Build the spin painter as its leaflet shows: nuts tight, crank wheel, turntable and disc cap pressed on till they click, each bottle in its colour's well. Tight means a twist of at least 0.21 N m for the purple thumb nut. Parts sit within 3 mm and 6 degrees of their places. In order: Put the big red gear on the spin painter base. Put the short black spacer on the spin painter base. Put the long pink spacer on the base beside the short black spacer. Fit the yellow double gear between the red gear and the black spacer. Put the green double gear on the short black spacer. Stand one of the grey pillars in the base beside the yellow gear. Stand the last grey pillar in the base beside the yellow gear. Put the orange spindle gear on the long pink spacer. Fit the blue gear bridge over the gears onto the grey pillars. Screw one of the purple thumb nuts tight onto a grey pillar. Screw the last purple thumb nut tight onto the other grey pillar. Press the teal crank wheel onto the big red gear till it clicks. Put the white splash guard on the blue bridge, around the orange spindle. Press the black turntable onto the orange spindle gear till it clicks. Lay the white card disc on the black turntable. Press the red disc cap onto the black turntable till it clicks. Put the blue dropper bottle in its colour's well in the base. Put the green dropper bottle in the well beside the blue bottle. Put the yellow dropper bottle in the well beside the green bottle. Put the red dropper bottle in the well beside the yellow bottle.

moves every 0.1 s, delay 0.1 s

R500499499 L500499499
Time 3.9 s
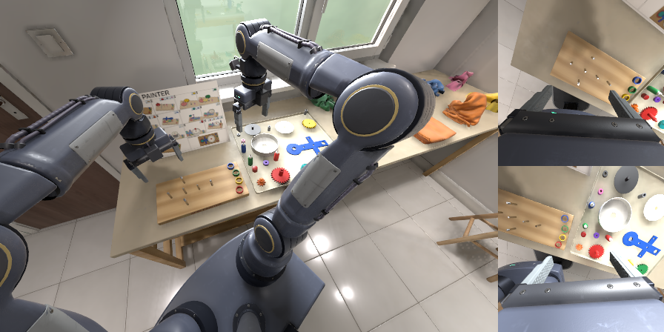C554 R502593361500600500572500569110e543535294 L430610325500600500572500569110e431541247

R500497498 L500498499
R500493498e500493500 L500493498e500493500
R500486498e500486500 L500486498e500486500
R500480499e500481500 L500480499e500481500
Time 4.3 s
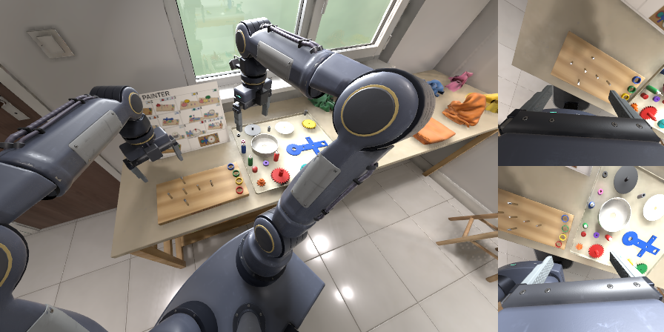C554 R501593361500600500572500569110e543535294 L430610325500600500572500569110e431541247

R500476499e500480501 L500476499e500480500
R500474499e500479501 L500474499e500479500
R500475498e499479500 L500476498e500479500
R500477498e499479500 L500477498e500479500
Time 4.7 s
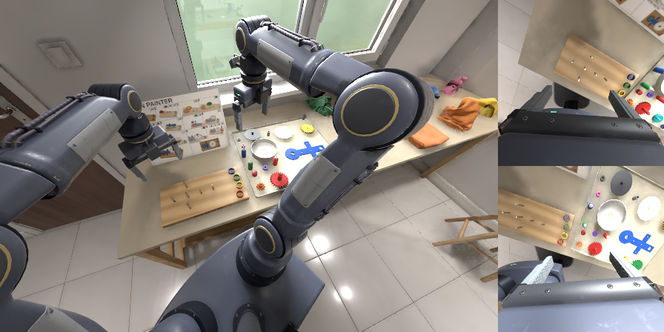C554 R502591361500600500572500569110e542535294 L430609325500600500572500569110e431541247

R500479498e500480500 L500479499e500480500
R500480499e500480501 L500480499e500480501
R500480499e500480501 L500481499e500480500
R500479498e500480500 L500480498e500480500
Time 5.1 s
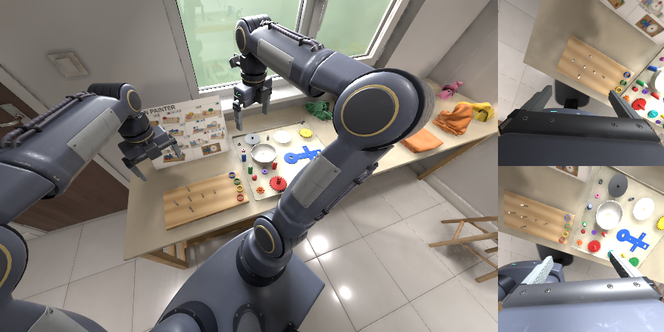C554 R502591361500600500572500569110e543535294 L430609325500600500572500569110e431541247

R500479498e500480500 L500480498e500480500
R500479499e499480500 L500479498e500480500
R499479499e499480500 L500479499e500480500
R500480498e500480500 L500479499e500480500
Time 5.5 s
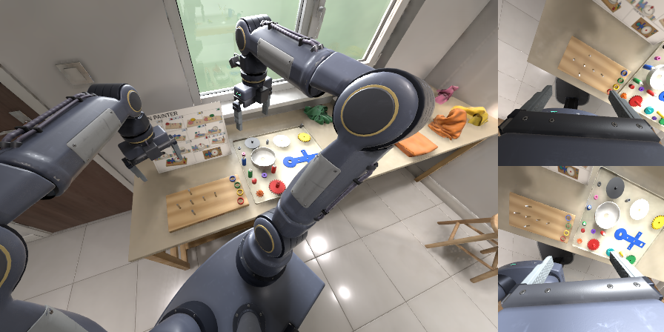C554 R502591361500600500572500569110e542535294 L430609325500600500572500569110e431541247

R500481498e500480500 L500480499e500480501
R500483498e500480500 L500484498e499480501
R500488499e500483500 L500489498e499484501
hold
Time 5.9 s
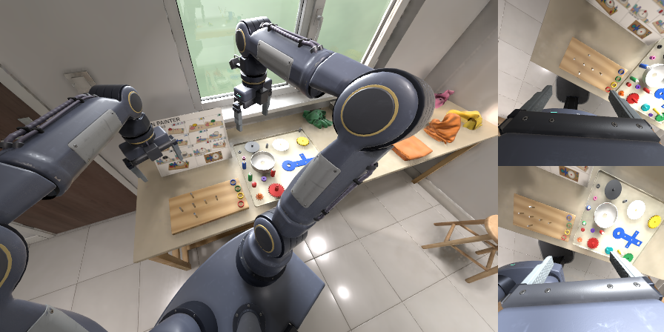C554 R502593361500600500572500569110e542535294 L430610325500600500572500569110e431541247

R500499498
hold
hold
hold
B499499501
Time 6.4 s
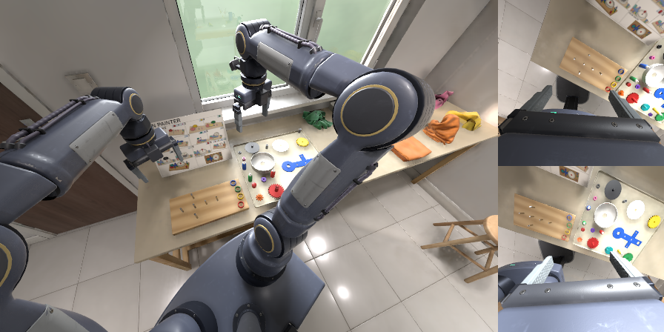C554 R502593361500600500572500569110e542535294 L430611325500600500572500569110e431541247

B496495505
B490487514
B483478524
L503498499 B477470532
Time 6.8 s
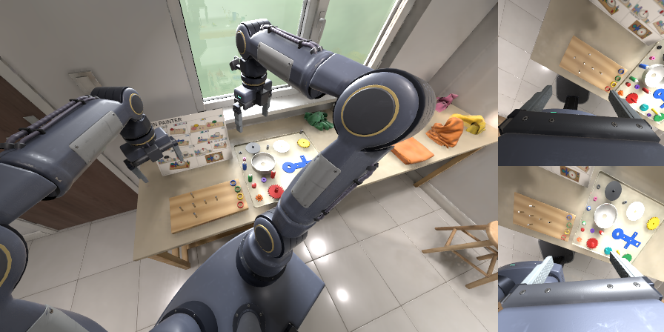C554 R502593361500600500572500569110e544535294 L430611325500600500572500569110e432541247

B472463539
B468457545
B465452551
B463449554
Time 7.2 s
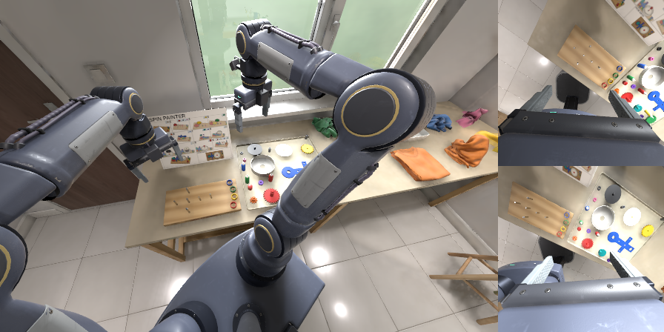C554 R502593361500600500572500569110e543535294 L430610325500600500572500569110e431541247

B461447555
R499499499 B460445557
B462448555
B464451551
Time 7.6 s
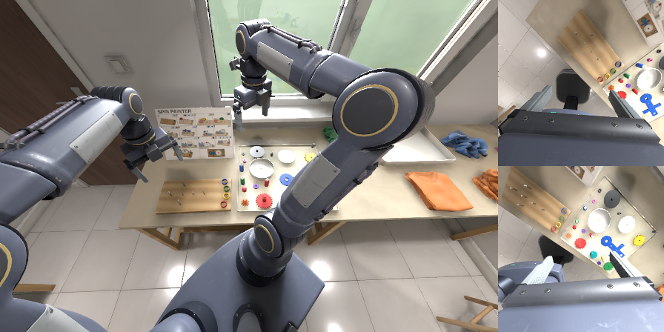C554 R501593361500600500572500569110e542535295 L430610325500600500572500569110e430541247

B467456547
B472462540
B478470532
B483477524
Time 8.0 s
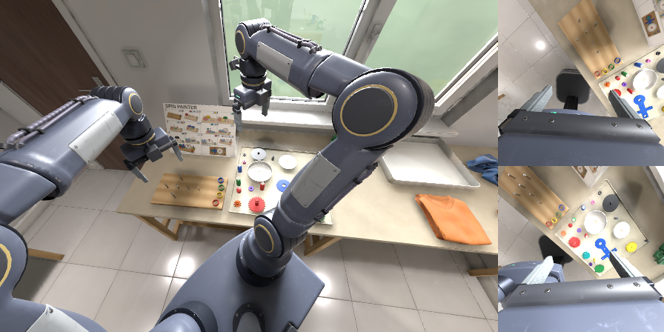C554 R501593361500600500572500569110e542535294 L429610325500600500572500569110e430541247

B489487514
hold
hold
hold
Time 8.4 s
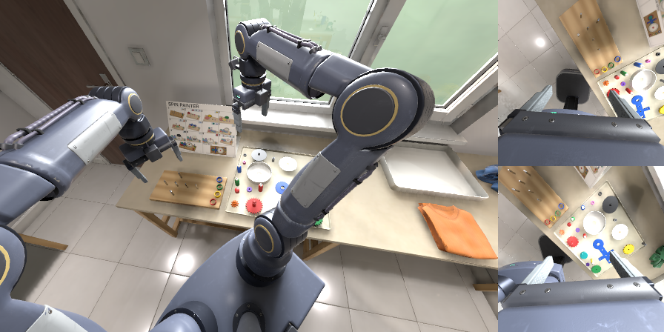C554 R501593361500600500572500569110e542535294 L429610325500600500572500569110e431541247

hold
hold
hold
hold
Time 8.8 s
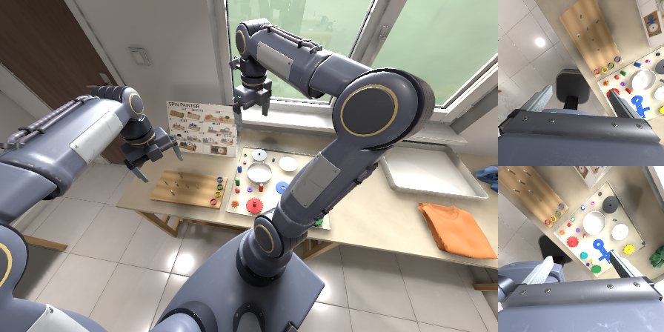C554 R502593361500600500572500569110e542535294 L430610325500600500572500569110e431541247

L499499497
R500501498 L495499490
R499505496 L488499481
R496516492 L479499469
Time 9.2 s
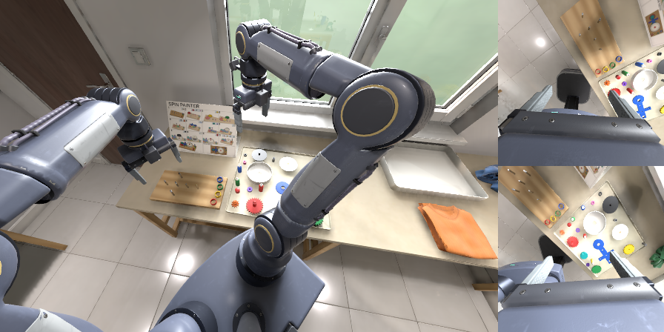C554 R501594361500600500572500569110e543535294 L427610321500600500572500569110e430539243

R493528488500500500460 L473499459
R491539484500500500460 L470499454
R491546481500499500460 L469499453
R493549480 L469499453
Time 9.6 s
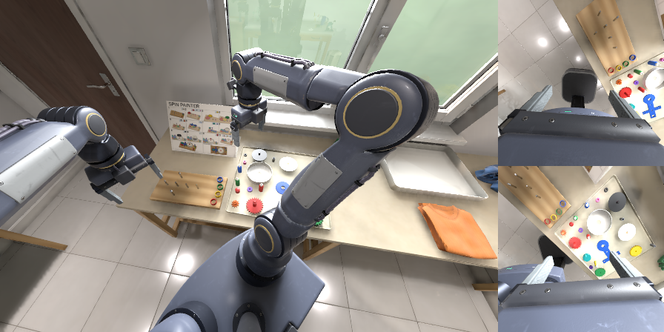C554 R497614354500600499572500570087e543535294 L413610300500600500572500569110e425535227

R495552479501500500460 L468499452
R498551478501500500460 L469500453
R500550478500499501468 L469500452
R503550479 L469499453
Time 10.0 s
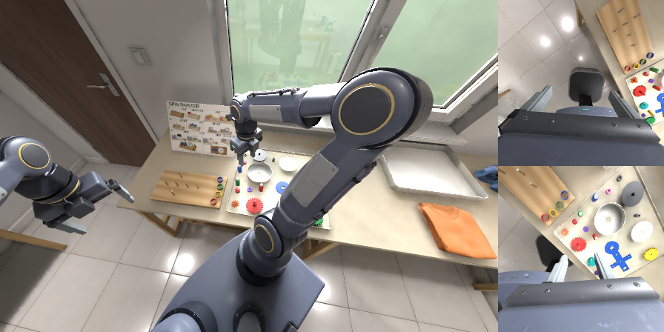C554 R496634346500600500571500570037e542535296 L401610282500600500572500569110e422533209

R506550480 L470499454
R509551481 L470499453
R511551483 L469499452
R513551484501500500500 L471499455
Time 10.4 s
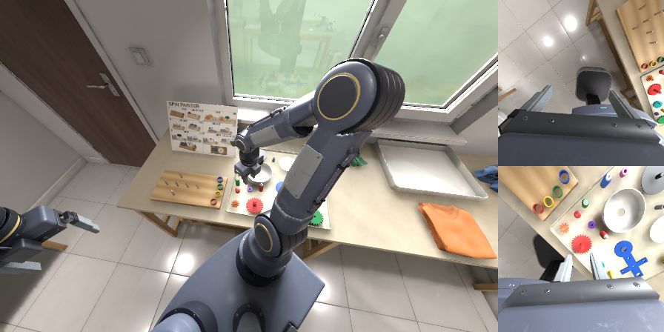C554 R500657338500600499571500570034e536536306 L387610262500600500572500569110e424534195

R514551486501499500500 L473500459
R513548488 L479500468
R511545490 L485499476
R507536493 L492499486
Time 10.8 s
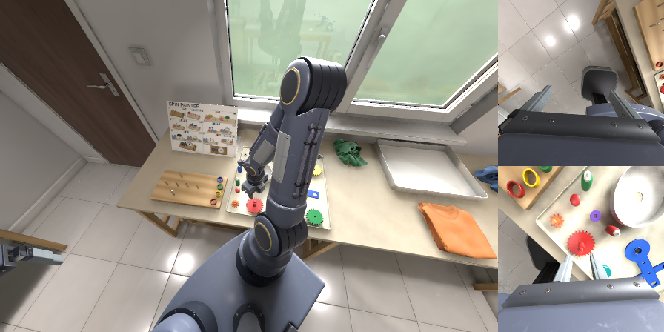C554 R505678333500600500571500571034e522544325 L377610248500600500572500569110e426535188

R503526497 L496500493
R501515499
R501506500
hold
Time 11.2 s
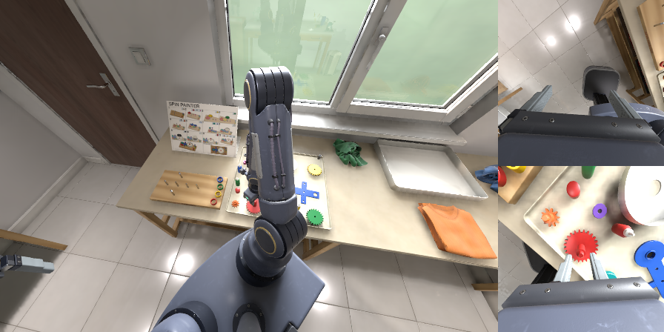C554 R506686332500600500571500571034e508549331 L376610246500600500572500569110e426535188

hold
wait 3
L501499499
R501500499
L501499499
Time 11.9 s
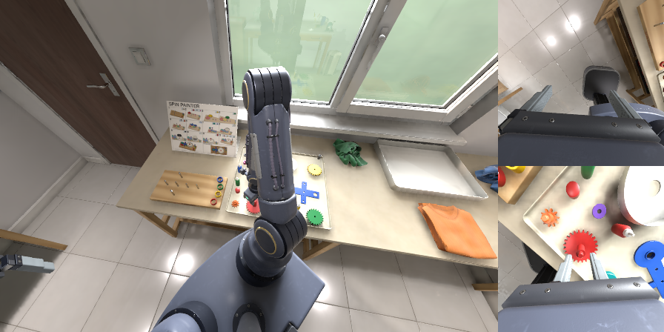C554 R506686332500600500571500571034e508549331 L376610246500600500572500569110e426535188

L501499499
R501499499
hold
hold
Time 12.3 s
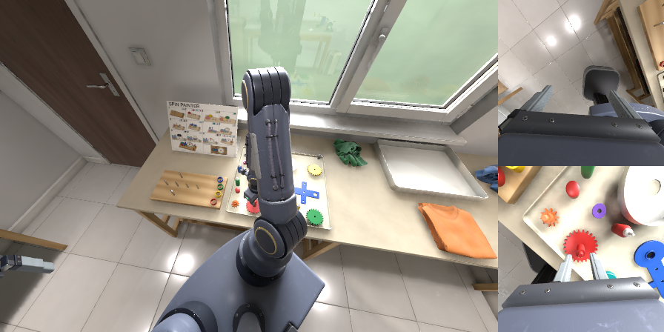C554 R506686332500600500571500571034e508549331 L376610246500600500572500569110e426535188

R499501499
R499504499
R499513499
R500522500
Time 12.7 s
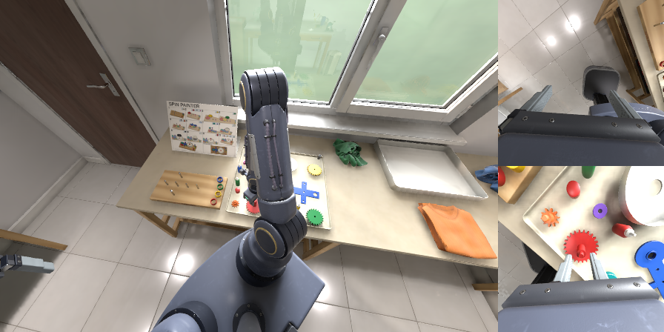C554 R506688332500600500571500571034e501552333 L376610246500600500572500569110e426535188

R500521500
R501514499
R501506499
hold
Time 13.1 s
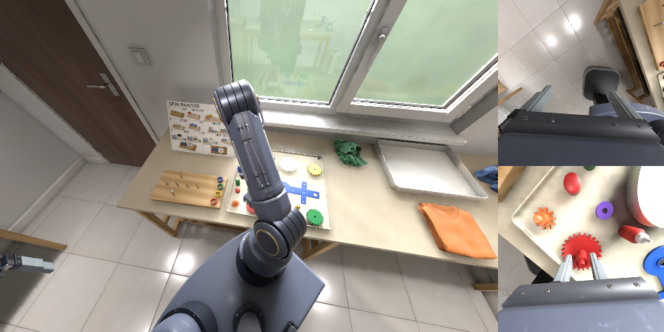C554 R506696332500600500571500571034e490561337 L376610246500600500572500569110e426535188

hold
R501500500500499500466
hold
L501499499
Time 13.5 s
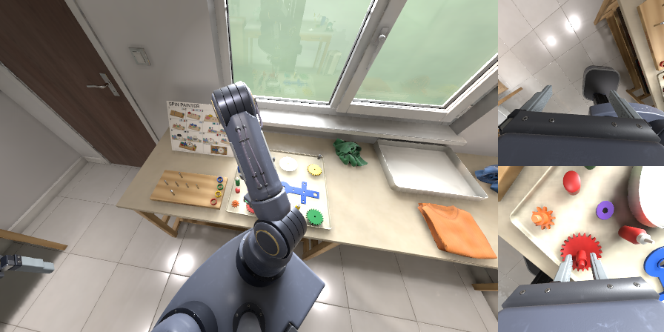C554 R506696332500600500570500572034e489561337 L376610246500600500572500569110e426535188

hold
hold
hold
hold
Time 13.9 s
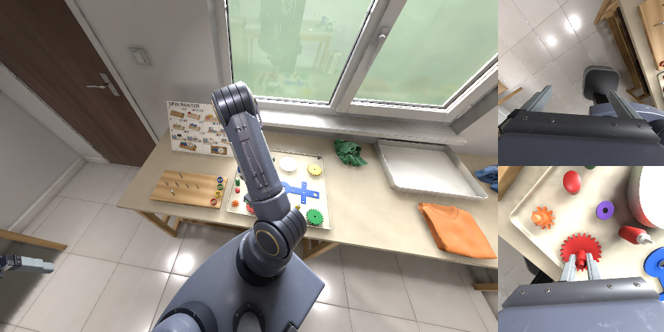C554 R506696332500600500570500572019e489561337 L377610246500600500572500569110e426535188

hold
R500487499
R497474499
R490465502500499500500
R481459505
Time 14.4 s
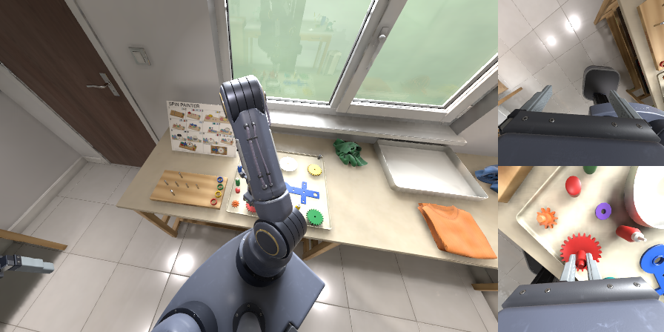C554 R505689332500600500570500572019e506550331 L377610246500600500572500569110e426535187

R470463509500498500500
R458472510500497500500
R449484511
R445492512499498501500
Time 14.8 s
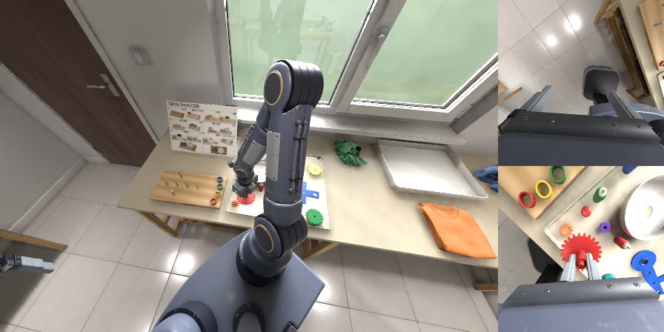C554 R490674336501600500567499574019e517544326 L376610246500600500572500569110e426535188

R445497513499498501500
R446499513500498501500
R447500512501498500500
R445500512501498500500
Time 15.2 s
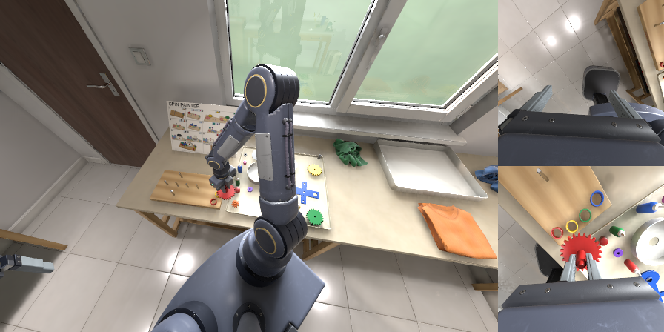C554 R466673342500600499565500576019e505550331 L376610246500600500572500569110e426535187

R447499513500497501500
R447499513500497501500
R446499513
R446499513501498500500
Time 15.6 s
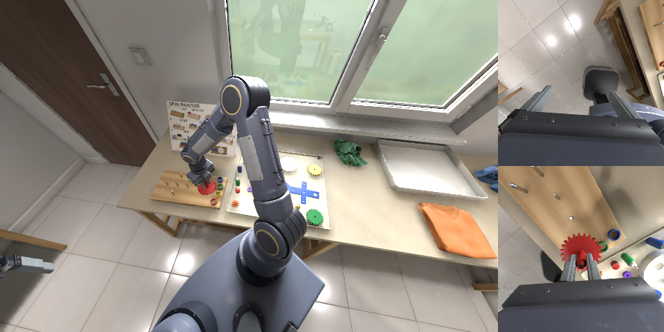C554 R442673348501600499562500578019e491558335 L377610246500600500572500569110e426535187

R446499513501497501500
R446500513
R447500513500498501500
R447499513500498500500
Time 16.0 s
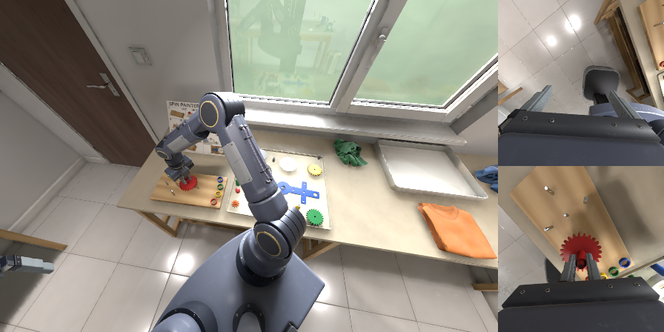C554 R418674354500600500560500580019e476570336 L377610246500600500572500569110e427535187

R449500513501498500500
R452501512501498501500
R460502510
R471503508500499501500
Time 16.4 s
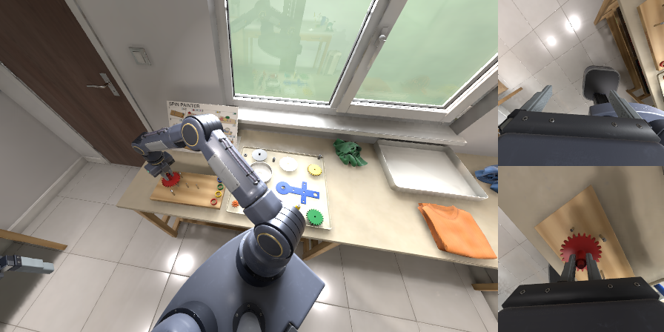C554 R396674359501600500558500582019e462586334 L377610246500600500572500569110e427535187

R484505504
R494507502
R500506501
R501504501
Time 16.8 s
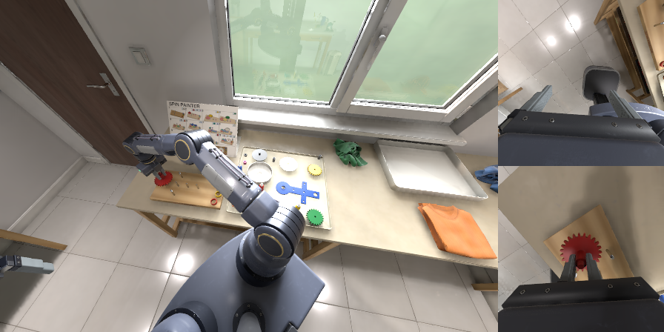C554 R390677361500600499557500582019e458593332 L377610246500600500572500569110e427535187

R501503500
R501502500
R502501500
R502501500
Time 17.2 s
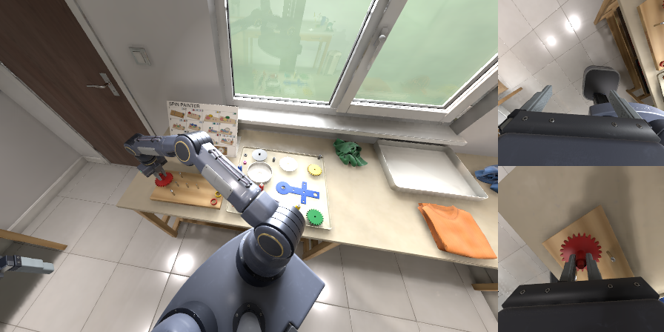C554 R390679361500600500557500582019e458594333 L377610246500600500572500569110e427535187

hold
R501500499
hold
hold
hold
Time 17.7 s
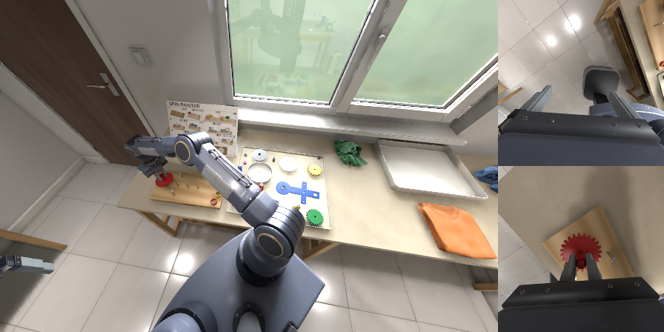C554 R390679361500600500557500582019e458594333 L377610246500600500572500569110e427535187

hold
hold
R502498500
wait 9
R500500499
R499502499
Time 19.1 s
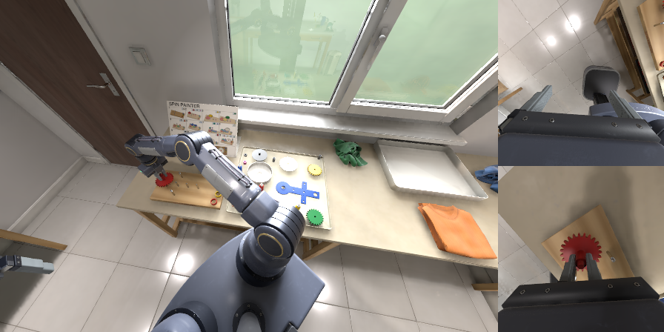C554 R390679361500600500557500582019e458594333 L377610246500600500572500569110e427535187

R500504499
R501504500
R501504500
R501505499
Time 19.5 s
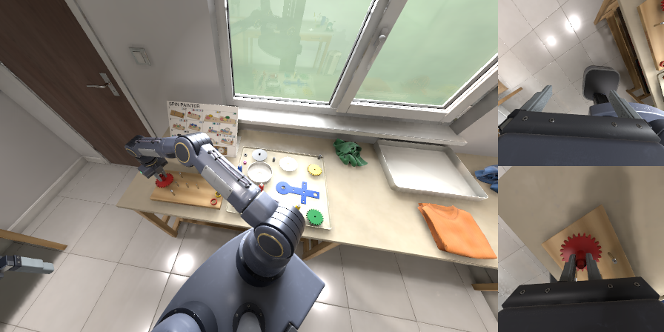C554 R389681361500600500557500582019e457595332 L377610246500600500572500569110e427535187

R501505499
R502505499
R502505499
R501505499
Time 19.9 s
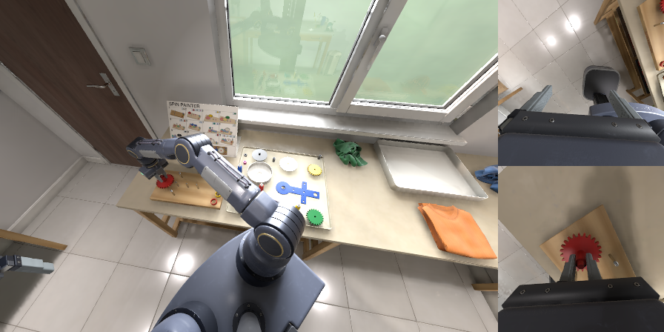C554 R389683361500600500557500582019e457596333 L377610246500600500572500569110e427535187

R501505499500500500500
R501505499
R501504499
R501504499
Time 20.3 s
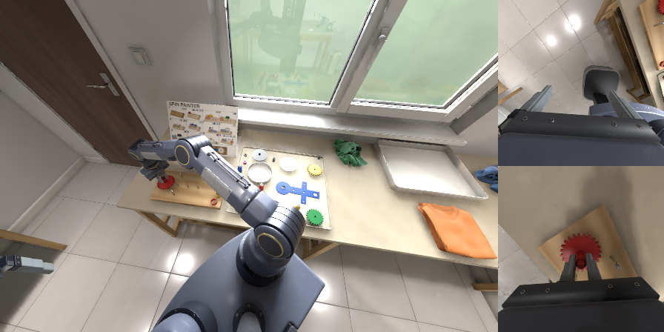C554 R389686361500600500557500582019e456598332 L377610246500600500572500569110e427535187

R501505499
R502505499
R502505499
R501505499
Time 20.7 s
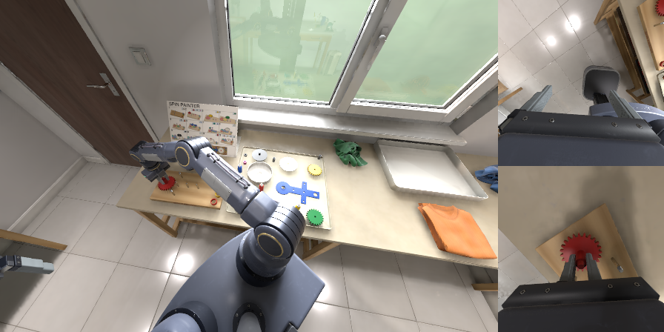C554 R389688361500600500557500582019e456599333 L377610246500600500572500569110e427535187

R501505499
R501504499
R501504499
R501503499
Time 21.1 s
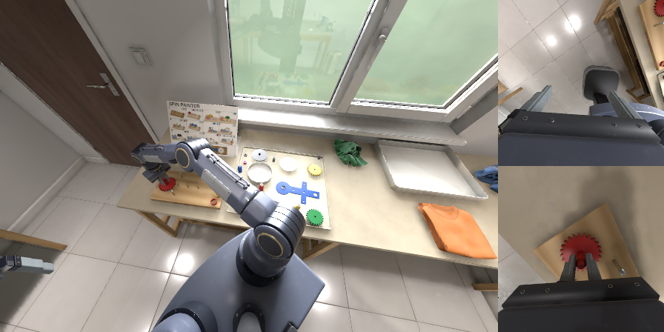C554 R389691361500600500557500582019e456601332 L377610246500600500572500569110e427535187

hold
hold
R501499500
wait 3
R501499500500500500510
R501499500500500500508
hold
hold
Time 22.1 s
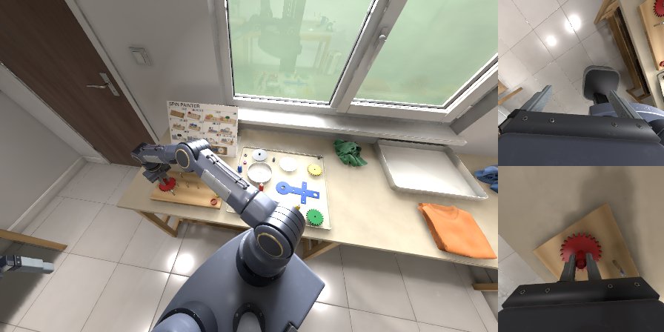C554 R389691361500600500557500582019e456602333 L377610246500600500572500569110e427535187

hold
hold
R501499499
R502497499
R502491499
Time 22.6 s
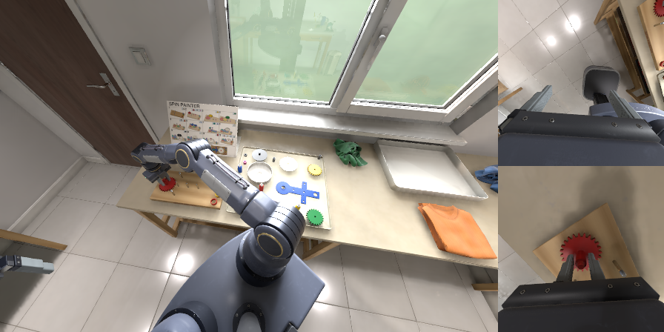C554 R389691361500600500557500582027e456601332 L377610246500600500572500569110e427535187

R502478499
R506469500500499500500
R519469504500498500500
R534475509500498500507
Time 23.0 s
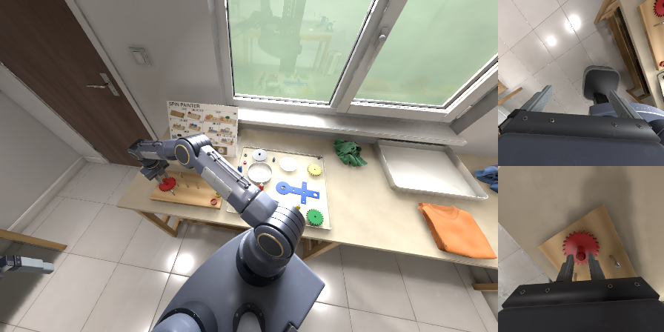C554 R391681361500600500556500583027e460591334 L377610246500600500572500569110e427535187

R546483513500497500500
R552491516500497500500
R554496518500497500500
R554498518500497500500
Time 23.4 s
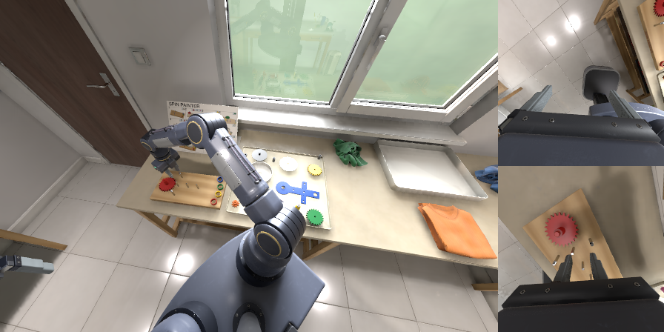C554 R410675367500600501553500585034e475577340 L377610246500600500572500569110e427535187

R554498519499497500500
R553499521499497500500
R551499522500497499500
R552499524500497499500
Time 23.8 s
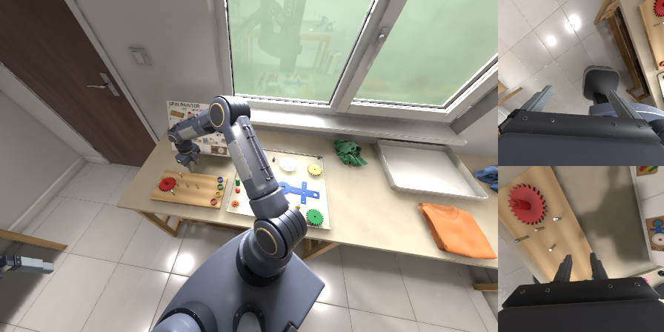C554 R433675376499600500549500587034e491570345 L377610246500600500572500569110e426535187

R551499525500496500500e535497511
R549500526500497500500
R549500528500497500500
R547499528500497500500
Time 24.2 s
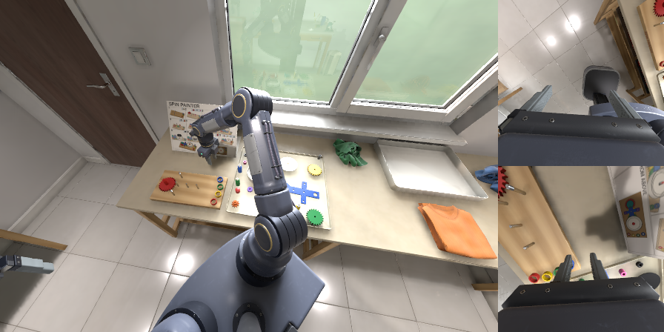C554 R455675387500600500544500590034e505569348 L377610246500600500572500569110e426535187

R548499531500497500500
R546500531500497500500
R546503532500497499500
R544508532500497499500
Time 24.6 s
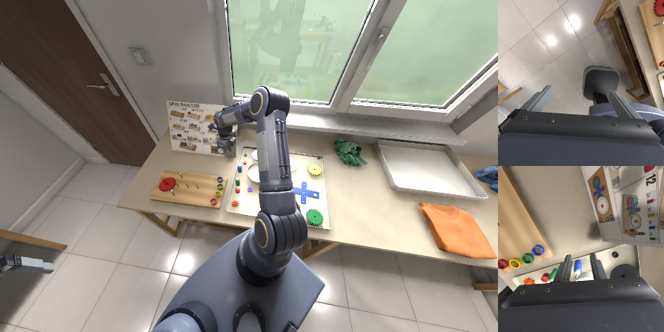C554 R476675401500600500540500592034e517572351 L377610246500600500572500569110e426535187

R538517530501497500500
R533525526501497500500
R523533518500497500500
R514536511500498500500
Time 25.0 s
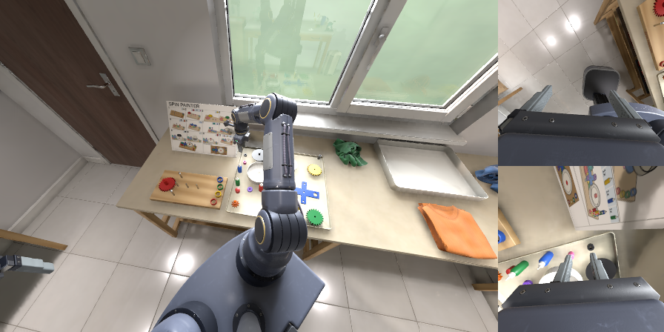C554 R492684414500600500535500593034e522583357 L377610246500600500572500569110e426535187

R507532505501499500500
R503524501501499500500
R500513499
R500504499
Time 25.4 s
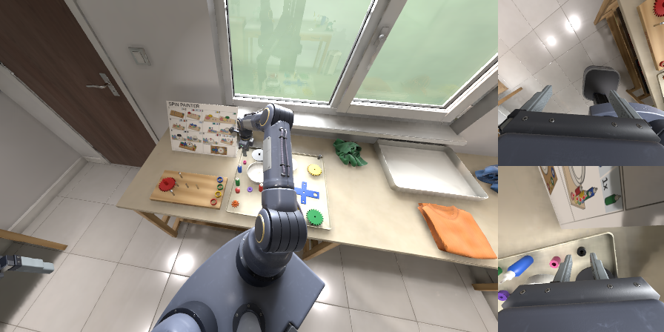C554 R494697416500600499533501594034e521591360 L377610246500600500572500569110e426535187

hold
hold
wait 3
R499499499
hold
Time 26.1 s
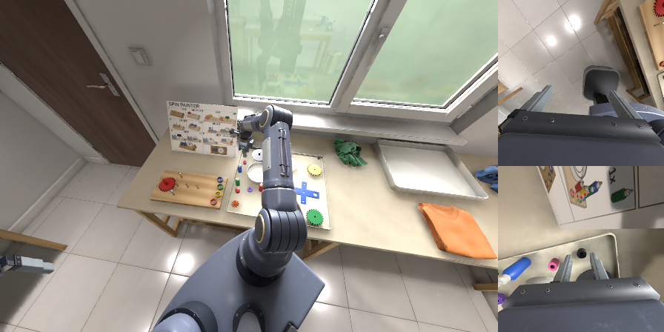C554 R494698416500600500533500594034e521591360 L377610246500600500572500569110e426535187

hold
hold
R498501500
R497503501
R498507501
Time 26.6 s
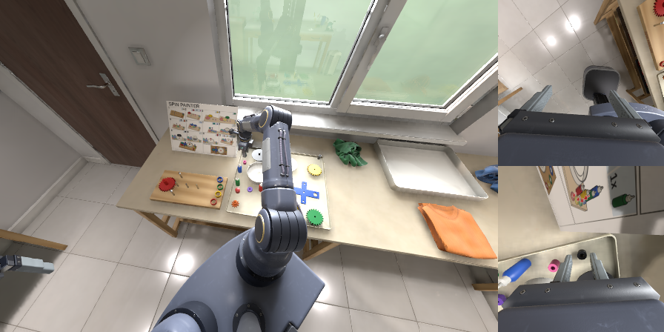C554 R493699416500600500533500594034e520592360 L377610246500600500572500569110e426535187

R499509500
R500506499
hold
hold
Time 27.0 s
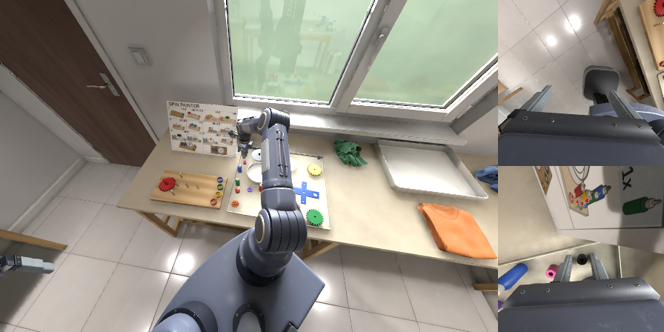C554 R493701416500600500533500594034e520594361 L377610246500600500572500569110e426535187

R500499499500500500477
hold
hold
hold
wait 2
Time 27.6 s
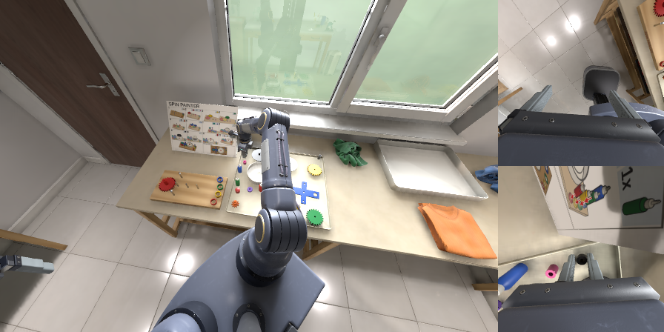C554 R493702416500600500533500594019e520595361 L377610246500600500572500569110e426535187

hold
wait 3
R501489499
R501478499
R500466499
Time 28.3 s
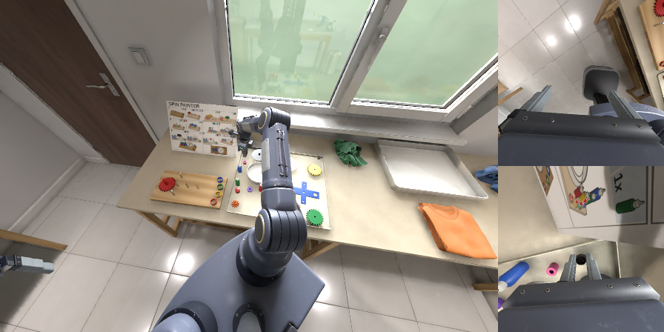C554 R493697416500600500534500594019e520591360 L377610246500600500572500569110e426535187

R498459497500501500500e507476492
R492459488500502500500e503470489
R484468477500503500500e497469487
R475478467500503500500
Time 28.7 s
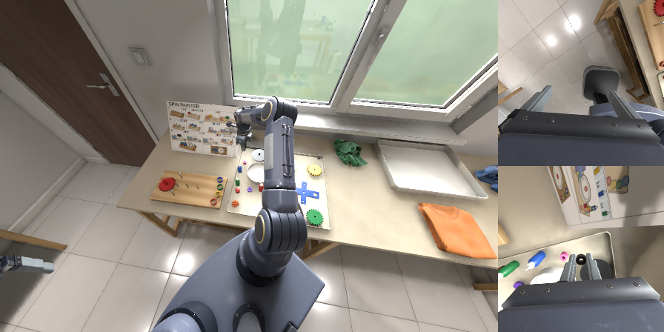C554 R489681411500600500536500593019e521578355 L377610246500600500572500569110e426535187

R469487460500504500500
R465493458500504500500
R462496457499504500500
R461498459499504500500
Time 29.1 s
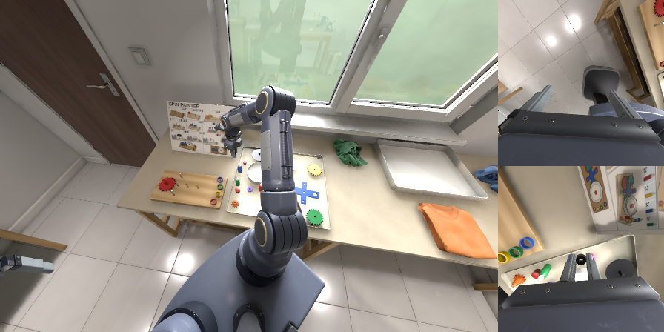C554 R474677394500600500542500591019e515568349 L377610246500600500572500569110e426535187

R459499461500504500500
R458499463500504500500
R457499464500504500500
R456500466500504500500
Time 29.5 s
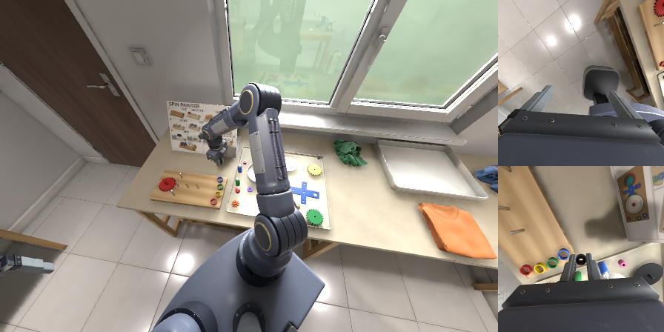C554 R456677378500600500547500588019e503565345 L377610246500600500572500569110e426535187

R454500468500504500500
R453499470500504500500e469506493
R453500472500504501500
R452502474500503501500
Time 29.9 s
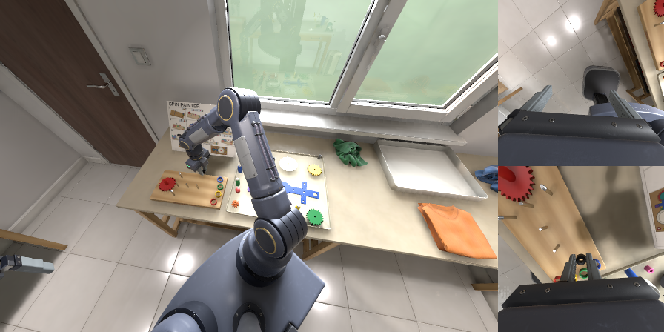C554 R435678365500600500553500585019e489567341 L377610246500600500572500569110e426535187

R455504478500503500500
R463508483500503500500
R474511488500503501500
R487511494
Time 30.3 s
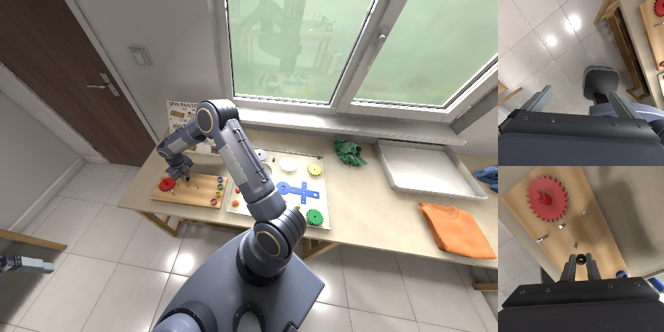C554 R419681357500600500557500582019e476573338 L377610246500600500572500569110e427535187

R496510498
R500508499
R501505500
R501503500
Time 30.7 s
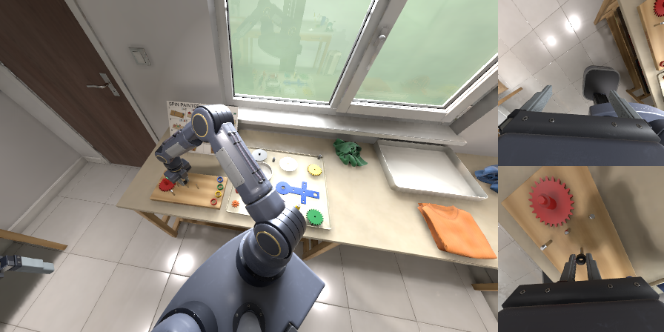C554 R417685357500600500557500582019e474575338 L377610246500600500572500569110e427535187

hold
R501501500
hold
hold
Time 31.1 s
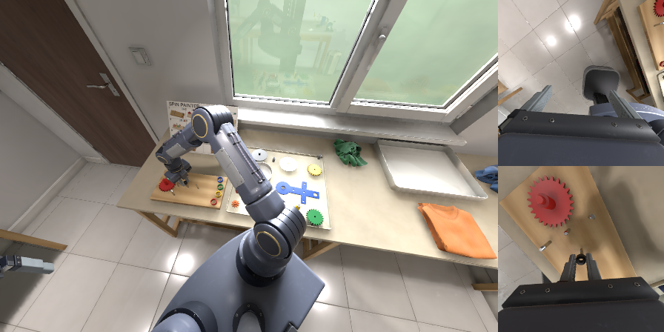C554 R417686357500600500557500582019e474576338 L377610246500600500572500569110e427535187

R501500499
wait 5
R502500500
R502500501
hold
hold
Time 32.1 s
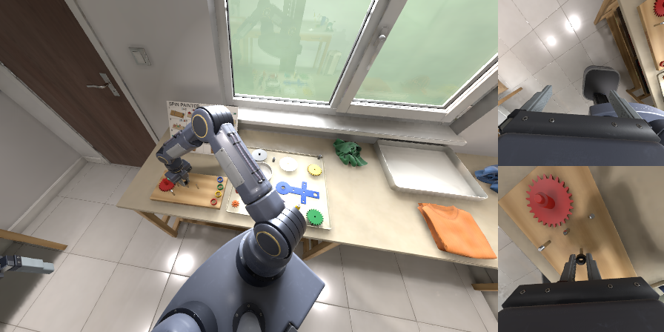C554 R417686357500600500557500582019e474576339 L377610246500600500572500569110e427535187

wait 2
R501500500
R501502501
R501504500
R501505500
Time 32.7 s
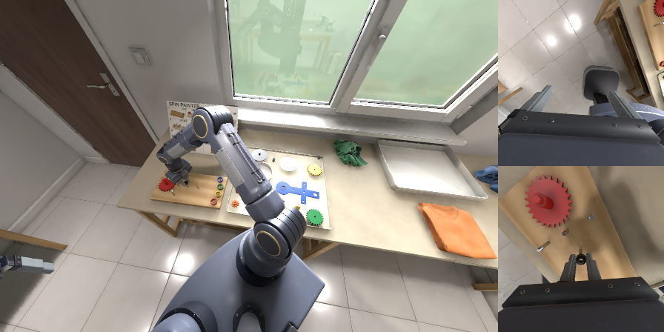C554 R417687357500600500557500582019e474577339 L377610246500600500572500569110e427535187

R501505500
R501505500
R501505500500500499500
R501505500
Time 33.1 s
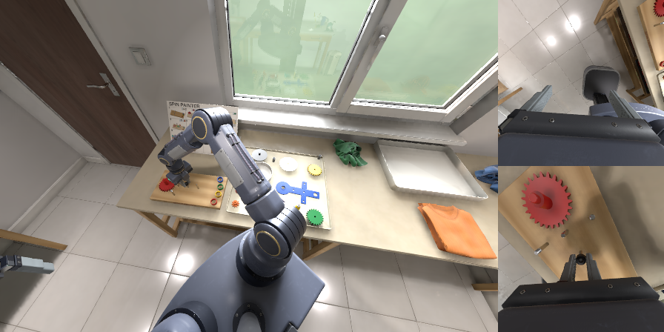C554 R417690357500600500557500582019e473578339 L377610246500600500572500569110e427535187

R501505500
R501505500
R501505500
R501505500
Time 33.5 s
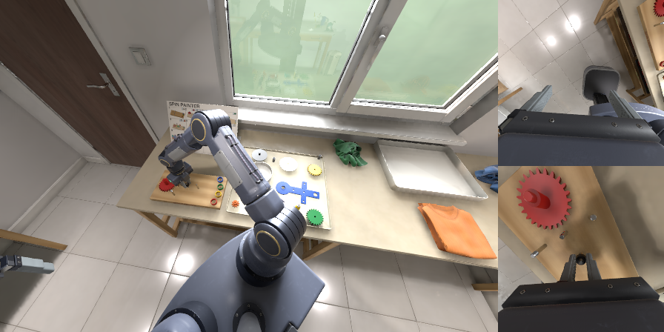C554 R417692357500600500557500582019e472580340 L377610246500600500572500569110e427535187

R501505500
R501506499
R501505500
R501505500
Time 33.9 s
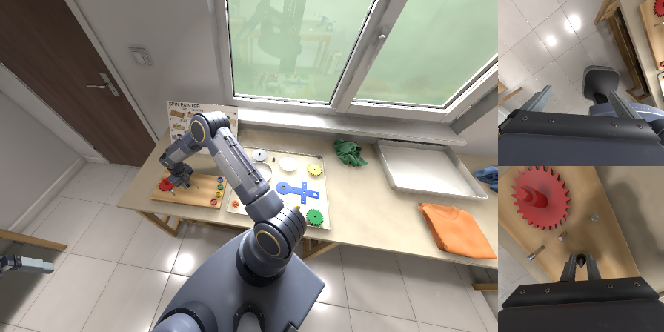C554 R417695357500600500557500582019e471582340 L377610246500600500572500569110e427535187

R501505500
R501505500
R501504500
hold
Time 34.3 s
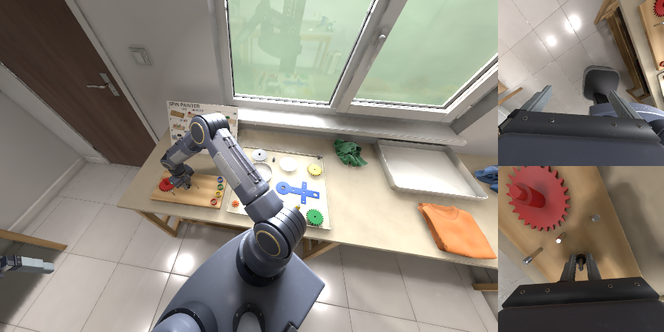C554 R417697358500600500557500582019e470583340 L377610246500600500572500569110e426535187

hold
R501500500
hold
hold
hold
R501499500
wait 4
R501499500500500500510
R501499500500500500508
hold
hold
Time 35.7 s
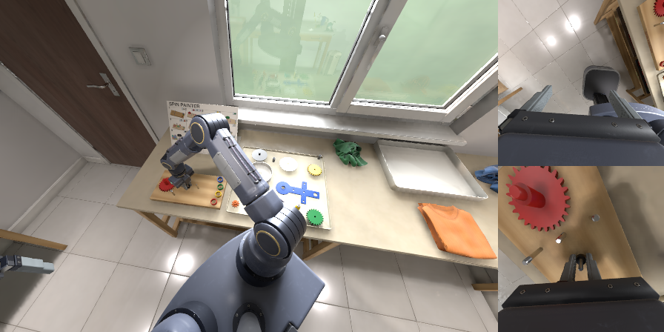C554 R417697357500600500557500582023e471583340 L377610246500600500572500569110e427535187

hold
hold
R501498499
R501495499
R502486499
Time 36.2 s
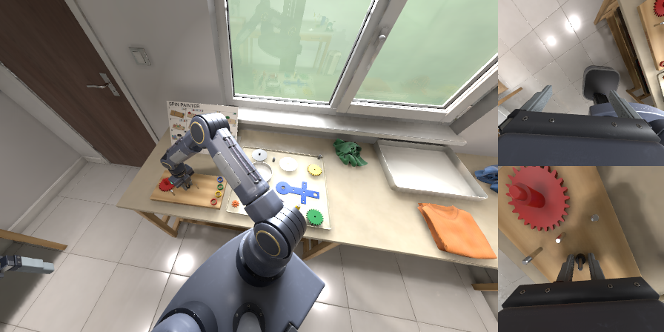C554 R417696357500600500557500582027e471582340 L377610246500600500572500569110e427535187

R505471500
R514461503500499500500
R529462506
R543471511500499500507
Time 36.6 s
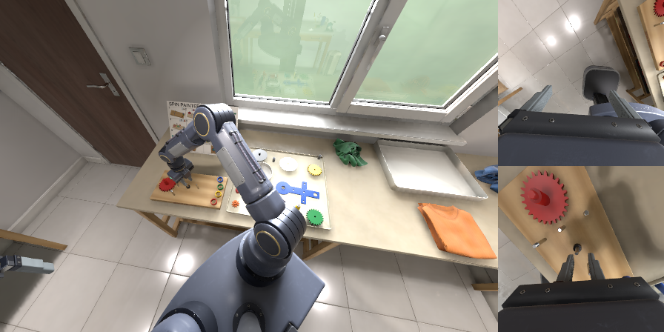C554 R424682359500600500556500583027e479571339 L377610246500600500572500569110e427535187

R550482515
R553491518500499500500
R553496520500498500500
R552498522
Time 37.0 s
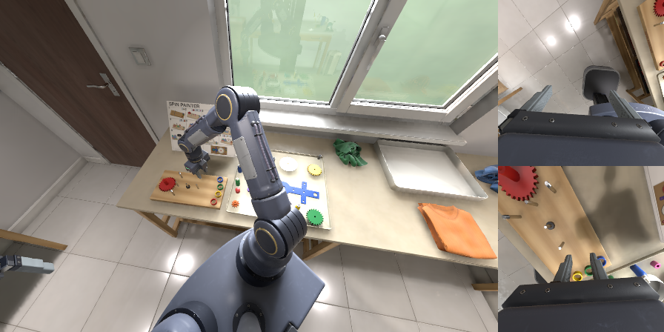C554 R445677366500600501554500584034e495562341 L377610246500600500572500569110e426535187

R551499525499499500500
R550500527499499500500
R548500530500498499500
R545500532
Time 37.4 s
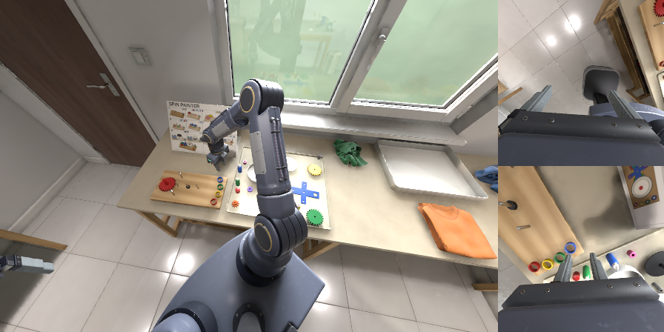C554 R467677378500600500552500585034e509561344 L377610246500600500572500569110e426535187

R545502534500499500500
R543506535500499500500e526513511
R539512535501499500500
R532520531501499500500
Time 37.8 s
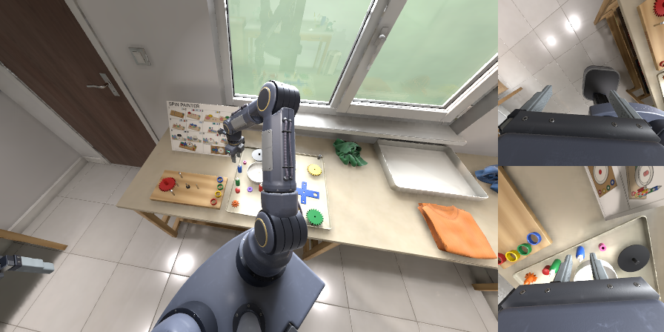C554 R485679394500600500551500586034e520567348 L377610246500600500572500569110e426535187

R522527523500499500500
R513530514500499500500
R506528506
R502521501
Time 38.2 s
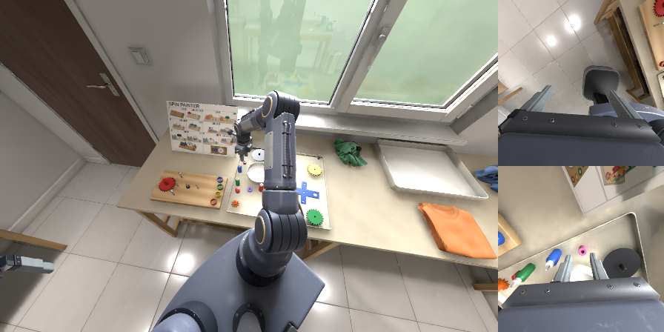C554 R492692401500600499550501587034e522577354 L377610246500600500572500569110e426535187

R501510499
R500503499
R500500499
hold
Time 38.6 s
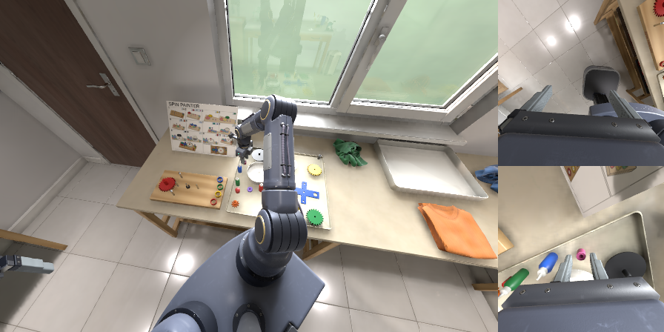C554 R492695401500600500550500587034e521579355 L377610246500600500572500569110e426535187

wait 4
R500499499
hold
hold
R500504499
R501509499
R501511499
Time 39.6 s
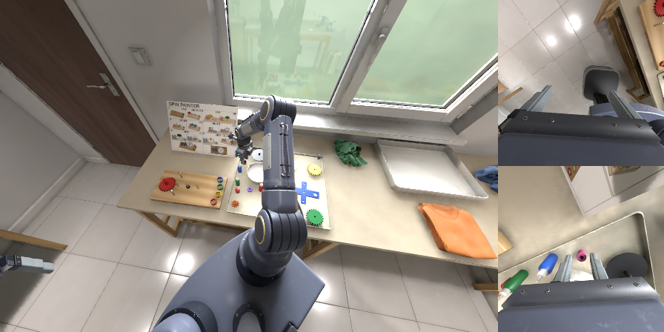C554 R492697401500600500550500587034e521581356 L377610246500600500572500569110e426535187

R500510499
R500506499
hold
hold
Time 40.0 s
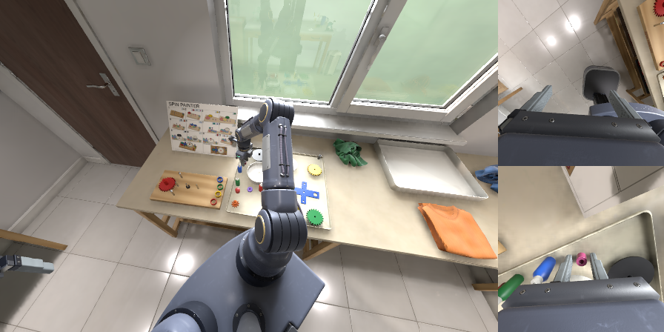C554 R492700401500600500550500587034e520583357 L377610246500600500572500569110e426535187

R500499499500500500477
hold
hold
hold
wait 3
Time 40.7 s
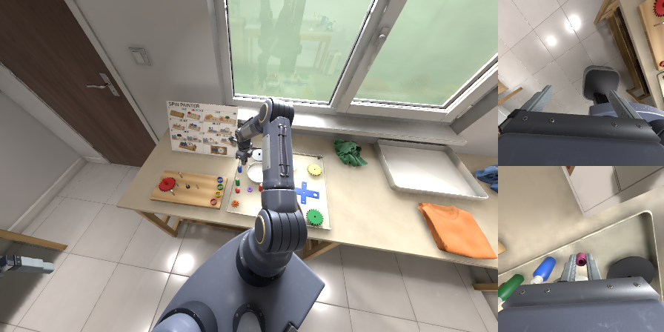C554 R492700401500600500550500587018e520583357 L377610246500600500572500569110e426535187

hold
R501495499
R500488499500500500504
R497474497
R493462494500502500500
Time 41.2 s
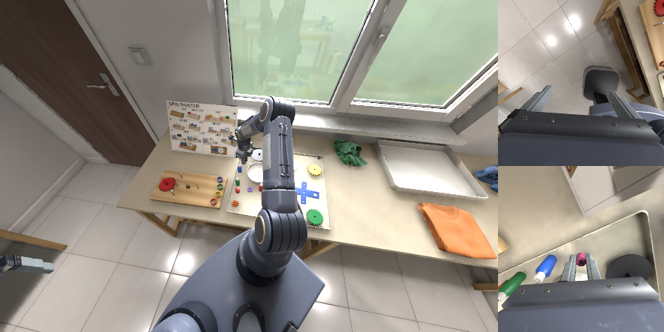C554 R492695400500600500550500587018e521579355 L377610246500600500572500569110e426535187

R483459486500503500500
R472463477500503500500
R463473471500503499500
R459484468500503500500
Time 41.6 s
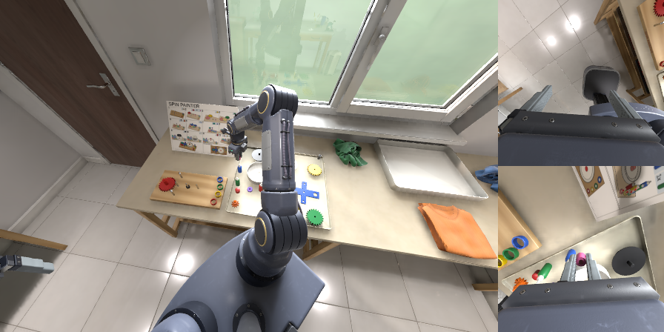C554 R481680392500600500554500584018e516567348 L377610246500600500572500569110e426535187

R455492465500503500500
R456497466500503500500
R456499466499503500500e474498494
R456499465499503500500e473500494
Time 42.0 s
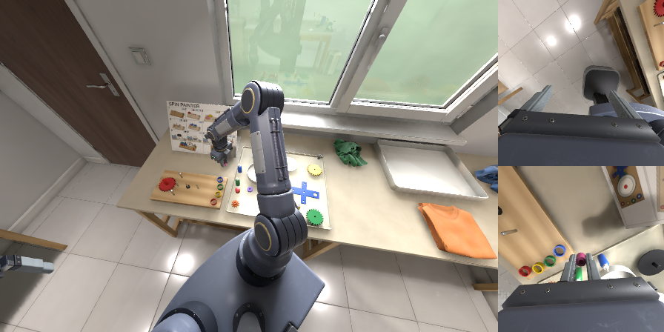C554 R461678378500600500558500582018e505563344 L377610246500600500572500569110e426535187

R456500465500503500500
R455500465500503501500
R457501467500503501500
R462501471500503500500
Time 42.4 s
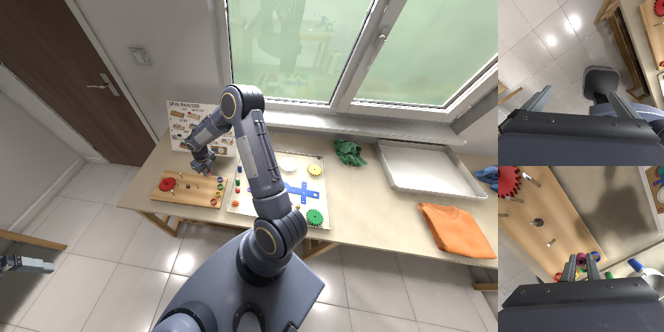C554 R442678363500600500562500579018e491563340 L377610246500600500572500569110e426535187

R470502476500502500500
R478504482500502501500
R489506491
R496507497
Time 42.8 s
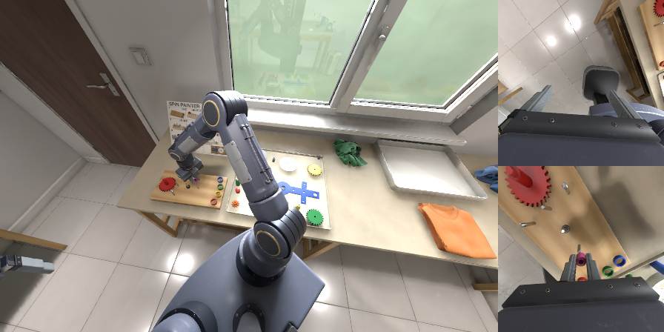C554 R431680355500600500564500577018e483565337 L377610246500600500572500569110e427535187

R500506499
R501505499
R501503499
R501502500
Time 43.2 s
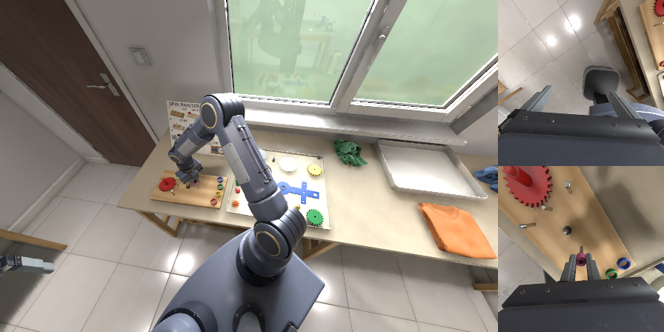C554 R431683355500600500564500577018e482567337 L377610246500600500572500569110e426535187

hold
R501500500
hold
R501500499
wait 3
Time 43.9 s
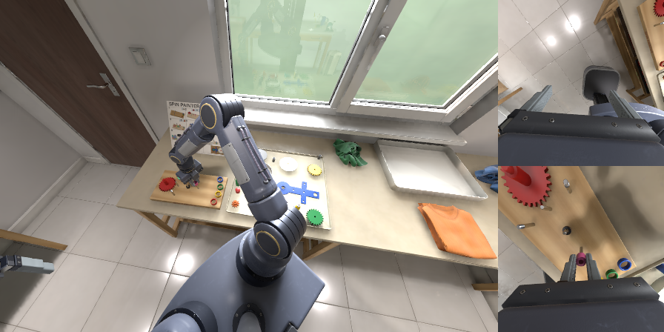C554 R431684355500600500564500577018e482567338 L377610246500600500572500569110e426535187

hold
hold
R501500500
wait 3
R501500500
R501501500
R501502500
R501504500
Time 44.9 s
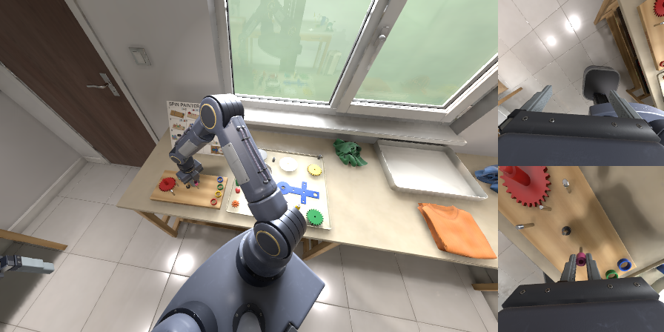C554 R431684355500600500564500577018e481568338 L377610246500600500572500569110e426535187

R501505500
R501505499
R501505499
R501505499
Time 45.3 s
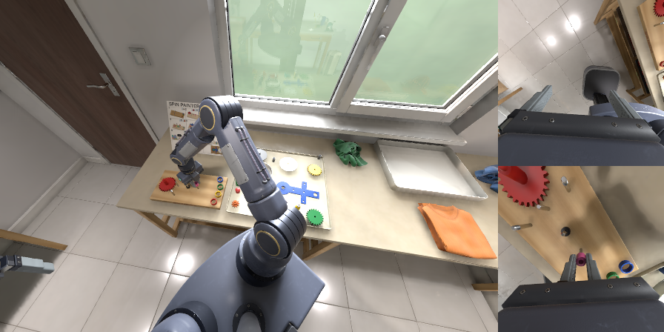C554 R431687355500600500564500577018e480569338 L377610246500600500572500569110e426535187

R501505500
R501505500
R501505500
R501505500
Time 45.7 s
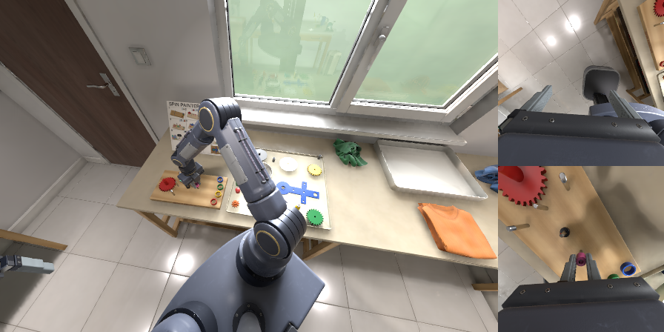C554 R431689355500600500564500577018e479571339 L377610246500600500572500569110e426535187

R501505500
R501505500
R501505499
R501505499
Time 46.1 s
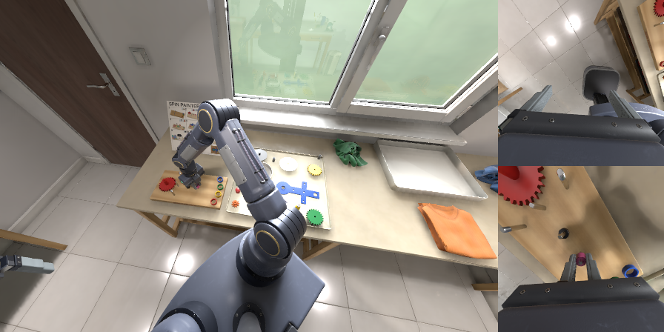C554 R431692355500600500564500577018e478572339 L377610246500600500572500569110e426535187

R501505499
R501505500
R501505500
R501505499
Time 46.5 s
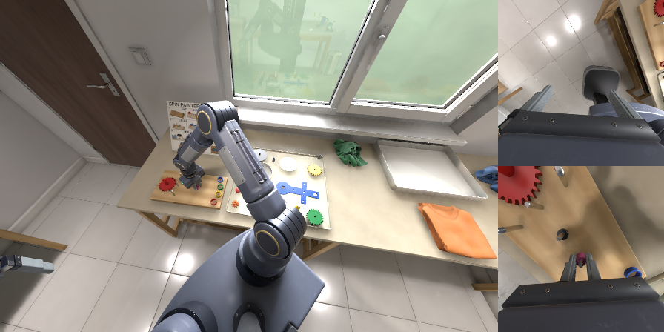C554 R431694355500600500564500577018e477574340 L377610246500600500572500569110e427535187

R501505499
R501504499500500499500
hold
hold
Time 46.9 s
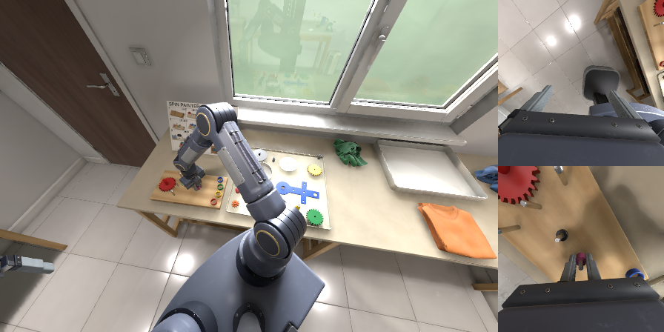C554 R431696355500600500564500577018e476575340 L377610246500600500572500569110e426535187

R501499500
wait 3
R501500499500500500510
R501500499500500500509
hold
hold
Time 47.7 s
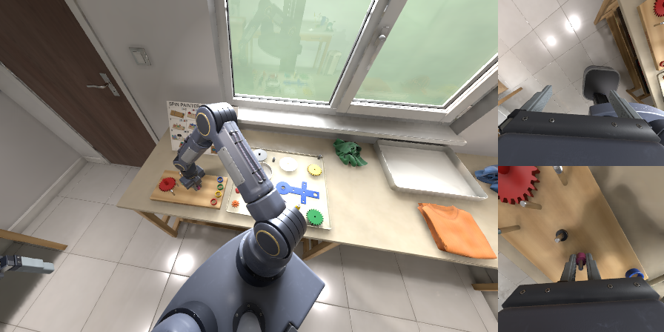C554 R431696355501600500564500577026e477575340 L377610246500600500572500569110e426535187

R500497500
R500490500
R502481500
R508470501
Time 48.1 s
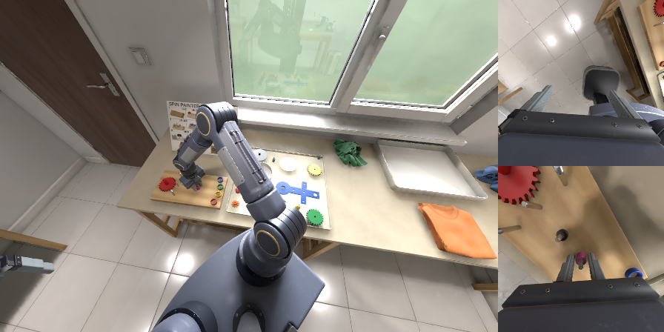C554 R431693355501600500564500577027e478572339 L377610246500600500572500569110e427535187

R517464503500501500500
R533469506500502500500
R547477508500502500540
R554487510500501500540
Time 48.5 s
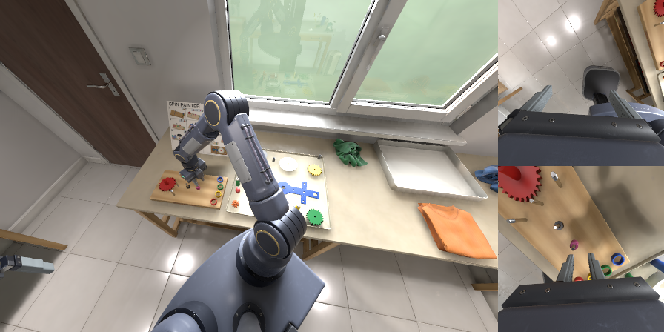C554 R442680357500600500565500576027e491560337 L377610246500600500572500569110e427535187

R554494510500501500540
R555498510500502500540
R556499510500502500540
R557499511500502500540
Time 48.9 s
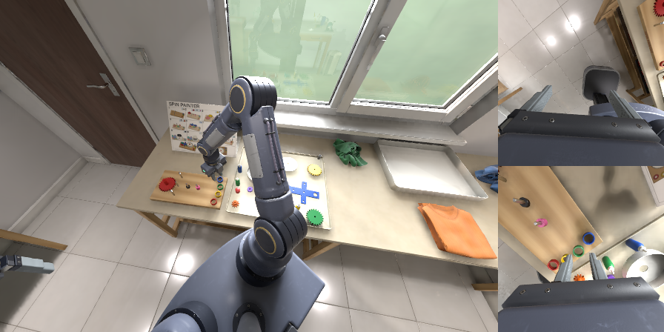C554 R465677362500600500567500574047e507555337 L377610246500600500572500569110e426535187

R556499510500501500540
R555500510500501499530
R555500510500502499500
R555499510500502500500
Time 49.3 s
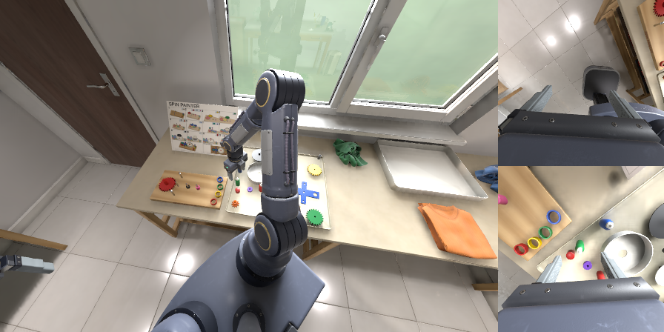C554 R489677366500600500568500573090e521552336 L377610246500600500572500569110e426535187

R556499510
R556499510500502500500
R556499510
R556500510500502499500
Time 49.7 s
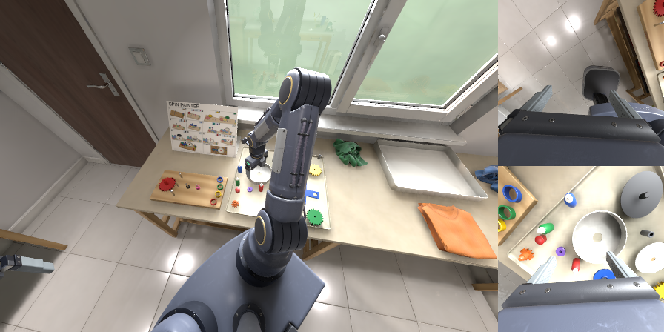C554 R513677371500600500570500571097e534552334 L376610246500600500572500569110e426535188

R554500510
R556499510500501500500
R556499510500502500500
R555499510
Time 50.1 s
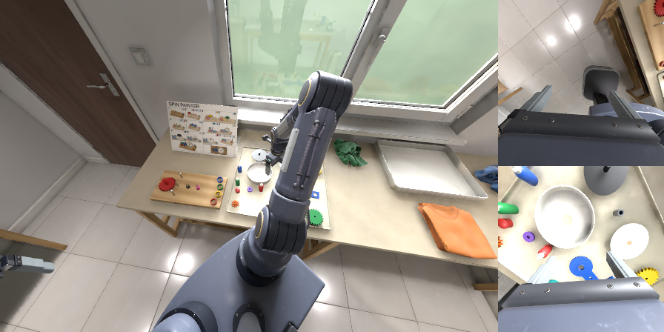C554 R538677376500600500572500570097e544554332 L376610246500600500572500569110e426535188

R554499510500501500500
R556499510500502500500
R555500510501502500500e524513499
R554501510501502500500e524515500
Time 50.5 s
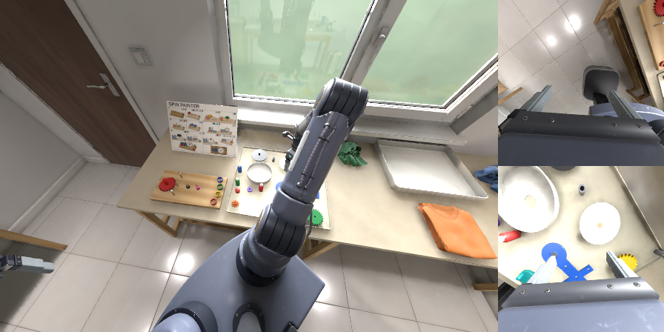C554 R562677380500600500574501568097e554559332 L376610246500600500572500569110e426535188

R554503509e522518503
R554510509500502499500e522524506
R547517508
R535524506
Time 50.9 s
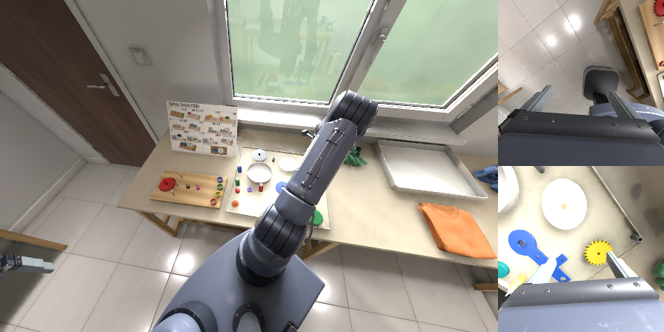C554 R585681385500600499575500566097e564569334 L376610246500600500572500569110e426535188

R525529504501501500500
R512528502
R504523500500501499500
R500514499
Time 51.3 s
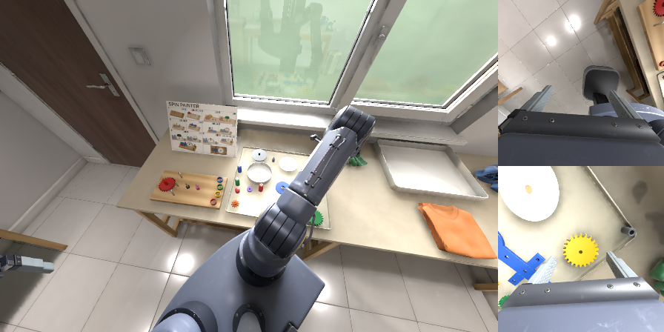C554 R594693386499600500576501565097e568580337 L376610246500600500572500569110e426535187

R500505499
R500500499
hold
hold
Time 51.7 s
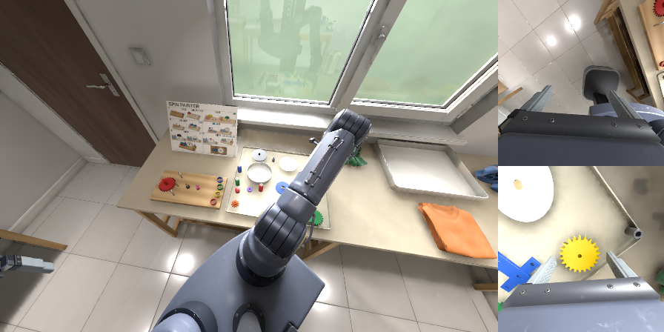C554 R594695386500600500576500565097e568581338 L376610246500600500572500569110e426535188

hold
hold
R499499498
hold
R499498499
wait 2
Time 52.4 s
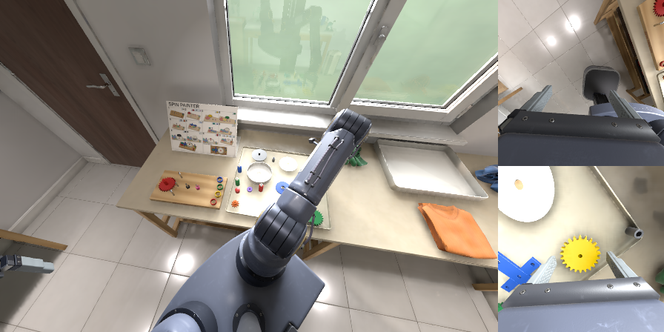C554 R594695386500600500576500565097e568580338 L376610246500600500572500569110e426535188

R500500499
R499501499
R498503498
R499506498
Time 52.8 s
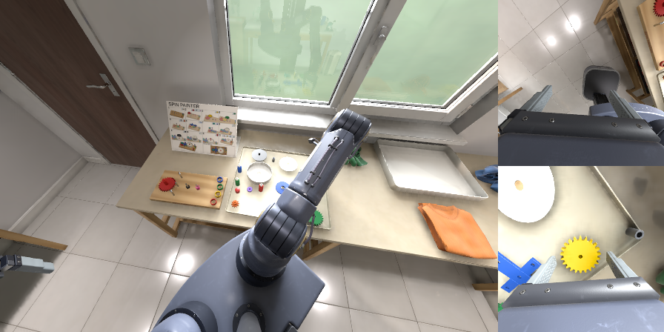C554 R593696386500600500576500565097e568581338 L376610246500600500572500569110e426535188

R500509499
R500506500
hold
hold
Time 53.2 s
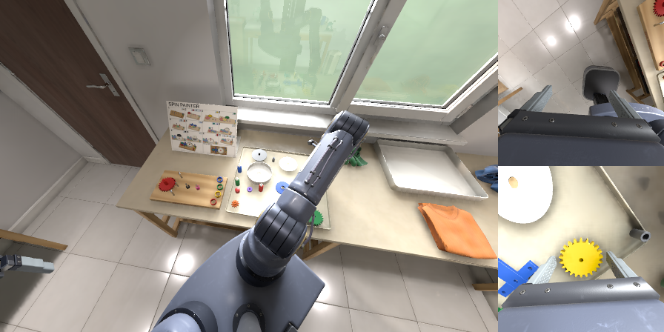C554 R593699386500600500576500565097e569583339 L376610246500600500572500569110e426535188

R500499498501500500476
hold
hold
hold
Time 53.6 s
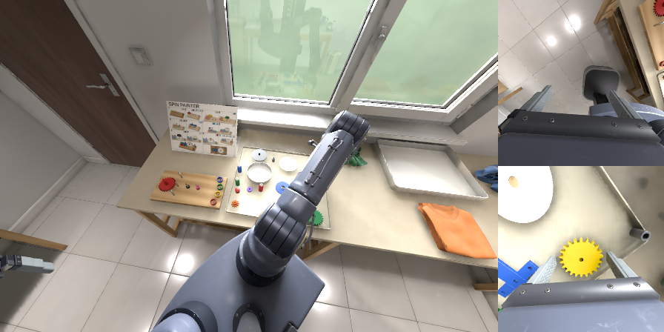C554 R593699386500600500576500565093e569583339 L376610246500600500572500569110e426535188

hold
hold
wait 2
R500492499
R498482499
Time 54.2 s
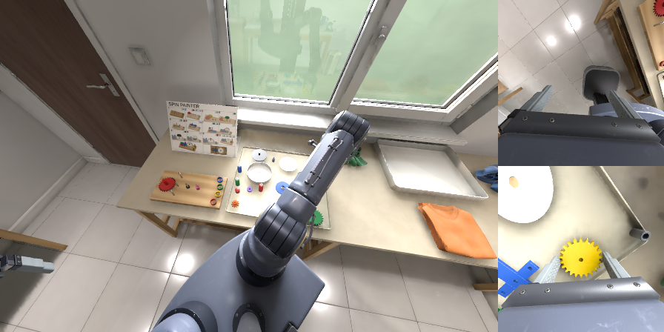C554 R593699386500600500576500565082e569582338 L376610246500600500572500569110e426535188

R492467498500499500500
R484457497500498500500
R467457495500498500500
R451467492499498501500
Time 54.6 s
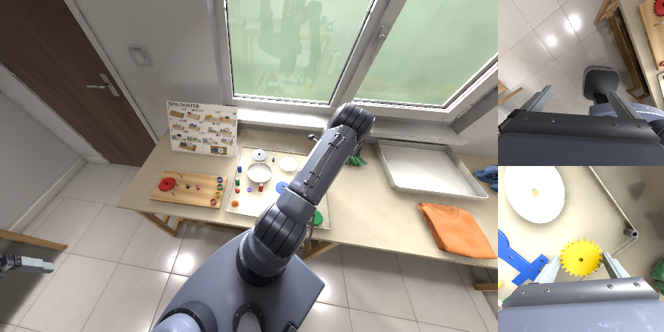C554 R588684385501600501575499566082e563568334 L376610246500600500572500569110e426535188

R441479490499497500500
R437490490
R434496489500498500500
R435498489500497501500
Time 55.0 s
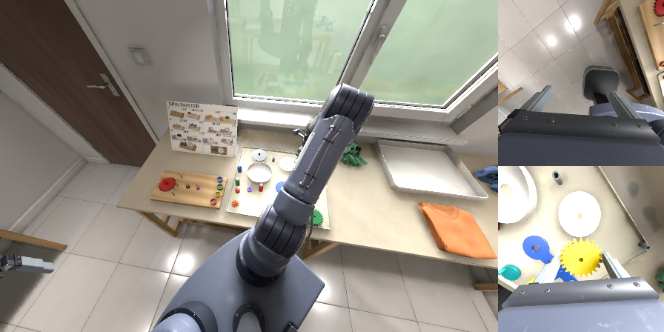C554 R562677382501600500573499568082e551557332 L376610246500600500572500569110e426535188

R436499490500497501500
R433499489
R434499489500498500500
R435499489500497500500
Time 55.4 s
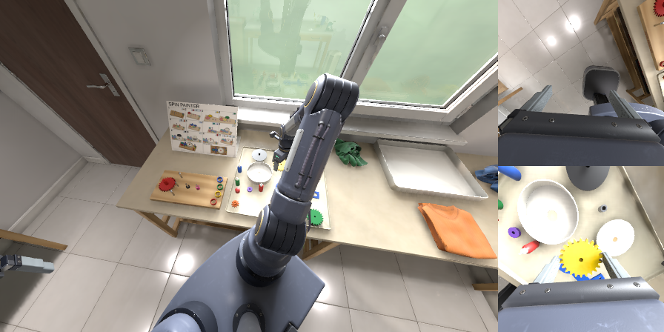C554 R533676377500600500570500571082e539553333 L376610246500600500572500569110e426535188

R436499490500497500500
R436499489500497501500
R434499489e472503509
R434500489500498500500
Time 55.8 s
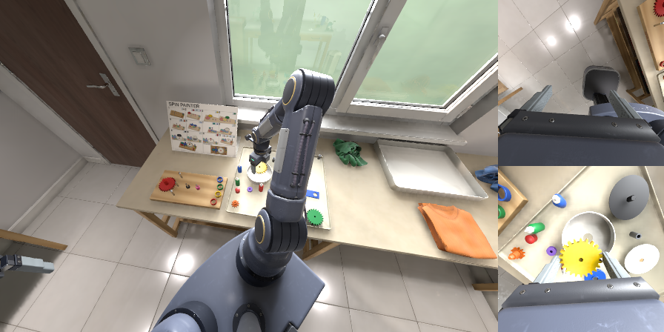C554 R505676373500600500567500574082e527553336 L376610246500600500572500569110e426535188

R436499490500497500500
R435499490500497501500
R435499490500498501500
R436499490500498500500
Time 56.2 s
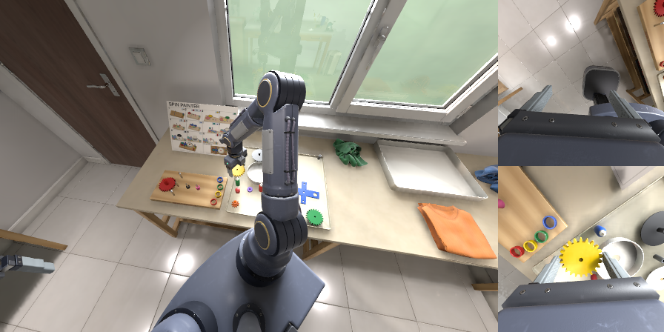C554 R477677369500600500564500577082e511556339 L377610246500600500572500569110e426535187

R434499489500497500500
R434499489
R437499490500498501500
R434499490500497501500
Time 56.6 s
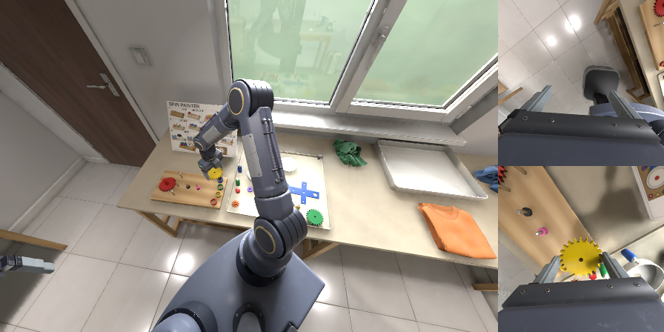C554 R448677365501600500562500578082e493562340 L377610246500600500572500569110e426535187

R435500490500497500500
R436500490500497500500
R442500490
R451501492501498501500
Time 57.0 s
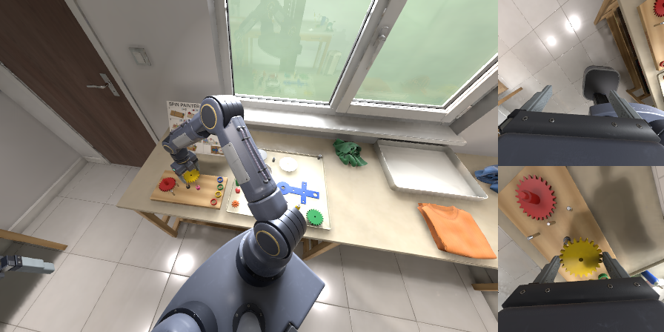C554 R419677361501600499558500581082e475572337 L377610246500600500572500569110e427535187

R462502494
R473504496500499501500
R486506498
R495507499
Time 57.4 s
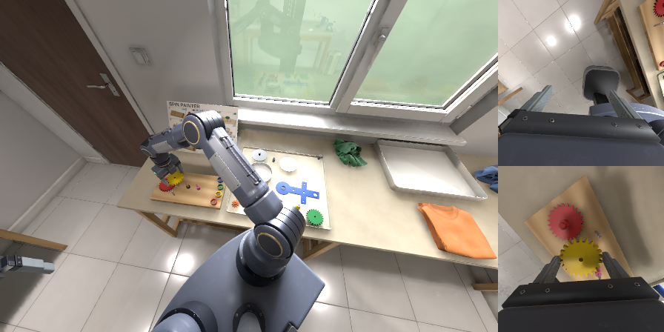C554 R404679359500600500557500582082e467580335 L377610246500600500572500569110e427535187

R500506500
R501505500
R501503500
R501501500
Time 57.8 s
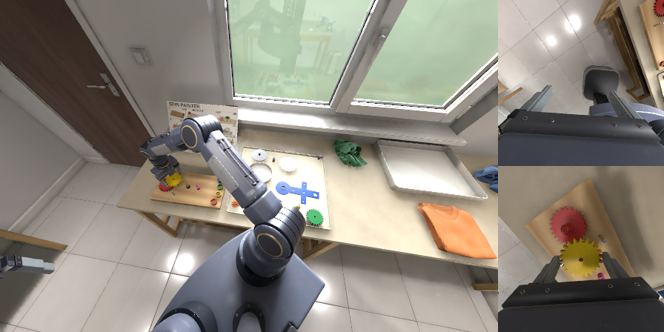C554 R403681359500600500557500582082e466581335 L377610246500600500572500569110e427535187

R502501500
hold
R501500500
hold
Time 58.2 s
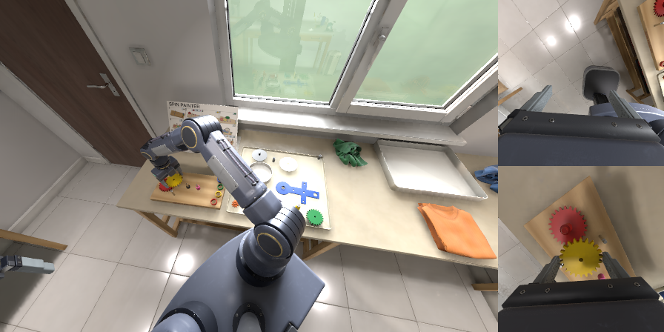C554 R404682359500600500557500582082e466582335 L377610246500600500572500569110e427535187

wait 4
R502499500
hold
hold
hold
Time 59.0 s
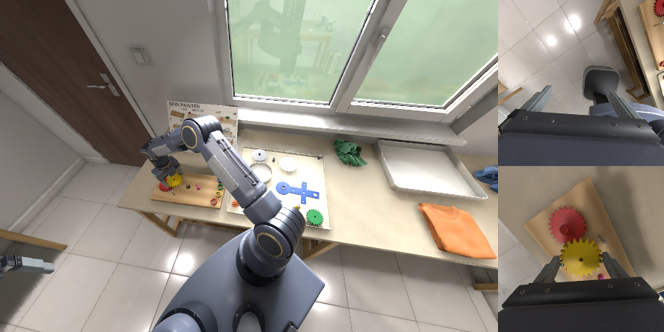C554 R404682359500600500557500582082e466582335 L377610246500600500572500569110e427535187

R501500500
R501501500
R501502500
R501504500
R501505500
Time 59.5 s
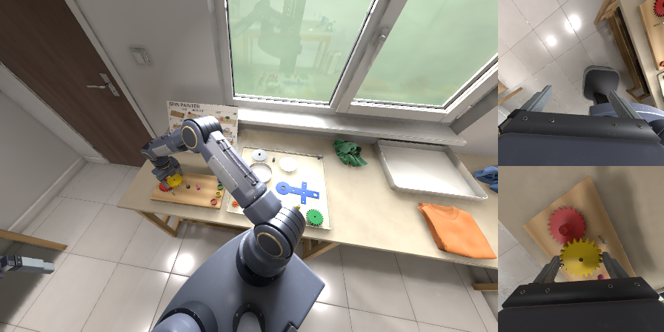C554 R404684359500600500557500582082e466582335 L377610246500600500572500569110e427535187

R501505500
R502505499
R502505499
R502505499
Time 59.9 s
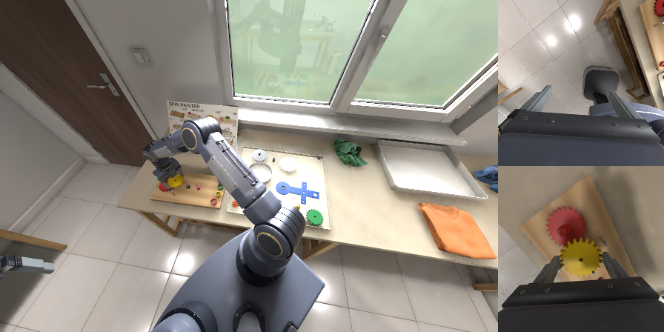C554 R404686359500600500557500582082e465584336 L377610246500600500572500569110e427535187

R502505499
R502505499
R502505499
R502505499
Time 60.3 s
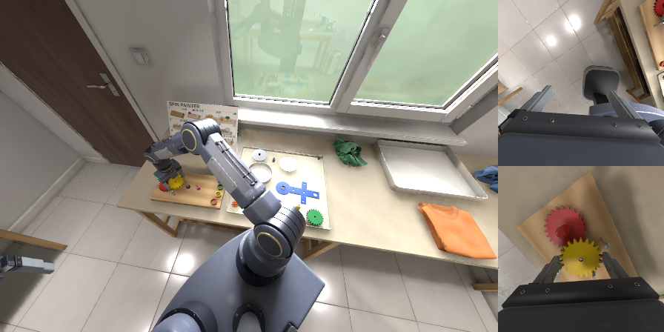C554 R404688359500600500557500582082e465585336 L377610246500600500572500569110e427535187

R502505499
R502506499
R502506499
R502505499
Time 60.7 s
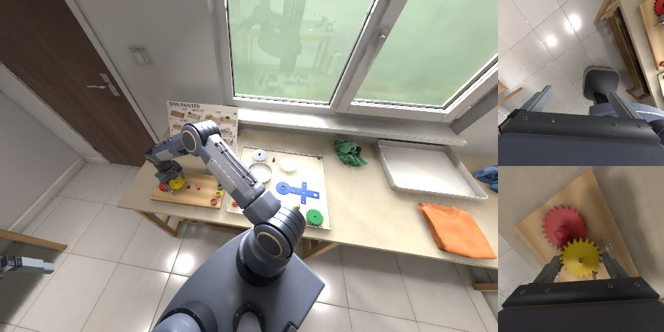C554 R404691359500600500557500582082e464587336 L377610246500600500572500569110e427535187

R502504499500503500500
R502502499500509499500e499505501
R502500499500514499500
R502500499500517500500
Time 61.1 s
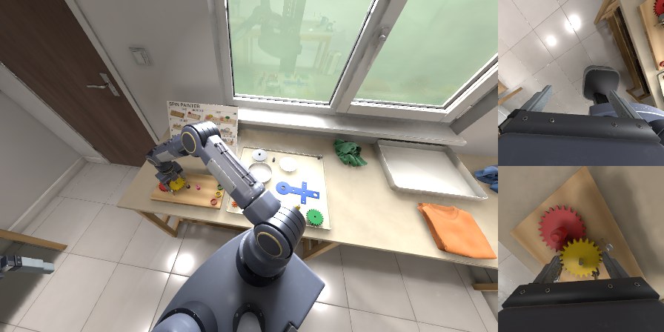C554 R404692359500600500567500574082e464588336 L377610246500600500572500569110e427535187

R502499499500517500500
R502499499500517500500
R502500499500517500500
R502500499500516499500
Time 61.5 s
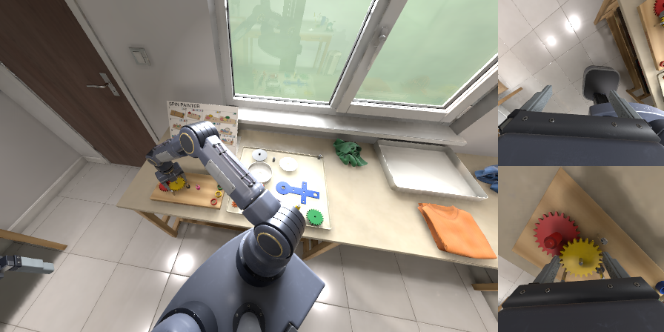C554 R404692359499600500583500555082e463587335 L377610246500600500572500569110e427535187

R502500499500517499500
R502499499500517500500
R502500499499513500500
R502503499499506500500
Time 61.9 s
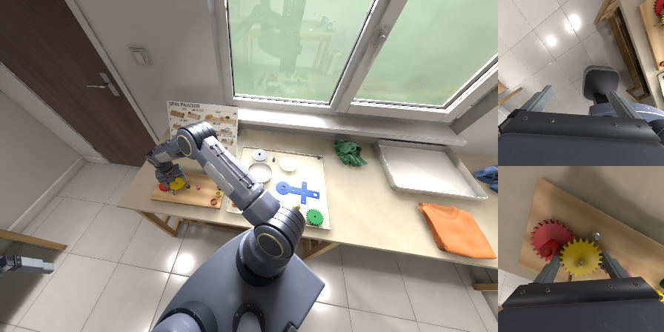C554 R404692359500600500594500535082e462587333 L377610246500600500572500569110e427535187

R502505499500502500500
R502505499
R502503499
hold
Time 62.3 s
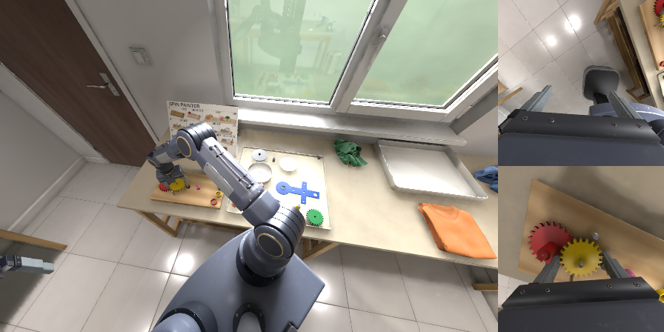C554 R404694359500600500594500533082e461587333 L377610246500600500572500569110e427535187

hold
R501499500500500500500
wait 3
R501499500500500500510
R501499500500500500508
hold
hold
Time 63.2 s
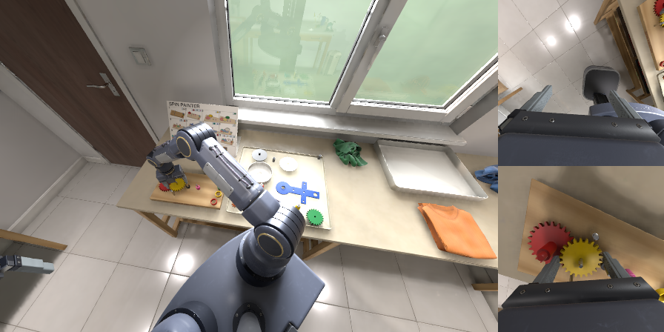C554 R404694359500600500594500533092e461588333 L377610246500600500572500569110e427535187

R501498499
R501491499
R504483499
R513477500
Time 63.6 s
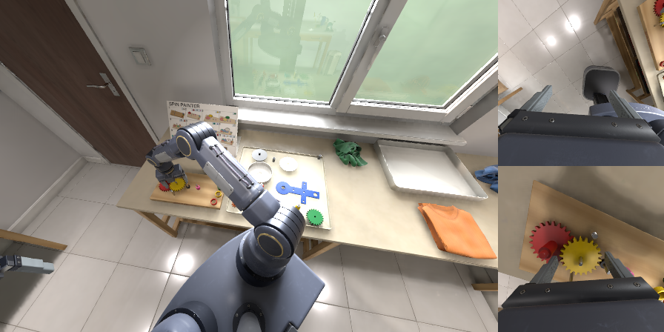C554 R404690359500600500594500533090e462585333 L377610246500600500572500569110e427535187

R524474501500501500500
R539479502
R551487502499501499507
R557493502499502500500
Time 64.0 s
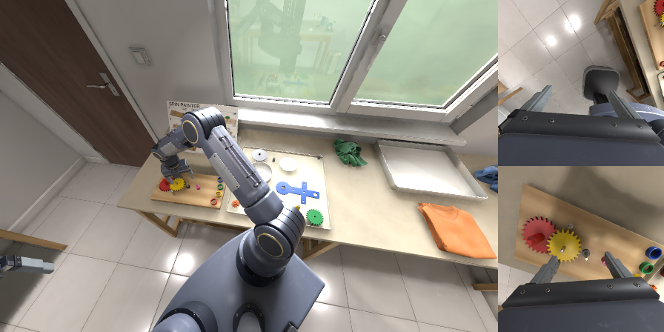C554 R420682360500600500595500532090e473571334 L377610246500600500572500569110e427535187

R557497501500502500500
R556499499
R557499498500501499500
R557499496
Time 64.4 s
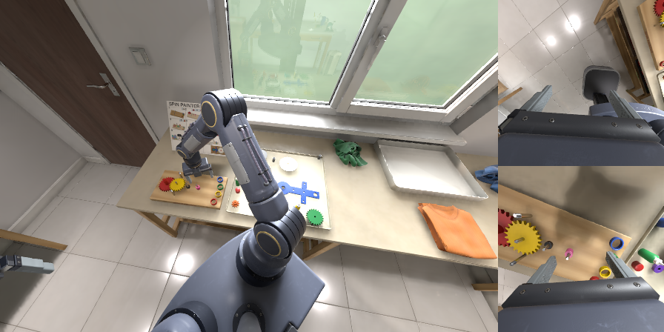C554 R444681360500600500595500530097e487561335 L377610246500600500572500569110e426535187

R557500496500501500500
R557500495500502500500
R556499493
R556499491
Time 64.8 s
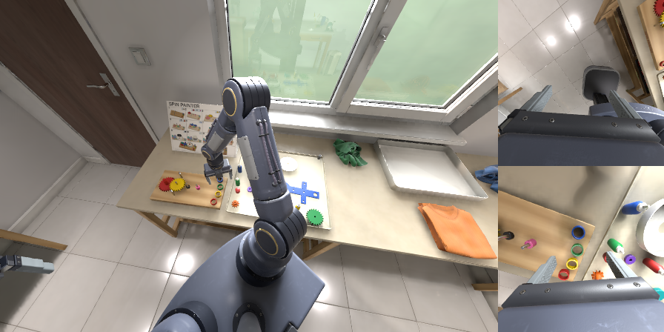C554 R469681357500600500596500528097e500554335 L377610246500600500572500569110e426535187

R556499490500502500500
R555500489
R555500488500501499500
R554499487499501499500
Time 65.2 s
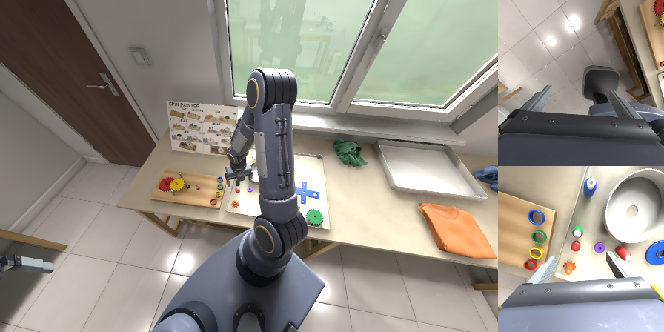C554 R493681353500600501597500526097e514550333 L377610246500600500572500569110e426535188

R554499486499502500500
R554500484500502500500
R554500483
R554499481500501499500
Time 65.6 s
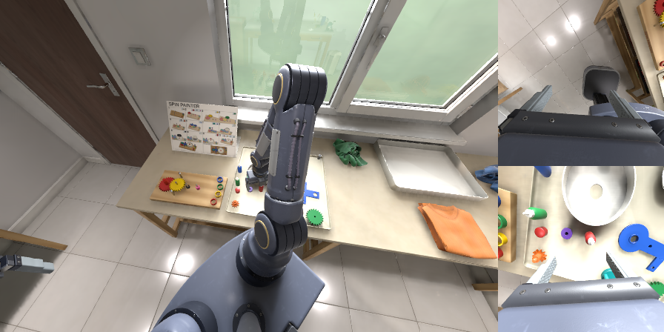C554 R516681346500600500597500524097e528547329 L376610246500600500572500569110e426535188

R552499481
R552500479500502500500
R552500478
R554499477
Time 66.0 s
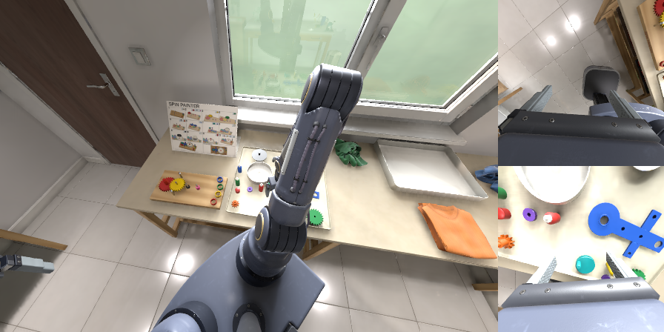C554 R539681337499600500598500522097e542546322 L376610246500600500572500569110e426535188

R552499476500501499500
R553500474500502499500e525500482
R550502474e522502484
R550506472500501500500e527507485
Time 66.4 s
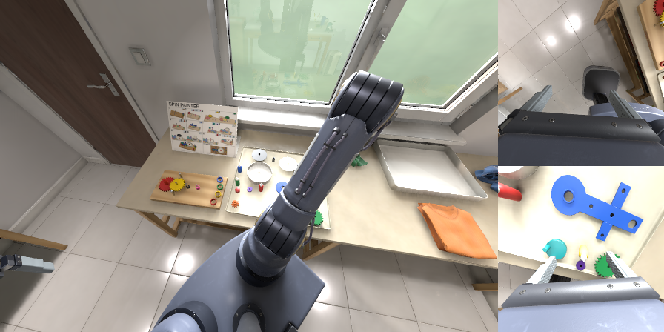C554 R561682327500600500598500520097e554546314 L376610246500600500572500569110e426535188

R547511473500501500500e531511485
R536516478500501499500e531516491
R525521484499501499500e529519498
R513523491e524521505
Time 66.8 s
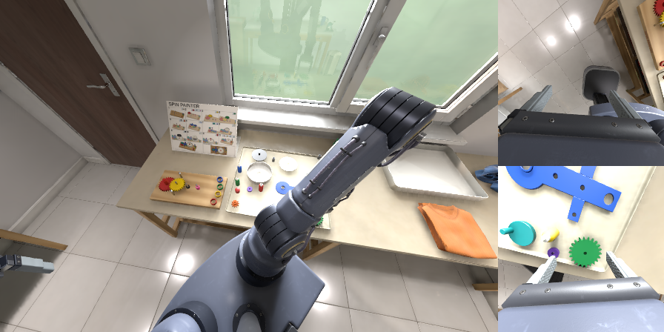C554 R577689318500600500598500518097e567553310 L376610246500600500572500569110e426535188

R505522496e518520509
R501513499e509512508
R500506500e503506504
Re500502501
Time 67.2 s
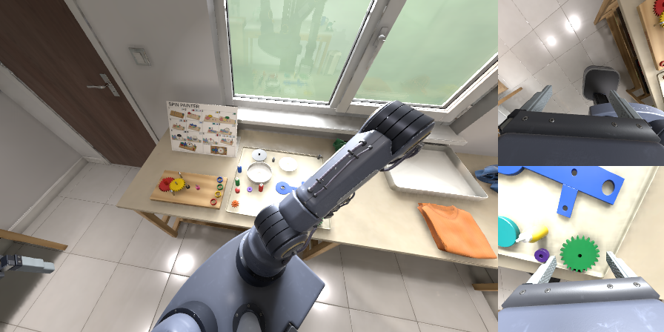C554 R578695317500600500598500518097e573559312 L376610246500600500572500569110e426535188

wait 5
R499500499
hold
hold
R499500499
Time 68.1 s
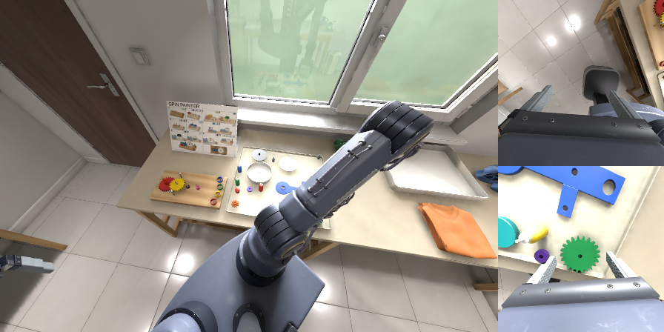C554 R578695317500600500598500518097e573559312 L376610246500600500572500569110e426535188

R499501499
R498504499
R499508499
R499510499
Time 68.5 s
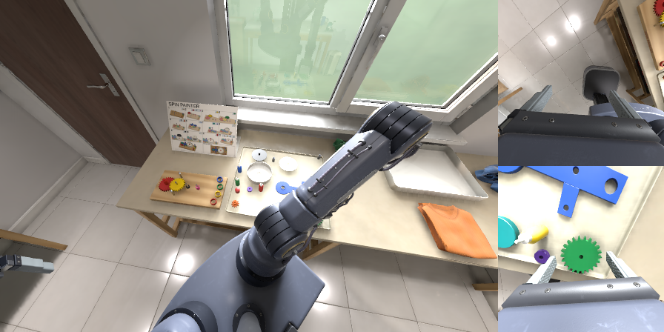C554 R577697317500600500598500518097e574561314 L376610246500600500572500569110e426535188

R500506499
hold
hold
R500499499501501500476
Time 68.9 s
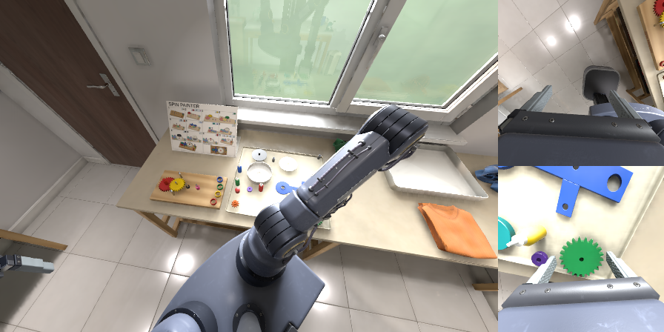C554 R577699316500600500598500518097e575562315 L376610246500600500572500569110e426535188

hold
R500499500500500500500
hold
hold
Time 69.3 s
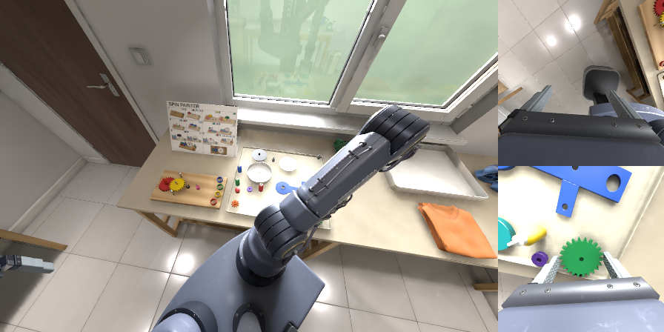C554 R577699317500600500598500518082e575562314 L376610246500600500572500569110e426535188

R500500499
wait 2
R499487500500499500500
R498474501500498500500
R491462505500496500500e469466488
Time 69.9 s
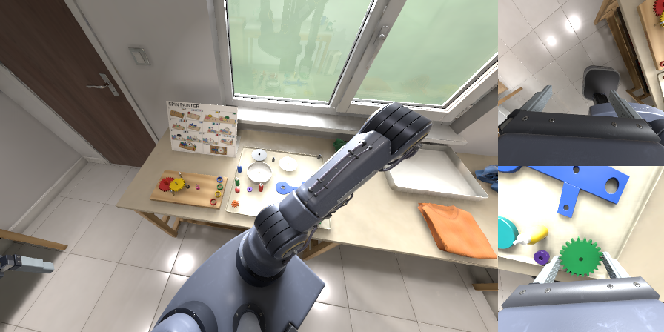C554 R577694317500600500598500519081e571557311 L376610246500600500572500569110e426535188

R482456511500494500500
R470462518500493500500
R460472523500493501500
R454484526500493501500
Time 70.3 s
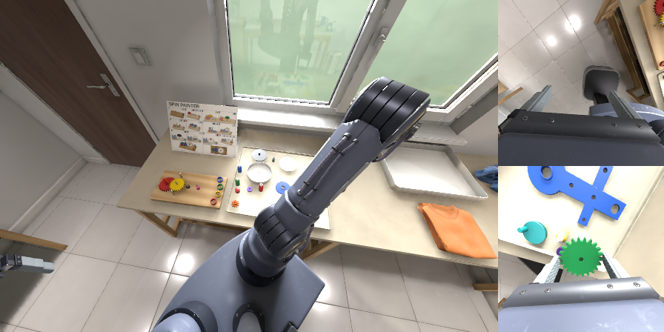C554 R565678324500600500596500529081e553543309 L376610246500600500572500569110e426535188

R452492527500493500500
R450497526500493500500
R450499525500493501500
R448500524500493501500
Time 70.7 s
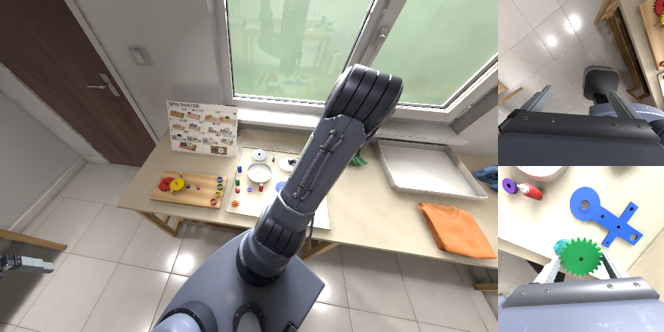C554 R544676336501600500592500539081e544542314 L376610246500600500572500569110e426535188

R448500522501493500500
R448500520501493500500
R448500519500493501500
R447500518500494501500e483508519
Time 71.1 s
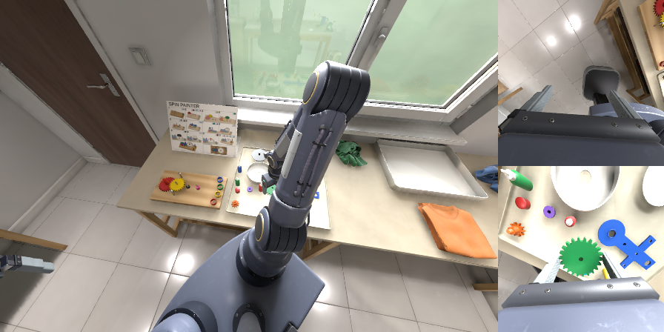C554 R521676345501600500587499549081e536544322 L376610246500600500572500569110e426535188

R447499516500493501500
R445499515500493501500
R446499513500493501500
R445499512501493500500
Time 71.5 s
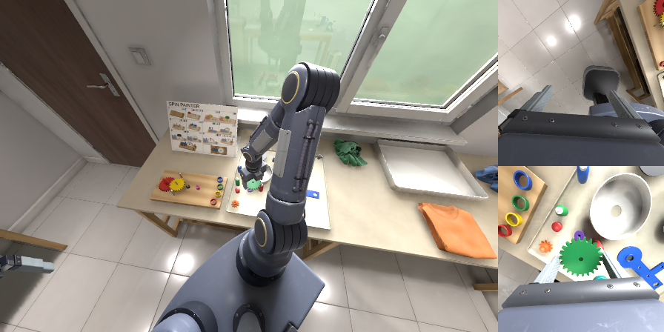C554 R497676352500600500582500557081e526548330 L376610246500600500572500569110e426535188

R445499510501493500500
R446499508500493501500
R445499508500493501500
R446500506500493501500
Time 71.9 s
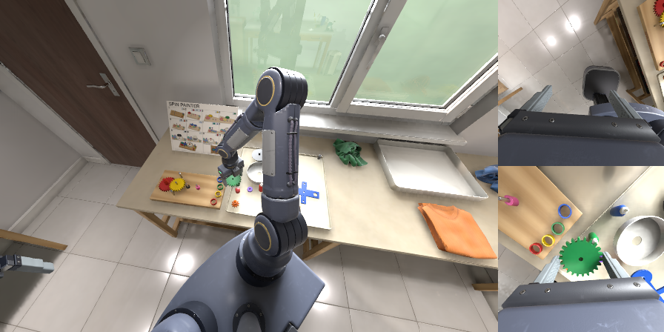C554 R473676356500600500575500566081e513553336 L376610246500600500572500569110e426535187

R445500504500493500500
R446499503501493500500
R444499502501493501500
R444499500500493501500e468520507
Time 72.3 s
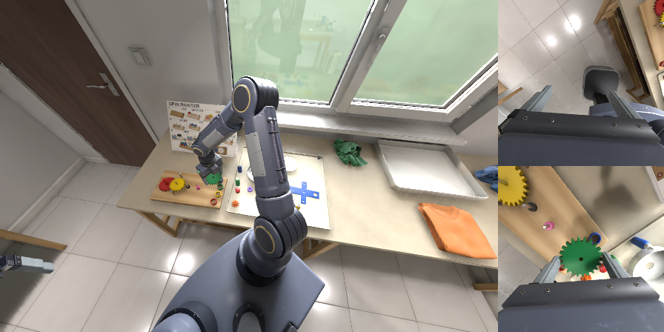C554 R449676358500600500568500574081e499560340 L377610246500600500572500569110e426535187

R446500499500493500500e468522506
R448502498500494500500
R451503497500494501500
R461505496501495501500
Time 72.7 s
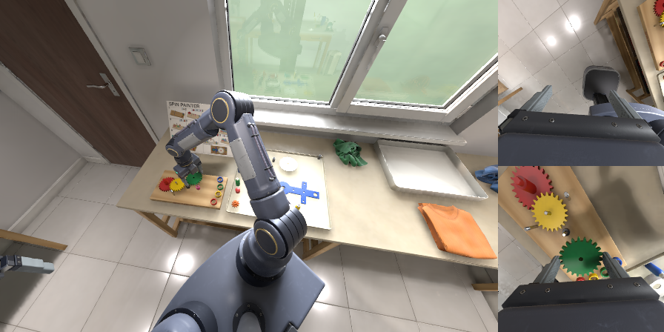C554 R425677358501600500560500580081e485570341 L377610246500600500572500569110e427535187

R472508497501496501500
R486510498
R495510499500499500500
R500507500
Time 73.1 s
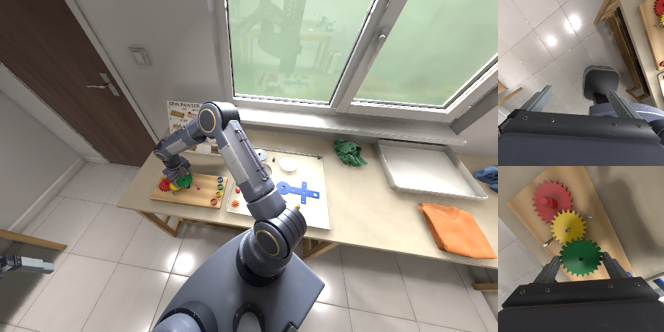C554 R417681357500600500557500582081e478575341 L377610246500600500572500569110e427535187

R501505500
R501502500
R501501500
R502501500
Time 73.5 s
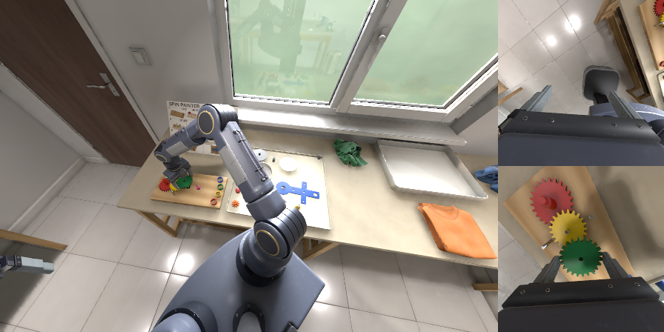C554 R417683357500600500557500582081e477576341 L377610246500600500572500569110e427535187

hold
R501500500
hold
R501500499
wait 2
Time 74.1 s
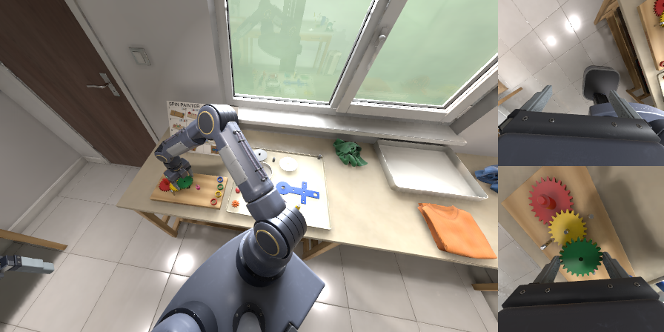C554 R417684357500600500557500582081e477577341 L377610246500600500572500569110e427535187

hold
hold
hold
R502499500
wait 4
R502500499
R502502499
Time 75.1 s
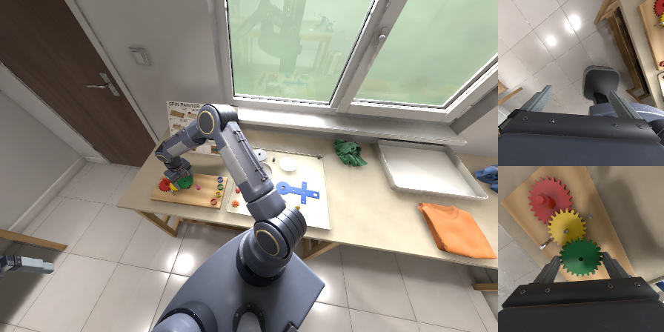C554 R418684357500600500557500582081e477576341 L377610246500600500572500569110e427535187

R502504500
R501505500
R501505500
R501506499
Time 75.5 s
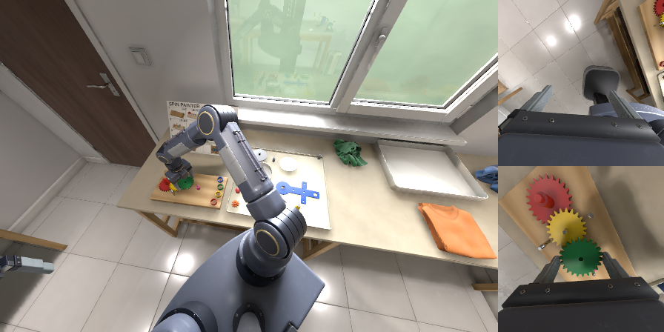C554 R418686357500600500557500582081e477578342 L377610246500600500572500569110e427535187

R501505499
R501505499
R501504500
R502505500
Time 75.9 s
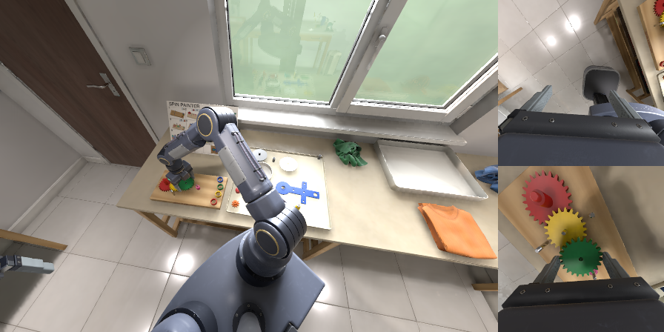C554 R418688357500600500557499582081e476579342 L377610246500600500572500569110e427535187

R501504500500504501500
R501502500500510500500
R501500499500515500500
R501499499500516500500
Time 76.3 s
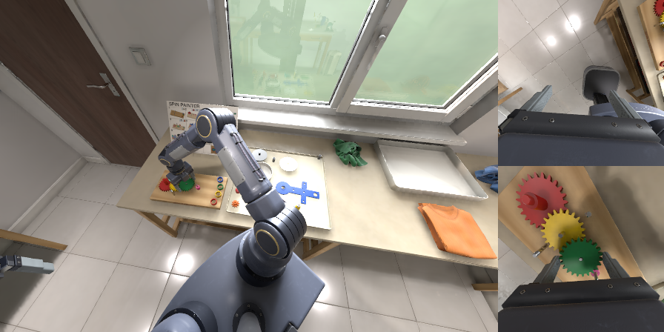C554 R418690357500600500568500574081e475579341 L377610246500600500572500569110e427535187

R501499500500516500500
R502499500500516500500
R502499500500517500500
R502499500500517500500
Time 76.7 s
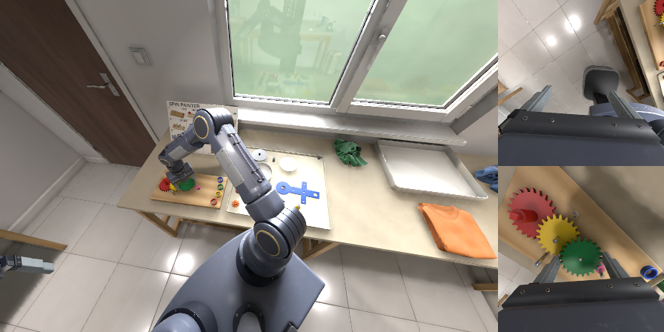C554 R418690357500600500584500555081e474578340 L377610246500600500572500569110e427535187

R502500500500516500500
R502500500500516500500
R502501500500513499500
R502503500
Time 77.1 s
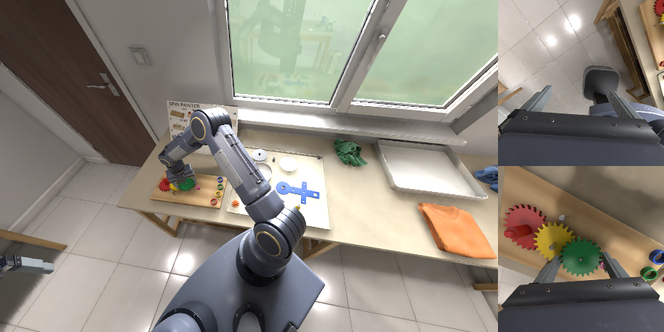C554 R418690357500600500594500534081e472578338 L377610246500600500572500569110e427535187

R502505500
R502505500
R502503500
hold
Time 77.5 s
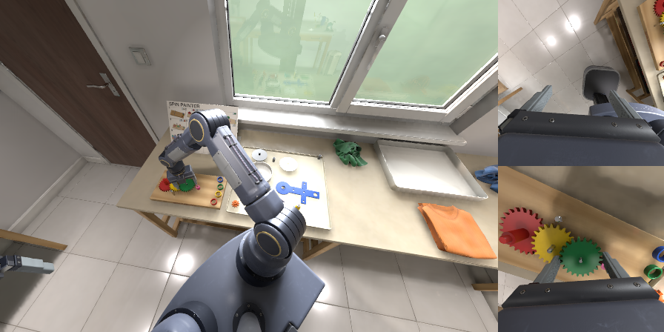C554 R418692357500600500594500533081e471579338 L377610246500600500572500569110e427535187

R502502500500500500500
hold
R501499500
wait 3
R501500500500500500510
R501500500500500500509
hold
hold
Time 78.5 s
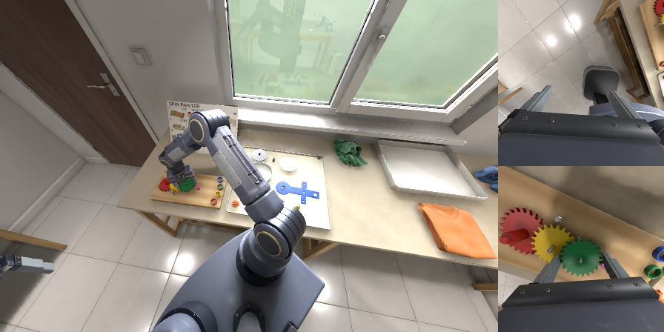C554 R418692357500600500594500533087e471579338 L377610246500600500572500569110e427535187

hold
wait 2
R501498499
R502496499
R503488500
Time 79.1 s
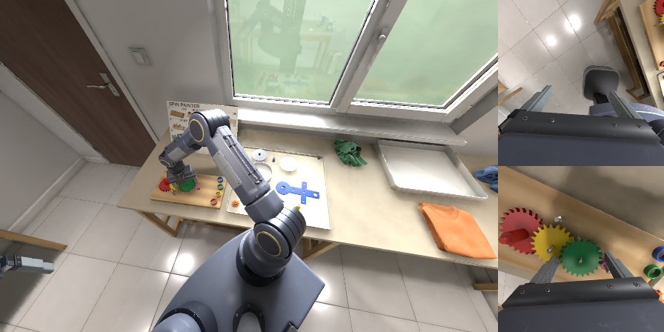C554 R418691357500600500594500533090e472578338 L377610246500600500572500569110e427535187

R505478502500501500500
R518476506500503500500
R534480513500504500460
R545487518500505500460
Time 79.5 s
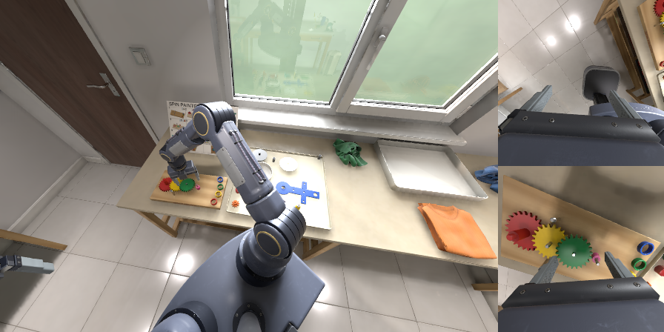C554 R426682360500600500596500529090e479570338 L377610246500600500572500569110e427535187

R550493520500506500460
R552497521500506500500
R554499521500506500500
R553499521500506500500
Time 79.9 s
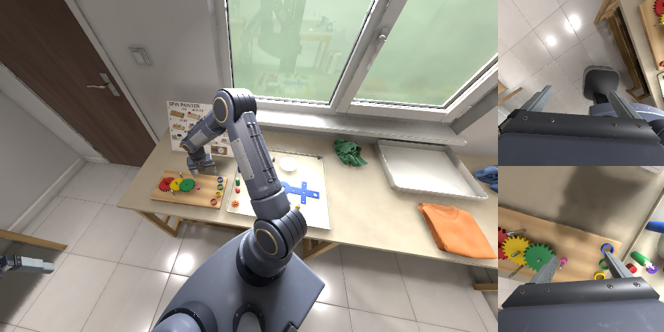C554 R448681369500600500598500521083e493564341 L377610246500600500572500569110e426535187

R553499521500506500460
R552499520500506500461
R554500520500506499500e533498506
R552500520500506500500
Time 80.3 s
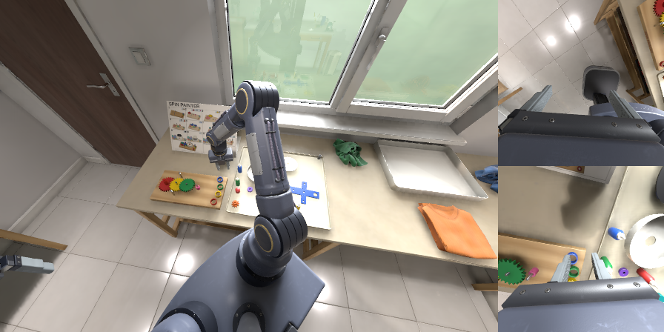C554 R470680378500600500599500512030e507562344 L377610246500600500572500569110e426535187

R553499521500506500500
R553499521500506500500
R552499521500506500500
R553499521500507499500
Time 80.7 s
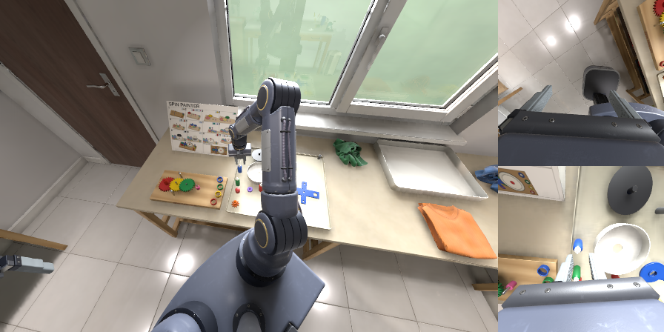C554 R493680387500600500600500503030e520562345 L377610246500600500572500569110e426535187

R553499521500507499500
R552500520500506500500
R553501520501506500500
R551503520501506500500
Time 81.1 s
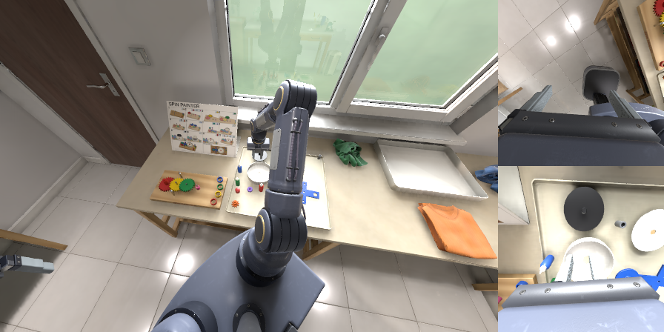C554 R516681396500600500600500493030e531564345 L376610246500600500572500569110e426535187

R550505520500506500500
R543510517500505500500
R534515513500504500500
R522519508500503499500
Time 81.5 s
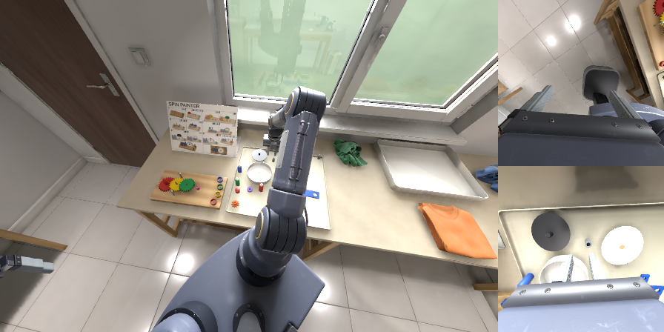C554 R535685404500600499599500485030e539572349 L376610246500600500572500569110e426535187

R510520503501502499500
R502515500e504511505
R500507499
hold
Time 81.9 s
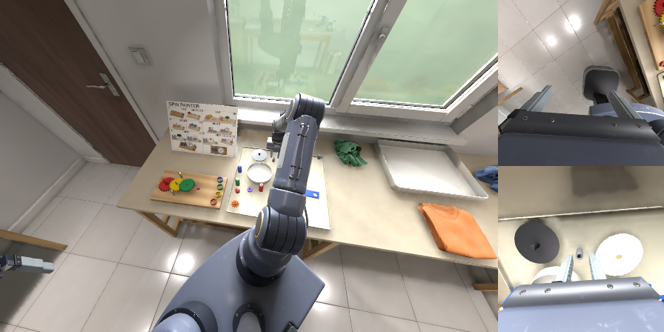C554 R537692405500600500599500483030e540577351 L376610246500600500572500569110e426535187

hold
hold
R500499499
hold
R499499498
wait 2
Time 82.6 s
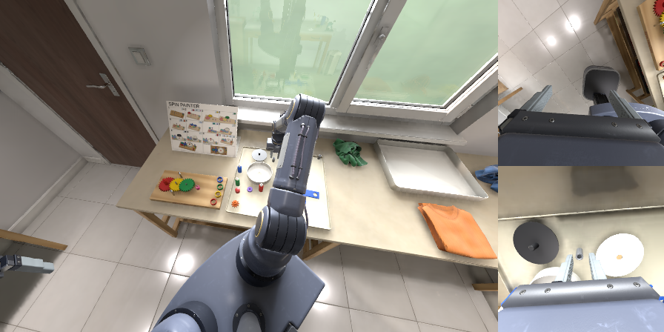C554 R537692405500600500599500484030e540576351 L376610246500600500572500569110e426535187

R498505499
R497511498
R498513498
R499512499
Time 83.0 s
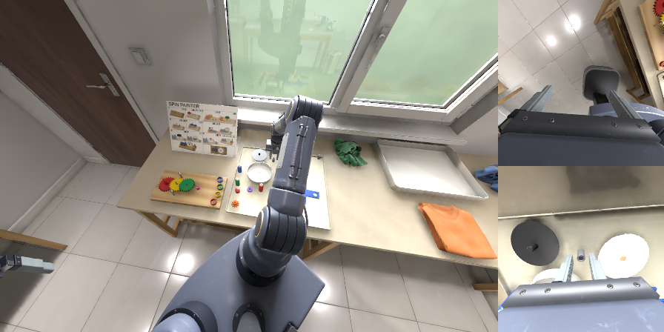C554 R536696405500600500599500484030e540579352 L376610246500600500572500569110e426535187

R500506499
R501501499
hold
R500499499500500500478
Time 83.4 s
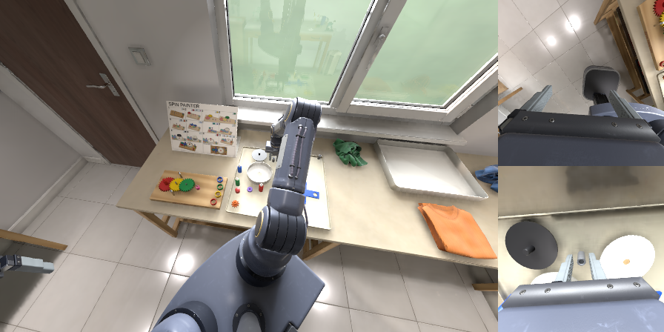C554 R536698405500600500599500484030e539580353 L376610246500600500572500569110e426535187

hold
hold
hold
hold
hold
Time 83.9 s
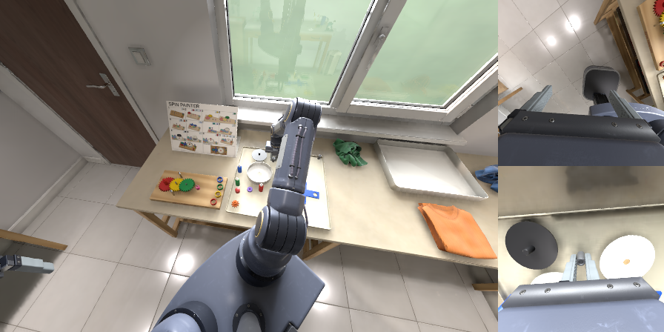C554 R536698405500600500599500484014e539580353 L376610246500600500572500569110e426535187

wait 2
R500496499
R500491499
R498478498
R495465498
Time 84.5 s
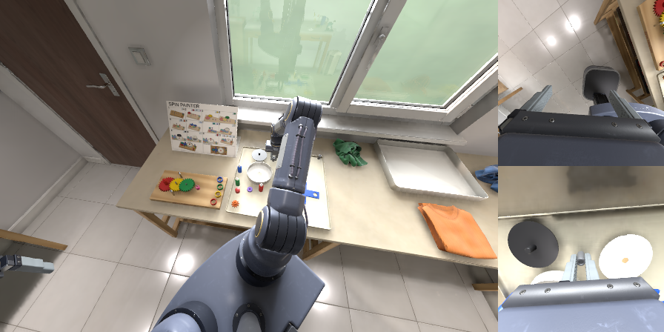C554 R535694404500600500599500484014e539577351 L376610246500600500572500569110e426535187

R484458495
R472457492
R461466488
R453478487
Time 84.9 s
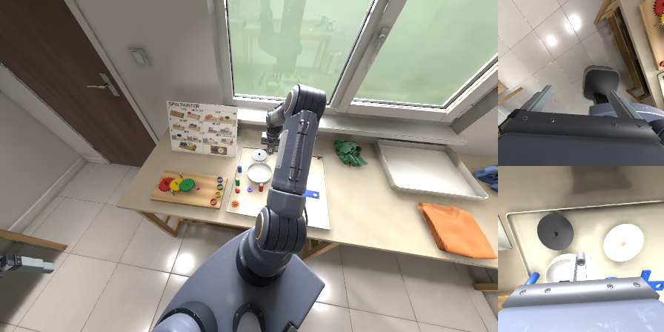C554 R524677402500600500599500483014e534565345 L376610246500600500572500569110e426535187

R448488486
R445494485
R445498485
R447499485
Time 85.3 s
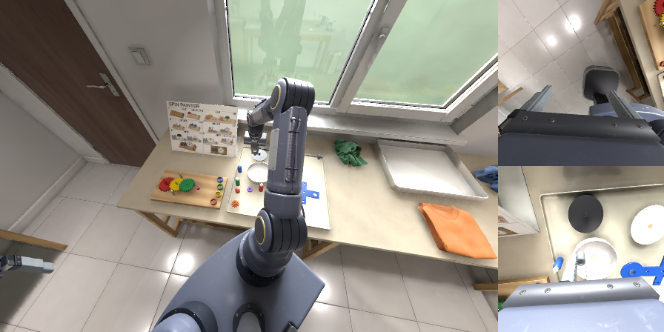C554 R501674396501600500599499483014e523561344 L376610246500600500572500569110e426535187

R447499486500500501500
R447500486e475503502
R446500485e474504502
R446499485
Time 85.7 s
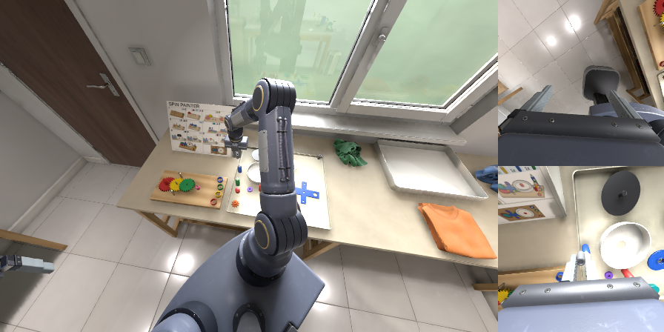C554 R477674390500600500599500483014e511562344 L377610246500600500572500569110e426535187

R446499485
R445499485
R447499486
R446499486
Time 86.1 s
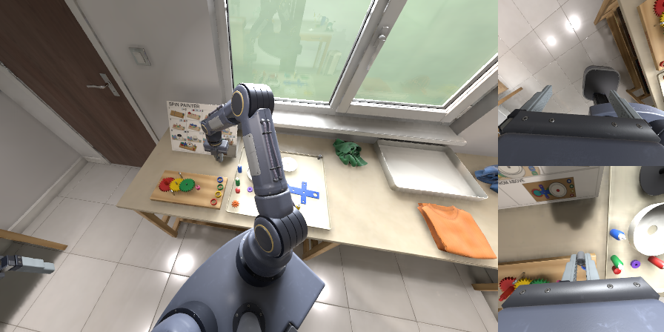C554 R454674384500600500599500483014e497565343 L377610246500600500572500569110e426535187

R446499486
R446499485
R446500485
R447500486
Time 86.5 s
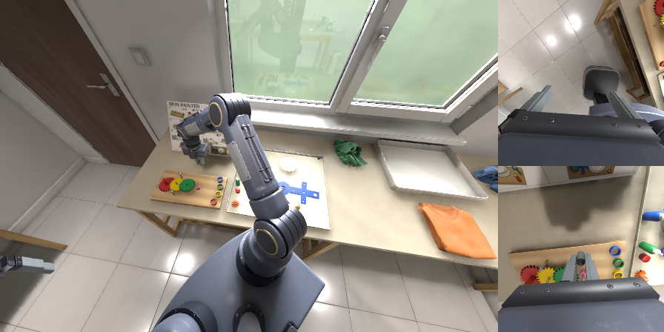C554 R427674377500600500599500483014e482571341 L377610246500600500572500569110e426535187

R449500487
R453501487
R463503489
R475504493
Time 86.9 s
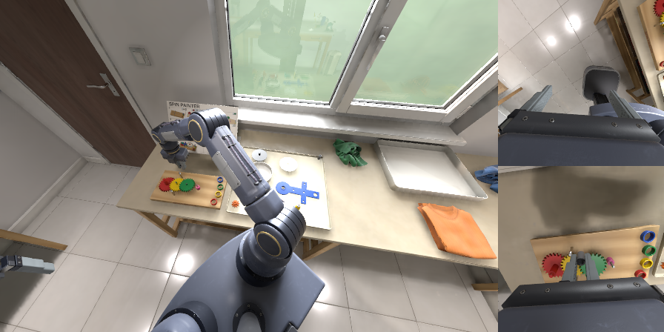C554 R409675373500600500599500483014e469580337 L377611246500600500572500569110e427535187

R487506497
R495507498
R500506500
R501505500
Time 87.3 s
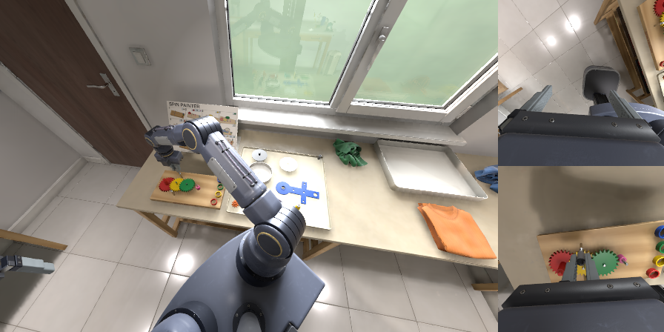C554 R405678372500600500599500483014e466584336 L377610246500600500572500569110e427535187

R502503500
R501501499
R501501500
hold
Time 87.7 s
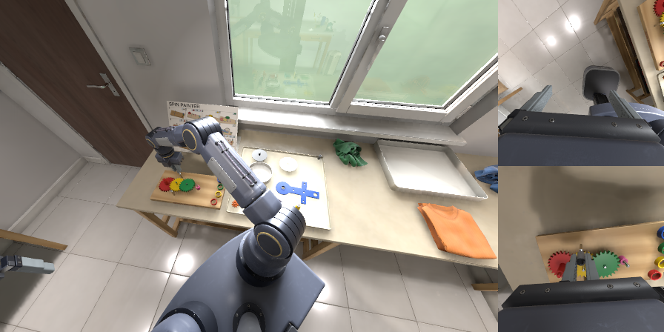C554 R405679372500600500599500483014e465585336 L377610246500600500572500569110e427535187

hold
R501500499
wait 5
R502499500
hold
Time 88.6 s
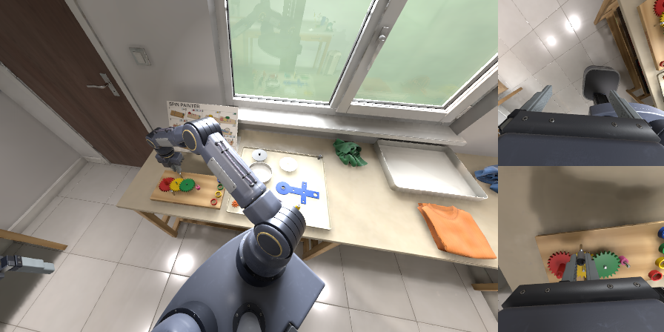C554 R405680372500600500599500483014e465585336 L377610246500600500572500569110e427535187

hold
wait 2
R501500500
R502502500
R502504499
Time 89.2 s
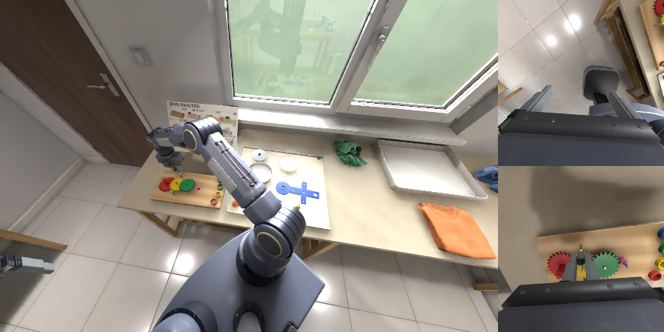C554 R406680372500600500599500483014e466585337 L377610246500600500572500569110e427535187

R501505499e500506503
R501505500e499507503
R501506500e499507502
R501505500
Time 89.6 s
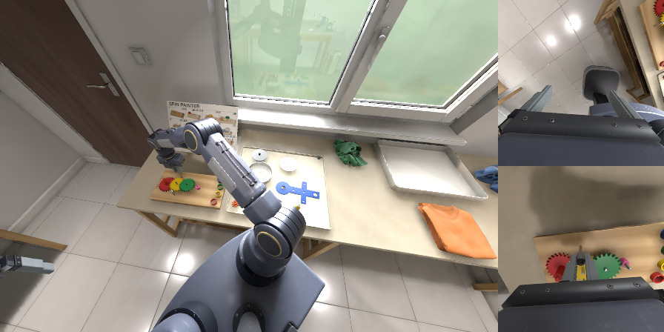C554 R406682372500600500599500483014e466586337 L377610246500600500572500569110e427535187

R501504501
hold
R502500498
R502500497
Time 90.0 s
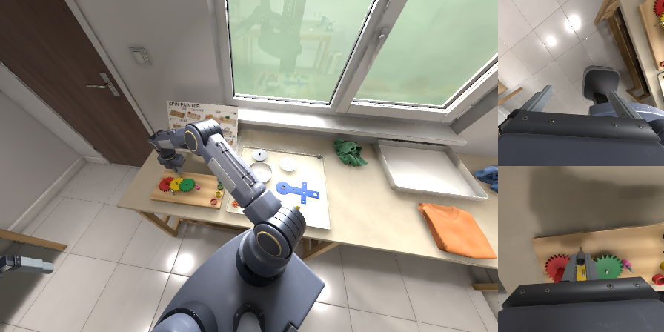C554 R406684372500600500599500483014e465587338 L377610246500600500572500569110e427535187

R500500498
R500500499
R502500500
R503500500
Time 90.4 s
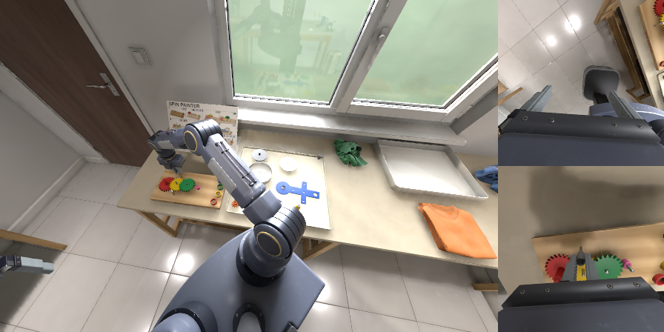C554 R406684372500600500599500483014e465587337 L377610246500600500572500569110e427535187

hold
R501501500
R501503500
R501504500
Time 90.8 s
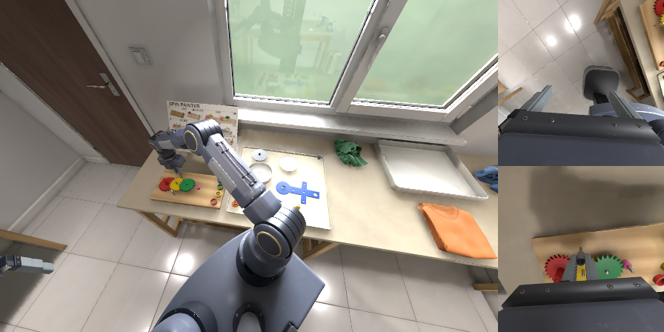C554 R406685372500600500599500483014e465588338 L377610246500600500572500569110e427535187

R501505499
R501505499
R501505500
R501505500
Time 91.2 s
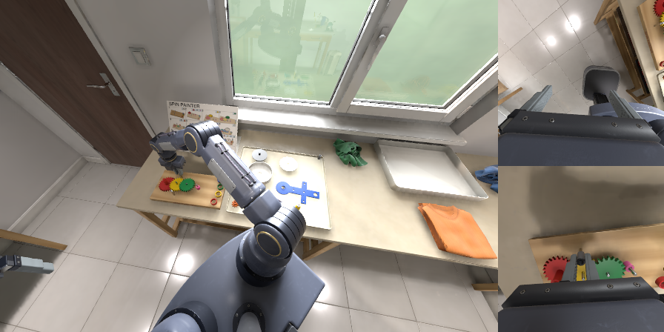C554 R406687372500600500599500483014e465589338 L377610246500600500572500569110e427535187

R501505500
R501505500
R501504499
R501505499
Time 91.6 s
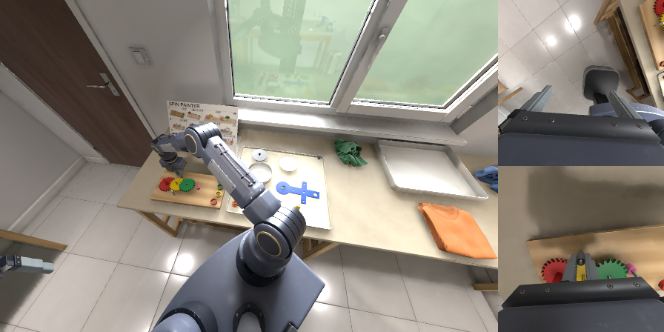C554 R406690372500600500599500483014e464591338 L377610246500600500572500569110e427535187

R502505499
R502505500
R502505500
R501506500
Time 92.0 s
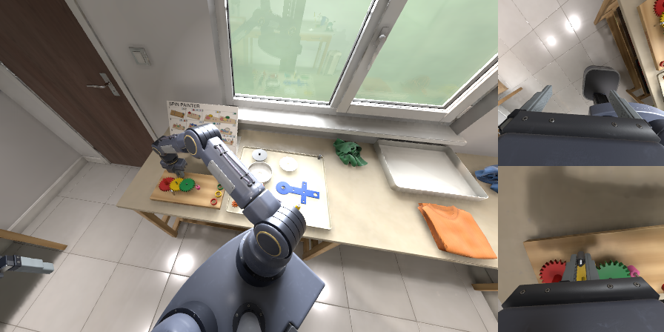C554 R406692372500600500599500483014e464592338 L377610246500600500572500569110e427535187

R501505500
R501503499
hold
hold
R501499500
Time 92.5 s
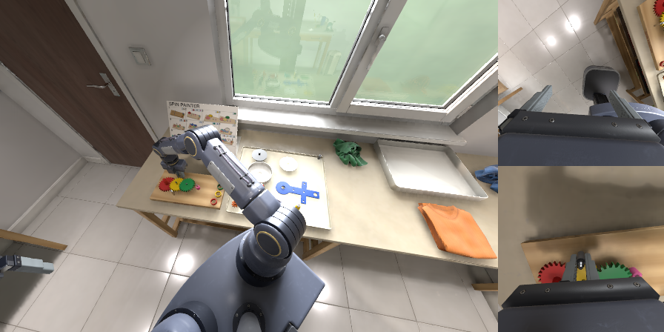C554 R405693372500600500599500483014e463593338 L377610246500600500572500569110e427535187

hold
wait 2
R501499500500500500510
R501499500500500500509
hold
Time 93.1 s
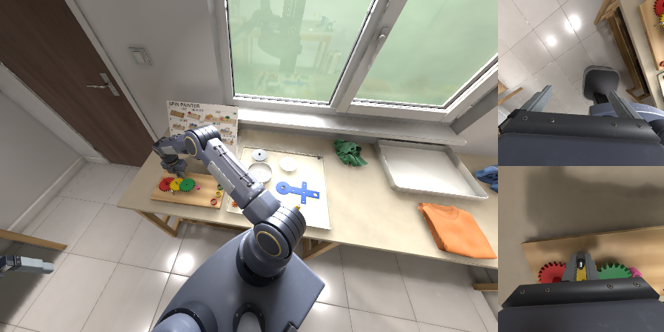C554 R406693372500600500599500483014e463593338 L377610246500600500572500569110e427535187

hold
R501499499
R501496499
R501491499
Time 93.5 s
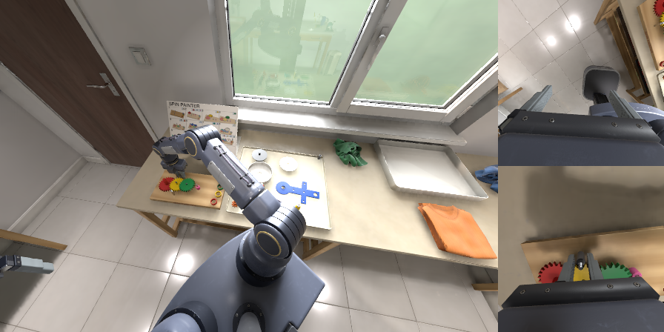C554 R406693372500600500599500483023e464593338 L377610246500600500572500569110e427535187

R501480499
R502469499
R508470501
R516479502
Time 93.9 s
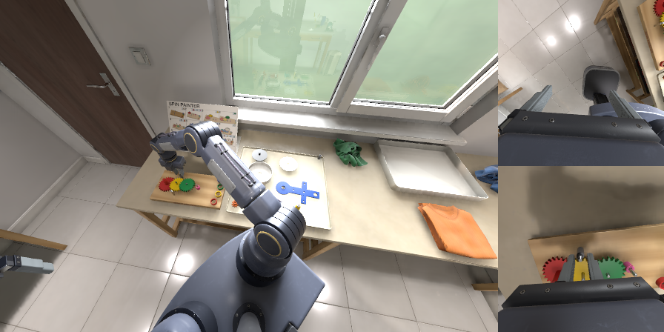C554 R406683372500600500599500483023e466585337 L377610246500600500572500569110e427535187

R531486506
R545491509500500500507
R553495510
R556497510
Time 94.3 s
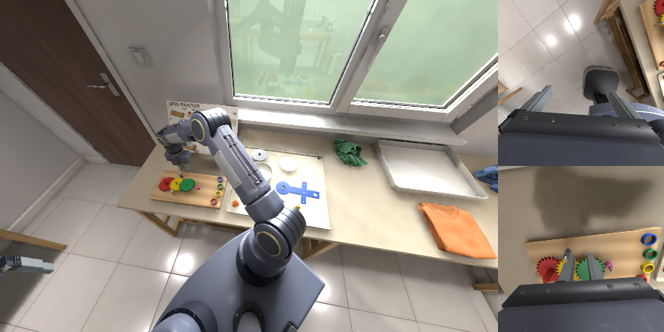C554 R421678375500600500599500483023e478574340 L377610246500600500572500569110e427535187

R555498509
R556499510
R556499510
R556500510
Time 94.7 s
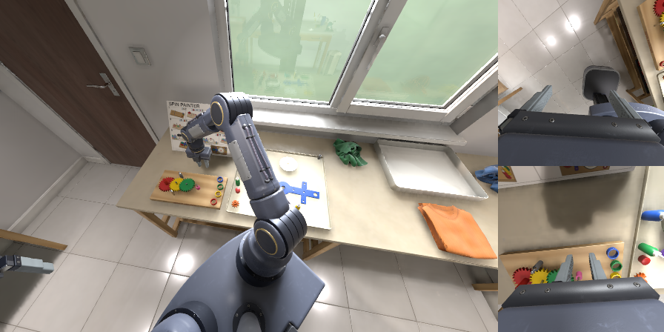C554 R445678380500600500599500483030e493566342 L377610246500600500572500569110e426535187

R555500510e535491506
R557499511e536493505
R556499510
R556499510
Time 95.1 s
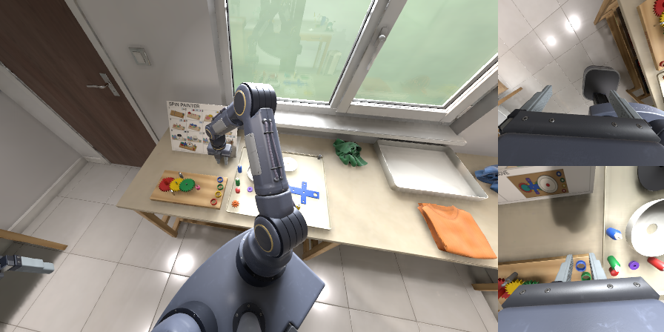C554 R469678384500600500599500483030e508562344 L377610246500600500572500569110e426535187

R554499510
R555499510
R555499510
R555500509
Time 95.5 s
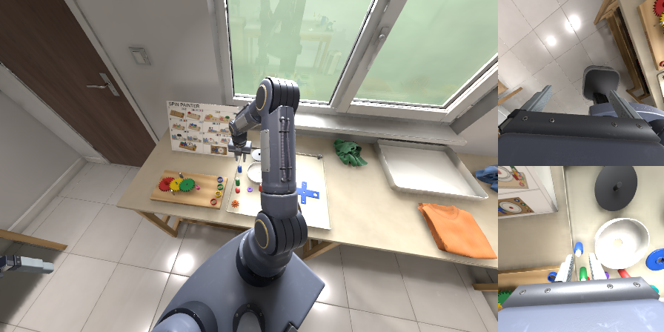C554 R493678389500600500599500483030e521560343 L377610246500600500572500569110e426535187

R555500509
R555499510
R555499510
R556499510
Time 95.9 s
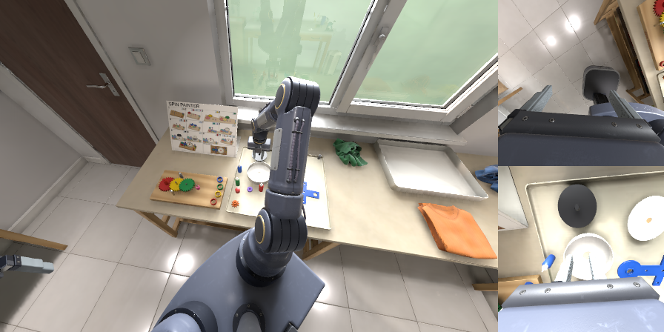C554 R520678394500600500599500483030e533561343 L376610246500600500572500569110e426535187

R556499510
R555499510
R554499509e525510500
R555499509e526512500
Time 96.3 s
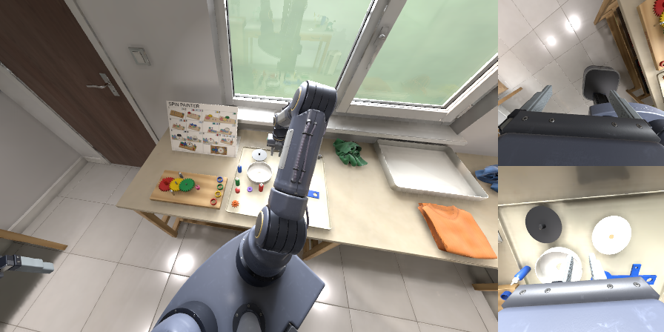C554 R542678398500600500599500484030e544564342 L376610246500600500572500569110e426535187

R555499510
R555500510
R555499510
R556499509
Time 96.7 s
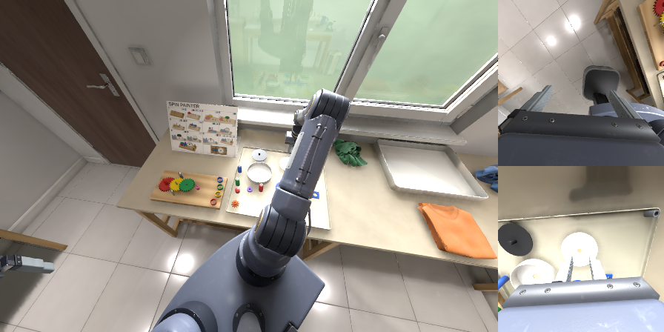C554 R566678403500600500599500483030e554572343 L376610246500600500572500569110e426535188

R555500509
R555501509
R554505509
R551509509
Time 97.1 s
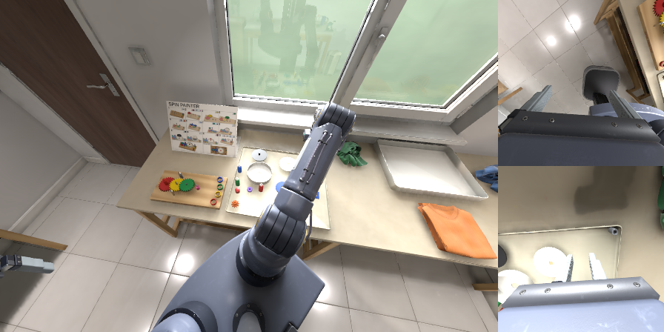C554 R590679407500600500599500483030e563585344 L376610246500600500572500569110e426535188

R542516507
R530520506
R517523503
R507522501
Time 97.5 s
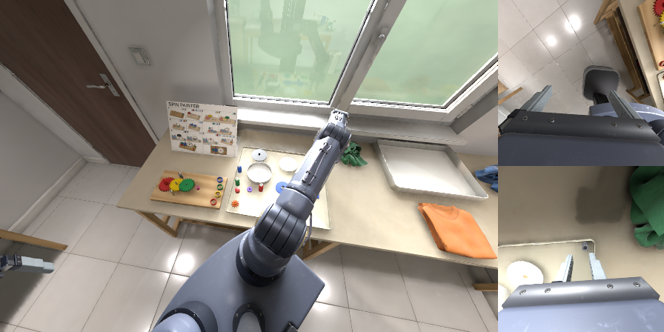C554 R606687410499600500599501483030e568605347 L376610246500600500572500569110e426535187

R502514500
R501506499
R500501499
hold
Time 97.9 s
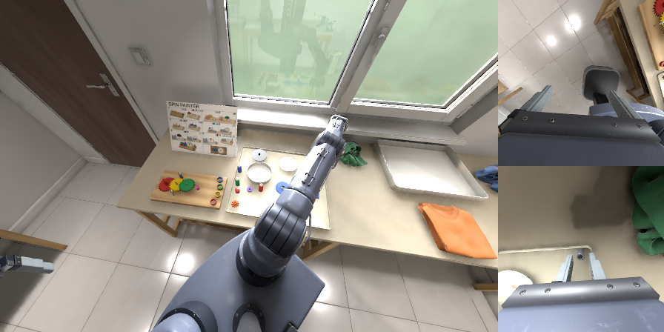C554 R607692410500600500599500483030e568609347 L376610246500600500572500569110e426535187

hold
hold
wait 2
R499498498
hold
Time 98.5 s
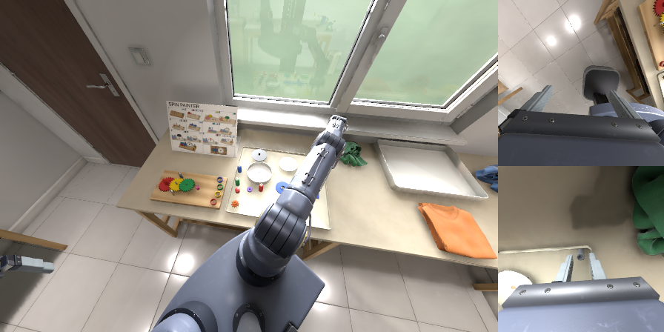C554 R607692410500600500599500483030e568608347 L376610246500600500572500569110e426535187

hold
hold
R499506499
R499512498
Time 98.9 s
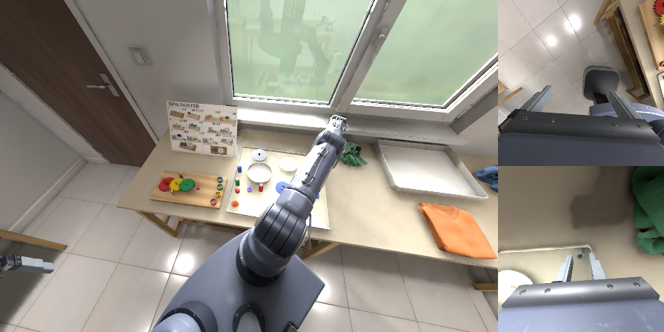C554 R607693410500600500599500483030e568609347 L376610246500600500572500569110e426535188

R499514498
R500510499
R500506499
R500501499
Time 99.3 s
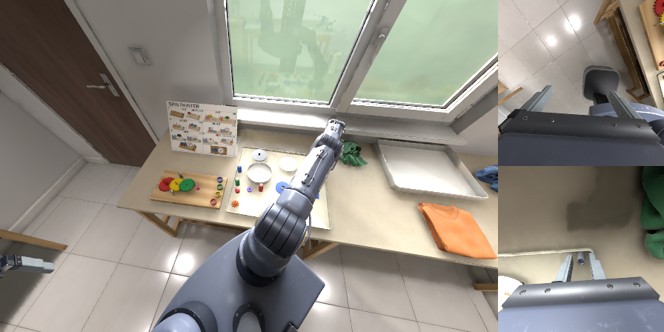C554 R607698410500600500599500483030e568612347 L376610246500600500572500569110e426535187

hold
R500498499500500500478
hold
hold
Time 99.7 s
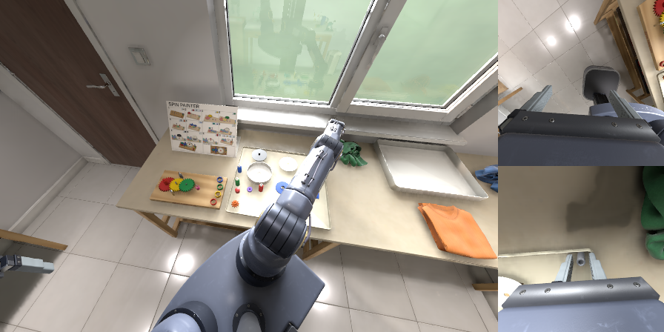C554 R607698410500600500599500483030e568613347 L376610246500600500572500569110e426535187

hold
hold
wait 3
R500495499500500500504
R499488499
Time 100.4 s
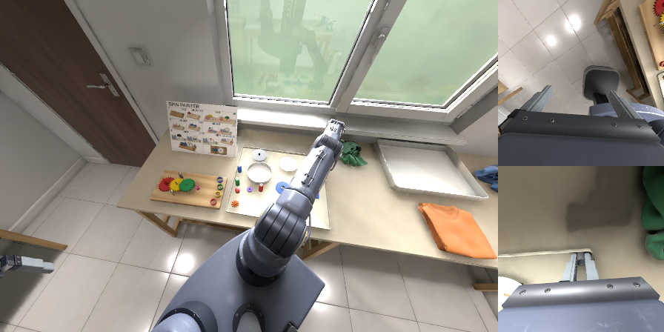C554 R607698410500600500599500483014e568612347 L376610246500600500572500569110e426535187

R498474498
R494460497
R481455493
R466458488
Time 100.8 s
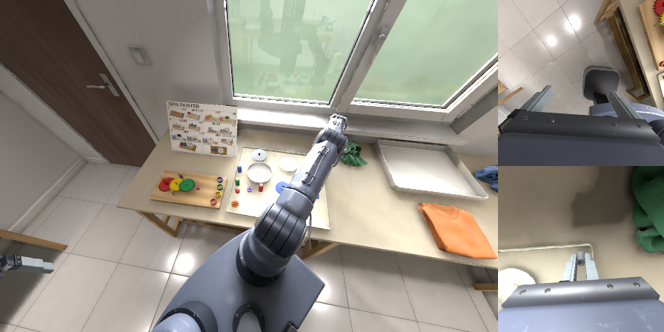C554 R604685409500600500599500483014e566595346 L376610246500600500572500569110e426535187

R452468484
R443480480e480447486
R439492478e480459487
R437497479
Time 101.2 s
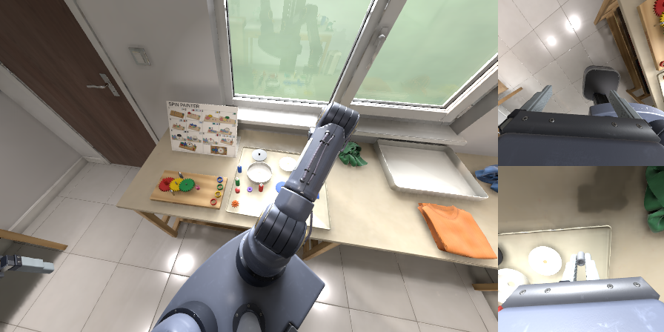C554 R583674403500600500599500483014e558571340 L376610246500600500572500569110e426535188

R436499479
R437499478
R438499478
R436499479
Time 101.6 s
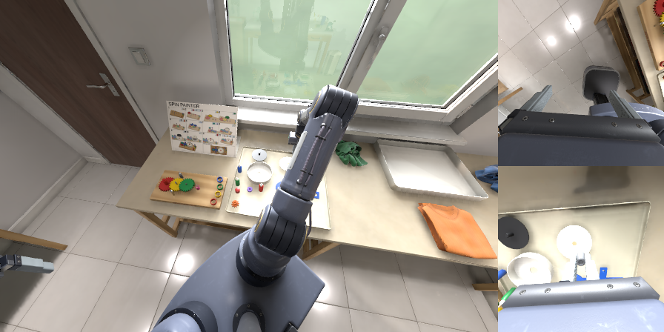C554 R555674394500600500599500483014e547560337 L376610246500600500572500569110e426535188

R437499479
R439499479
R438499479
R437499479
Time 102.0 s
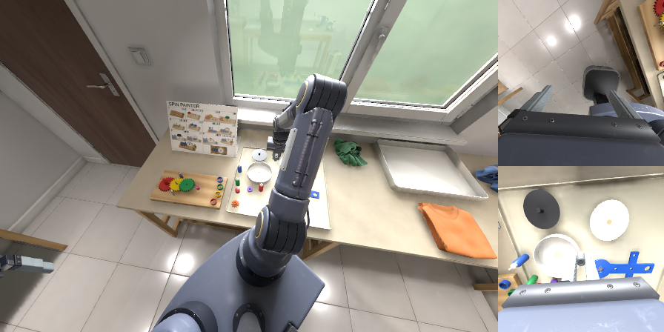C554 R528674385500600500599500483014e536554336 L376610246500600500572500569110e426535188

R437499479e475495501
R438499479e475497502
R436499479e470499502
R437500479e467500502
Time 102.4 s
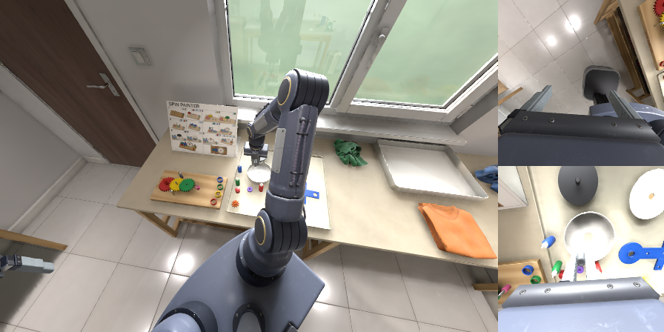C554 R500674377500600500599500483014e523553336 L376610246500600500572500569110e426535187

R438500479e466502502
R438499479e465503501
R437499479e462505500
R438499480e462507499
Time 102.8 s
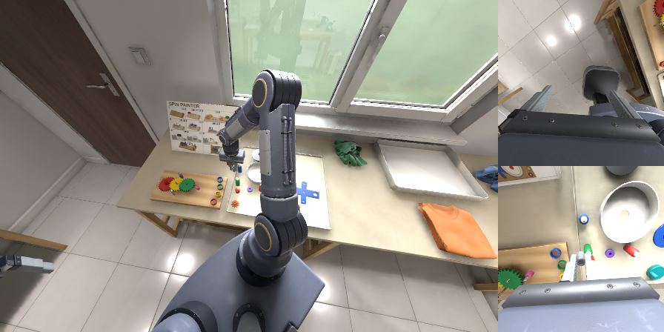C554 R472674368500600500599500483014e508554337 L377610246500600500572500569110e426535187

R437499480e461509498
R438499480e460510496
R438499479e459512494
R439499479e460514493
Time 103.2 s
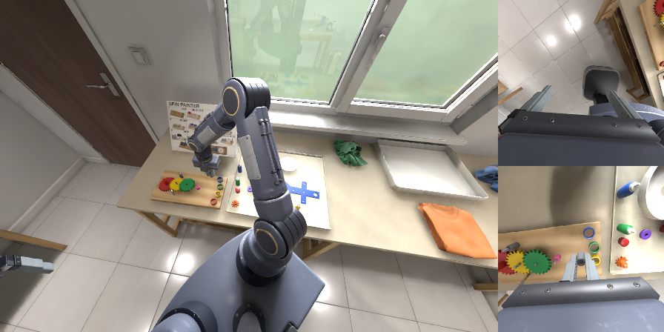C554 R445674359500600500599500483014e490558335 L377610246500600500572500569110e426535187

R439500480e460517492
R440500481e460520490
R443500481e462521489
R451501483e467520490
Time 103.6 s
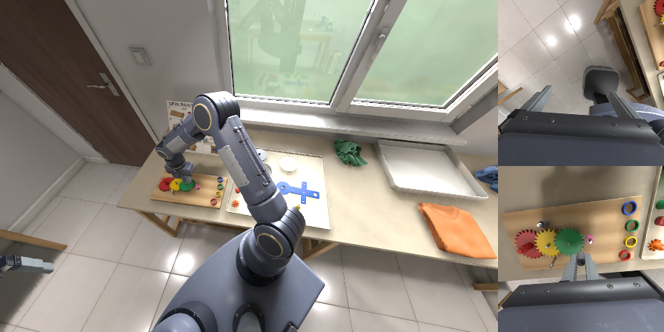C554 R418674351501600500599499483014e473566330 L377610246500600500572500569110e427535187

R461503487e473519492
R473504492e481516494
R485505495e488512497
R495507498e494508500
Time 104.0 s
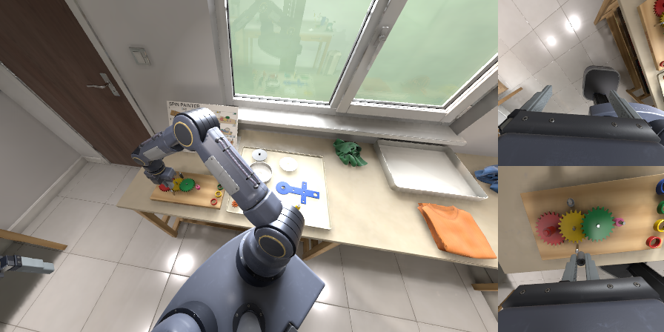C554 R402675346500600500599500483014e464573328 L377610246500600500572500569110e427535187

R500507500
R501505500
R502503500
R502502500
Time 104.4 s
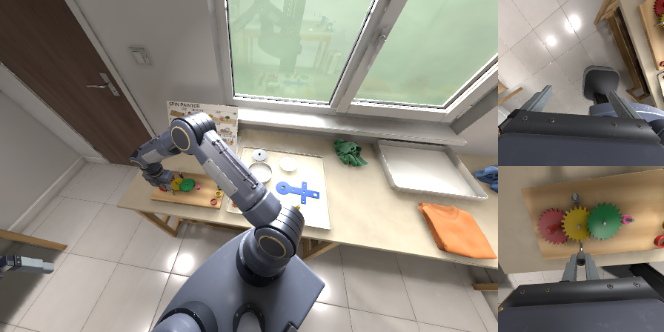C554 R401678345500600500599500483014e463575328 L377610246500600500572500569110e427535187

R501501500
hold
R501500500
hold
hold
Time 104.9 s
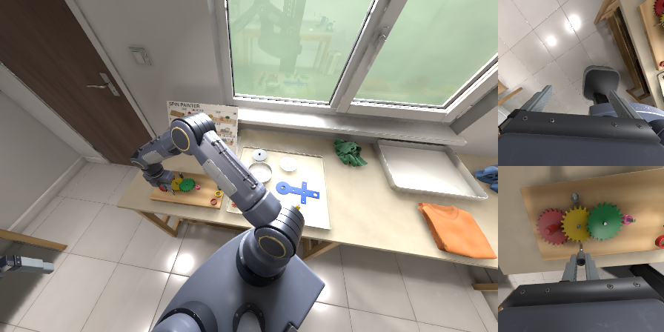C554 R401679346500600500599500483014e463575328 L377610246500600500572500569110e427535187

hold
hold
hold
R502500500
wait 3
R501500500
R501501500
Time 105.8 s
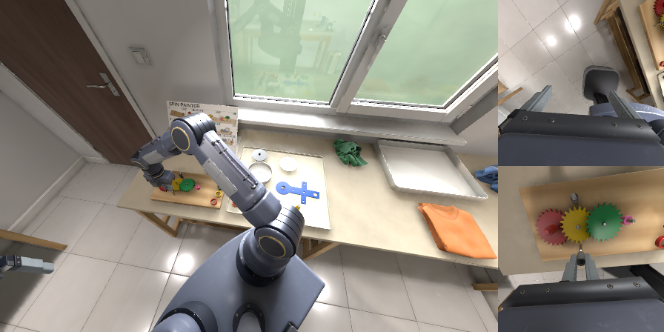C554 R402679346500600500599500483014e463575328 L377610246500600500572500569110e427535187

R502502500
R502503500
R501505500
R501505500
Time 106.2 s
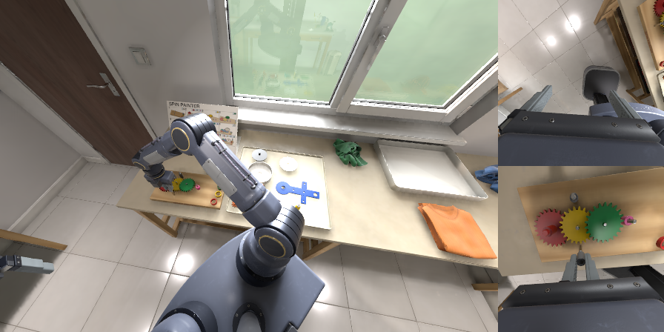C554 R402681346500600500599500483014e463576328 L377610246500600500572500569110e427535187

R501505500
R501504500
R501504501
hold
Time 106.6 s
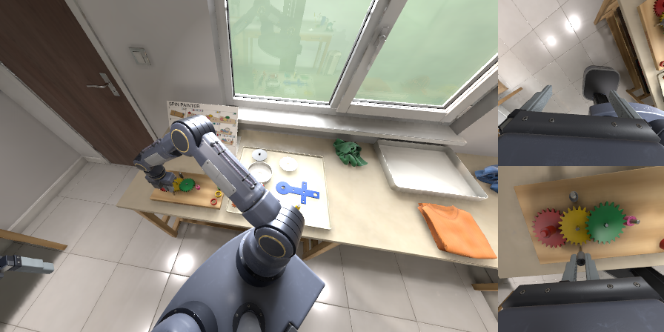C554 R402683346500600500599500483014e462577329 L377610246500600500572500569110e427535187

R501501499
R502500497
R501500498
R500500499
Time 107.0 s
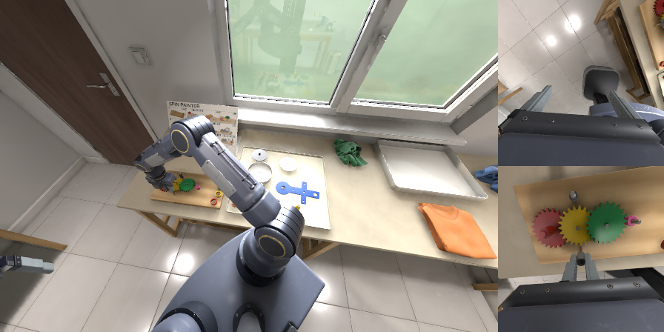C554 R402684346500600500599500483014e462577328 L377610246500600500572500569110e427535187

R502500500
R503500500
hold
R501500500
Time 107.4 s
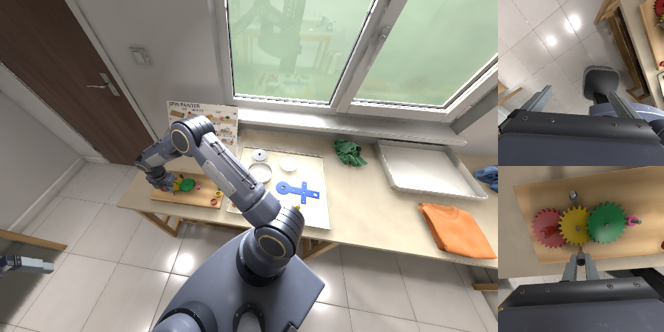C554 R402684346499600500599501483014e462577329 L377610246500600500572500569110e427535187

R501503500
R501505500
R501505500
R501504500
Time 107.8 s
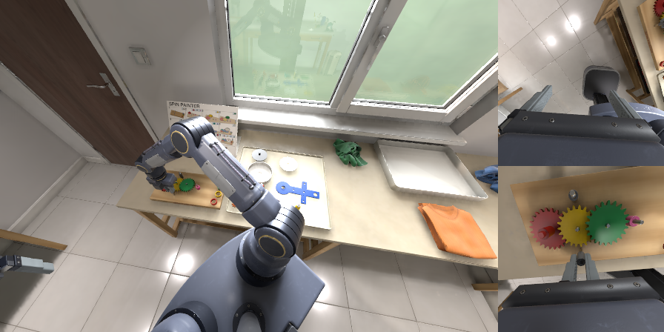C554 R402686346500600500599500483014e461579329 L377610246500600500572500569110e427535187

R501505500
R501505499
R501505499
R501505500
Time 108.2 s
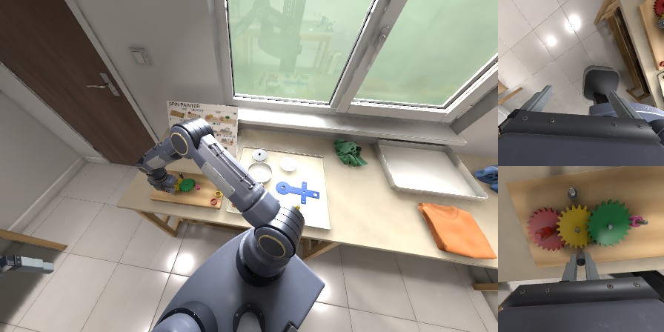C554 R402688346500600500599500483014e461580329 L377610246500600500572500569110e427535187

R502505500
R501505500
R501505500
R501505500
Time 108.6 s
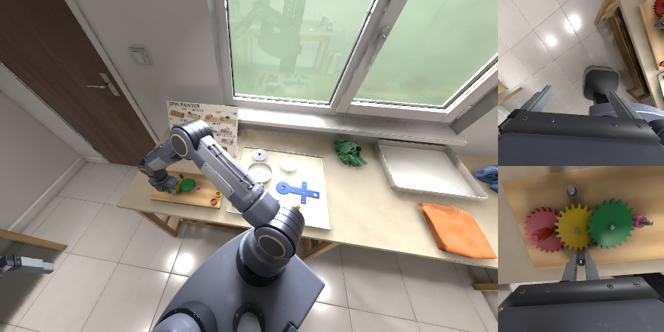C554 R402691346500600500599500483014e460582329 L377610246500600500572500569110e427535187

R501505499
R501505499
R501505500
R502503500
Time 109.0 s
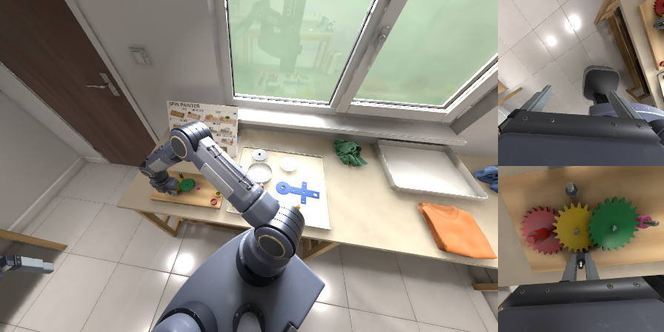C554 R402693346500600500599500483014e459583329 L377610246500600500572500569110e427535187

hold
hold
R501499500
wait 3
R501499500500500500510
R501499500500500500509
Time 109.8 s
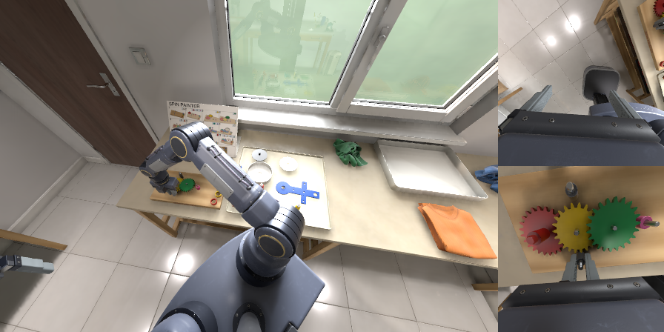C554 R402693346500600500599500483014e459583329 L377610246500600500572500569110e427535187

hold
hold
hold
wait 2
R501497500
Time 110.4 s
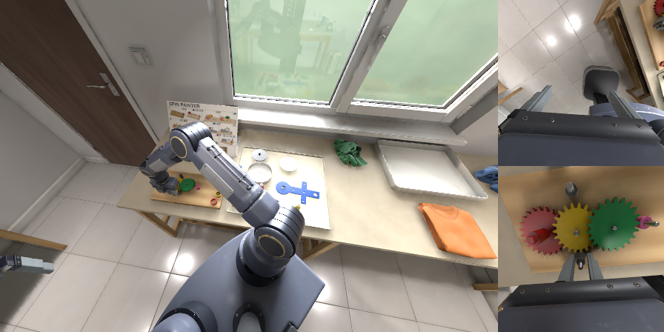C554 R402693346500600500599500483023e459583329 L377610246500600500572500569110e427535187

R501490499
R501476499
R503469499
R508471499500498500500
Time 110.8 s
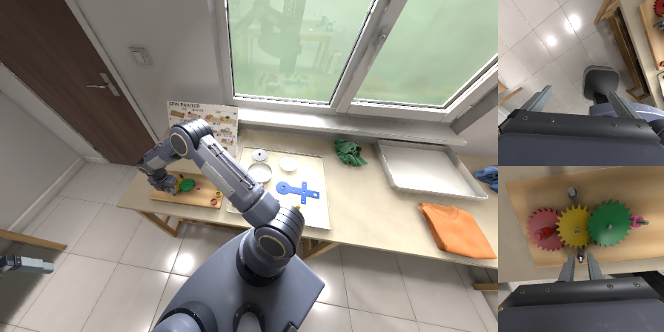C554 R402685346500600500599500483023e462578328 L377610246500600500572500569110e427535187

R519478497500494500500
R535485495500490500500
R549490494500487500511
R554494493500486500500
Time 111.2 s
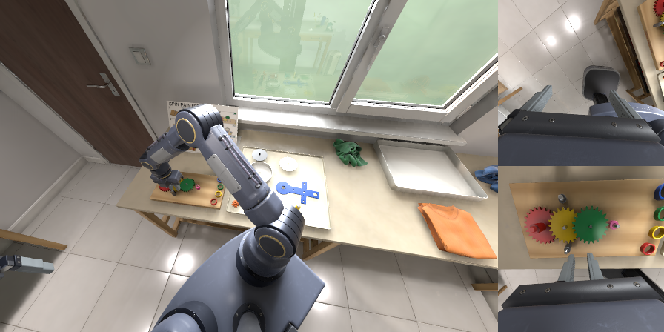C554 R416678344500600500600500497023e472566329 L377610246500600500572500569110e427535187

R556497493500486500500
R557499493500486499500
R557500493500486499500e534483506
R556500492500485500500
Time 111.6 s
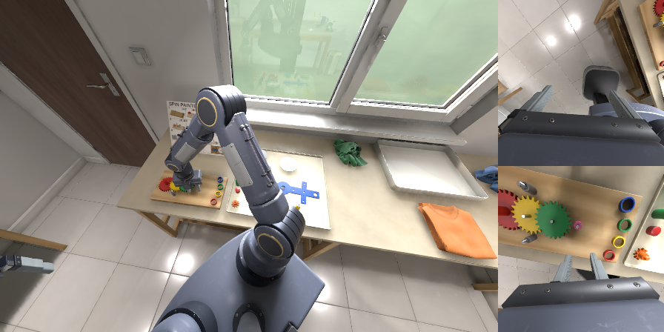C554 R440677341500600501598500519034e487556331 L377610246500600500572500569110e426535188

R555500492499485500500
R557500492499486499500
R557502493500486499500
R554506493500486500500
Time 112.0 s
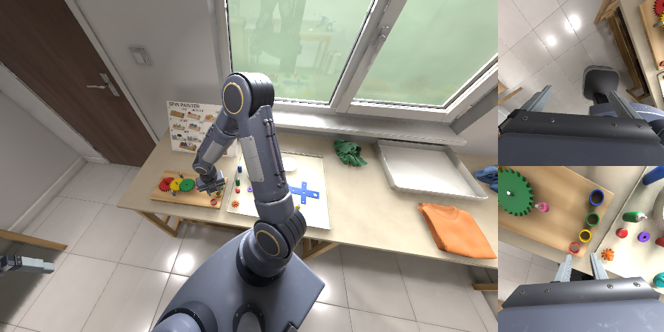C554 R464678337500600500592500540034e501550331 L377610246500600500572500569110e426535188

R550512493500486500500
R538518494500488500500
R525521496500492499500
R513522498500495499500
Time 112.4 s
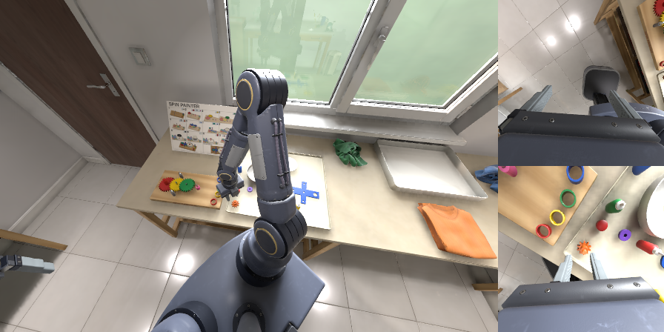C554 R481685335500600500583500555034e503551333 L376610246500600500572500569110e426535188

R505519499500497500500
R502511500
R501504500
hold
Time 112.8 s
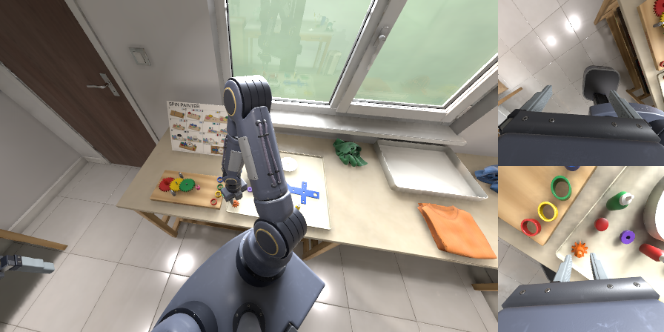C554 R482691335500600500582500558034e497555335 L377610246500600500572500569110e426535188

R500500499
hold
hold
R500510499
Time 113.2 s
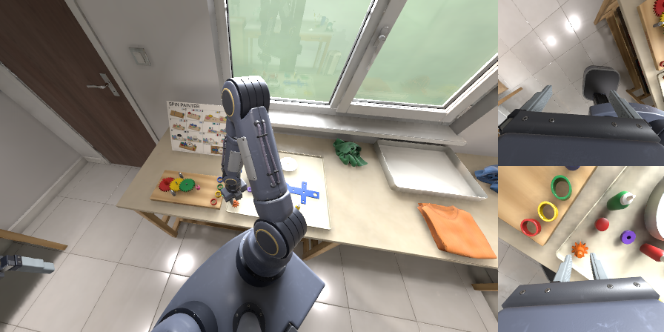C554 R482691335500600500582500558034e497555335 L377610246500600500572500569110e426535188

R498519498
R498519498
R499513499
R501506500
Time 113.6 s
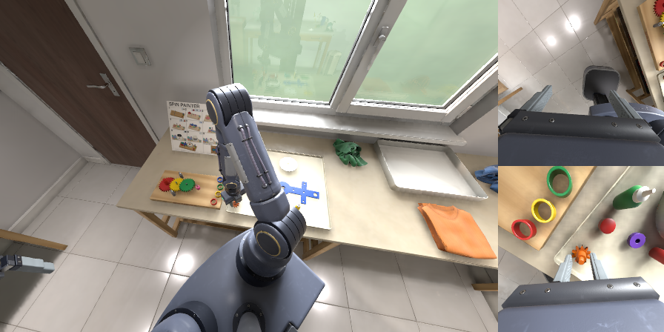C554 R481698334500600500582500558034e485561335 L377610246500600500572500569110e426535188

hold
R501500500
R500500499500500500466
hold
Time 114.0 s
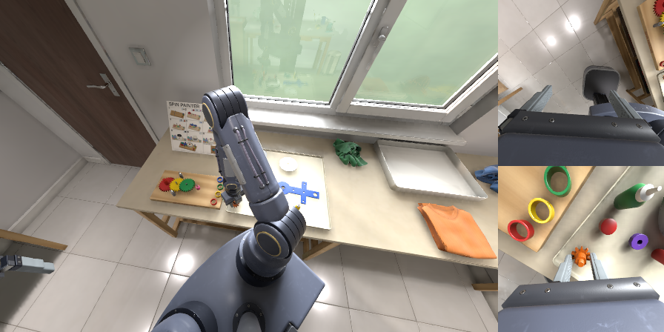C554 R481699335500600500582500558034e484562335 L377610246500600500572500569110e426535188

hold
R501499500
hold
hold
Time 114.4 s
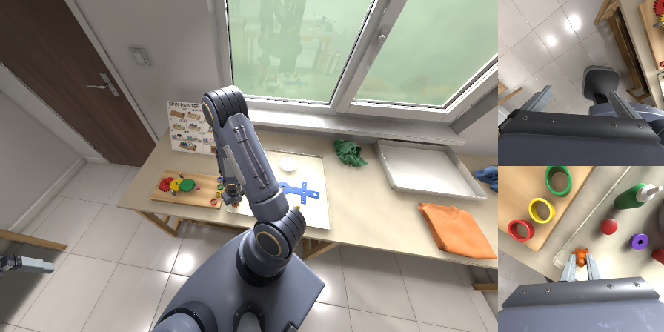C554 R481699335500600500582500558019e484562335 L377610246500600500572500569110e426535188

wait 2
R501493499
R500484500
R495471501500501500500e545479501
R489461504500502500500e555476497
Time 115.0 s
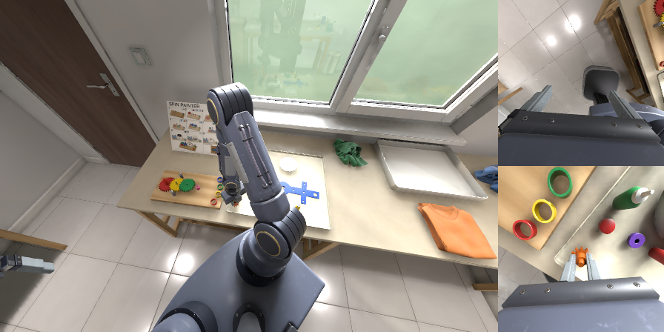C554 R481694335500600500582500557019e495556335 L377610246500600500572500569110e426535188

R477460510501502500500e542482495
R464467515500502500500e520492497
R453478518499503500500e499503502
R449488519499503500500e485511507
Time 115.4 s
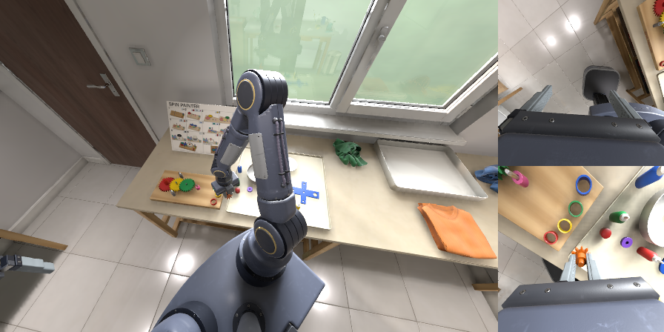C554 R468678340500600500584500554019e505552334 L376610246500600500572500569110e426536188

R448494520500502500500e476516510
R449498520501502500500
R451501519501502501500
R456502518501503501500
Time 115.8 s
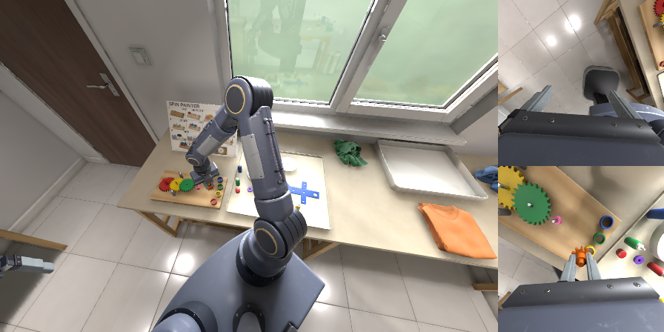C554 R446677349501600500586499551019e494559338 L377610246500600500572500569110e426535187

R465502515
R475504510500501501500
R486506505
R495507502
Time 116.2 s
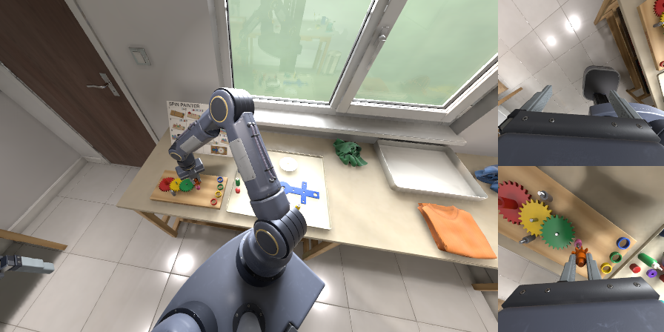C554 R432678355500600500587500549019e486566339 L377610246500600500572500569110e427535187

R500506501
R501505500
R501503499
R501502499
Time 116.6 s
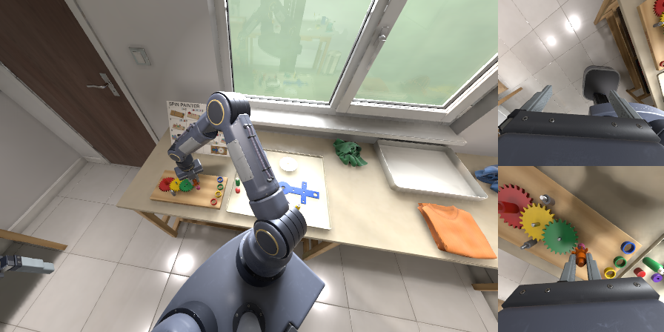C554 R431681355500600500587500549019e485567340 L377610246500600500572500569110e426535187

R501501499
hold
R501500500
hold
hold
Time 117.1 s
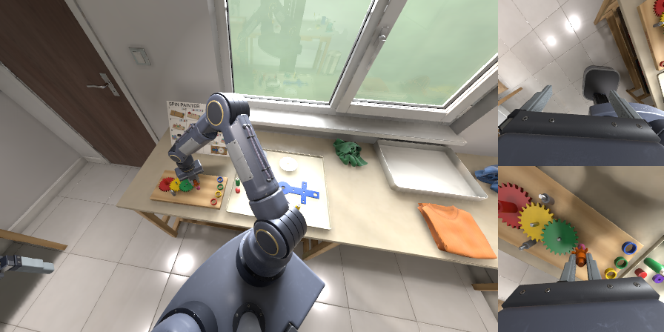C554 R431682355500600500587500549019e485568340 L377610246500600500572500569110e426535187

hold
R501500499
R501501499
R501502499
R501504499
R501505499
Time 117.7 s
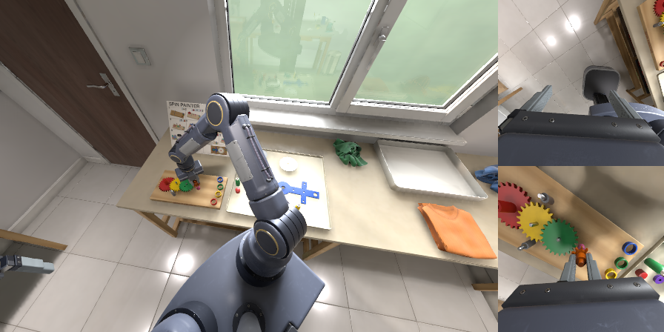C554 R431683355500600500587500549019e484568340 L377610246500600500572500569110e426535187

R501505500
R501505500
R501505500
R501505499
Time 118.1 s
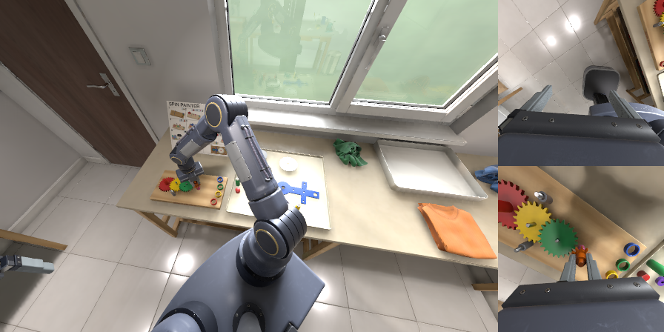C554 R431685355500600500587500549019e484570341 L377610246500600500572500569110e426535187

R501505499
R501505500
R501505500
R501505499
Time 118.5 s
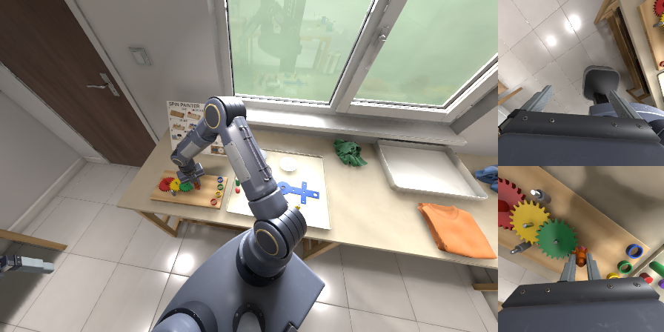C554 R431688355500600500587500549019e483571341 L377610246500600500572500569110e426535187

R501504499
hold
hold
R501499500
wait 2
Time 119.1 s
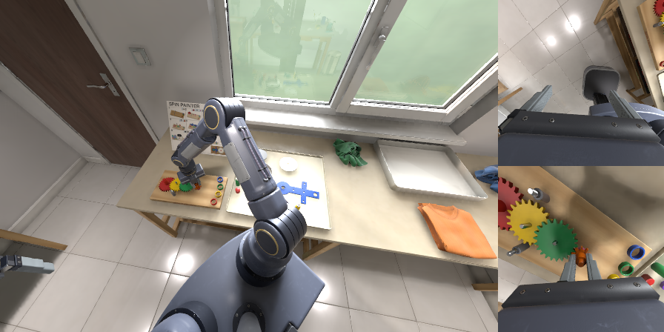C554 R431689355500600500587500549019e482572341 L377610246500600500572500569110e426535187

hold
R501500499500500500510
R501500499500500500508
hold
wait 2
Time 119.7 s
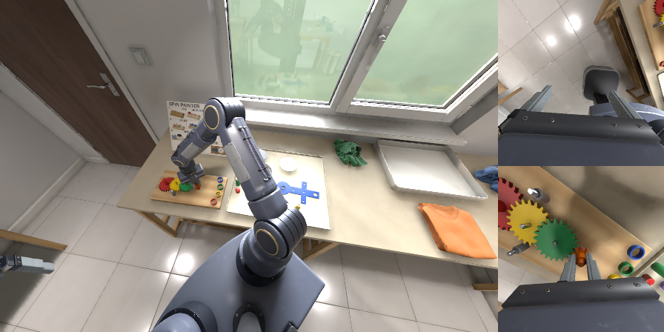C554 R431689355500600500587500549029e482572341 L377610246500600500572500569110e426535187

R500499500
R500497500
R501492500
R501485499500501500500
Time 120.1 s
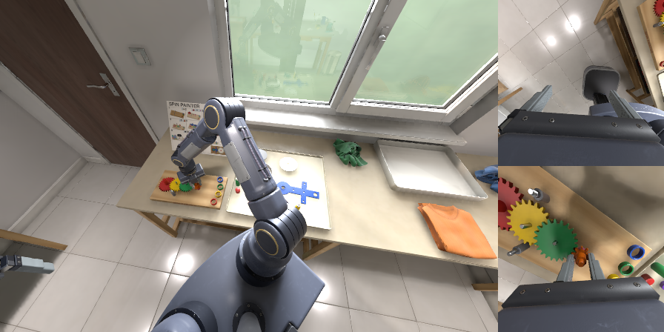C554 R431688355500600500587500549027e483571341 L377610246500600500572500569110e427535187

R503480499500503500500
R508478499500506500500
R520481499500511500500
R532486500500515500527
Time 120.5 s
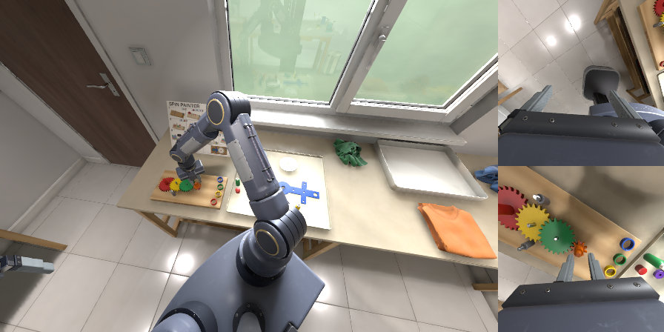C554 R435679355500600500591500540027e488564339 L377610246500600500572500569110e427535187

R539491500500518500500
R541495500500519500500
R541497499500519500500
R541498499500519499500
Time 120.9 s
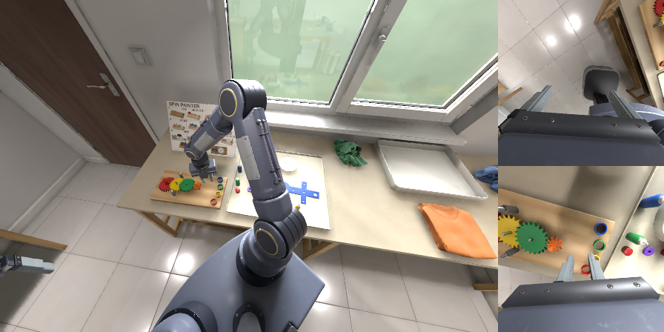C554 R452677355499600500599500514041e497556336 L377610246500600500572500569110e426535187

R542499499500519499500
R541499500500519500500
R542499500500519500500
R541500499500519500500
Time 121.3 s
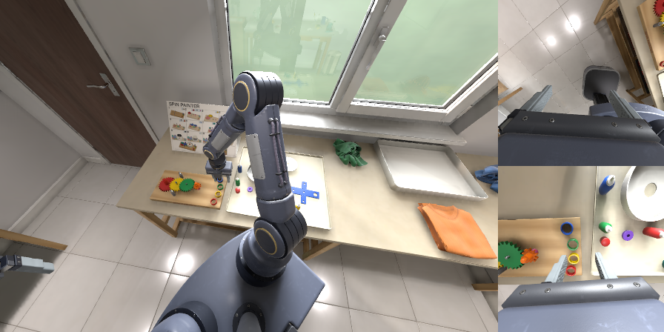C554 R470676355500600500599500485054e505551333 L377610246500600500572500569110e426535187

R542500499500519500500
R540499499500518500500
R541499499500519500500
R540499500500519500500
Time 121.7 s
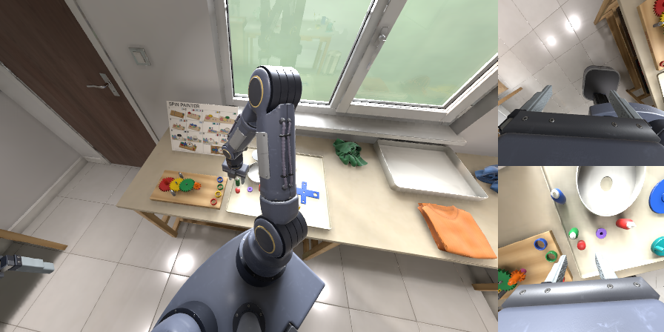C554 R488676354500600500590501457054e514548330 L377610246500600500572500569110e426535188

R542500499500519499500
R541500499500519499500
R541499499500519500500
R541499499500519500500
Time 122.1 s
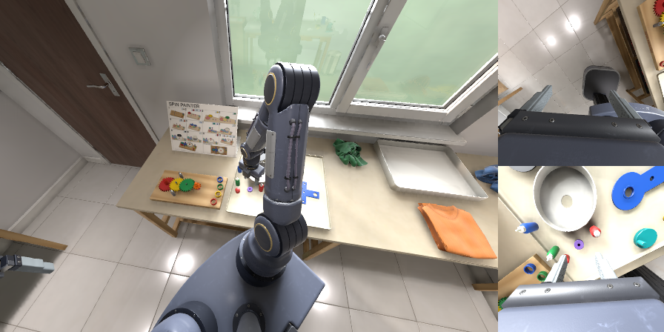C554 R506676354500600500574500432054e522546328 L376610246500600500572500569110e426535188

R541499499500519500500
R541500499500519500500
R540500500500518500500e520500496
R541499500500518500500e520500496
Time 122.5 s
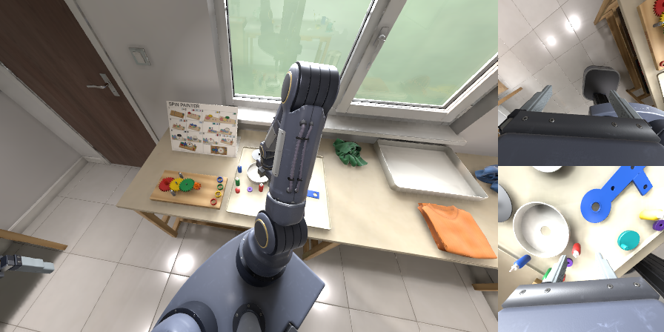C554 R523676354500600500551500414054e531545326 L376610246500600500572500569110e426535188

R541499499500518500500e517500496
R541500499500519499500e515502497
R541502499500520499500
R539505499500519500500
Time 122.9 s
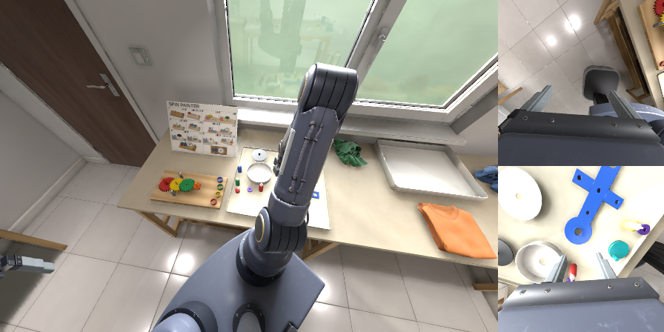C554 R541677354500600500524500403054e538546324 L376610246500600500572500569110e426535188

R539509499500518500500
R538514499500518500500
R532521499500518500500
R526527499500518499500
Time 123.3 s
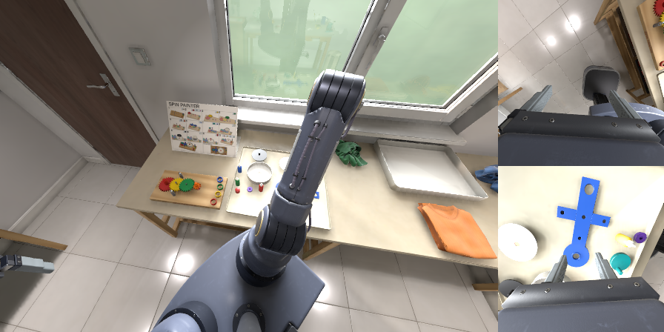C554 R557683354500600500497500400054e545552329 L376610246500600500572500569110e426535188

R517528499500516499500
R508526500501513500500
R503522499501509500500
R501517499500504500500
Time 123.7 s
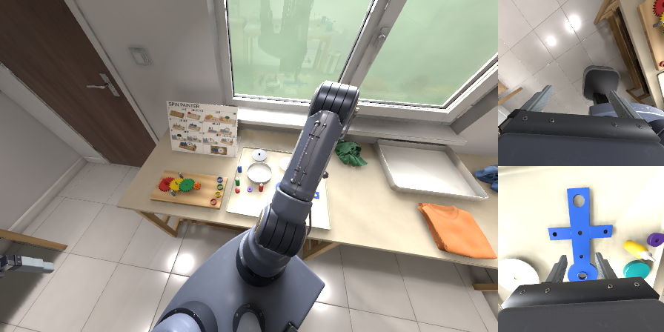C554 R562695354500600500477500403054e549561336 L376610246500600500572500569110e426535188

R500510499
R500504499
hold
hold
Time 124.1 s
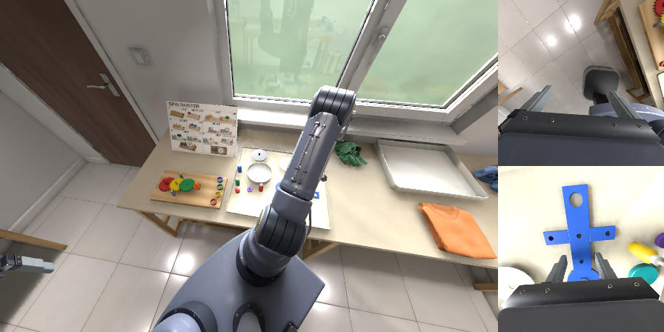C554 R562698354500600500476500403054e550564338 L376610246500600500572500569110e426535188

hold
hold
hold
R499500499
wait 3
R499501499
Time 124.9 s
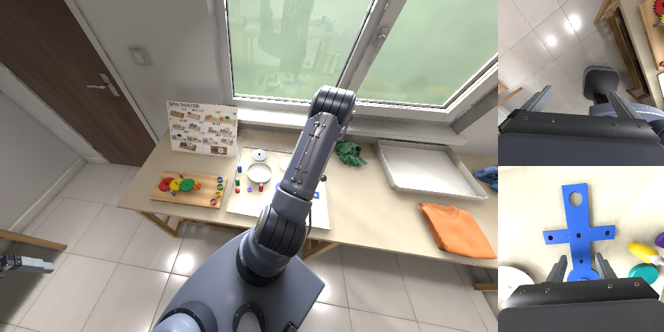C554 R562698354500600500476500403054e550564338 L376610246500600500572500569110e426535188

R497503499
R498507500
R499510499
R500507499
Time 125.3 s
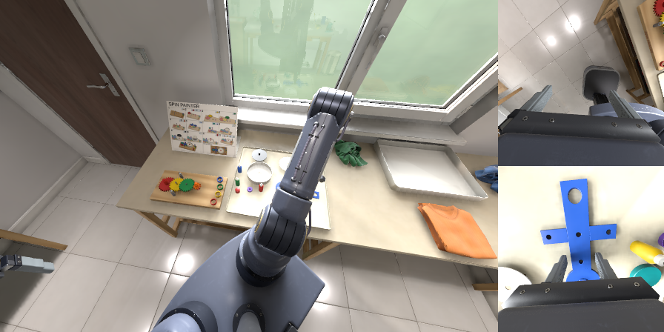C554 R561701354500600499476499403054e551566340 L376610246500600500572500569110e426535188

hold
hold
R500499499500500500460
R500499499500500500460
R500500499500500500460
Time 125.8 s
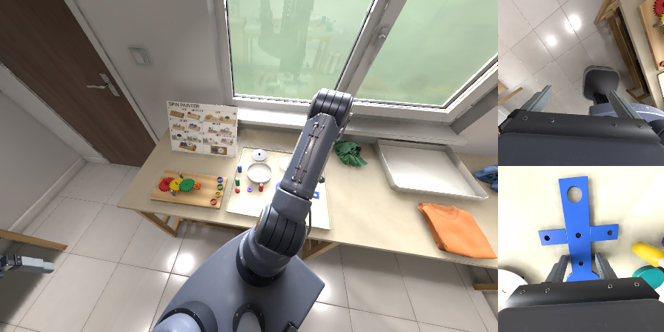C554 R561702354500600500476500403046e551567341 L376610246500600500572500569110e426535188

R500500499500500500460
R500500499500500500490
R500500499500500500490
R500500499500500500490
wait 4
R501493499
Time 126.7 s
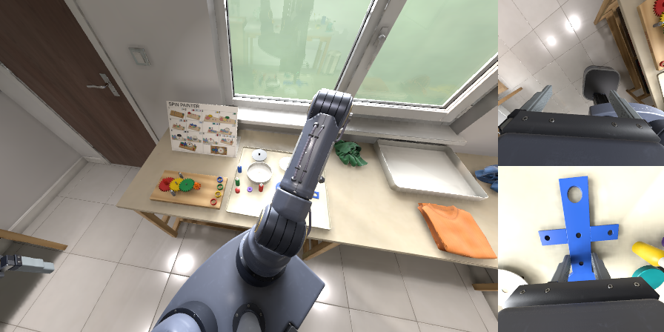C554 R561702354500600499476499403039e551567341 L376610246500600500572500569110e426535188

R500485499501497500500
R498476499501491500500
R495470500500485500500
R488465500500479500500
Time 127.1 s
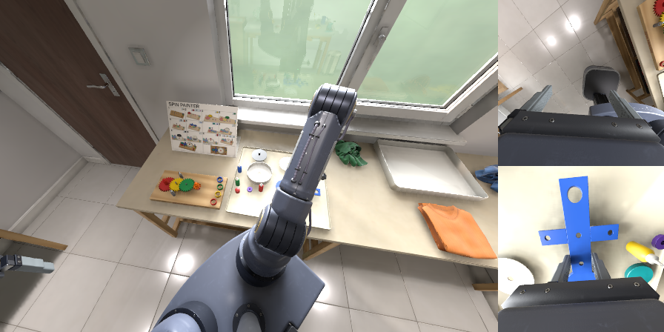C554 R560693354500600500489500401039e548559335 L376610246500600500572500569110e426535188

R479463500500475500500
R470468499499474500500
R463477499499474500500
R459485500500473500500
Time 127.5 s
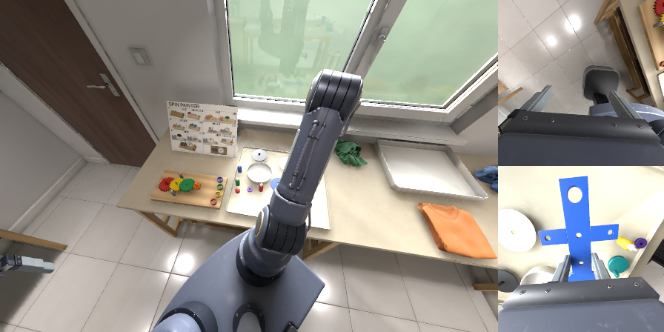C554 R548679354500600500527500404039e540548326 L376610246500600500572500569110e426535188

R456491501500473500500
R455495500500474500500
R455498500500474500500
R455499500500474501500
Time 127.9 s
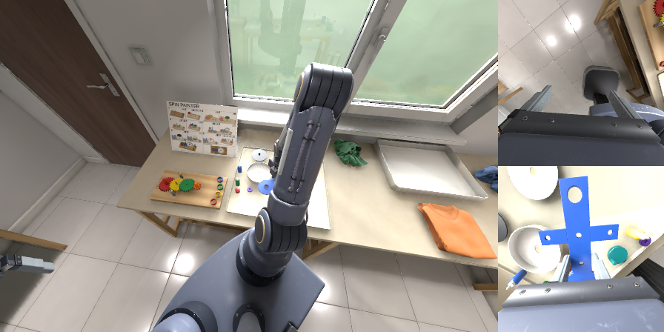C554 R528677355501600500563499423039e533546326 L376610246500600500572500569110e426535188

R454499500500474501500e487502506
R454499500500473500500
R455499500500474500500
R455500500500474501500
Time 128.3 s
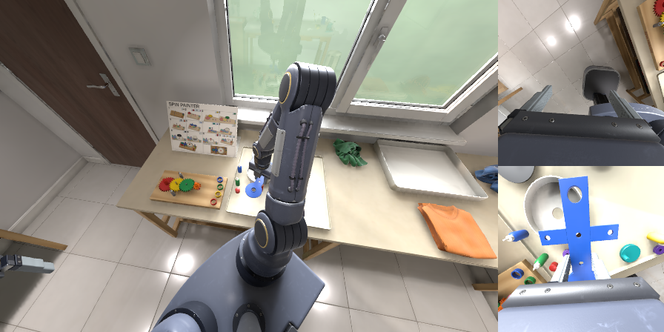C554 R508677355501600500589499454039e525547329 L376610246500600500572500569110e426535188

R455499500500474501500
R455499500500473500500
R456499500500474500500
R455499500500473501500
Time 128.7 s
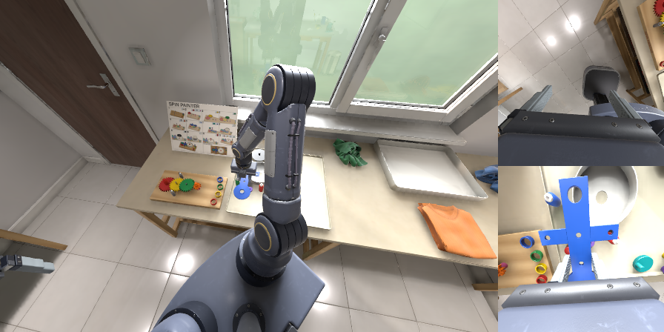C554 R488677356501600500600499492039e517549332 L376610246500600500572500569110e426535188

R455499500500474501500
R455499501501474501500
R456500500501474500500
R455499500500473500500
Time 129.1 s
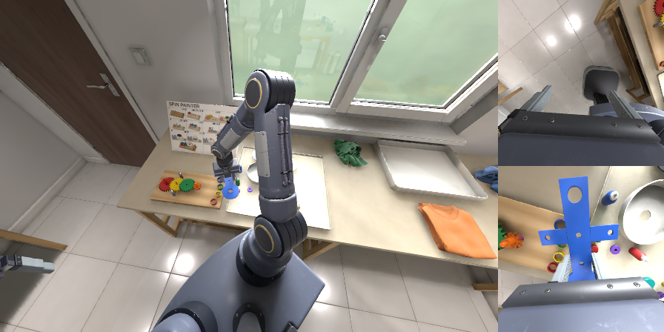C554 R468677356500600500595500532039e508553336 L377610246500600500572500569110e426535187

R454499500500474500500
R456499501500474501500e482517511
R455499500500474501500e481519511
R456499500500474501500
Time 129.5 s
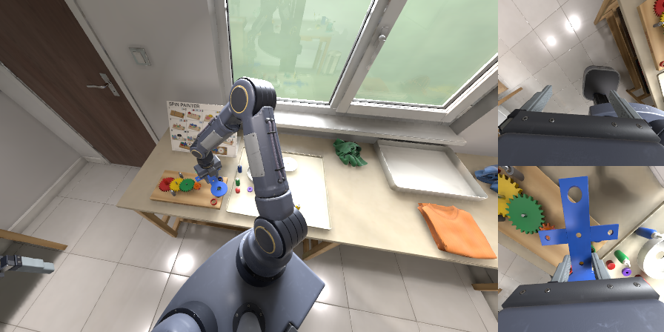C554 R448677357500600500574500567039e499560340 L377610246500600500572500569110e426535187

R455499500500473500500
R455500501500474500500
R455500501501474501500
R459501500501476501500
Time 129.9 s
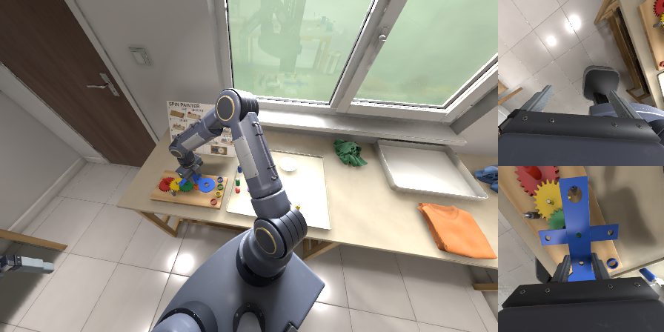C554 R429677357500600500542500591039e488569343 L377610246500600500572500569110e427535187

R464501500500478500500
R473502500500483500500
R480503500500488501500
R489505500501493501500
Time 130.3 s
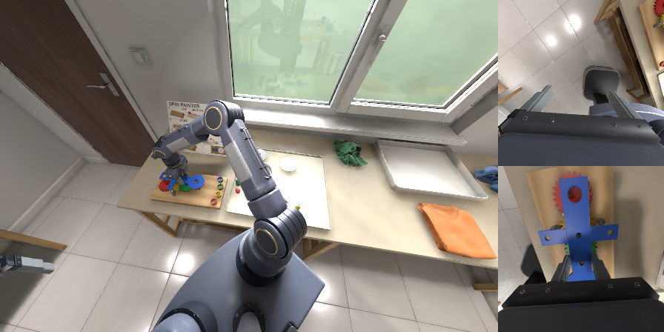C554 R416678357500600500517500599039e480577344 L377610246500600500572500569110e427535187

R497507500
R500506500
R501504500
R501503500
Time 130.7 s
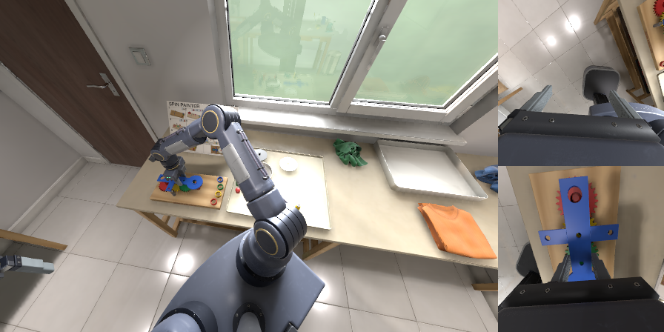C554 R414681357500600500514500599039e479579344 L377610246500600500572500569110e427535187

R501502499
hold
R501500499
hold
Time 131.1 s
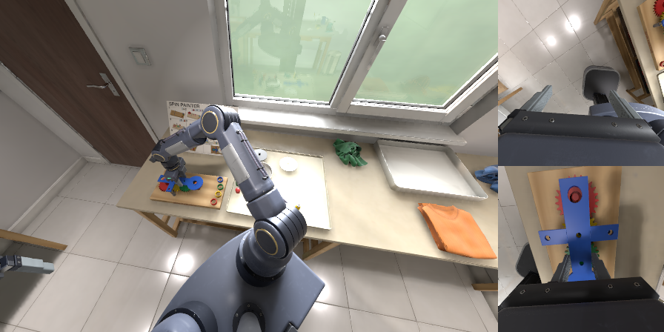C554 R414682357500600501514500599039e478580344 L377610246500600500572500569110e427535187

R501500500
hold
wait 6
R502499500
R502500500499499500500
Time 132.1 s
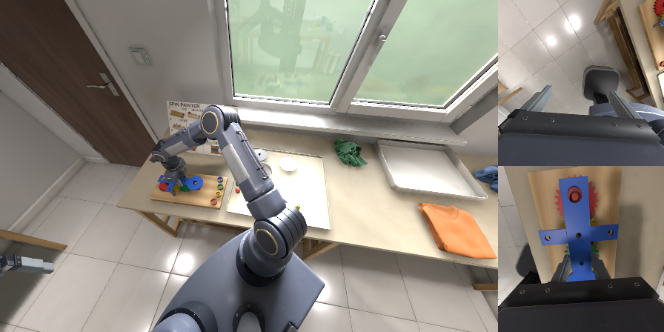C554 R415682357500600500514500599039e478580344 L377610246500600500572500569110e427535187

R502502500
R501504500
R501505499
R501505499
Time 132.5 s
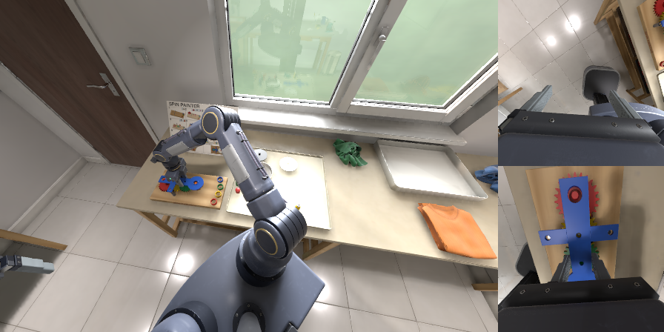C554 R415684357500600500514500599039e478581344 L377610246500600500572500569110e427535187

R501505499
R501505500
R502505500
R501506500
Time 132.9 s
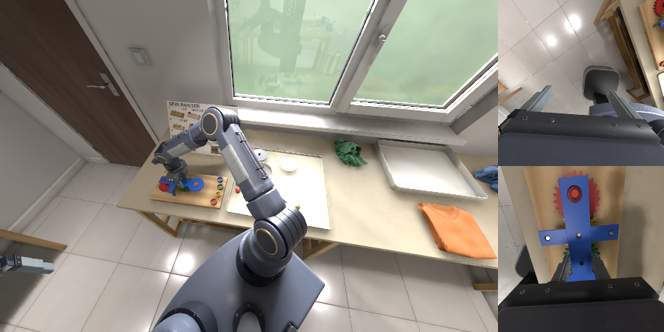C554 R415687357499600500514500599039e478582345 L377610246500600500572500569110e426535187

R501506500
R501504499
R501504499
hold
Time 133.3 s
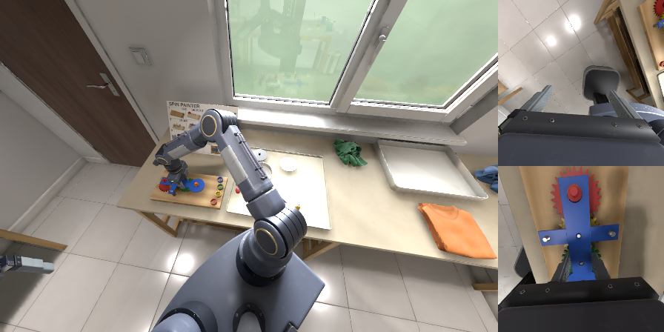C554 R415689357500600500514500599039e477584345 L377610246500600500572500569110e426535187

hold
R501499500500500500500
hold
hold
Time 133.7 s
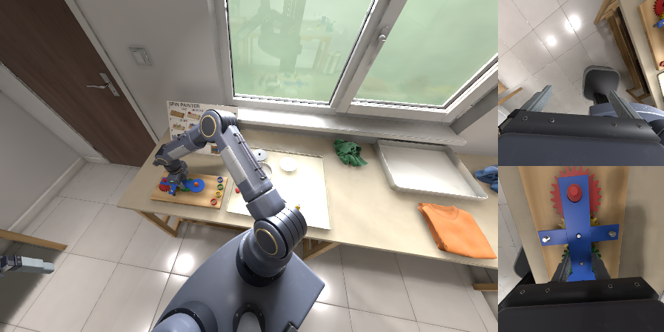C554 R415689358501600500514500599039e477584345 L377610246500600500572500569110e427535187

hold
hold
R501500499500500500510
R501500499500500500508
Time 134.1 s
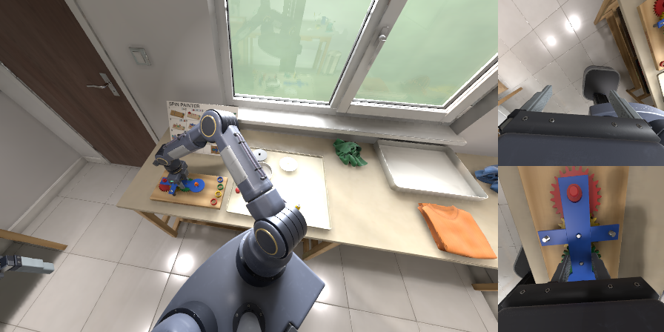C554 R415689357500600500514500599039e477584345 L377610246500600500572500569110e427535187

hold
hold
hold
hold
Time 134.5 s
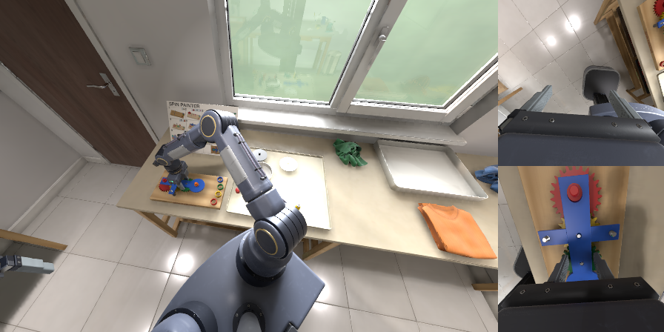C554 R415689357501600500514500599047e477584345 L377610246500600500572500569110e427535187

R501495500
R501487500500500501500
R507481499
R520481499500499500500
R534484499500498500497
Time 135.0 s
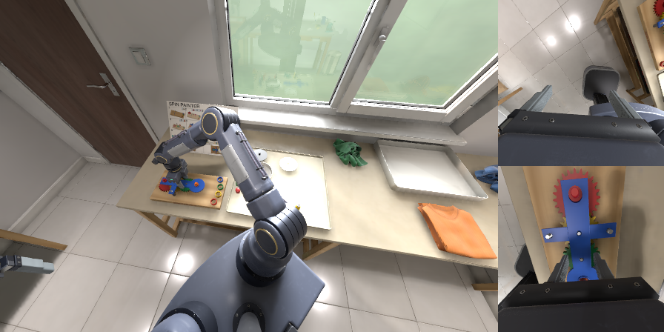C554 R417684357500600500513500599047e481578345 L377610246500600500572500569110e427535187

R547489499500498500500
R555493498500498500500
R557497498500498500500
R558499498500497500500
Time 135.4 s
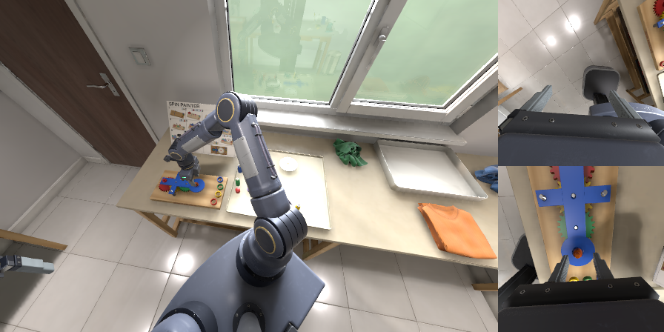C554 R437679357499600500510500599044e497567345 L377610246500600500572500569110e426535187

R557499498499497499500
R556499498499498499500
R556500498500498500500
R558500498500497500500e538488494
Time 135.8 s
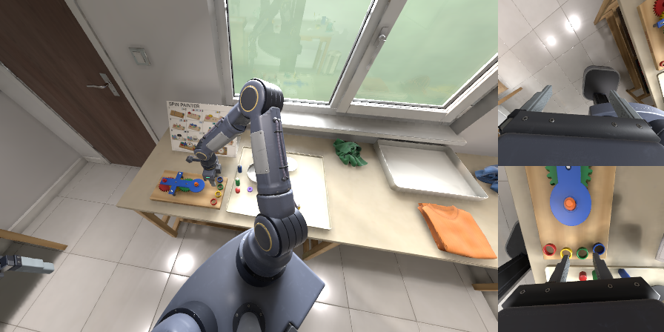C554 R462679356500600500507500600044e512560342 L377610246500600500572500569110e426535187

R557501498e537490493
R556505498500498500500
R553510498500497499500
R547517498500497499500
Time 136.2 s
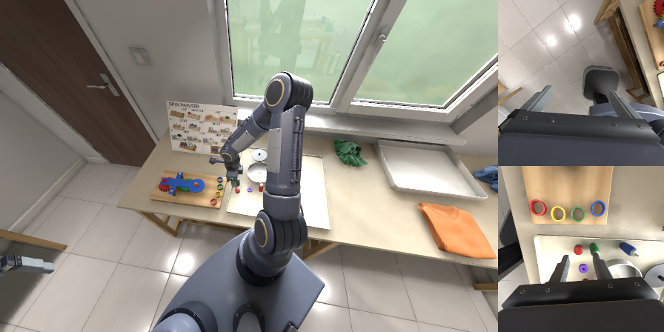C554 R486681355499600500503500600044e527556339 L376610246500600500572500569110e426535188

R534524498500498500500
R522528498500499500500
R511527499
R503519499
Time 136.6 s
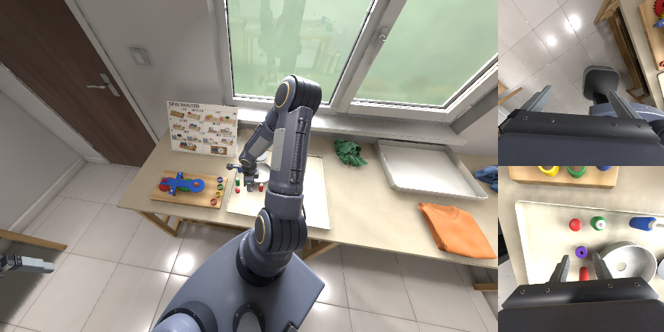C554 R499692355500600500500500600044e527562345 L376610246500600500572500569110e426535188

R501510499
R500504500
hold
hold
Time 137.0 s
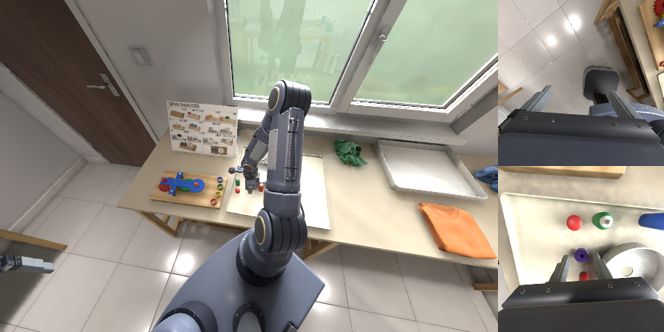C554 R500697355500600500500500600044e525564346 L376610246500600500572500569110e426535187

hold
R501502500500499500500
R502507500
R502510500
R500510499
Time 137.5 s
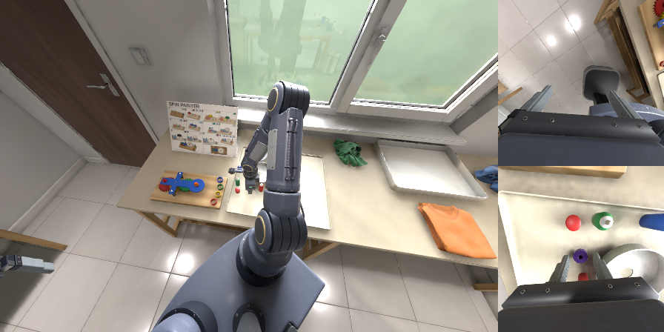C554 R500699355500600500499500600044e524566348 L376610246500600500572500569110e426535188

R500506499
hold
hold
R500499499500500500477
hold
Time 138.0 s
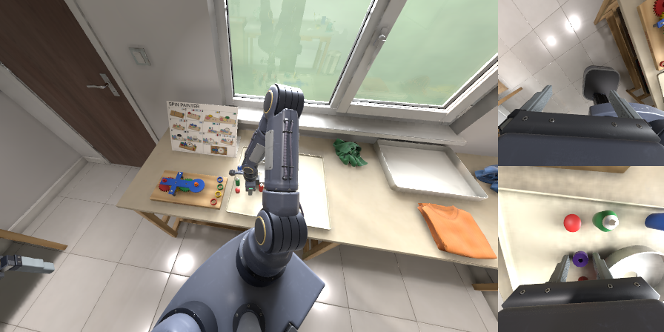C554 R500701355500600500499500600044e522568349 L376610246500600500572500569110e426535187

hold
hold
hold
hold
hold
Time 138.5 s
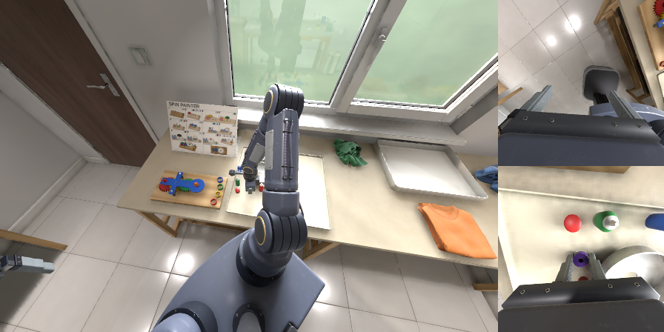C554 R500701355500600500499500600029e522568349 L376610246500600500572500569110e426535187

hold
R501497500
R500493500
R499481499500497500500
R497469499500493500500
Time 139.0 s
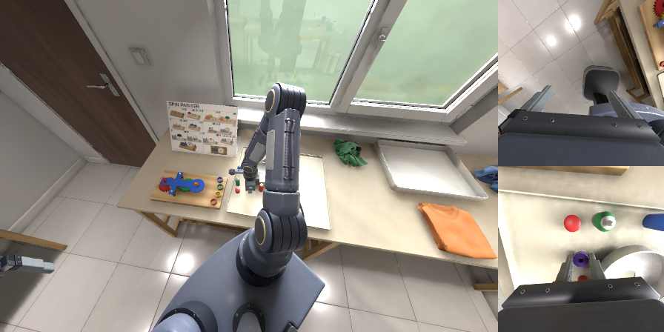C554 R500695355500600500496500600029e525565347 L377610246500600500572500569110e426535187

R487461501500488500500
R475458504500485500500
R463465507500484500500
R453476508500483500500
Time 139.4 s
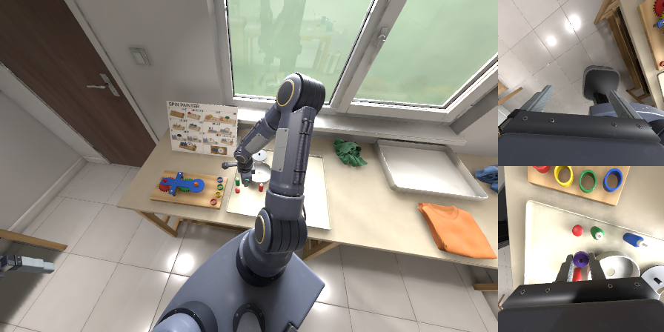C554 R490681357500600500477500597029e529557340 L376610246500600500572500569110e426535188

R447486509500483500500
R445493509500483500500e476517516
R446498509500484500500
R446499509500484501500
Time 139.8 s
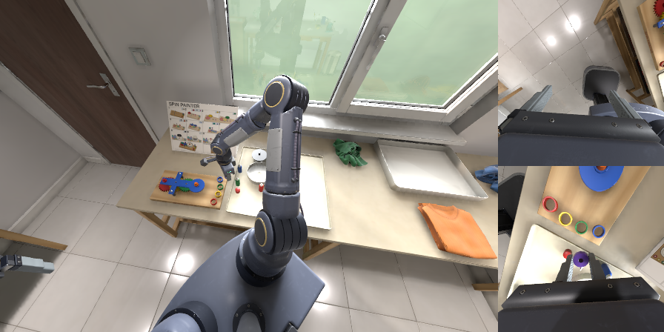C554 R466677361501600499453501588029e519563345 L376610246500600500572500569110e426535187

R446499509501483501500
R445500509501483501500
R445500509500483500500
R445499510500483500500
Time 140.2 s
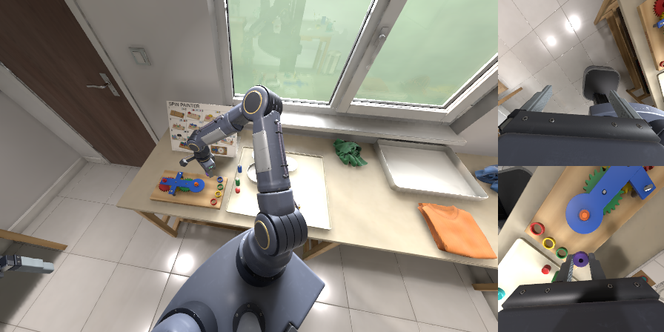C554 R442677366501600499432501573029e504573351 L377610246500600500572500569110e426535187

R444499510501483501500
R445500509501484501500
R447501509501484501500
R452502508501485501500
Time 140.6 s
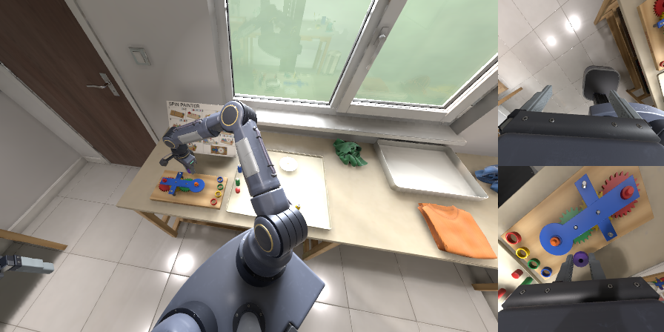C554 R418677370500600499416501554029e486585351 L377610246500600500572500569110e427535187

R464502506501489500500
R473503505500492500500
R486506503500495501500
R496508501
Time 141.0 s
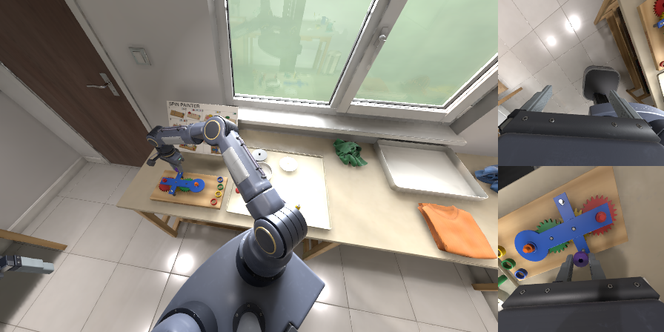C554 R406679372500600499409501542029e476594348 L377610246500600500572500569110e427535187

R500506500
R501504500
R501503500
R501502500
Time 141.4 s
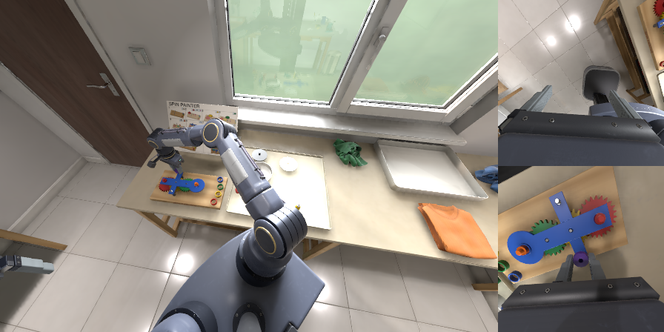C554 R405682372500600500409500542029e475596348 L377610246500600500572500569110e427535187

R501501500
hold
R501500499
R501500499
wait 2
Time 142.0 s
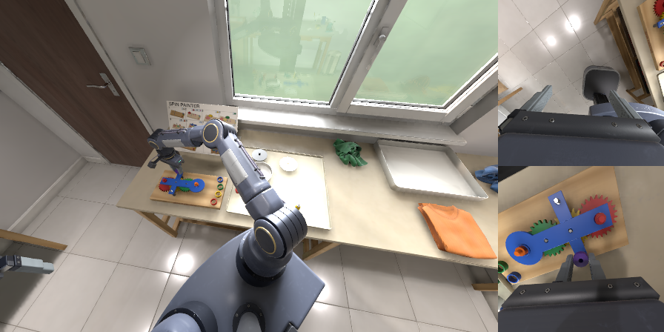C554 R405682372500600500409500542029e475596348 L377610246500600500572500569110e427535187

R501500500
R502501500
R502502500
R502503500
R501505500
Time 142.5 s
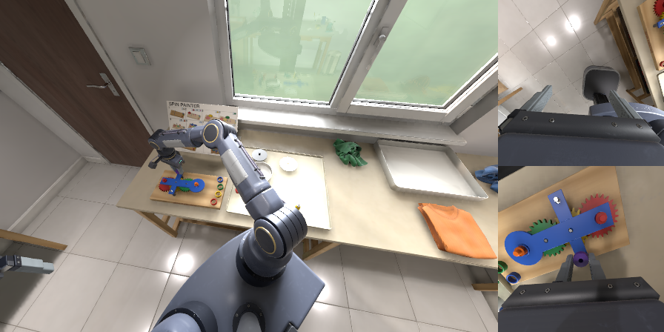C554 R406683373500600500409500542029e475597348 L377610246500600500572500569110e427535187

R501505499
R501505499
R501505499
R502505499e500507502
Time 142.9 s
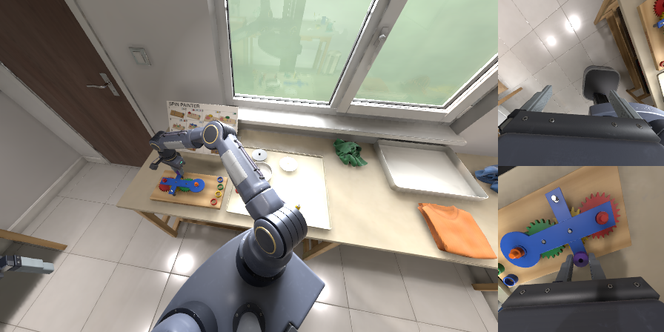C554 R406685373500600500409500542029e475598348 L377610246500600500572500569110e427535187

R502507499
R501499500
hold
hold
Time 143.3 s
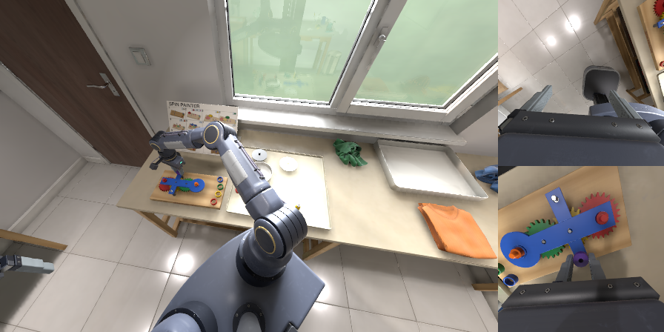C554 R406685373500600500409500542029e475598349 L377610246500600500572500569110e427535187

hold
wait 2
R501500499500523500500
R501500499500546500500
R501500499500554500500
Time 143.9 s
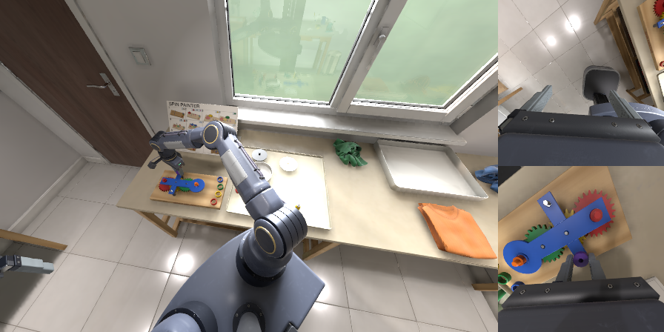C554 R406685373500600500429500570029e474597348 L377610246500600500572500569110e426535187

R501500499500554500500
R501500499500555500500
R501500499500555500500
R501500499500555500500
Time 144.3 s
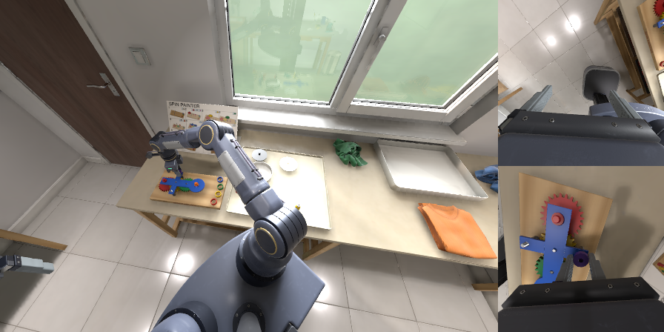C554 R406685372500600500503500600029e472594346 L377610246500600500572500569110e427535187

R501500499500555500500
R501500499500556500500
R500500499500556500500
R500500499500556500500
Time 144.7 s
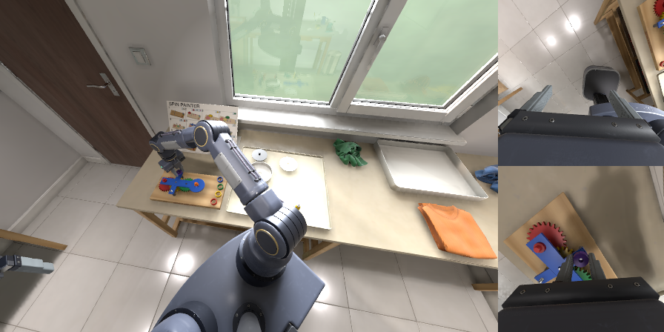C554 R406685372500600500576500565029e469591343 L377610246500600500572500569110e427535187

R500500499500555500500e494499495
R500500499500555500500
R500500499500555500500
R500500499500556500500
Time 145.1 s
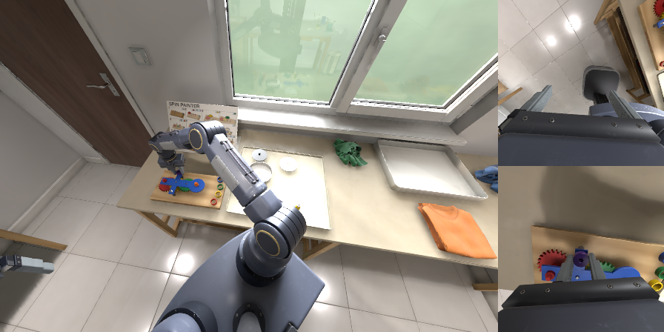C554 R405686372500600500599500488029e466589340 L377610246500600500572500569110e426535187

R500500500500554500500
R500500500500554500500
R500500500500554500500
R500500500500555500500
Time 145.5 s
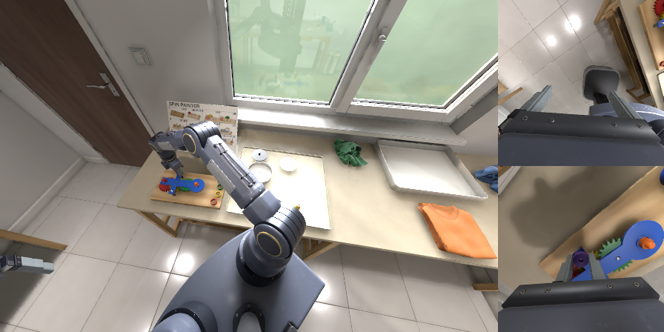C554 R405686372500600500559500419029e463588336 L377610246500600500572500569110e426535187

R501500500500555500500e495500495
R501500500500555500500
R501500500500552500510
R501500500500541500508
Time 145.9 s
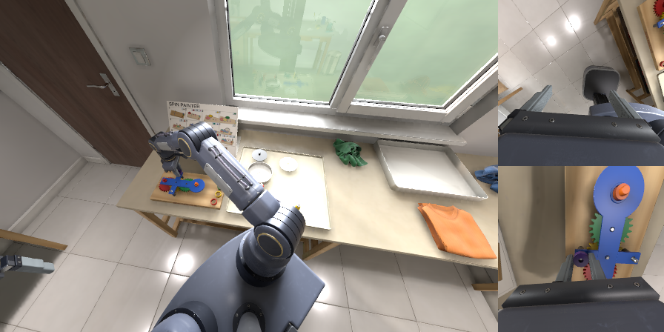C554 R405686373500600500481500402029e461588333 L377610246500600500572500569110e427535187

R501500500500526500500
R501500500500513500500
hold
hold
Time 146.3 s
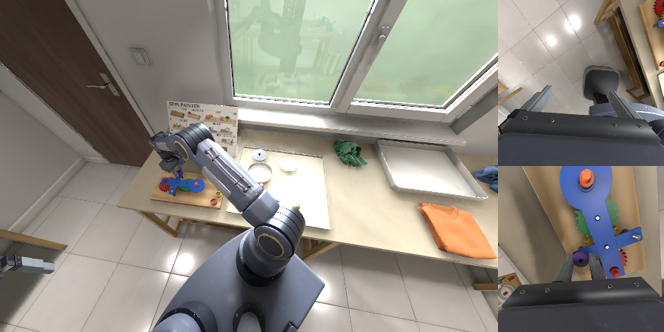C554 R405686373500600500457500410036e460588332 L377610246500600500572500569110e427535187

hold
hold
hold
R501499499500477501500
R501499499500455501500
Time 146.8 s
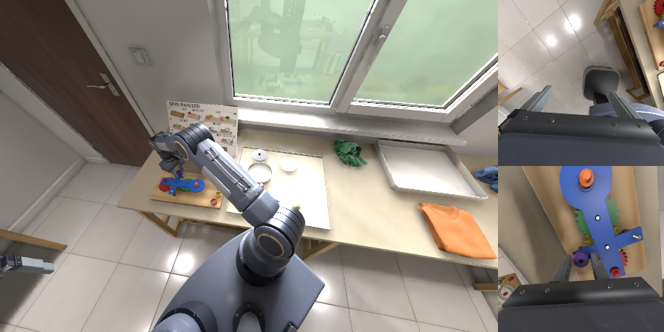C554 R405686373500600500469500405037e460588333 L377610246500600500572500569110e427535187

R502499499500446500500
R502499500500447500500
R501499500500447500500
R501499500500445500500e509505510
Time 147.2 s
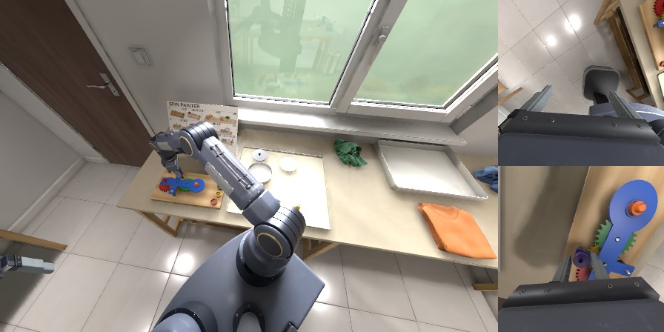C554 R405686372500600500556500417037e463588336 L377610246500600500572500569110e427535187

R501499499500446500500
R502499499500447500500
R501500499500447500500
R501500500500447500500
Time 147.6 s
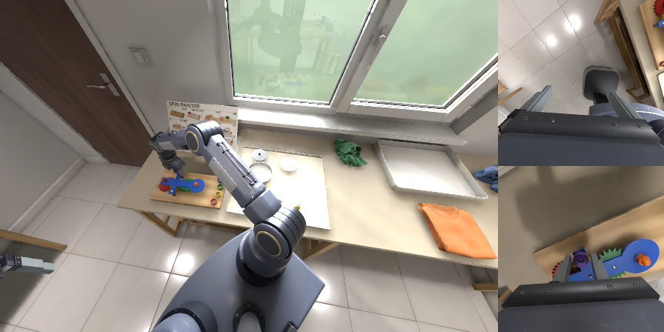C554 R405686372500600500597500474037e466589339 L377610246500600500572500569110e427535187

R501500500500447500500
R501499499500446500500
R501499499500446500500
R501499500500446500500
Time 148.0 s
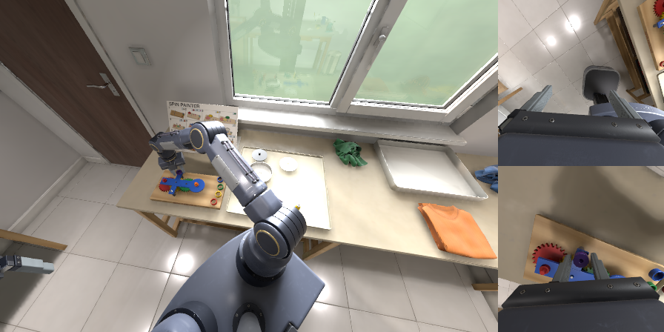C554 R405686372500600500586500551037e469591342 L377610246500600500572500569110e427535187

R501499500499446500500e506509508
R501500500500446500500
R501500500500445500500
R501499499500445500500
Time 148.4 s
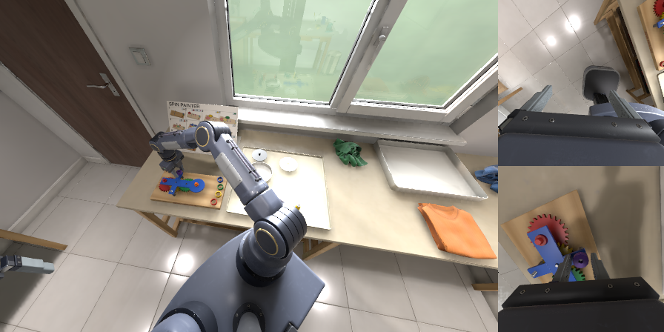C554 R406686372500600500521500598037e471594345 L377610246500600500572500569110e427535187

R501499499500447500500
R501499499500447500500
R501499500500447500500e505509506
R500499500500446500500
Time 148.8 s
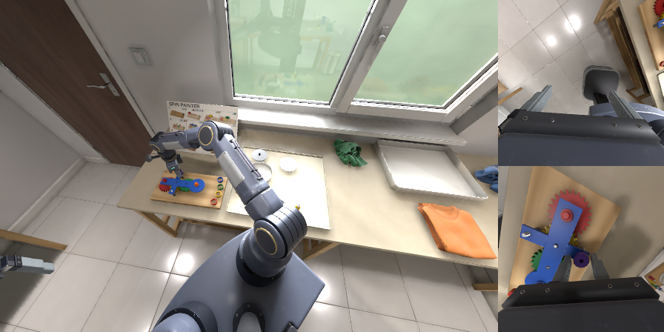C554 R406686372500600500444500583037e473596347 L377610246500600500572500569110e427535187

R501500500500446500500
R501499499500446501500
R501499499500447501500
R501499500500447500500
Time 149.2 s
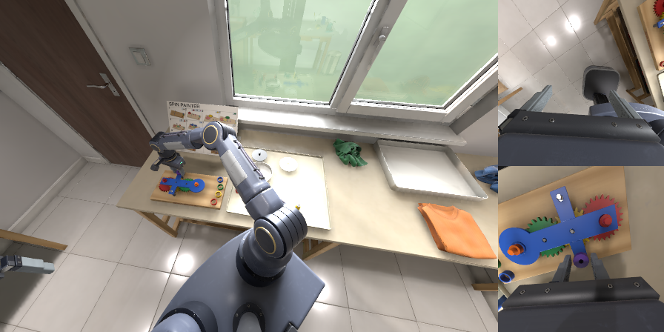C554 R405686372500600500401500516037e475598349 L377610246500600500572500569110e427535187

R501500500500447500500
R500499499500446500500e503510504
R501499499500446500500
R501500500500449500484
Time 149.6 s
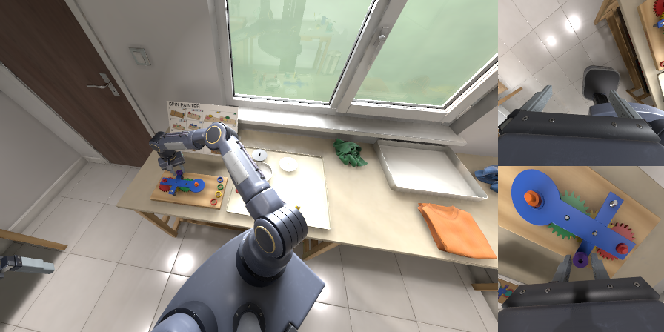C554 R405686372500600500420500440037e476602350 L377610246500600500572500569110e427535187

R501499500500460501500
R501499499500473501500
R501499499500487500500
R501499499500496500500
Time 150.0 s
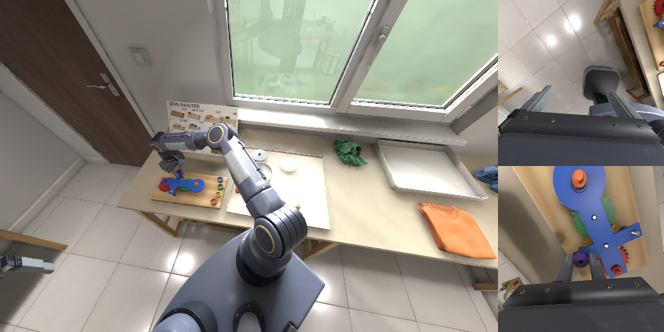C554 R405686372500600500453500412029e477602351 L377610246500600500572500569110e427535187

hold
hold
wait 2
R501499499500523500500
R501499499500545500500
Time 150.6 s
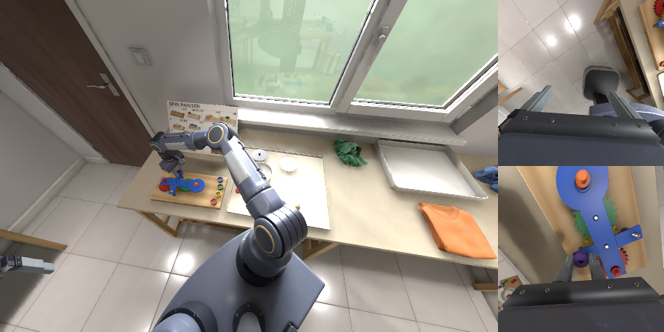C554 R405686372500600500441500419029e477602350 L377610246500600500572500569110e427535187

R501499499500552500500
R501499499500554500500
R501499499500555500500e496499498
R501499499500555500500
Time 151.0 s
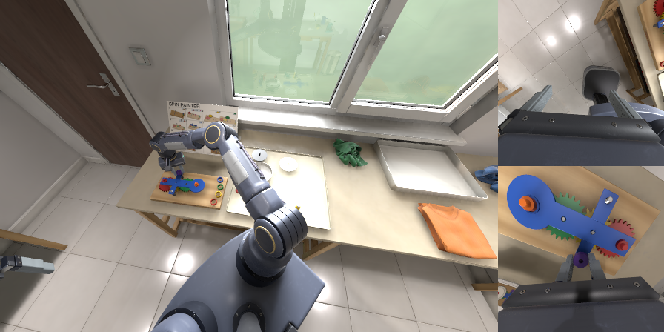C554 R406686372500600500401500486029e475599349 L377610246500600500572500569110e427535187

R501499499500554500500
R501499499500553500500
R501499499500553500500
R501499499500553500500
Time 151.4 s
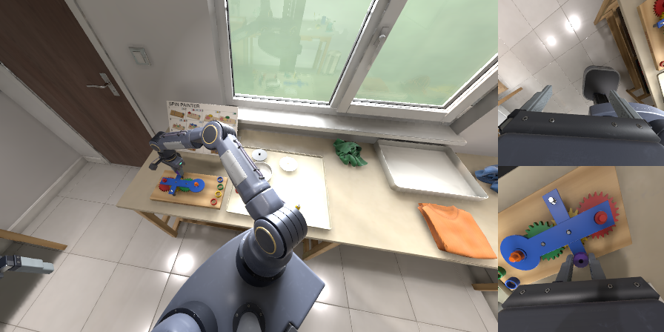C554 R406686372500600500421500562029e474597347 L377610246500600500572500569110e427535187

R501499499500554500500
R501499499500554500500e496498497
R501499499500554500500
R501499499500553500500
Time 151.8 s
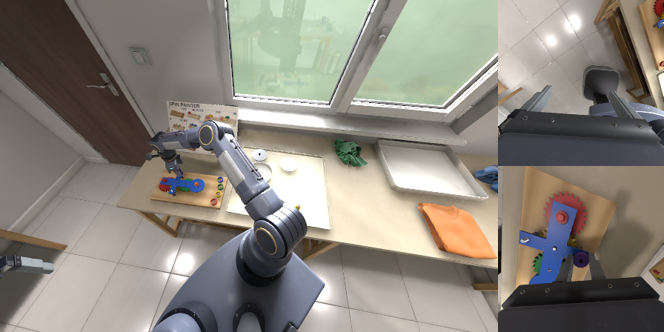C554 R406686372500600500491500600029e472595346 L377610246500600500572500569110e427535187

R501500499500554500500
R501500499500554500500
R501499499500553500500
R501499499500553500500
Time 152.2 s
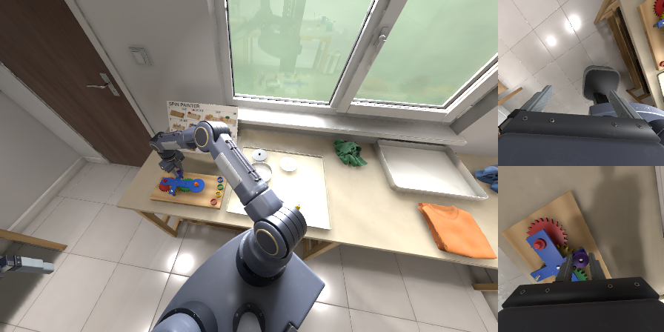C554 R406686372500600500566500575029e470592343 L377610246500600500572500569110e427535187

R501499499500555500500e495499496
R501499499500553500500
R501499499500553500500
R501499499500555500500
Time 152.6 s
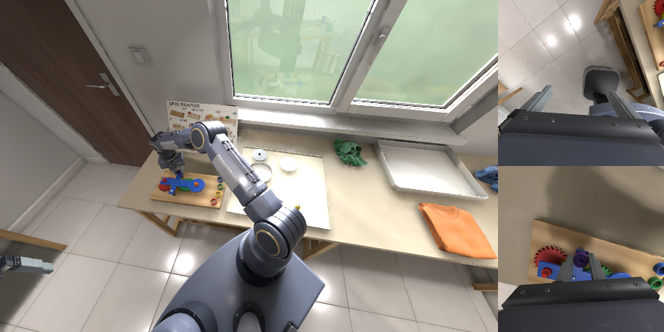C554 R406686372500600500600500503029e467590341 L377610246500600500572500569110e427535187

R501500499500553500500
R501500499500554500500
R501500499500554500500
R501500499500555500500
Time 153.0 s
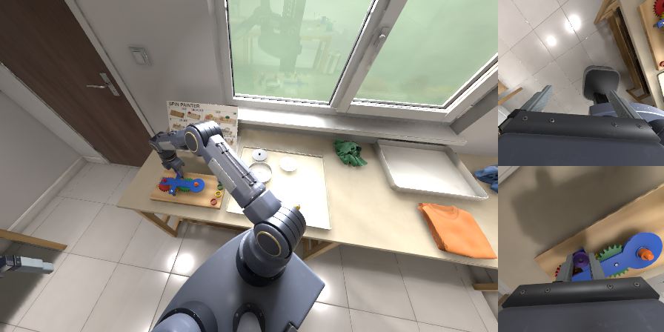C554 R405686372500600500571500430029e464588337 L377610246500600500572500569110e427535187

R501499499500554500500
R501499499500553500500e495500496
R501499499500553500500
R501499499500552500510
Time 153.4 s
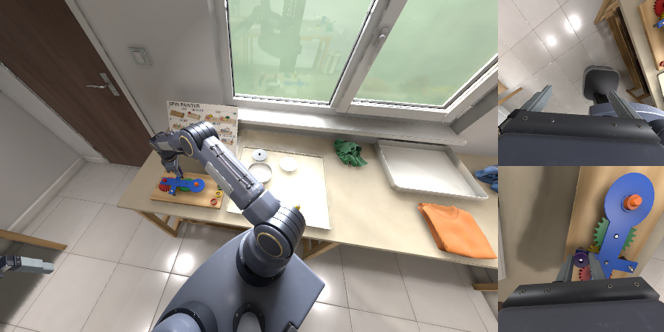C554 R405686372500600500498500400029e462588334 L377610246500600500572500569110e427535187

R501499499500540500508
R501499499500526500500
R501499500500513500500
hold
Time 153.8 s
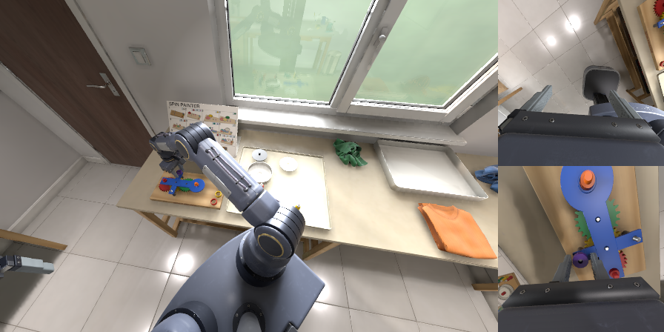C554 R405686372500600500456500410037e460587332 L377610246500600500572500569110e427535187

hold
hold
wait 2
R501499500500477500500
R501499500500455500500
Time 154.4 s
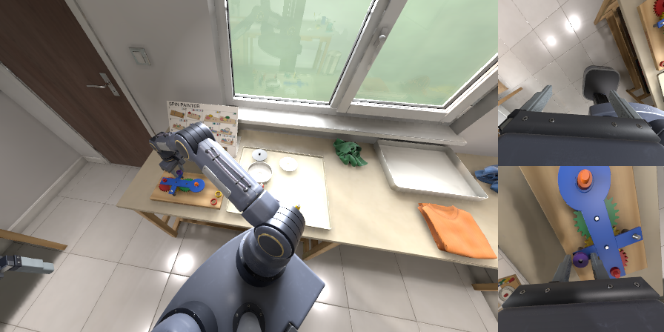C554 R405686372500600500459500409037e460588333 L377610246500600500572500569110e427535187

R501499500500447500500
R501500500500447500500
R501500499500446501500
R501499499500447501500
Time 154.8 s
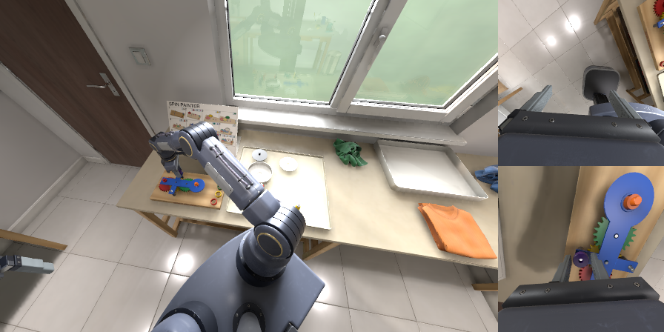C554 R405686372500600500538500407037e463588336 L377610246500600500572500569110e427535187

R501499500500446500500
R501499500500447500500e507507510
R501500499500446500500
R501499499500446500500
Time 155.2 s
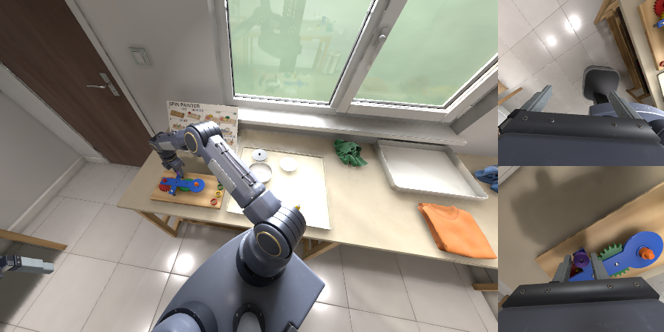C554 R405686372500600500593500463037e466590340 L377610246500600500572500569110e427535187

R501499499500446500500
R501499500500445500500
R501500500500447500500
R501500499500447500500
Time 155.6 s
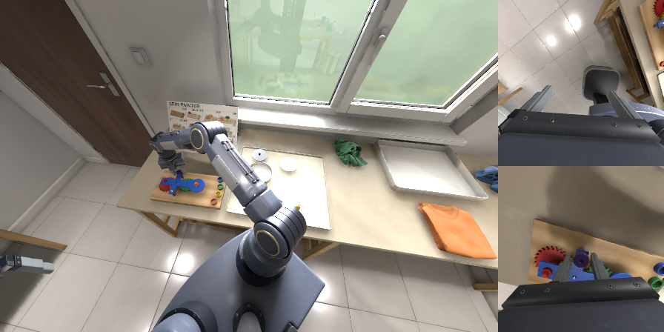C554 R405686372500600500590500543037e469592342 L377610246500600500572500569110e427535187

R501499500500447500500
R501499500500446500500e506508507
R501499500500446500500
R502499499500445500500
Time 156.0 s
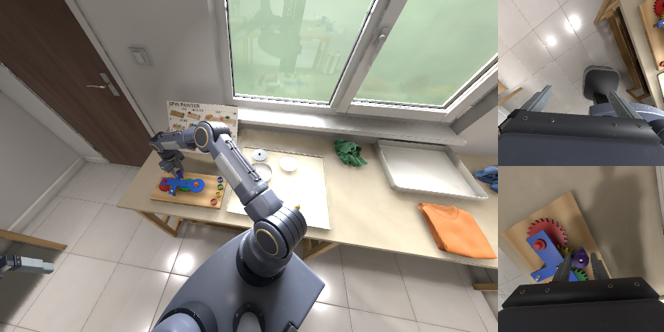C554 R405686372500600500531500595037e471594345 L377610246500600500572500569110e427535187

R501499499500447500500
R501500499500446500500
R501500500500446500500
R501499500500446500500
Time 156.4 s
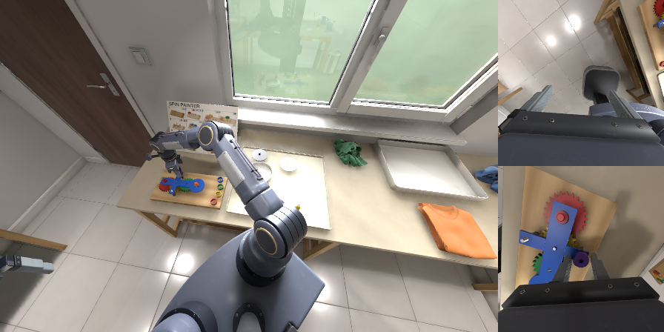C554 R406686372500600500452500588037e473596347 L377610246500600500572500569110e427535187

R500499499500447501500e505507505
R501499499500447501500
R501499500500446500500
R501499500500447500500
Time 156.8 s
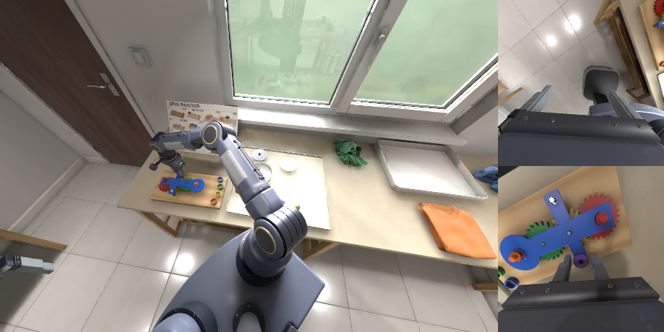C554 R405686372500600500403500526037e475599348 L377610246500600500572500569110e427535187

R501500500500447500500
R501500499500447500500e505509504
R500499499500446500500
R501499499500448500484
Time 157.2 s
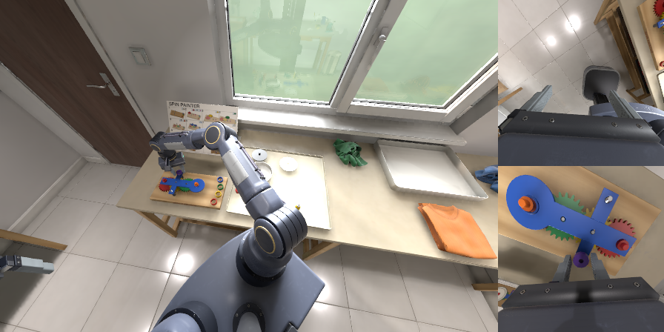C554 R406686372500600500415500448037e476602350 L377610246500600500572500569110e427535187

R501499500500460501500
R501499500500475501500
R501499500500487500500
R501499499
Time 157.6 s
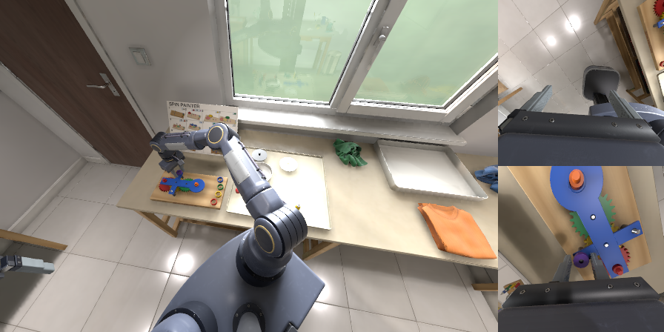C554 R405686372500600500452500412030e477602351 L377610246500600500572500569110e427535187

R501499499500499500500
hold
hold
R501500499500501500504
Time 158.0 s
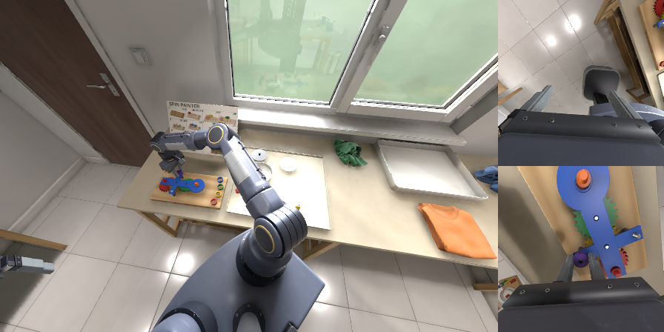C554 R406686372500600500454500411028e477602351 L377610246500600500572500569110e427535187

hold
R501500499500500500500
hold
R501500499500503500500
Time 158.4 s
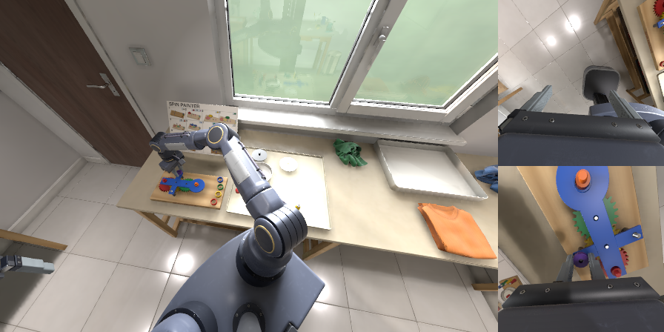C554 R405686372500600500454500411028e477602351 L377610246500600500572500569110e427535187

R501500499500522500500
R501500499500543500500
R501500499500552500500
R501500499500554500500e498499498
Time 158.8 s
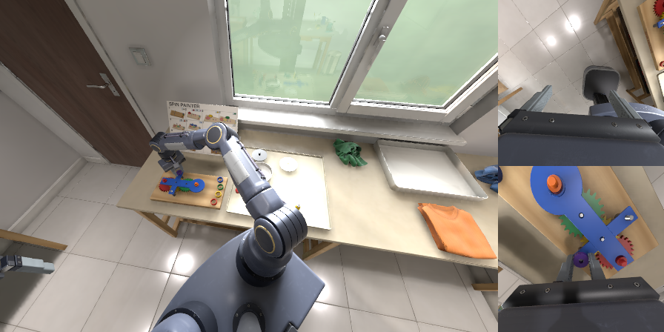C554 R405686372500600500415500448028e476600350 L377610246500600500572500569110e427535187

R501500499500553500500
R501500499500554500500
R501499500500553500500
R501499500500555500500
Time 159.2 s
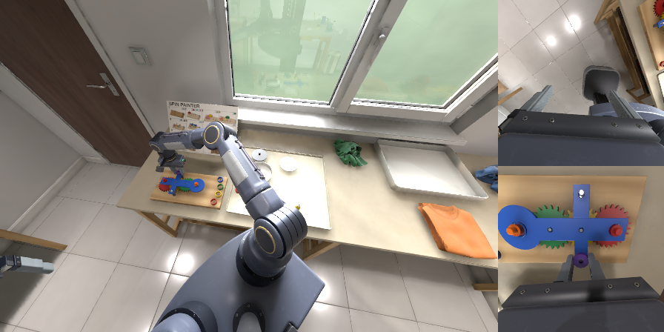C554 R405686372500600500403500526027e475598348 L377610246500600500572500569110e427535187

R501499500500553500500
R501499500500554500500
R501499500500553500500e497497497
R501499500500554500500
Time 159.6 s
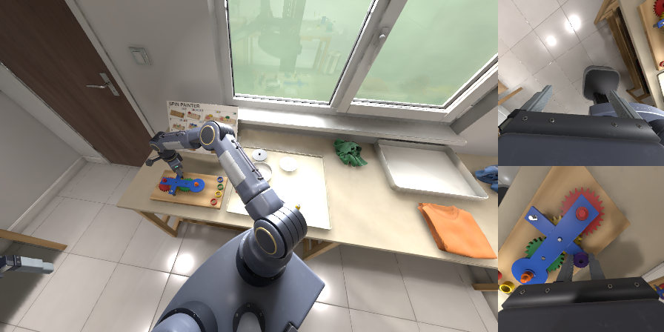C554 R405686372500600500451500587027e473596347 L377610246500600500572500569110e427535187

R501499499500555500500
R501499499500553500500
R501500499500554500500
R501500499500554500500e495498496
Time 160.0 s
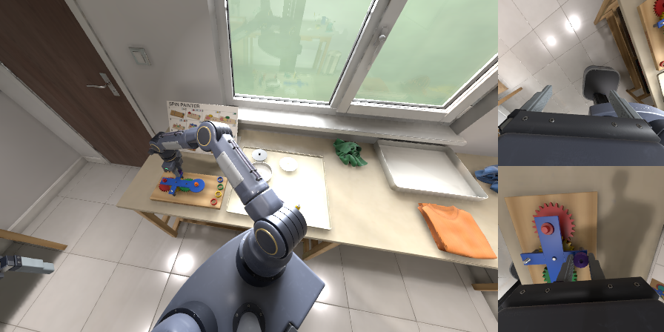C554 R405686372500600500531500595027e471594344 L377610246500600500572500569110e427535187

R501499499500554500500
R501499499500553500500
R501499499500555500500
R501499499500554500500
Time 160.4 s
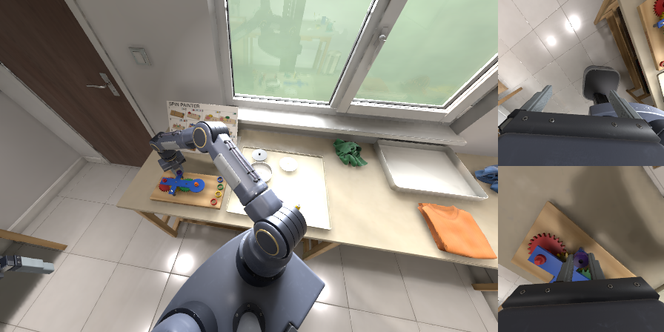C554 R405686372500600500591500542027e469591342 L377610246500600500572500569110e427535187

R501499499500553500500
R501499499500553500500e494499495
R501499499500554500500
R501499499500554500500
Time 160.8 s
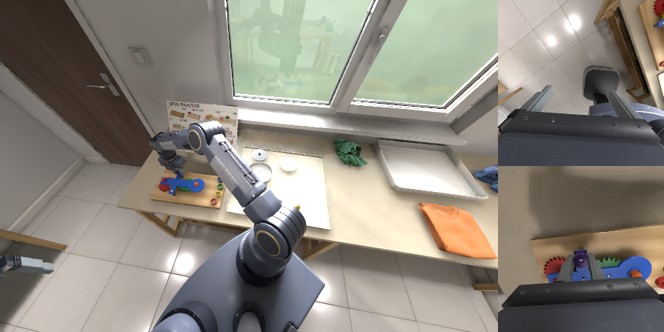C554 R406686372500600500593500463027e466589339 L377610246500600500572500569110e427535187

R501500499500553500500
R501500499500554500500
R500499499500554500500
R500499499500554500500
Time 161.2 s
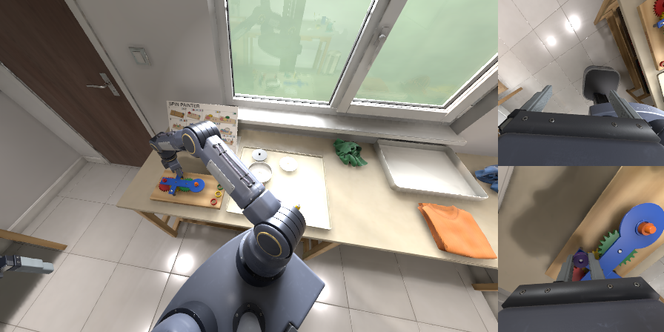C554 R406686372500600500538500408027e463588336 L377610246500600500572500569110e427535187

R500499499500554500500e494501495
R500499499500552500510
R500499499500539500500
R500499499500525500500
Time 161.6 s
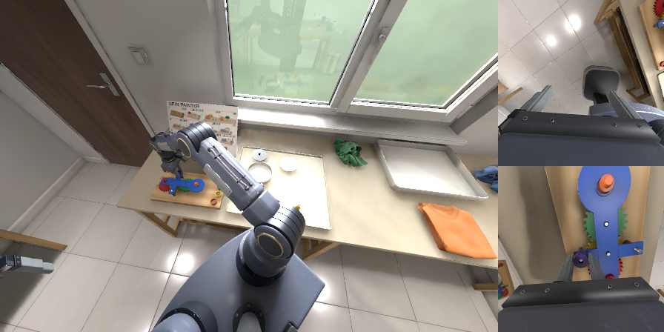C554 R405686372500600500463500407037e461587333 L377610246500600500572500569110e427535187

R501499500500513500500
R502499501500505500500
hold
hold
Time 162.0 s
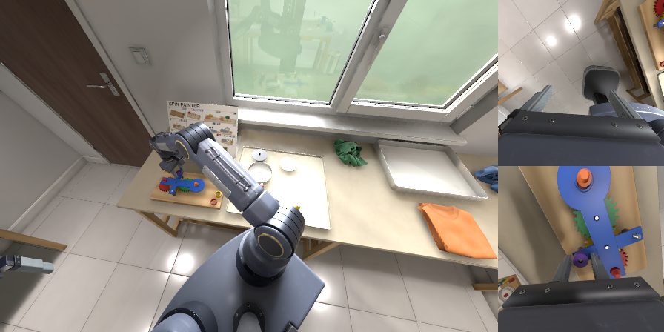C554 R405686372500600500455500411037e460588332 L377610246500600500572500569110e427535187

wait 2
R501499499500477500500
R501499499500454500500
R501500500500447500500
R501500500500446500500
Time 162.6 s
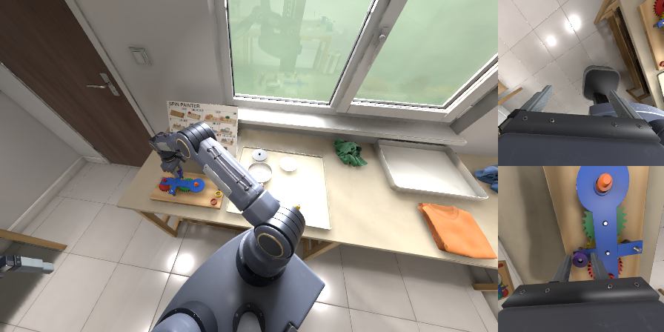C554 R405686372500600500507500400037e462588335 L377610246500600500572500569110e427535187

R501499500500446500500
R502499500500446500500
R501499499500446500500
R501499499499447500500e508506510
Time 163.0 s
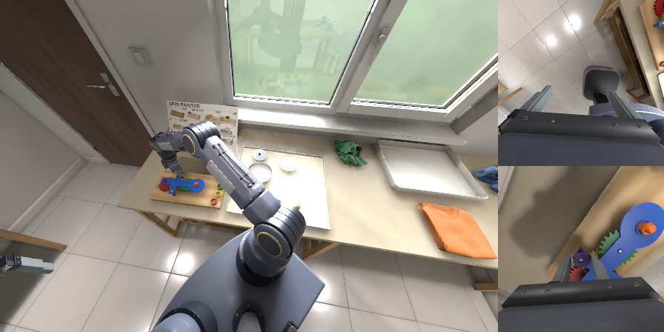C554 R406686372500600500571500430037e464589338 L377610246500600500572500569110e427535187

R501499500499447500500
R501500500500447500500
R501500499500446500500
R501499499500446500500
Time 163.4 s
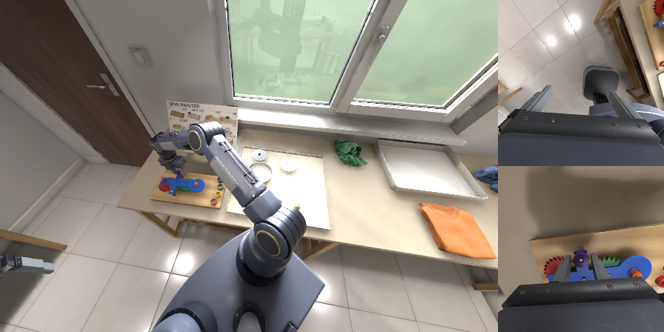C554 R405687372500600500600500503037e467591341 L377610246500600500572500569110e427535187

R501499500500446500500
R501499500500447500500
R501500500500446500500e507509508
R501499499500445500500
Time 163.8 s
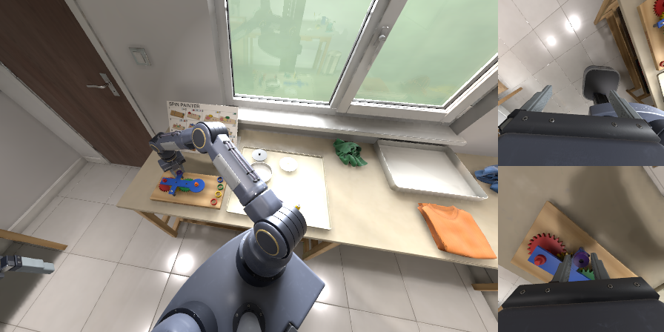C554 R405686372500600500566500575037e470593344 L377610246500600500572500569110e427536187

R501499499500447500500
R501499500500446500500
R501500500500447500500
R501500500500446500500
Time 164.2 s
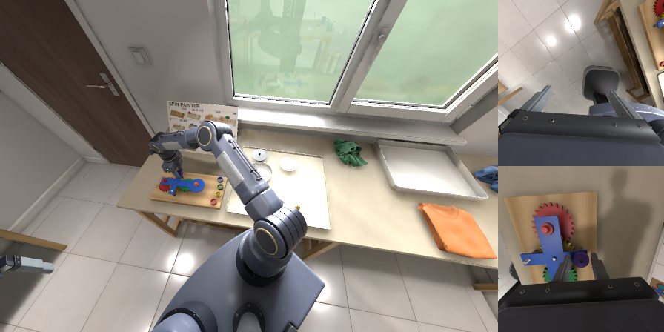C554 R405686372500600500491500600037e472595346 L377610246500600500572500569110e427535187

R501499499500446500500
R501499499500447500500
R501499500500446500500
R501499500500446500500e503509505
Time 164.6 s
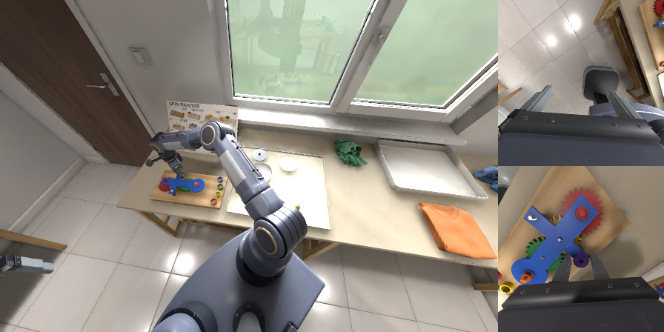C554 R406686372500600500422500562037e474597348 L377610246500600500572500569110e427535187

R500499499500446500500
R501500499500447500500
R501500499500445500500
R501499500500446500500
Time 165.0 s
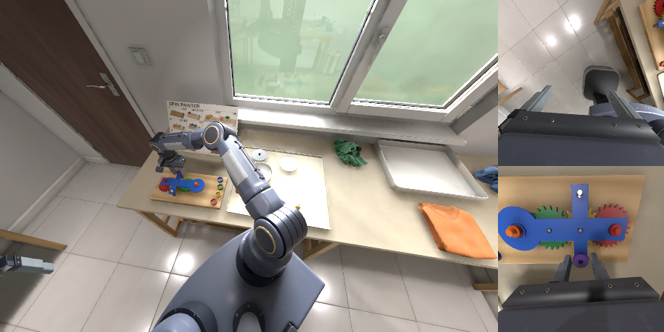C554 R406686372500600500401500485037e475600349 L377610246500600500572500569110e427535187

R501499500500447500500
R501499500500448500484e505509504
R501499499500460500500
R501499500500473500500
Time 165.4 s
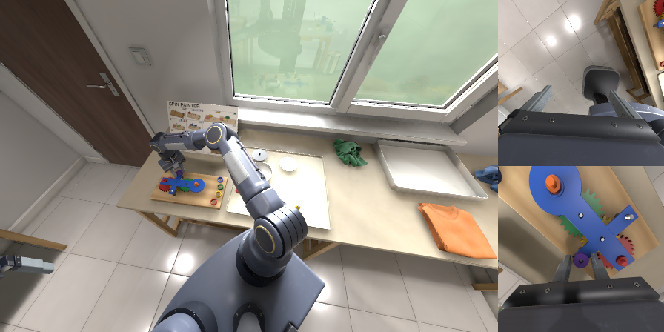C554 R405686372500600500444500417032e477603351 L377610246500600500572500569110e427535187

R501500499500487500500
hold
hold
hold
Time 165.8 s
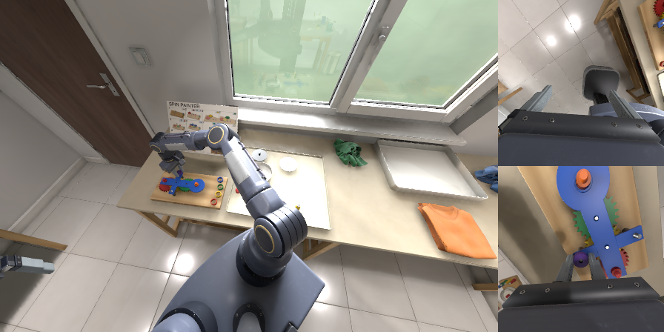C554 R405686372500600500454500411029e477603351 L377610246500600500572500569110e427535187

hold
R501500499500523500500
R501500499500545500500
R501500499500552501500
R501500499500554501500
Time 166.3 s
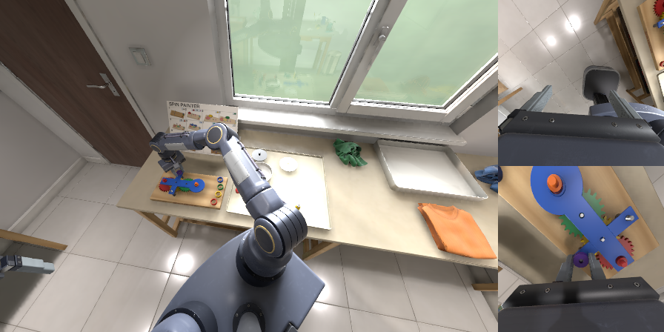C554 R406686372500600500415500447029e476601350 L377610246500600500572500569110e427535187

R501500499500554500500
R501500499500554500500e496500498
R501500499500553500500
R501500499500554500500
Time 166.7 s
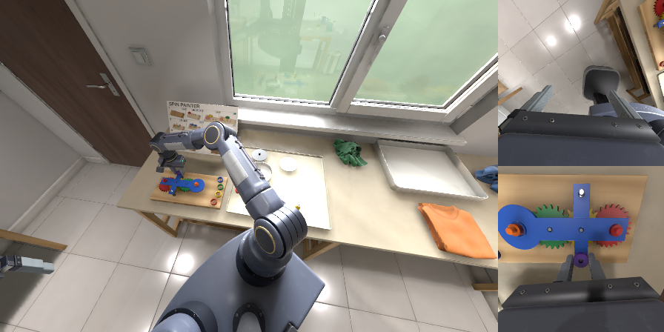C554 R405686372500600500403500524029e475599349 L377610246500600500572500569110e427535187

R501500499500555500500
R501500499500553500500
R501500499500553500500
R501500499500553500500
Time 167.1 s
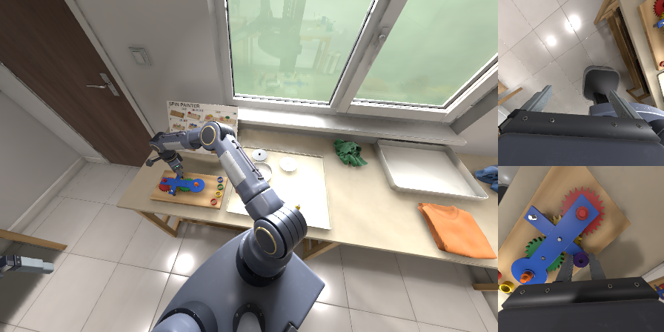C554 R405686372500600500451500587029e473596347 L377610246500600500572500569110e427535187

R501500499500554500500
R501500499500554500500e497498497
R501500499500554500500
R501500499500554500500
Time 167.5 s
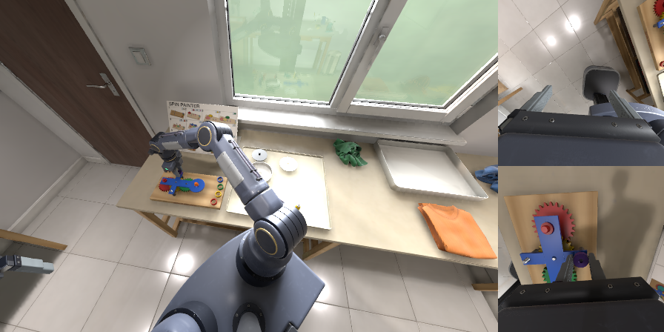C554 R405686372500600500530500595029e471594345 L377610246500600500572500569110e427535187

R501500499500554500500
R501500499500553500500
R501500499500554500500
R501500499500552500500
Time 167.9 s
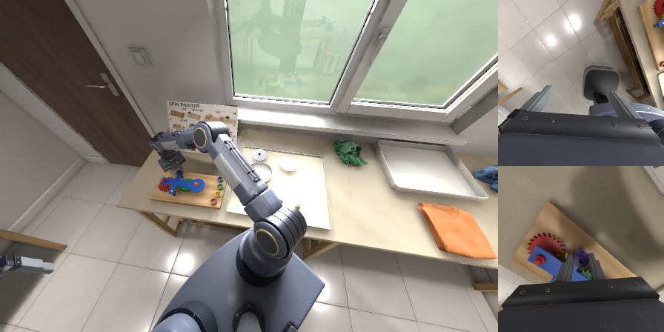C554 R405686372500600500590500543029e469592342 L377610246500600500572500569110e427535187

R501500499500553500500
R501500499500554500500e495499496
R501500499500554500500
R501500499500553500500
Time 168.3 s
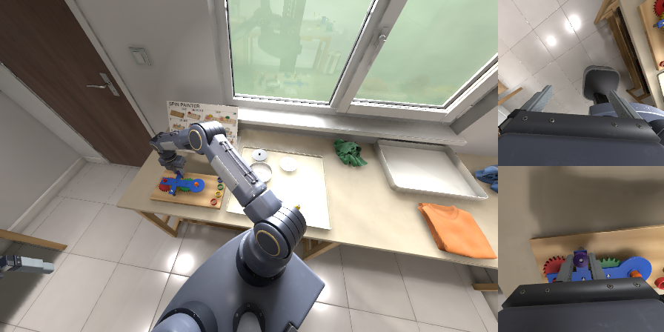C554 R405686372500600500594500466029e467590340 L377610246500600500572500569110e427535187

R501500499500554500500
R501500499500555500500
R501500499500553500500
R501500499500554500500
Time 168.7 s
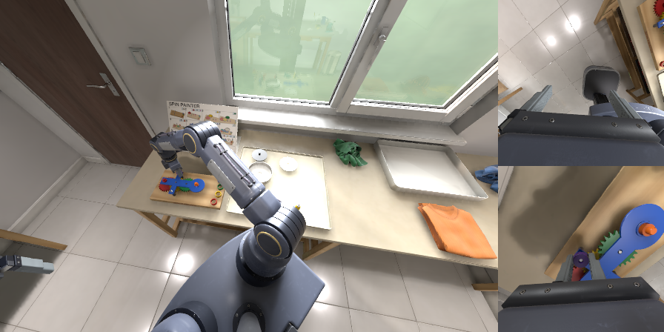C554 R406686372500600500530500405029e463588336 L377610246500600500572500569110e427535187

R501500499500554500500
R501500499500552500510e494501495
R501500499500539500508
R501500499500526500500
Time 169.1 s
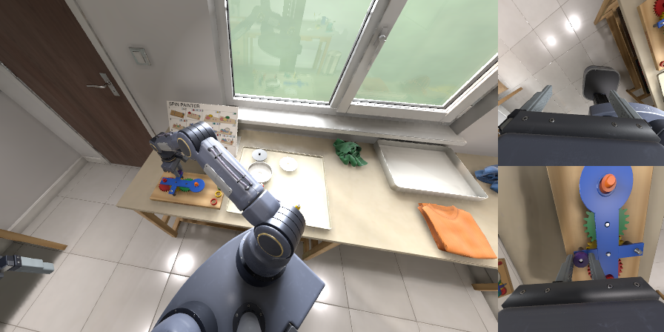C554 R406687372500600500468500405034e461588333 L377610246500600500572500569110e427535187

R501499500500513500500
hold
hold
hold
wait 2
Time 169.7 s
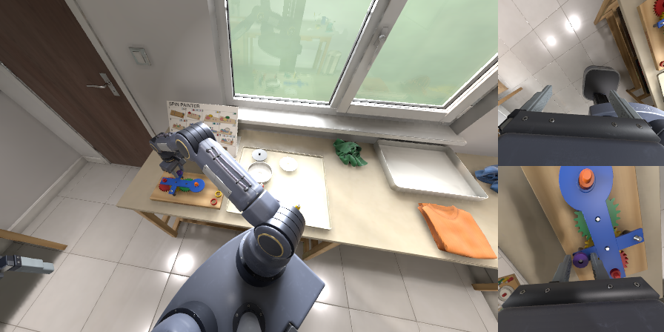C554 R406687372500600500458500409037e460588333 L377610246500600500572500569110e427535187

R501499500500479500500
R501499500500458500500
R501499500500452500500
R501499499500450500500
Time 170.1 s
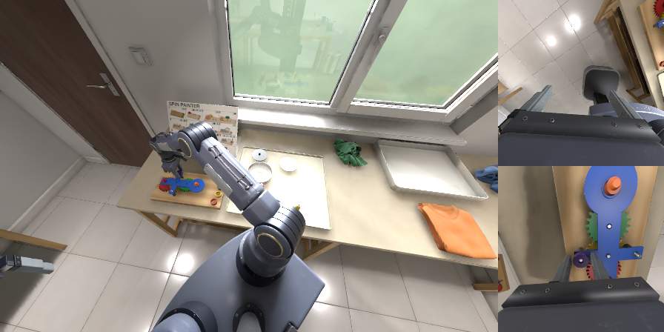C554 R406687372500600500506500400037e462588335 L377610246500600500572500569110e427535187

R501500499500450500500
R501500500500449500500
R501499500500450500500
R501499500500450500500
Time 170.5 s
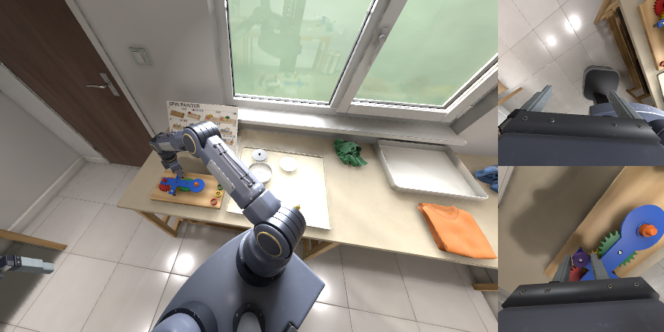C554 R406687372500600500572500431037e465589338 L377610246500600500572500569110e427535187

R501499500500450500500
R501500499500450500500e506508510
R501500499500450500500
R501499500500450500500
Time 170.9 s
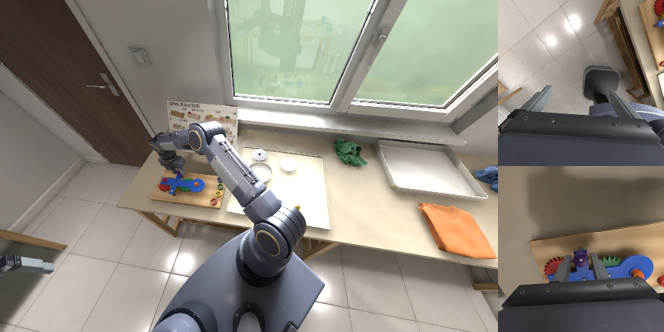C554 R405687372500600500600500499037e468591341 L377610246500600500572500569110e427535187

R501499500500450500500
R501499499500451500500
R501499499500451500500
R501499500500449500500
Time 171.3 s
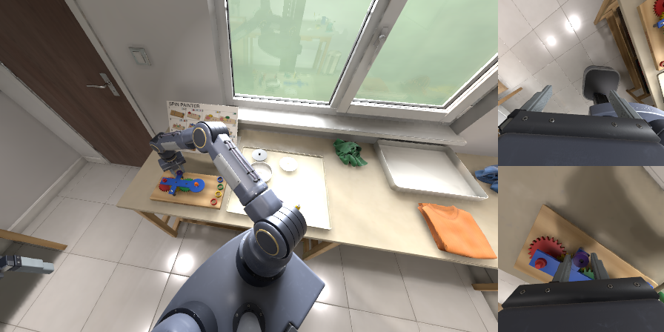C554 R405687372500600500573500568037e470592343 L377610246500600500572500569110e427535187

R501500500500450500500
R501500500500451500500
R501499499500451500500
R501499499500452500484e504508506
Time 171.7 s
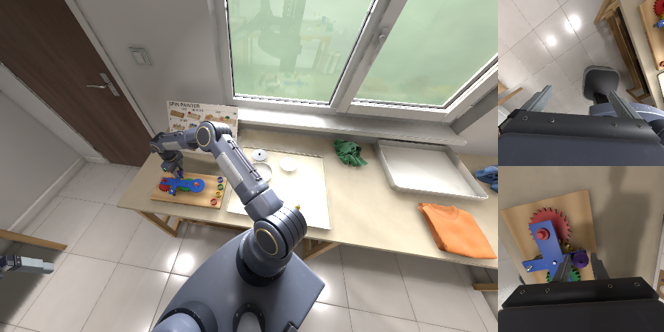C554 R405687372500600500507500600037e471595345 L377610246500600500572500569110e427535187

R501499499500462500500
R501500500500475500500
R501499499500488500500
R501499499500496500500
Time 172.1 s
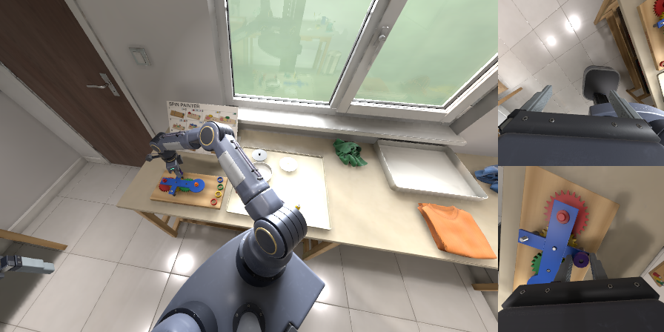C554 R406687372500600500466500594029e473596347 L377610246500600500572500569110e427535187

hold
hold
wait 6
R501499499500521500500
R501499499500542500500
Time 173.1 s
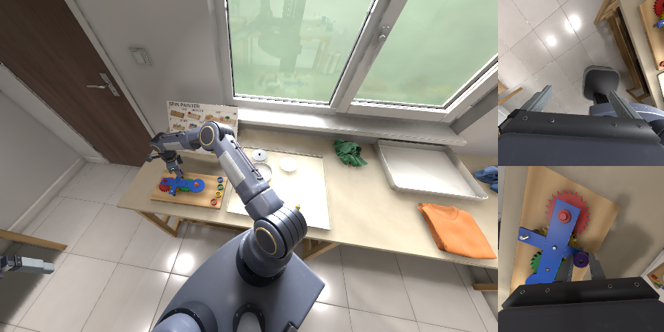C554 R406687372500600500470500595029e472596346 L377610246500600500572500569110e427535187

R501499499500549500500
R501499499500549500500
R501499499500550500500e496498496
R501499499500550500500
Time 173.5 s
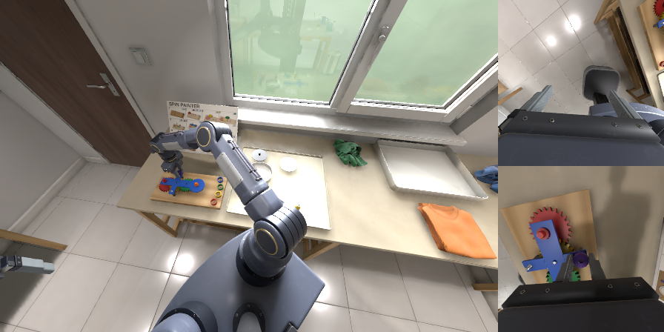C554 R406687372500600500542500591029e471594344 L377610246500600500572500569110e427536187

R501499499500550500500
R501499499500550500500
R501499499500550500500
R501499499500550500500
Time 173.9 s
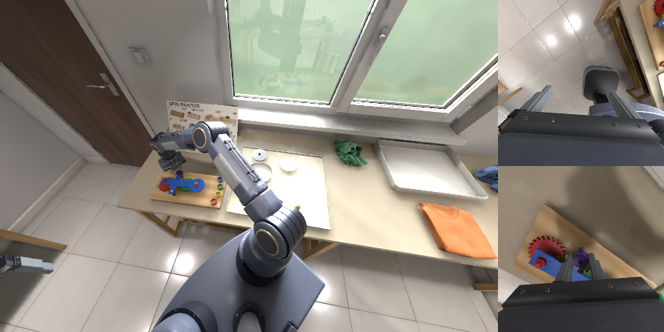C554 R406687372500600500593500537029e468591342 L377610246500600500572500569110e427535187

R501499499500550500500e495499496
R501499499500550500500
R501499499500549500500
R501499499500549500500
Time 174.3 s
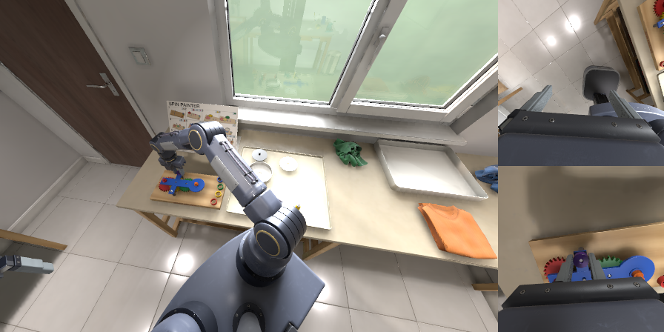C554 R406687372500600500593500464029e466590339 L377610246500600500572500569110e427535187

R501499499500550500500
R501499499500548500500
R501499500500487500500
hold
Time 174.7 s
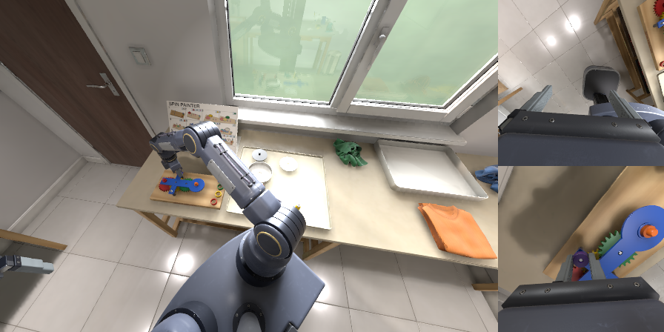C554 R405687372500600500555500416028e464589337 L377610246500600500572500569110e427535187

hold
hold
hold
R502499501500508500500
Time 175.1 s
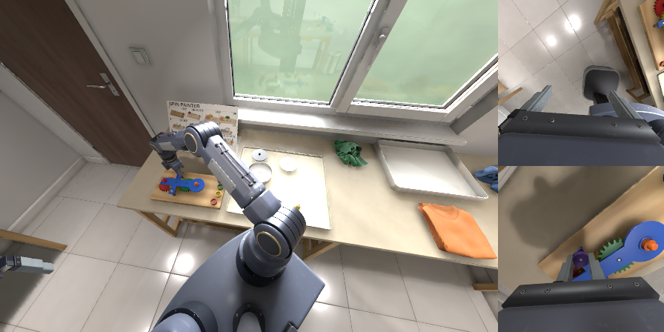C554 R405687372500600500575500433027e465589338 L377610246500600500572500569110e427535187

R502499501500515500500
R502499501501512500500
hold
hold
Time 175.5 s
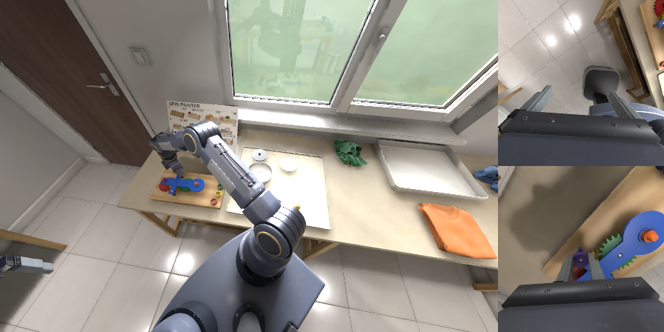C554 R406687372500600500564500423027e464589337 L377610246500600500572500569110e427535187

R502499501500508500500
R502499501500515500500
R502499501500512500500
hold
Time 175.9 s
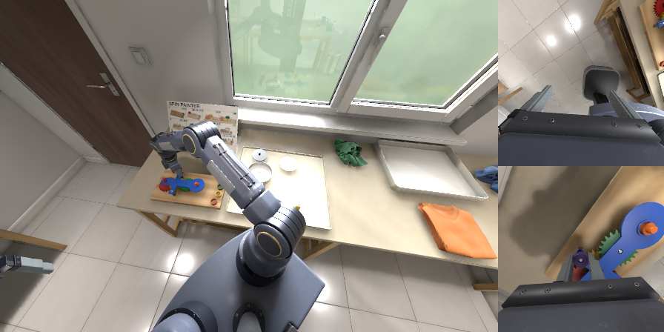C554 R405687372500600500554500416027e464589337 L377610246500600500572500569110e427535187

hold
R502499501501509500500
R502499501501516500500
R502499501500512500500
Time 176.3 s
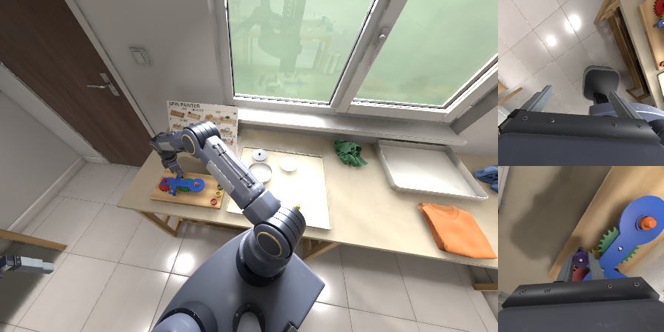C554 R405687372500600500543500410027e463588336 L377610246500600500572500569110e427535187

hold
hold
R502499501500502500510
hold
hold
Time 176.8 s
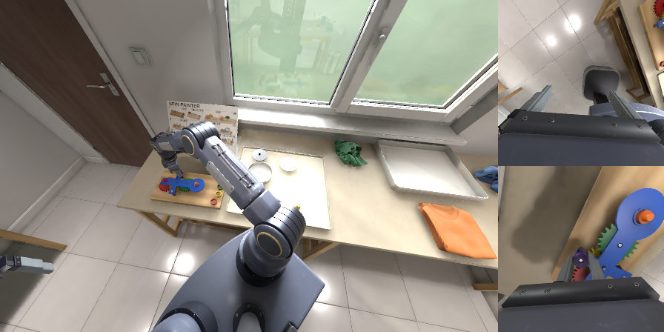C554 R406687372500600500540500409027e463588336 L377610246500600500572500569110e427535187

hold
hold
hold
R501496499
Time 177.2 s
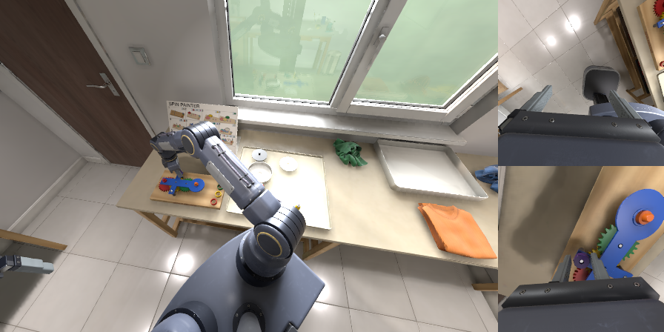C554 R406687373500600500540500408037e463589336 L377610246500600500572500569110e427535187

R501491499
R503486499
R506484498500499500500
R517486496500497500500
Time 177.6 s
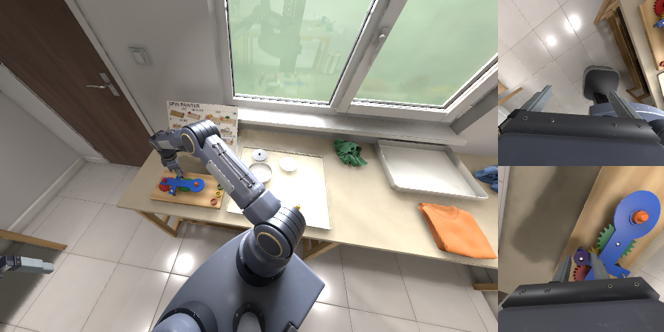C554 R406683373500600500540500408037e465584336 L377610246500600500572500569110e427535187

R533492493500494500500e522473505
R546495491500492500507e530469506
R552497489500491500500e532469504
R555498487500491500500e533471502
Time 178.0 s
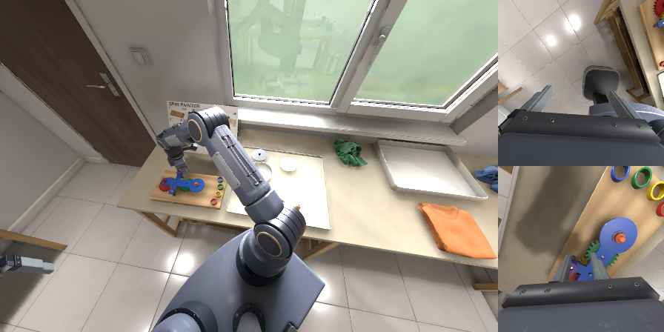C554 R421679369500600500548500412037e477571337 L377610246500600500572500569110e427535187

R554499486500491500500e532475501
R556500485500491499500e533477500
R555499485500491499500
R554499484499491500500
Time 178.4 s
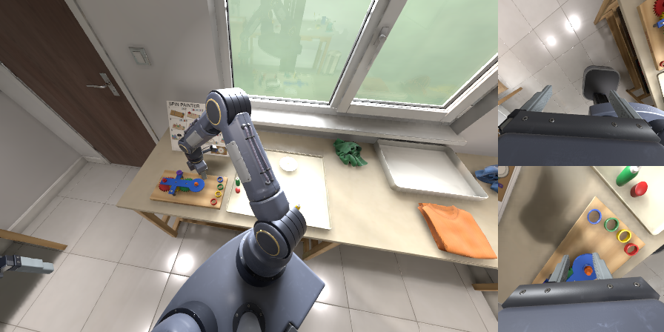C554 R445679363500600501560501420044e491560337 L377610246500600500572500569110e426535187

R555499483499491500500
R555500482500490499500
R552500482500490499500
R552499481500491500500
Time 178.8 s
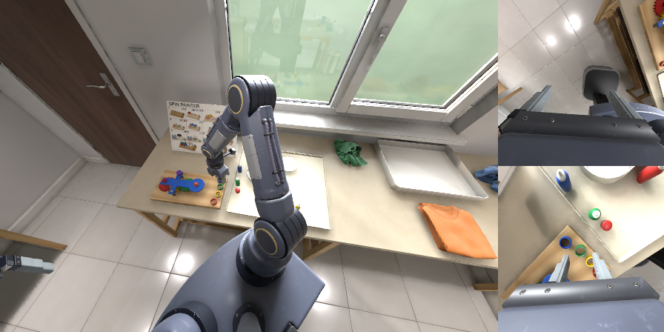C554 R469679356500600501571500430044e505552334 L377610246500600500572500569110e426535187

R553499480500491500500
R553500480499491499500
R553500479499491499500
R553499478500491500500
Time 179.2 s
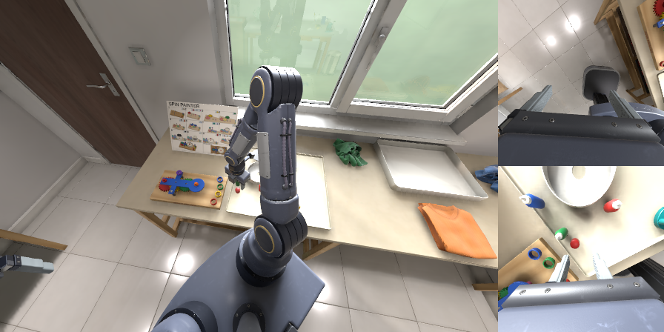C554 R491679347500600500580500440044e517547330 L377610246500600500572500569110e426535188

R552499477500491500500e531492488
R552500476500491500500e530494488
R551500476500491499500e527494487
R551499475500491499500
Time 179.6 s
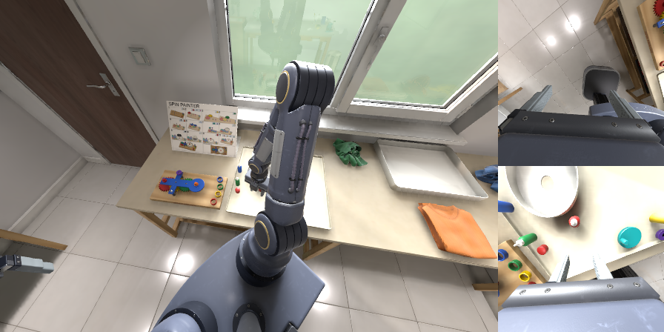C554 R514679338499600500588501452044e530544324 L376610246500600500572500569110e426535188

R551499474500490500500
R547500476500491500500
R542501477500492499500
R540502479500493499500
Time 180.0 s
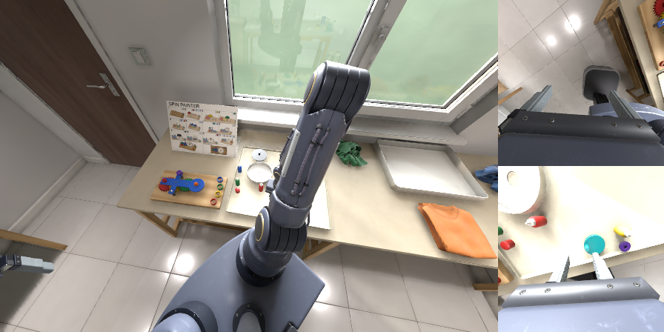C554 R535679327499600501594501465044e541543318 L376610246500600500572500569110e426535188

R538506479500493500500
R538510478499493499500
R534516480499493499500
R527523485500493500500e522525523
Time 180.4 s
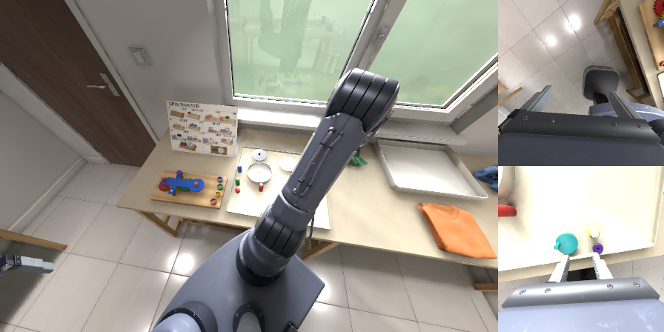C554 R551683318500600500597500476044e552548318 L376610246500600500572500569110e426535188

R519527490500495500500e517531531
R510526494500497499500e508532534
R503519498500498499500
R501510500
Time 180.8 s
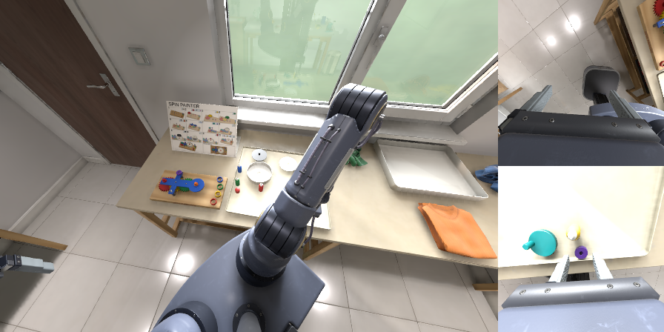C554 R557695314499600500598501482044e558560330 L376610246500600500572500569110e426535188

R500504500
hold
hold
R500499499
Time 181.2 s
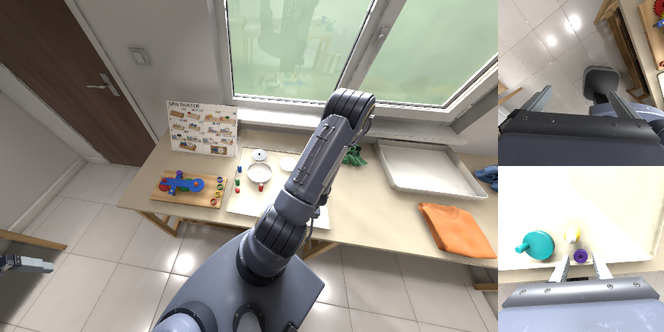C554 R557696314500600500598500483044e558562332 L376610246500600500572500569110e426535188

hold
hold
R499500499
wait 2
R500499499
hold
R500501499
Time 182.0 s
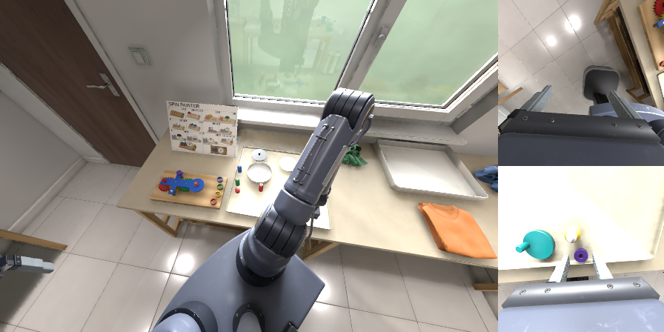C554 R557696314500600500598500483044e557562332 L376610246500600500572500569110e426535188

R500505500
R500509500
R500511500
R500509499
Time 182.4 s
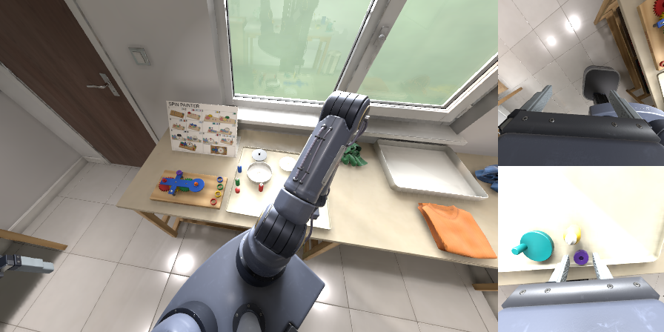C554 R557700314500600500599500483044e558566336 L376610246500600500572500569110e426535188

hold
hold
R501499500500499500500
R500499500500499500477
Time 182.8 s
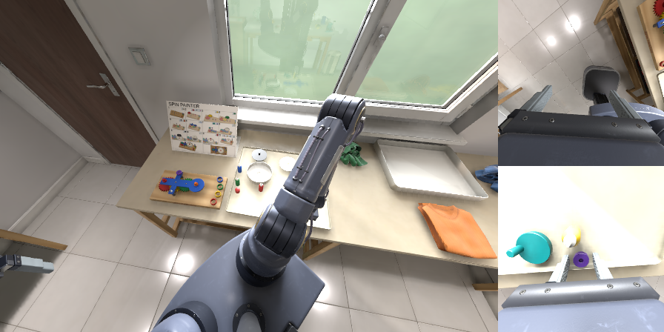C554 R557701314500600500599500483044e558568337 L376610246500600500572500569110e426535188

R500500499
R500500499
hold
hold
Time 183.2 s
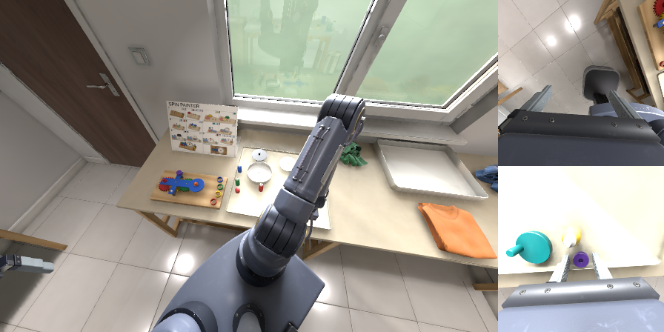C554 R557701314500600500599500483029e558568337 L376610246500600500572500569110e426535188

hold
hold
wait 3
R500490499
R499480500
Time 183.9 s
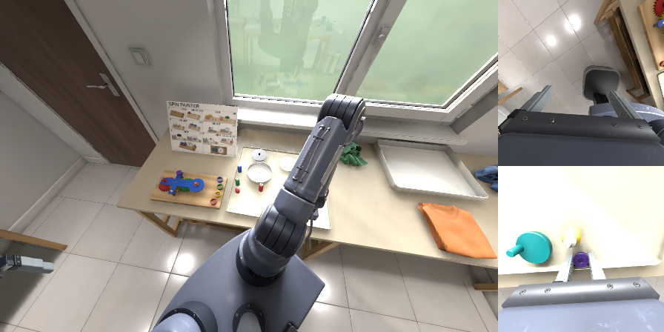C554 R557700314500600500599500484029e558566336 L376610246500600500572500569110e426535187

R497469501500496500500
R492462504500490500500
R481462511500486500500
R469465517500484500500
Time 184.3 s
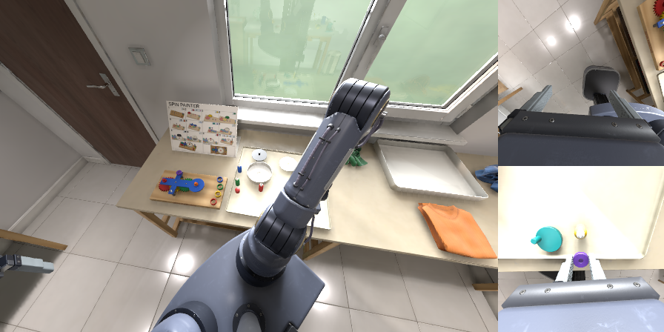C554 R553685317500600500600500496029e552548319 L376610246500600500572500569110e426535188

R459474522500483500500
R454485524500483501500e484491494
R450494525500482501500e490500508
R450499524500483501500
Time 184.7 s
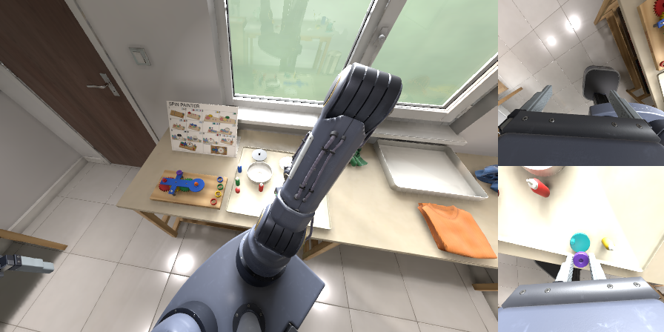C554 R534677327500600500597500522029e544542313 L376610246500600500572500569110e426535188

R447500522500483501500
R448500521500483501500
R447500519500483500500
R447500518500483500500
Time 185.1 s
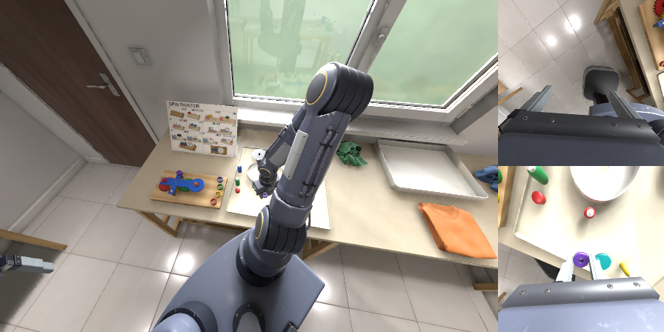C554 R511677336501600500589500547029e538546324 L376610246500600500572500569110e426535188

R446500516501483501500
R446500515500483501500
R446499513500483501500e479517525
R446499511500483501500e478518523
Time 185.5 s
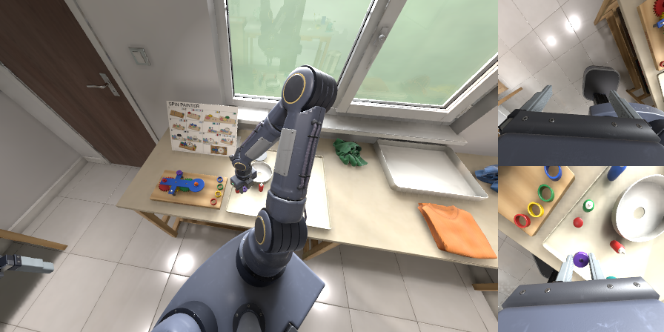C554 R487677343500600500573500568029e529552335 L376610246500600500572500569110e426535188

R446500510501483500500e474519522
R445500508501483500500e471520520
R445499507500483501500e469519517
R445499505500483501500e467520515
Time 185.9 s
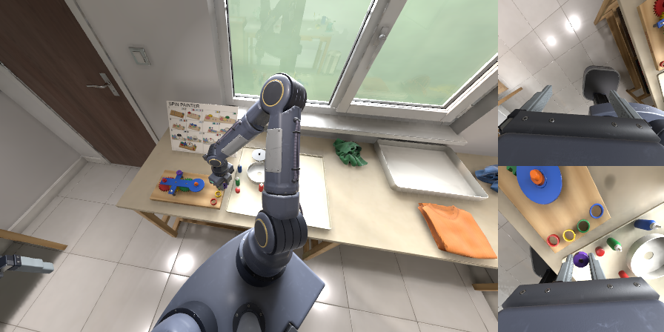C554 R460677348500600500551500586029e516561344 L377610246500600500572500569110e426535187

R445499503500483500500
R445500502500483500500
R445499501500483501500
R445499499501483501500
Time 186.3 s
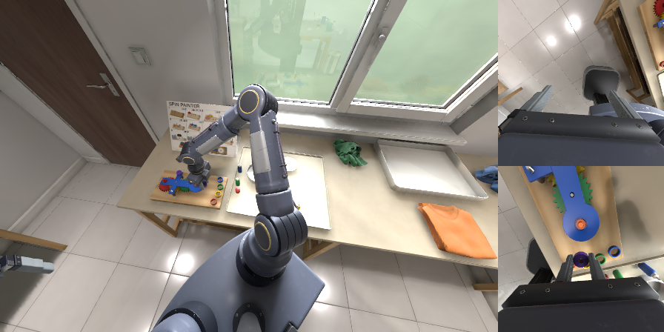C554 R438677349500600499530501596029e501571349 L377610246500600500572500569110e426535187

R446499497501484501500
R445500496500484501500
R448501495500484500500e462527496
R451502494501485500500e463527493
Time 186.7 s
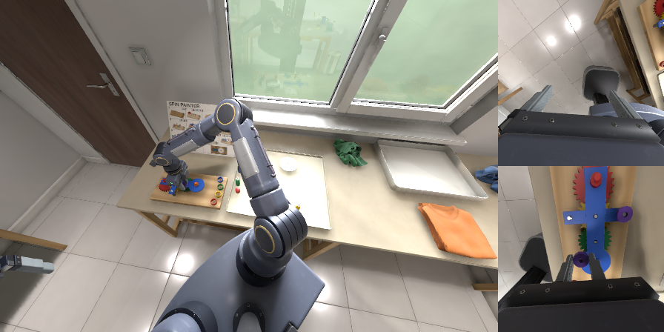C554 R415677347501600499505501600029e484581348 L377610246500600500572500569110e427535187

R462503494501488501500
R474503496501491501500
R486505498500495501500
R496507499
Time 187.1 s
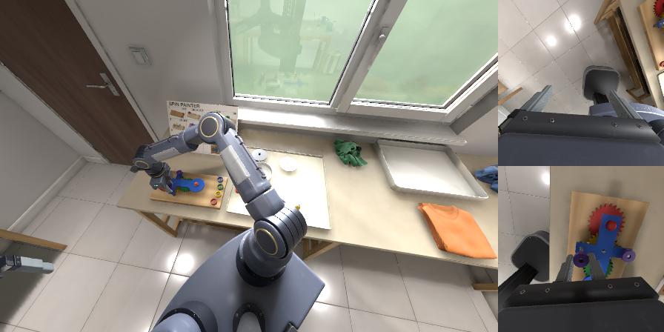C554 R402679346500600500491500600029e474588345 L377610246500600500572500569110e427535187

R500507500
R501504500
R501503500
R501502500
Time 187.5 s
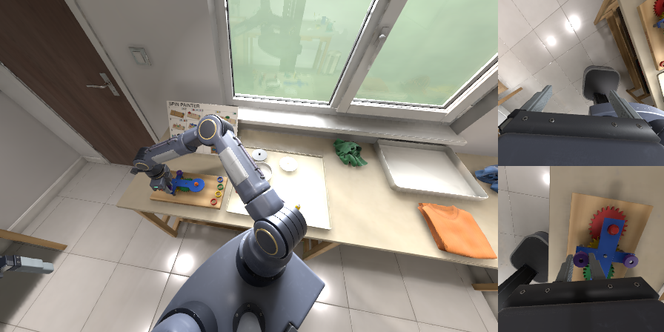C554 R402681346500600500491500600029e473590345 L377610246500600500572500569110e427535187

R501501500
hold
R501500499
R501500499500499500500
R501500500
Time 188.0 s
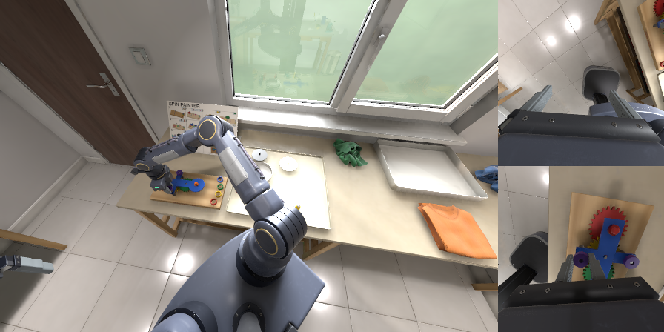C554 R402682346500600500491500600029e473590345 L377610246500600500572500569110e427535187

hold
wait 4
R502499500
hold
hold
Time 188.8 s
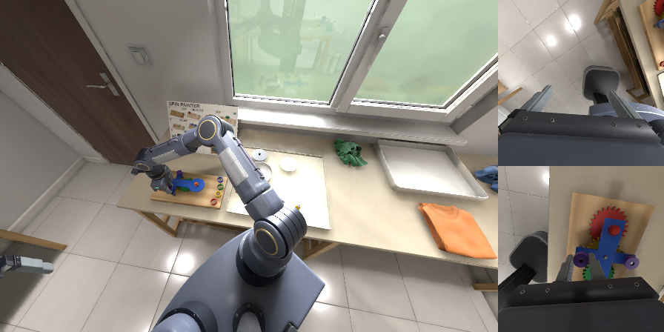C554 R402682346500600500490500600029e473590345 L377610246500600500572500569110e427535187

hold
R501500500
R502501500
R502502500
R501504500
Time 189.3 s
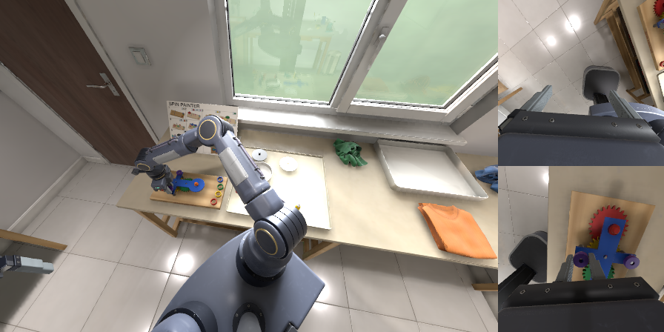C554 R402683346500600500490500600029e473590345 L377610246500600500572500569110e427535187

R501505500
R501505500
R502506500
R502505500
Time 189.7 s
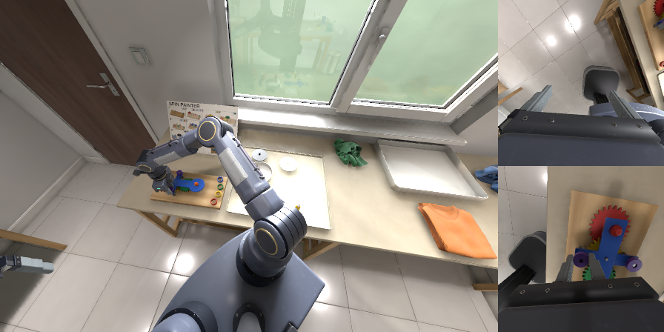C554 R402685346500600500490500600029e473592345 L377610246500600500572500569110e427535187

R502505500
R502507500
R501499500
R502499500
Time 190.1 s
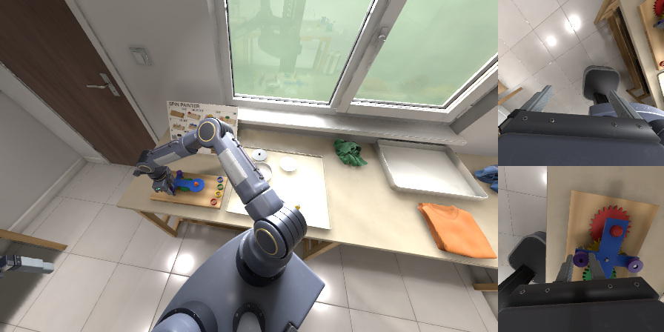C554 R402685346500600500490500600028e472592345 L377610246500600500572500569110e427535187

hold
hold
hold
hold
R502500500500522500500
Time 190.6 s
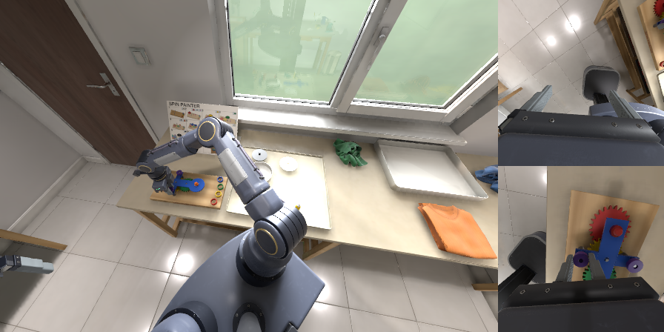C554 R402685346500600500490500600028e473592345 L377610246500600500572500569110e427535187

R502500499500545500500
R502500499500553499500
R501500499500553499500e494494493
R501500499500553500500
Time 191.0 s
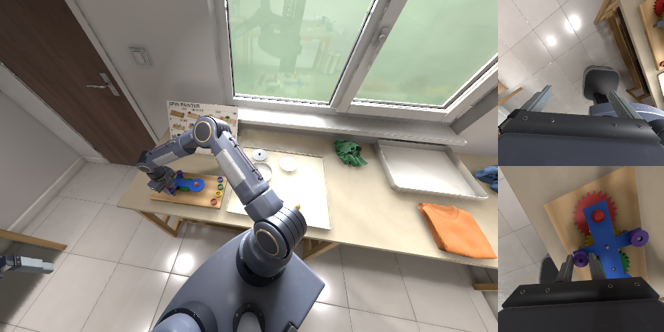C554 R402685346500600500559500581028e470588342 L377610246500600500572500569110e427535187

R501500500500554500500
R501500500500554500500
R501500500500553500500e495494492
R501500500500552500500
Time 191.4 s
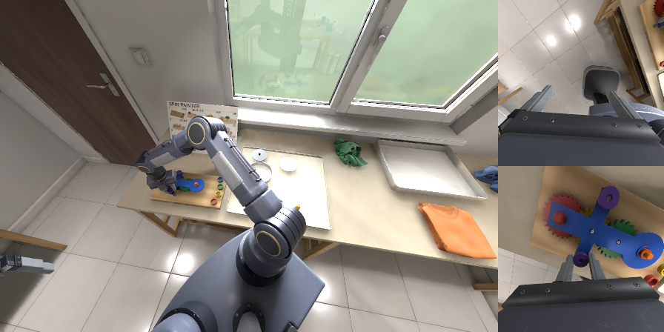C554 R402685346500600500599500515028e468585339 L377610246500600500572500569110e427535187

R501500500500554500500
R501500500500552500500e493495491
R501500500500552500500
R501500500500552500500
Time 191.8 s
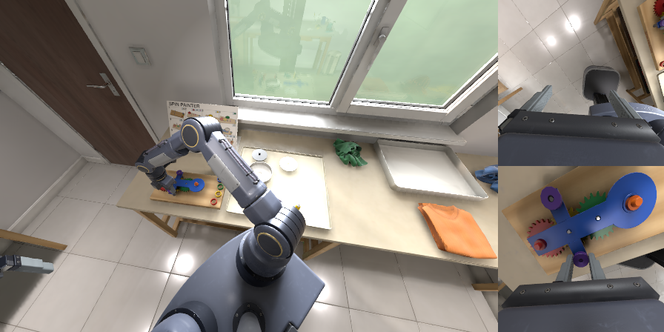C554 R402685346500600500579500439028e465581334 L377610246500600500572500569110e427535187

R501500500500553500500
R502500500500553500500e492497491
R502500500500551499510
R502500500500539499509e490496486
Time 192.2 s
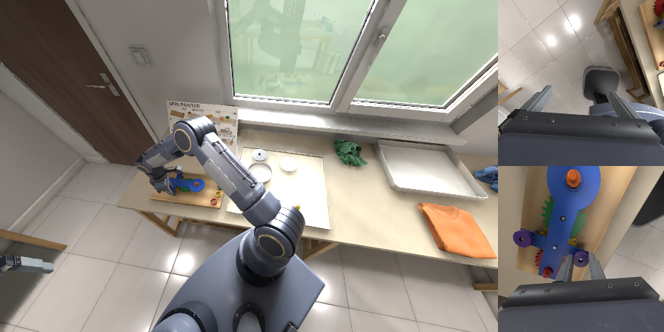C554 R402686346500600500513500401028e462579329 L377610246500600500572500569110e427535187

R502500500500527500500e489496484
R500499499500513500500
hold
hold
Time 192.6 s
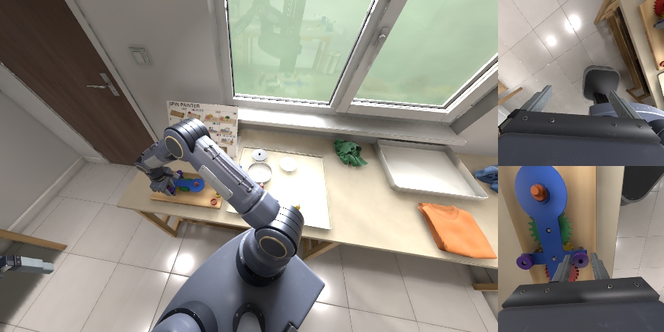C554 R402686346501600500488500401037e459578325 L377610246500600500572500569110e427535187

hold
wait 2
R502499500500477501500
R502499500500455501500
R502499500500446500500
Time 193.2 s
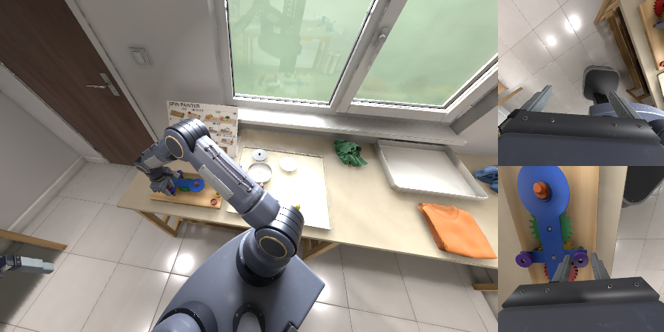C554 R402686346500600500511500401037e461578327 L377610246500600500572500569110e427535187

R501499500500446500500
R501500500500447500500
R501500500500447500500
R501499500500446500500e508509514
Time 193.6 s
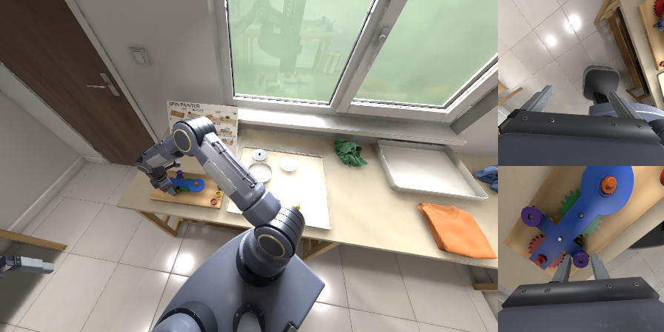C554 R402686346500600500580500440037e464580332 L377610246500600500572500569110e427535187

R501499500500446500500
R501499500500445500500
R501499499500446500500
R501500499500446500500
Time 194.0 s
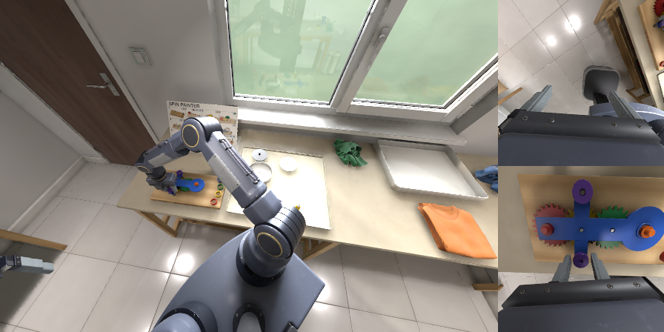C554 R402685346500600500599500517037e467583337 L377610246500600500572500569110e427535187

R501500500500446500500e506511511
R501500500500447500500
R501499500500446500500
R501499499500445500500
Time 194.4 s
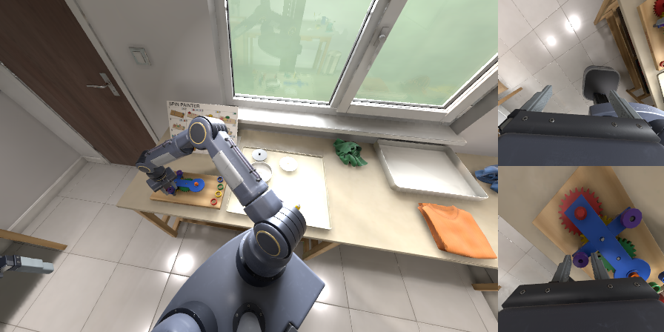C554 R402686346500600500555500583037e469587341 L377610246500600500572500569110e427535187

R501499500500446500500e505511509
R501500499500446500500
R502500500500446500500
R501499500500446500500
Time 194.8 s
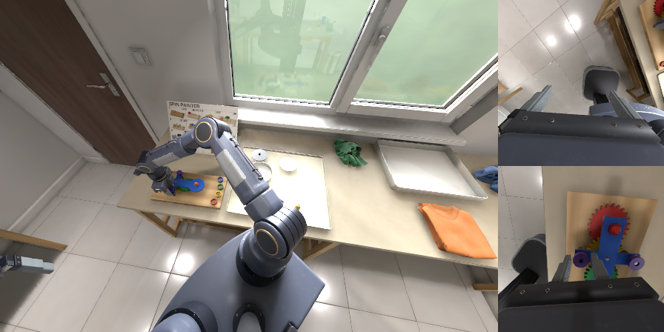C554 R402686346500600500477500597037e472591344 L377610246500600500572500569110e427535187

R501499500500446500500e504511506
R501499499500446500500
R501500499500446500500
R500499500500445501500
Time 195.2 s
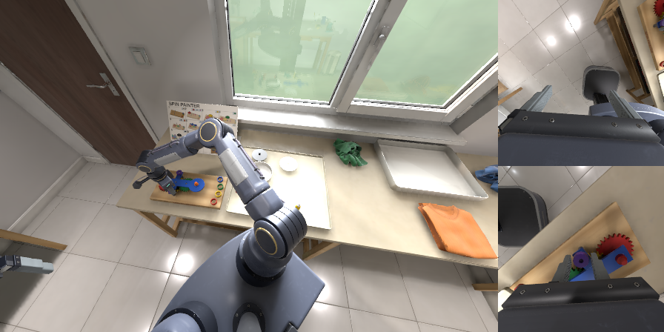C554 R402685346500600500413500550037e473594347 L377610246500600500572500569110e427535187

R501499500500446501500e504510506
R502499500500446500500
R501500499500447500500
R501500500500446500500
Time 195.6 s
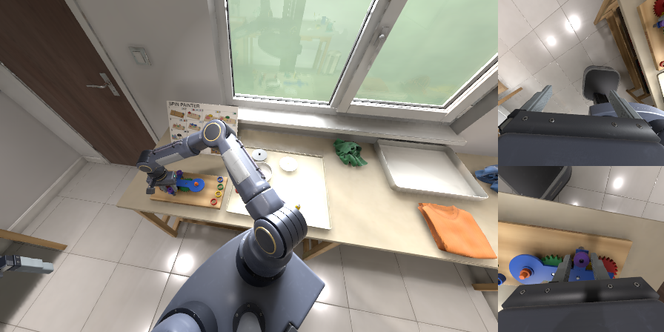C554 R402686346500600500407500462037e475598348 L377610246500600500572500569110e427535187

R501499500500445500500e503510504
R501499500500447501500
R501500499500449501484
R500500499500460500500
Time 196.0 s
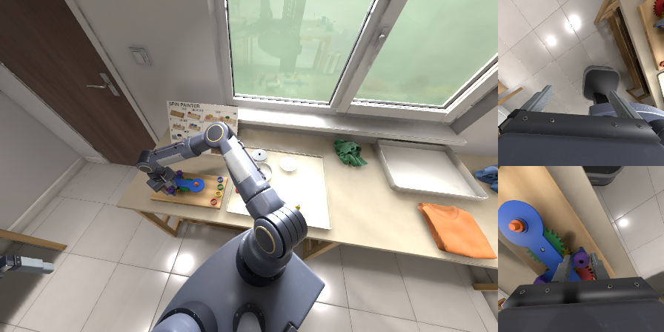C554 R402686346500600500455500411037e476601350 L377610246500600500572500569110e427535187

R501499500500474500500
R501499500500487500500
hold
hold
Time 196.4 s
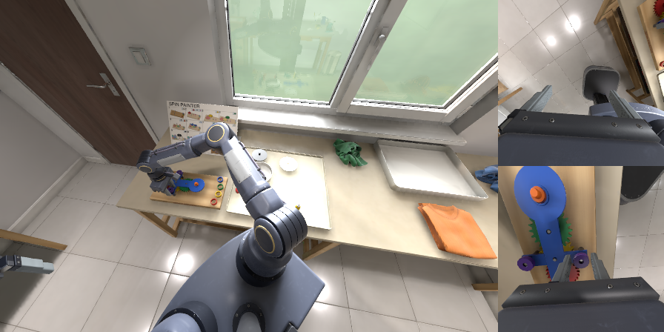C554 R402686346500600500487500401037e476602350 L377610246500600500572500569110e427535187

hold
hold
hold
hold
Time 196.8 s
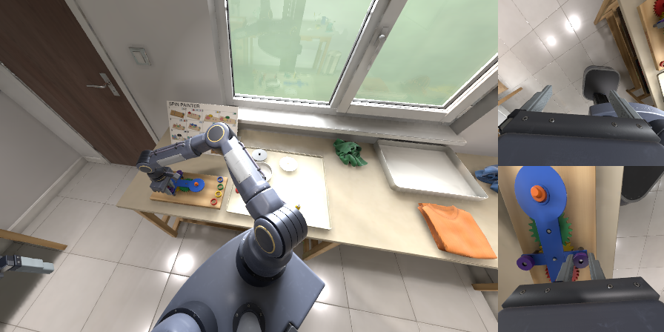C554 R402686346500600500487500401027e476602350 L377610246500600500572500569110e427535187

R501499500500523500500e500501500
R501499500500546500500
R501499500501555500500
R501499500501554500500
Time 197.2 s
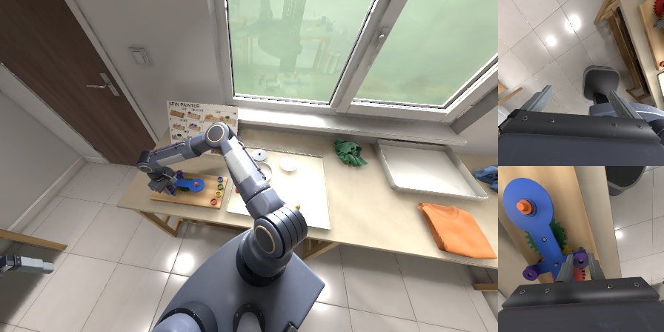C554 R402686346500600500447500415027e475600349 L377610246500600500572500569110e427535187

R501499500500555500500e498496498
R501499500500555500500
R501499500501555500500
R501499500501556500500
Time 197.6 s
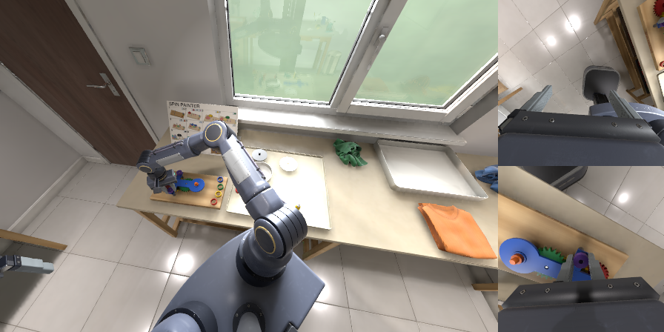C554 R402686346500600499402500482027e474597348 L377610246500600500572500569110e427535187

R501499500500555500500e497494496
R502499500500553499500
R502499500500555499500
R502499500500555500500
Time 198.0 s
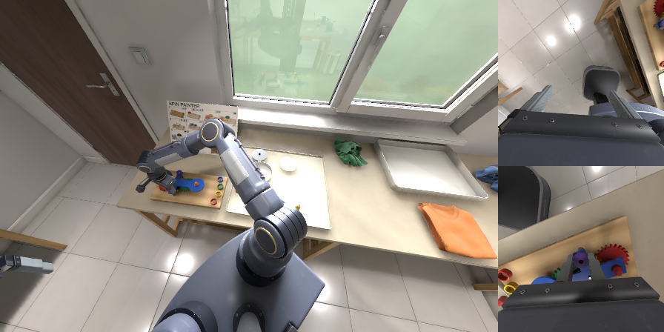C554 R402686346500600500420500560027e473593346 L377610246500600500572500569110e427535187

R502499500500555500500e495493495
R502499500500555499500
R502499500500555499500
R502499500500555500500e495494494
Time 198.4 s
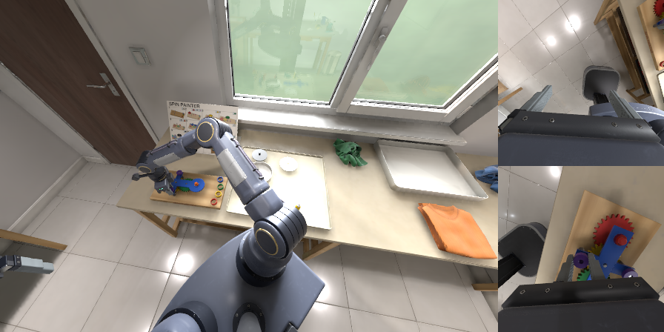C554 R402686346500600500491500600027e471589343 L377610246500600500572500569110e427535187

R502499500500554500500
R502499500500554500500
R502499499500555500500
R502499499500554500500e495494493
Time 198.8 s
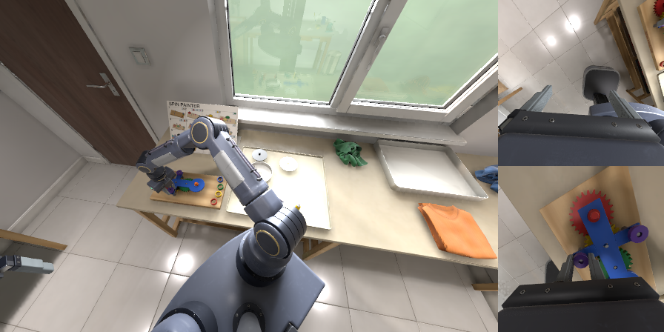C554 R402686346500600500567500574027e468586340 L377610246500600500572500569110e427535187

R502499499500554500500
R502499499500554500500
R502499499500555500500
R502499499499554500500
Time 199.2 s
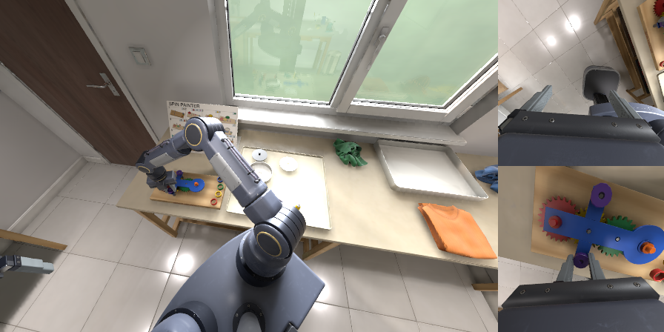C554 R402686346500600500600500501027e466583335 L377610246500600500572500569110e427535187

R502499499500554500500
R501499499500554500500e493495490
R501499499500555500500
R501499499500554500500
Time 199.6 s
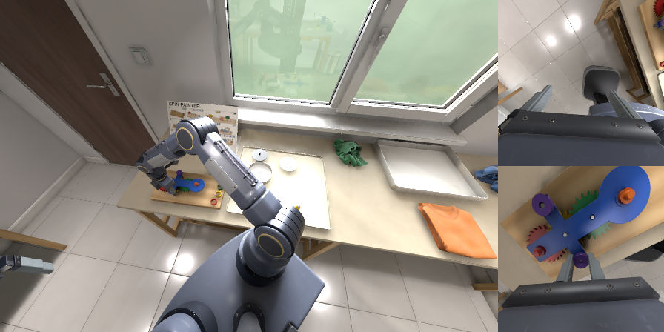C554 R402686346500600500569500427027e462580331 L377610246500600500572500569110e427535187

R501499499500554500500
R501499499500552500510
R501499499500541500500e489496482
R501499500500526500500e489497482
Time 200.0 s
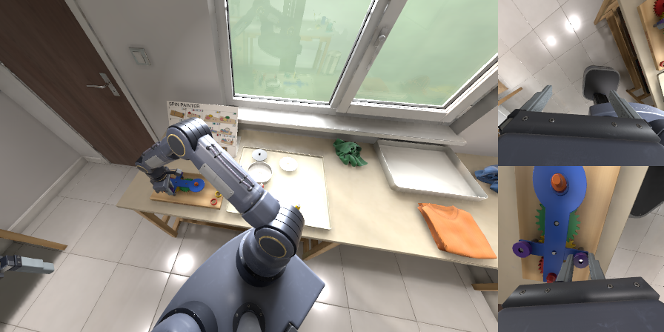C554 R402686346500600500497500400027e458577324 L377610246500600500572500569110e427535187

R501499500500513500500
hold
hold
hold
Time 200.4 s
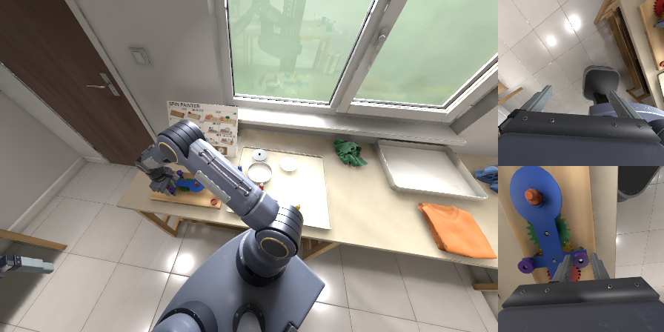C554 R402686346500600500480500402037e457577321 L377610246500600500572500569110e427535187

hold
R501499499500478500500e498501498
R501499500500455500500
R501499500500447500500
R502499500500445500500
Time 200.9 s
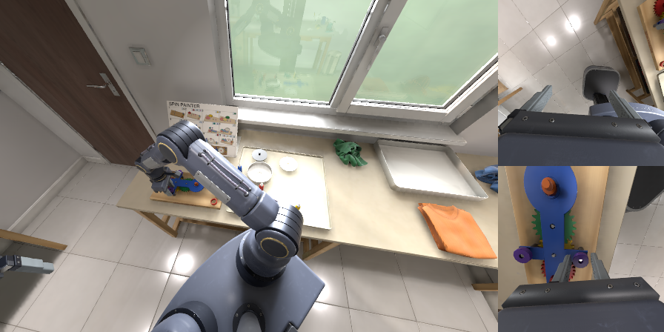C554 R402686346500600500524500403037e458577323 L377610246500600500572500569110e427535187

R501499499500447501500
R501500500500447501500
R501499500500445500500
R501499500500446500500
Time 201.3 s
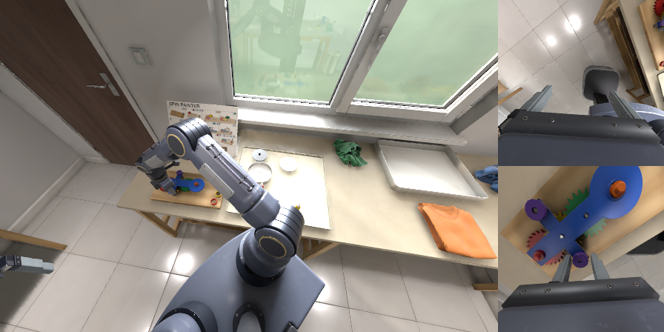C554 R402686346500600500587500451037e461579328 L377610246500600500572500569110e427535187

R501499500500447500500e509508515
R501499500500446500500
R501499500500446500500
R501499500500446500500
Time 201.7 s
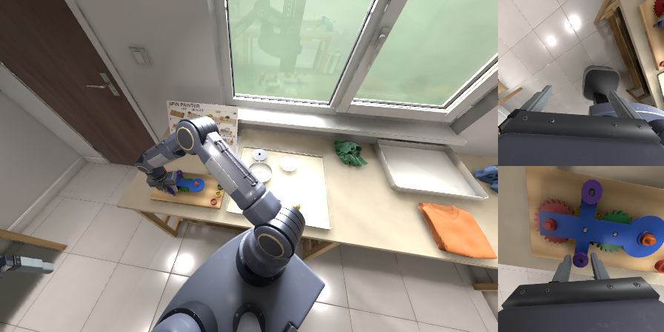C554 R402686346500600500596500529037e465581334 L377610246500600500572500569110e427535187

R501500500500446500500
R501500499500446500500
R501500499500447500500
R501500500500446500500e506511511
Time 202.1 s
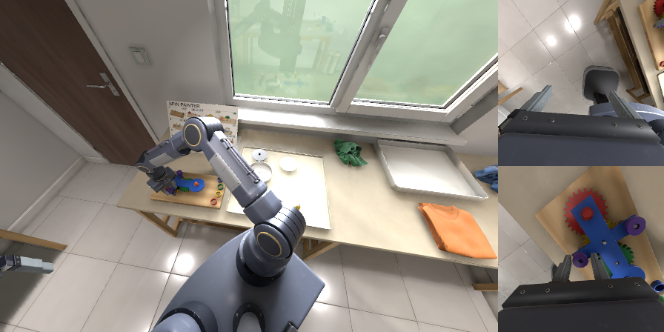C554 R402686346500600500544500590037e468584338 L377610246500600500572500569110e427535187

R501499500500447500500
R501499500500446500500
R501499499500445500500
R501500500500447500500
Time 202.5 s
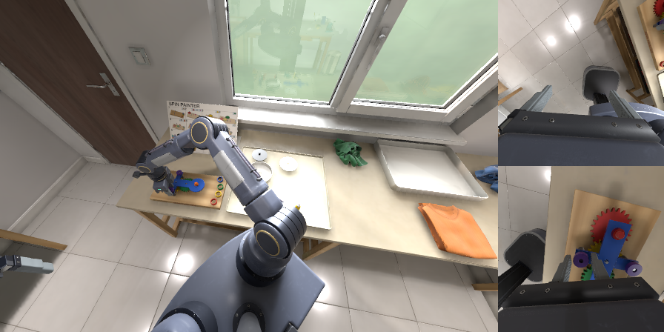C554 R402686346500600500464500593037e470588342 L377610246500600500572500569110e427535187

R501500499500447500500e505512509
R501499500500447500500
R501499500500446500500
R501499499500445500500
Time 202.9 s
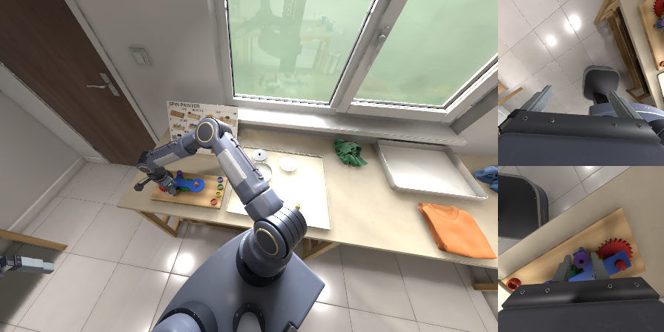C554 R402686346500600500407500538037e472593345 L377610246500600500572500569110e427535187

R500499499500447501500
R501500500500447501500
R501500500500445500500e505512506
R501499499500446500500
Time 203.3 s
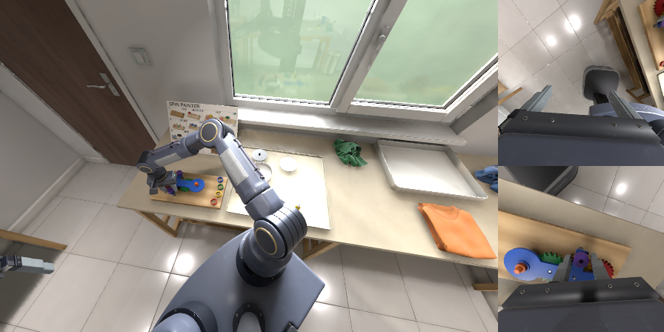C554 R402686346500600500409500458037e474596347 L377610246500600500572500569110e427536187

R501499500500447500500e504511505
R501499499500449500484
R501500500500460500500e504510504
R501499500500474500500
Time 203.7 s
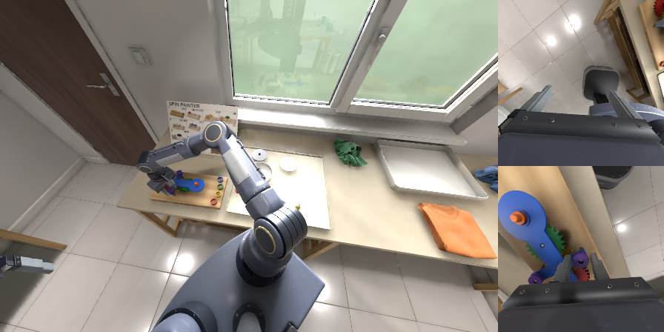C554 R402686346500600500464500407037e475600349 L377610246500600500572500569110e427535187

R501499500500487500500
hold
hold
hold
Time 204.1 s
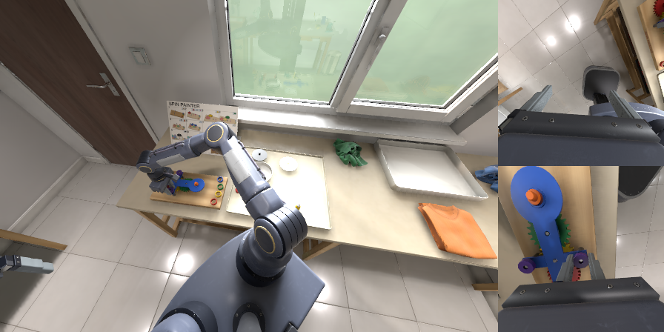C554 R402686346500600500481500402027e475601350 L377610246500600500572500569110e427535187

hold
R501499500500523500500
R501499500500546500500
R501500500500554500500
R501500500500554500500e498494497
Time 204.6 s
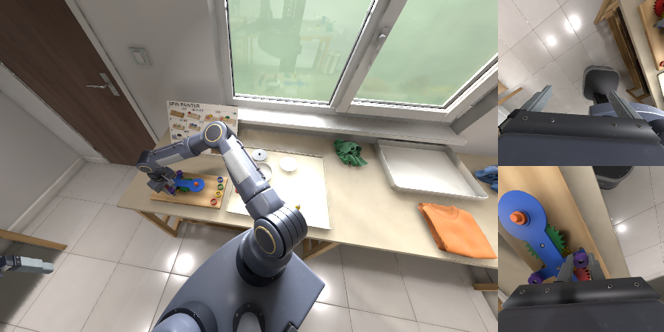C554 R402686346500600500433500426027e475598349 L377610246500600500572500569110e427535187

R501499500501554500500
R501499500501555500500e498495497
R501499500500555500500
R501499500500554500500
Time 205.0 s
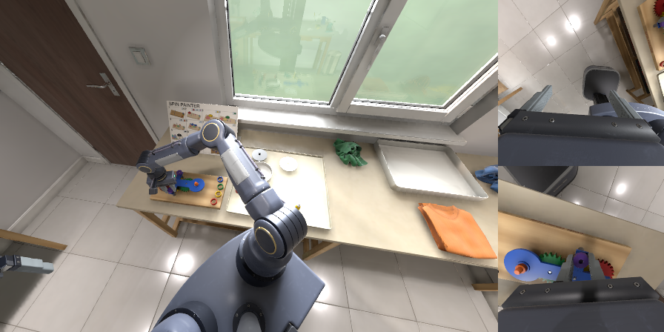C554 R402686346500600499400500499027e474595347 L377610246500600500572500569110e427535187

R502499500501554500500
R502499500500555500500
R502499500500554500500e495493495
R502500500500555499500
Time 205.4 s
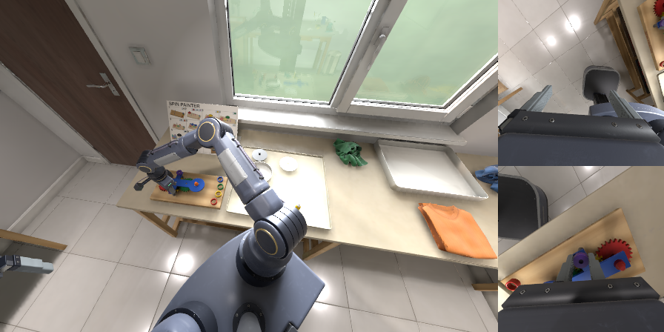C554 R402686346499600500431500572027e472591345 L377610246500600500572500569110e427535187

R502500500500554499500
R502500500500555500500e494493493
R502500500500555500500
R502500500500554499500
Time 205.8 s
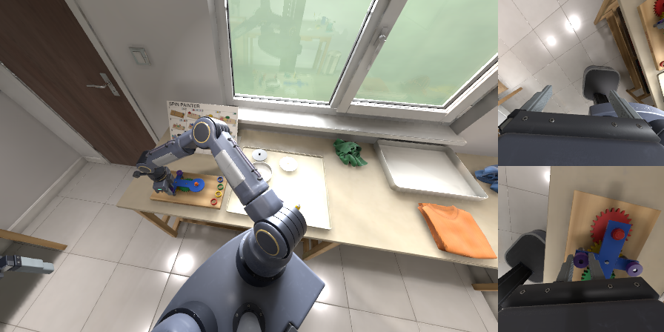C554 R402686346499600500505500600027e470588342 L377610246500600500572500569110e427535187

R502500500500555499500e494494492
R502499499500555500500
R502499499500554500500
R502499499500554500500
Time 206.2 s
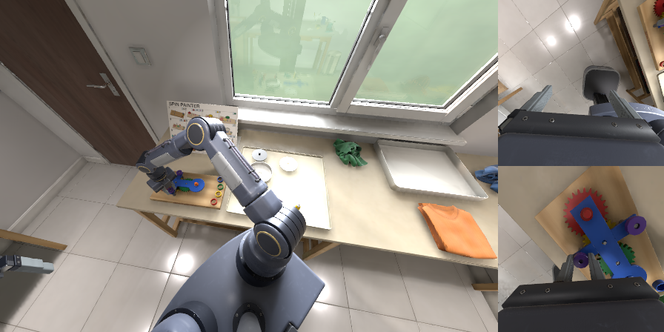C554 R402686346500600500577500564027e467584338 L377610246500600500572500569110e427535187

R502500499500554500500e493495491
R502500499500554500500
R502500499500554500500
R502500499500553500500
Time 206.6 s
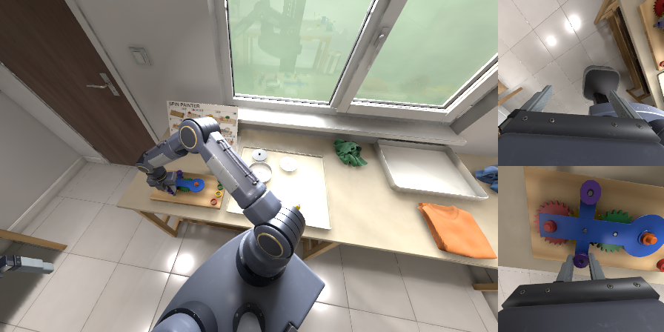C554 R402686346500600500599500487027e464581333 L377610246500600500572500569110e427535187

R502500499500554500500
R501500499500554500500e493497490
R501500499500554500500
R501499499500554500500
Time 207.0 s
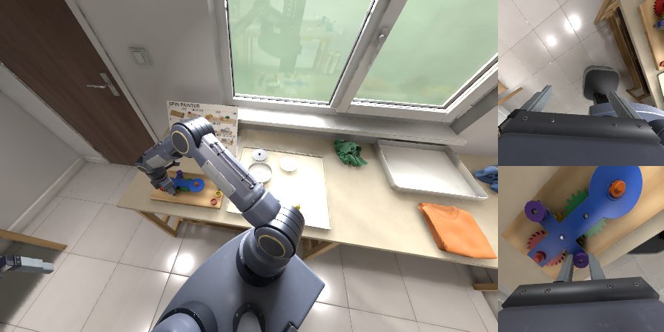C554 R402686346500600500558500419027e461579328 L377610246500600500572500569110e427535187

R501500499500555500500
R501500499500553500510
R501500499500540500500
R501500500500525500500e491499486
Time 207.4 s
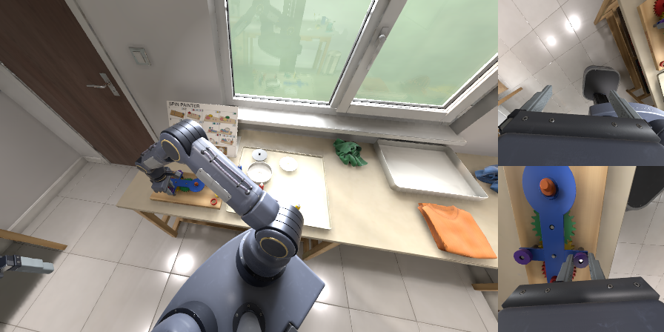C554 R402686346500600500488500401031e457577322 L377610246500600500572500569110e427535187

R501499500500512500500
hold
R501499500500501500500
hold
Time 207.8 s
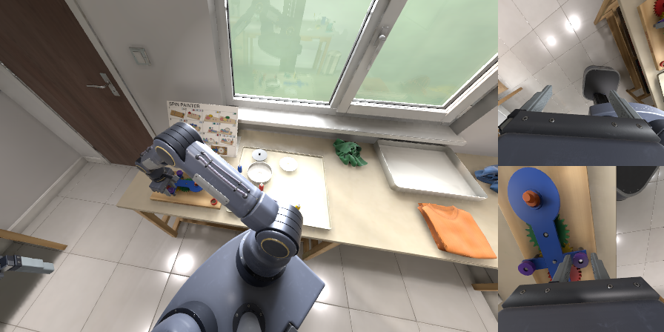C554 R402686346500600500477500403037e455577319 L377610246500600500572500569110e427535187

hold
hold
R501499500500477500500
R501499500500454500500
R502499500500446501500
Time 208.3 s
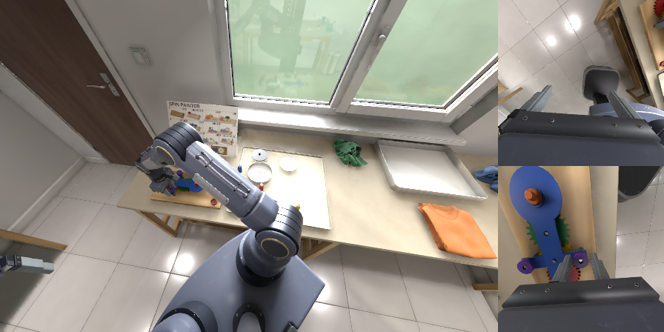C554 R402686346501600500500500400037e457577321 L377610246500600500572500569110e427535187

R502500500500446500500
R501500500500446500500
R501499500500447500500
R501499500499446500500
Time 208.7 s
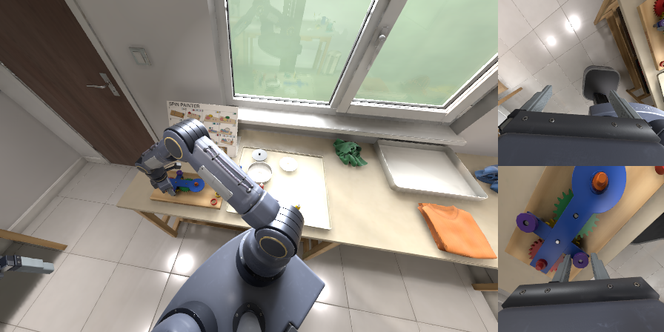C554 R402687346500600500573500432037e460578327 L377610246500600500572500569110e427535187

R501499500500446500500
R501499500500446500500e509508515
R501499499500446500500
R501500500500447500500
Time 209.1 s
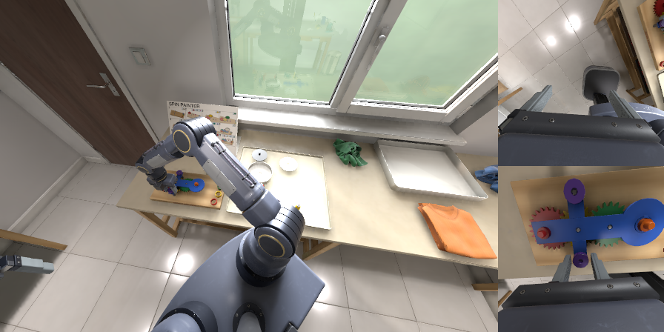C554 R402686346500600500600500506037e464581333 L377610246500600500572500569110e427535187

R501500499500446500500
R501499500500446500500
R501499499500446500500
R501500500500446500500
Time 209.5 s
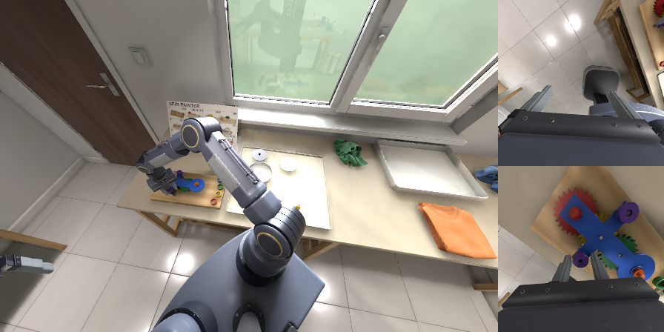C554 R402686346500600500564500577037e467584337 L377610246500600500572500569110e427535187

R501500500500446500500e507512512
R501499500500447500500
R501499500500447500500
R501499499500446500500
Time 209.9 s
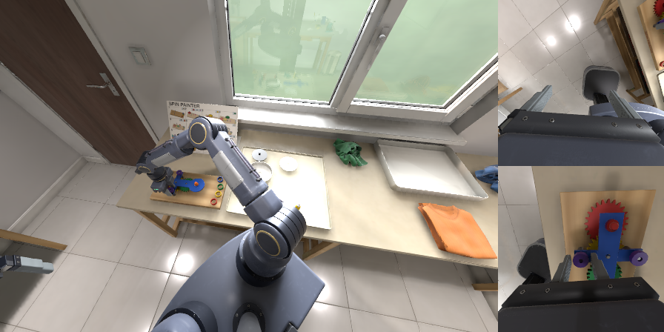C554 R402686346500600500488500599037e470588341 L377610246500600500572500569110e427535187

R501499499500445500500
R501500499500447500500
R501500500500447500500
R501499500500446500500e506511508
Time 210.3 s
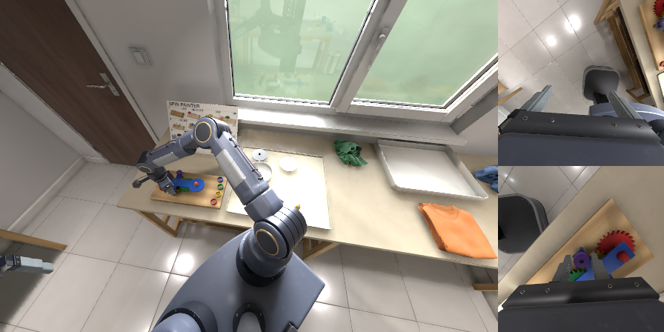C554 R402686346500600500419500558037e471591344 L377610246500600500572500569110e427535187

R501499500500447500500
R501500500500447500500
R501500500500447500500
R501499499500447501500
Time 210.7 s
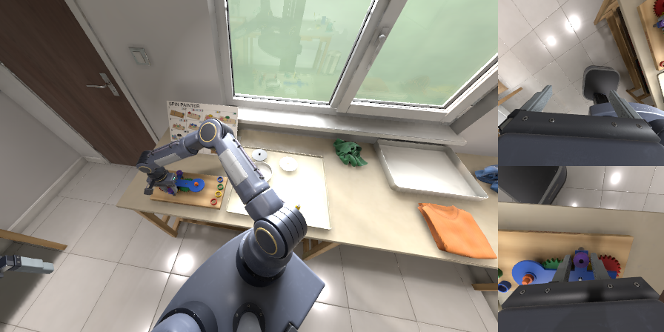C554 R402686346501600500402500481037e473595347 L377610246500600500572500569110e427535187

R500499499500446501500e504509505
R501499500500447500500
R501499500500448500484
R501499500500460500500
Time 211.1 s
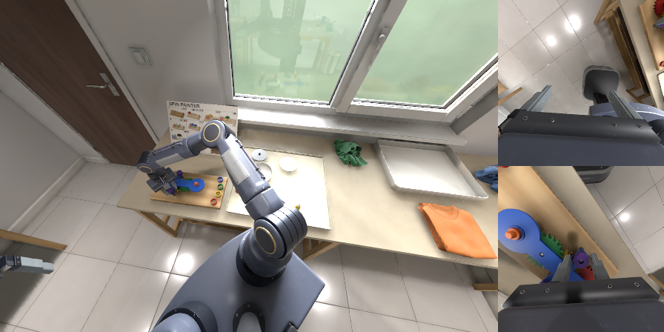C554 R402686346500600500446500416037e475598348 L377610246500600500572500569110e427535187

R501500499500474500500
R501499499500487500500e502505502
R501499500
hold
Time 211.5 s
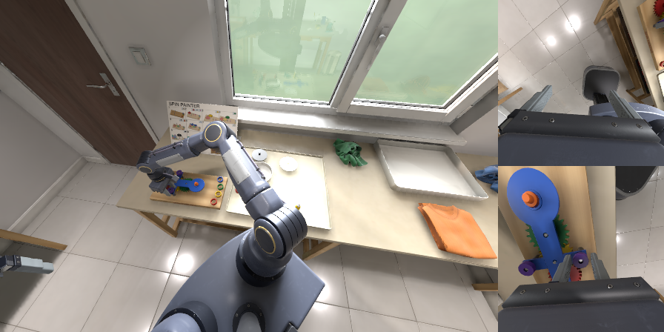C554 R402686346500600500477500403037e475600349 L377610246500600500572500569110e427535187

hold
hold
hold
hold
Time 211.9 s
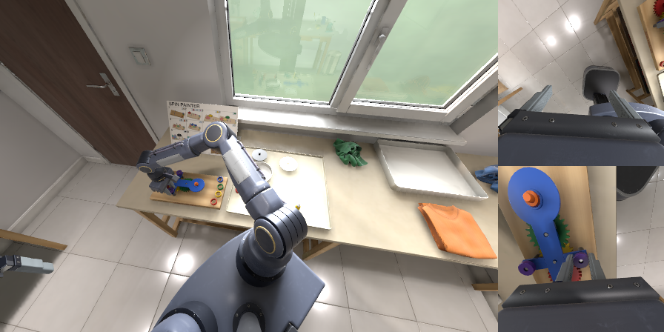C554 R402686346500600500477500403028e475600349 L377610246500600500572500569110e427535187

R501499500500523500500
R501500500500546500504
R501500500500554500500
R501500500500555500500e498494497
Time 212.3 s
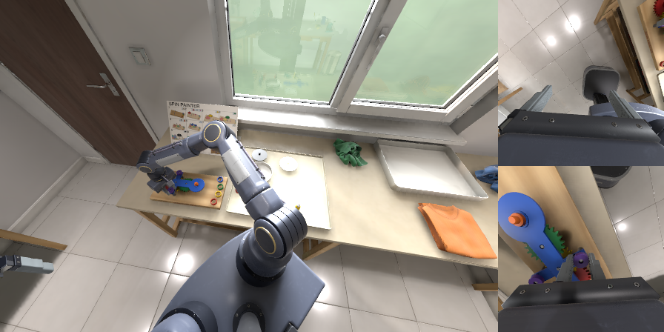C554 R402686346500600500431500428028e474597348 L377610246500600500572500569110e427535187

R501500500501556500500
R501500500501555500500
R501500500500554500500
R501500500500554500500e497495496
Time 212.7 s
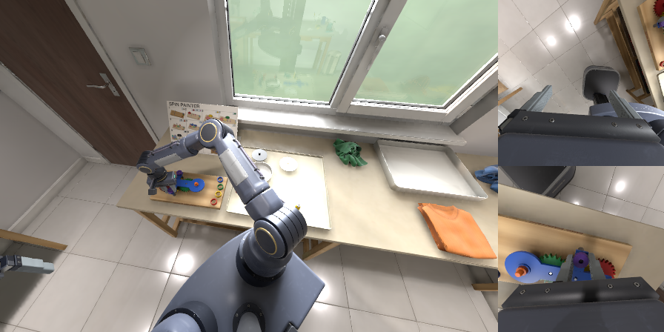C554 R402686346500600500400500502028e472594346 L377610246500600500572500569110e427535187

R502500500500555500500
R502500500500554500500
R502500500500555500500
R502500500500555500500
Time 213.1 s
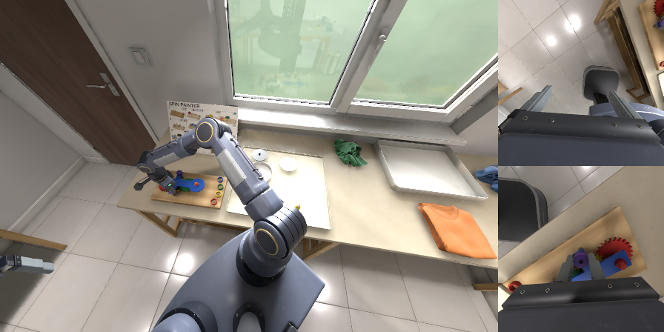C554 R402686346499600500434500575028e471590343 L377610246500600500572500569110e427535187

R502500500500555499500e495494493
R502500500500555499500
R502500500500554500500
R502500500500555500500
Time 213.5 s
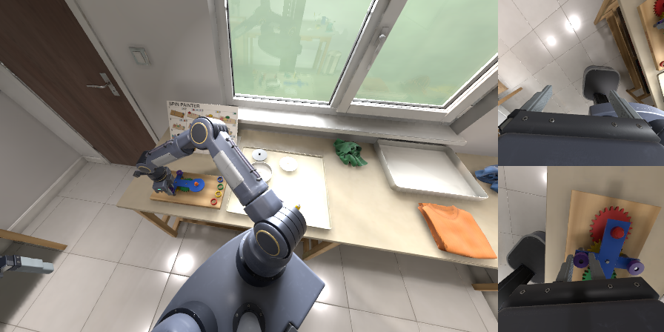C554 R402686346500600500510500600028e468586340 L377610246500600500572500569110e427535187

R502500500500555500500e494494492
R502500499500555499500
R502500499500555499500
R502500499500554500500
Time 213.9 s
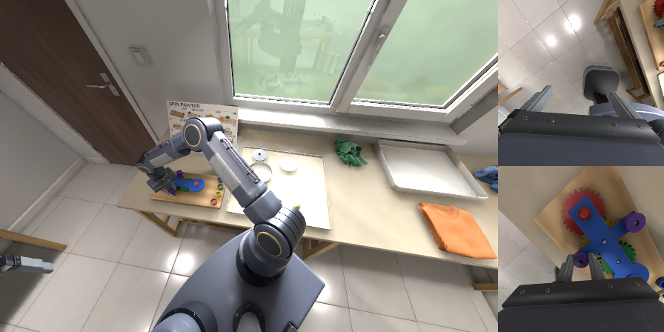C554 R402686346500600500580500560028e466583336 L377610246500600500572500569110e427535187

R502500499500554500500
R502500499500554500500e493496491
R502500499500554500500
R502500499500555500500
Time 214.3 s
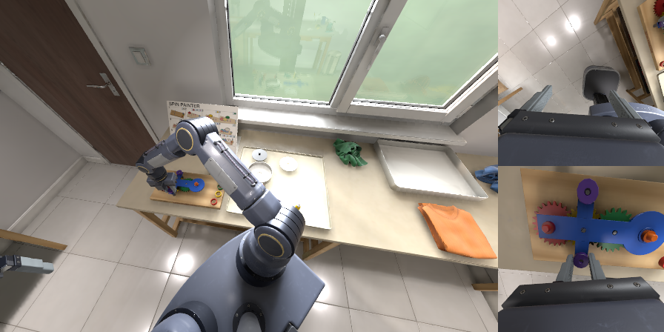C554 R402687346500600500598500482028e463580331 L377610246500600500572500569110e427535187

R502500499500555500500
R501500499500554500500
R501500499500554500500
R501499499500554500500e492498488
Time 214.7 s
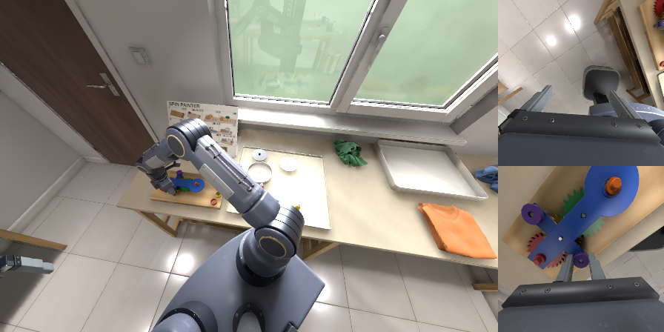C554 R402687346500600500553500415028e459578325 L377610246500600500572500569110e427535187

R501499499500554500500
R501500499500552500510
R501500499500539500509e490500484
R501500500500526500500e490501484
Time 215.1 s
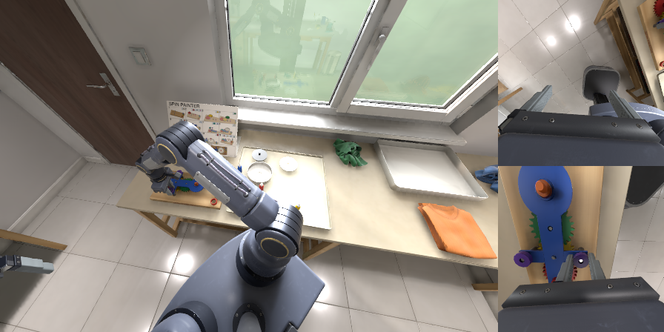C554 R402686346500600500483500401028e455577319 L377610246500600500572500569110e427535187

R501499500500513500500
R501499500500504500500
R501499500
R501499500500500500500
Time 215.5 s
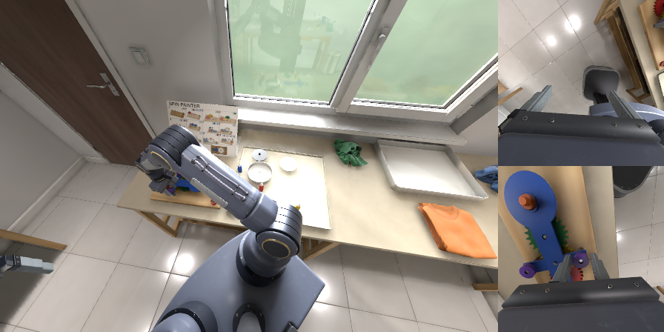C554 R402686346500600500471500404037e454577316 L377610246500600500572500569110e427535187

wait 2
R501500500500477500500
R501500500500454500500
R502499500500447500500
R501499499500446500500
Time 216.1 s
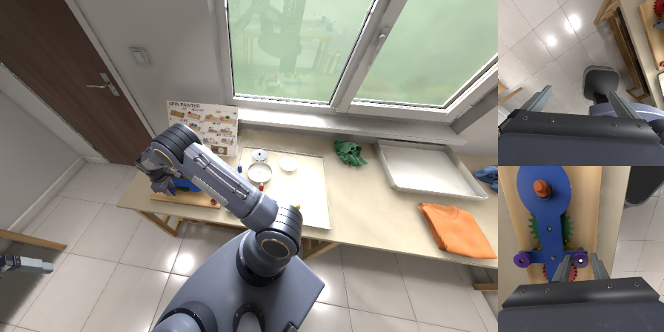C554 R402687346500600500515500401037e456577320 L377610246500600500572500569110e427535187

R501499500500446500500
R501499500500445500500
R502499500499446500500
R502500500499445500500
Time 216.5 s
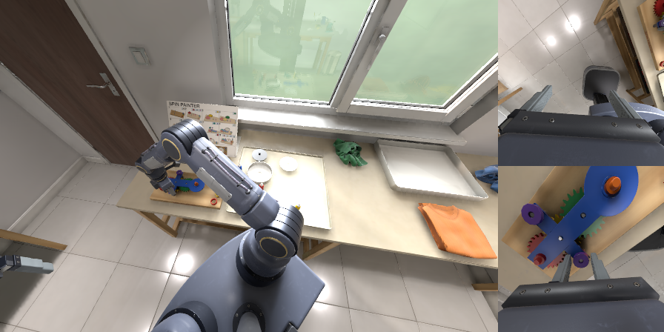C554 R402686346500600500583500444037e459578326 L377610246500600500572500569110e427535187

R501499500500446500500
R501499499500447500500
R501499499500445500500e509508516
R501500500500446500500
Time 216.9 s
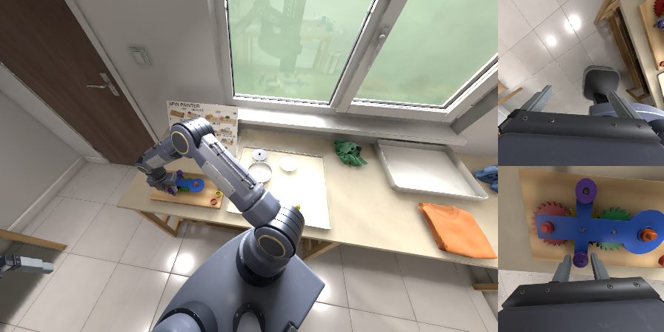C554 R402686346500600500598500522037e463580332 L377610246500600500572500569110e427535187

R501500500500446500500
R501500500500445500500
R501499500500445500500
R501499500500446500500
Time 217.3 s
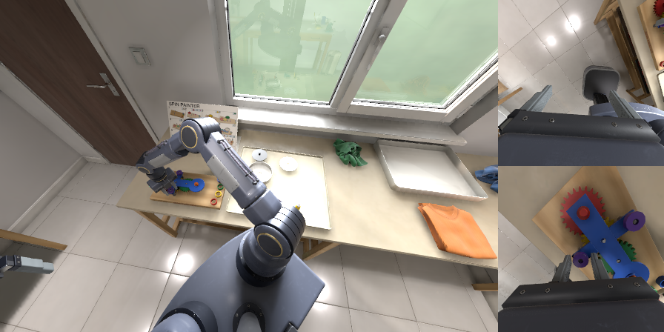C554 R402687346500600500549500587037e466584337 L377610246500600500572500569110e427535187

R501499499500447500500
R501500499500446500500
R501500500500446500500
R501499500500445500500e507512511
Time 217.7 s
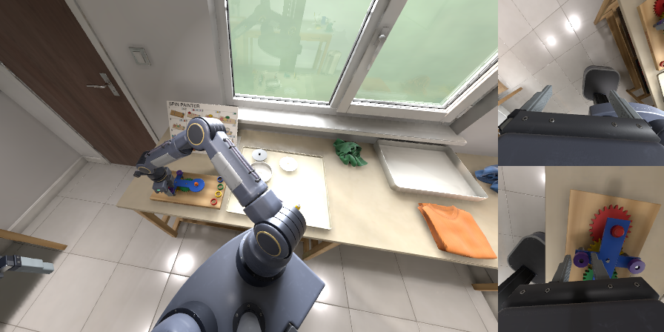C554 R402687346500600500472500596037e469587340 L377610246500600500572500569110e427535187

R501499500500445500500
R501500500500445500500
R501499500500447500500
R501499499500447500500
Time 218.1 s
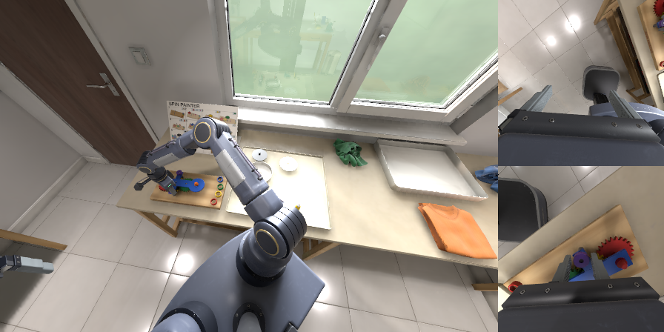C554 R402687346500600500410500543037e471591344 L377610246500600500572500569110e427535187

R501499499500446500500
R501500500500447500484
R501500500500461500500e504510506
R501499500500474500500
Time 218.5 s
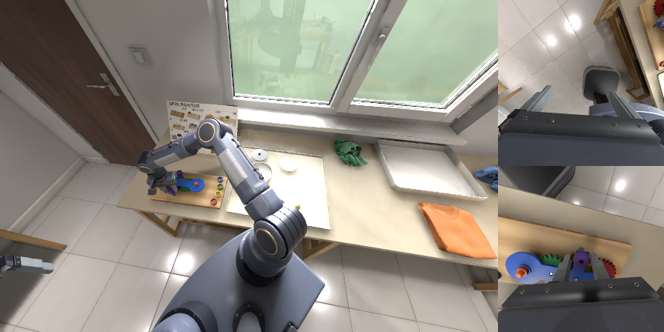C554 R402687346500600500405500468037e473594346 L377610246500600500572500569110e427535187

R501499500500487500500
hold
hold
hold
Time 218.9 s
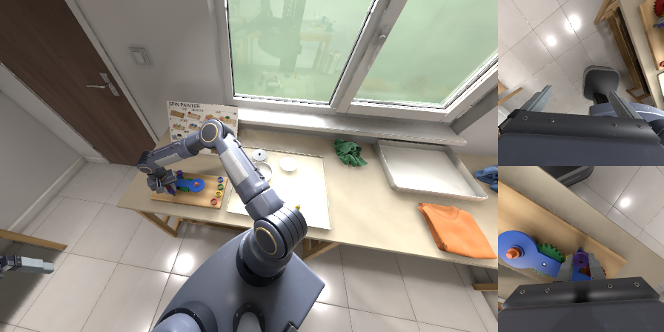C554 R402687346500600500412500452028e473595347 L377610246500600500572500569110e427535187

R501500499500500500500
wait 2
R501500499500523500500
R501500500500546500500
R501500500500554500500
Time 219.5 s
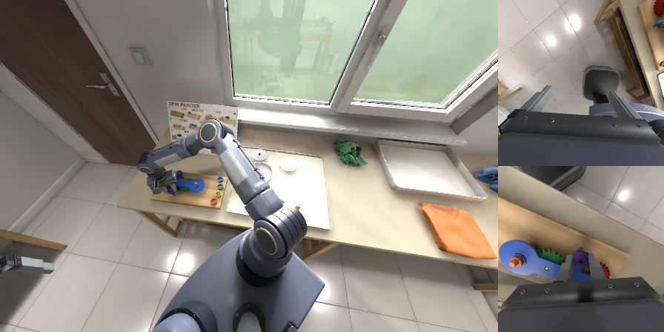C554 R402687346500600500401500484028e472594346 L377610246500600500572500569110e427535187

R501500500500555500500
R501500500500555500500e496493494
R501500500500556500500
R501500500500555500500
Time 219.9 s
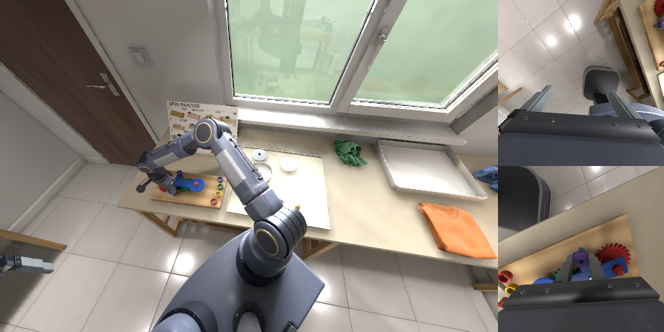C554 R402687346500600500422500562028e470590343 L377610246500600500572500569110e427535187

R501500500500555500500
R501500500500555500500e495494493
R501500500500554500500
R501500500500555500500
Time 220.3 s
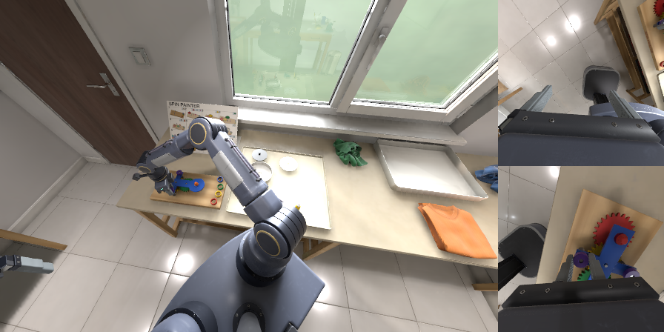C554 R402686346500600500492500600028e468586339 L377610246500600500572500569110e427535187

R501500500500556500500
R501500500500555500500
R501500500500555499500e494495491
R501500500500554499500
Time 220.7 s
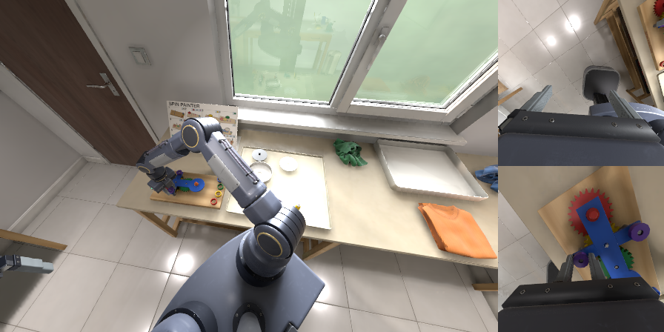C554 R402687346500600500568500573028e465583335 L377610246500600500572500569110e427535187

R501500500500556500500
R501500500501556500500
R501500500501552500500
R501499500500488500500
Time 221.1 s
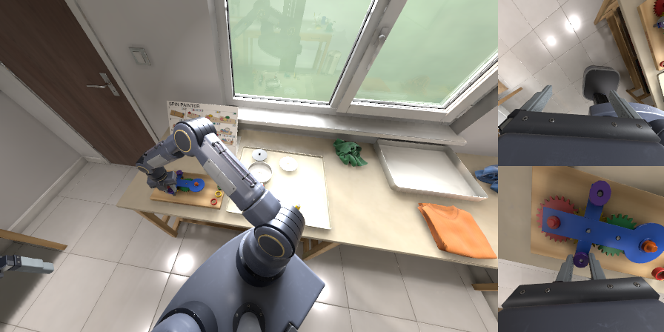C554 R402687346500600500600500501029e461580330 L377610246500600500572500569110e427535188

hold
R501499500500486501504
R501499500500499501500
R501499500500499501504
R501499500500501501500
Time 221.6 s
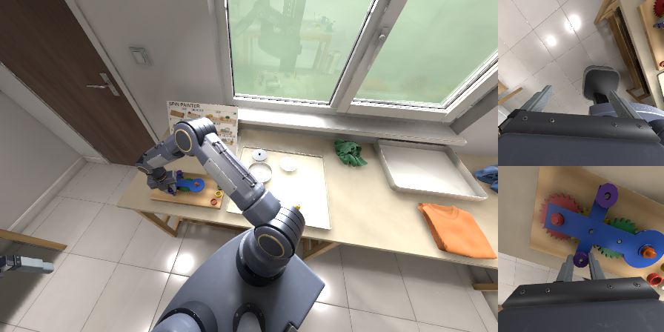C554 R402687346500600500596500528027e463580331 L377610246500600500572500569110e427535187

R501499500500508501500
R501499501500515501500
R500499501500512500500
hold
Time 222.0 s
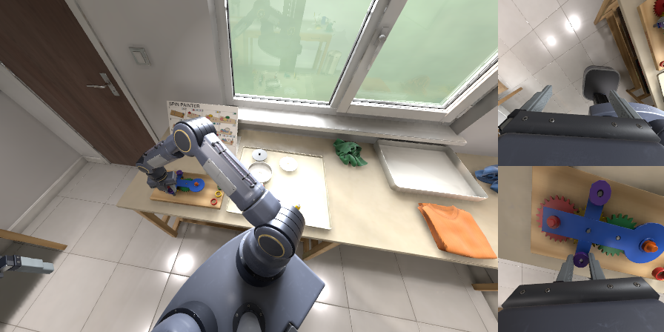C554 R402687346500600500599500516027e462580331 L377610246500600500572500569110e427535187

hold
hold
hold
R501499500500501500510
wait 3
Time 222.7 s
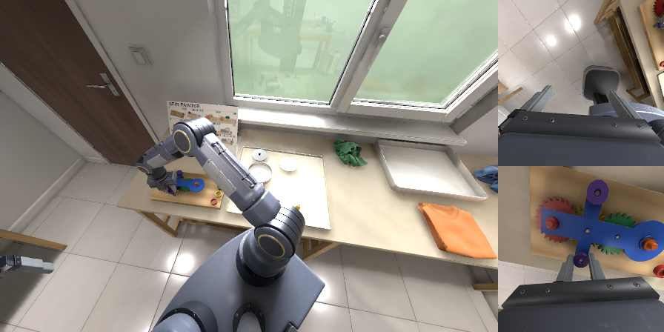C554 R402687346500600500599500515031e462580331 L377610246500600500572500569110e427535187

hold
hold
R501498500
R501492500
R502485500
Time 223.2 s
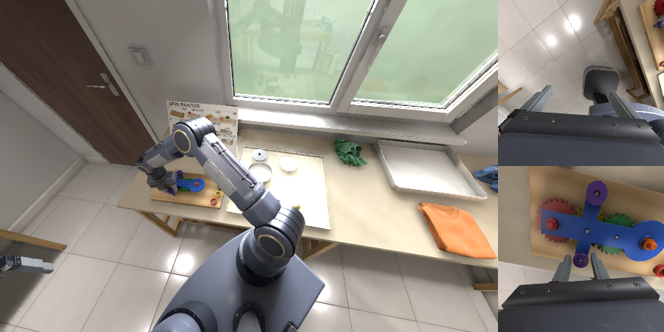C554 R402685346500600500599500515037e463579330 L377610246500600500572500569110e427535187

R507481500500502501500
R516481503500504500500
R531486507500507500500
R545491510500510500537
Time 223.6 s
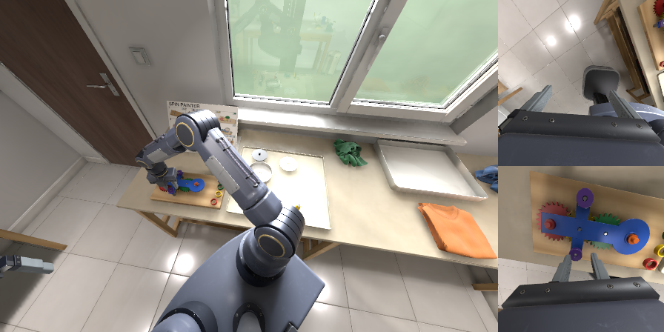C554 R409678348500600500600500508037e469571331 L377610246500600500572500569110e427535187

R553495510500511500500e532476508
R556497508500512500500e533478507
R557499507500512500500e532479504
R556499504500512500500e530482501
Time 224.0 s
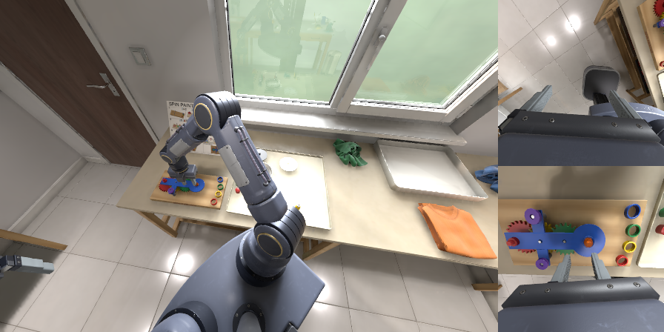C554 R432677351499600500600501491054e483561333 L377610246500600500572500569110e426535187

R557499502500512499500e530483500
R557499500500512499500
R555499499500511500500
R557500497500512500500
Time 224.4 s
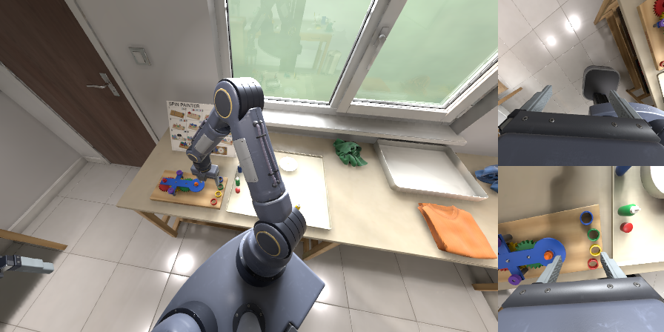C554 R457677352499600500596501473074e496553332 L377610246500600500572500569110e426535187

R557500494500512500500
R557499492500512499500
R555499490500512499500
R555500487500512500500
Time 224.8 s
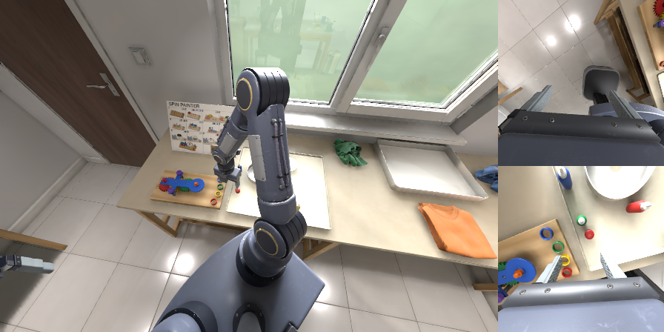C554 R481677348500600501590501456074e508547329 L377610246500600500572500569110e426535188

R555500485500512500500
R555499483499512499500
R553499482499511499500
R552500480500511500500
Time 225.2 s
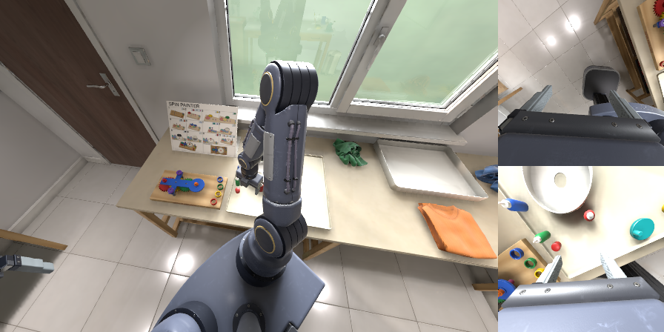C554 R504677342500600500581500441074e520543324 L376610246500600500572500569110e426535188

R553501477500512500500
R552502476500512500500
R550506475500512499500
R546511475500512499500
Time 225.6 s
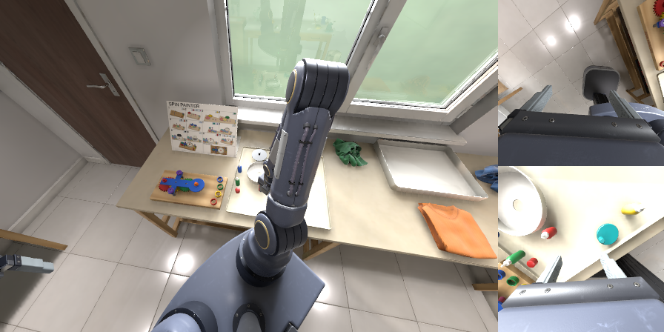C554 R527678331499600500568501427074e531542321 L376610246500600500572500569110e426535188

R535517480500510500500
R525521486500508500500
R515523492500505499500
R506521497500503499500
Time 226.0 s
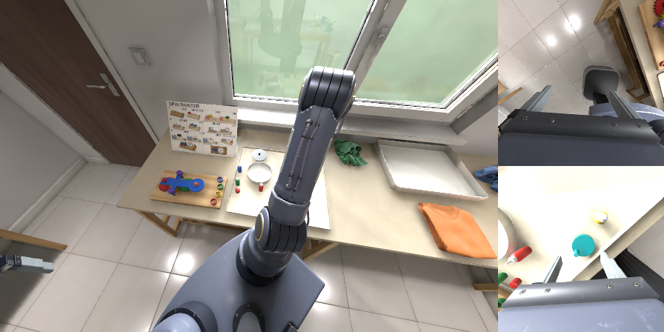C554 R538687325499600500559501419074e537550331 L376610246500600500572500569110e426535188

R501514499
R500506499
hold
hold
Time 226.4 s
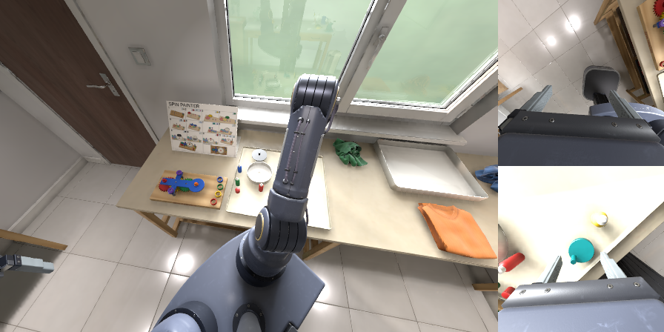C554 R538691325500600500558500419074e536555337 L376610246500600500572500569110e426535188

hold
R500501499
R500504499
R500514499e493518519
R500523500e491530528
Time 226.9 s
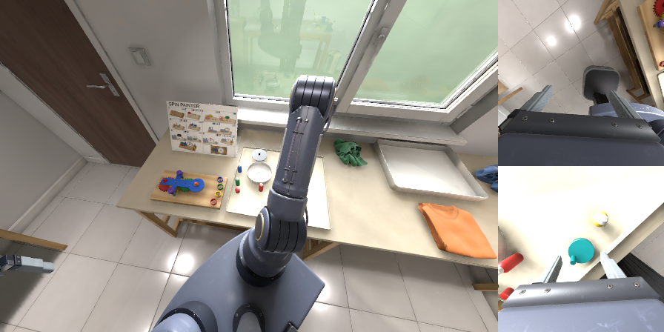C554 R538694325500600500558500419074e535559341 L376610246500600500572500569110e426535188

R500522500e494528524
R501514499e497519515
R501507498
hold
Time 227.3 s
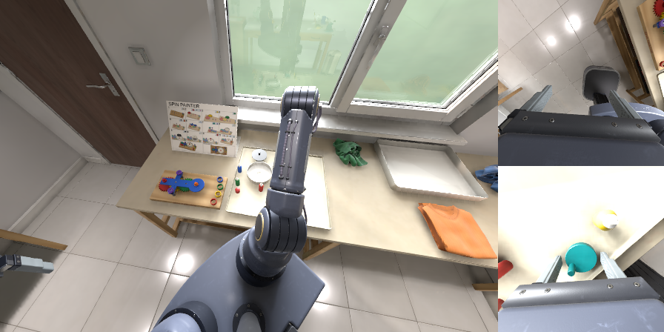C554 R538701324500600500558500419074e533568348 L376610246500600500572500569110e426535188

R500499500
R500499500500500500460
R500499499500500500460
R500499499500500500460
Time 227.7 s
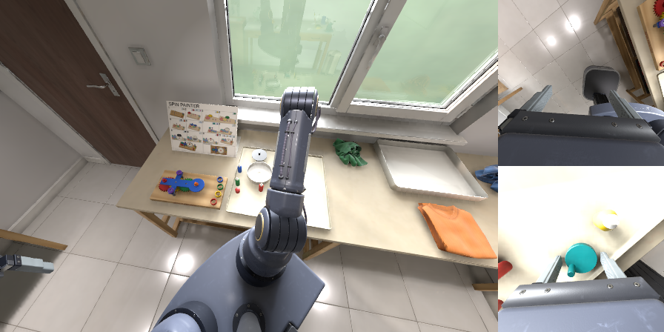C554 R538701324500600500558500419066e533568348 L376610246500600500572500569110e426535188

R500500499500500500460
R500500499500500500490
R500500499500500500490
R501500499500500500490
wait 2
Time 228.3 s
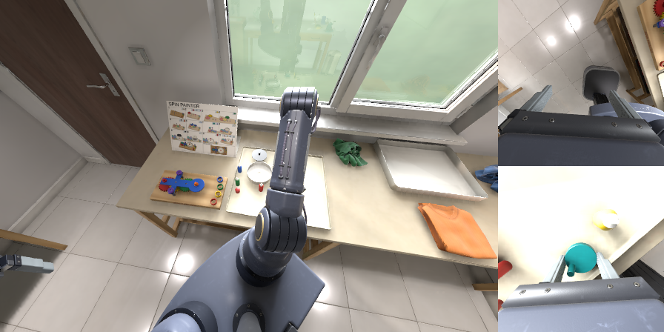C554 R538701324500600500558500419059e533568348 L376610246500600500572500569110e426535188

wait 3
R500498500
R500495500
R500488499500497500500
R499480500500493500500
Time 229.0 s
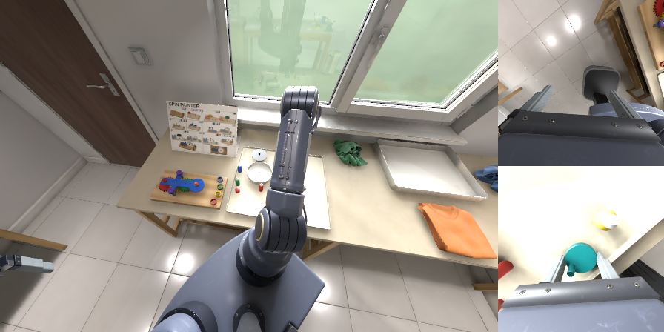C554 R538700324500600500558500419059e533565346 L376610246500600500572500569110e426535188

R496470502500487500500
R492463504500480500500
R485463509500476500500
R476465515500474500500
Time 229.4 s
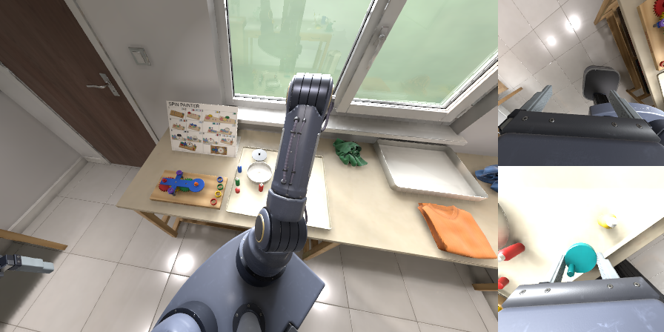C554 R535686326500600500576500435059e533547328 L376610246500600500572500569110e426535188

R469474520500474500500
R464482523500473500500e501491485
R460490523500473501500e497500500
R459495522500474501500e491505510
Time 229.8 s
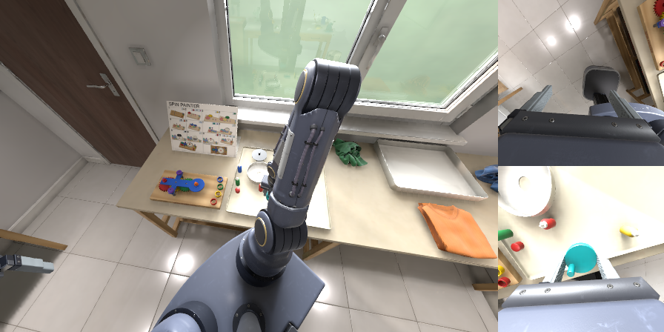C554 R521676336501600500595500470059e533542320 L376610246500600500572500569110e426535188

R457498521500473501500
R457499521500473500500
R458500519500474500500
R457500518500474501500
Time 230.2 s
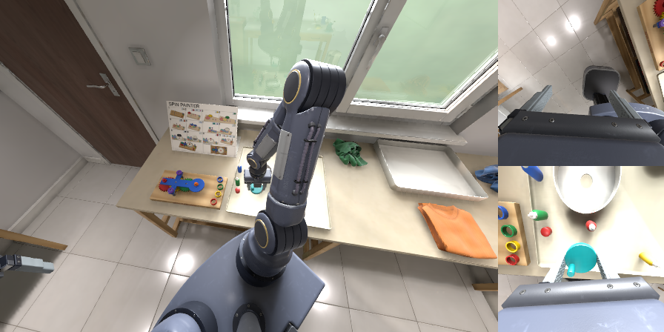C554 R502675345500600500599500511059e526545327 L376610246500600500572500569110e426535188

R457500517500474501500
R456499516500474500500
R456499515500474500500
R455499514501474501500
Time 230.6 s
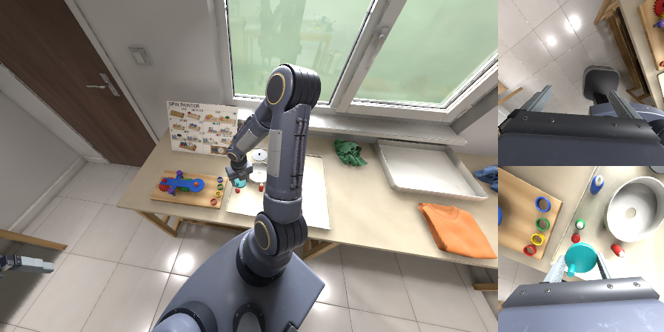C554 R483675353501600499587500548059e519551334 L376610246500600500572500569110e426535187

R454500513501474501500
R455499511500474500500
R455499510500474500500
R454499509500474501500e480521515
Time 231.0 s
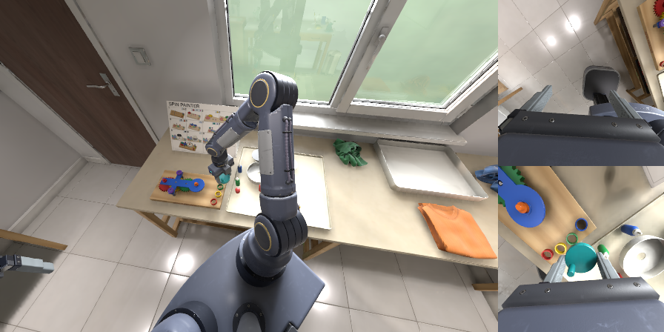C554 R463675358501600499562500579059e510558341 L377610246500600500572500569110e426535187

R453500508500473501500e478523515
R454500507501473500500e476523512
R453499505501474500500e473522509
R453499503500474501500
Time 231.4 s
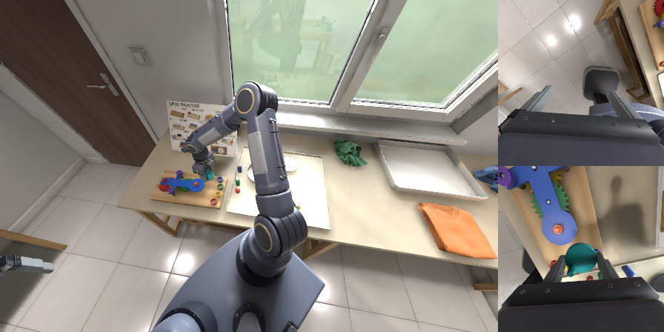C554 R443675362501600500525500597059e499568346 L377610246500600500572500569110e426535187

R453499503500473501500
R455499502501474500500
R453499500501474501500
R452499499500473501500
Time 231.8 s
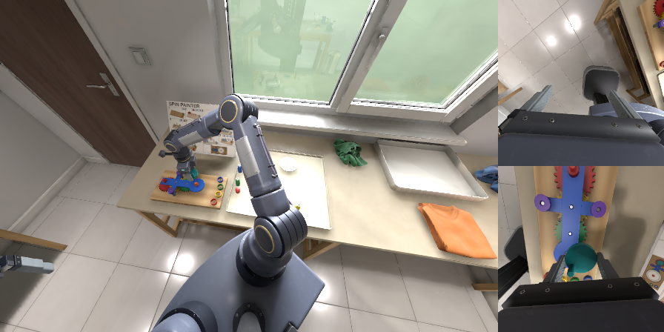C554 R422675363501600500485500599059e486579347 L377610246500600500572500569110e426535187

R453500499500474500500
R454500497501475500500
R457501496501476501500
R463501496500478501500
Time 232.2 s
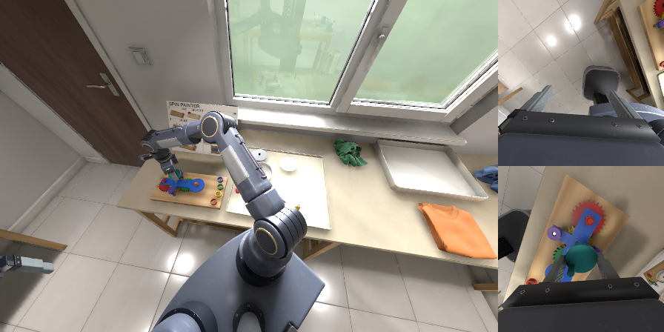C554 R401676362501600500448501586059e470591343 L377610246500600500572500569110e427535187

R472502497500483501500
R480504497501488501500
R489506499501493500500
R497507499500497500500
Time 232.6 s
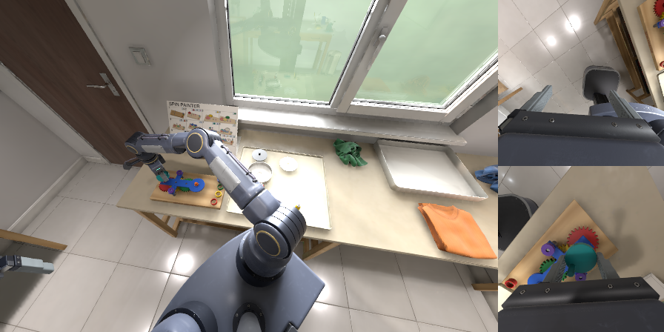C554 R389677361500600500430500571059e461599338 L377610246500600500572500569110e427535187

R500506500
R501504500
R501502500
R502502500
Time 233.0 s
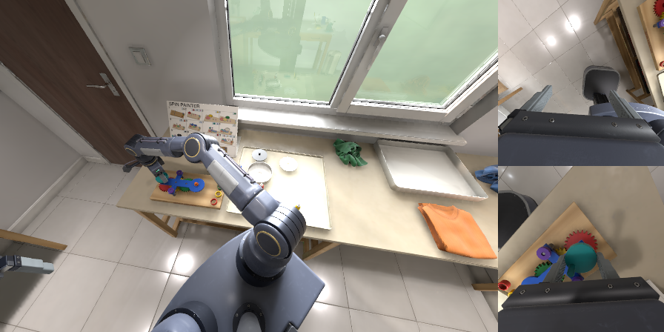C554 R389680361500600500429500570059e461601338 L377610246500600500572500569110e427535187

hold
R501501499
R501500499
hold
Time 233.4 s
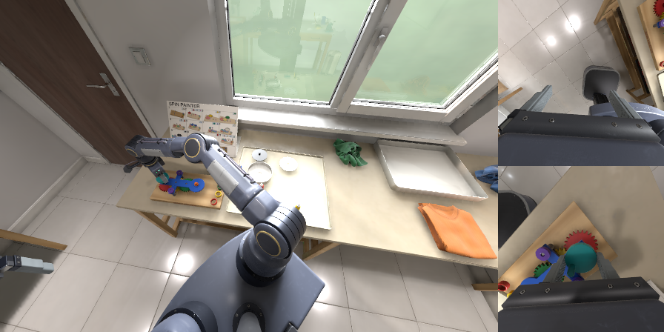C554 R389681361500600500429501570059e461601338 L377610246500600500572500569110e427535187

hold
R501500500
hold
R502501500
R502503500
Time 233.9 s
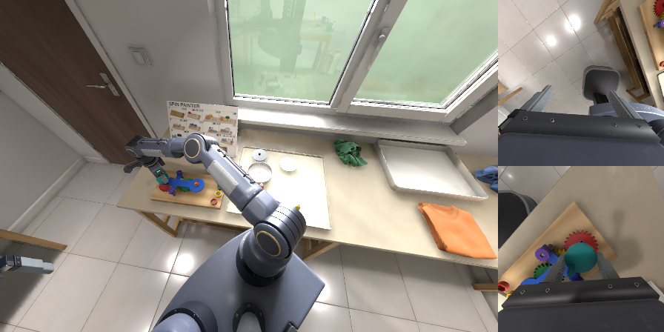C554 R389681361500600500429500570059e461601338 L377610246500600500572500569110e427535187

R502504500
R501505499
R501505499
R501504500
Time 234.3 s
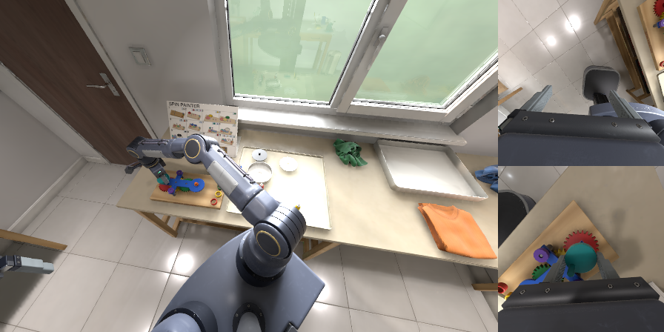C554 R389684361500600500429501570059e461603338 L377610246500600500572500569110e427535187

R501504500
hold
R501499500
R501499499
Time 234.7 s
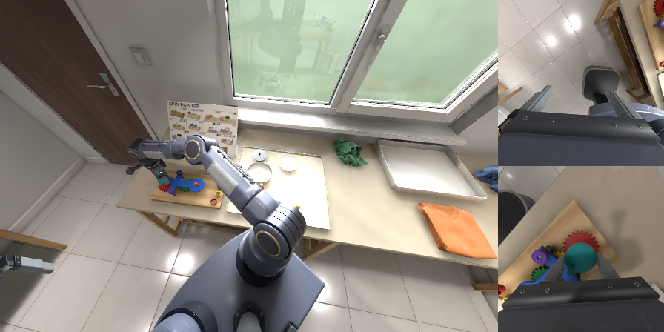C554 R389684362500600500429500570059e460603338 L377610246500600500572500569110e427535187

hold
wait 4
R501502499
R501504499
R501506499
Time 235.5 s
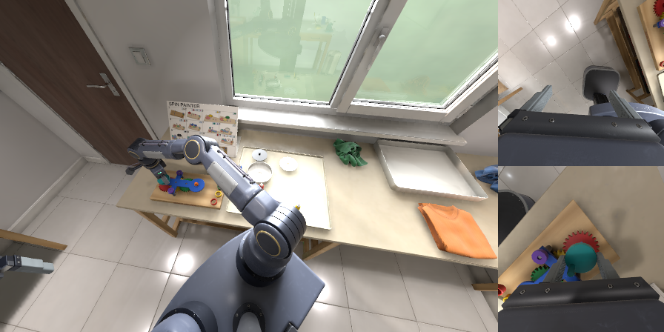C554 R389684361500600500429500570059e460603338 L377610246500600500572500569110e427535187

R501509499
R501511499
R501500500
hold
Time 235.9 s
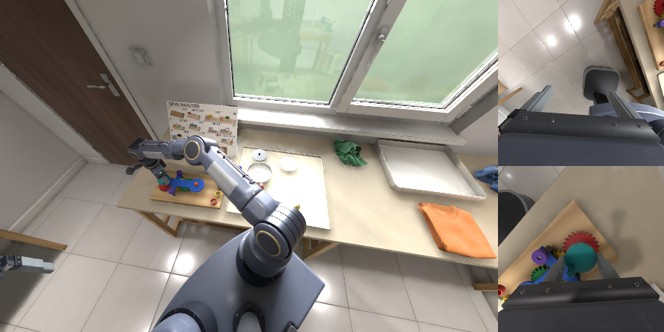C554 R389685362500600500429500570059e460604338 L376610246500600500572500569110e426535188

hold
hold
hold
hold
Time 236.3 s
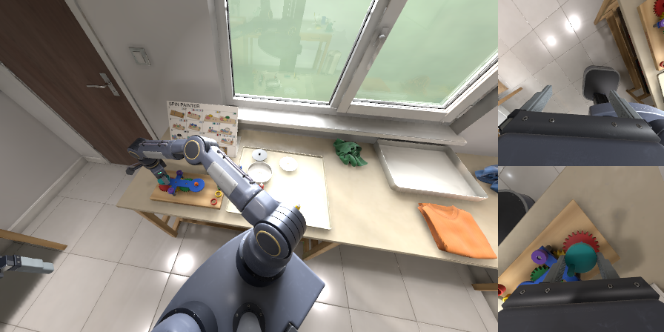C554 R389685362500600500429501570059e460603338 L377610246500600500572500569110e427535187

R501495499
R501493499
R501494499
R501496499
hold
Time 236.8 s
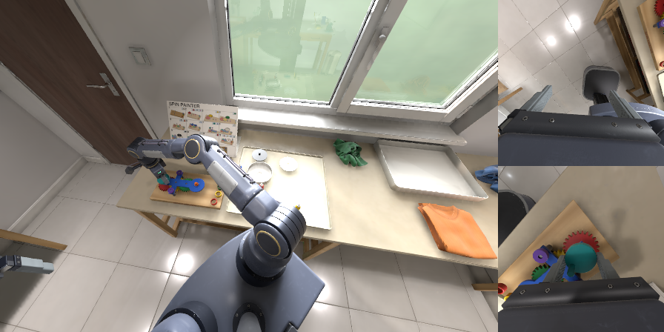C554 R389683361500600500429500570059e461602338 L377610246500600500572500569110e427535187

hold
R501501499500496500500
R501504499500492500510
R501504499500494500508
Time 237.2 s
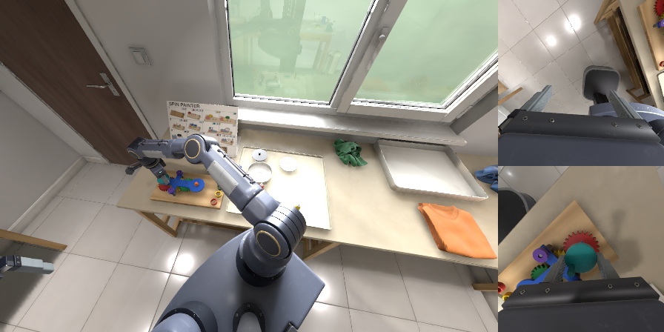C554 R389684361500600500425500566059e461603338 L377610246500600500572500569110e427535187

hold
hold
hold
hold
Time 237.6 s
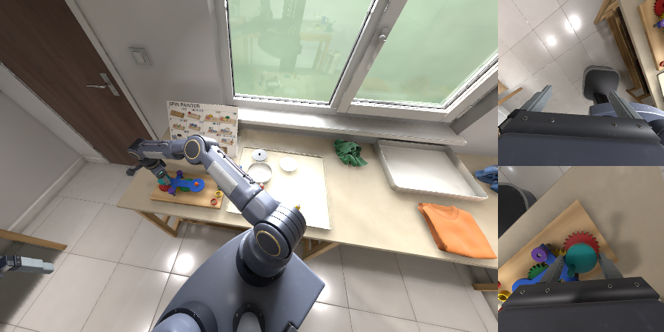C554 R389685361500600500424500565067e461603338 L377610246500600500572500569110e427535187

R501499500
R501493500
R501486500
R501478500
R503473500
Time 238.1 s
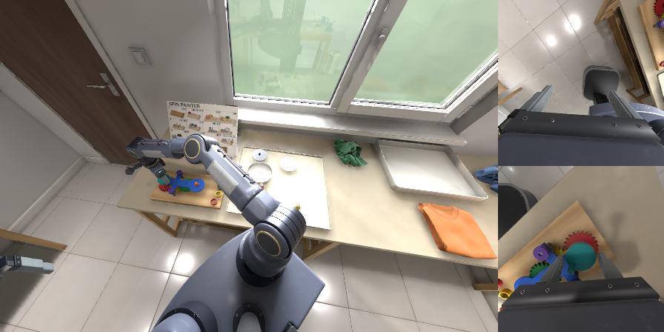C554 R389679361500600500424500565067e461600338 L377610246500600500572500569110e427535187

R511478500500503500500
R521486500500507500500
R536494501500511500500
R549496502500515500460
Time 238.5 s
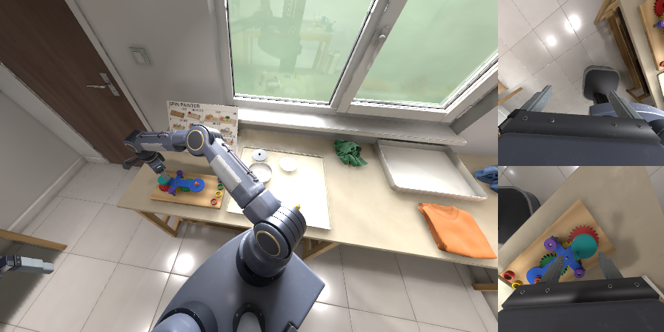C554 R395673361500600500429500570067e470589342 L377610246500600500572500569110e427535187

R555497502500517500460
R558498502499518500460e545472513
R557499502499518500500e543476509
R558499502500518500466e541476505
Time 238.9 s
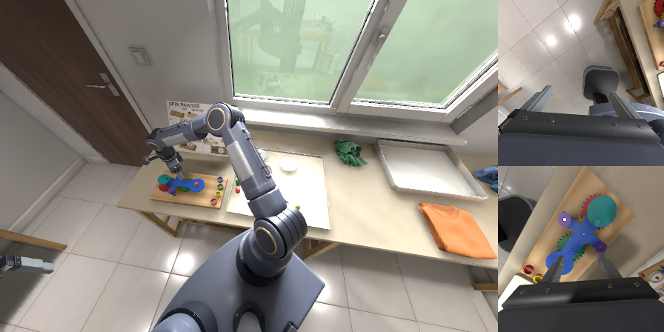C554 R419672362500600500449500586050e489576347 L377610246500600500572500569110e427535187

R558499501500518500500
R557499501499517500500
R557500502499518499500
R557500502500518499500
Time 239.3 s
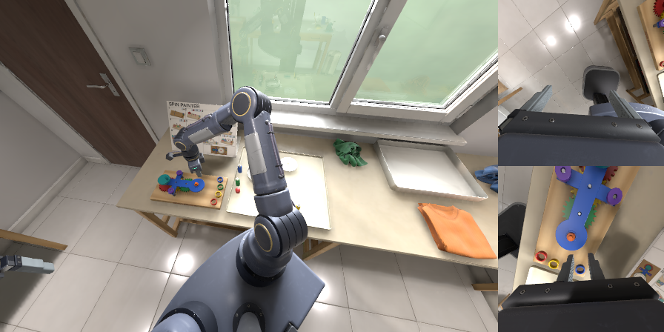C554 R443672363499600500474500596023e506566346 L377610246500600500572500569110e426535187

R557499501500518500500
R556499501500517500500
R557499502500518500500
R556500502499518500500
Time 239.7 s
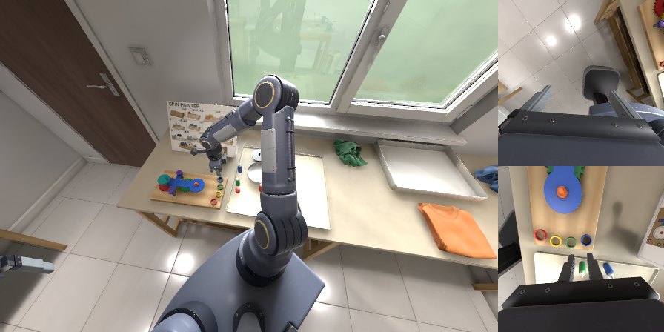C554 R471672364499600501504499600023e521557341 L377610246500600500572500569110e426535187

R557502502499518499500
R556506501500517499500
R552514501500517500500
R546521501500517500500
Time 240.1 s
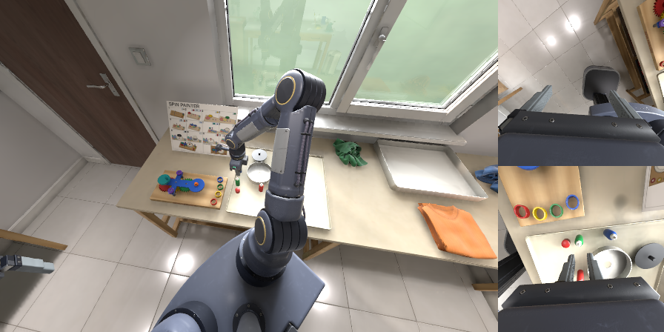C554 R492674365500600500527500596023e531554336 L376610246500600500572500569110e426535188

R534528501500515500500
R520532500500512500500
R510530500500509499500e496519518
R504522499e494515514
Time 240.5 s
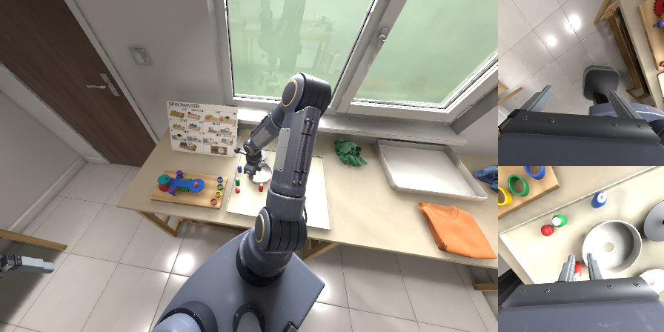C554 R504687365500600499547501588023e532560342 L376610246500600500572500569110e426535188

R501513499501502500500
R500505499
R500501499500500500500
hold
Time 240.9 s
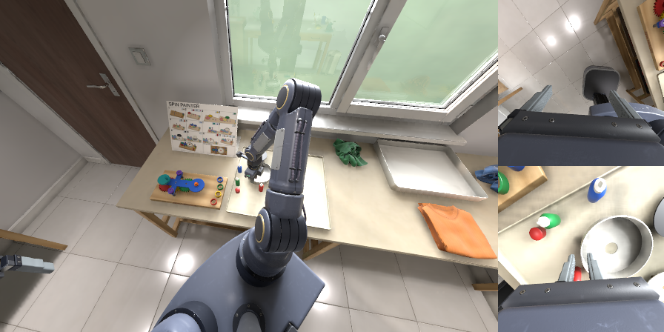C554 R505692365500600500550500587023e530563344 L376610246500600500572500569110e426535187

hold
hold
R501507500
R501515500
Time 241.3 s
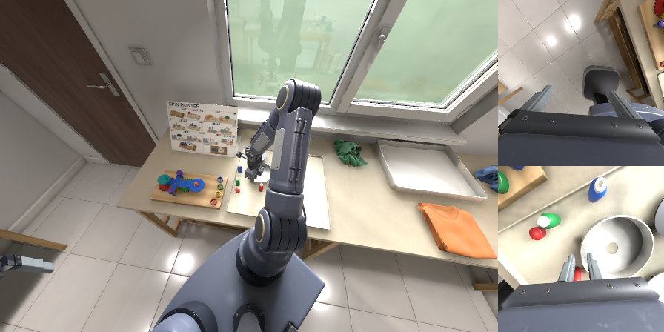C554 R505695366500600500549500587023e530564345 L376610246500600500572500569110e426535188

R501515500
R501512499
R501507499
hold
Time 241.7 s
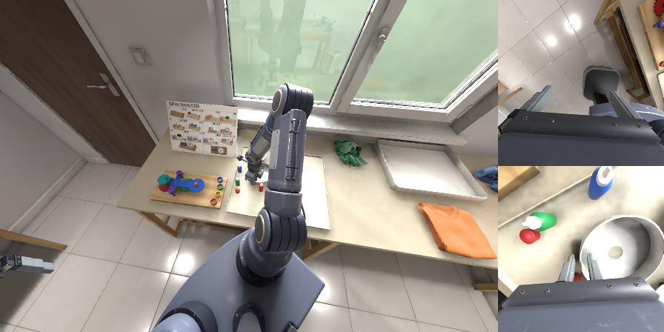C554 R505699365500600500549500587023e528568348 L376610246500600500572500569110e426535187

R500499499
R500499499500500500477
R500499499
hold
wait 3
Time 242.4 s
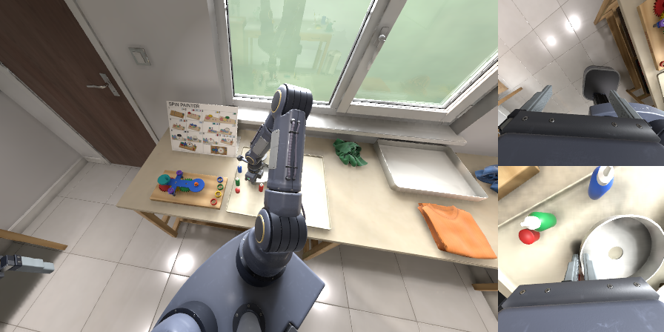C554 R505699365500600500549500587003e528568348 L376610246500600500572500569110e426535187

hold
hold
R500489499
R499476499
R493463497501502500500
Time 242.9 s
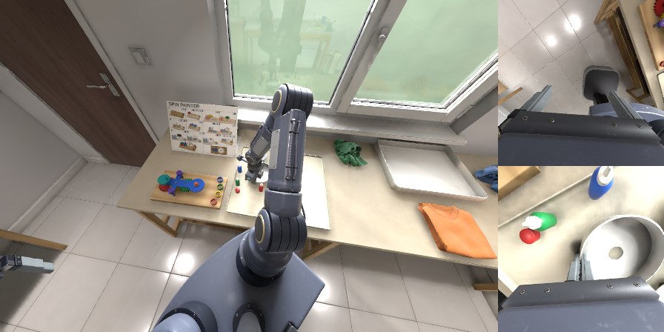C554 R505696365500600500550500587002e529564346 L376610246500600500572500569110e426535187

R484456495500503500500
R470459491500502500500
R459469488500502500500
R451480485500503500500
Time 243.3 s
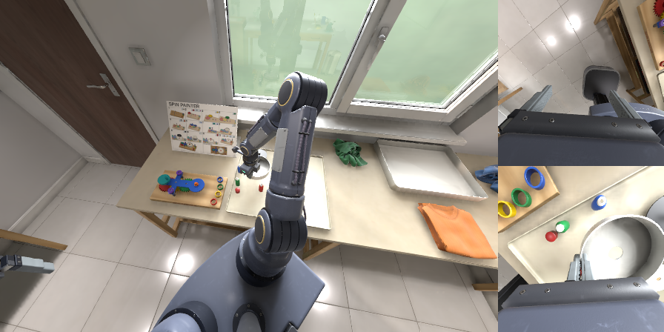C554 R495679363500600500552500585002e527554337 L376610246500600500572500569110e426535188

R448489485500503500500
R447495484500503500500e471505505
R448498484500503500500
R447499484500502501500
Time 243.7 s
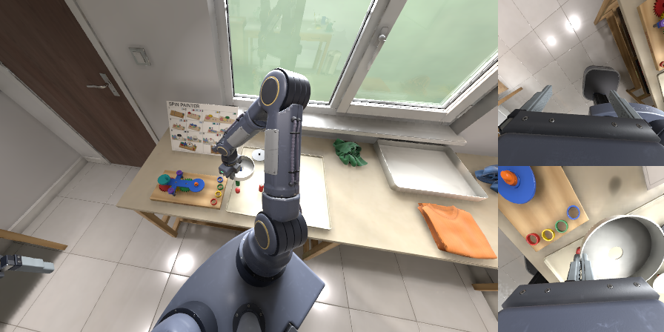C554 R473675356501600500556500583002e514554338 L377610246500600500572500569110e426535187

R446499484500502501500
R447499485500503500500
R446499485500503500500
R446500484501502501500
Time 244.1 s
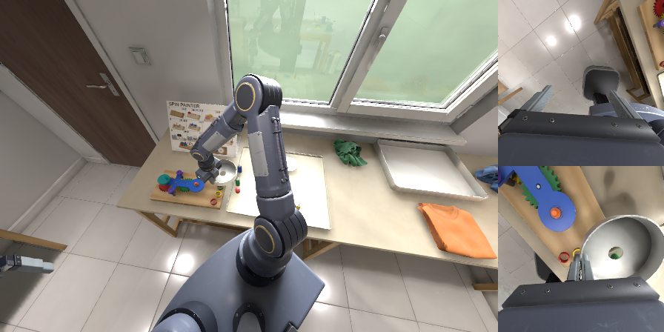C554 R449675350501600499560500580002e498559338 L377610246500600500572500569110e426535187

R448501484501502501500
R453501486500503501500
R461502488
R472504491500501500500
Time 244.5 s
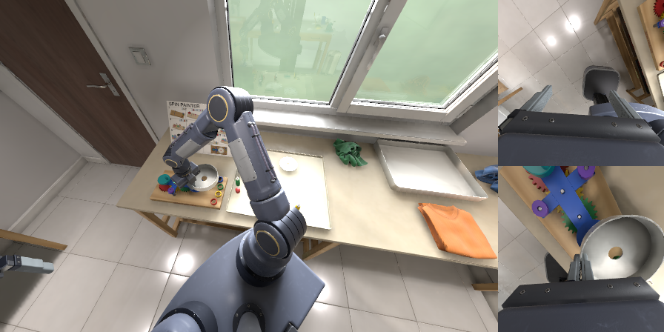C554 R427676344500600500563500578002e483564336 L377610246500600500572500569110e427535187

R482506494
R492508497
R499509499
R501508501
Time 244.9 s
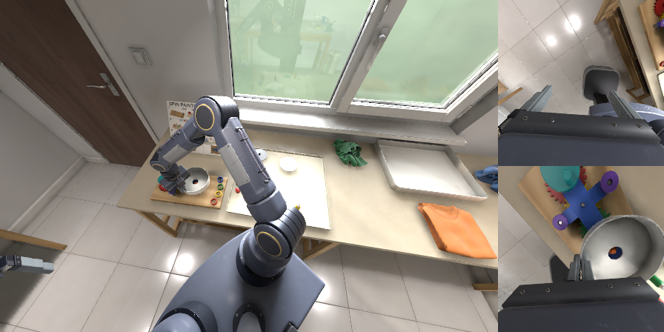C554 R420679342500600500563500577002e478568336 L377610246500600500572500569110e427535187

R501505501
R501503500
R501502500501501500500
hold
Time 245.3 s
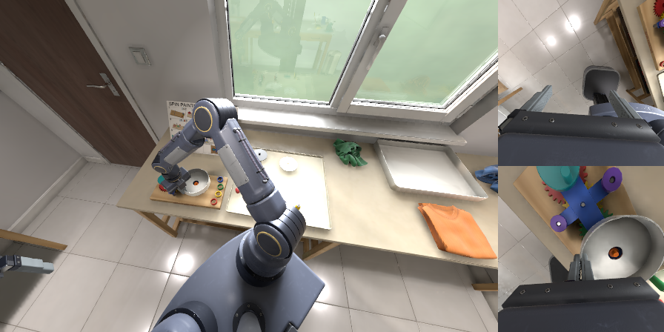C554 R420682342500600500563500577002e477569336 L377610246500600500572500569110e427535187

R501500499500500500500
hold
R501500500
hold
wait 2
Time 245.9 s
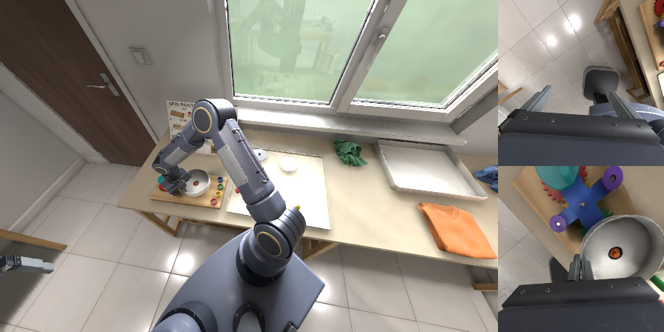C554 R420682342500600500564500577002e477569336 L377610246500600500572500569110e427535187

hold
R501500499
R501502499
R501504500e499505504
R501504501
R501502499
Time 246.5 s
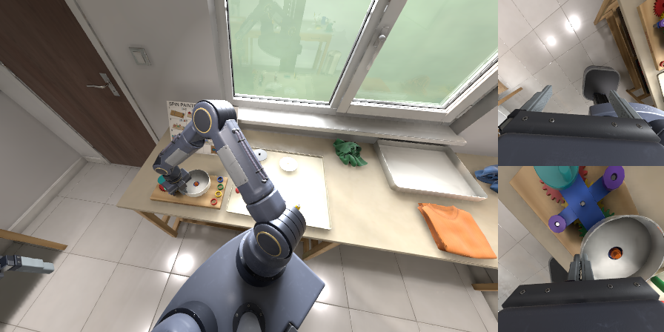C554 R420684342500600500564500577002e476571337 L377610246500600500572500569110e427535187

R501500497
R500499499
hold
hold
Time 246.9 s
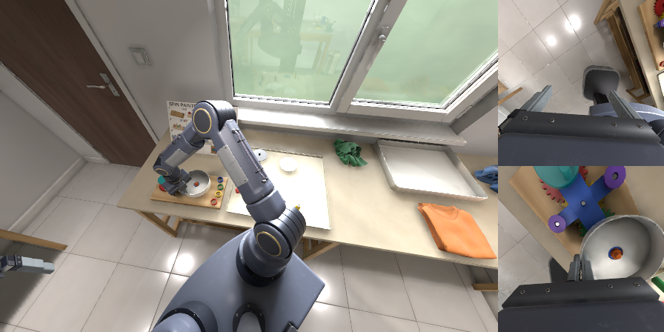C554 R420684342500600500564500577002e476571337 L377610246500600500572500569110e427535187

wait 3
R501500499
hold
R502500499
R502502500
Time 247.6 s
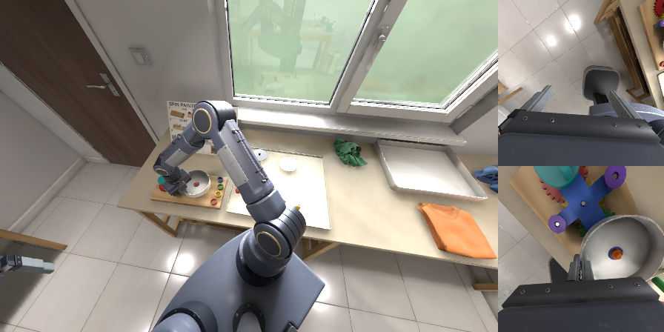C554 R420685342500600500564500577002e476571337 L377610246500600500572500569110e427535187

R501504500
R501503500
R501499500
hold
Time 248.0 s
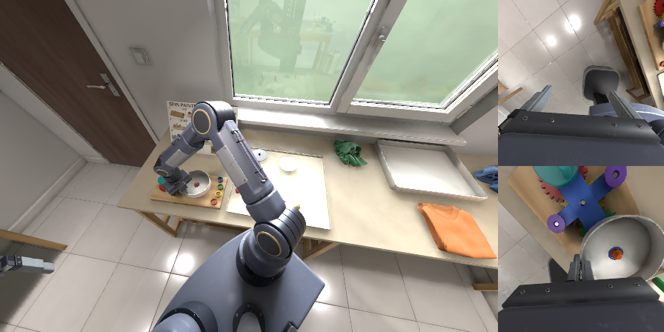C554 R420685342500600500564500577002e476571337 L377610246500600500572500569110e426535188

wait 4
R501499499500500500511
hold
hold
hold
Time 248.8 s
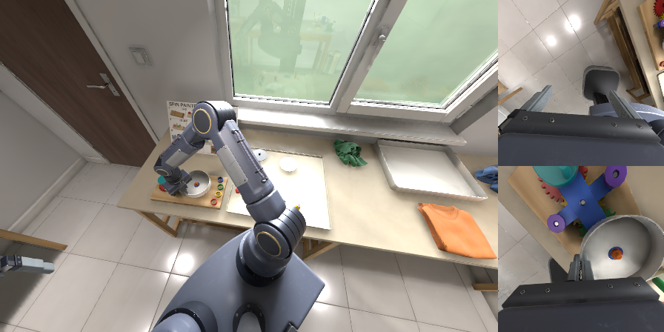C554 R420685342500600500564500577004e476571337 L377610246500600500572500569110e427535187

hold
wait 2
R501497500
R501492500
R500482500
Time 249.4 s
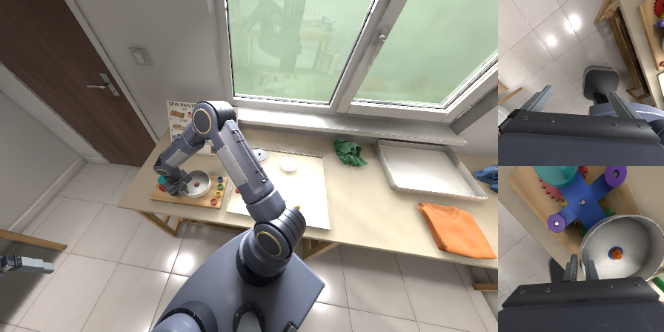C554 R420684342500600500564500577013e477570337 L377610246500600500572500569110e427535187

R503477501
R510482507
R520490515
R532495524
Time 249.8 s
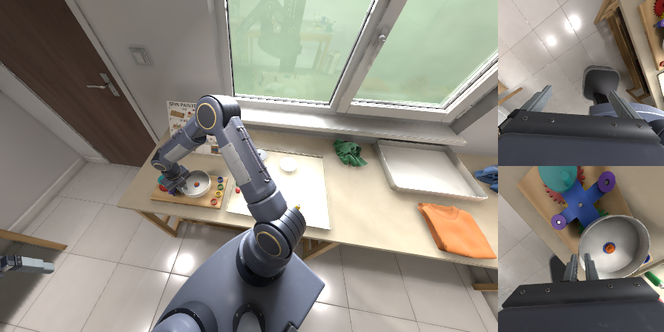C554 R423677344500600500564500577013e482566337 L377610246500600500572500569110e427535188

R541497531500500500512
R545498533
R545499534
R546499535
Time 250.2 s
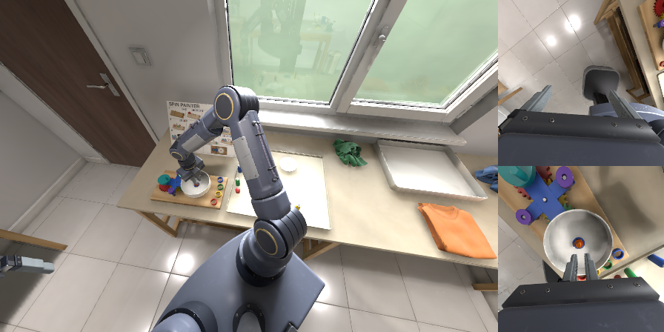C554 R440675357500600500564500577013e496563341 L377610246500600500572500569110e426535187

R545499534e533500510
R544499534e532502509
R545500535e531502507
R545500534e528503506
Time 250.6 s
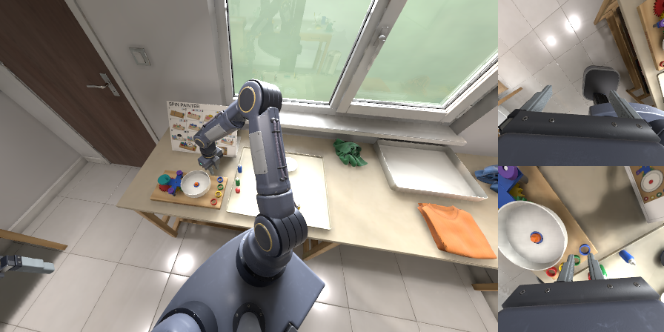C554 R460675372500600500564500577025e511563345 L377610246500600500572500569110e426535187

R544499533e527504505
R544499534
R544499533
R545499534
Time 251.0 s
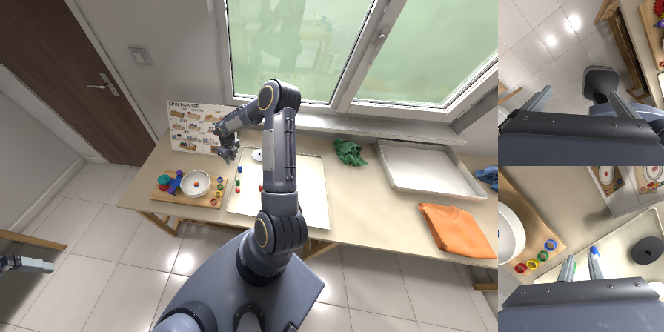C554 R479675388500600500564500577025e522565347 L377610246500600500572500569110e426535187

R543500533
R544501534
R544503533
R544509533
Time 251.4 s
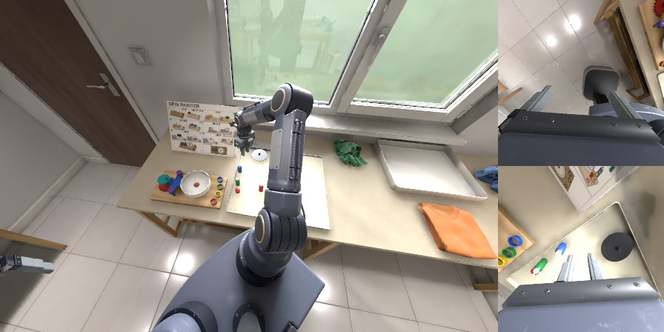C554 R498676402500600500564500577025e531570350 L377610246500600500572500569110e426535187

R539515530
R530522522
R520526514
R509526506
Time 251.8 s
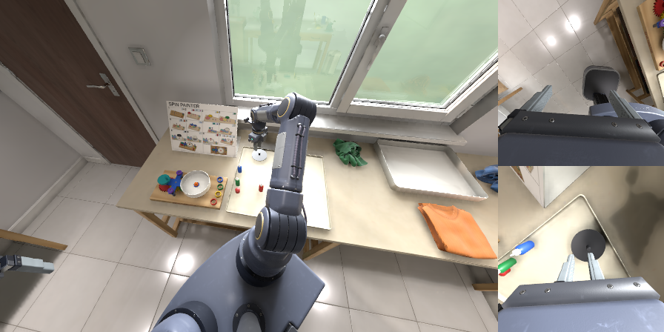C554 R513684414500600499564501577025e535581354 L376610246500600500572500569110e426535187

R503521502
R501513500
R500505499
hold
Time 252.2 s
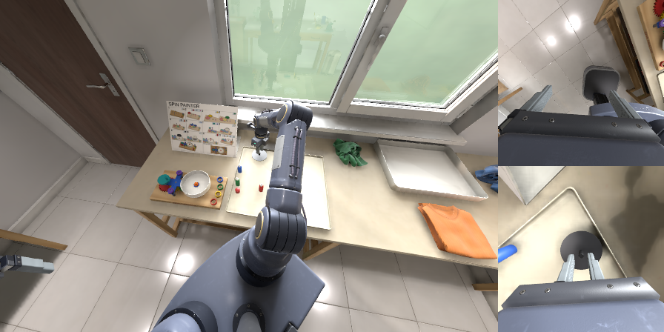C554 R515692415500600499564500577025e534586356 L376610246500600500572500569110e426535187

hold
hold
hold
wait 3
R500505499
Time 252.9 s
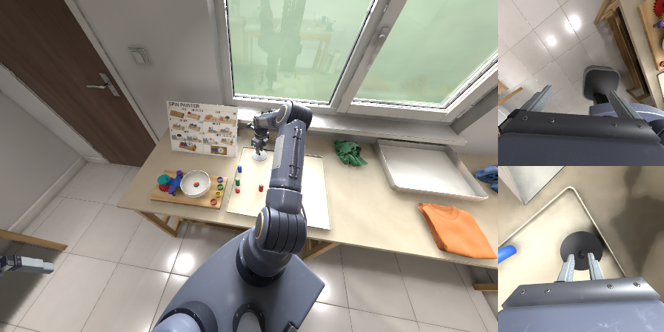C554 R515692415500600500564500577025e534585356 L376610246500600500572500569110e426535187

R501512499
R501514499e503511503
R501512499
hold
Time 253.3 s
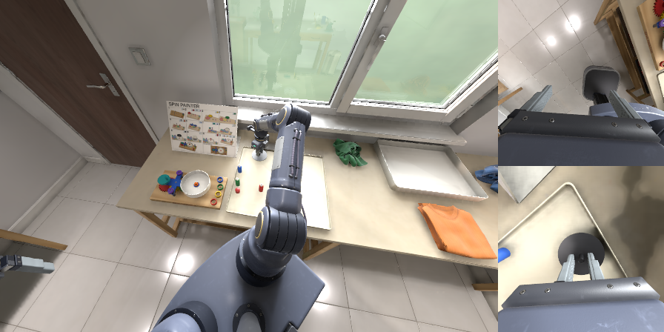C554 R515698415500600500564500577025e535590358 L376610246500600500572500569110e426535187

R500501499
R500499499
R500499499501500500475
hold
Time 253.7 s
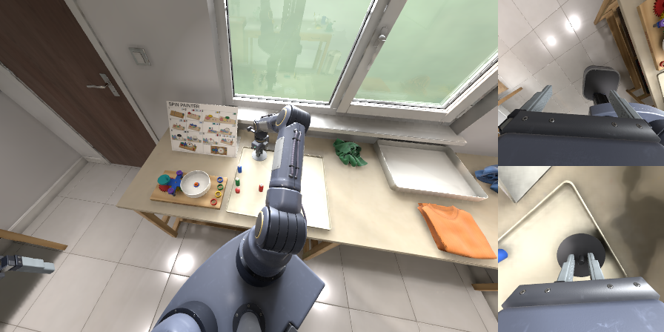C554 R515699415500600500564500577025e535590358 L377610246500600500572500569110e426535187

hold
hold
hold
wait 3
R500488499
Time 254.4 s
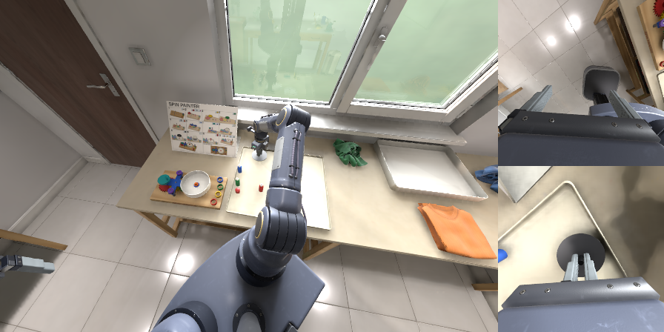C554 R515698415500600500564500577010e535590358 L376610246500600500572500569110e426535187

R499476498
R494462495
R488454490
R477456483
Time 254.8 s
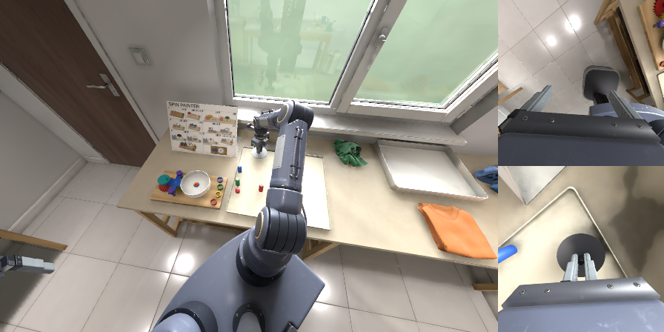C554 R513687414500600501564499577012e535579354 L376610246500600500572500569110e426535187

R468463476
R461475471499500500500
R458485468
R455493466
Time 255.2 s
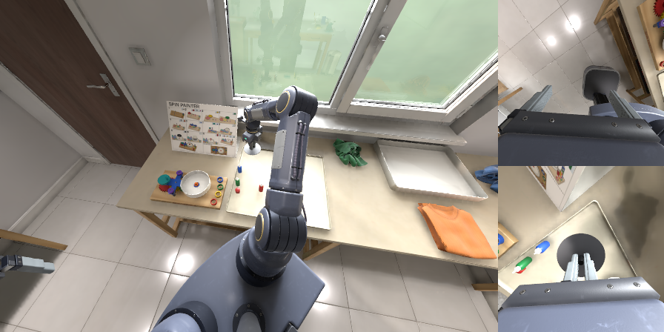C554 R499673404500600500564500577010e529567348 L376610246500600500572500569110e426535187

R455497466e482491495
R456499467
R455499466
R455499466
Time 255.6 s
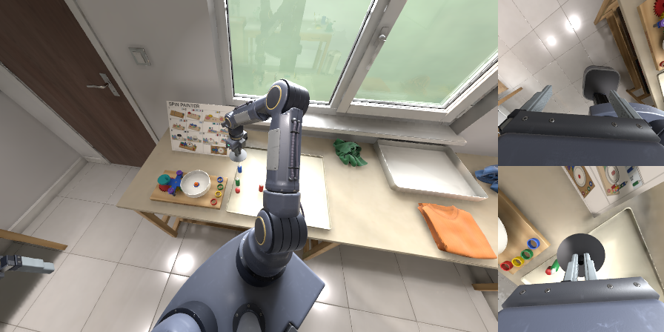C554 R479672389500600500564500577010e520563346 L377610246500600500572500569110e426535187

R454500466
R455500466
R455499466
R456499468
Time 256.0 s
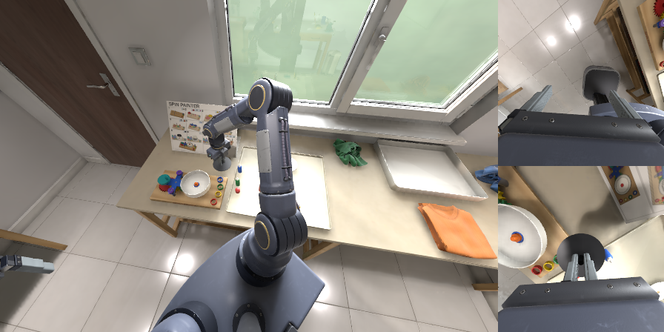C554 R459672375500600500564500577010e508562343 L377610246500600500572500569110e426535187

R456500467e471504496
R457500468e472505496
R461501471
R468502476
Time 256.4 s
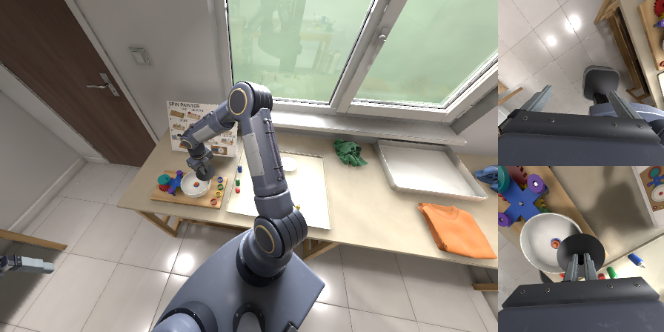C554 R440672361500600500564500577010e495563341 L377610246500600500572500569110e426535187

R478504482
R489505491
R497507497
R500507499
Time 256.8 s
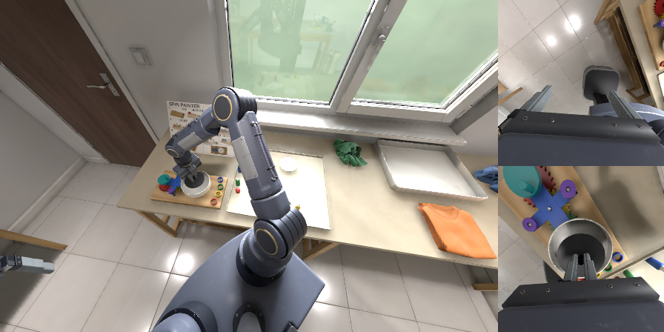C554 R431675355500600500564500577010e489565340 L377610246500600500572500569110e427535187

R501505500
R501503500
R501502500
hold
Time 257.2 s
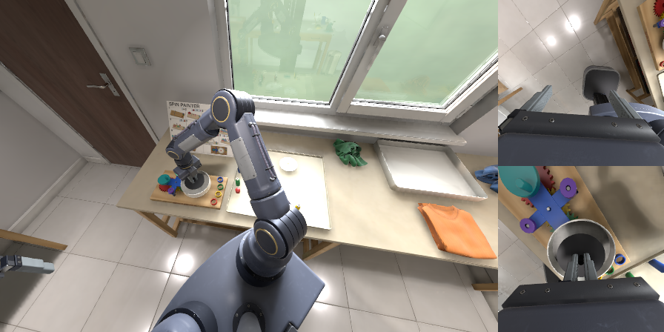C554 R431677355500600500564500577010e488566341 L377610246500600500572500569110e426535187

hold
R501500499
hold
hold
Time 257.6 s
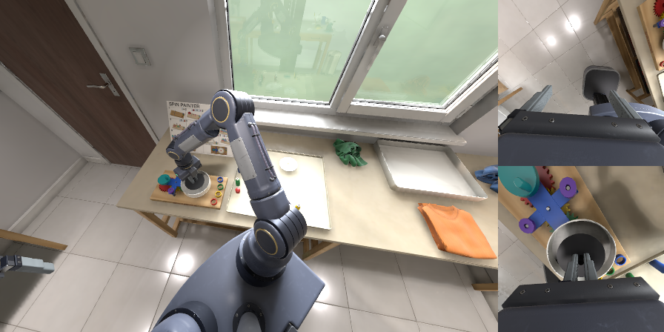C554 R431677355500600500564500577010e488567341 L377610246500600500572500569110e426535187

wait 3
R501500500
hold
hold
R501499500
hold
hold
R501500500
R501501500
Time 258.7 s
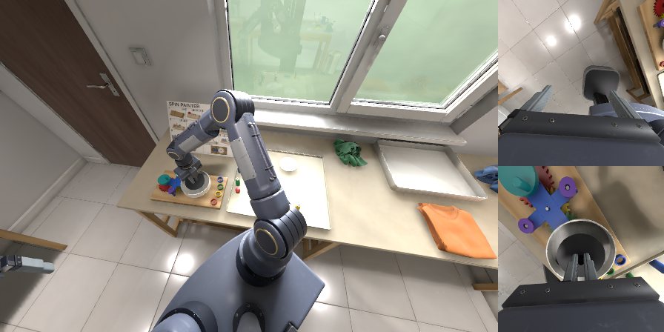C554 R431678355500600500564500577010e488567341 L377610246500600500572500569110e426535187

R501503500
R501505499
R501505499
R501505499
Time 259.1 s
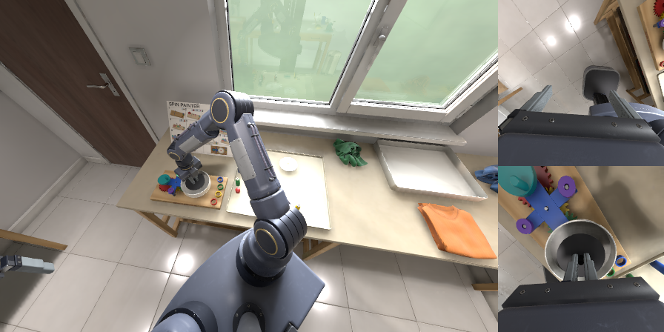C554 R431679355500600500564500577010e487568341 L377610246500600500572500569110e426535187

R501505499
R501505499
hold
R501499500
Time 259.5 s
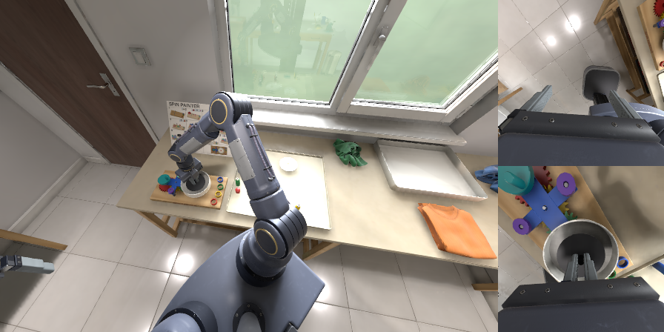C554 R431681355500600500564500577010e487569342 L377610246500600500572500569110e426535188

hold
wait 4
R501501499
R501503499
R501505499
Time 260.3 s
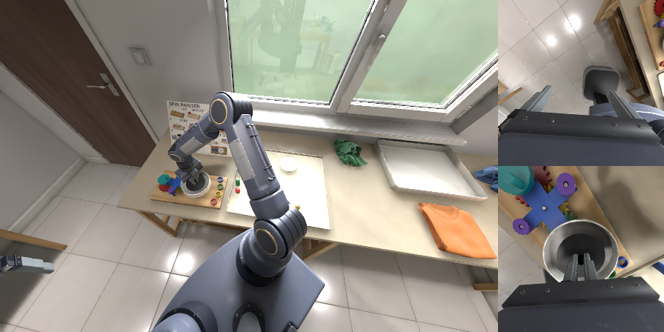C554 R431681355500600500564500577010e487568342 L377610246500600500572500569110e426535187

R501508499
R501510500
R501500500
hold
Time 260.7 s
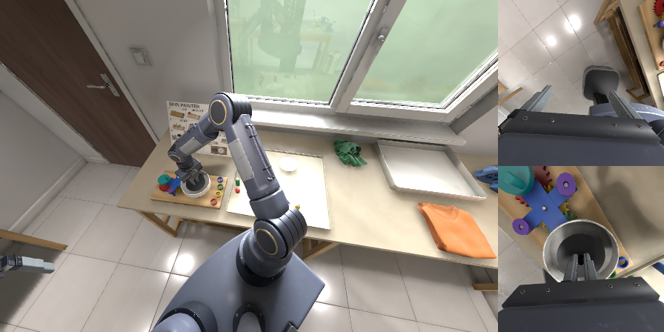C554 R431681356500600500564500577010e486569342 L376610246500600500572500569110e426535188

R501499500
hold
hold
hold
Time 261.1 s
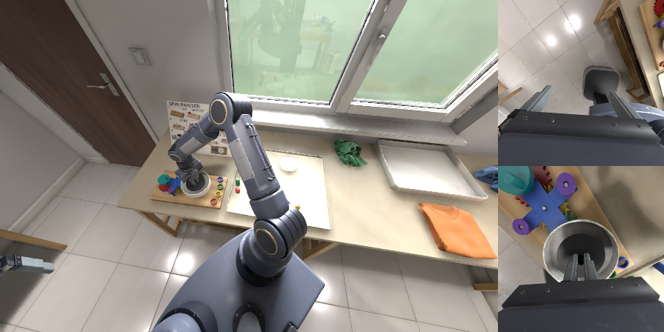C554 R431681355500600500564500577010e487569342 L377610246500600500572500569110e426535187

R501497499
R501495499
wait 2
R501500500
R501502500500500500510
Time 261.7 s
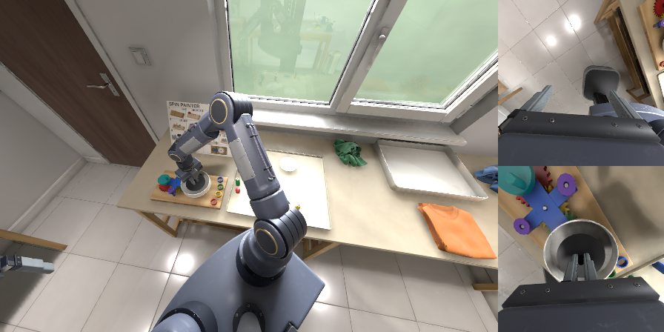C554 R431681355500600500564500577010e487568341 L377610246500600500572500569110e427535187

R501502500500500500508
hold
hold
hold
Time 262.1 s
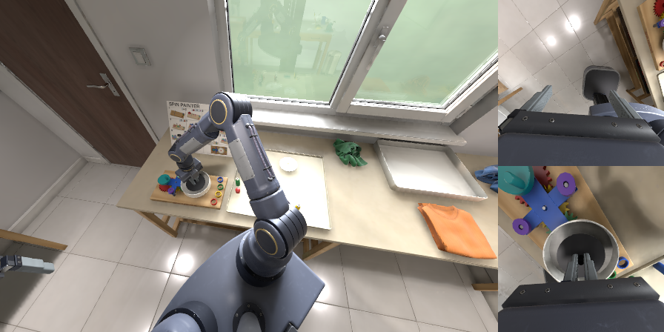C554 R431681355500600500564500577018e487569342 L377610246500600500572500569110e426535187

hold
R501498499
R501489499
R501481499
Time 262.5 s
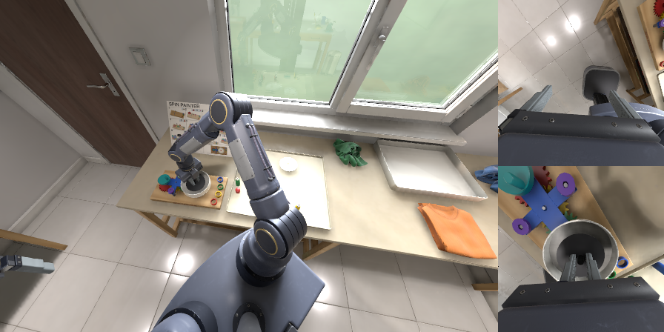C554 R431679355500600500564500577018e488567341 L377610246500600500572500569110e427535187

R506481501
R513485504500501500500
R527490509
R541495513500502500540
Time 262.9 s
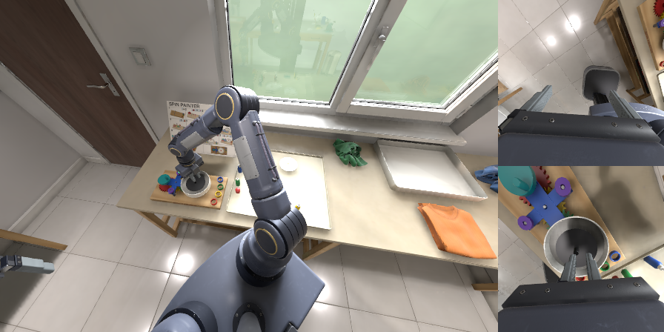C554 R438673357500600500564500577018e494562340 L377610246500600500572500569110e427535187

R550497516500502500540
R553498517500502500540
R555499517500502500540
R555500517500502500540
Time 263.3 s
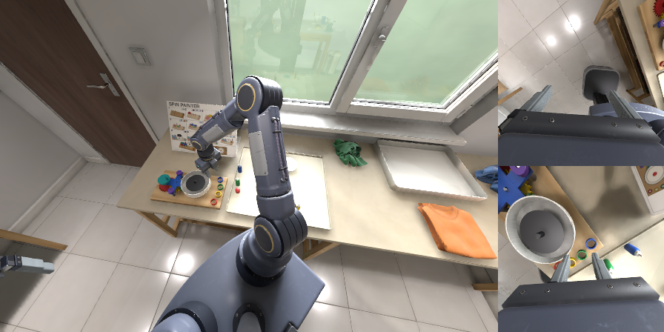C554 R460672365500600500567500575055e509557340 L377610246500600500572500569110e426535187

R554500517500502500540
R554499518500502500540
R553499517500502500539e532498498
R553499517
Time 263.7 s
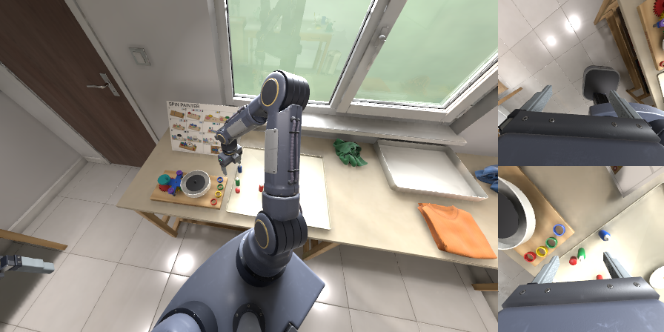C554 R483672372499600500569500572100e523555339 L377610246500600500572500569110e426535187

R553500517500502499500
R554499517
R555499517500502500500
R555499517500502500500
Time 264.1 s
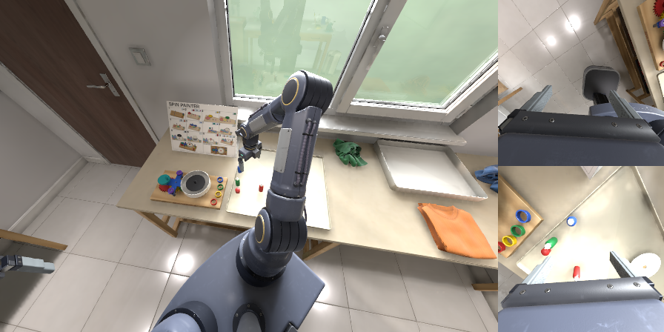C554 R506672380500600500571500571110e535555336 L376610246500600500572500569110e426535188

R553500517500502500500
R553499518501502500500
R554500518501502499500
R554501517500502499500
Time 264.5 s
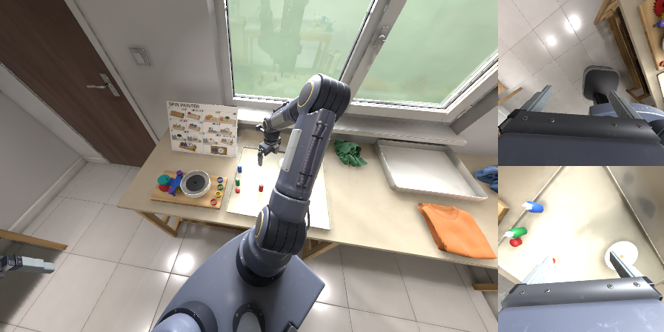C554 R530673388500600500573500569110e544557336 L376610246500600500572500569110e426535188

R551507516500502500500
R551514516500502500500
R542523513500502500500e520525511
R533530510501502500500e518528512
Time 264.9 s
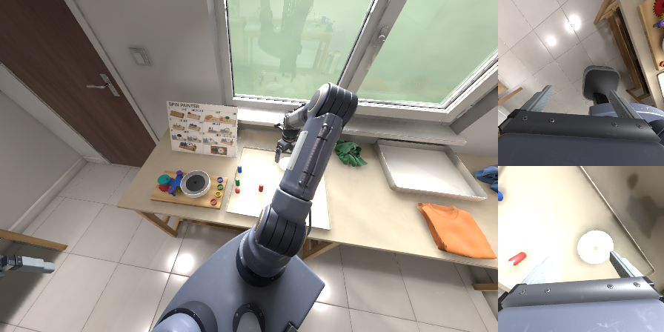C554 R551679395499600499575501566110e552566339 L376610246500600500572500569110e426535188

R522535506501502499500
R512534503
R504525500
R501515499
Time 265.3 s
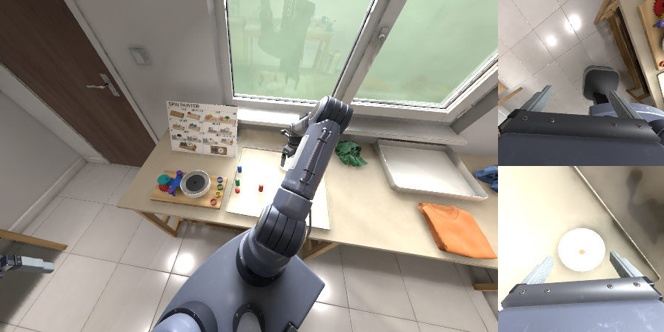C554 R557693397500600500576500565110e555576344 L376610246500600500572500569110e426535187

R500508499
R500504499
R500502499
R500501499
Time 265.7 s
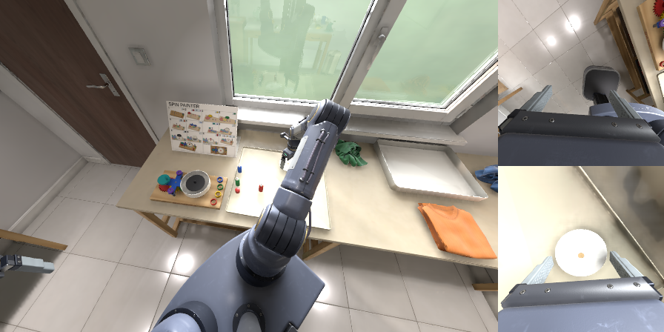C554 R557696397500600500576500565110e556578345 L376610246500600500572500569110e426535188

R500500499
R500500499
R500500499
hold
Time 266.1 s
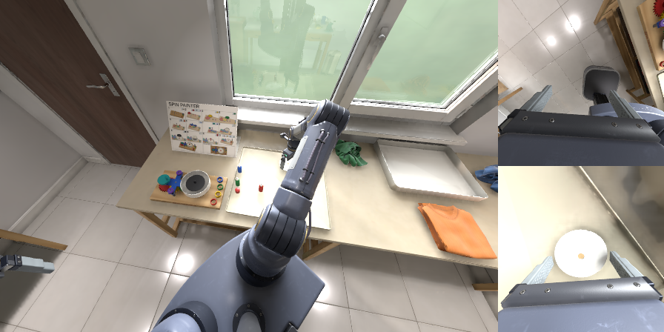C554 R557696397500600500576500565110e556578346 L376610246500600500572500569110e426535188

hold
hold
hold
R499499498
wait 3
R500505499
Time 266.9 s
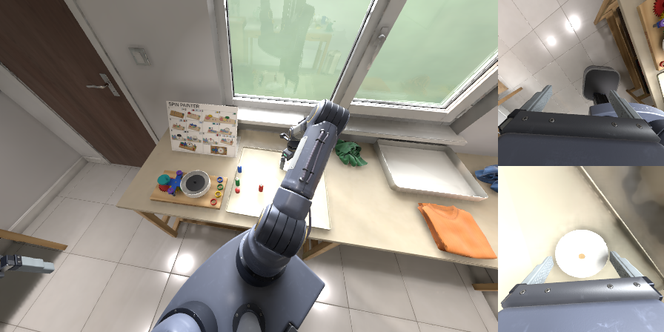C554 R557696397500600500576500565110e555578346 L376610246500600500572500569110e426535188

R500510498500501501494
R500508498
R501502499500500500500
R500499499
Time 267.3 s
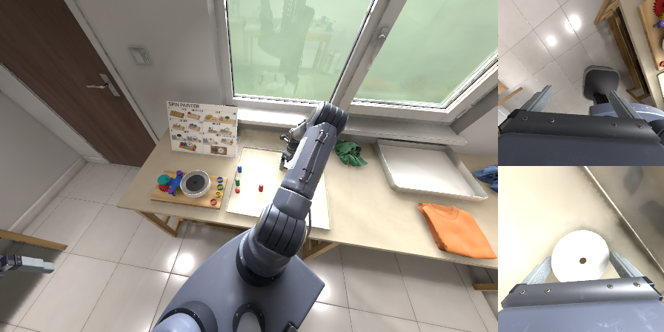C554 R557700397500600500576500564110e556581346 L376610246500600500572500569110e426535187

hold
hold
hold
hold
R500499499500500500506
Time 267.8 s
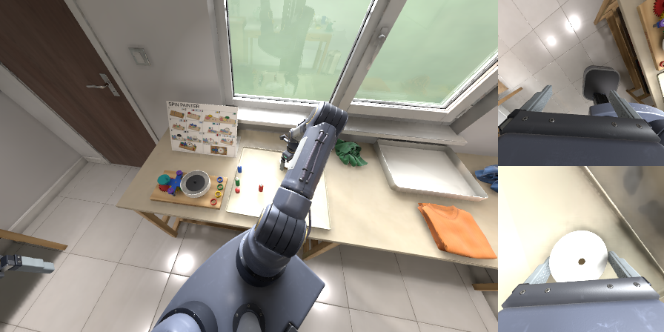C554 R557700397500600500576500565104e556581347 L376610246500600500572500569110e426535188

hold
hold
hold
hold
hold
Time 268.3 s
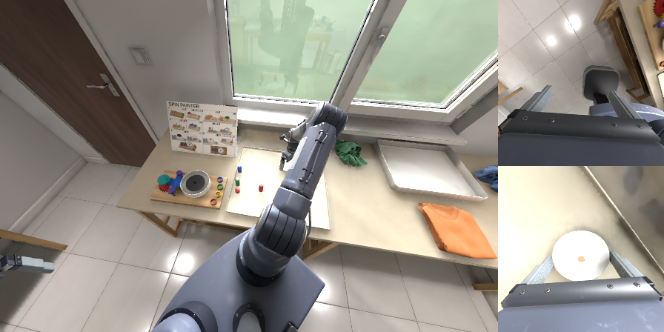C554 R557700397500600500576500565110e556581347 L376610246500600500572500569110e426535188

R500497499
R500494499
R500492499
R500491499
R500493499
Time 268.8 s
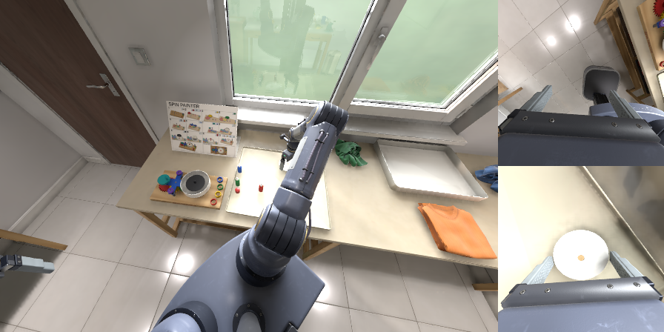C554 R557698397500600500576500565110e556579346 L376610246500600500572500569110e426535188

hold
hold
R500505499
R500510499500500500494
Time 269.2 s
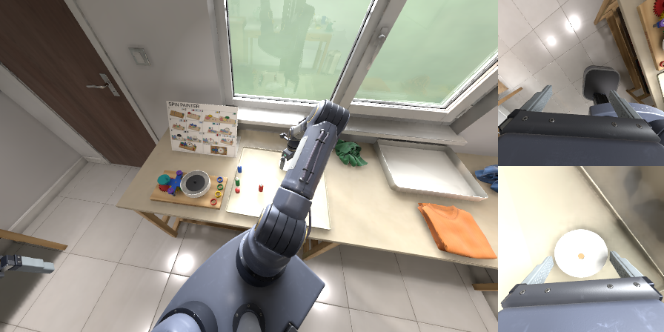C554 R557697397500600500576500565110e556579346 L376610246500600500572500569110e426535188

R500508499
hold
hold
hold
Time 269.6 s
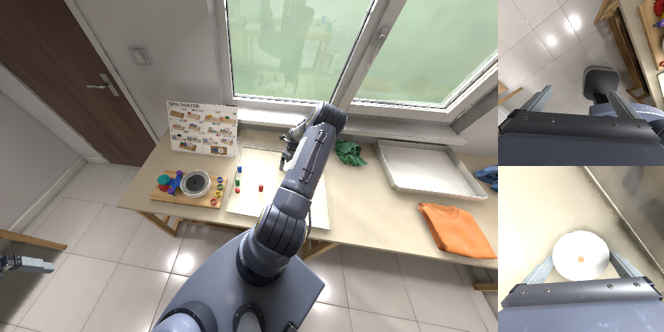C554 R557700397500600500576500565110e556581347 L376610246500600500572500569110e426535188

hold
hold
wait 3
R500495499
R500489499
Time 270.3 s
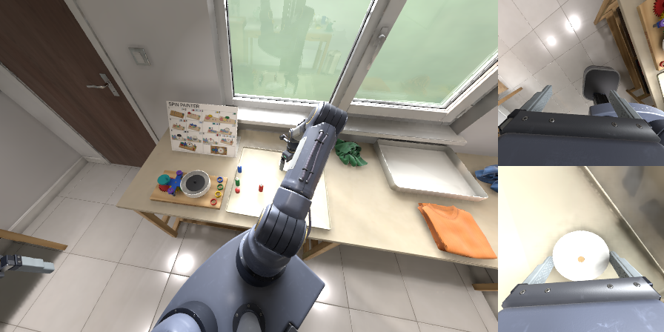C554 R557699397500600500576500565107e556580346 L376610246500600500572500569110e426535187

R498475498
R495462497
R487453495
R477452491
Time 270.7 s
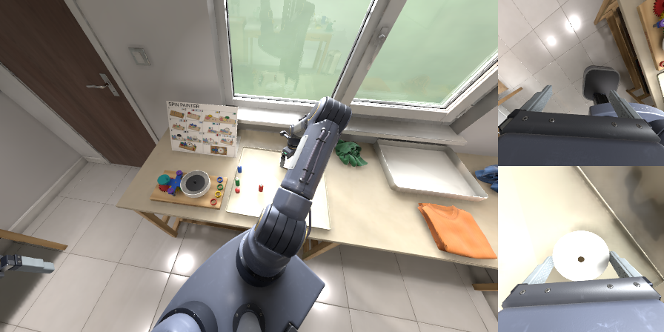C554 R555688396500600500576500565107e553570341 L376610246500600500572500569110e426535187

R465460487500500500500
R457471484
R451482483
R448491482e484487495
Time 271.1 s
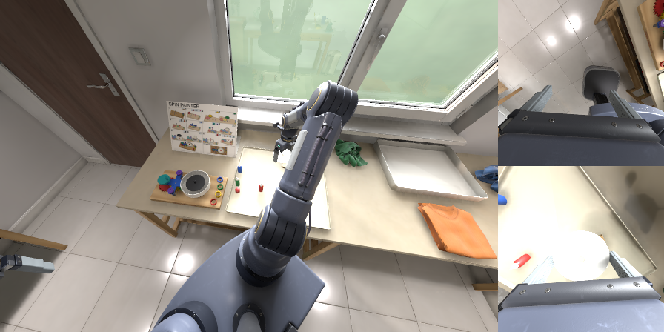C554 R536672390500600500576500565107e545557335 L376610246500600500572500569110e426535188

R448497481
R447498481
R448499481
R446499481
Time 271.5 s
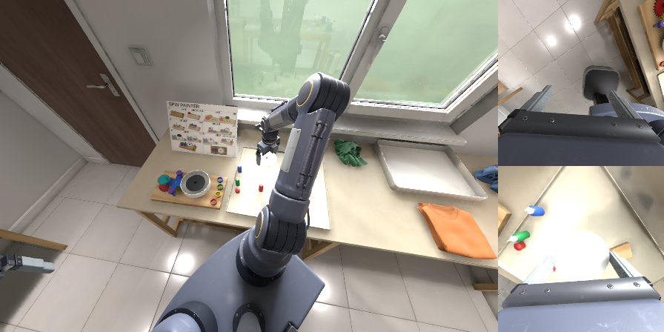C554 R516671383500600500576500565107e537554335 L376610246500600500572500569110e426535188

R447499481
R447499481
R446500481
R448500482
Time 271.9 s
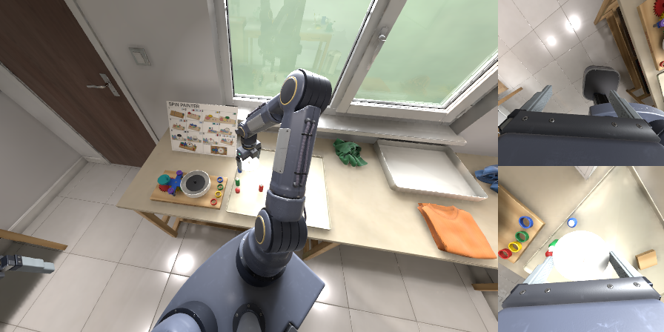C554 R493671375500600500576500565107e526554337 L376610246500600500572500569110e426535188

R448499481
R447499481
R447499482e471507505
R447499481e470508505
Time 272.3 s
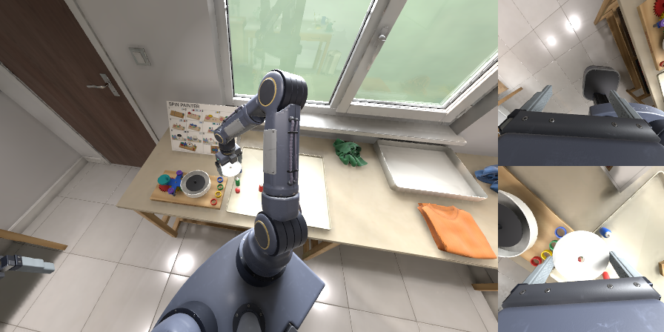C554 R470671368500600500576500565107e513556339 L377610246500600500572500569110e426535187

R447499481
R448500482
R450501483
R455501484
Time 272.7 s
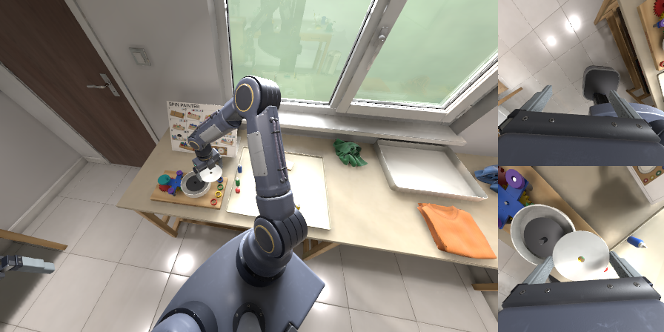C554 R446671360500600500576500565107e498560339 L377611246500600500572500569110e426535187

R463502486
R474504490
R486506495
R495507498
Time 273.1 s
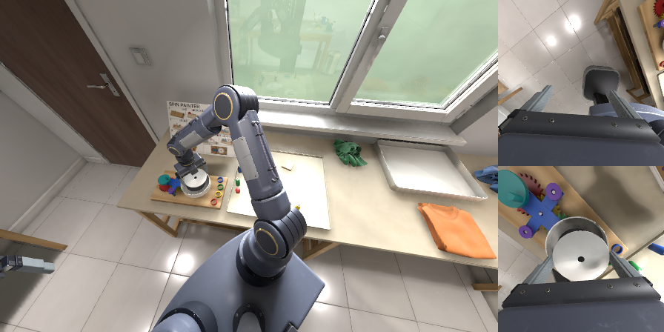C554 R432673355500600500576500565107e489564339 L377611246500600500572500569110e427535187

R500506499
R501504500
R501503500
R501502500
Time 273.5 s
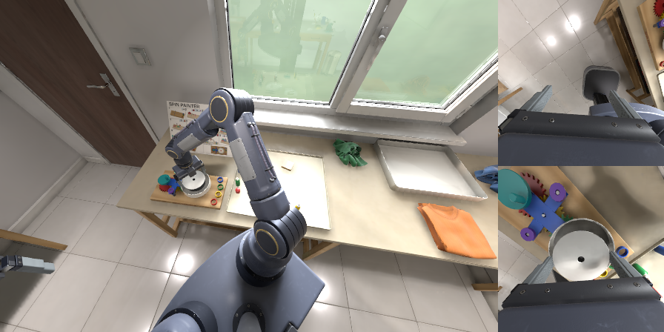C554 R431676355500600500576500565107e488565339 L377611246500600500572500569110e426535187

hold
R501501499
hold
hold
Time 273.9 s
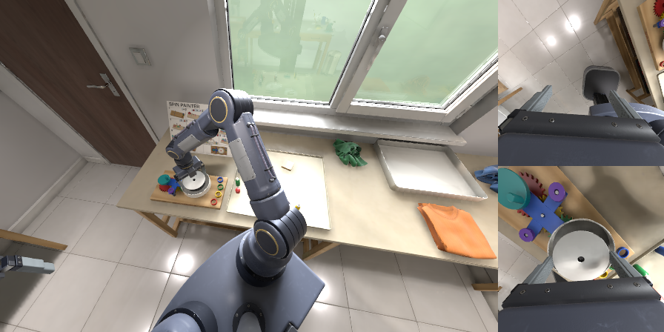C554 R431677355500600500576500565107e487565339 L377611246500600500572500569110e426535187

hold
hold
R501500500
hold
hold
R501499500
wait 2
R501500500
R501501500
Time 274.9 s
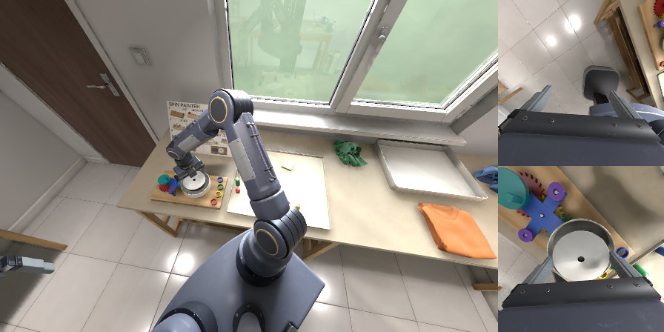C554 R431677355500600500576500565107e487565340 L377611246500600500572500569110e426535187

R501502499
R501504499
R501505499
R501505500
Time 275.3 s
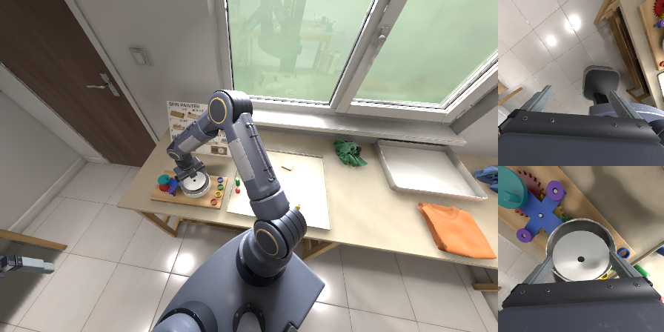C554 R431679355500600500576500565107e487566340 L377611246500600500572500569110e426535187

R501505500
R501505500
R501505500
R501505500
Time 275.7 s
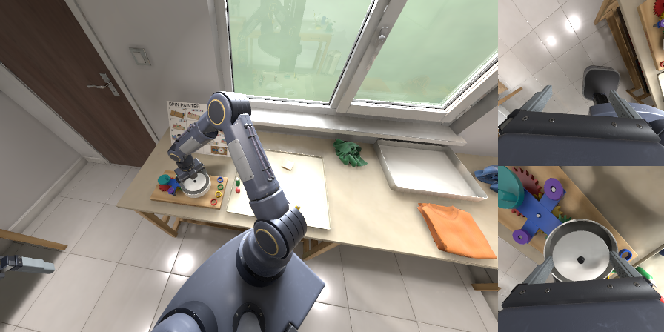C554 R431681355500600500576500565107e486568340 L377611246500600500572500569110e426535187

R501505499
R501505499
R501503499
hold
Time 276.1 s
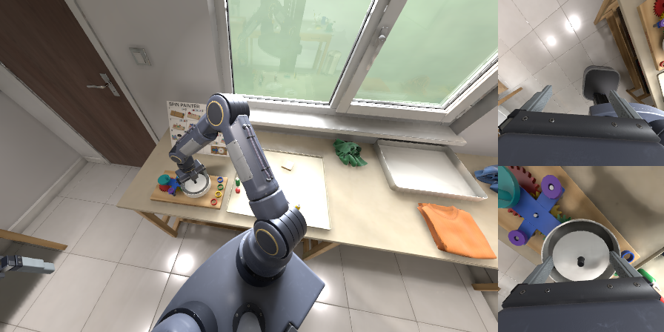C554 R431683355500600500576500565107e485569341 L377611246500600500572500569110e426535188

R501499500
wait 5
R501499499500500500510
hold
R500495500
R500486500
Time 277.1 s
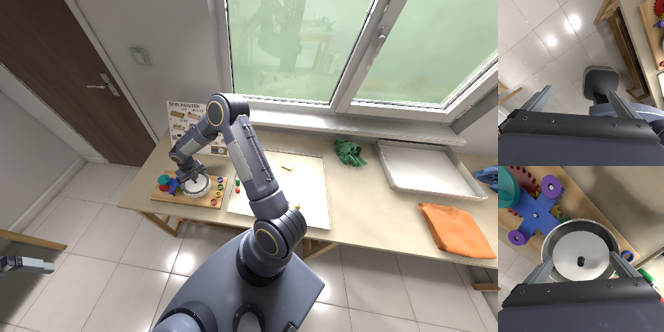C554 R432683355500600500576500565110e485568341 L377611246500600500572500569110e426535187

R504482497
R512486493
R524491489500499500500
R538494484500498500500
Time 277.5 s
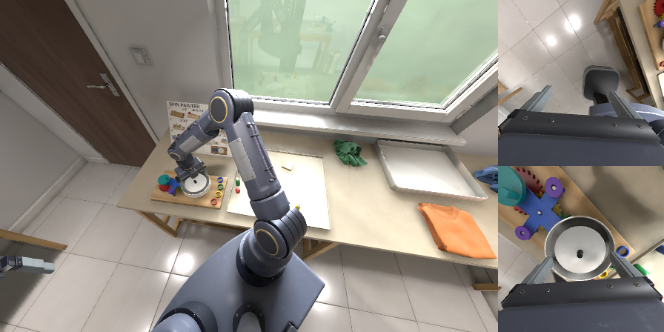C554 R435677353500600500576500565110e490562338 L377611246500600500572500569110e426535187

R548496483500498500460
R554498487500498500460
R555500494500498500460
R556503500500498500500
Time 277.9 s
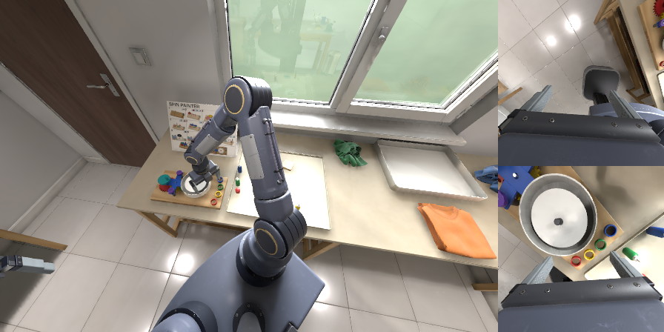C554 R455676347500600500574500567102e503554335 L377611246500600500572500569110e426535188

R555508506500498500460
R551514512500498499460
R542522513500498499500
R529530510500498500500
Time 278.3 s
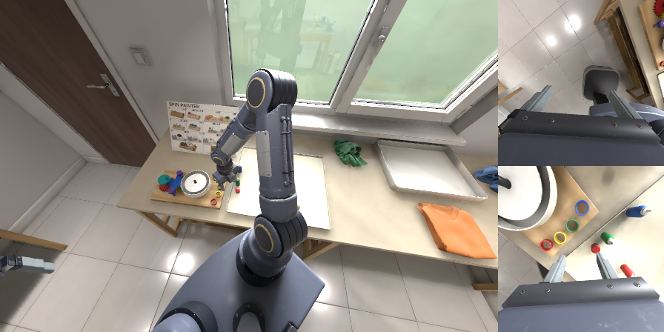C554 R478680351500600500572500569044e513554337 L376610246500600500572500569110e426535188

R518533507500498500500
R507528503
R502520500e490516512
R500510500e495509507
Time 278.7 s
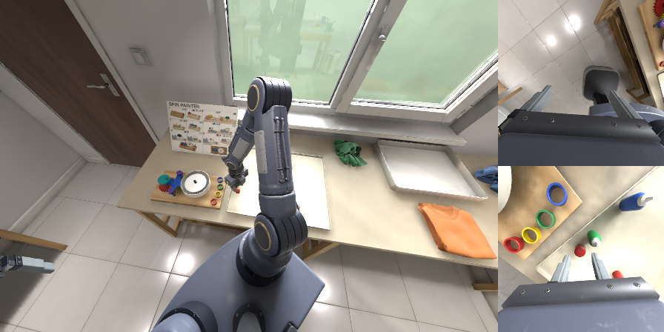C554 R484694353500600500570500571040e510562344 L377611246500600500572500569110e426535187

R501503500e498503502
Re499501500
hold
R500499499
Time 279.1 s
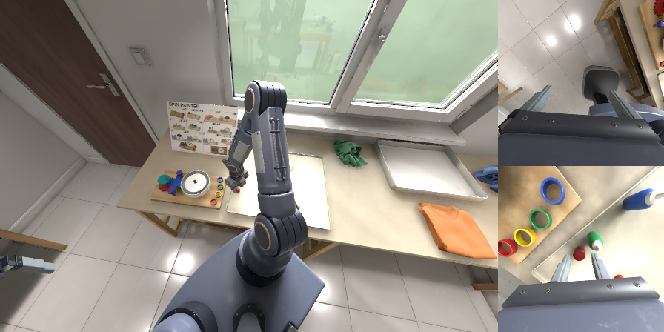C554 R484695353500600500570500571040e509563345 L377610246500600500572500569110e426535187

hold
hold
R499505499
R498510498
R498511499
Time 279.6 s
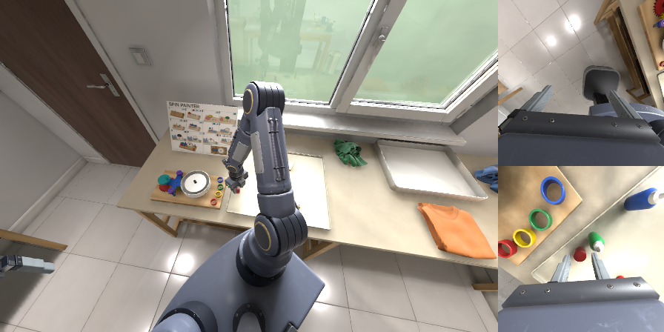C554 R484697353500600500570500571040e507564346 L377610246500600500572500569110e426535188

R500511499
hold
R501502500
hold
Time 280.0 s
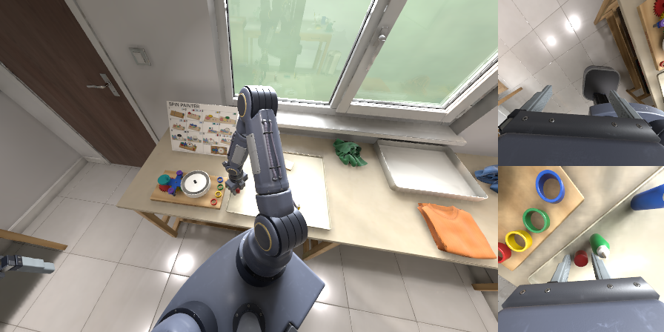C554 R484701353500600500570500571040e504567347 L377610246500600500572500569110e426535188

R500500499500500500460
R500499499
hold
hold
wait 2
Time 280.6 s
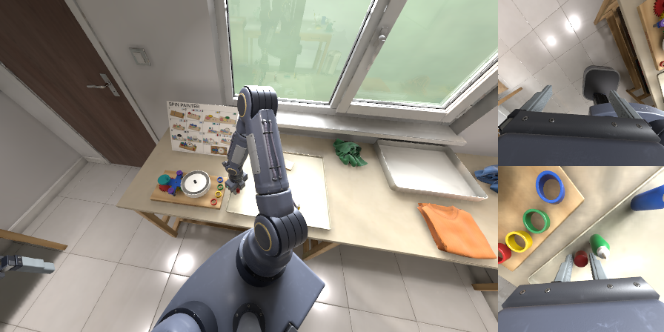C554 R483701353500600500570500571025e504567347 L377610246500600500572500569110e426535187

hold
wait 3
R500484499
R499467499
R495455500
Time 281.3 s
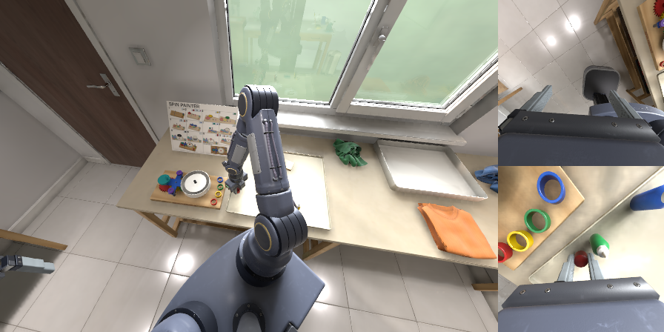C554 R483696353500600500570500571025e509561343 L377611246500600500572500569110e426535187

R488450500
R476452500
R466459500
R456470501
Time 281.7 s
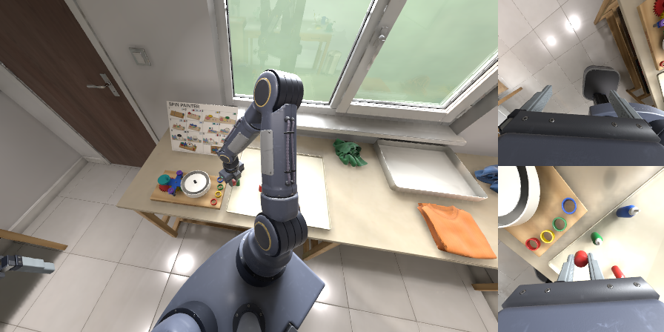C554 R475676354500600501570500571025e515551335 L376610246500600500572500569110e426535188

R449481501
R446492501
R446497501
R446500501
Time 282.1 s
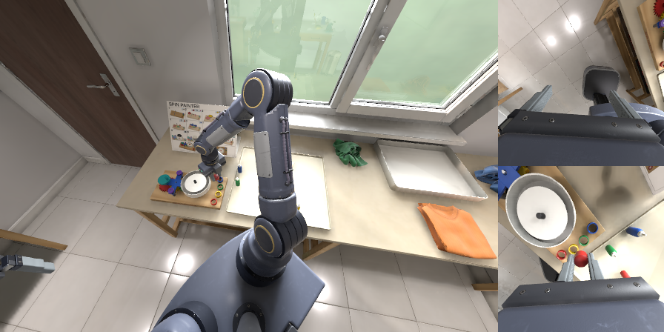C554 R453669354500600500571500571025e503555336 L376611246500600500572500569110e426535188

R451501501
R463503501
R473504500
R486506500
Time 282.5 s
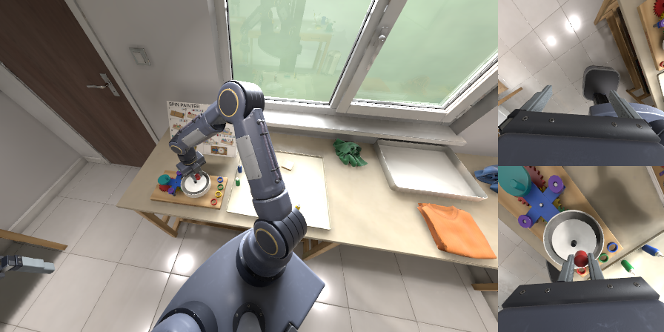C554 R434670355500600500570500571025e491561338 L377611246500600500572500569110e427535187

R495507500e495509505
R500506500
R501505500
R501504500
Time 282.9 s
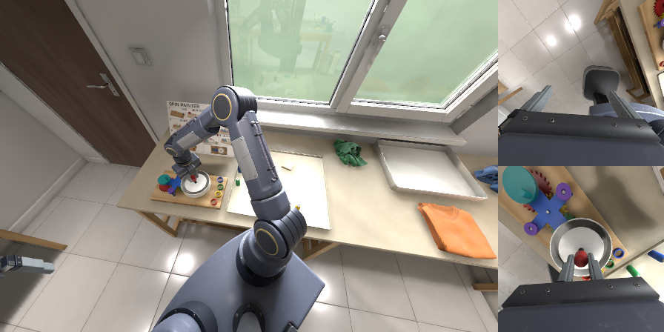C554 R431672355500600500570500571025e489563339 L377610246500600500572500569110e426535187

R501502500
R501501500
hold
hold
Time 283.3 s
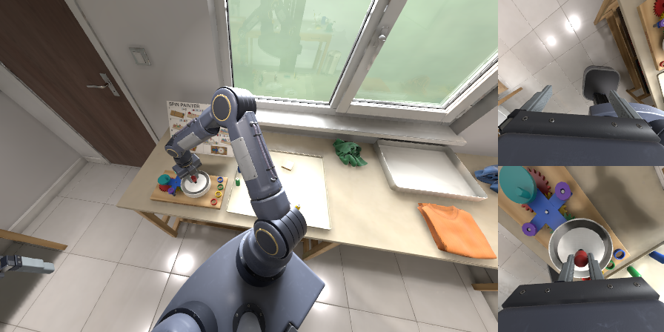C554 R432674355500600500570500571025e489564339 L377610246500600500572500569110e426535187

R500500499
hold
hold
R501499500
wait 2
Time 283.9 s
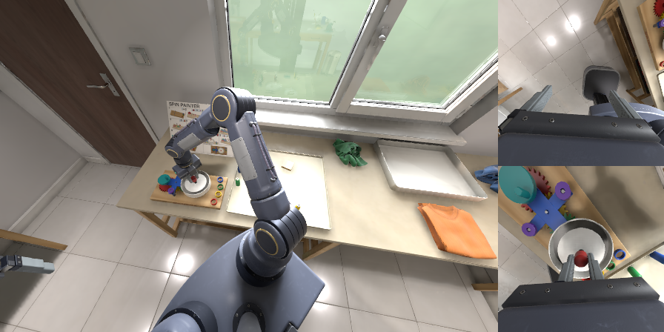C554 R431674355500600500570500571025e489564339 L377610246500600500572500569110e426535187

R501500500
R501501500
R501503500
R501505499
R501505499
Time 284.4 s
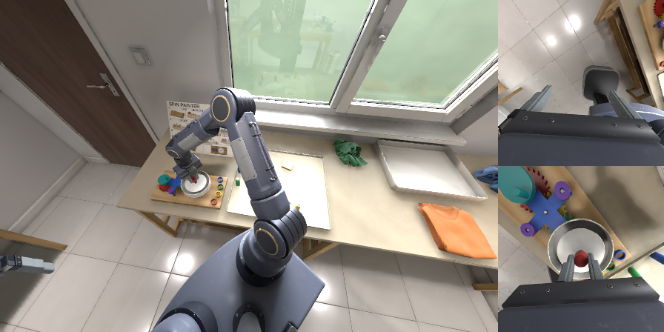C554 R431675355500600500570500571025e488565340 L377610246500600500572500569110e426535187

R501505499
R501505500
R501505500
R500505500
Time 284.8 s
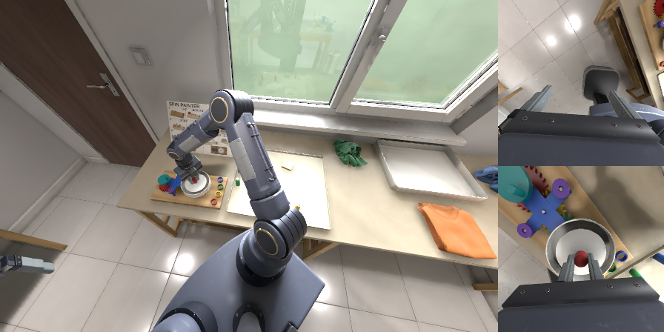C554 R431678355500600500570500571025e488566340 L377610246500600500572500569110e426535187

R500505499
R501505499
hold
R501499500
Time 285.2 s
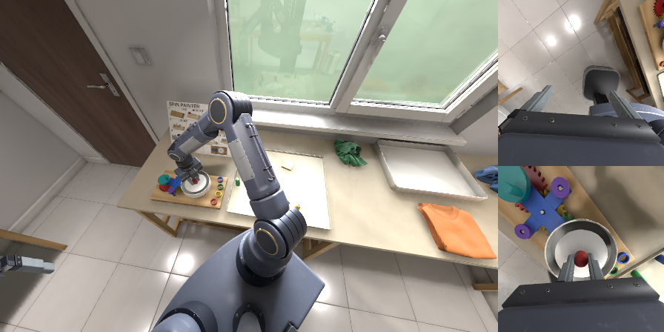C554 R431679355500600500571500571025e487567341 L377610246500600500572500569110e426535188

hold
hold
hold
hold
hold
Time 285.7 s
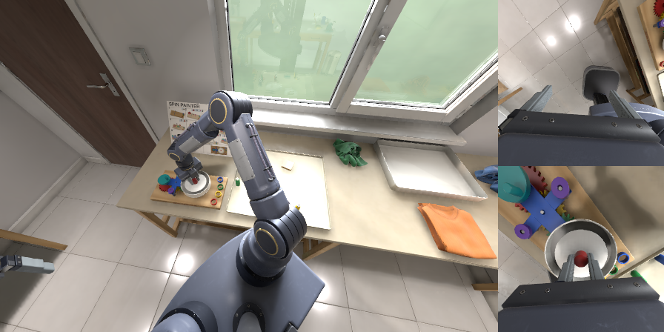C554 R431679355500600500570500571025e487567341 L377610246500600500572500569110e426535187

R501500499
R501503499
R501505500
R501507500
R502509500
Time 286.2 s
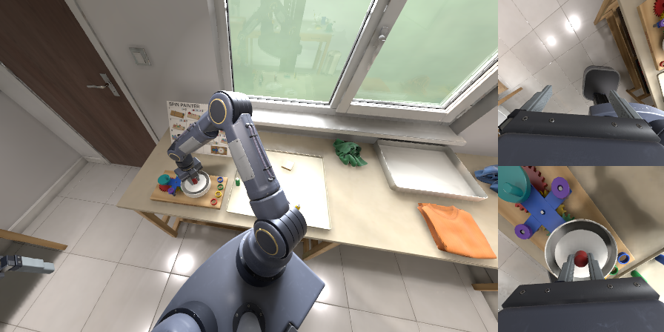C554 R431680355500600500570500571025e486567341 L377610246500600500572500569110e426535188

R502511500
R501500500
hold
hold
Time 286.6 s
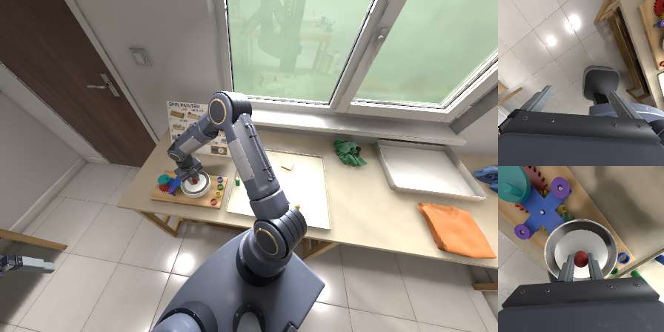C554 R431680355500600500570500571025e487567341 L376611246500600500572500569110e426535188

hold
hold
hold
R502497499
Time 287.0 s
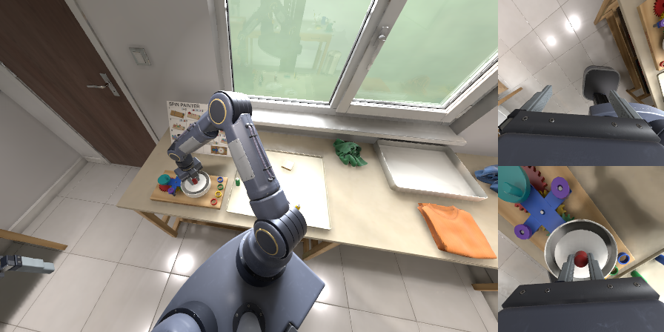C554 R431680355500600500570500571025e487567341 L377610246500600500572500569110e426535188

R502494499
hold
hold
R501500500
R501503500500500500510
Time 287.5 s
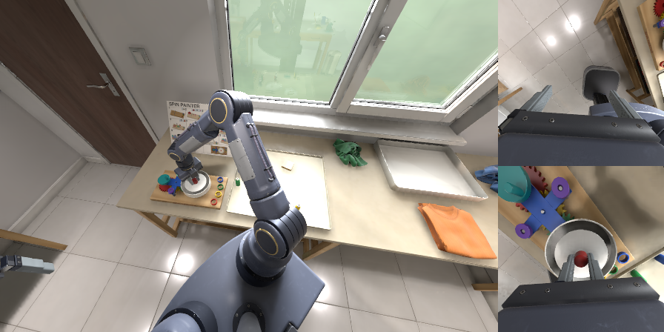C554 R432679355500600500570500571025e487566340 L377610246500600500572500569110e427535187

R501503500500500500508
hold
hold
hold
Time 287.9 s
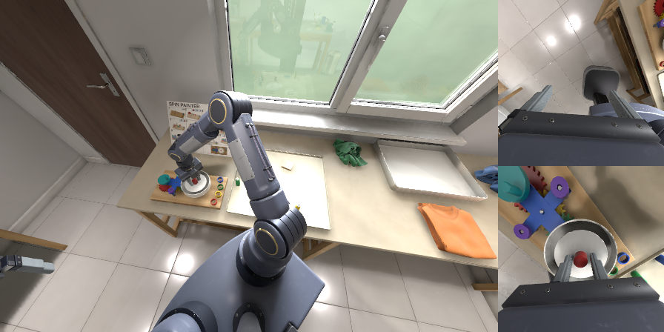C554 R431680355500600500570500571033e487567341 L377610246500600500572500569110e426535187

R500498499
R500494499
R501485499
R504477501
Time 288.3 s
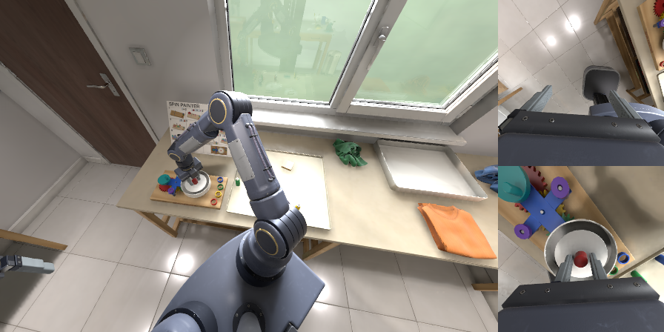C554 R431677355500600500570500571033e488565340 L377610246500600500572500569110e426535187

R513477507500501500500
R526482514500502500505
R538488521500504500500
R546494525500504500500
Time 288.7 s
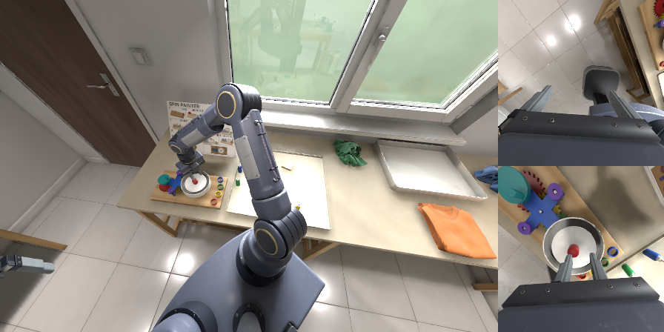C554 R439669360500600500572500569033e498560339 L377610246500600500572500569110e426535187

R549497527500504500500
R550498528500504500500
R549500527500504500500
R548502527500504500500
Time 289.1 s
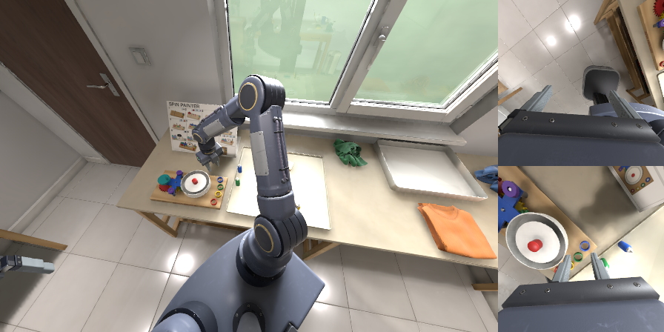C554 R460668371499600500576500565038e511557340 L377610246500600500572500569110e426535187

R548505527500504499500e526504506
R546509526500504499500
R537515520500503500500
R527520514500503500500
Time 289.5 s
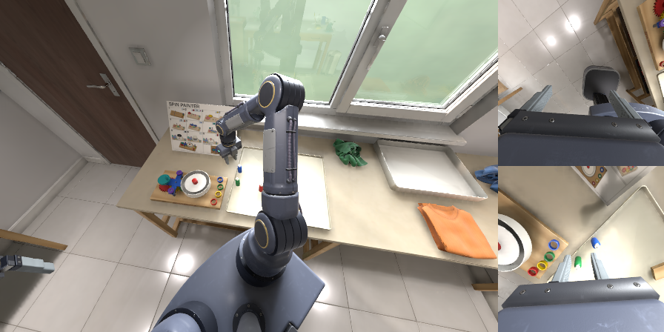C554 R480672383500600500580500560038e521560343 L376610246500600500572500569110e426535187

R515522507
R506521503
R502514500501501500500
R500506499
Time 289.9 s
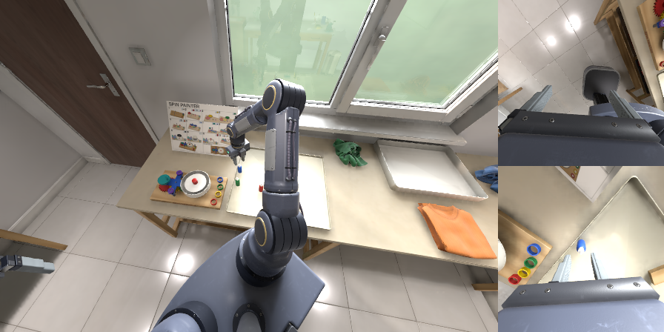C554 R486681386500600500581500558038e521565347 L377610246500600500572500569110e426535187

R500501499
R500500499500500500500
hold
hold
R501505499
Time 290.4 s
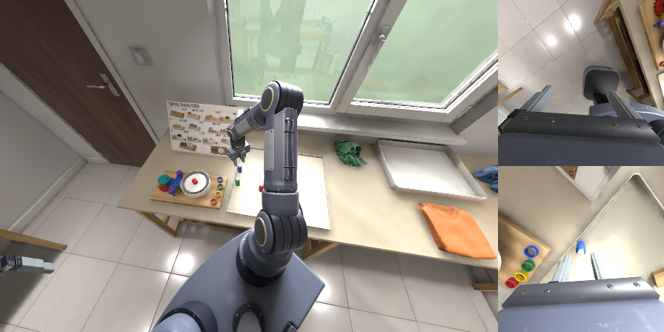C554 R485682386500600500582500558038e520565347 L377610246500600500572500569110e426535187

R501513499
R501523499
R500529500
R500525499
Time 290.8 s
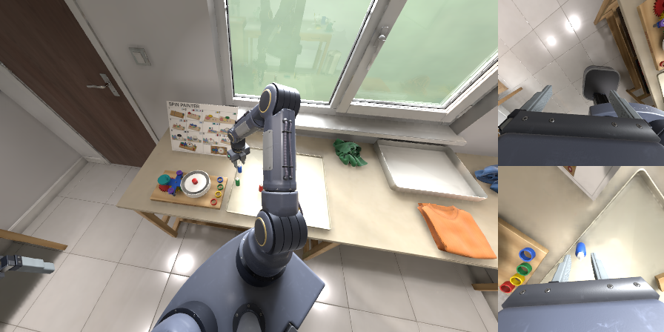C554 R486690386500600500582500558038e518571351 L377610246500600500572500569110e426535187

R500515499
R501506499
hold
hold
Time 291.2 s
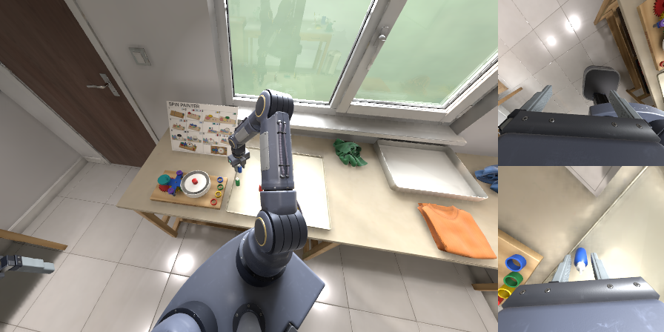C554 R486696386500600500582500558038e517573352 L377610246500600500572500569110e426535187

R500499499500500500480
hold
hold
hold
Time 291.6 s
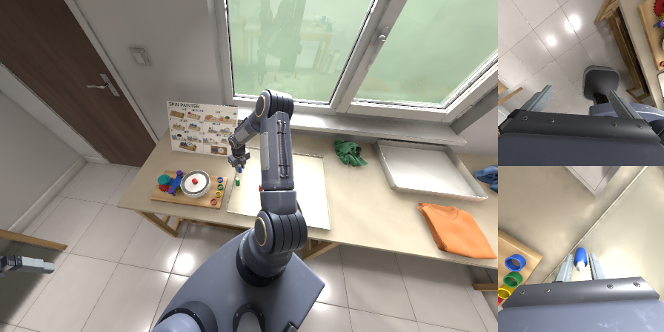C554 R486696386500600500582500558023e517573352 L377610246500600500572500569110e426535187

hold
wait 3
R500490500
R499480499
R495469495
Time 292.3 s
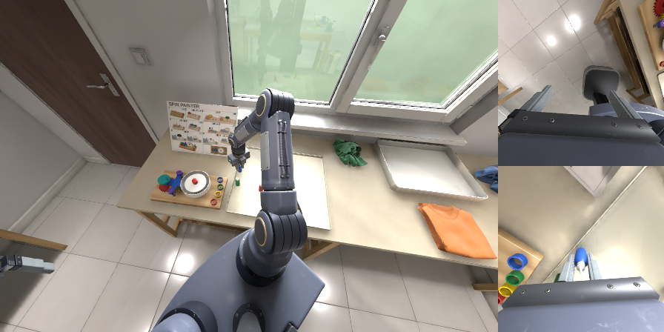C554 R485692386500600500582500558023e518571351 L377610246500600500572500569110e426535187

R488464490
R474470481
R462481473e483487490
R459492470e478495494
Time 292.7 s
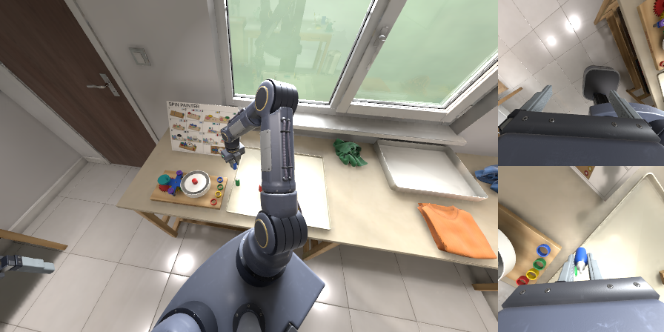C554 R472680377500600500582500558023e514562345 L377611246500600500572500569110e426535188

R460500470
R467505476
R478508483
R488511490
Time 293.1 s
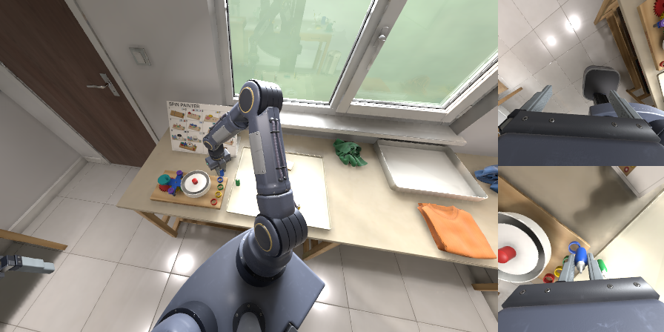C554 R461681369500600500582500558023e504563344 L377610246500600500572500569110e426535187

R496511496
R500508500
R501505500
R501503499
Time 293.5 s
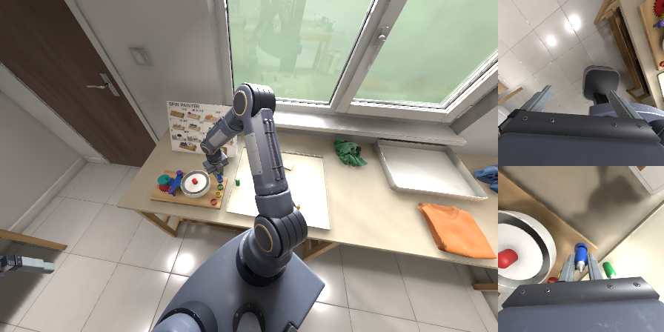C554 R459686368500600500582500558023e502565345 L377610246500600500572500569110e426535187

R501502499
hold
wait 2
R500500500
R500501500
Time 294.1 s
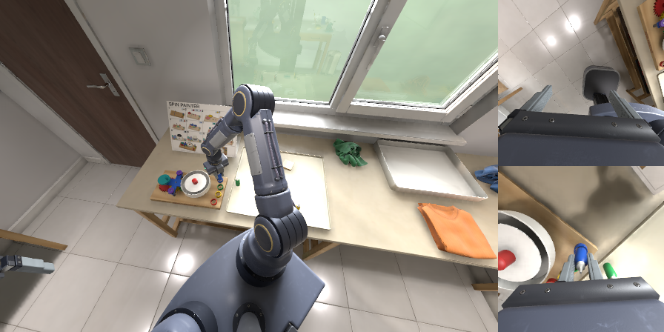C554 R459686368500600500582500558023e501565345 L377610246500600500572500569110e426535187

R501502499
R501504499
R501505499
R501505500
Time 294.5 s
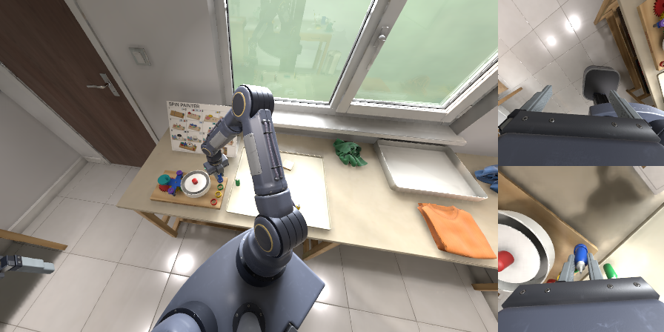C554 R459688368500600500582500558023e501566346 L377610246500600500572500569110e426535187

R500505500
R500505500
R501505500
R501505500
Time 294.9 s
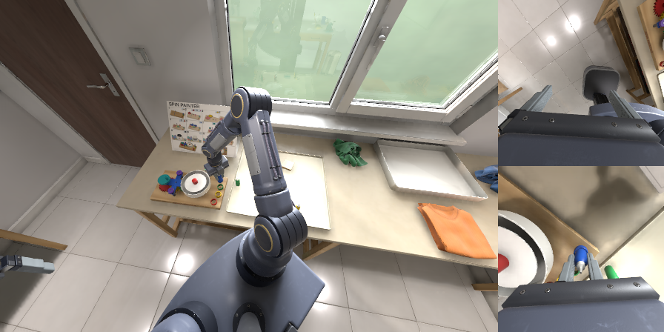C554 R459690368500600500582500558023e500568347 L377610246500600500572500569110e426535187

R501499499
hold
R500500500
hold
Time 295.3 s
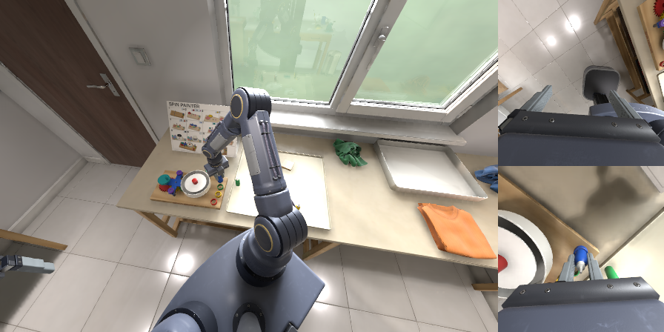C554 R459691368500600500582500558023e500568346 L377610246500600500572500569110e426535187

hold
hold
R501499500500500500510
R501499500500500500508
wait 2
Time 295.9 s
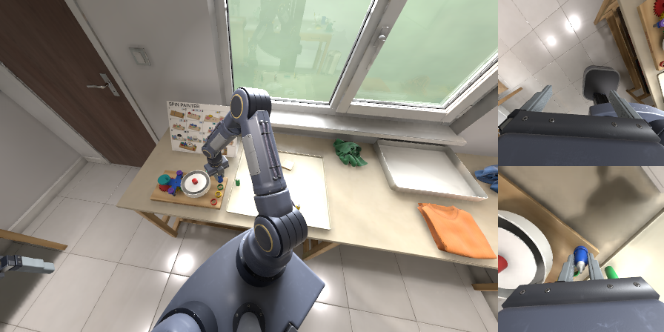C554 R459690368500600500582500558033e500568347 L377610246500600500572500569110e426535187

hold
R500498499
R500495499
R501483499
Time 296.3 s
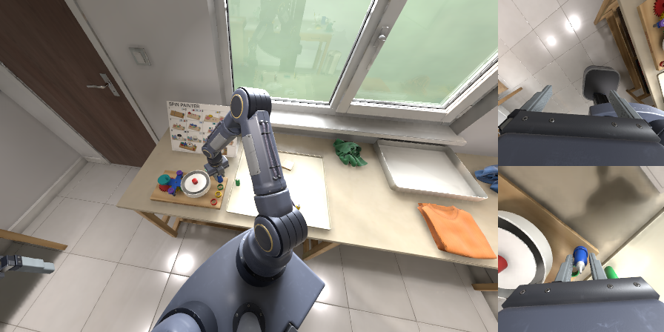C554 R459690368500600500582500558031e500568346 L377610246500600500572500569110e426535187

R501468499
R509463498
R520465496500500500507
R535477495
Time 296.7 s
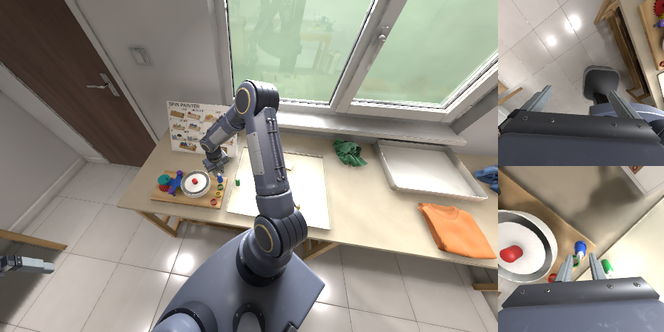C554 R462677367500600500582500558031e508558340 L377610246500600500572500569110e426535187

R546490493
R544502493
R534511495
R522517496
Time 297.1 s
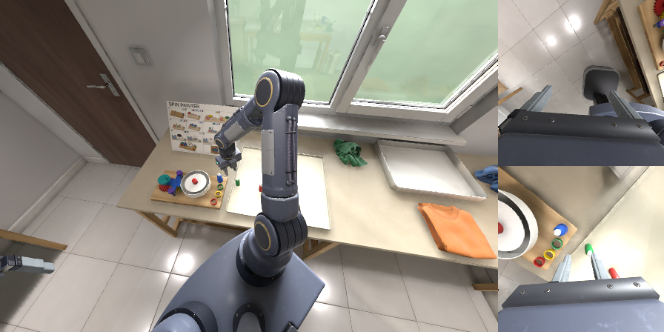C554 R479674365500600500582500558038e518553337 L376610246500600500572500569110e426535188

R510520498
R503516499
R500508500
hold
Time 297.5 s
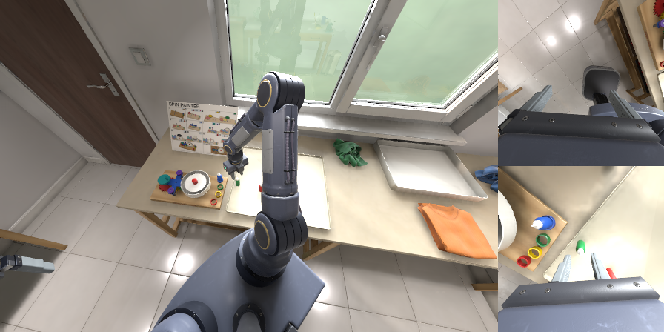C554 R483682364500600500582500558038e517556340 L376610246500600500572500569110e426535187

hold
R501506498
R501514498
R501523498
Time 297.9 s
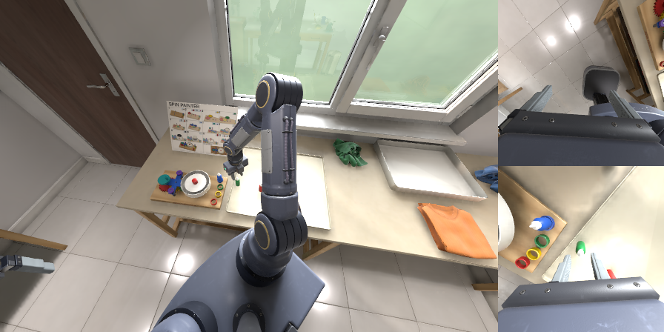C554 R484684364500600500582500558038e515558342 L377610246500600500572500569110e426535188

R500529499
R501524499
R501515499
R501507500
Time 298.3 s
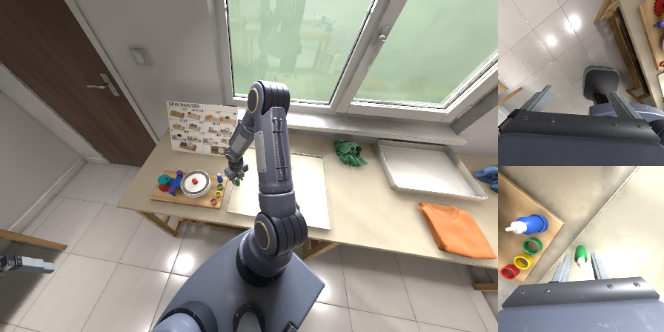C554 R484695364500600500582500558038e510565346 L377610246500600500572500569110e426535187

hold
hold
R500499499500500500480
hold
hold
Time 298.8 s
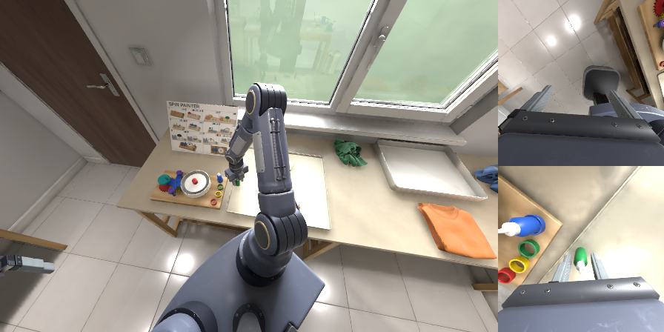C554 R484696364500600500582500558038e510565347 L377610246500600500572500569110e426535187

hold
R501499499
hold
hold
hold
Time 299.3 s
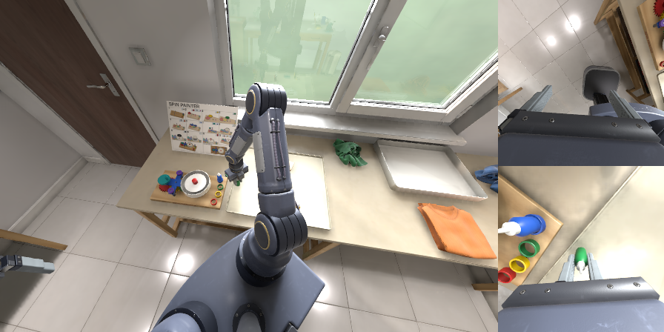C554 R484696364500600500582500558023e510565347 L377610246500600500572500569110e426535187

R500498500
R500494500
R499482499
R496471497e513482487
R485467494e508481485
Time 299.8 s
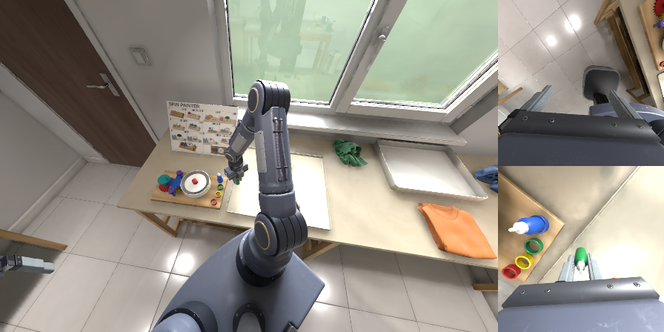C554 R483689363500600500582500558023e513560343 L377610246500600500572500569110e426535187

R474470490500500500500
R462481487
R459494486
R465502488
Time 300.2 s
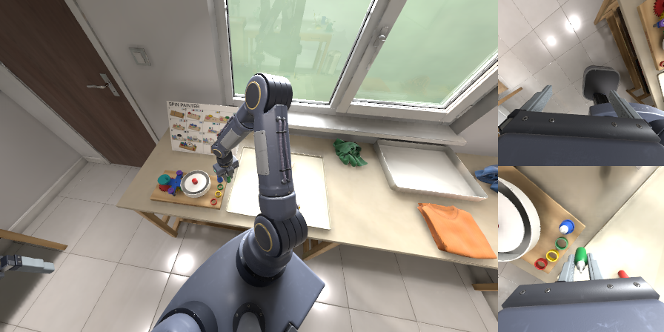C554 R468680359500600500582500558023e507557339 L377610246500600500572500569110e426535188

R474505491
R487508494
R496509497
R500507499
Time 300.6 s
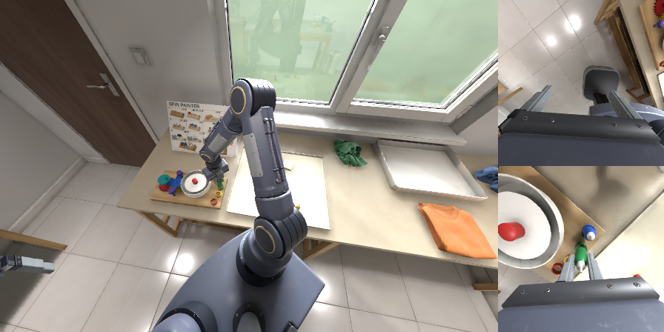C554 R461684356500600500582500558023e500559340 L377610246500600500572500569110e426535187

R501505500
R501504500
R501503500
hold
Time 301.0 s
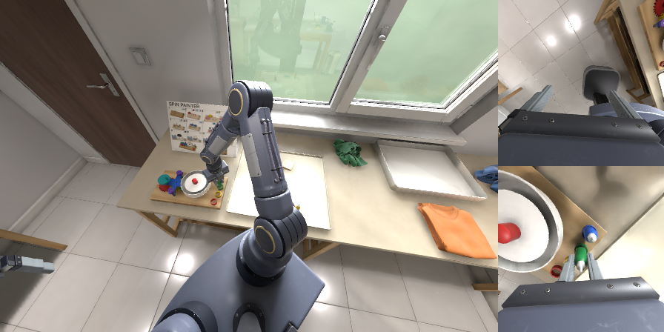C554 R461686356500600500582500558023e499561341 L377610246500600500572500569110e426535187

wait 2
R501500499
R501501499
R501502499
R500503500
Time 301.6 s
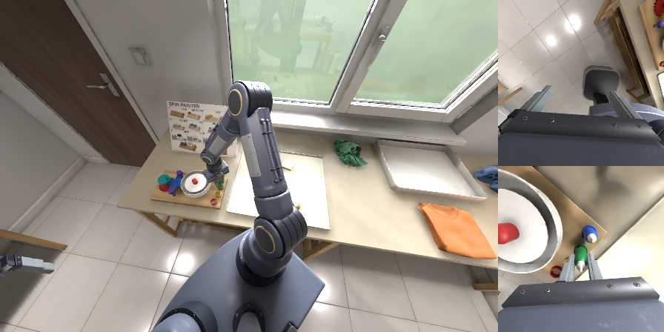C554 R461687356500600500582500558023e499561341 L377610246500600500572500569110e426535187

R500505500
R501505500
R501505500
R500505500
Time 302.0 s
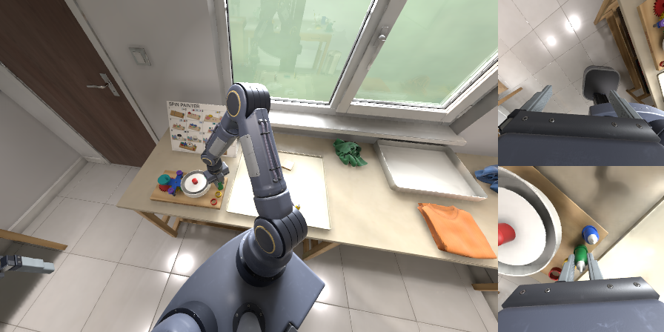C554 R461689356500600500582500558023e498563342 L377610246500600500572500569110e426535187

R500505500
R501505500
R501504500
R501499500
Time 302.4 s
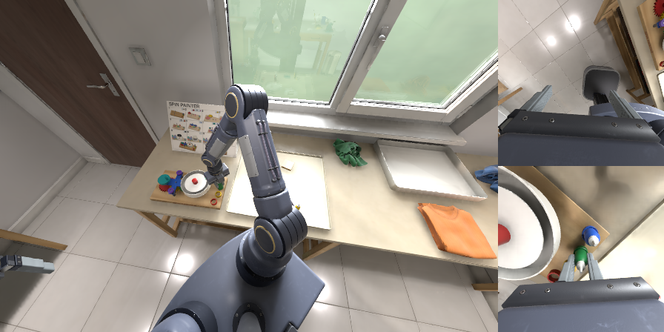C554 R461691356500600500582500558023e497564343 L377610246500600500572500569110e426535188

hold
hold
hold
hold
hold
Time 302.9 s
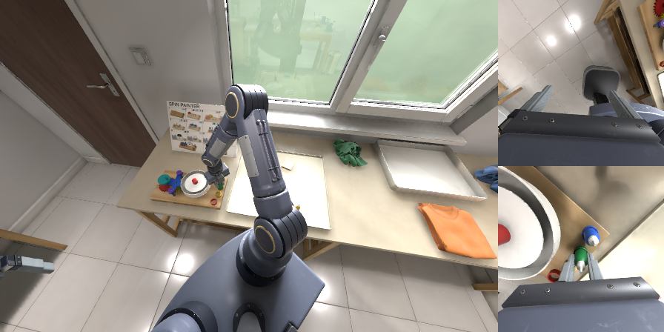C554 R461690356500600499582500558023e497564342 L377610246500600500572500569110e426535187

R500499500500500500510
R500499500500500500508
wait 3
R501500499
R501498499
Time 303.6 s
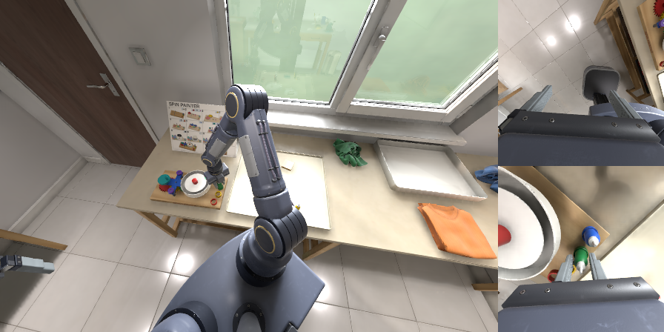C554 R461690356500600500582500558031e497564342 L377610246500600500572500569110e426535187

R501494499
R501485499
R501472499
R508466497
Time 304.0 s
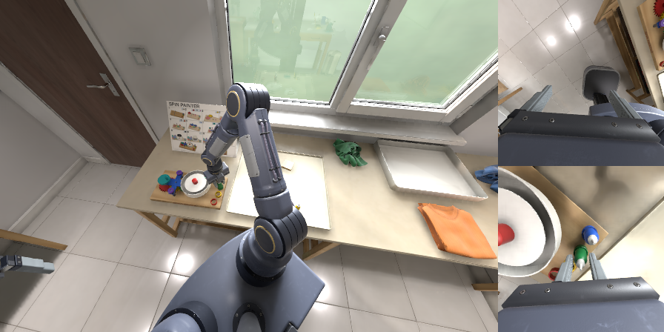C554 R461686356500600500582500558031e500559340 L377610246500600500572500569110e426535187

R522469493500501500500
R536477489500501500507
R547485485500501500500
R553491484500501500500
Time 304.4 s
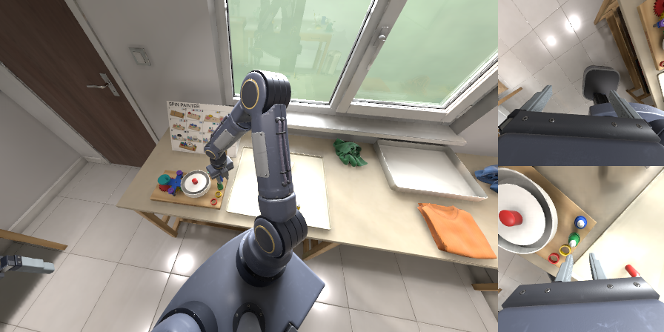C554 R472674353500600500582500557031e514549332 L377610246500600500572500569110e426535187

R554496484500501500500
R553499483500502500500
R554500483
R555499483500501499500
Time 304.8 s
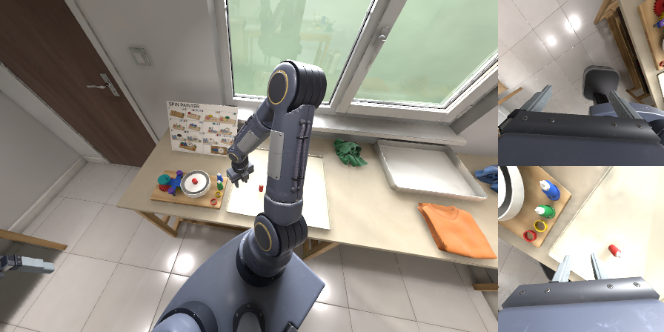C554 R495672346499600500584500555038e527544324 L376610246500600500572500569110e426535188

R553499484500501499500
R554500483500502500500
R554500483
R555499483
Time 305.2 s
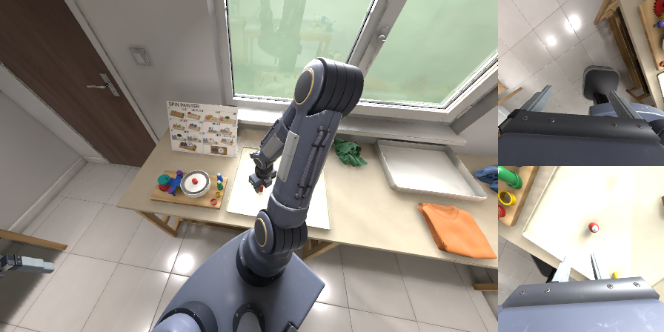C554 R519673339499600501585500553038e537540315 L376610246500600500572500569110e426535188

R555499483499501499500
R553501484499502499500
R554503484
R548506485
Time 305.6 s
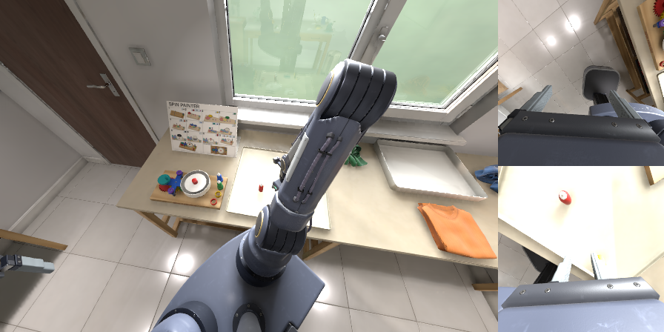C554 R542673332500600500586501551038e543539309 L376610246500600500572500569110e426535188

R539510488500500500500
R528514492500501500500
R514517496
R505516498
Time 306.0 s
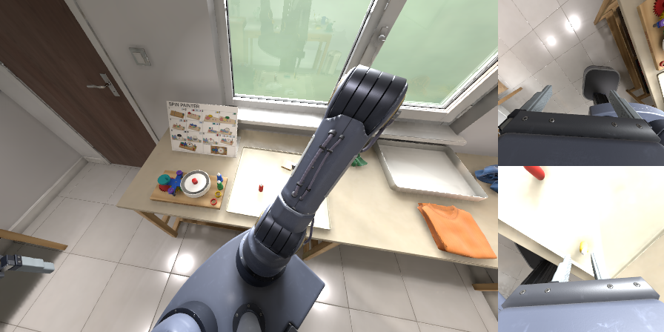C554 R556678327499600500587501550038e549544314 L376610246500600500572500569110e426535188

R501510499
R500503499
R500500499
hold
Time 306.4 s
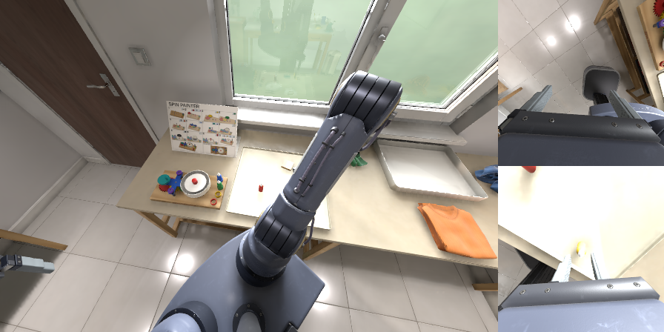C554 R557682327500600500586501550038e551546316 L376610246500600500572500569110e426535188

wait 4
R499500499
hold
hold
hold
R501506499
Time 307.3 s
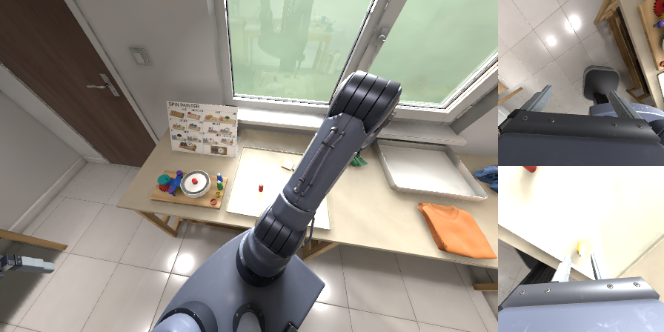C554 R557682327500600500586500550038e551546316 L376610246500600500572500569110e426535188

R501513498
R501523498
R501529499
R500525500
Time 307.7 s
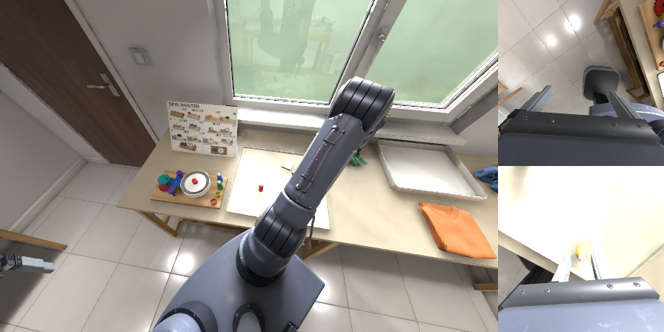C554 R557691327499600500586501550038e557554325 L376610246500600500572500569110e426535188

R500516500
R500507499
hold
hold
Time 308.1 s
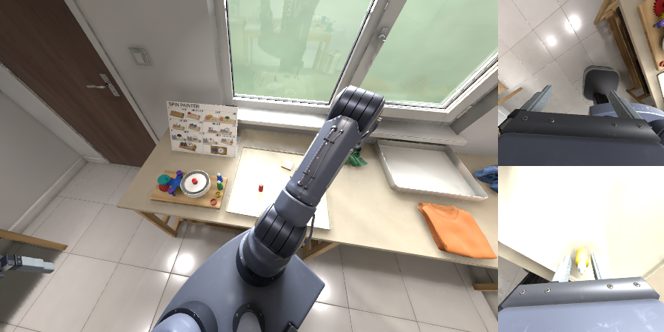C554 R557696327499600500586501550038e559559328 L376610246500600500572500569110e426535188

R500499500500500499480
hold
hold
hold
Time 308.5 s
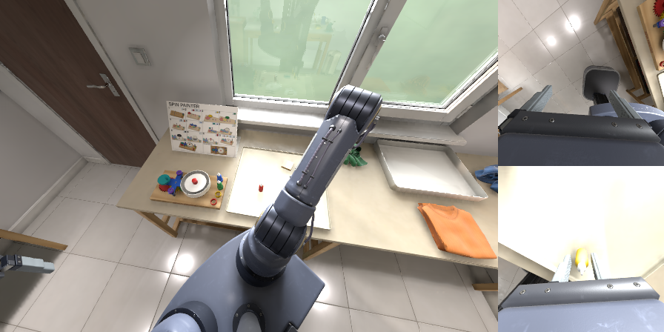C554 R557696327500600500586500550025e558559329 L376610246500600500572500569110e426535188

hold
hold
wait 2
R498485499
R494472500
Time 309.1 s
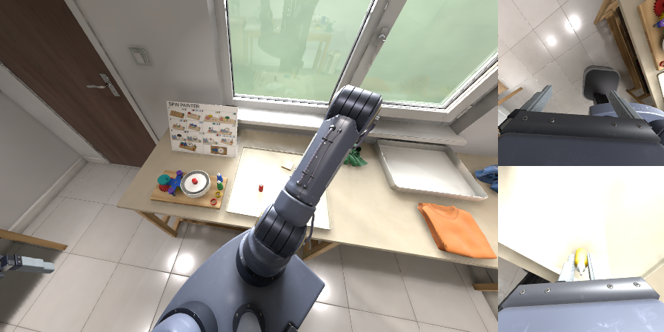C554 R557694327500600500586500550023e556557327 L376610246500600500572500569110e426535187

R481468503
R467472506
R460480507e465481493
R458488507
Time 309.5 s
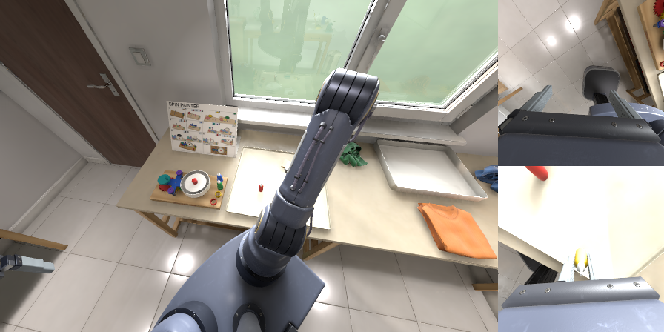C554 R545682329501600500586500550023e542545321 L376610246500600500572500569110e426535188

R457494507
R452497509
R449498509e464499508
R447499510e463500506
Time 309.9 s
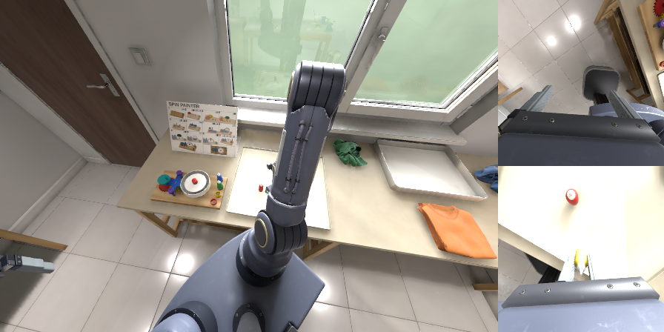C554 R525680333501600499586499550023e526544324 L376610246500600500572500569110e426535188

R446499510501500501500e460501503
R444499510e459502500
R444499509e462503499
R444500509e464505498
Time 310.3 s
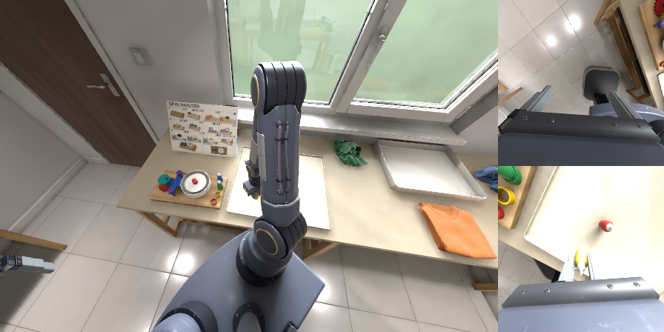C554 R501680338501600500586499550023e508545325 L376610246500600500572500569110e426535188

R445500510e466506497
R445500510e468507496
R445500510e469508497
R449501509e471509498
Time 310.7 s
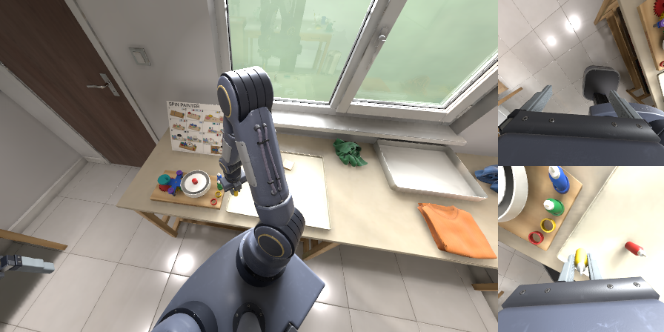C554 R476680342501600500586499550023e493548323 L377610246500600500572500569110e426535188

R454502508e474510498
R464503506e479510500
R475505504e485509501
R488507502e490508503
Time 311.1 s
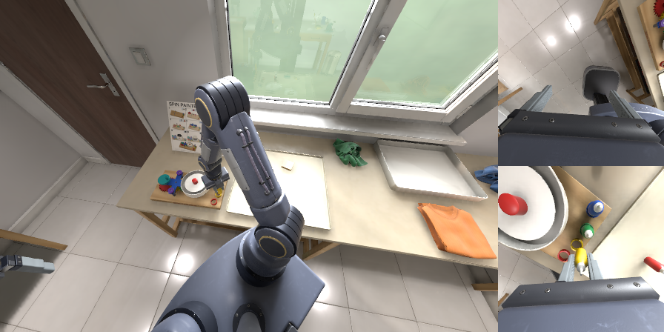C554 R460682345501600500586499550023e484552323 L377610246500600500572500569110e426535188

R497508501e493507504
R500506501e496505504
R501505500e497504503
R501503500e498503502
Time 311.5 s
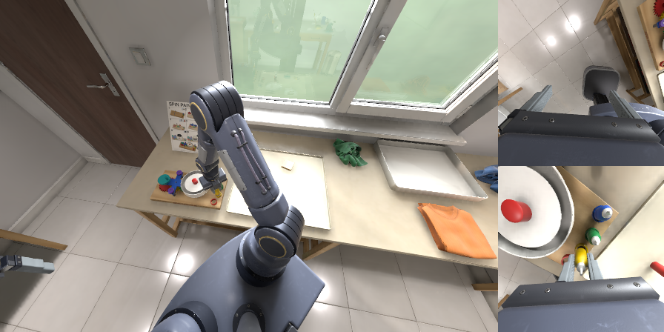C554 R459685346500600500586500550023e481554325 L377610246500600500572500569110e426535187

R501502500e498502502
R501501500e499502501
hold
hold
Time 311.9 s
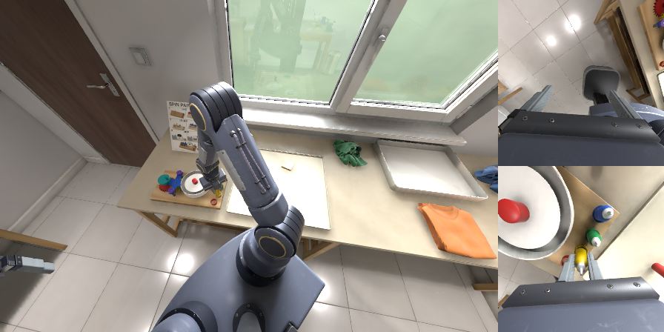C554 R459686346500600500586500550023e481555325 L377610246500600500572500569110e426535187

R501499499
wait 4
R501500500
hold
R501502500
R501503500
R501505500
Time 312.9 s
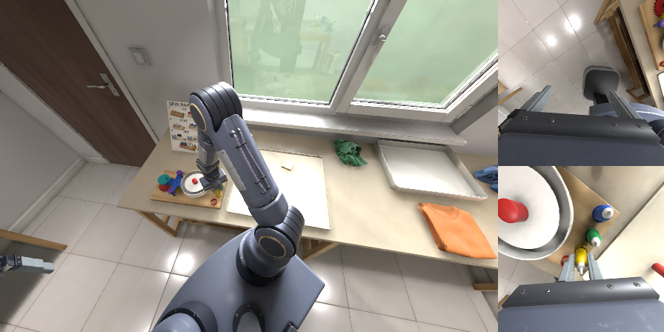C554 R459687346500600500586500550023e481556325 L377610246500600500572500569110e426535188

R501505499
R501505499
R501505499
R501505500
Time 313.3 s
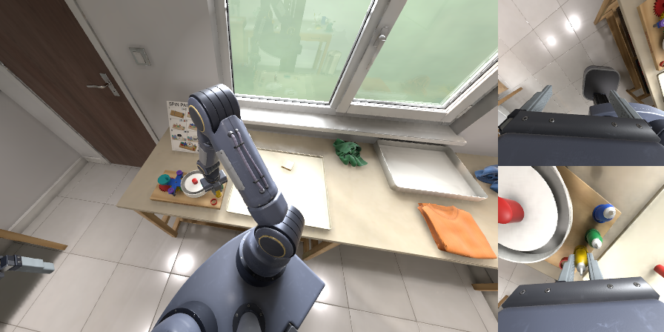C554 R459689346500600500586500550023e479557327 L377610246500600500572500569110e426535188

R501505500
R500504499
R501499500
hold
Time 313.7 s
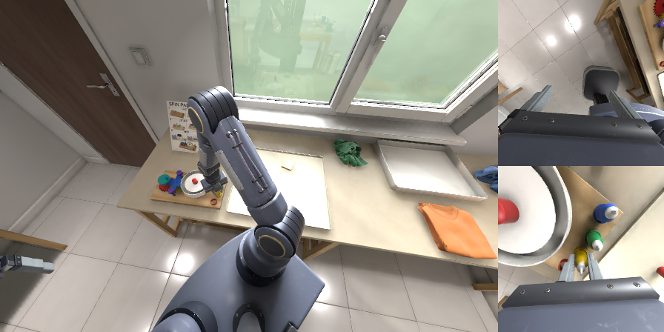C554 R459691346500600500586499550023e478558327 L377610246500600500572500569110e426535188

R501500499
hold
hold
hold
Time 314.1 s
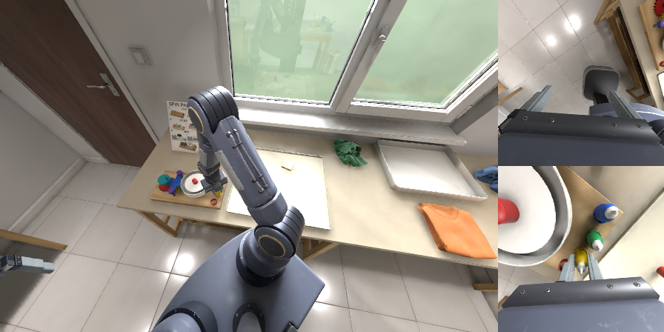C554 R459691346500600500586500550023e479558327 L377610246500600500572500569110e426535188

R501499500500500500510
R501500500500500500508
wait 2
R500499499
R500490499
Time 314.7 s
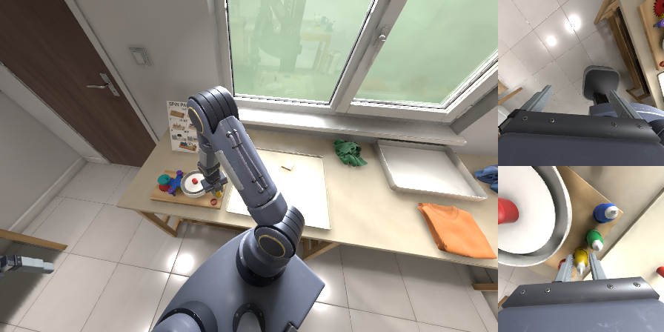C554 R459691346500600500586500550031e478558327 L377610246500600500572500569110e426535187

R501476500
R505467498
R512466496500502500500
R526471494500503500500
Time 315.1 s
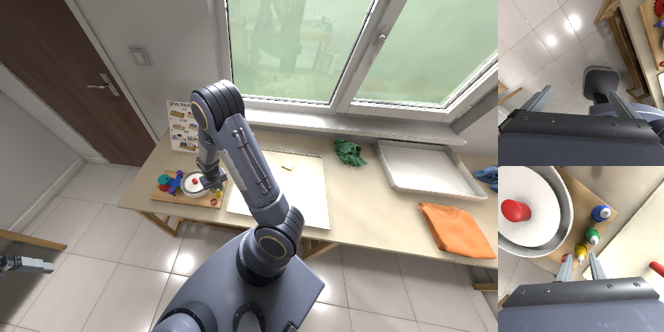C554 R460680345500600500587500550031e486549321 L377610246500600500572500569110e426535187

R542480492500504500507
R552489494500504500500
R556494498499504500500
R557497504499504500500
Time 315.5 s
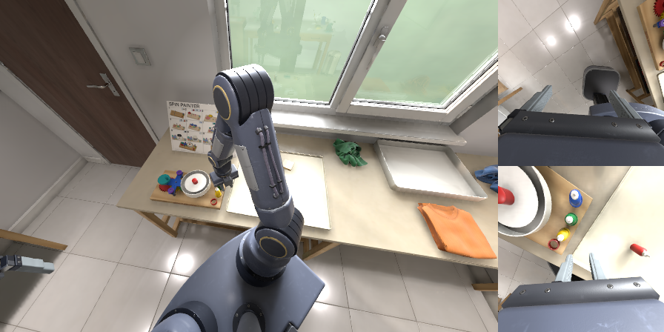C554 R479673343500600500589500545038e502542319 L377610246500600500572500569110e426535188

R555500510500504500500
R554502515500505499500
R550504520500505499500
R542507521500504500500
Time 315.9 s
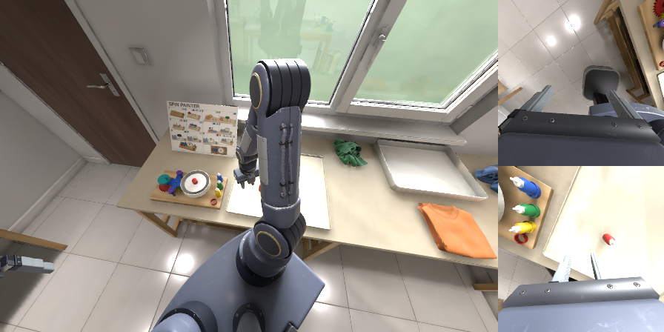C554 R502673348500600500592500539038e516542322 L376610246500600500572500569110e426535188

R533511519501503500500
R521514513
R509517506500501499500
R503514501
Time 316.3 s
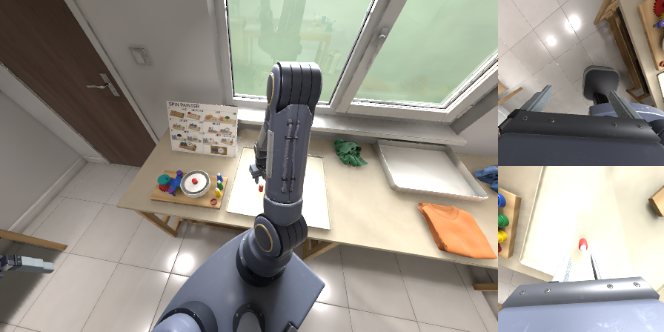C554 R515679355500600500594500535038e520547330 L376610246500600500572500569110e426535188

R501508500
hold
R500500499
hold
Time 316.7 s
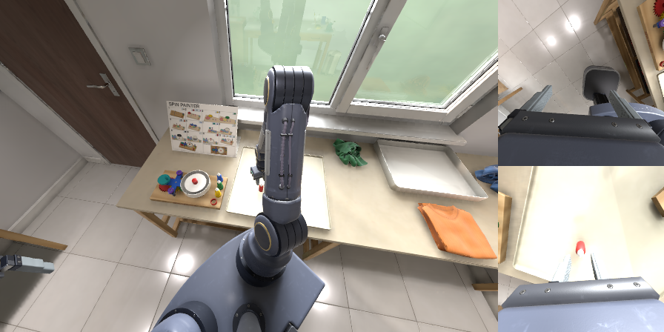C554 R515682355500600500594500535038e519549332 L376610246500600500572500569110e426535188

hold
R501500499
R500506499
R500513499
R500523499
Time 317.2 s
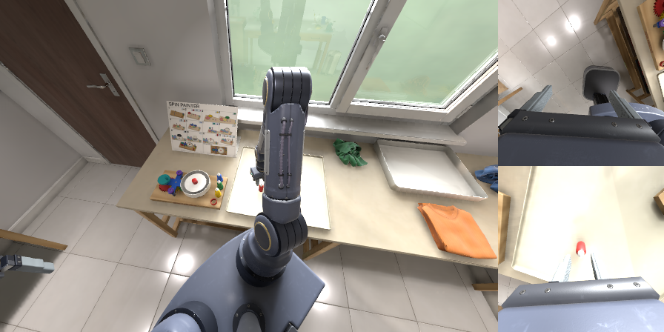C554 R515685355500600500594500535038e518551334 L376610246500600500572500569110e426535188

R500529499
R501524499
R501514499
R501507499
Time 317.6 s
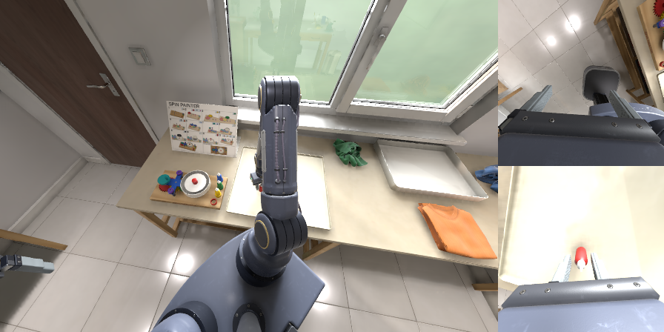C554 R515695355500600500594500535038e517559342 L376610246500600500572500569110e426535187

hold
hold
R500499499500500500480
hold
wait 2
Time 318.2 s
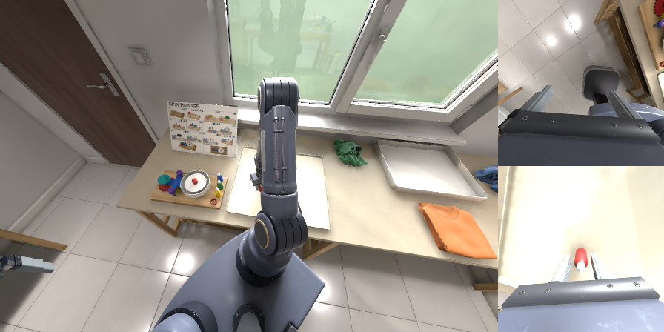C554 R515696355500600500594500535031e516560343 L376610246500600500572500569110e426535188

hold
hold
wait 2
R498485499
R494471497
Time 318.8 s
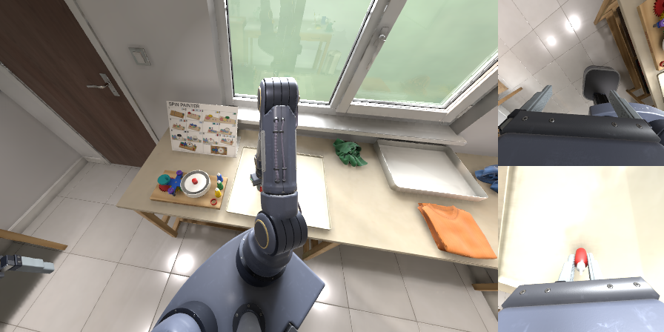C554 R514694355500600500594500535023e516558341 L376610246500600500572500569110e426535187

R481466492
R466471487
R455480485500500500500
R451489483
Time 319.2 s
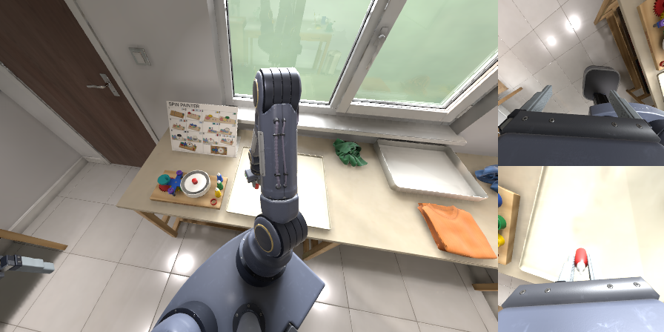C554 R504682352500600500594500535023e508548330 L376610246500600500572500569110e426535188

R448494481
R447497481
R446499481
R447500481
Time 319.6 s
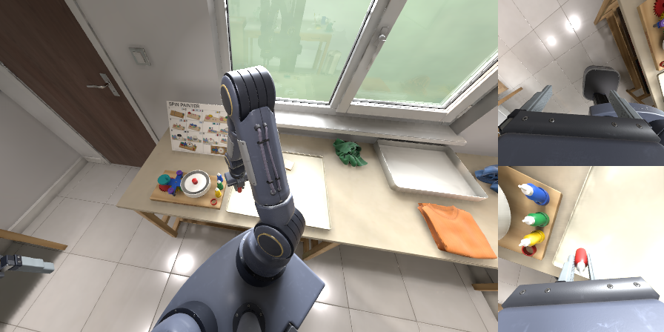C554 R481680344501600500594499535023e492547322 L377610246500600500572500569110e426535188

R450501482
R454502484
R463504487
R474505490
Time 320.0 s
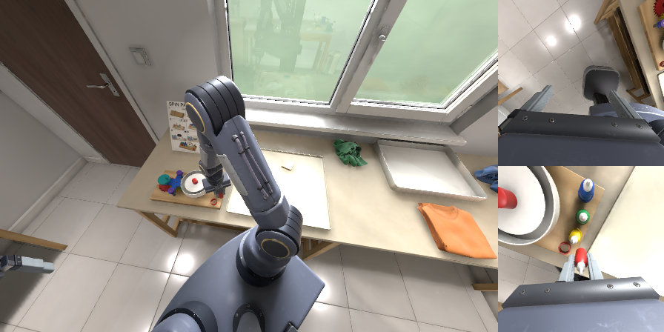C554 R460681337501600500594499535023e478550315 L377610246500600500572500569110e426535188

R486507495
R496508498
R501507500
R501505500
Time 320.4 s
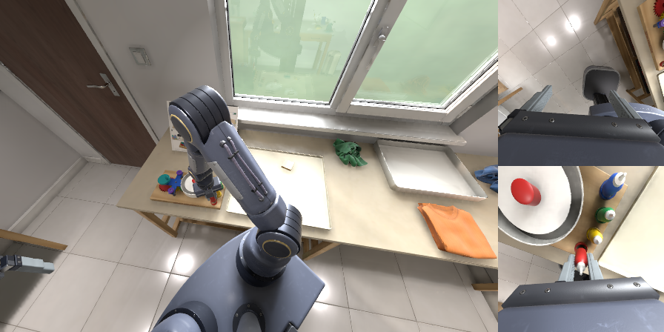C554 R455684335500600500594500535023e475553315 L377610246500600500572500569110e426535188

R501503500
R501503500
hold
R501500500
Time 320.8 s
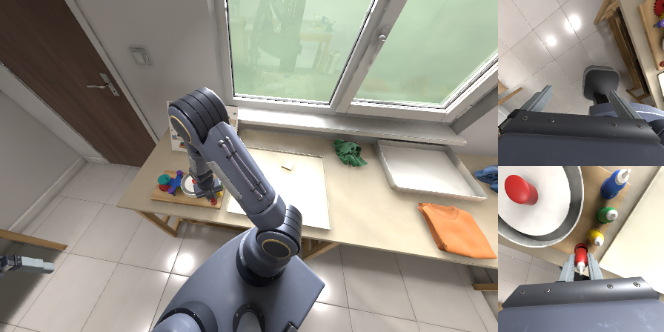C554 R455686335500600500594500535023e474554316 L377610246500600500572500569110e426535188

hold
hold
R501500500
R501501500
R501502500
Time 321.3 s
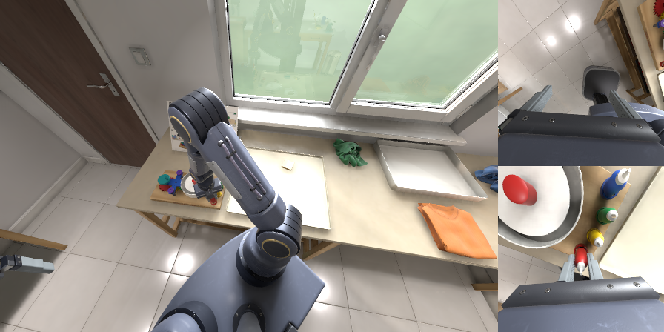C554 R455686335500600500594500535023e474554316 L377610246500600500572500569110e426535188

R501504500
R501505499
R501505499
R501505500
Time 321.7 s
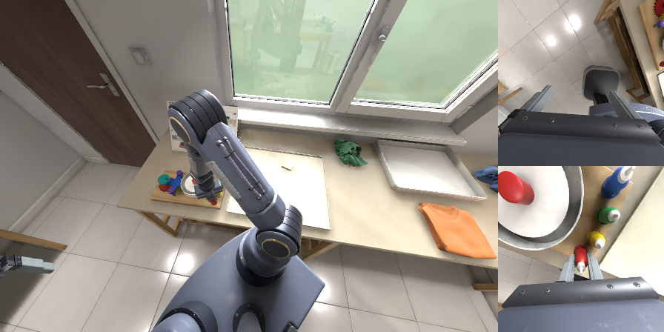C554 R455689335500600500594500535023e472556317 L377610246500600500572500569110e426535188

R501505500
R501505500
R501505499
R501504499
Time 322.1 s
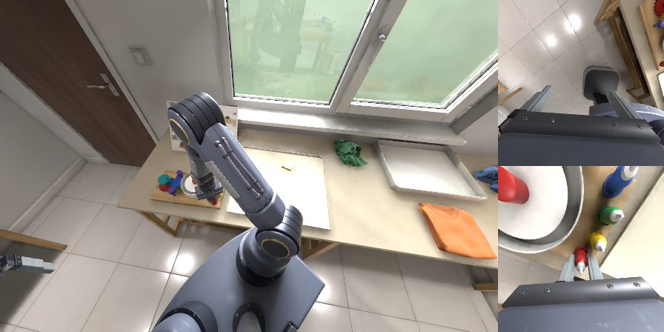C554 R455691335500600500594500535023e471557318 L377610246500600500572500569110e426535188

R501499500
hold
hold
hold
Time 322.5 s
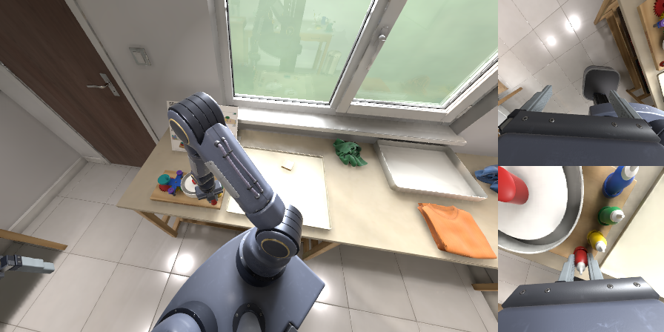C554 R455691335500600500594500535023e471557318 L377610246500600500572500569110e426535188

hold
hold
R501500499500500500510
R501500499500500500508
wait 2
R500497500
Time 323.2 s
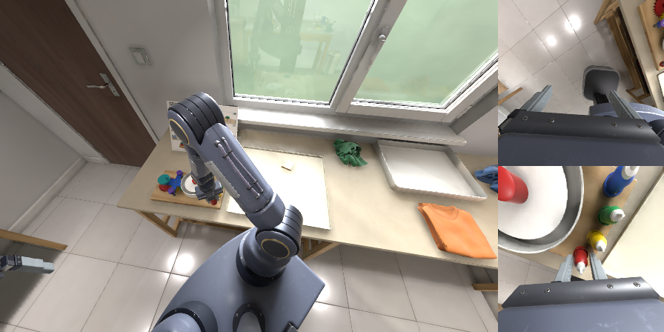C554 R455691335500600500594500535033e471557318 L377610246500600500572500569110e426535188

R500486500
R501472500
R501459499
R501451500
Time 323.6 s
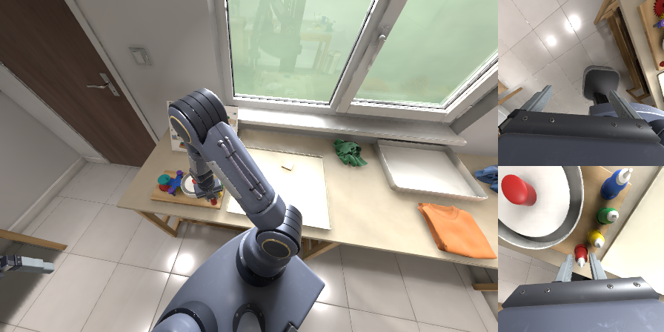C554 R455682335500600500594500535031e478549313 L377610246500600500572500569110e426535187

R503452501
R508460502
R518467506
R529475510500500500540
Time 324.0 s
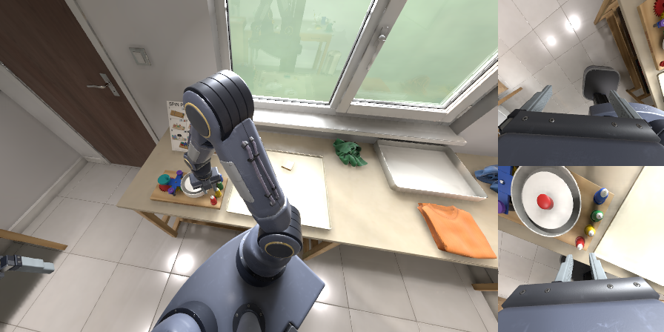C554 R457663336500600500594500535031e492539306 L377610246500600500572500569110e426535188

R534485512500500500540
R534492513500500500540
R526497510500500500540
R516499505500500499540
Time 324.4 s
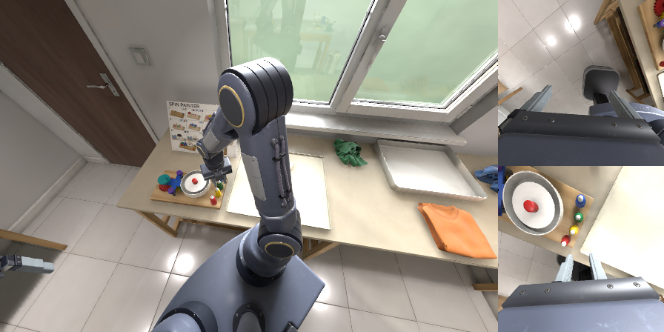C554 R470657341499600500594501535039e504536307 L376610246500600500572500569110e426535188

R507499502500500499540
R503499500500500500540
R502500499501500500535
R501500499
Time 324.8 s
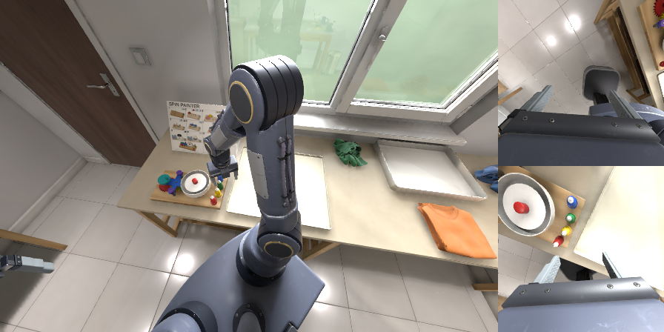C554 R473657342500600500594500535097e505536307 L376610246500600500572500569110e426535188

R500499500500500500500
hold
hold
hold
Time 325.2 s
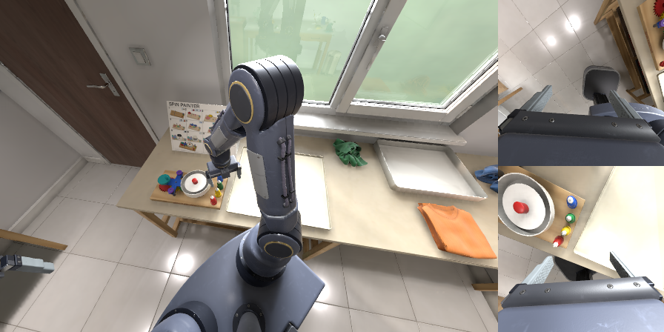C554 R473657342500600500594500535110e505536307 L377610246500600500572500569110e426535188

hold
hold
hold
hold
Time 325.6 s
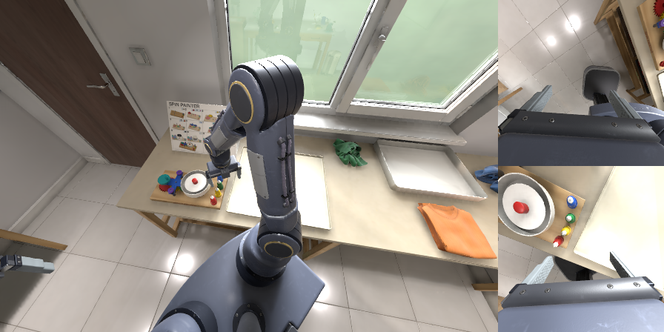C554 R473657342500600500594500535110e505536307 L377610246500600500572500569110e426535188

hold
hold
hold
hold
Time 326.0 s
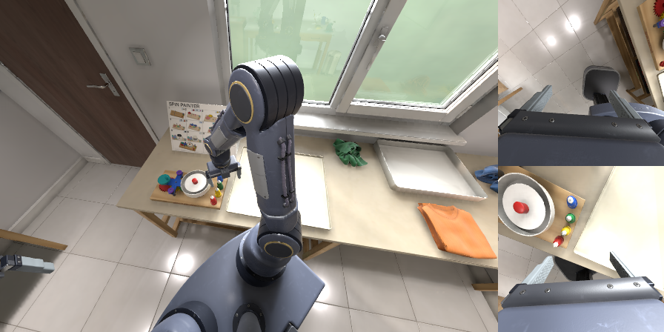C554 R473657342500600500594500535110e505536307 L377610246500600500572500569110e426535188

done
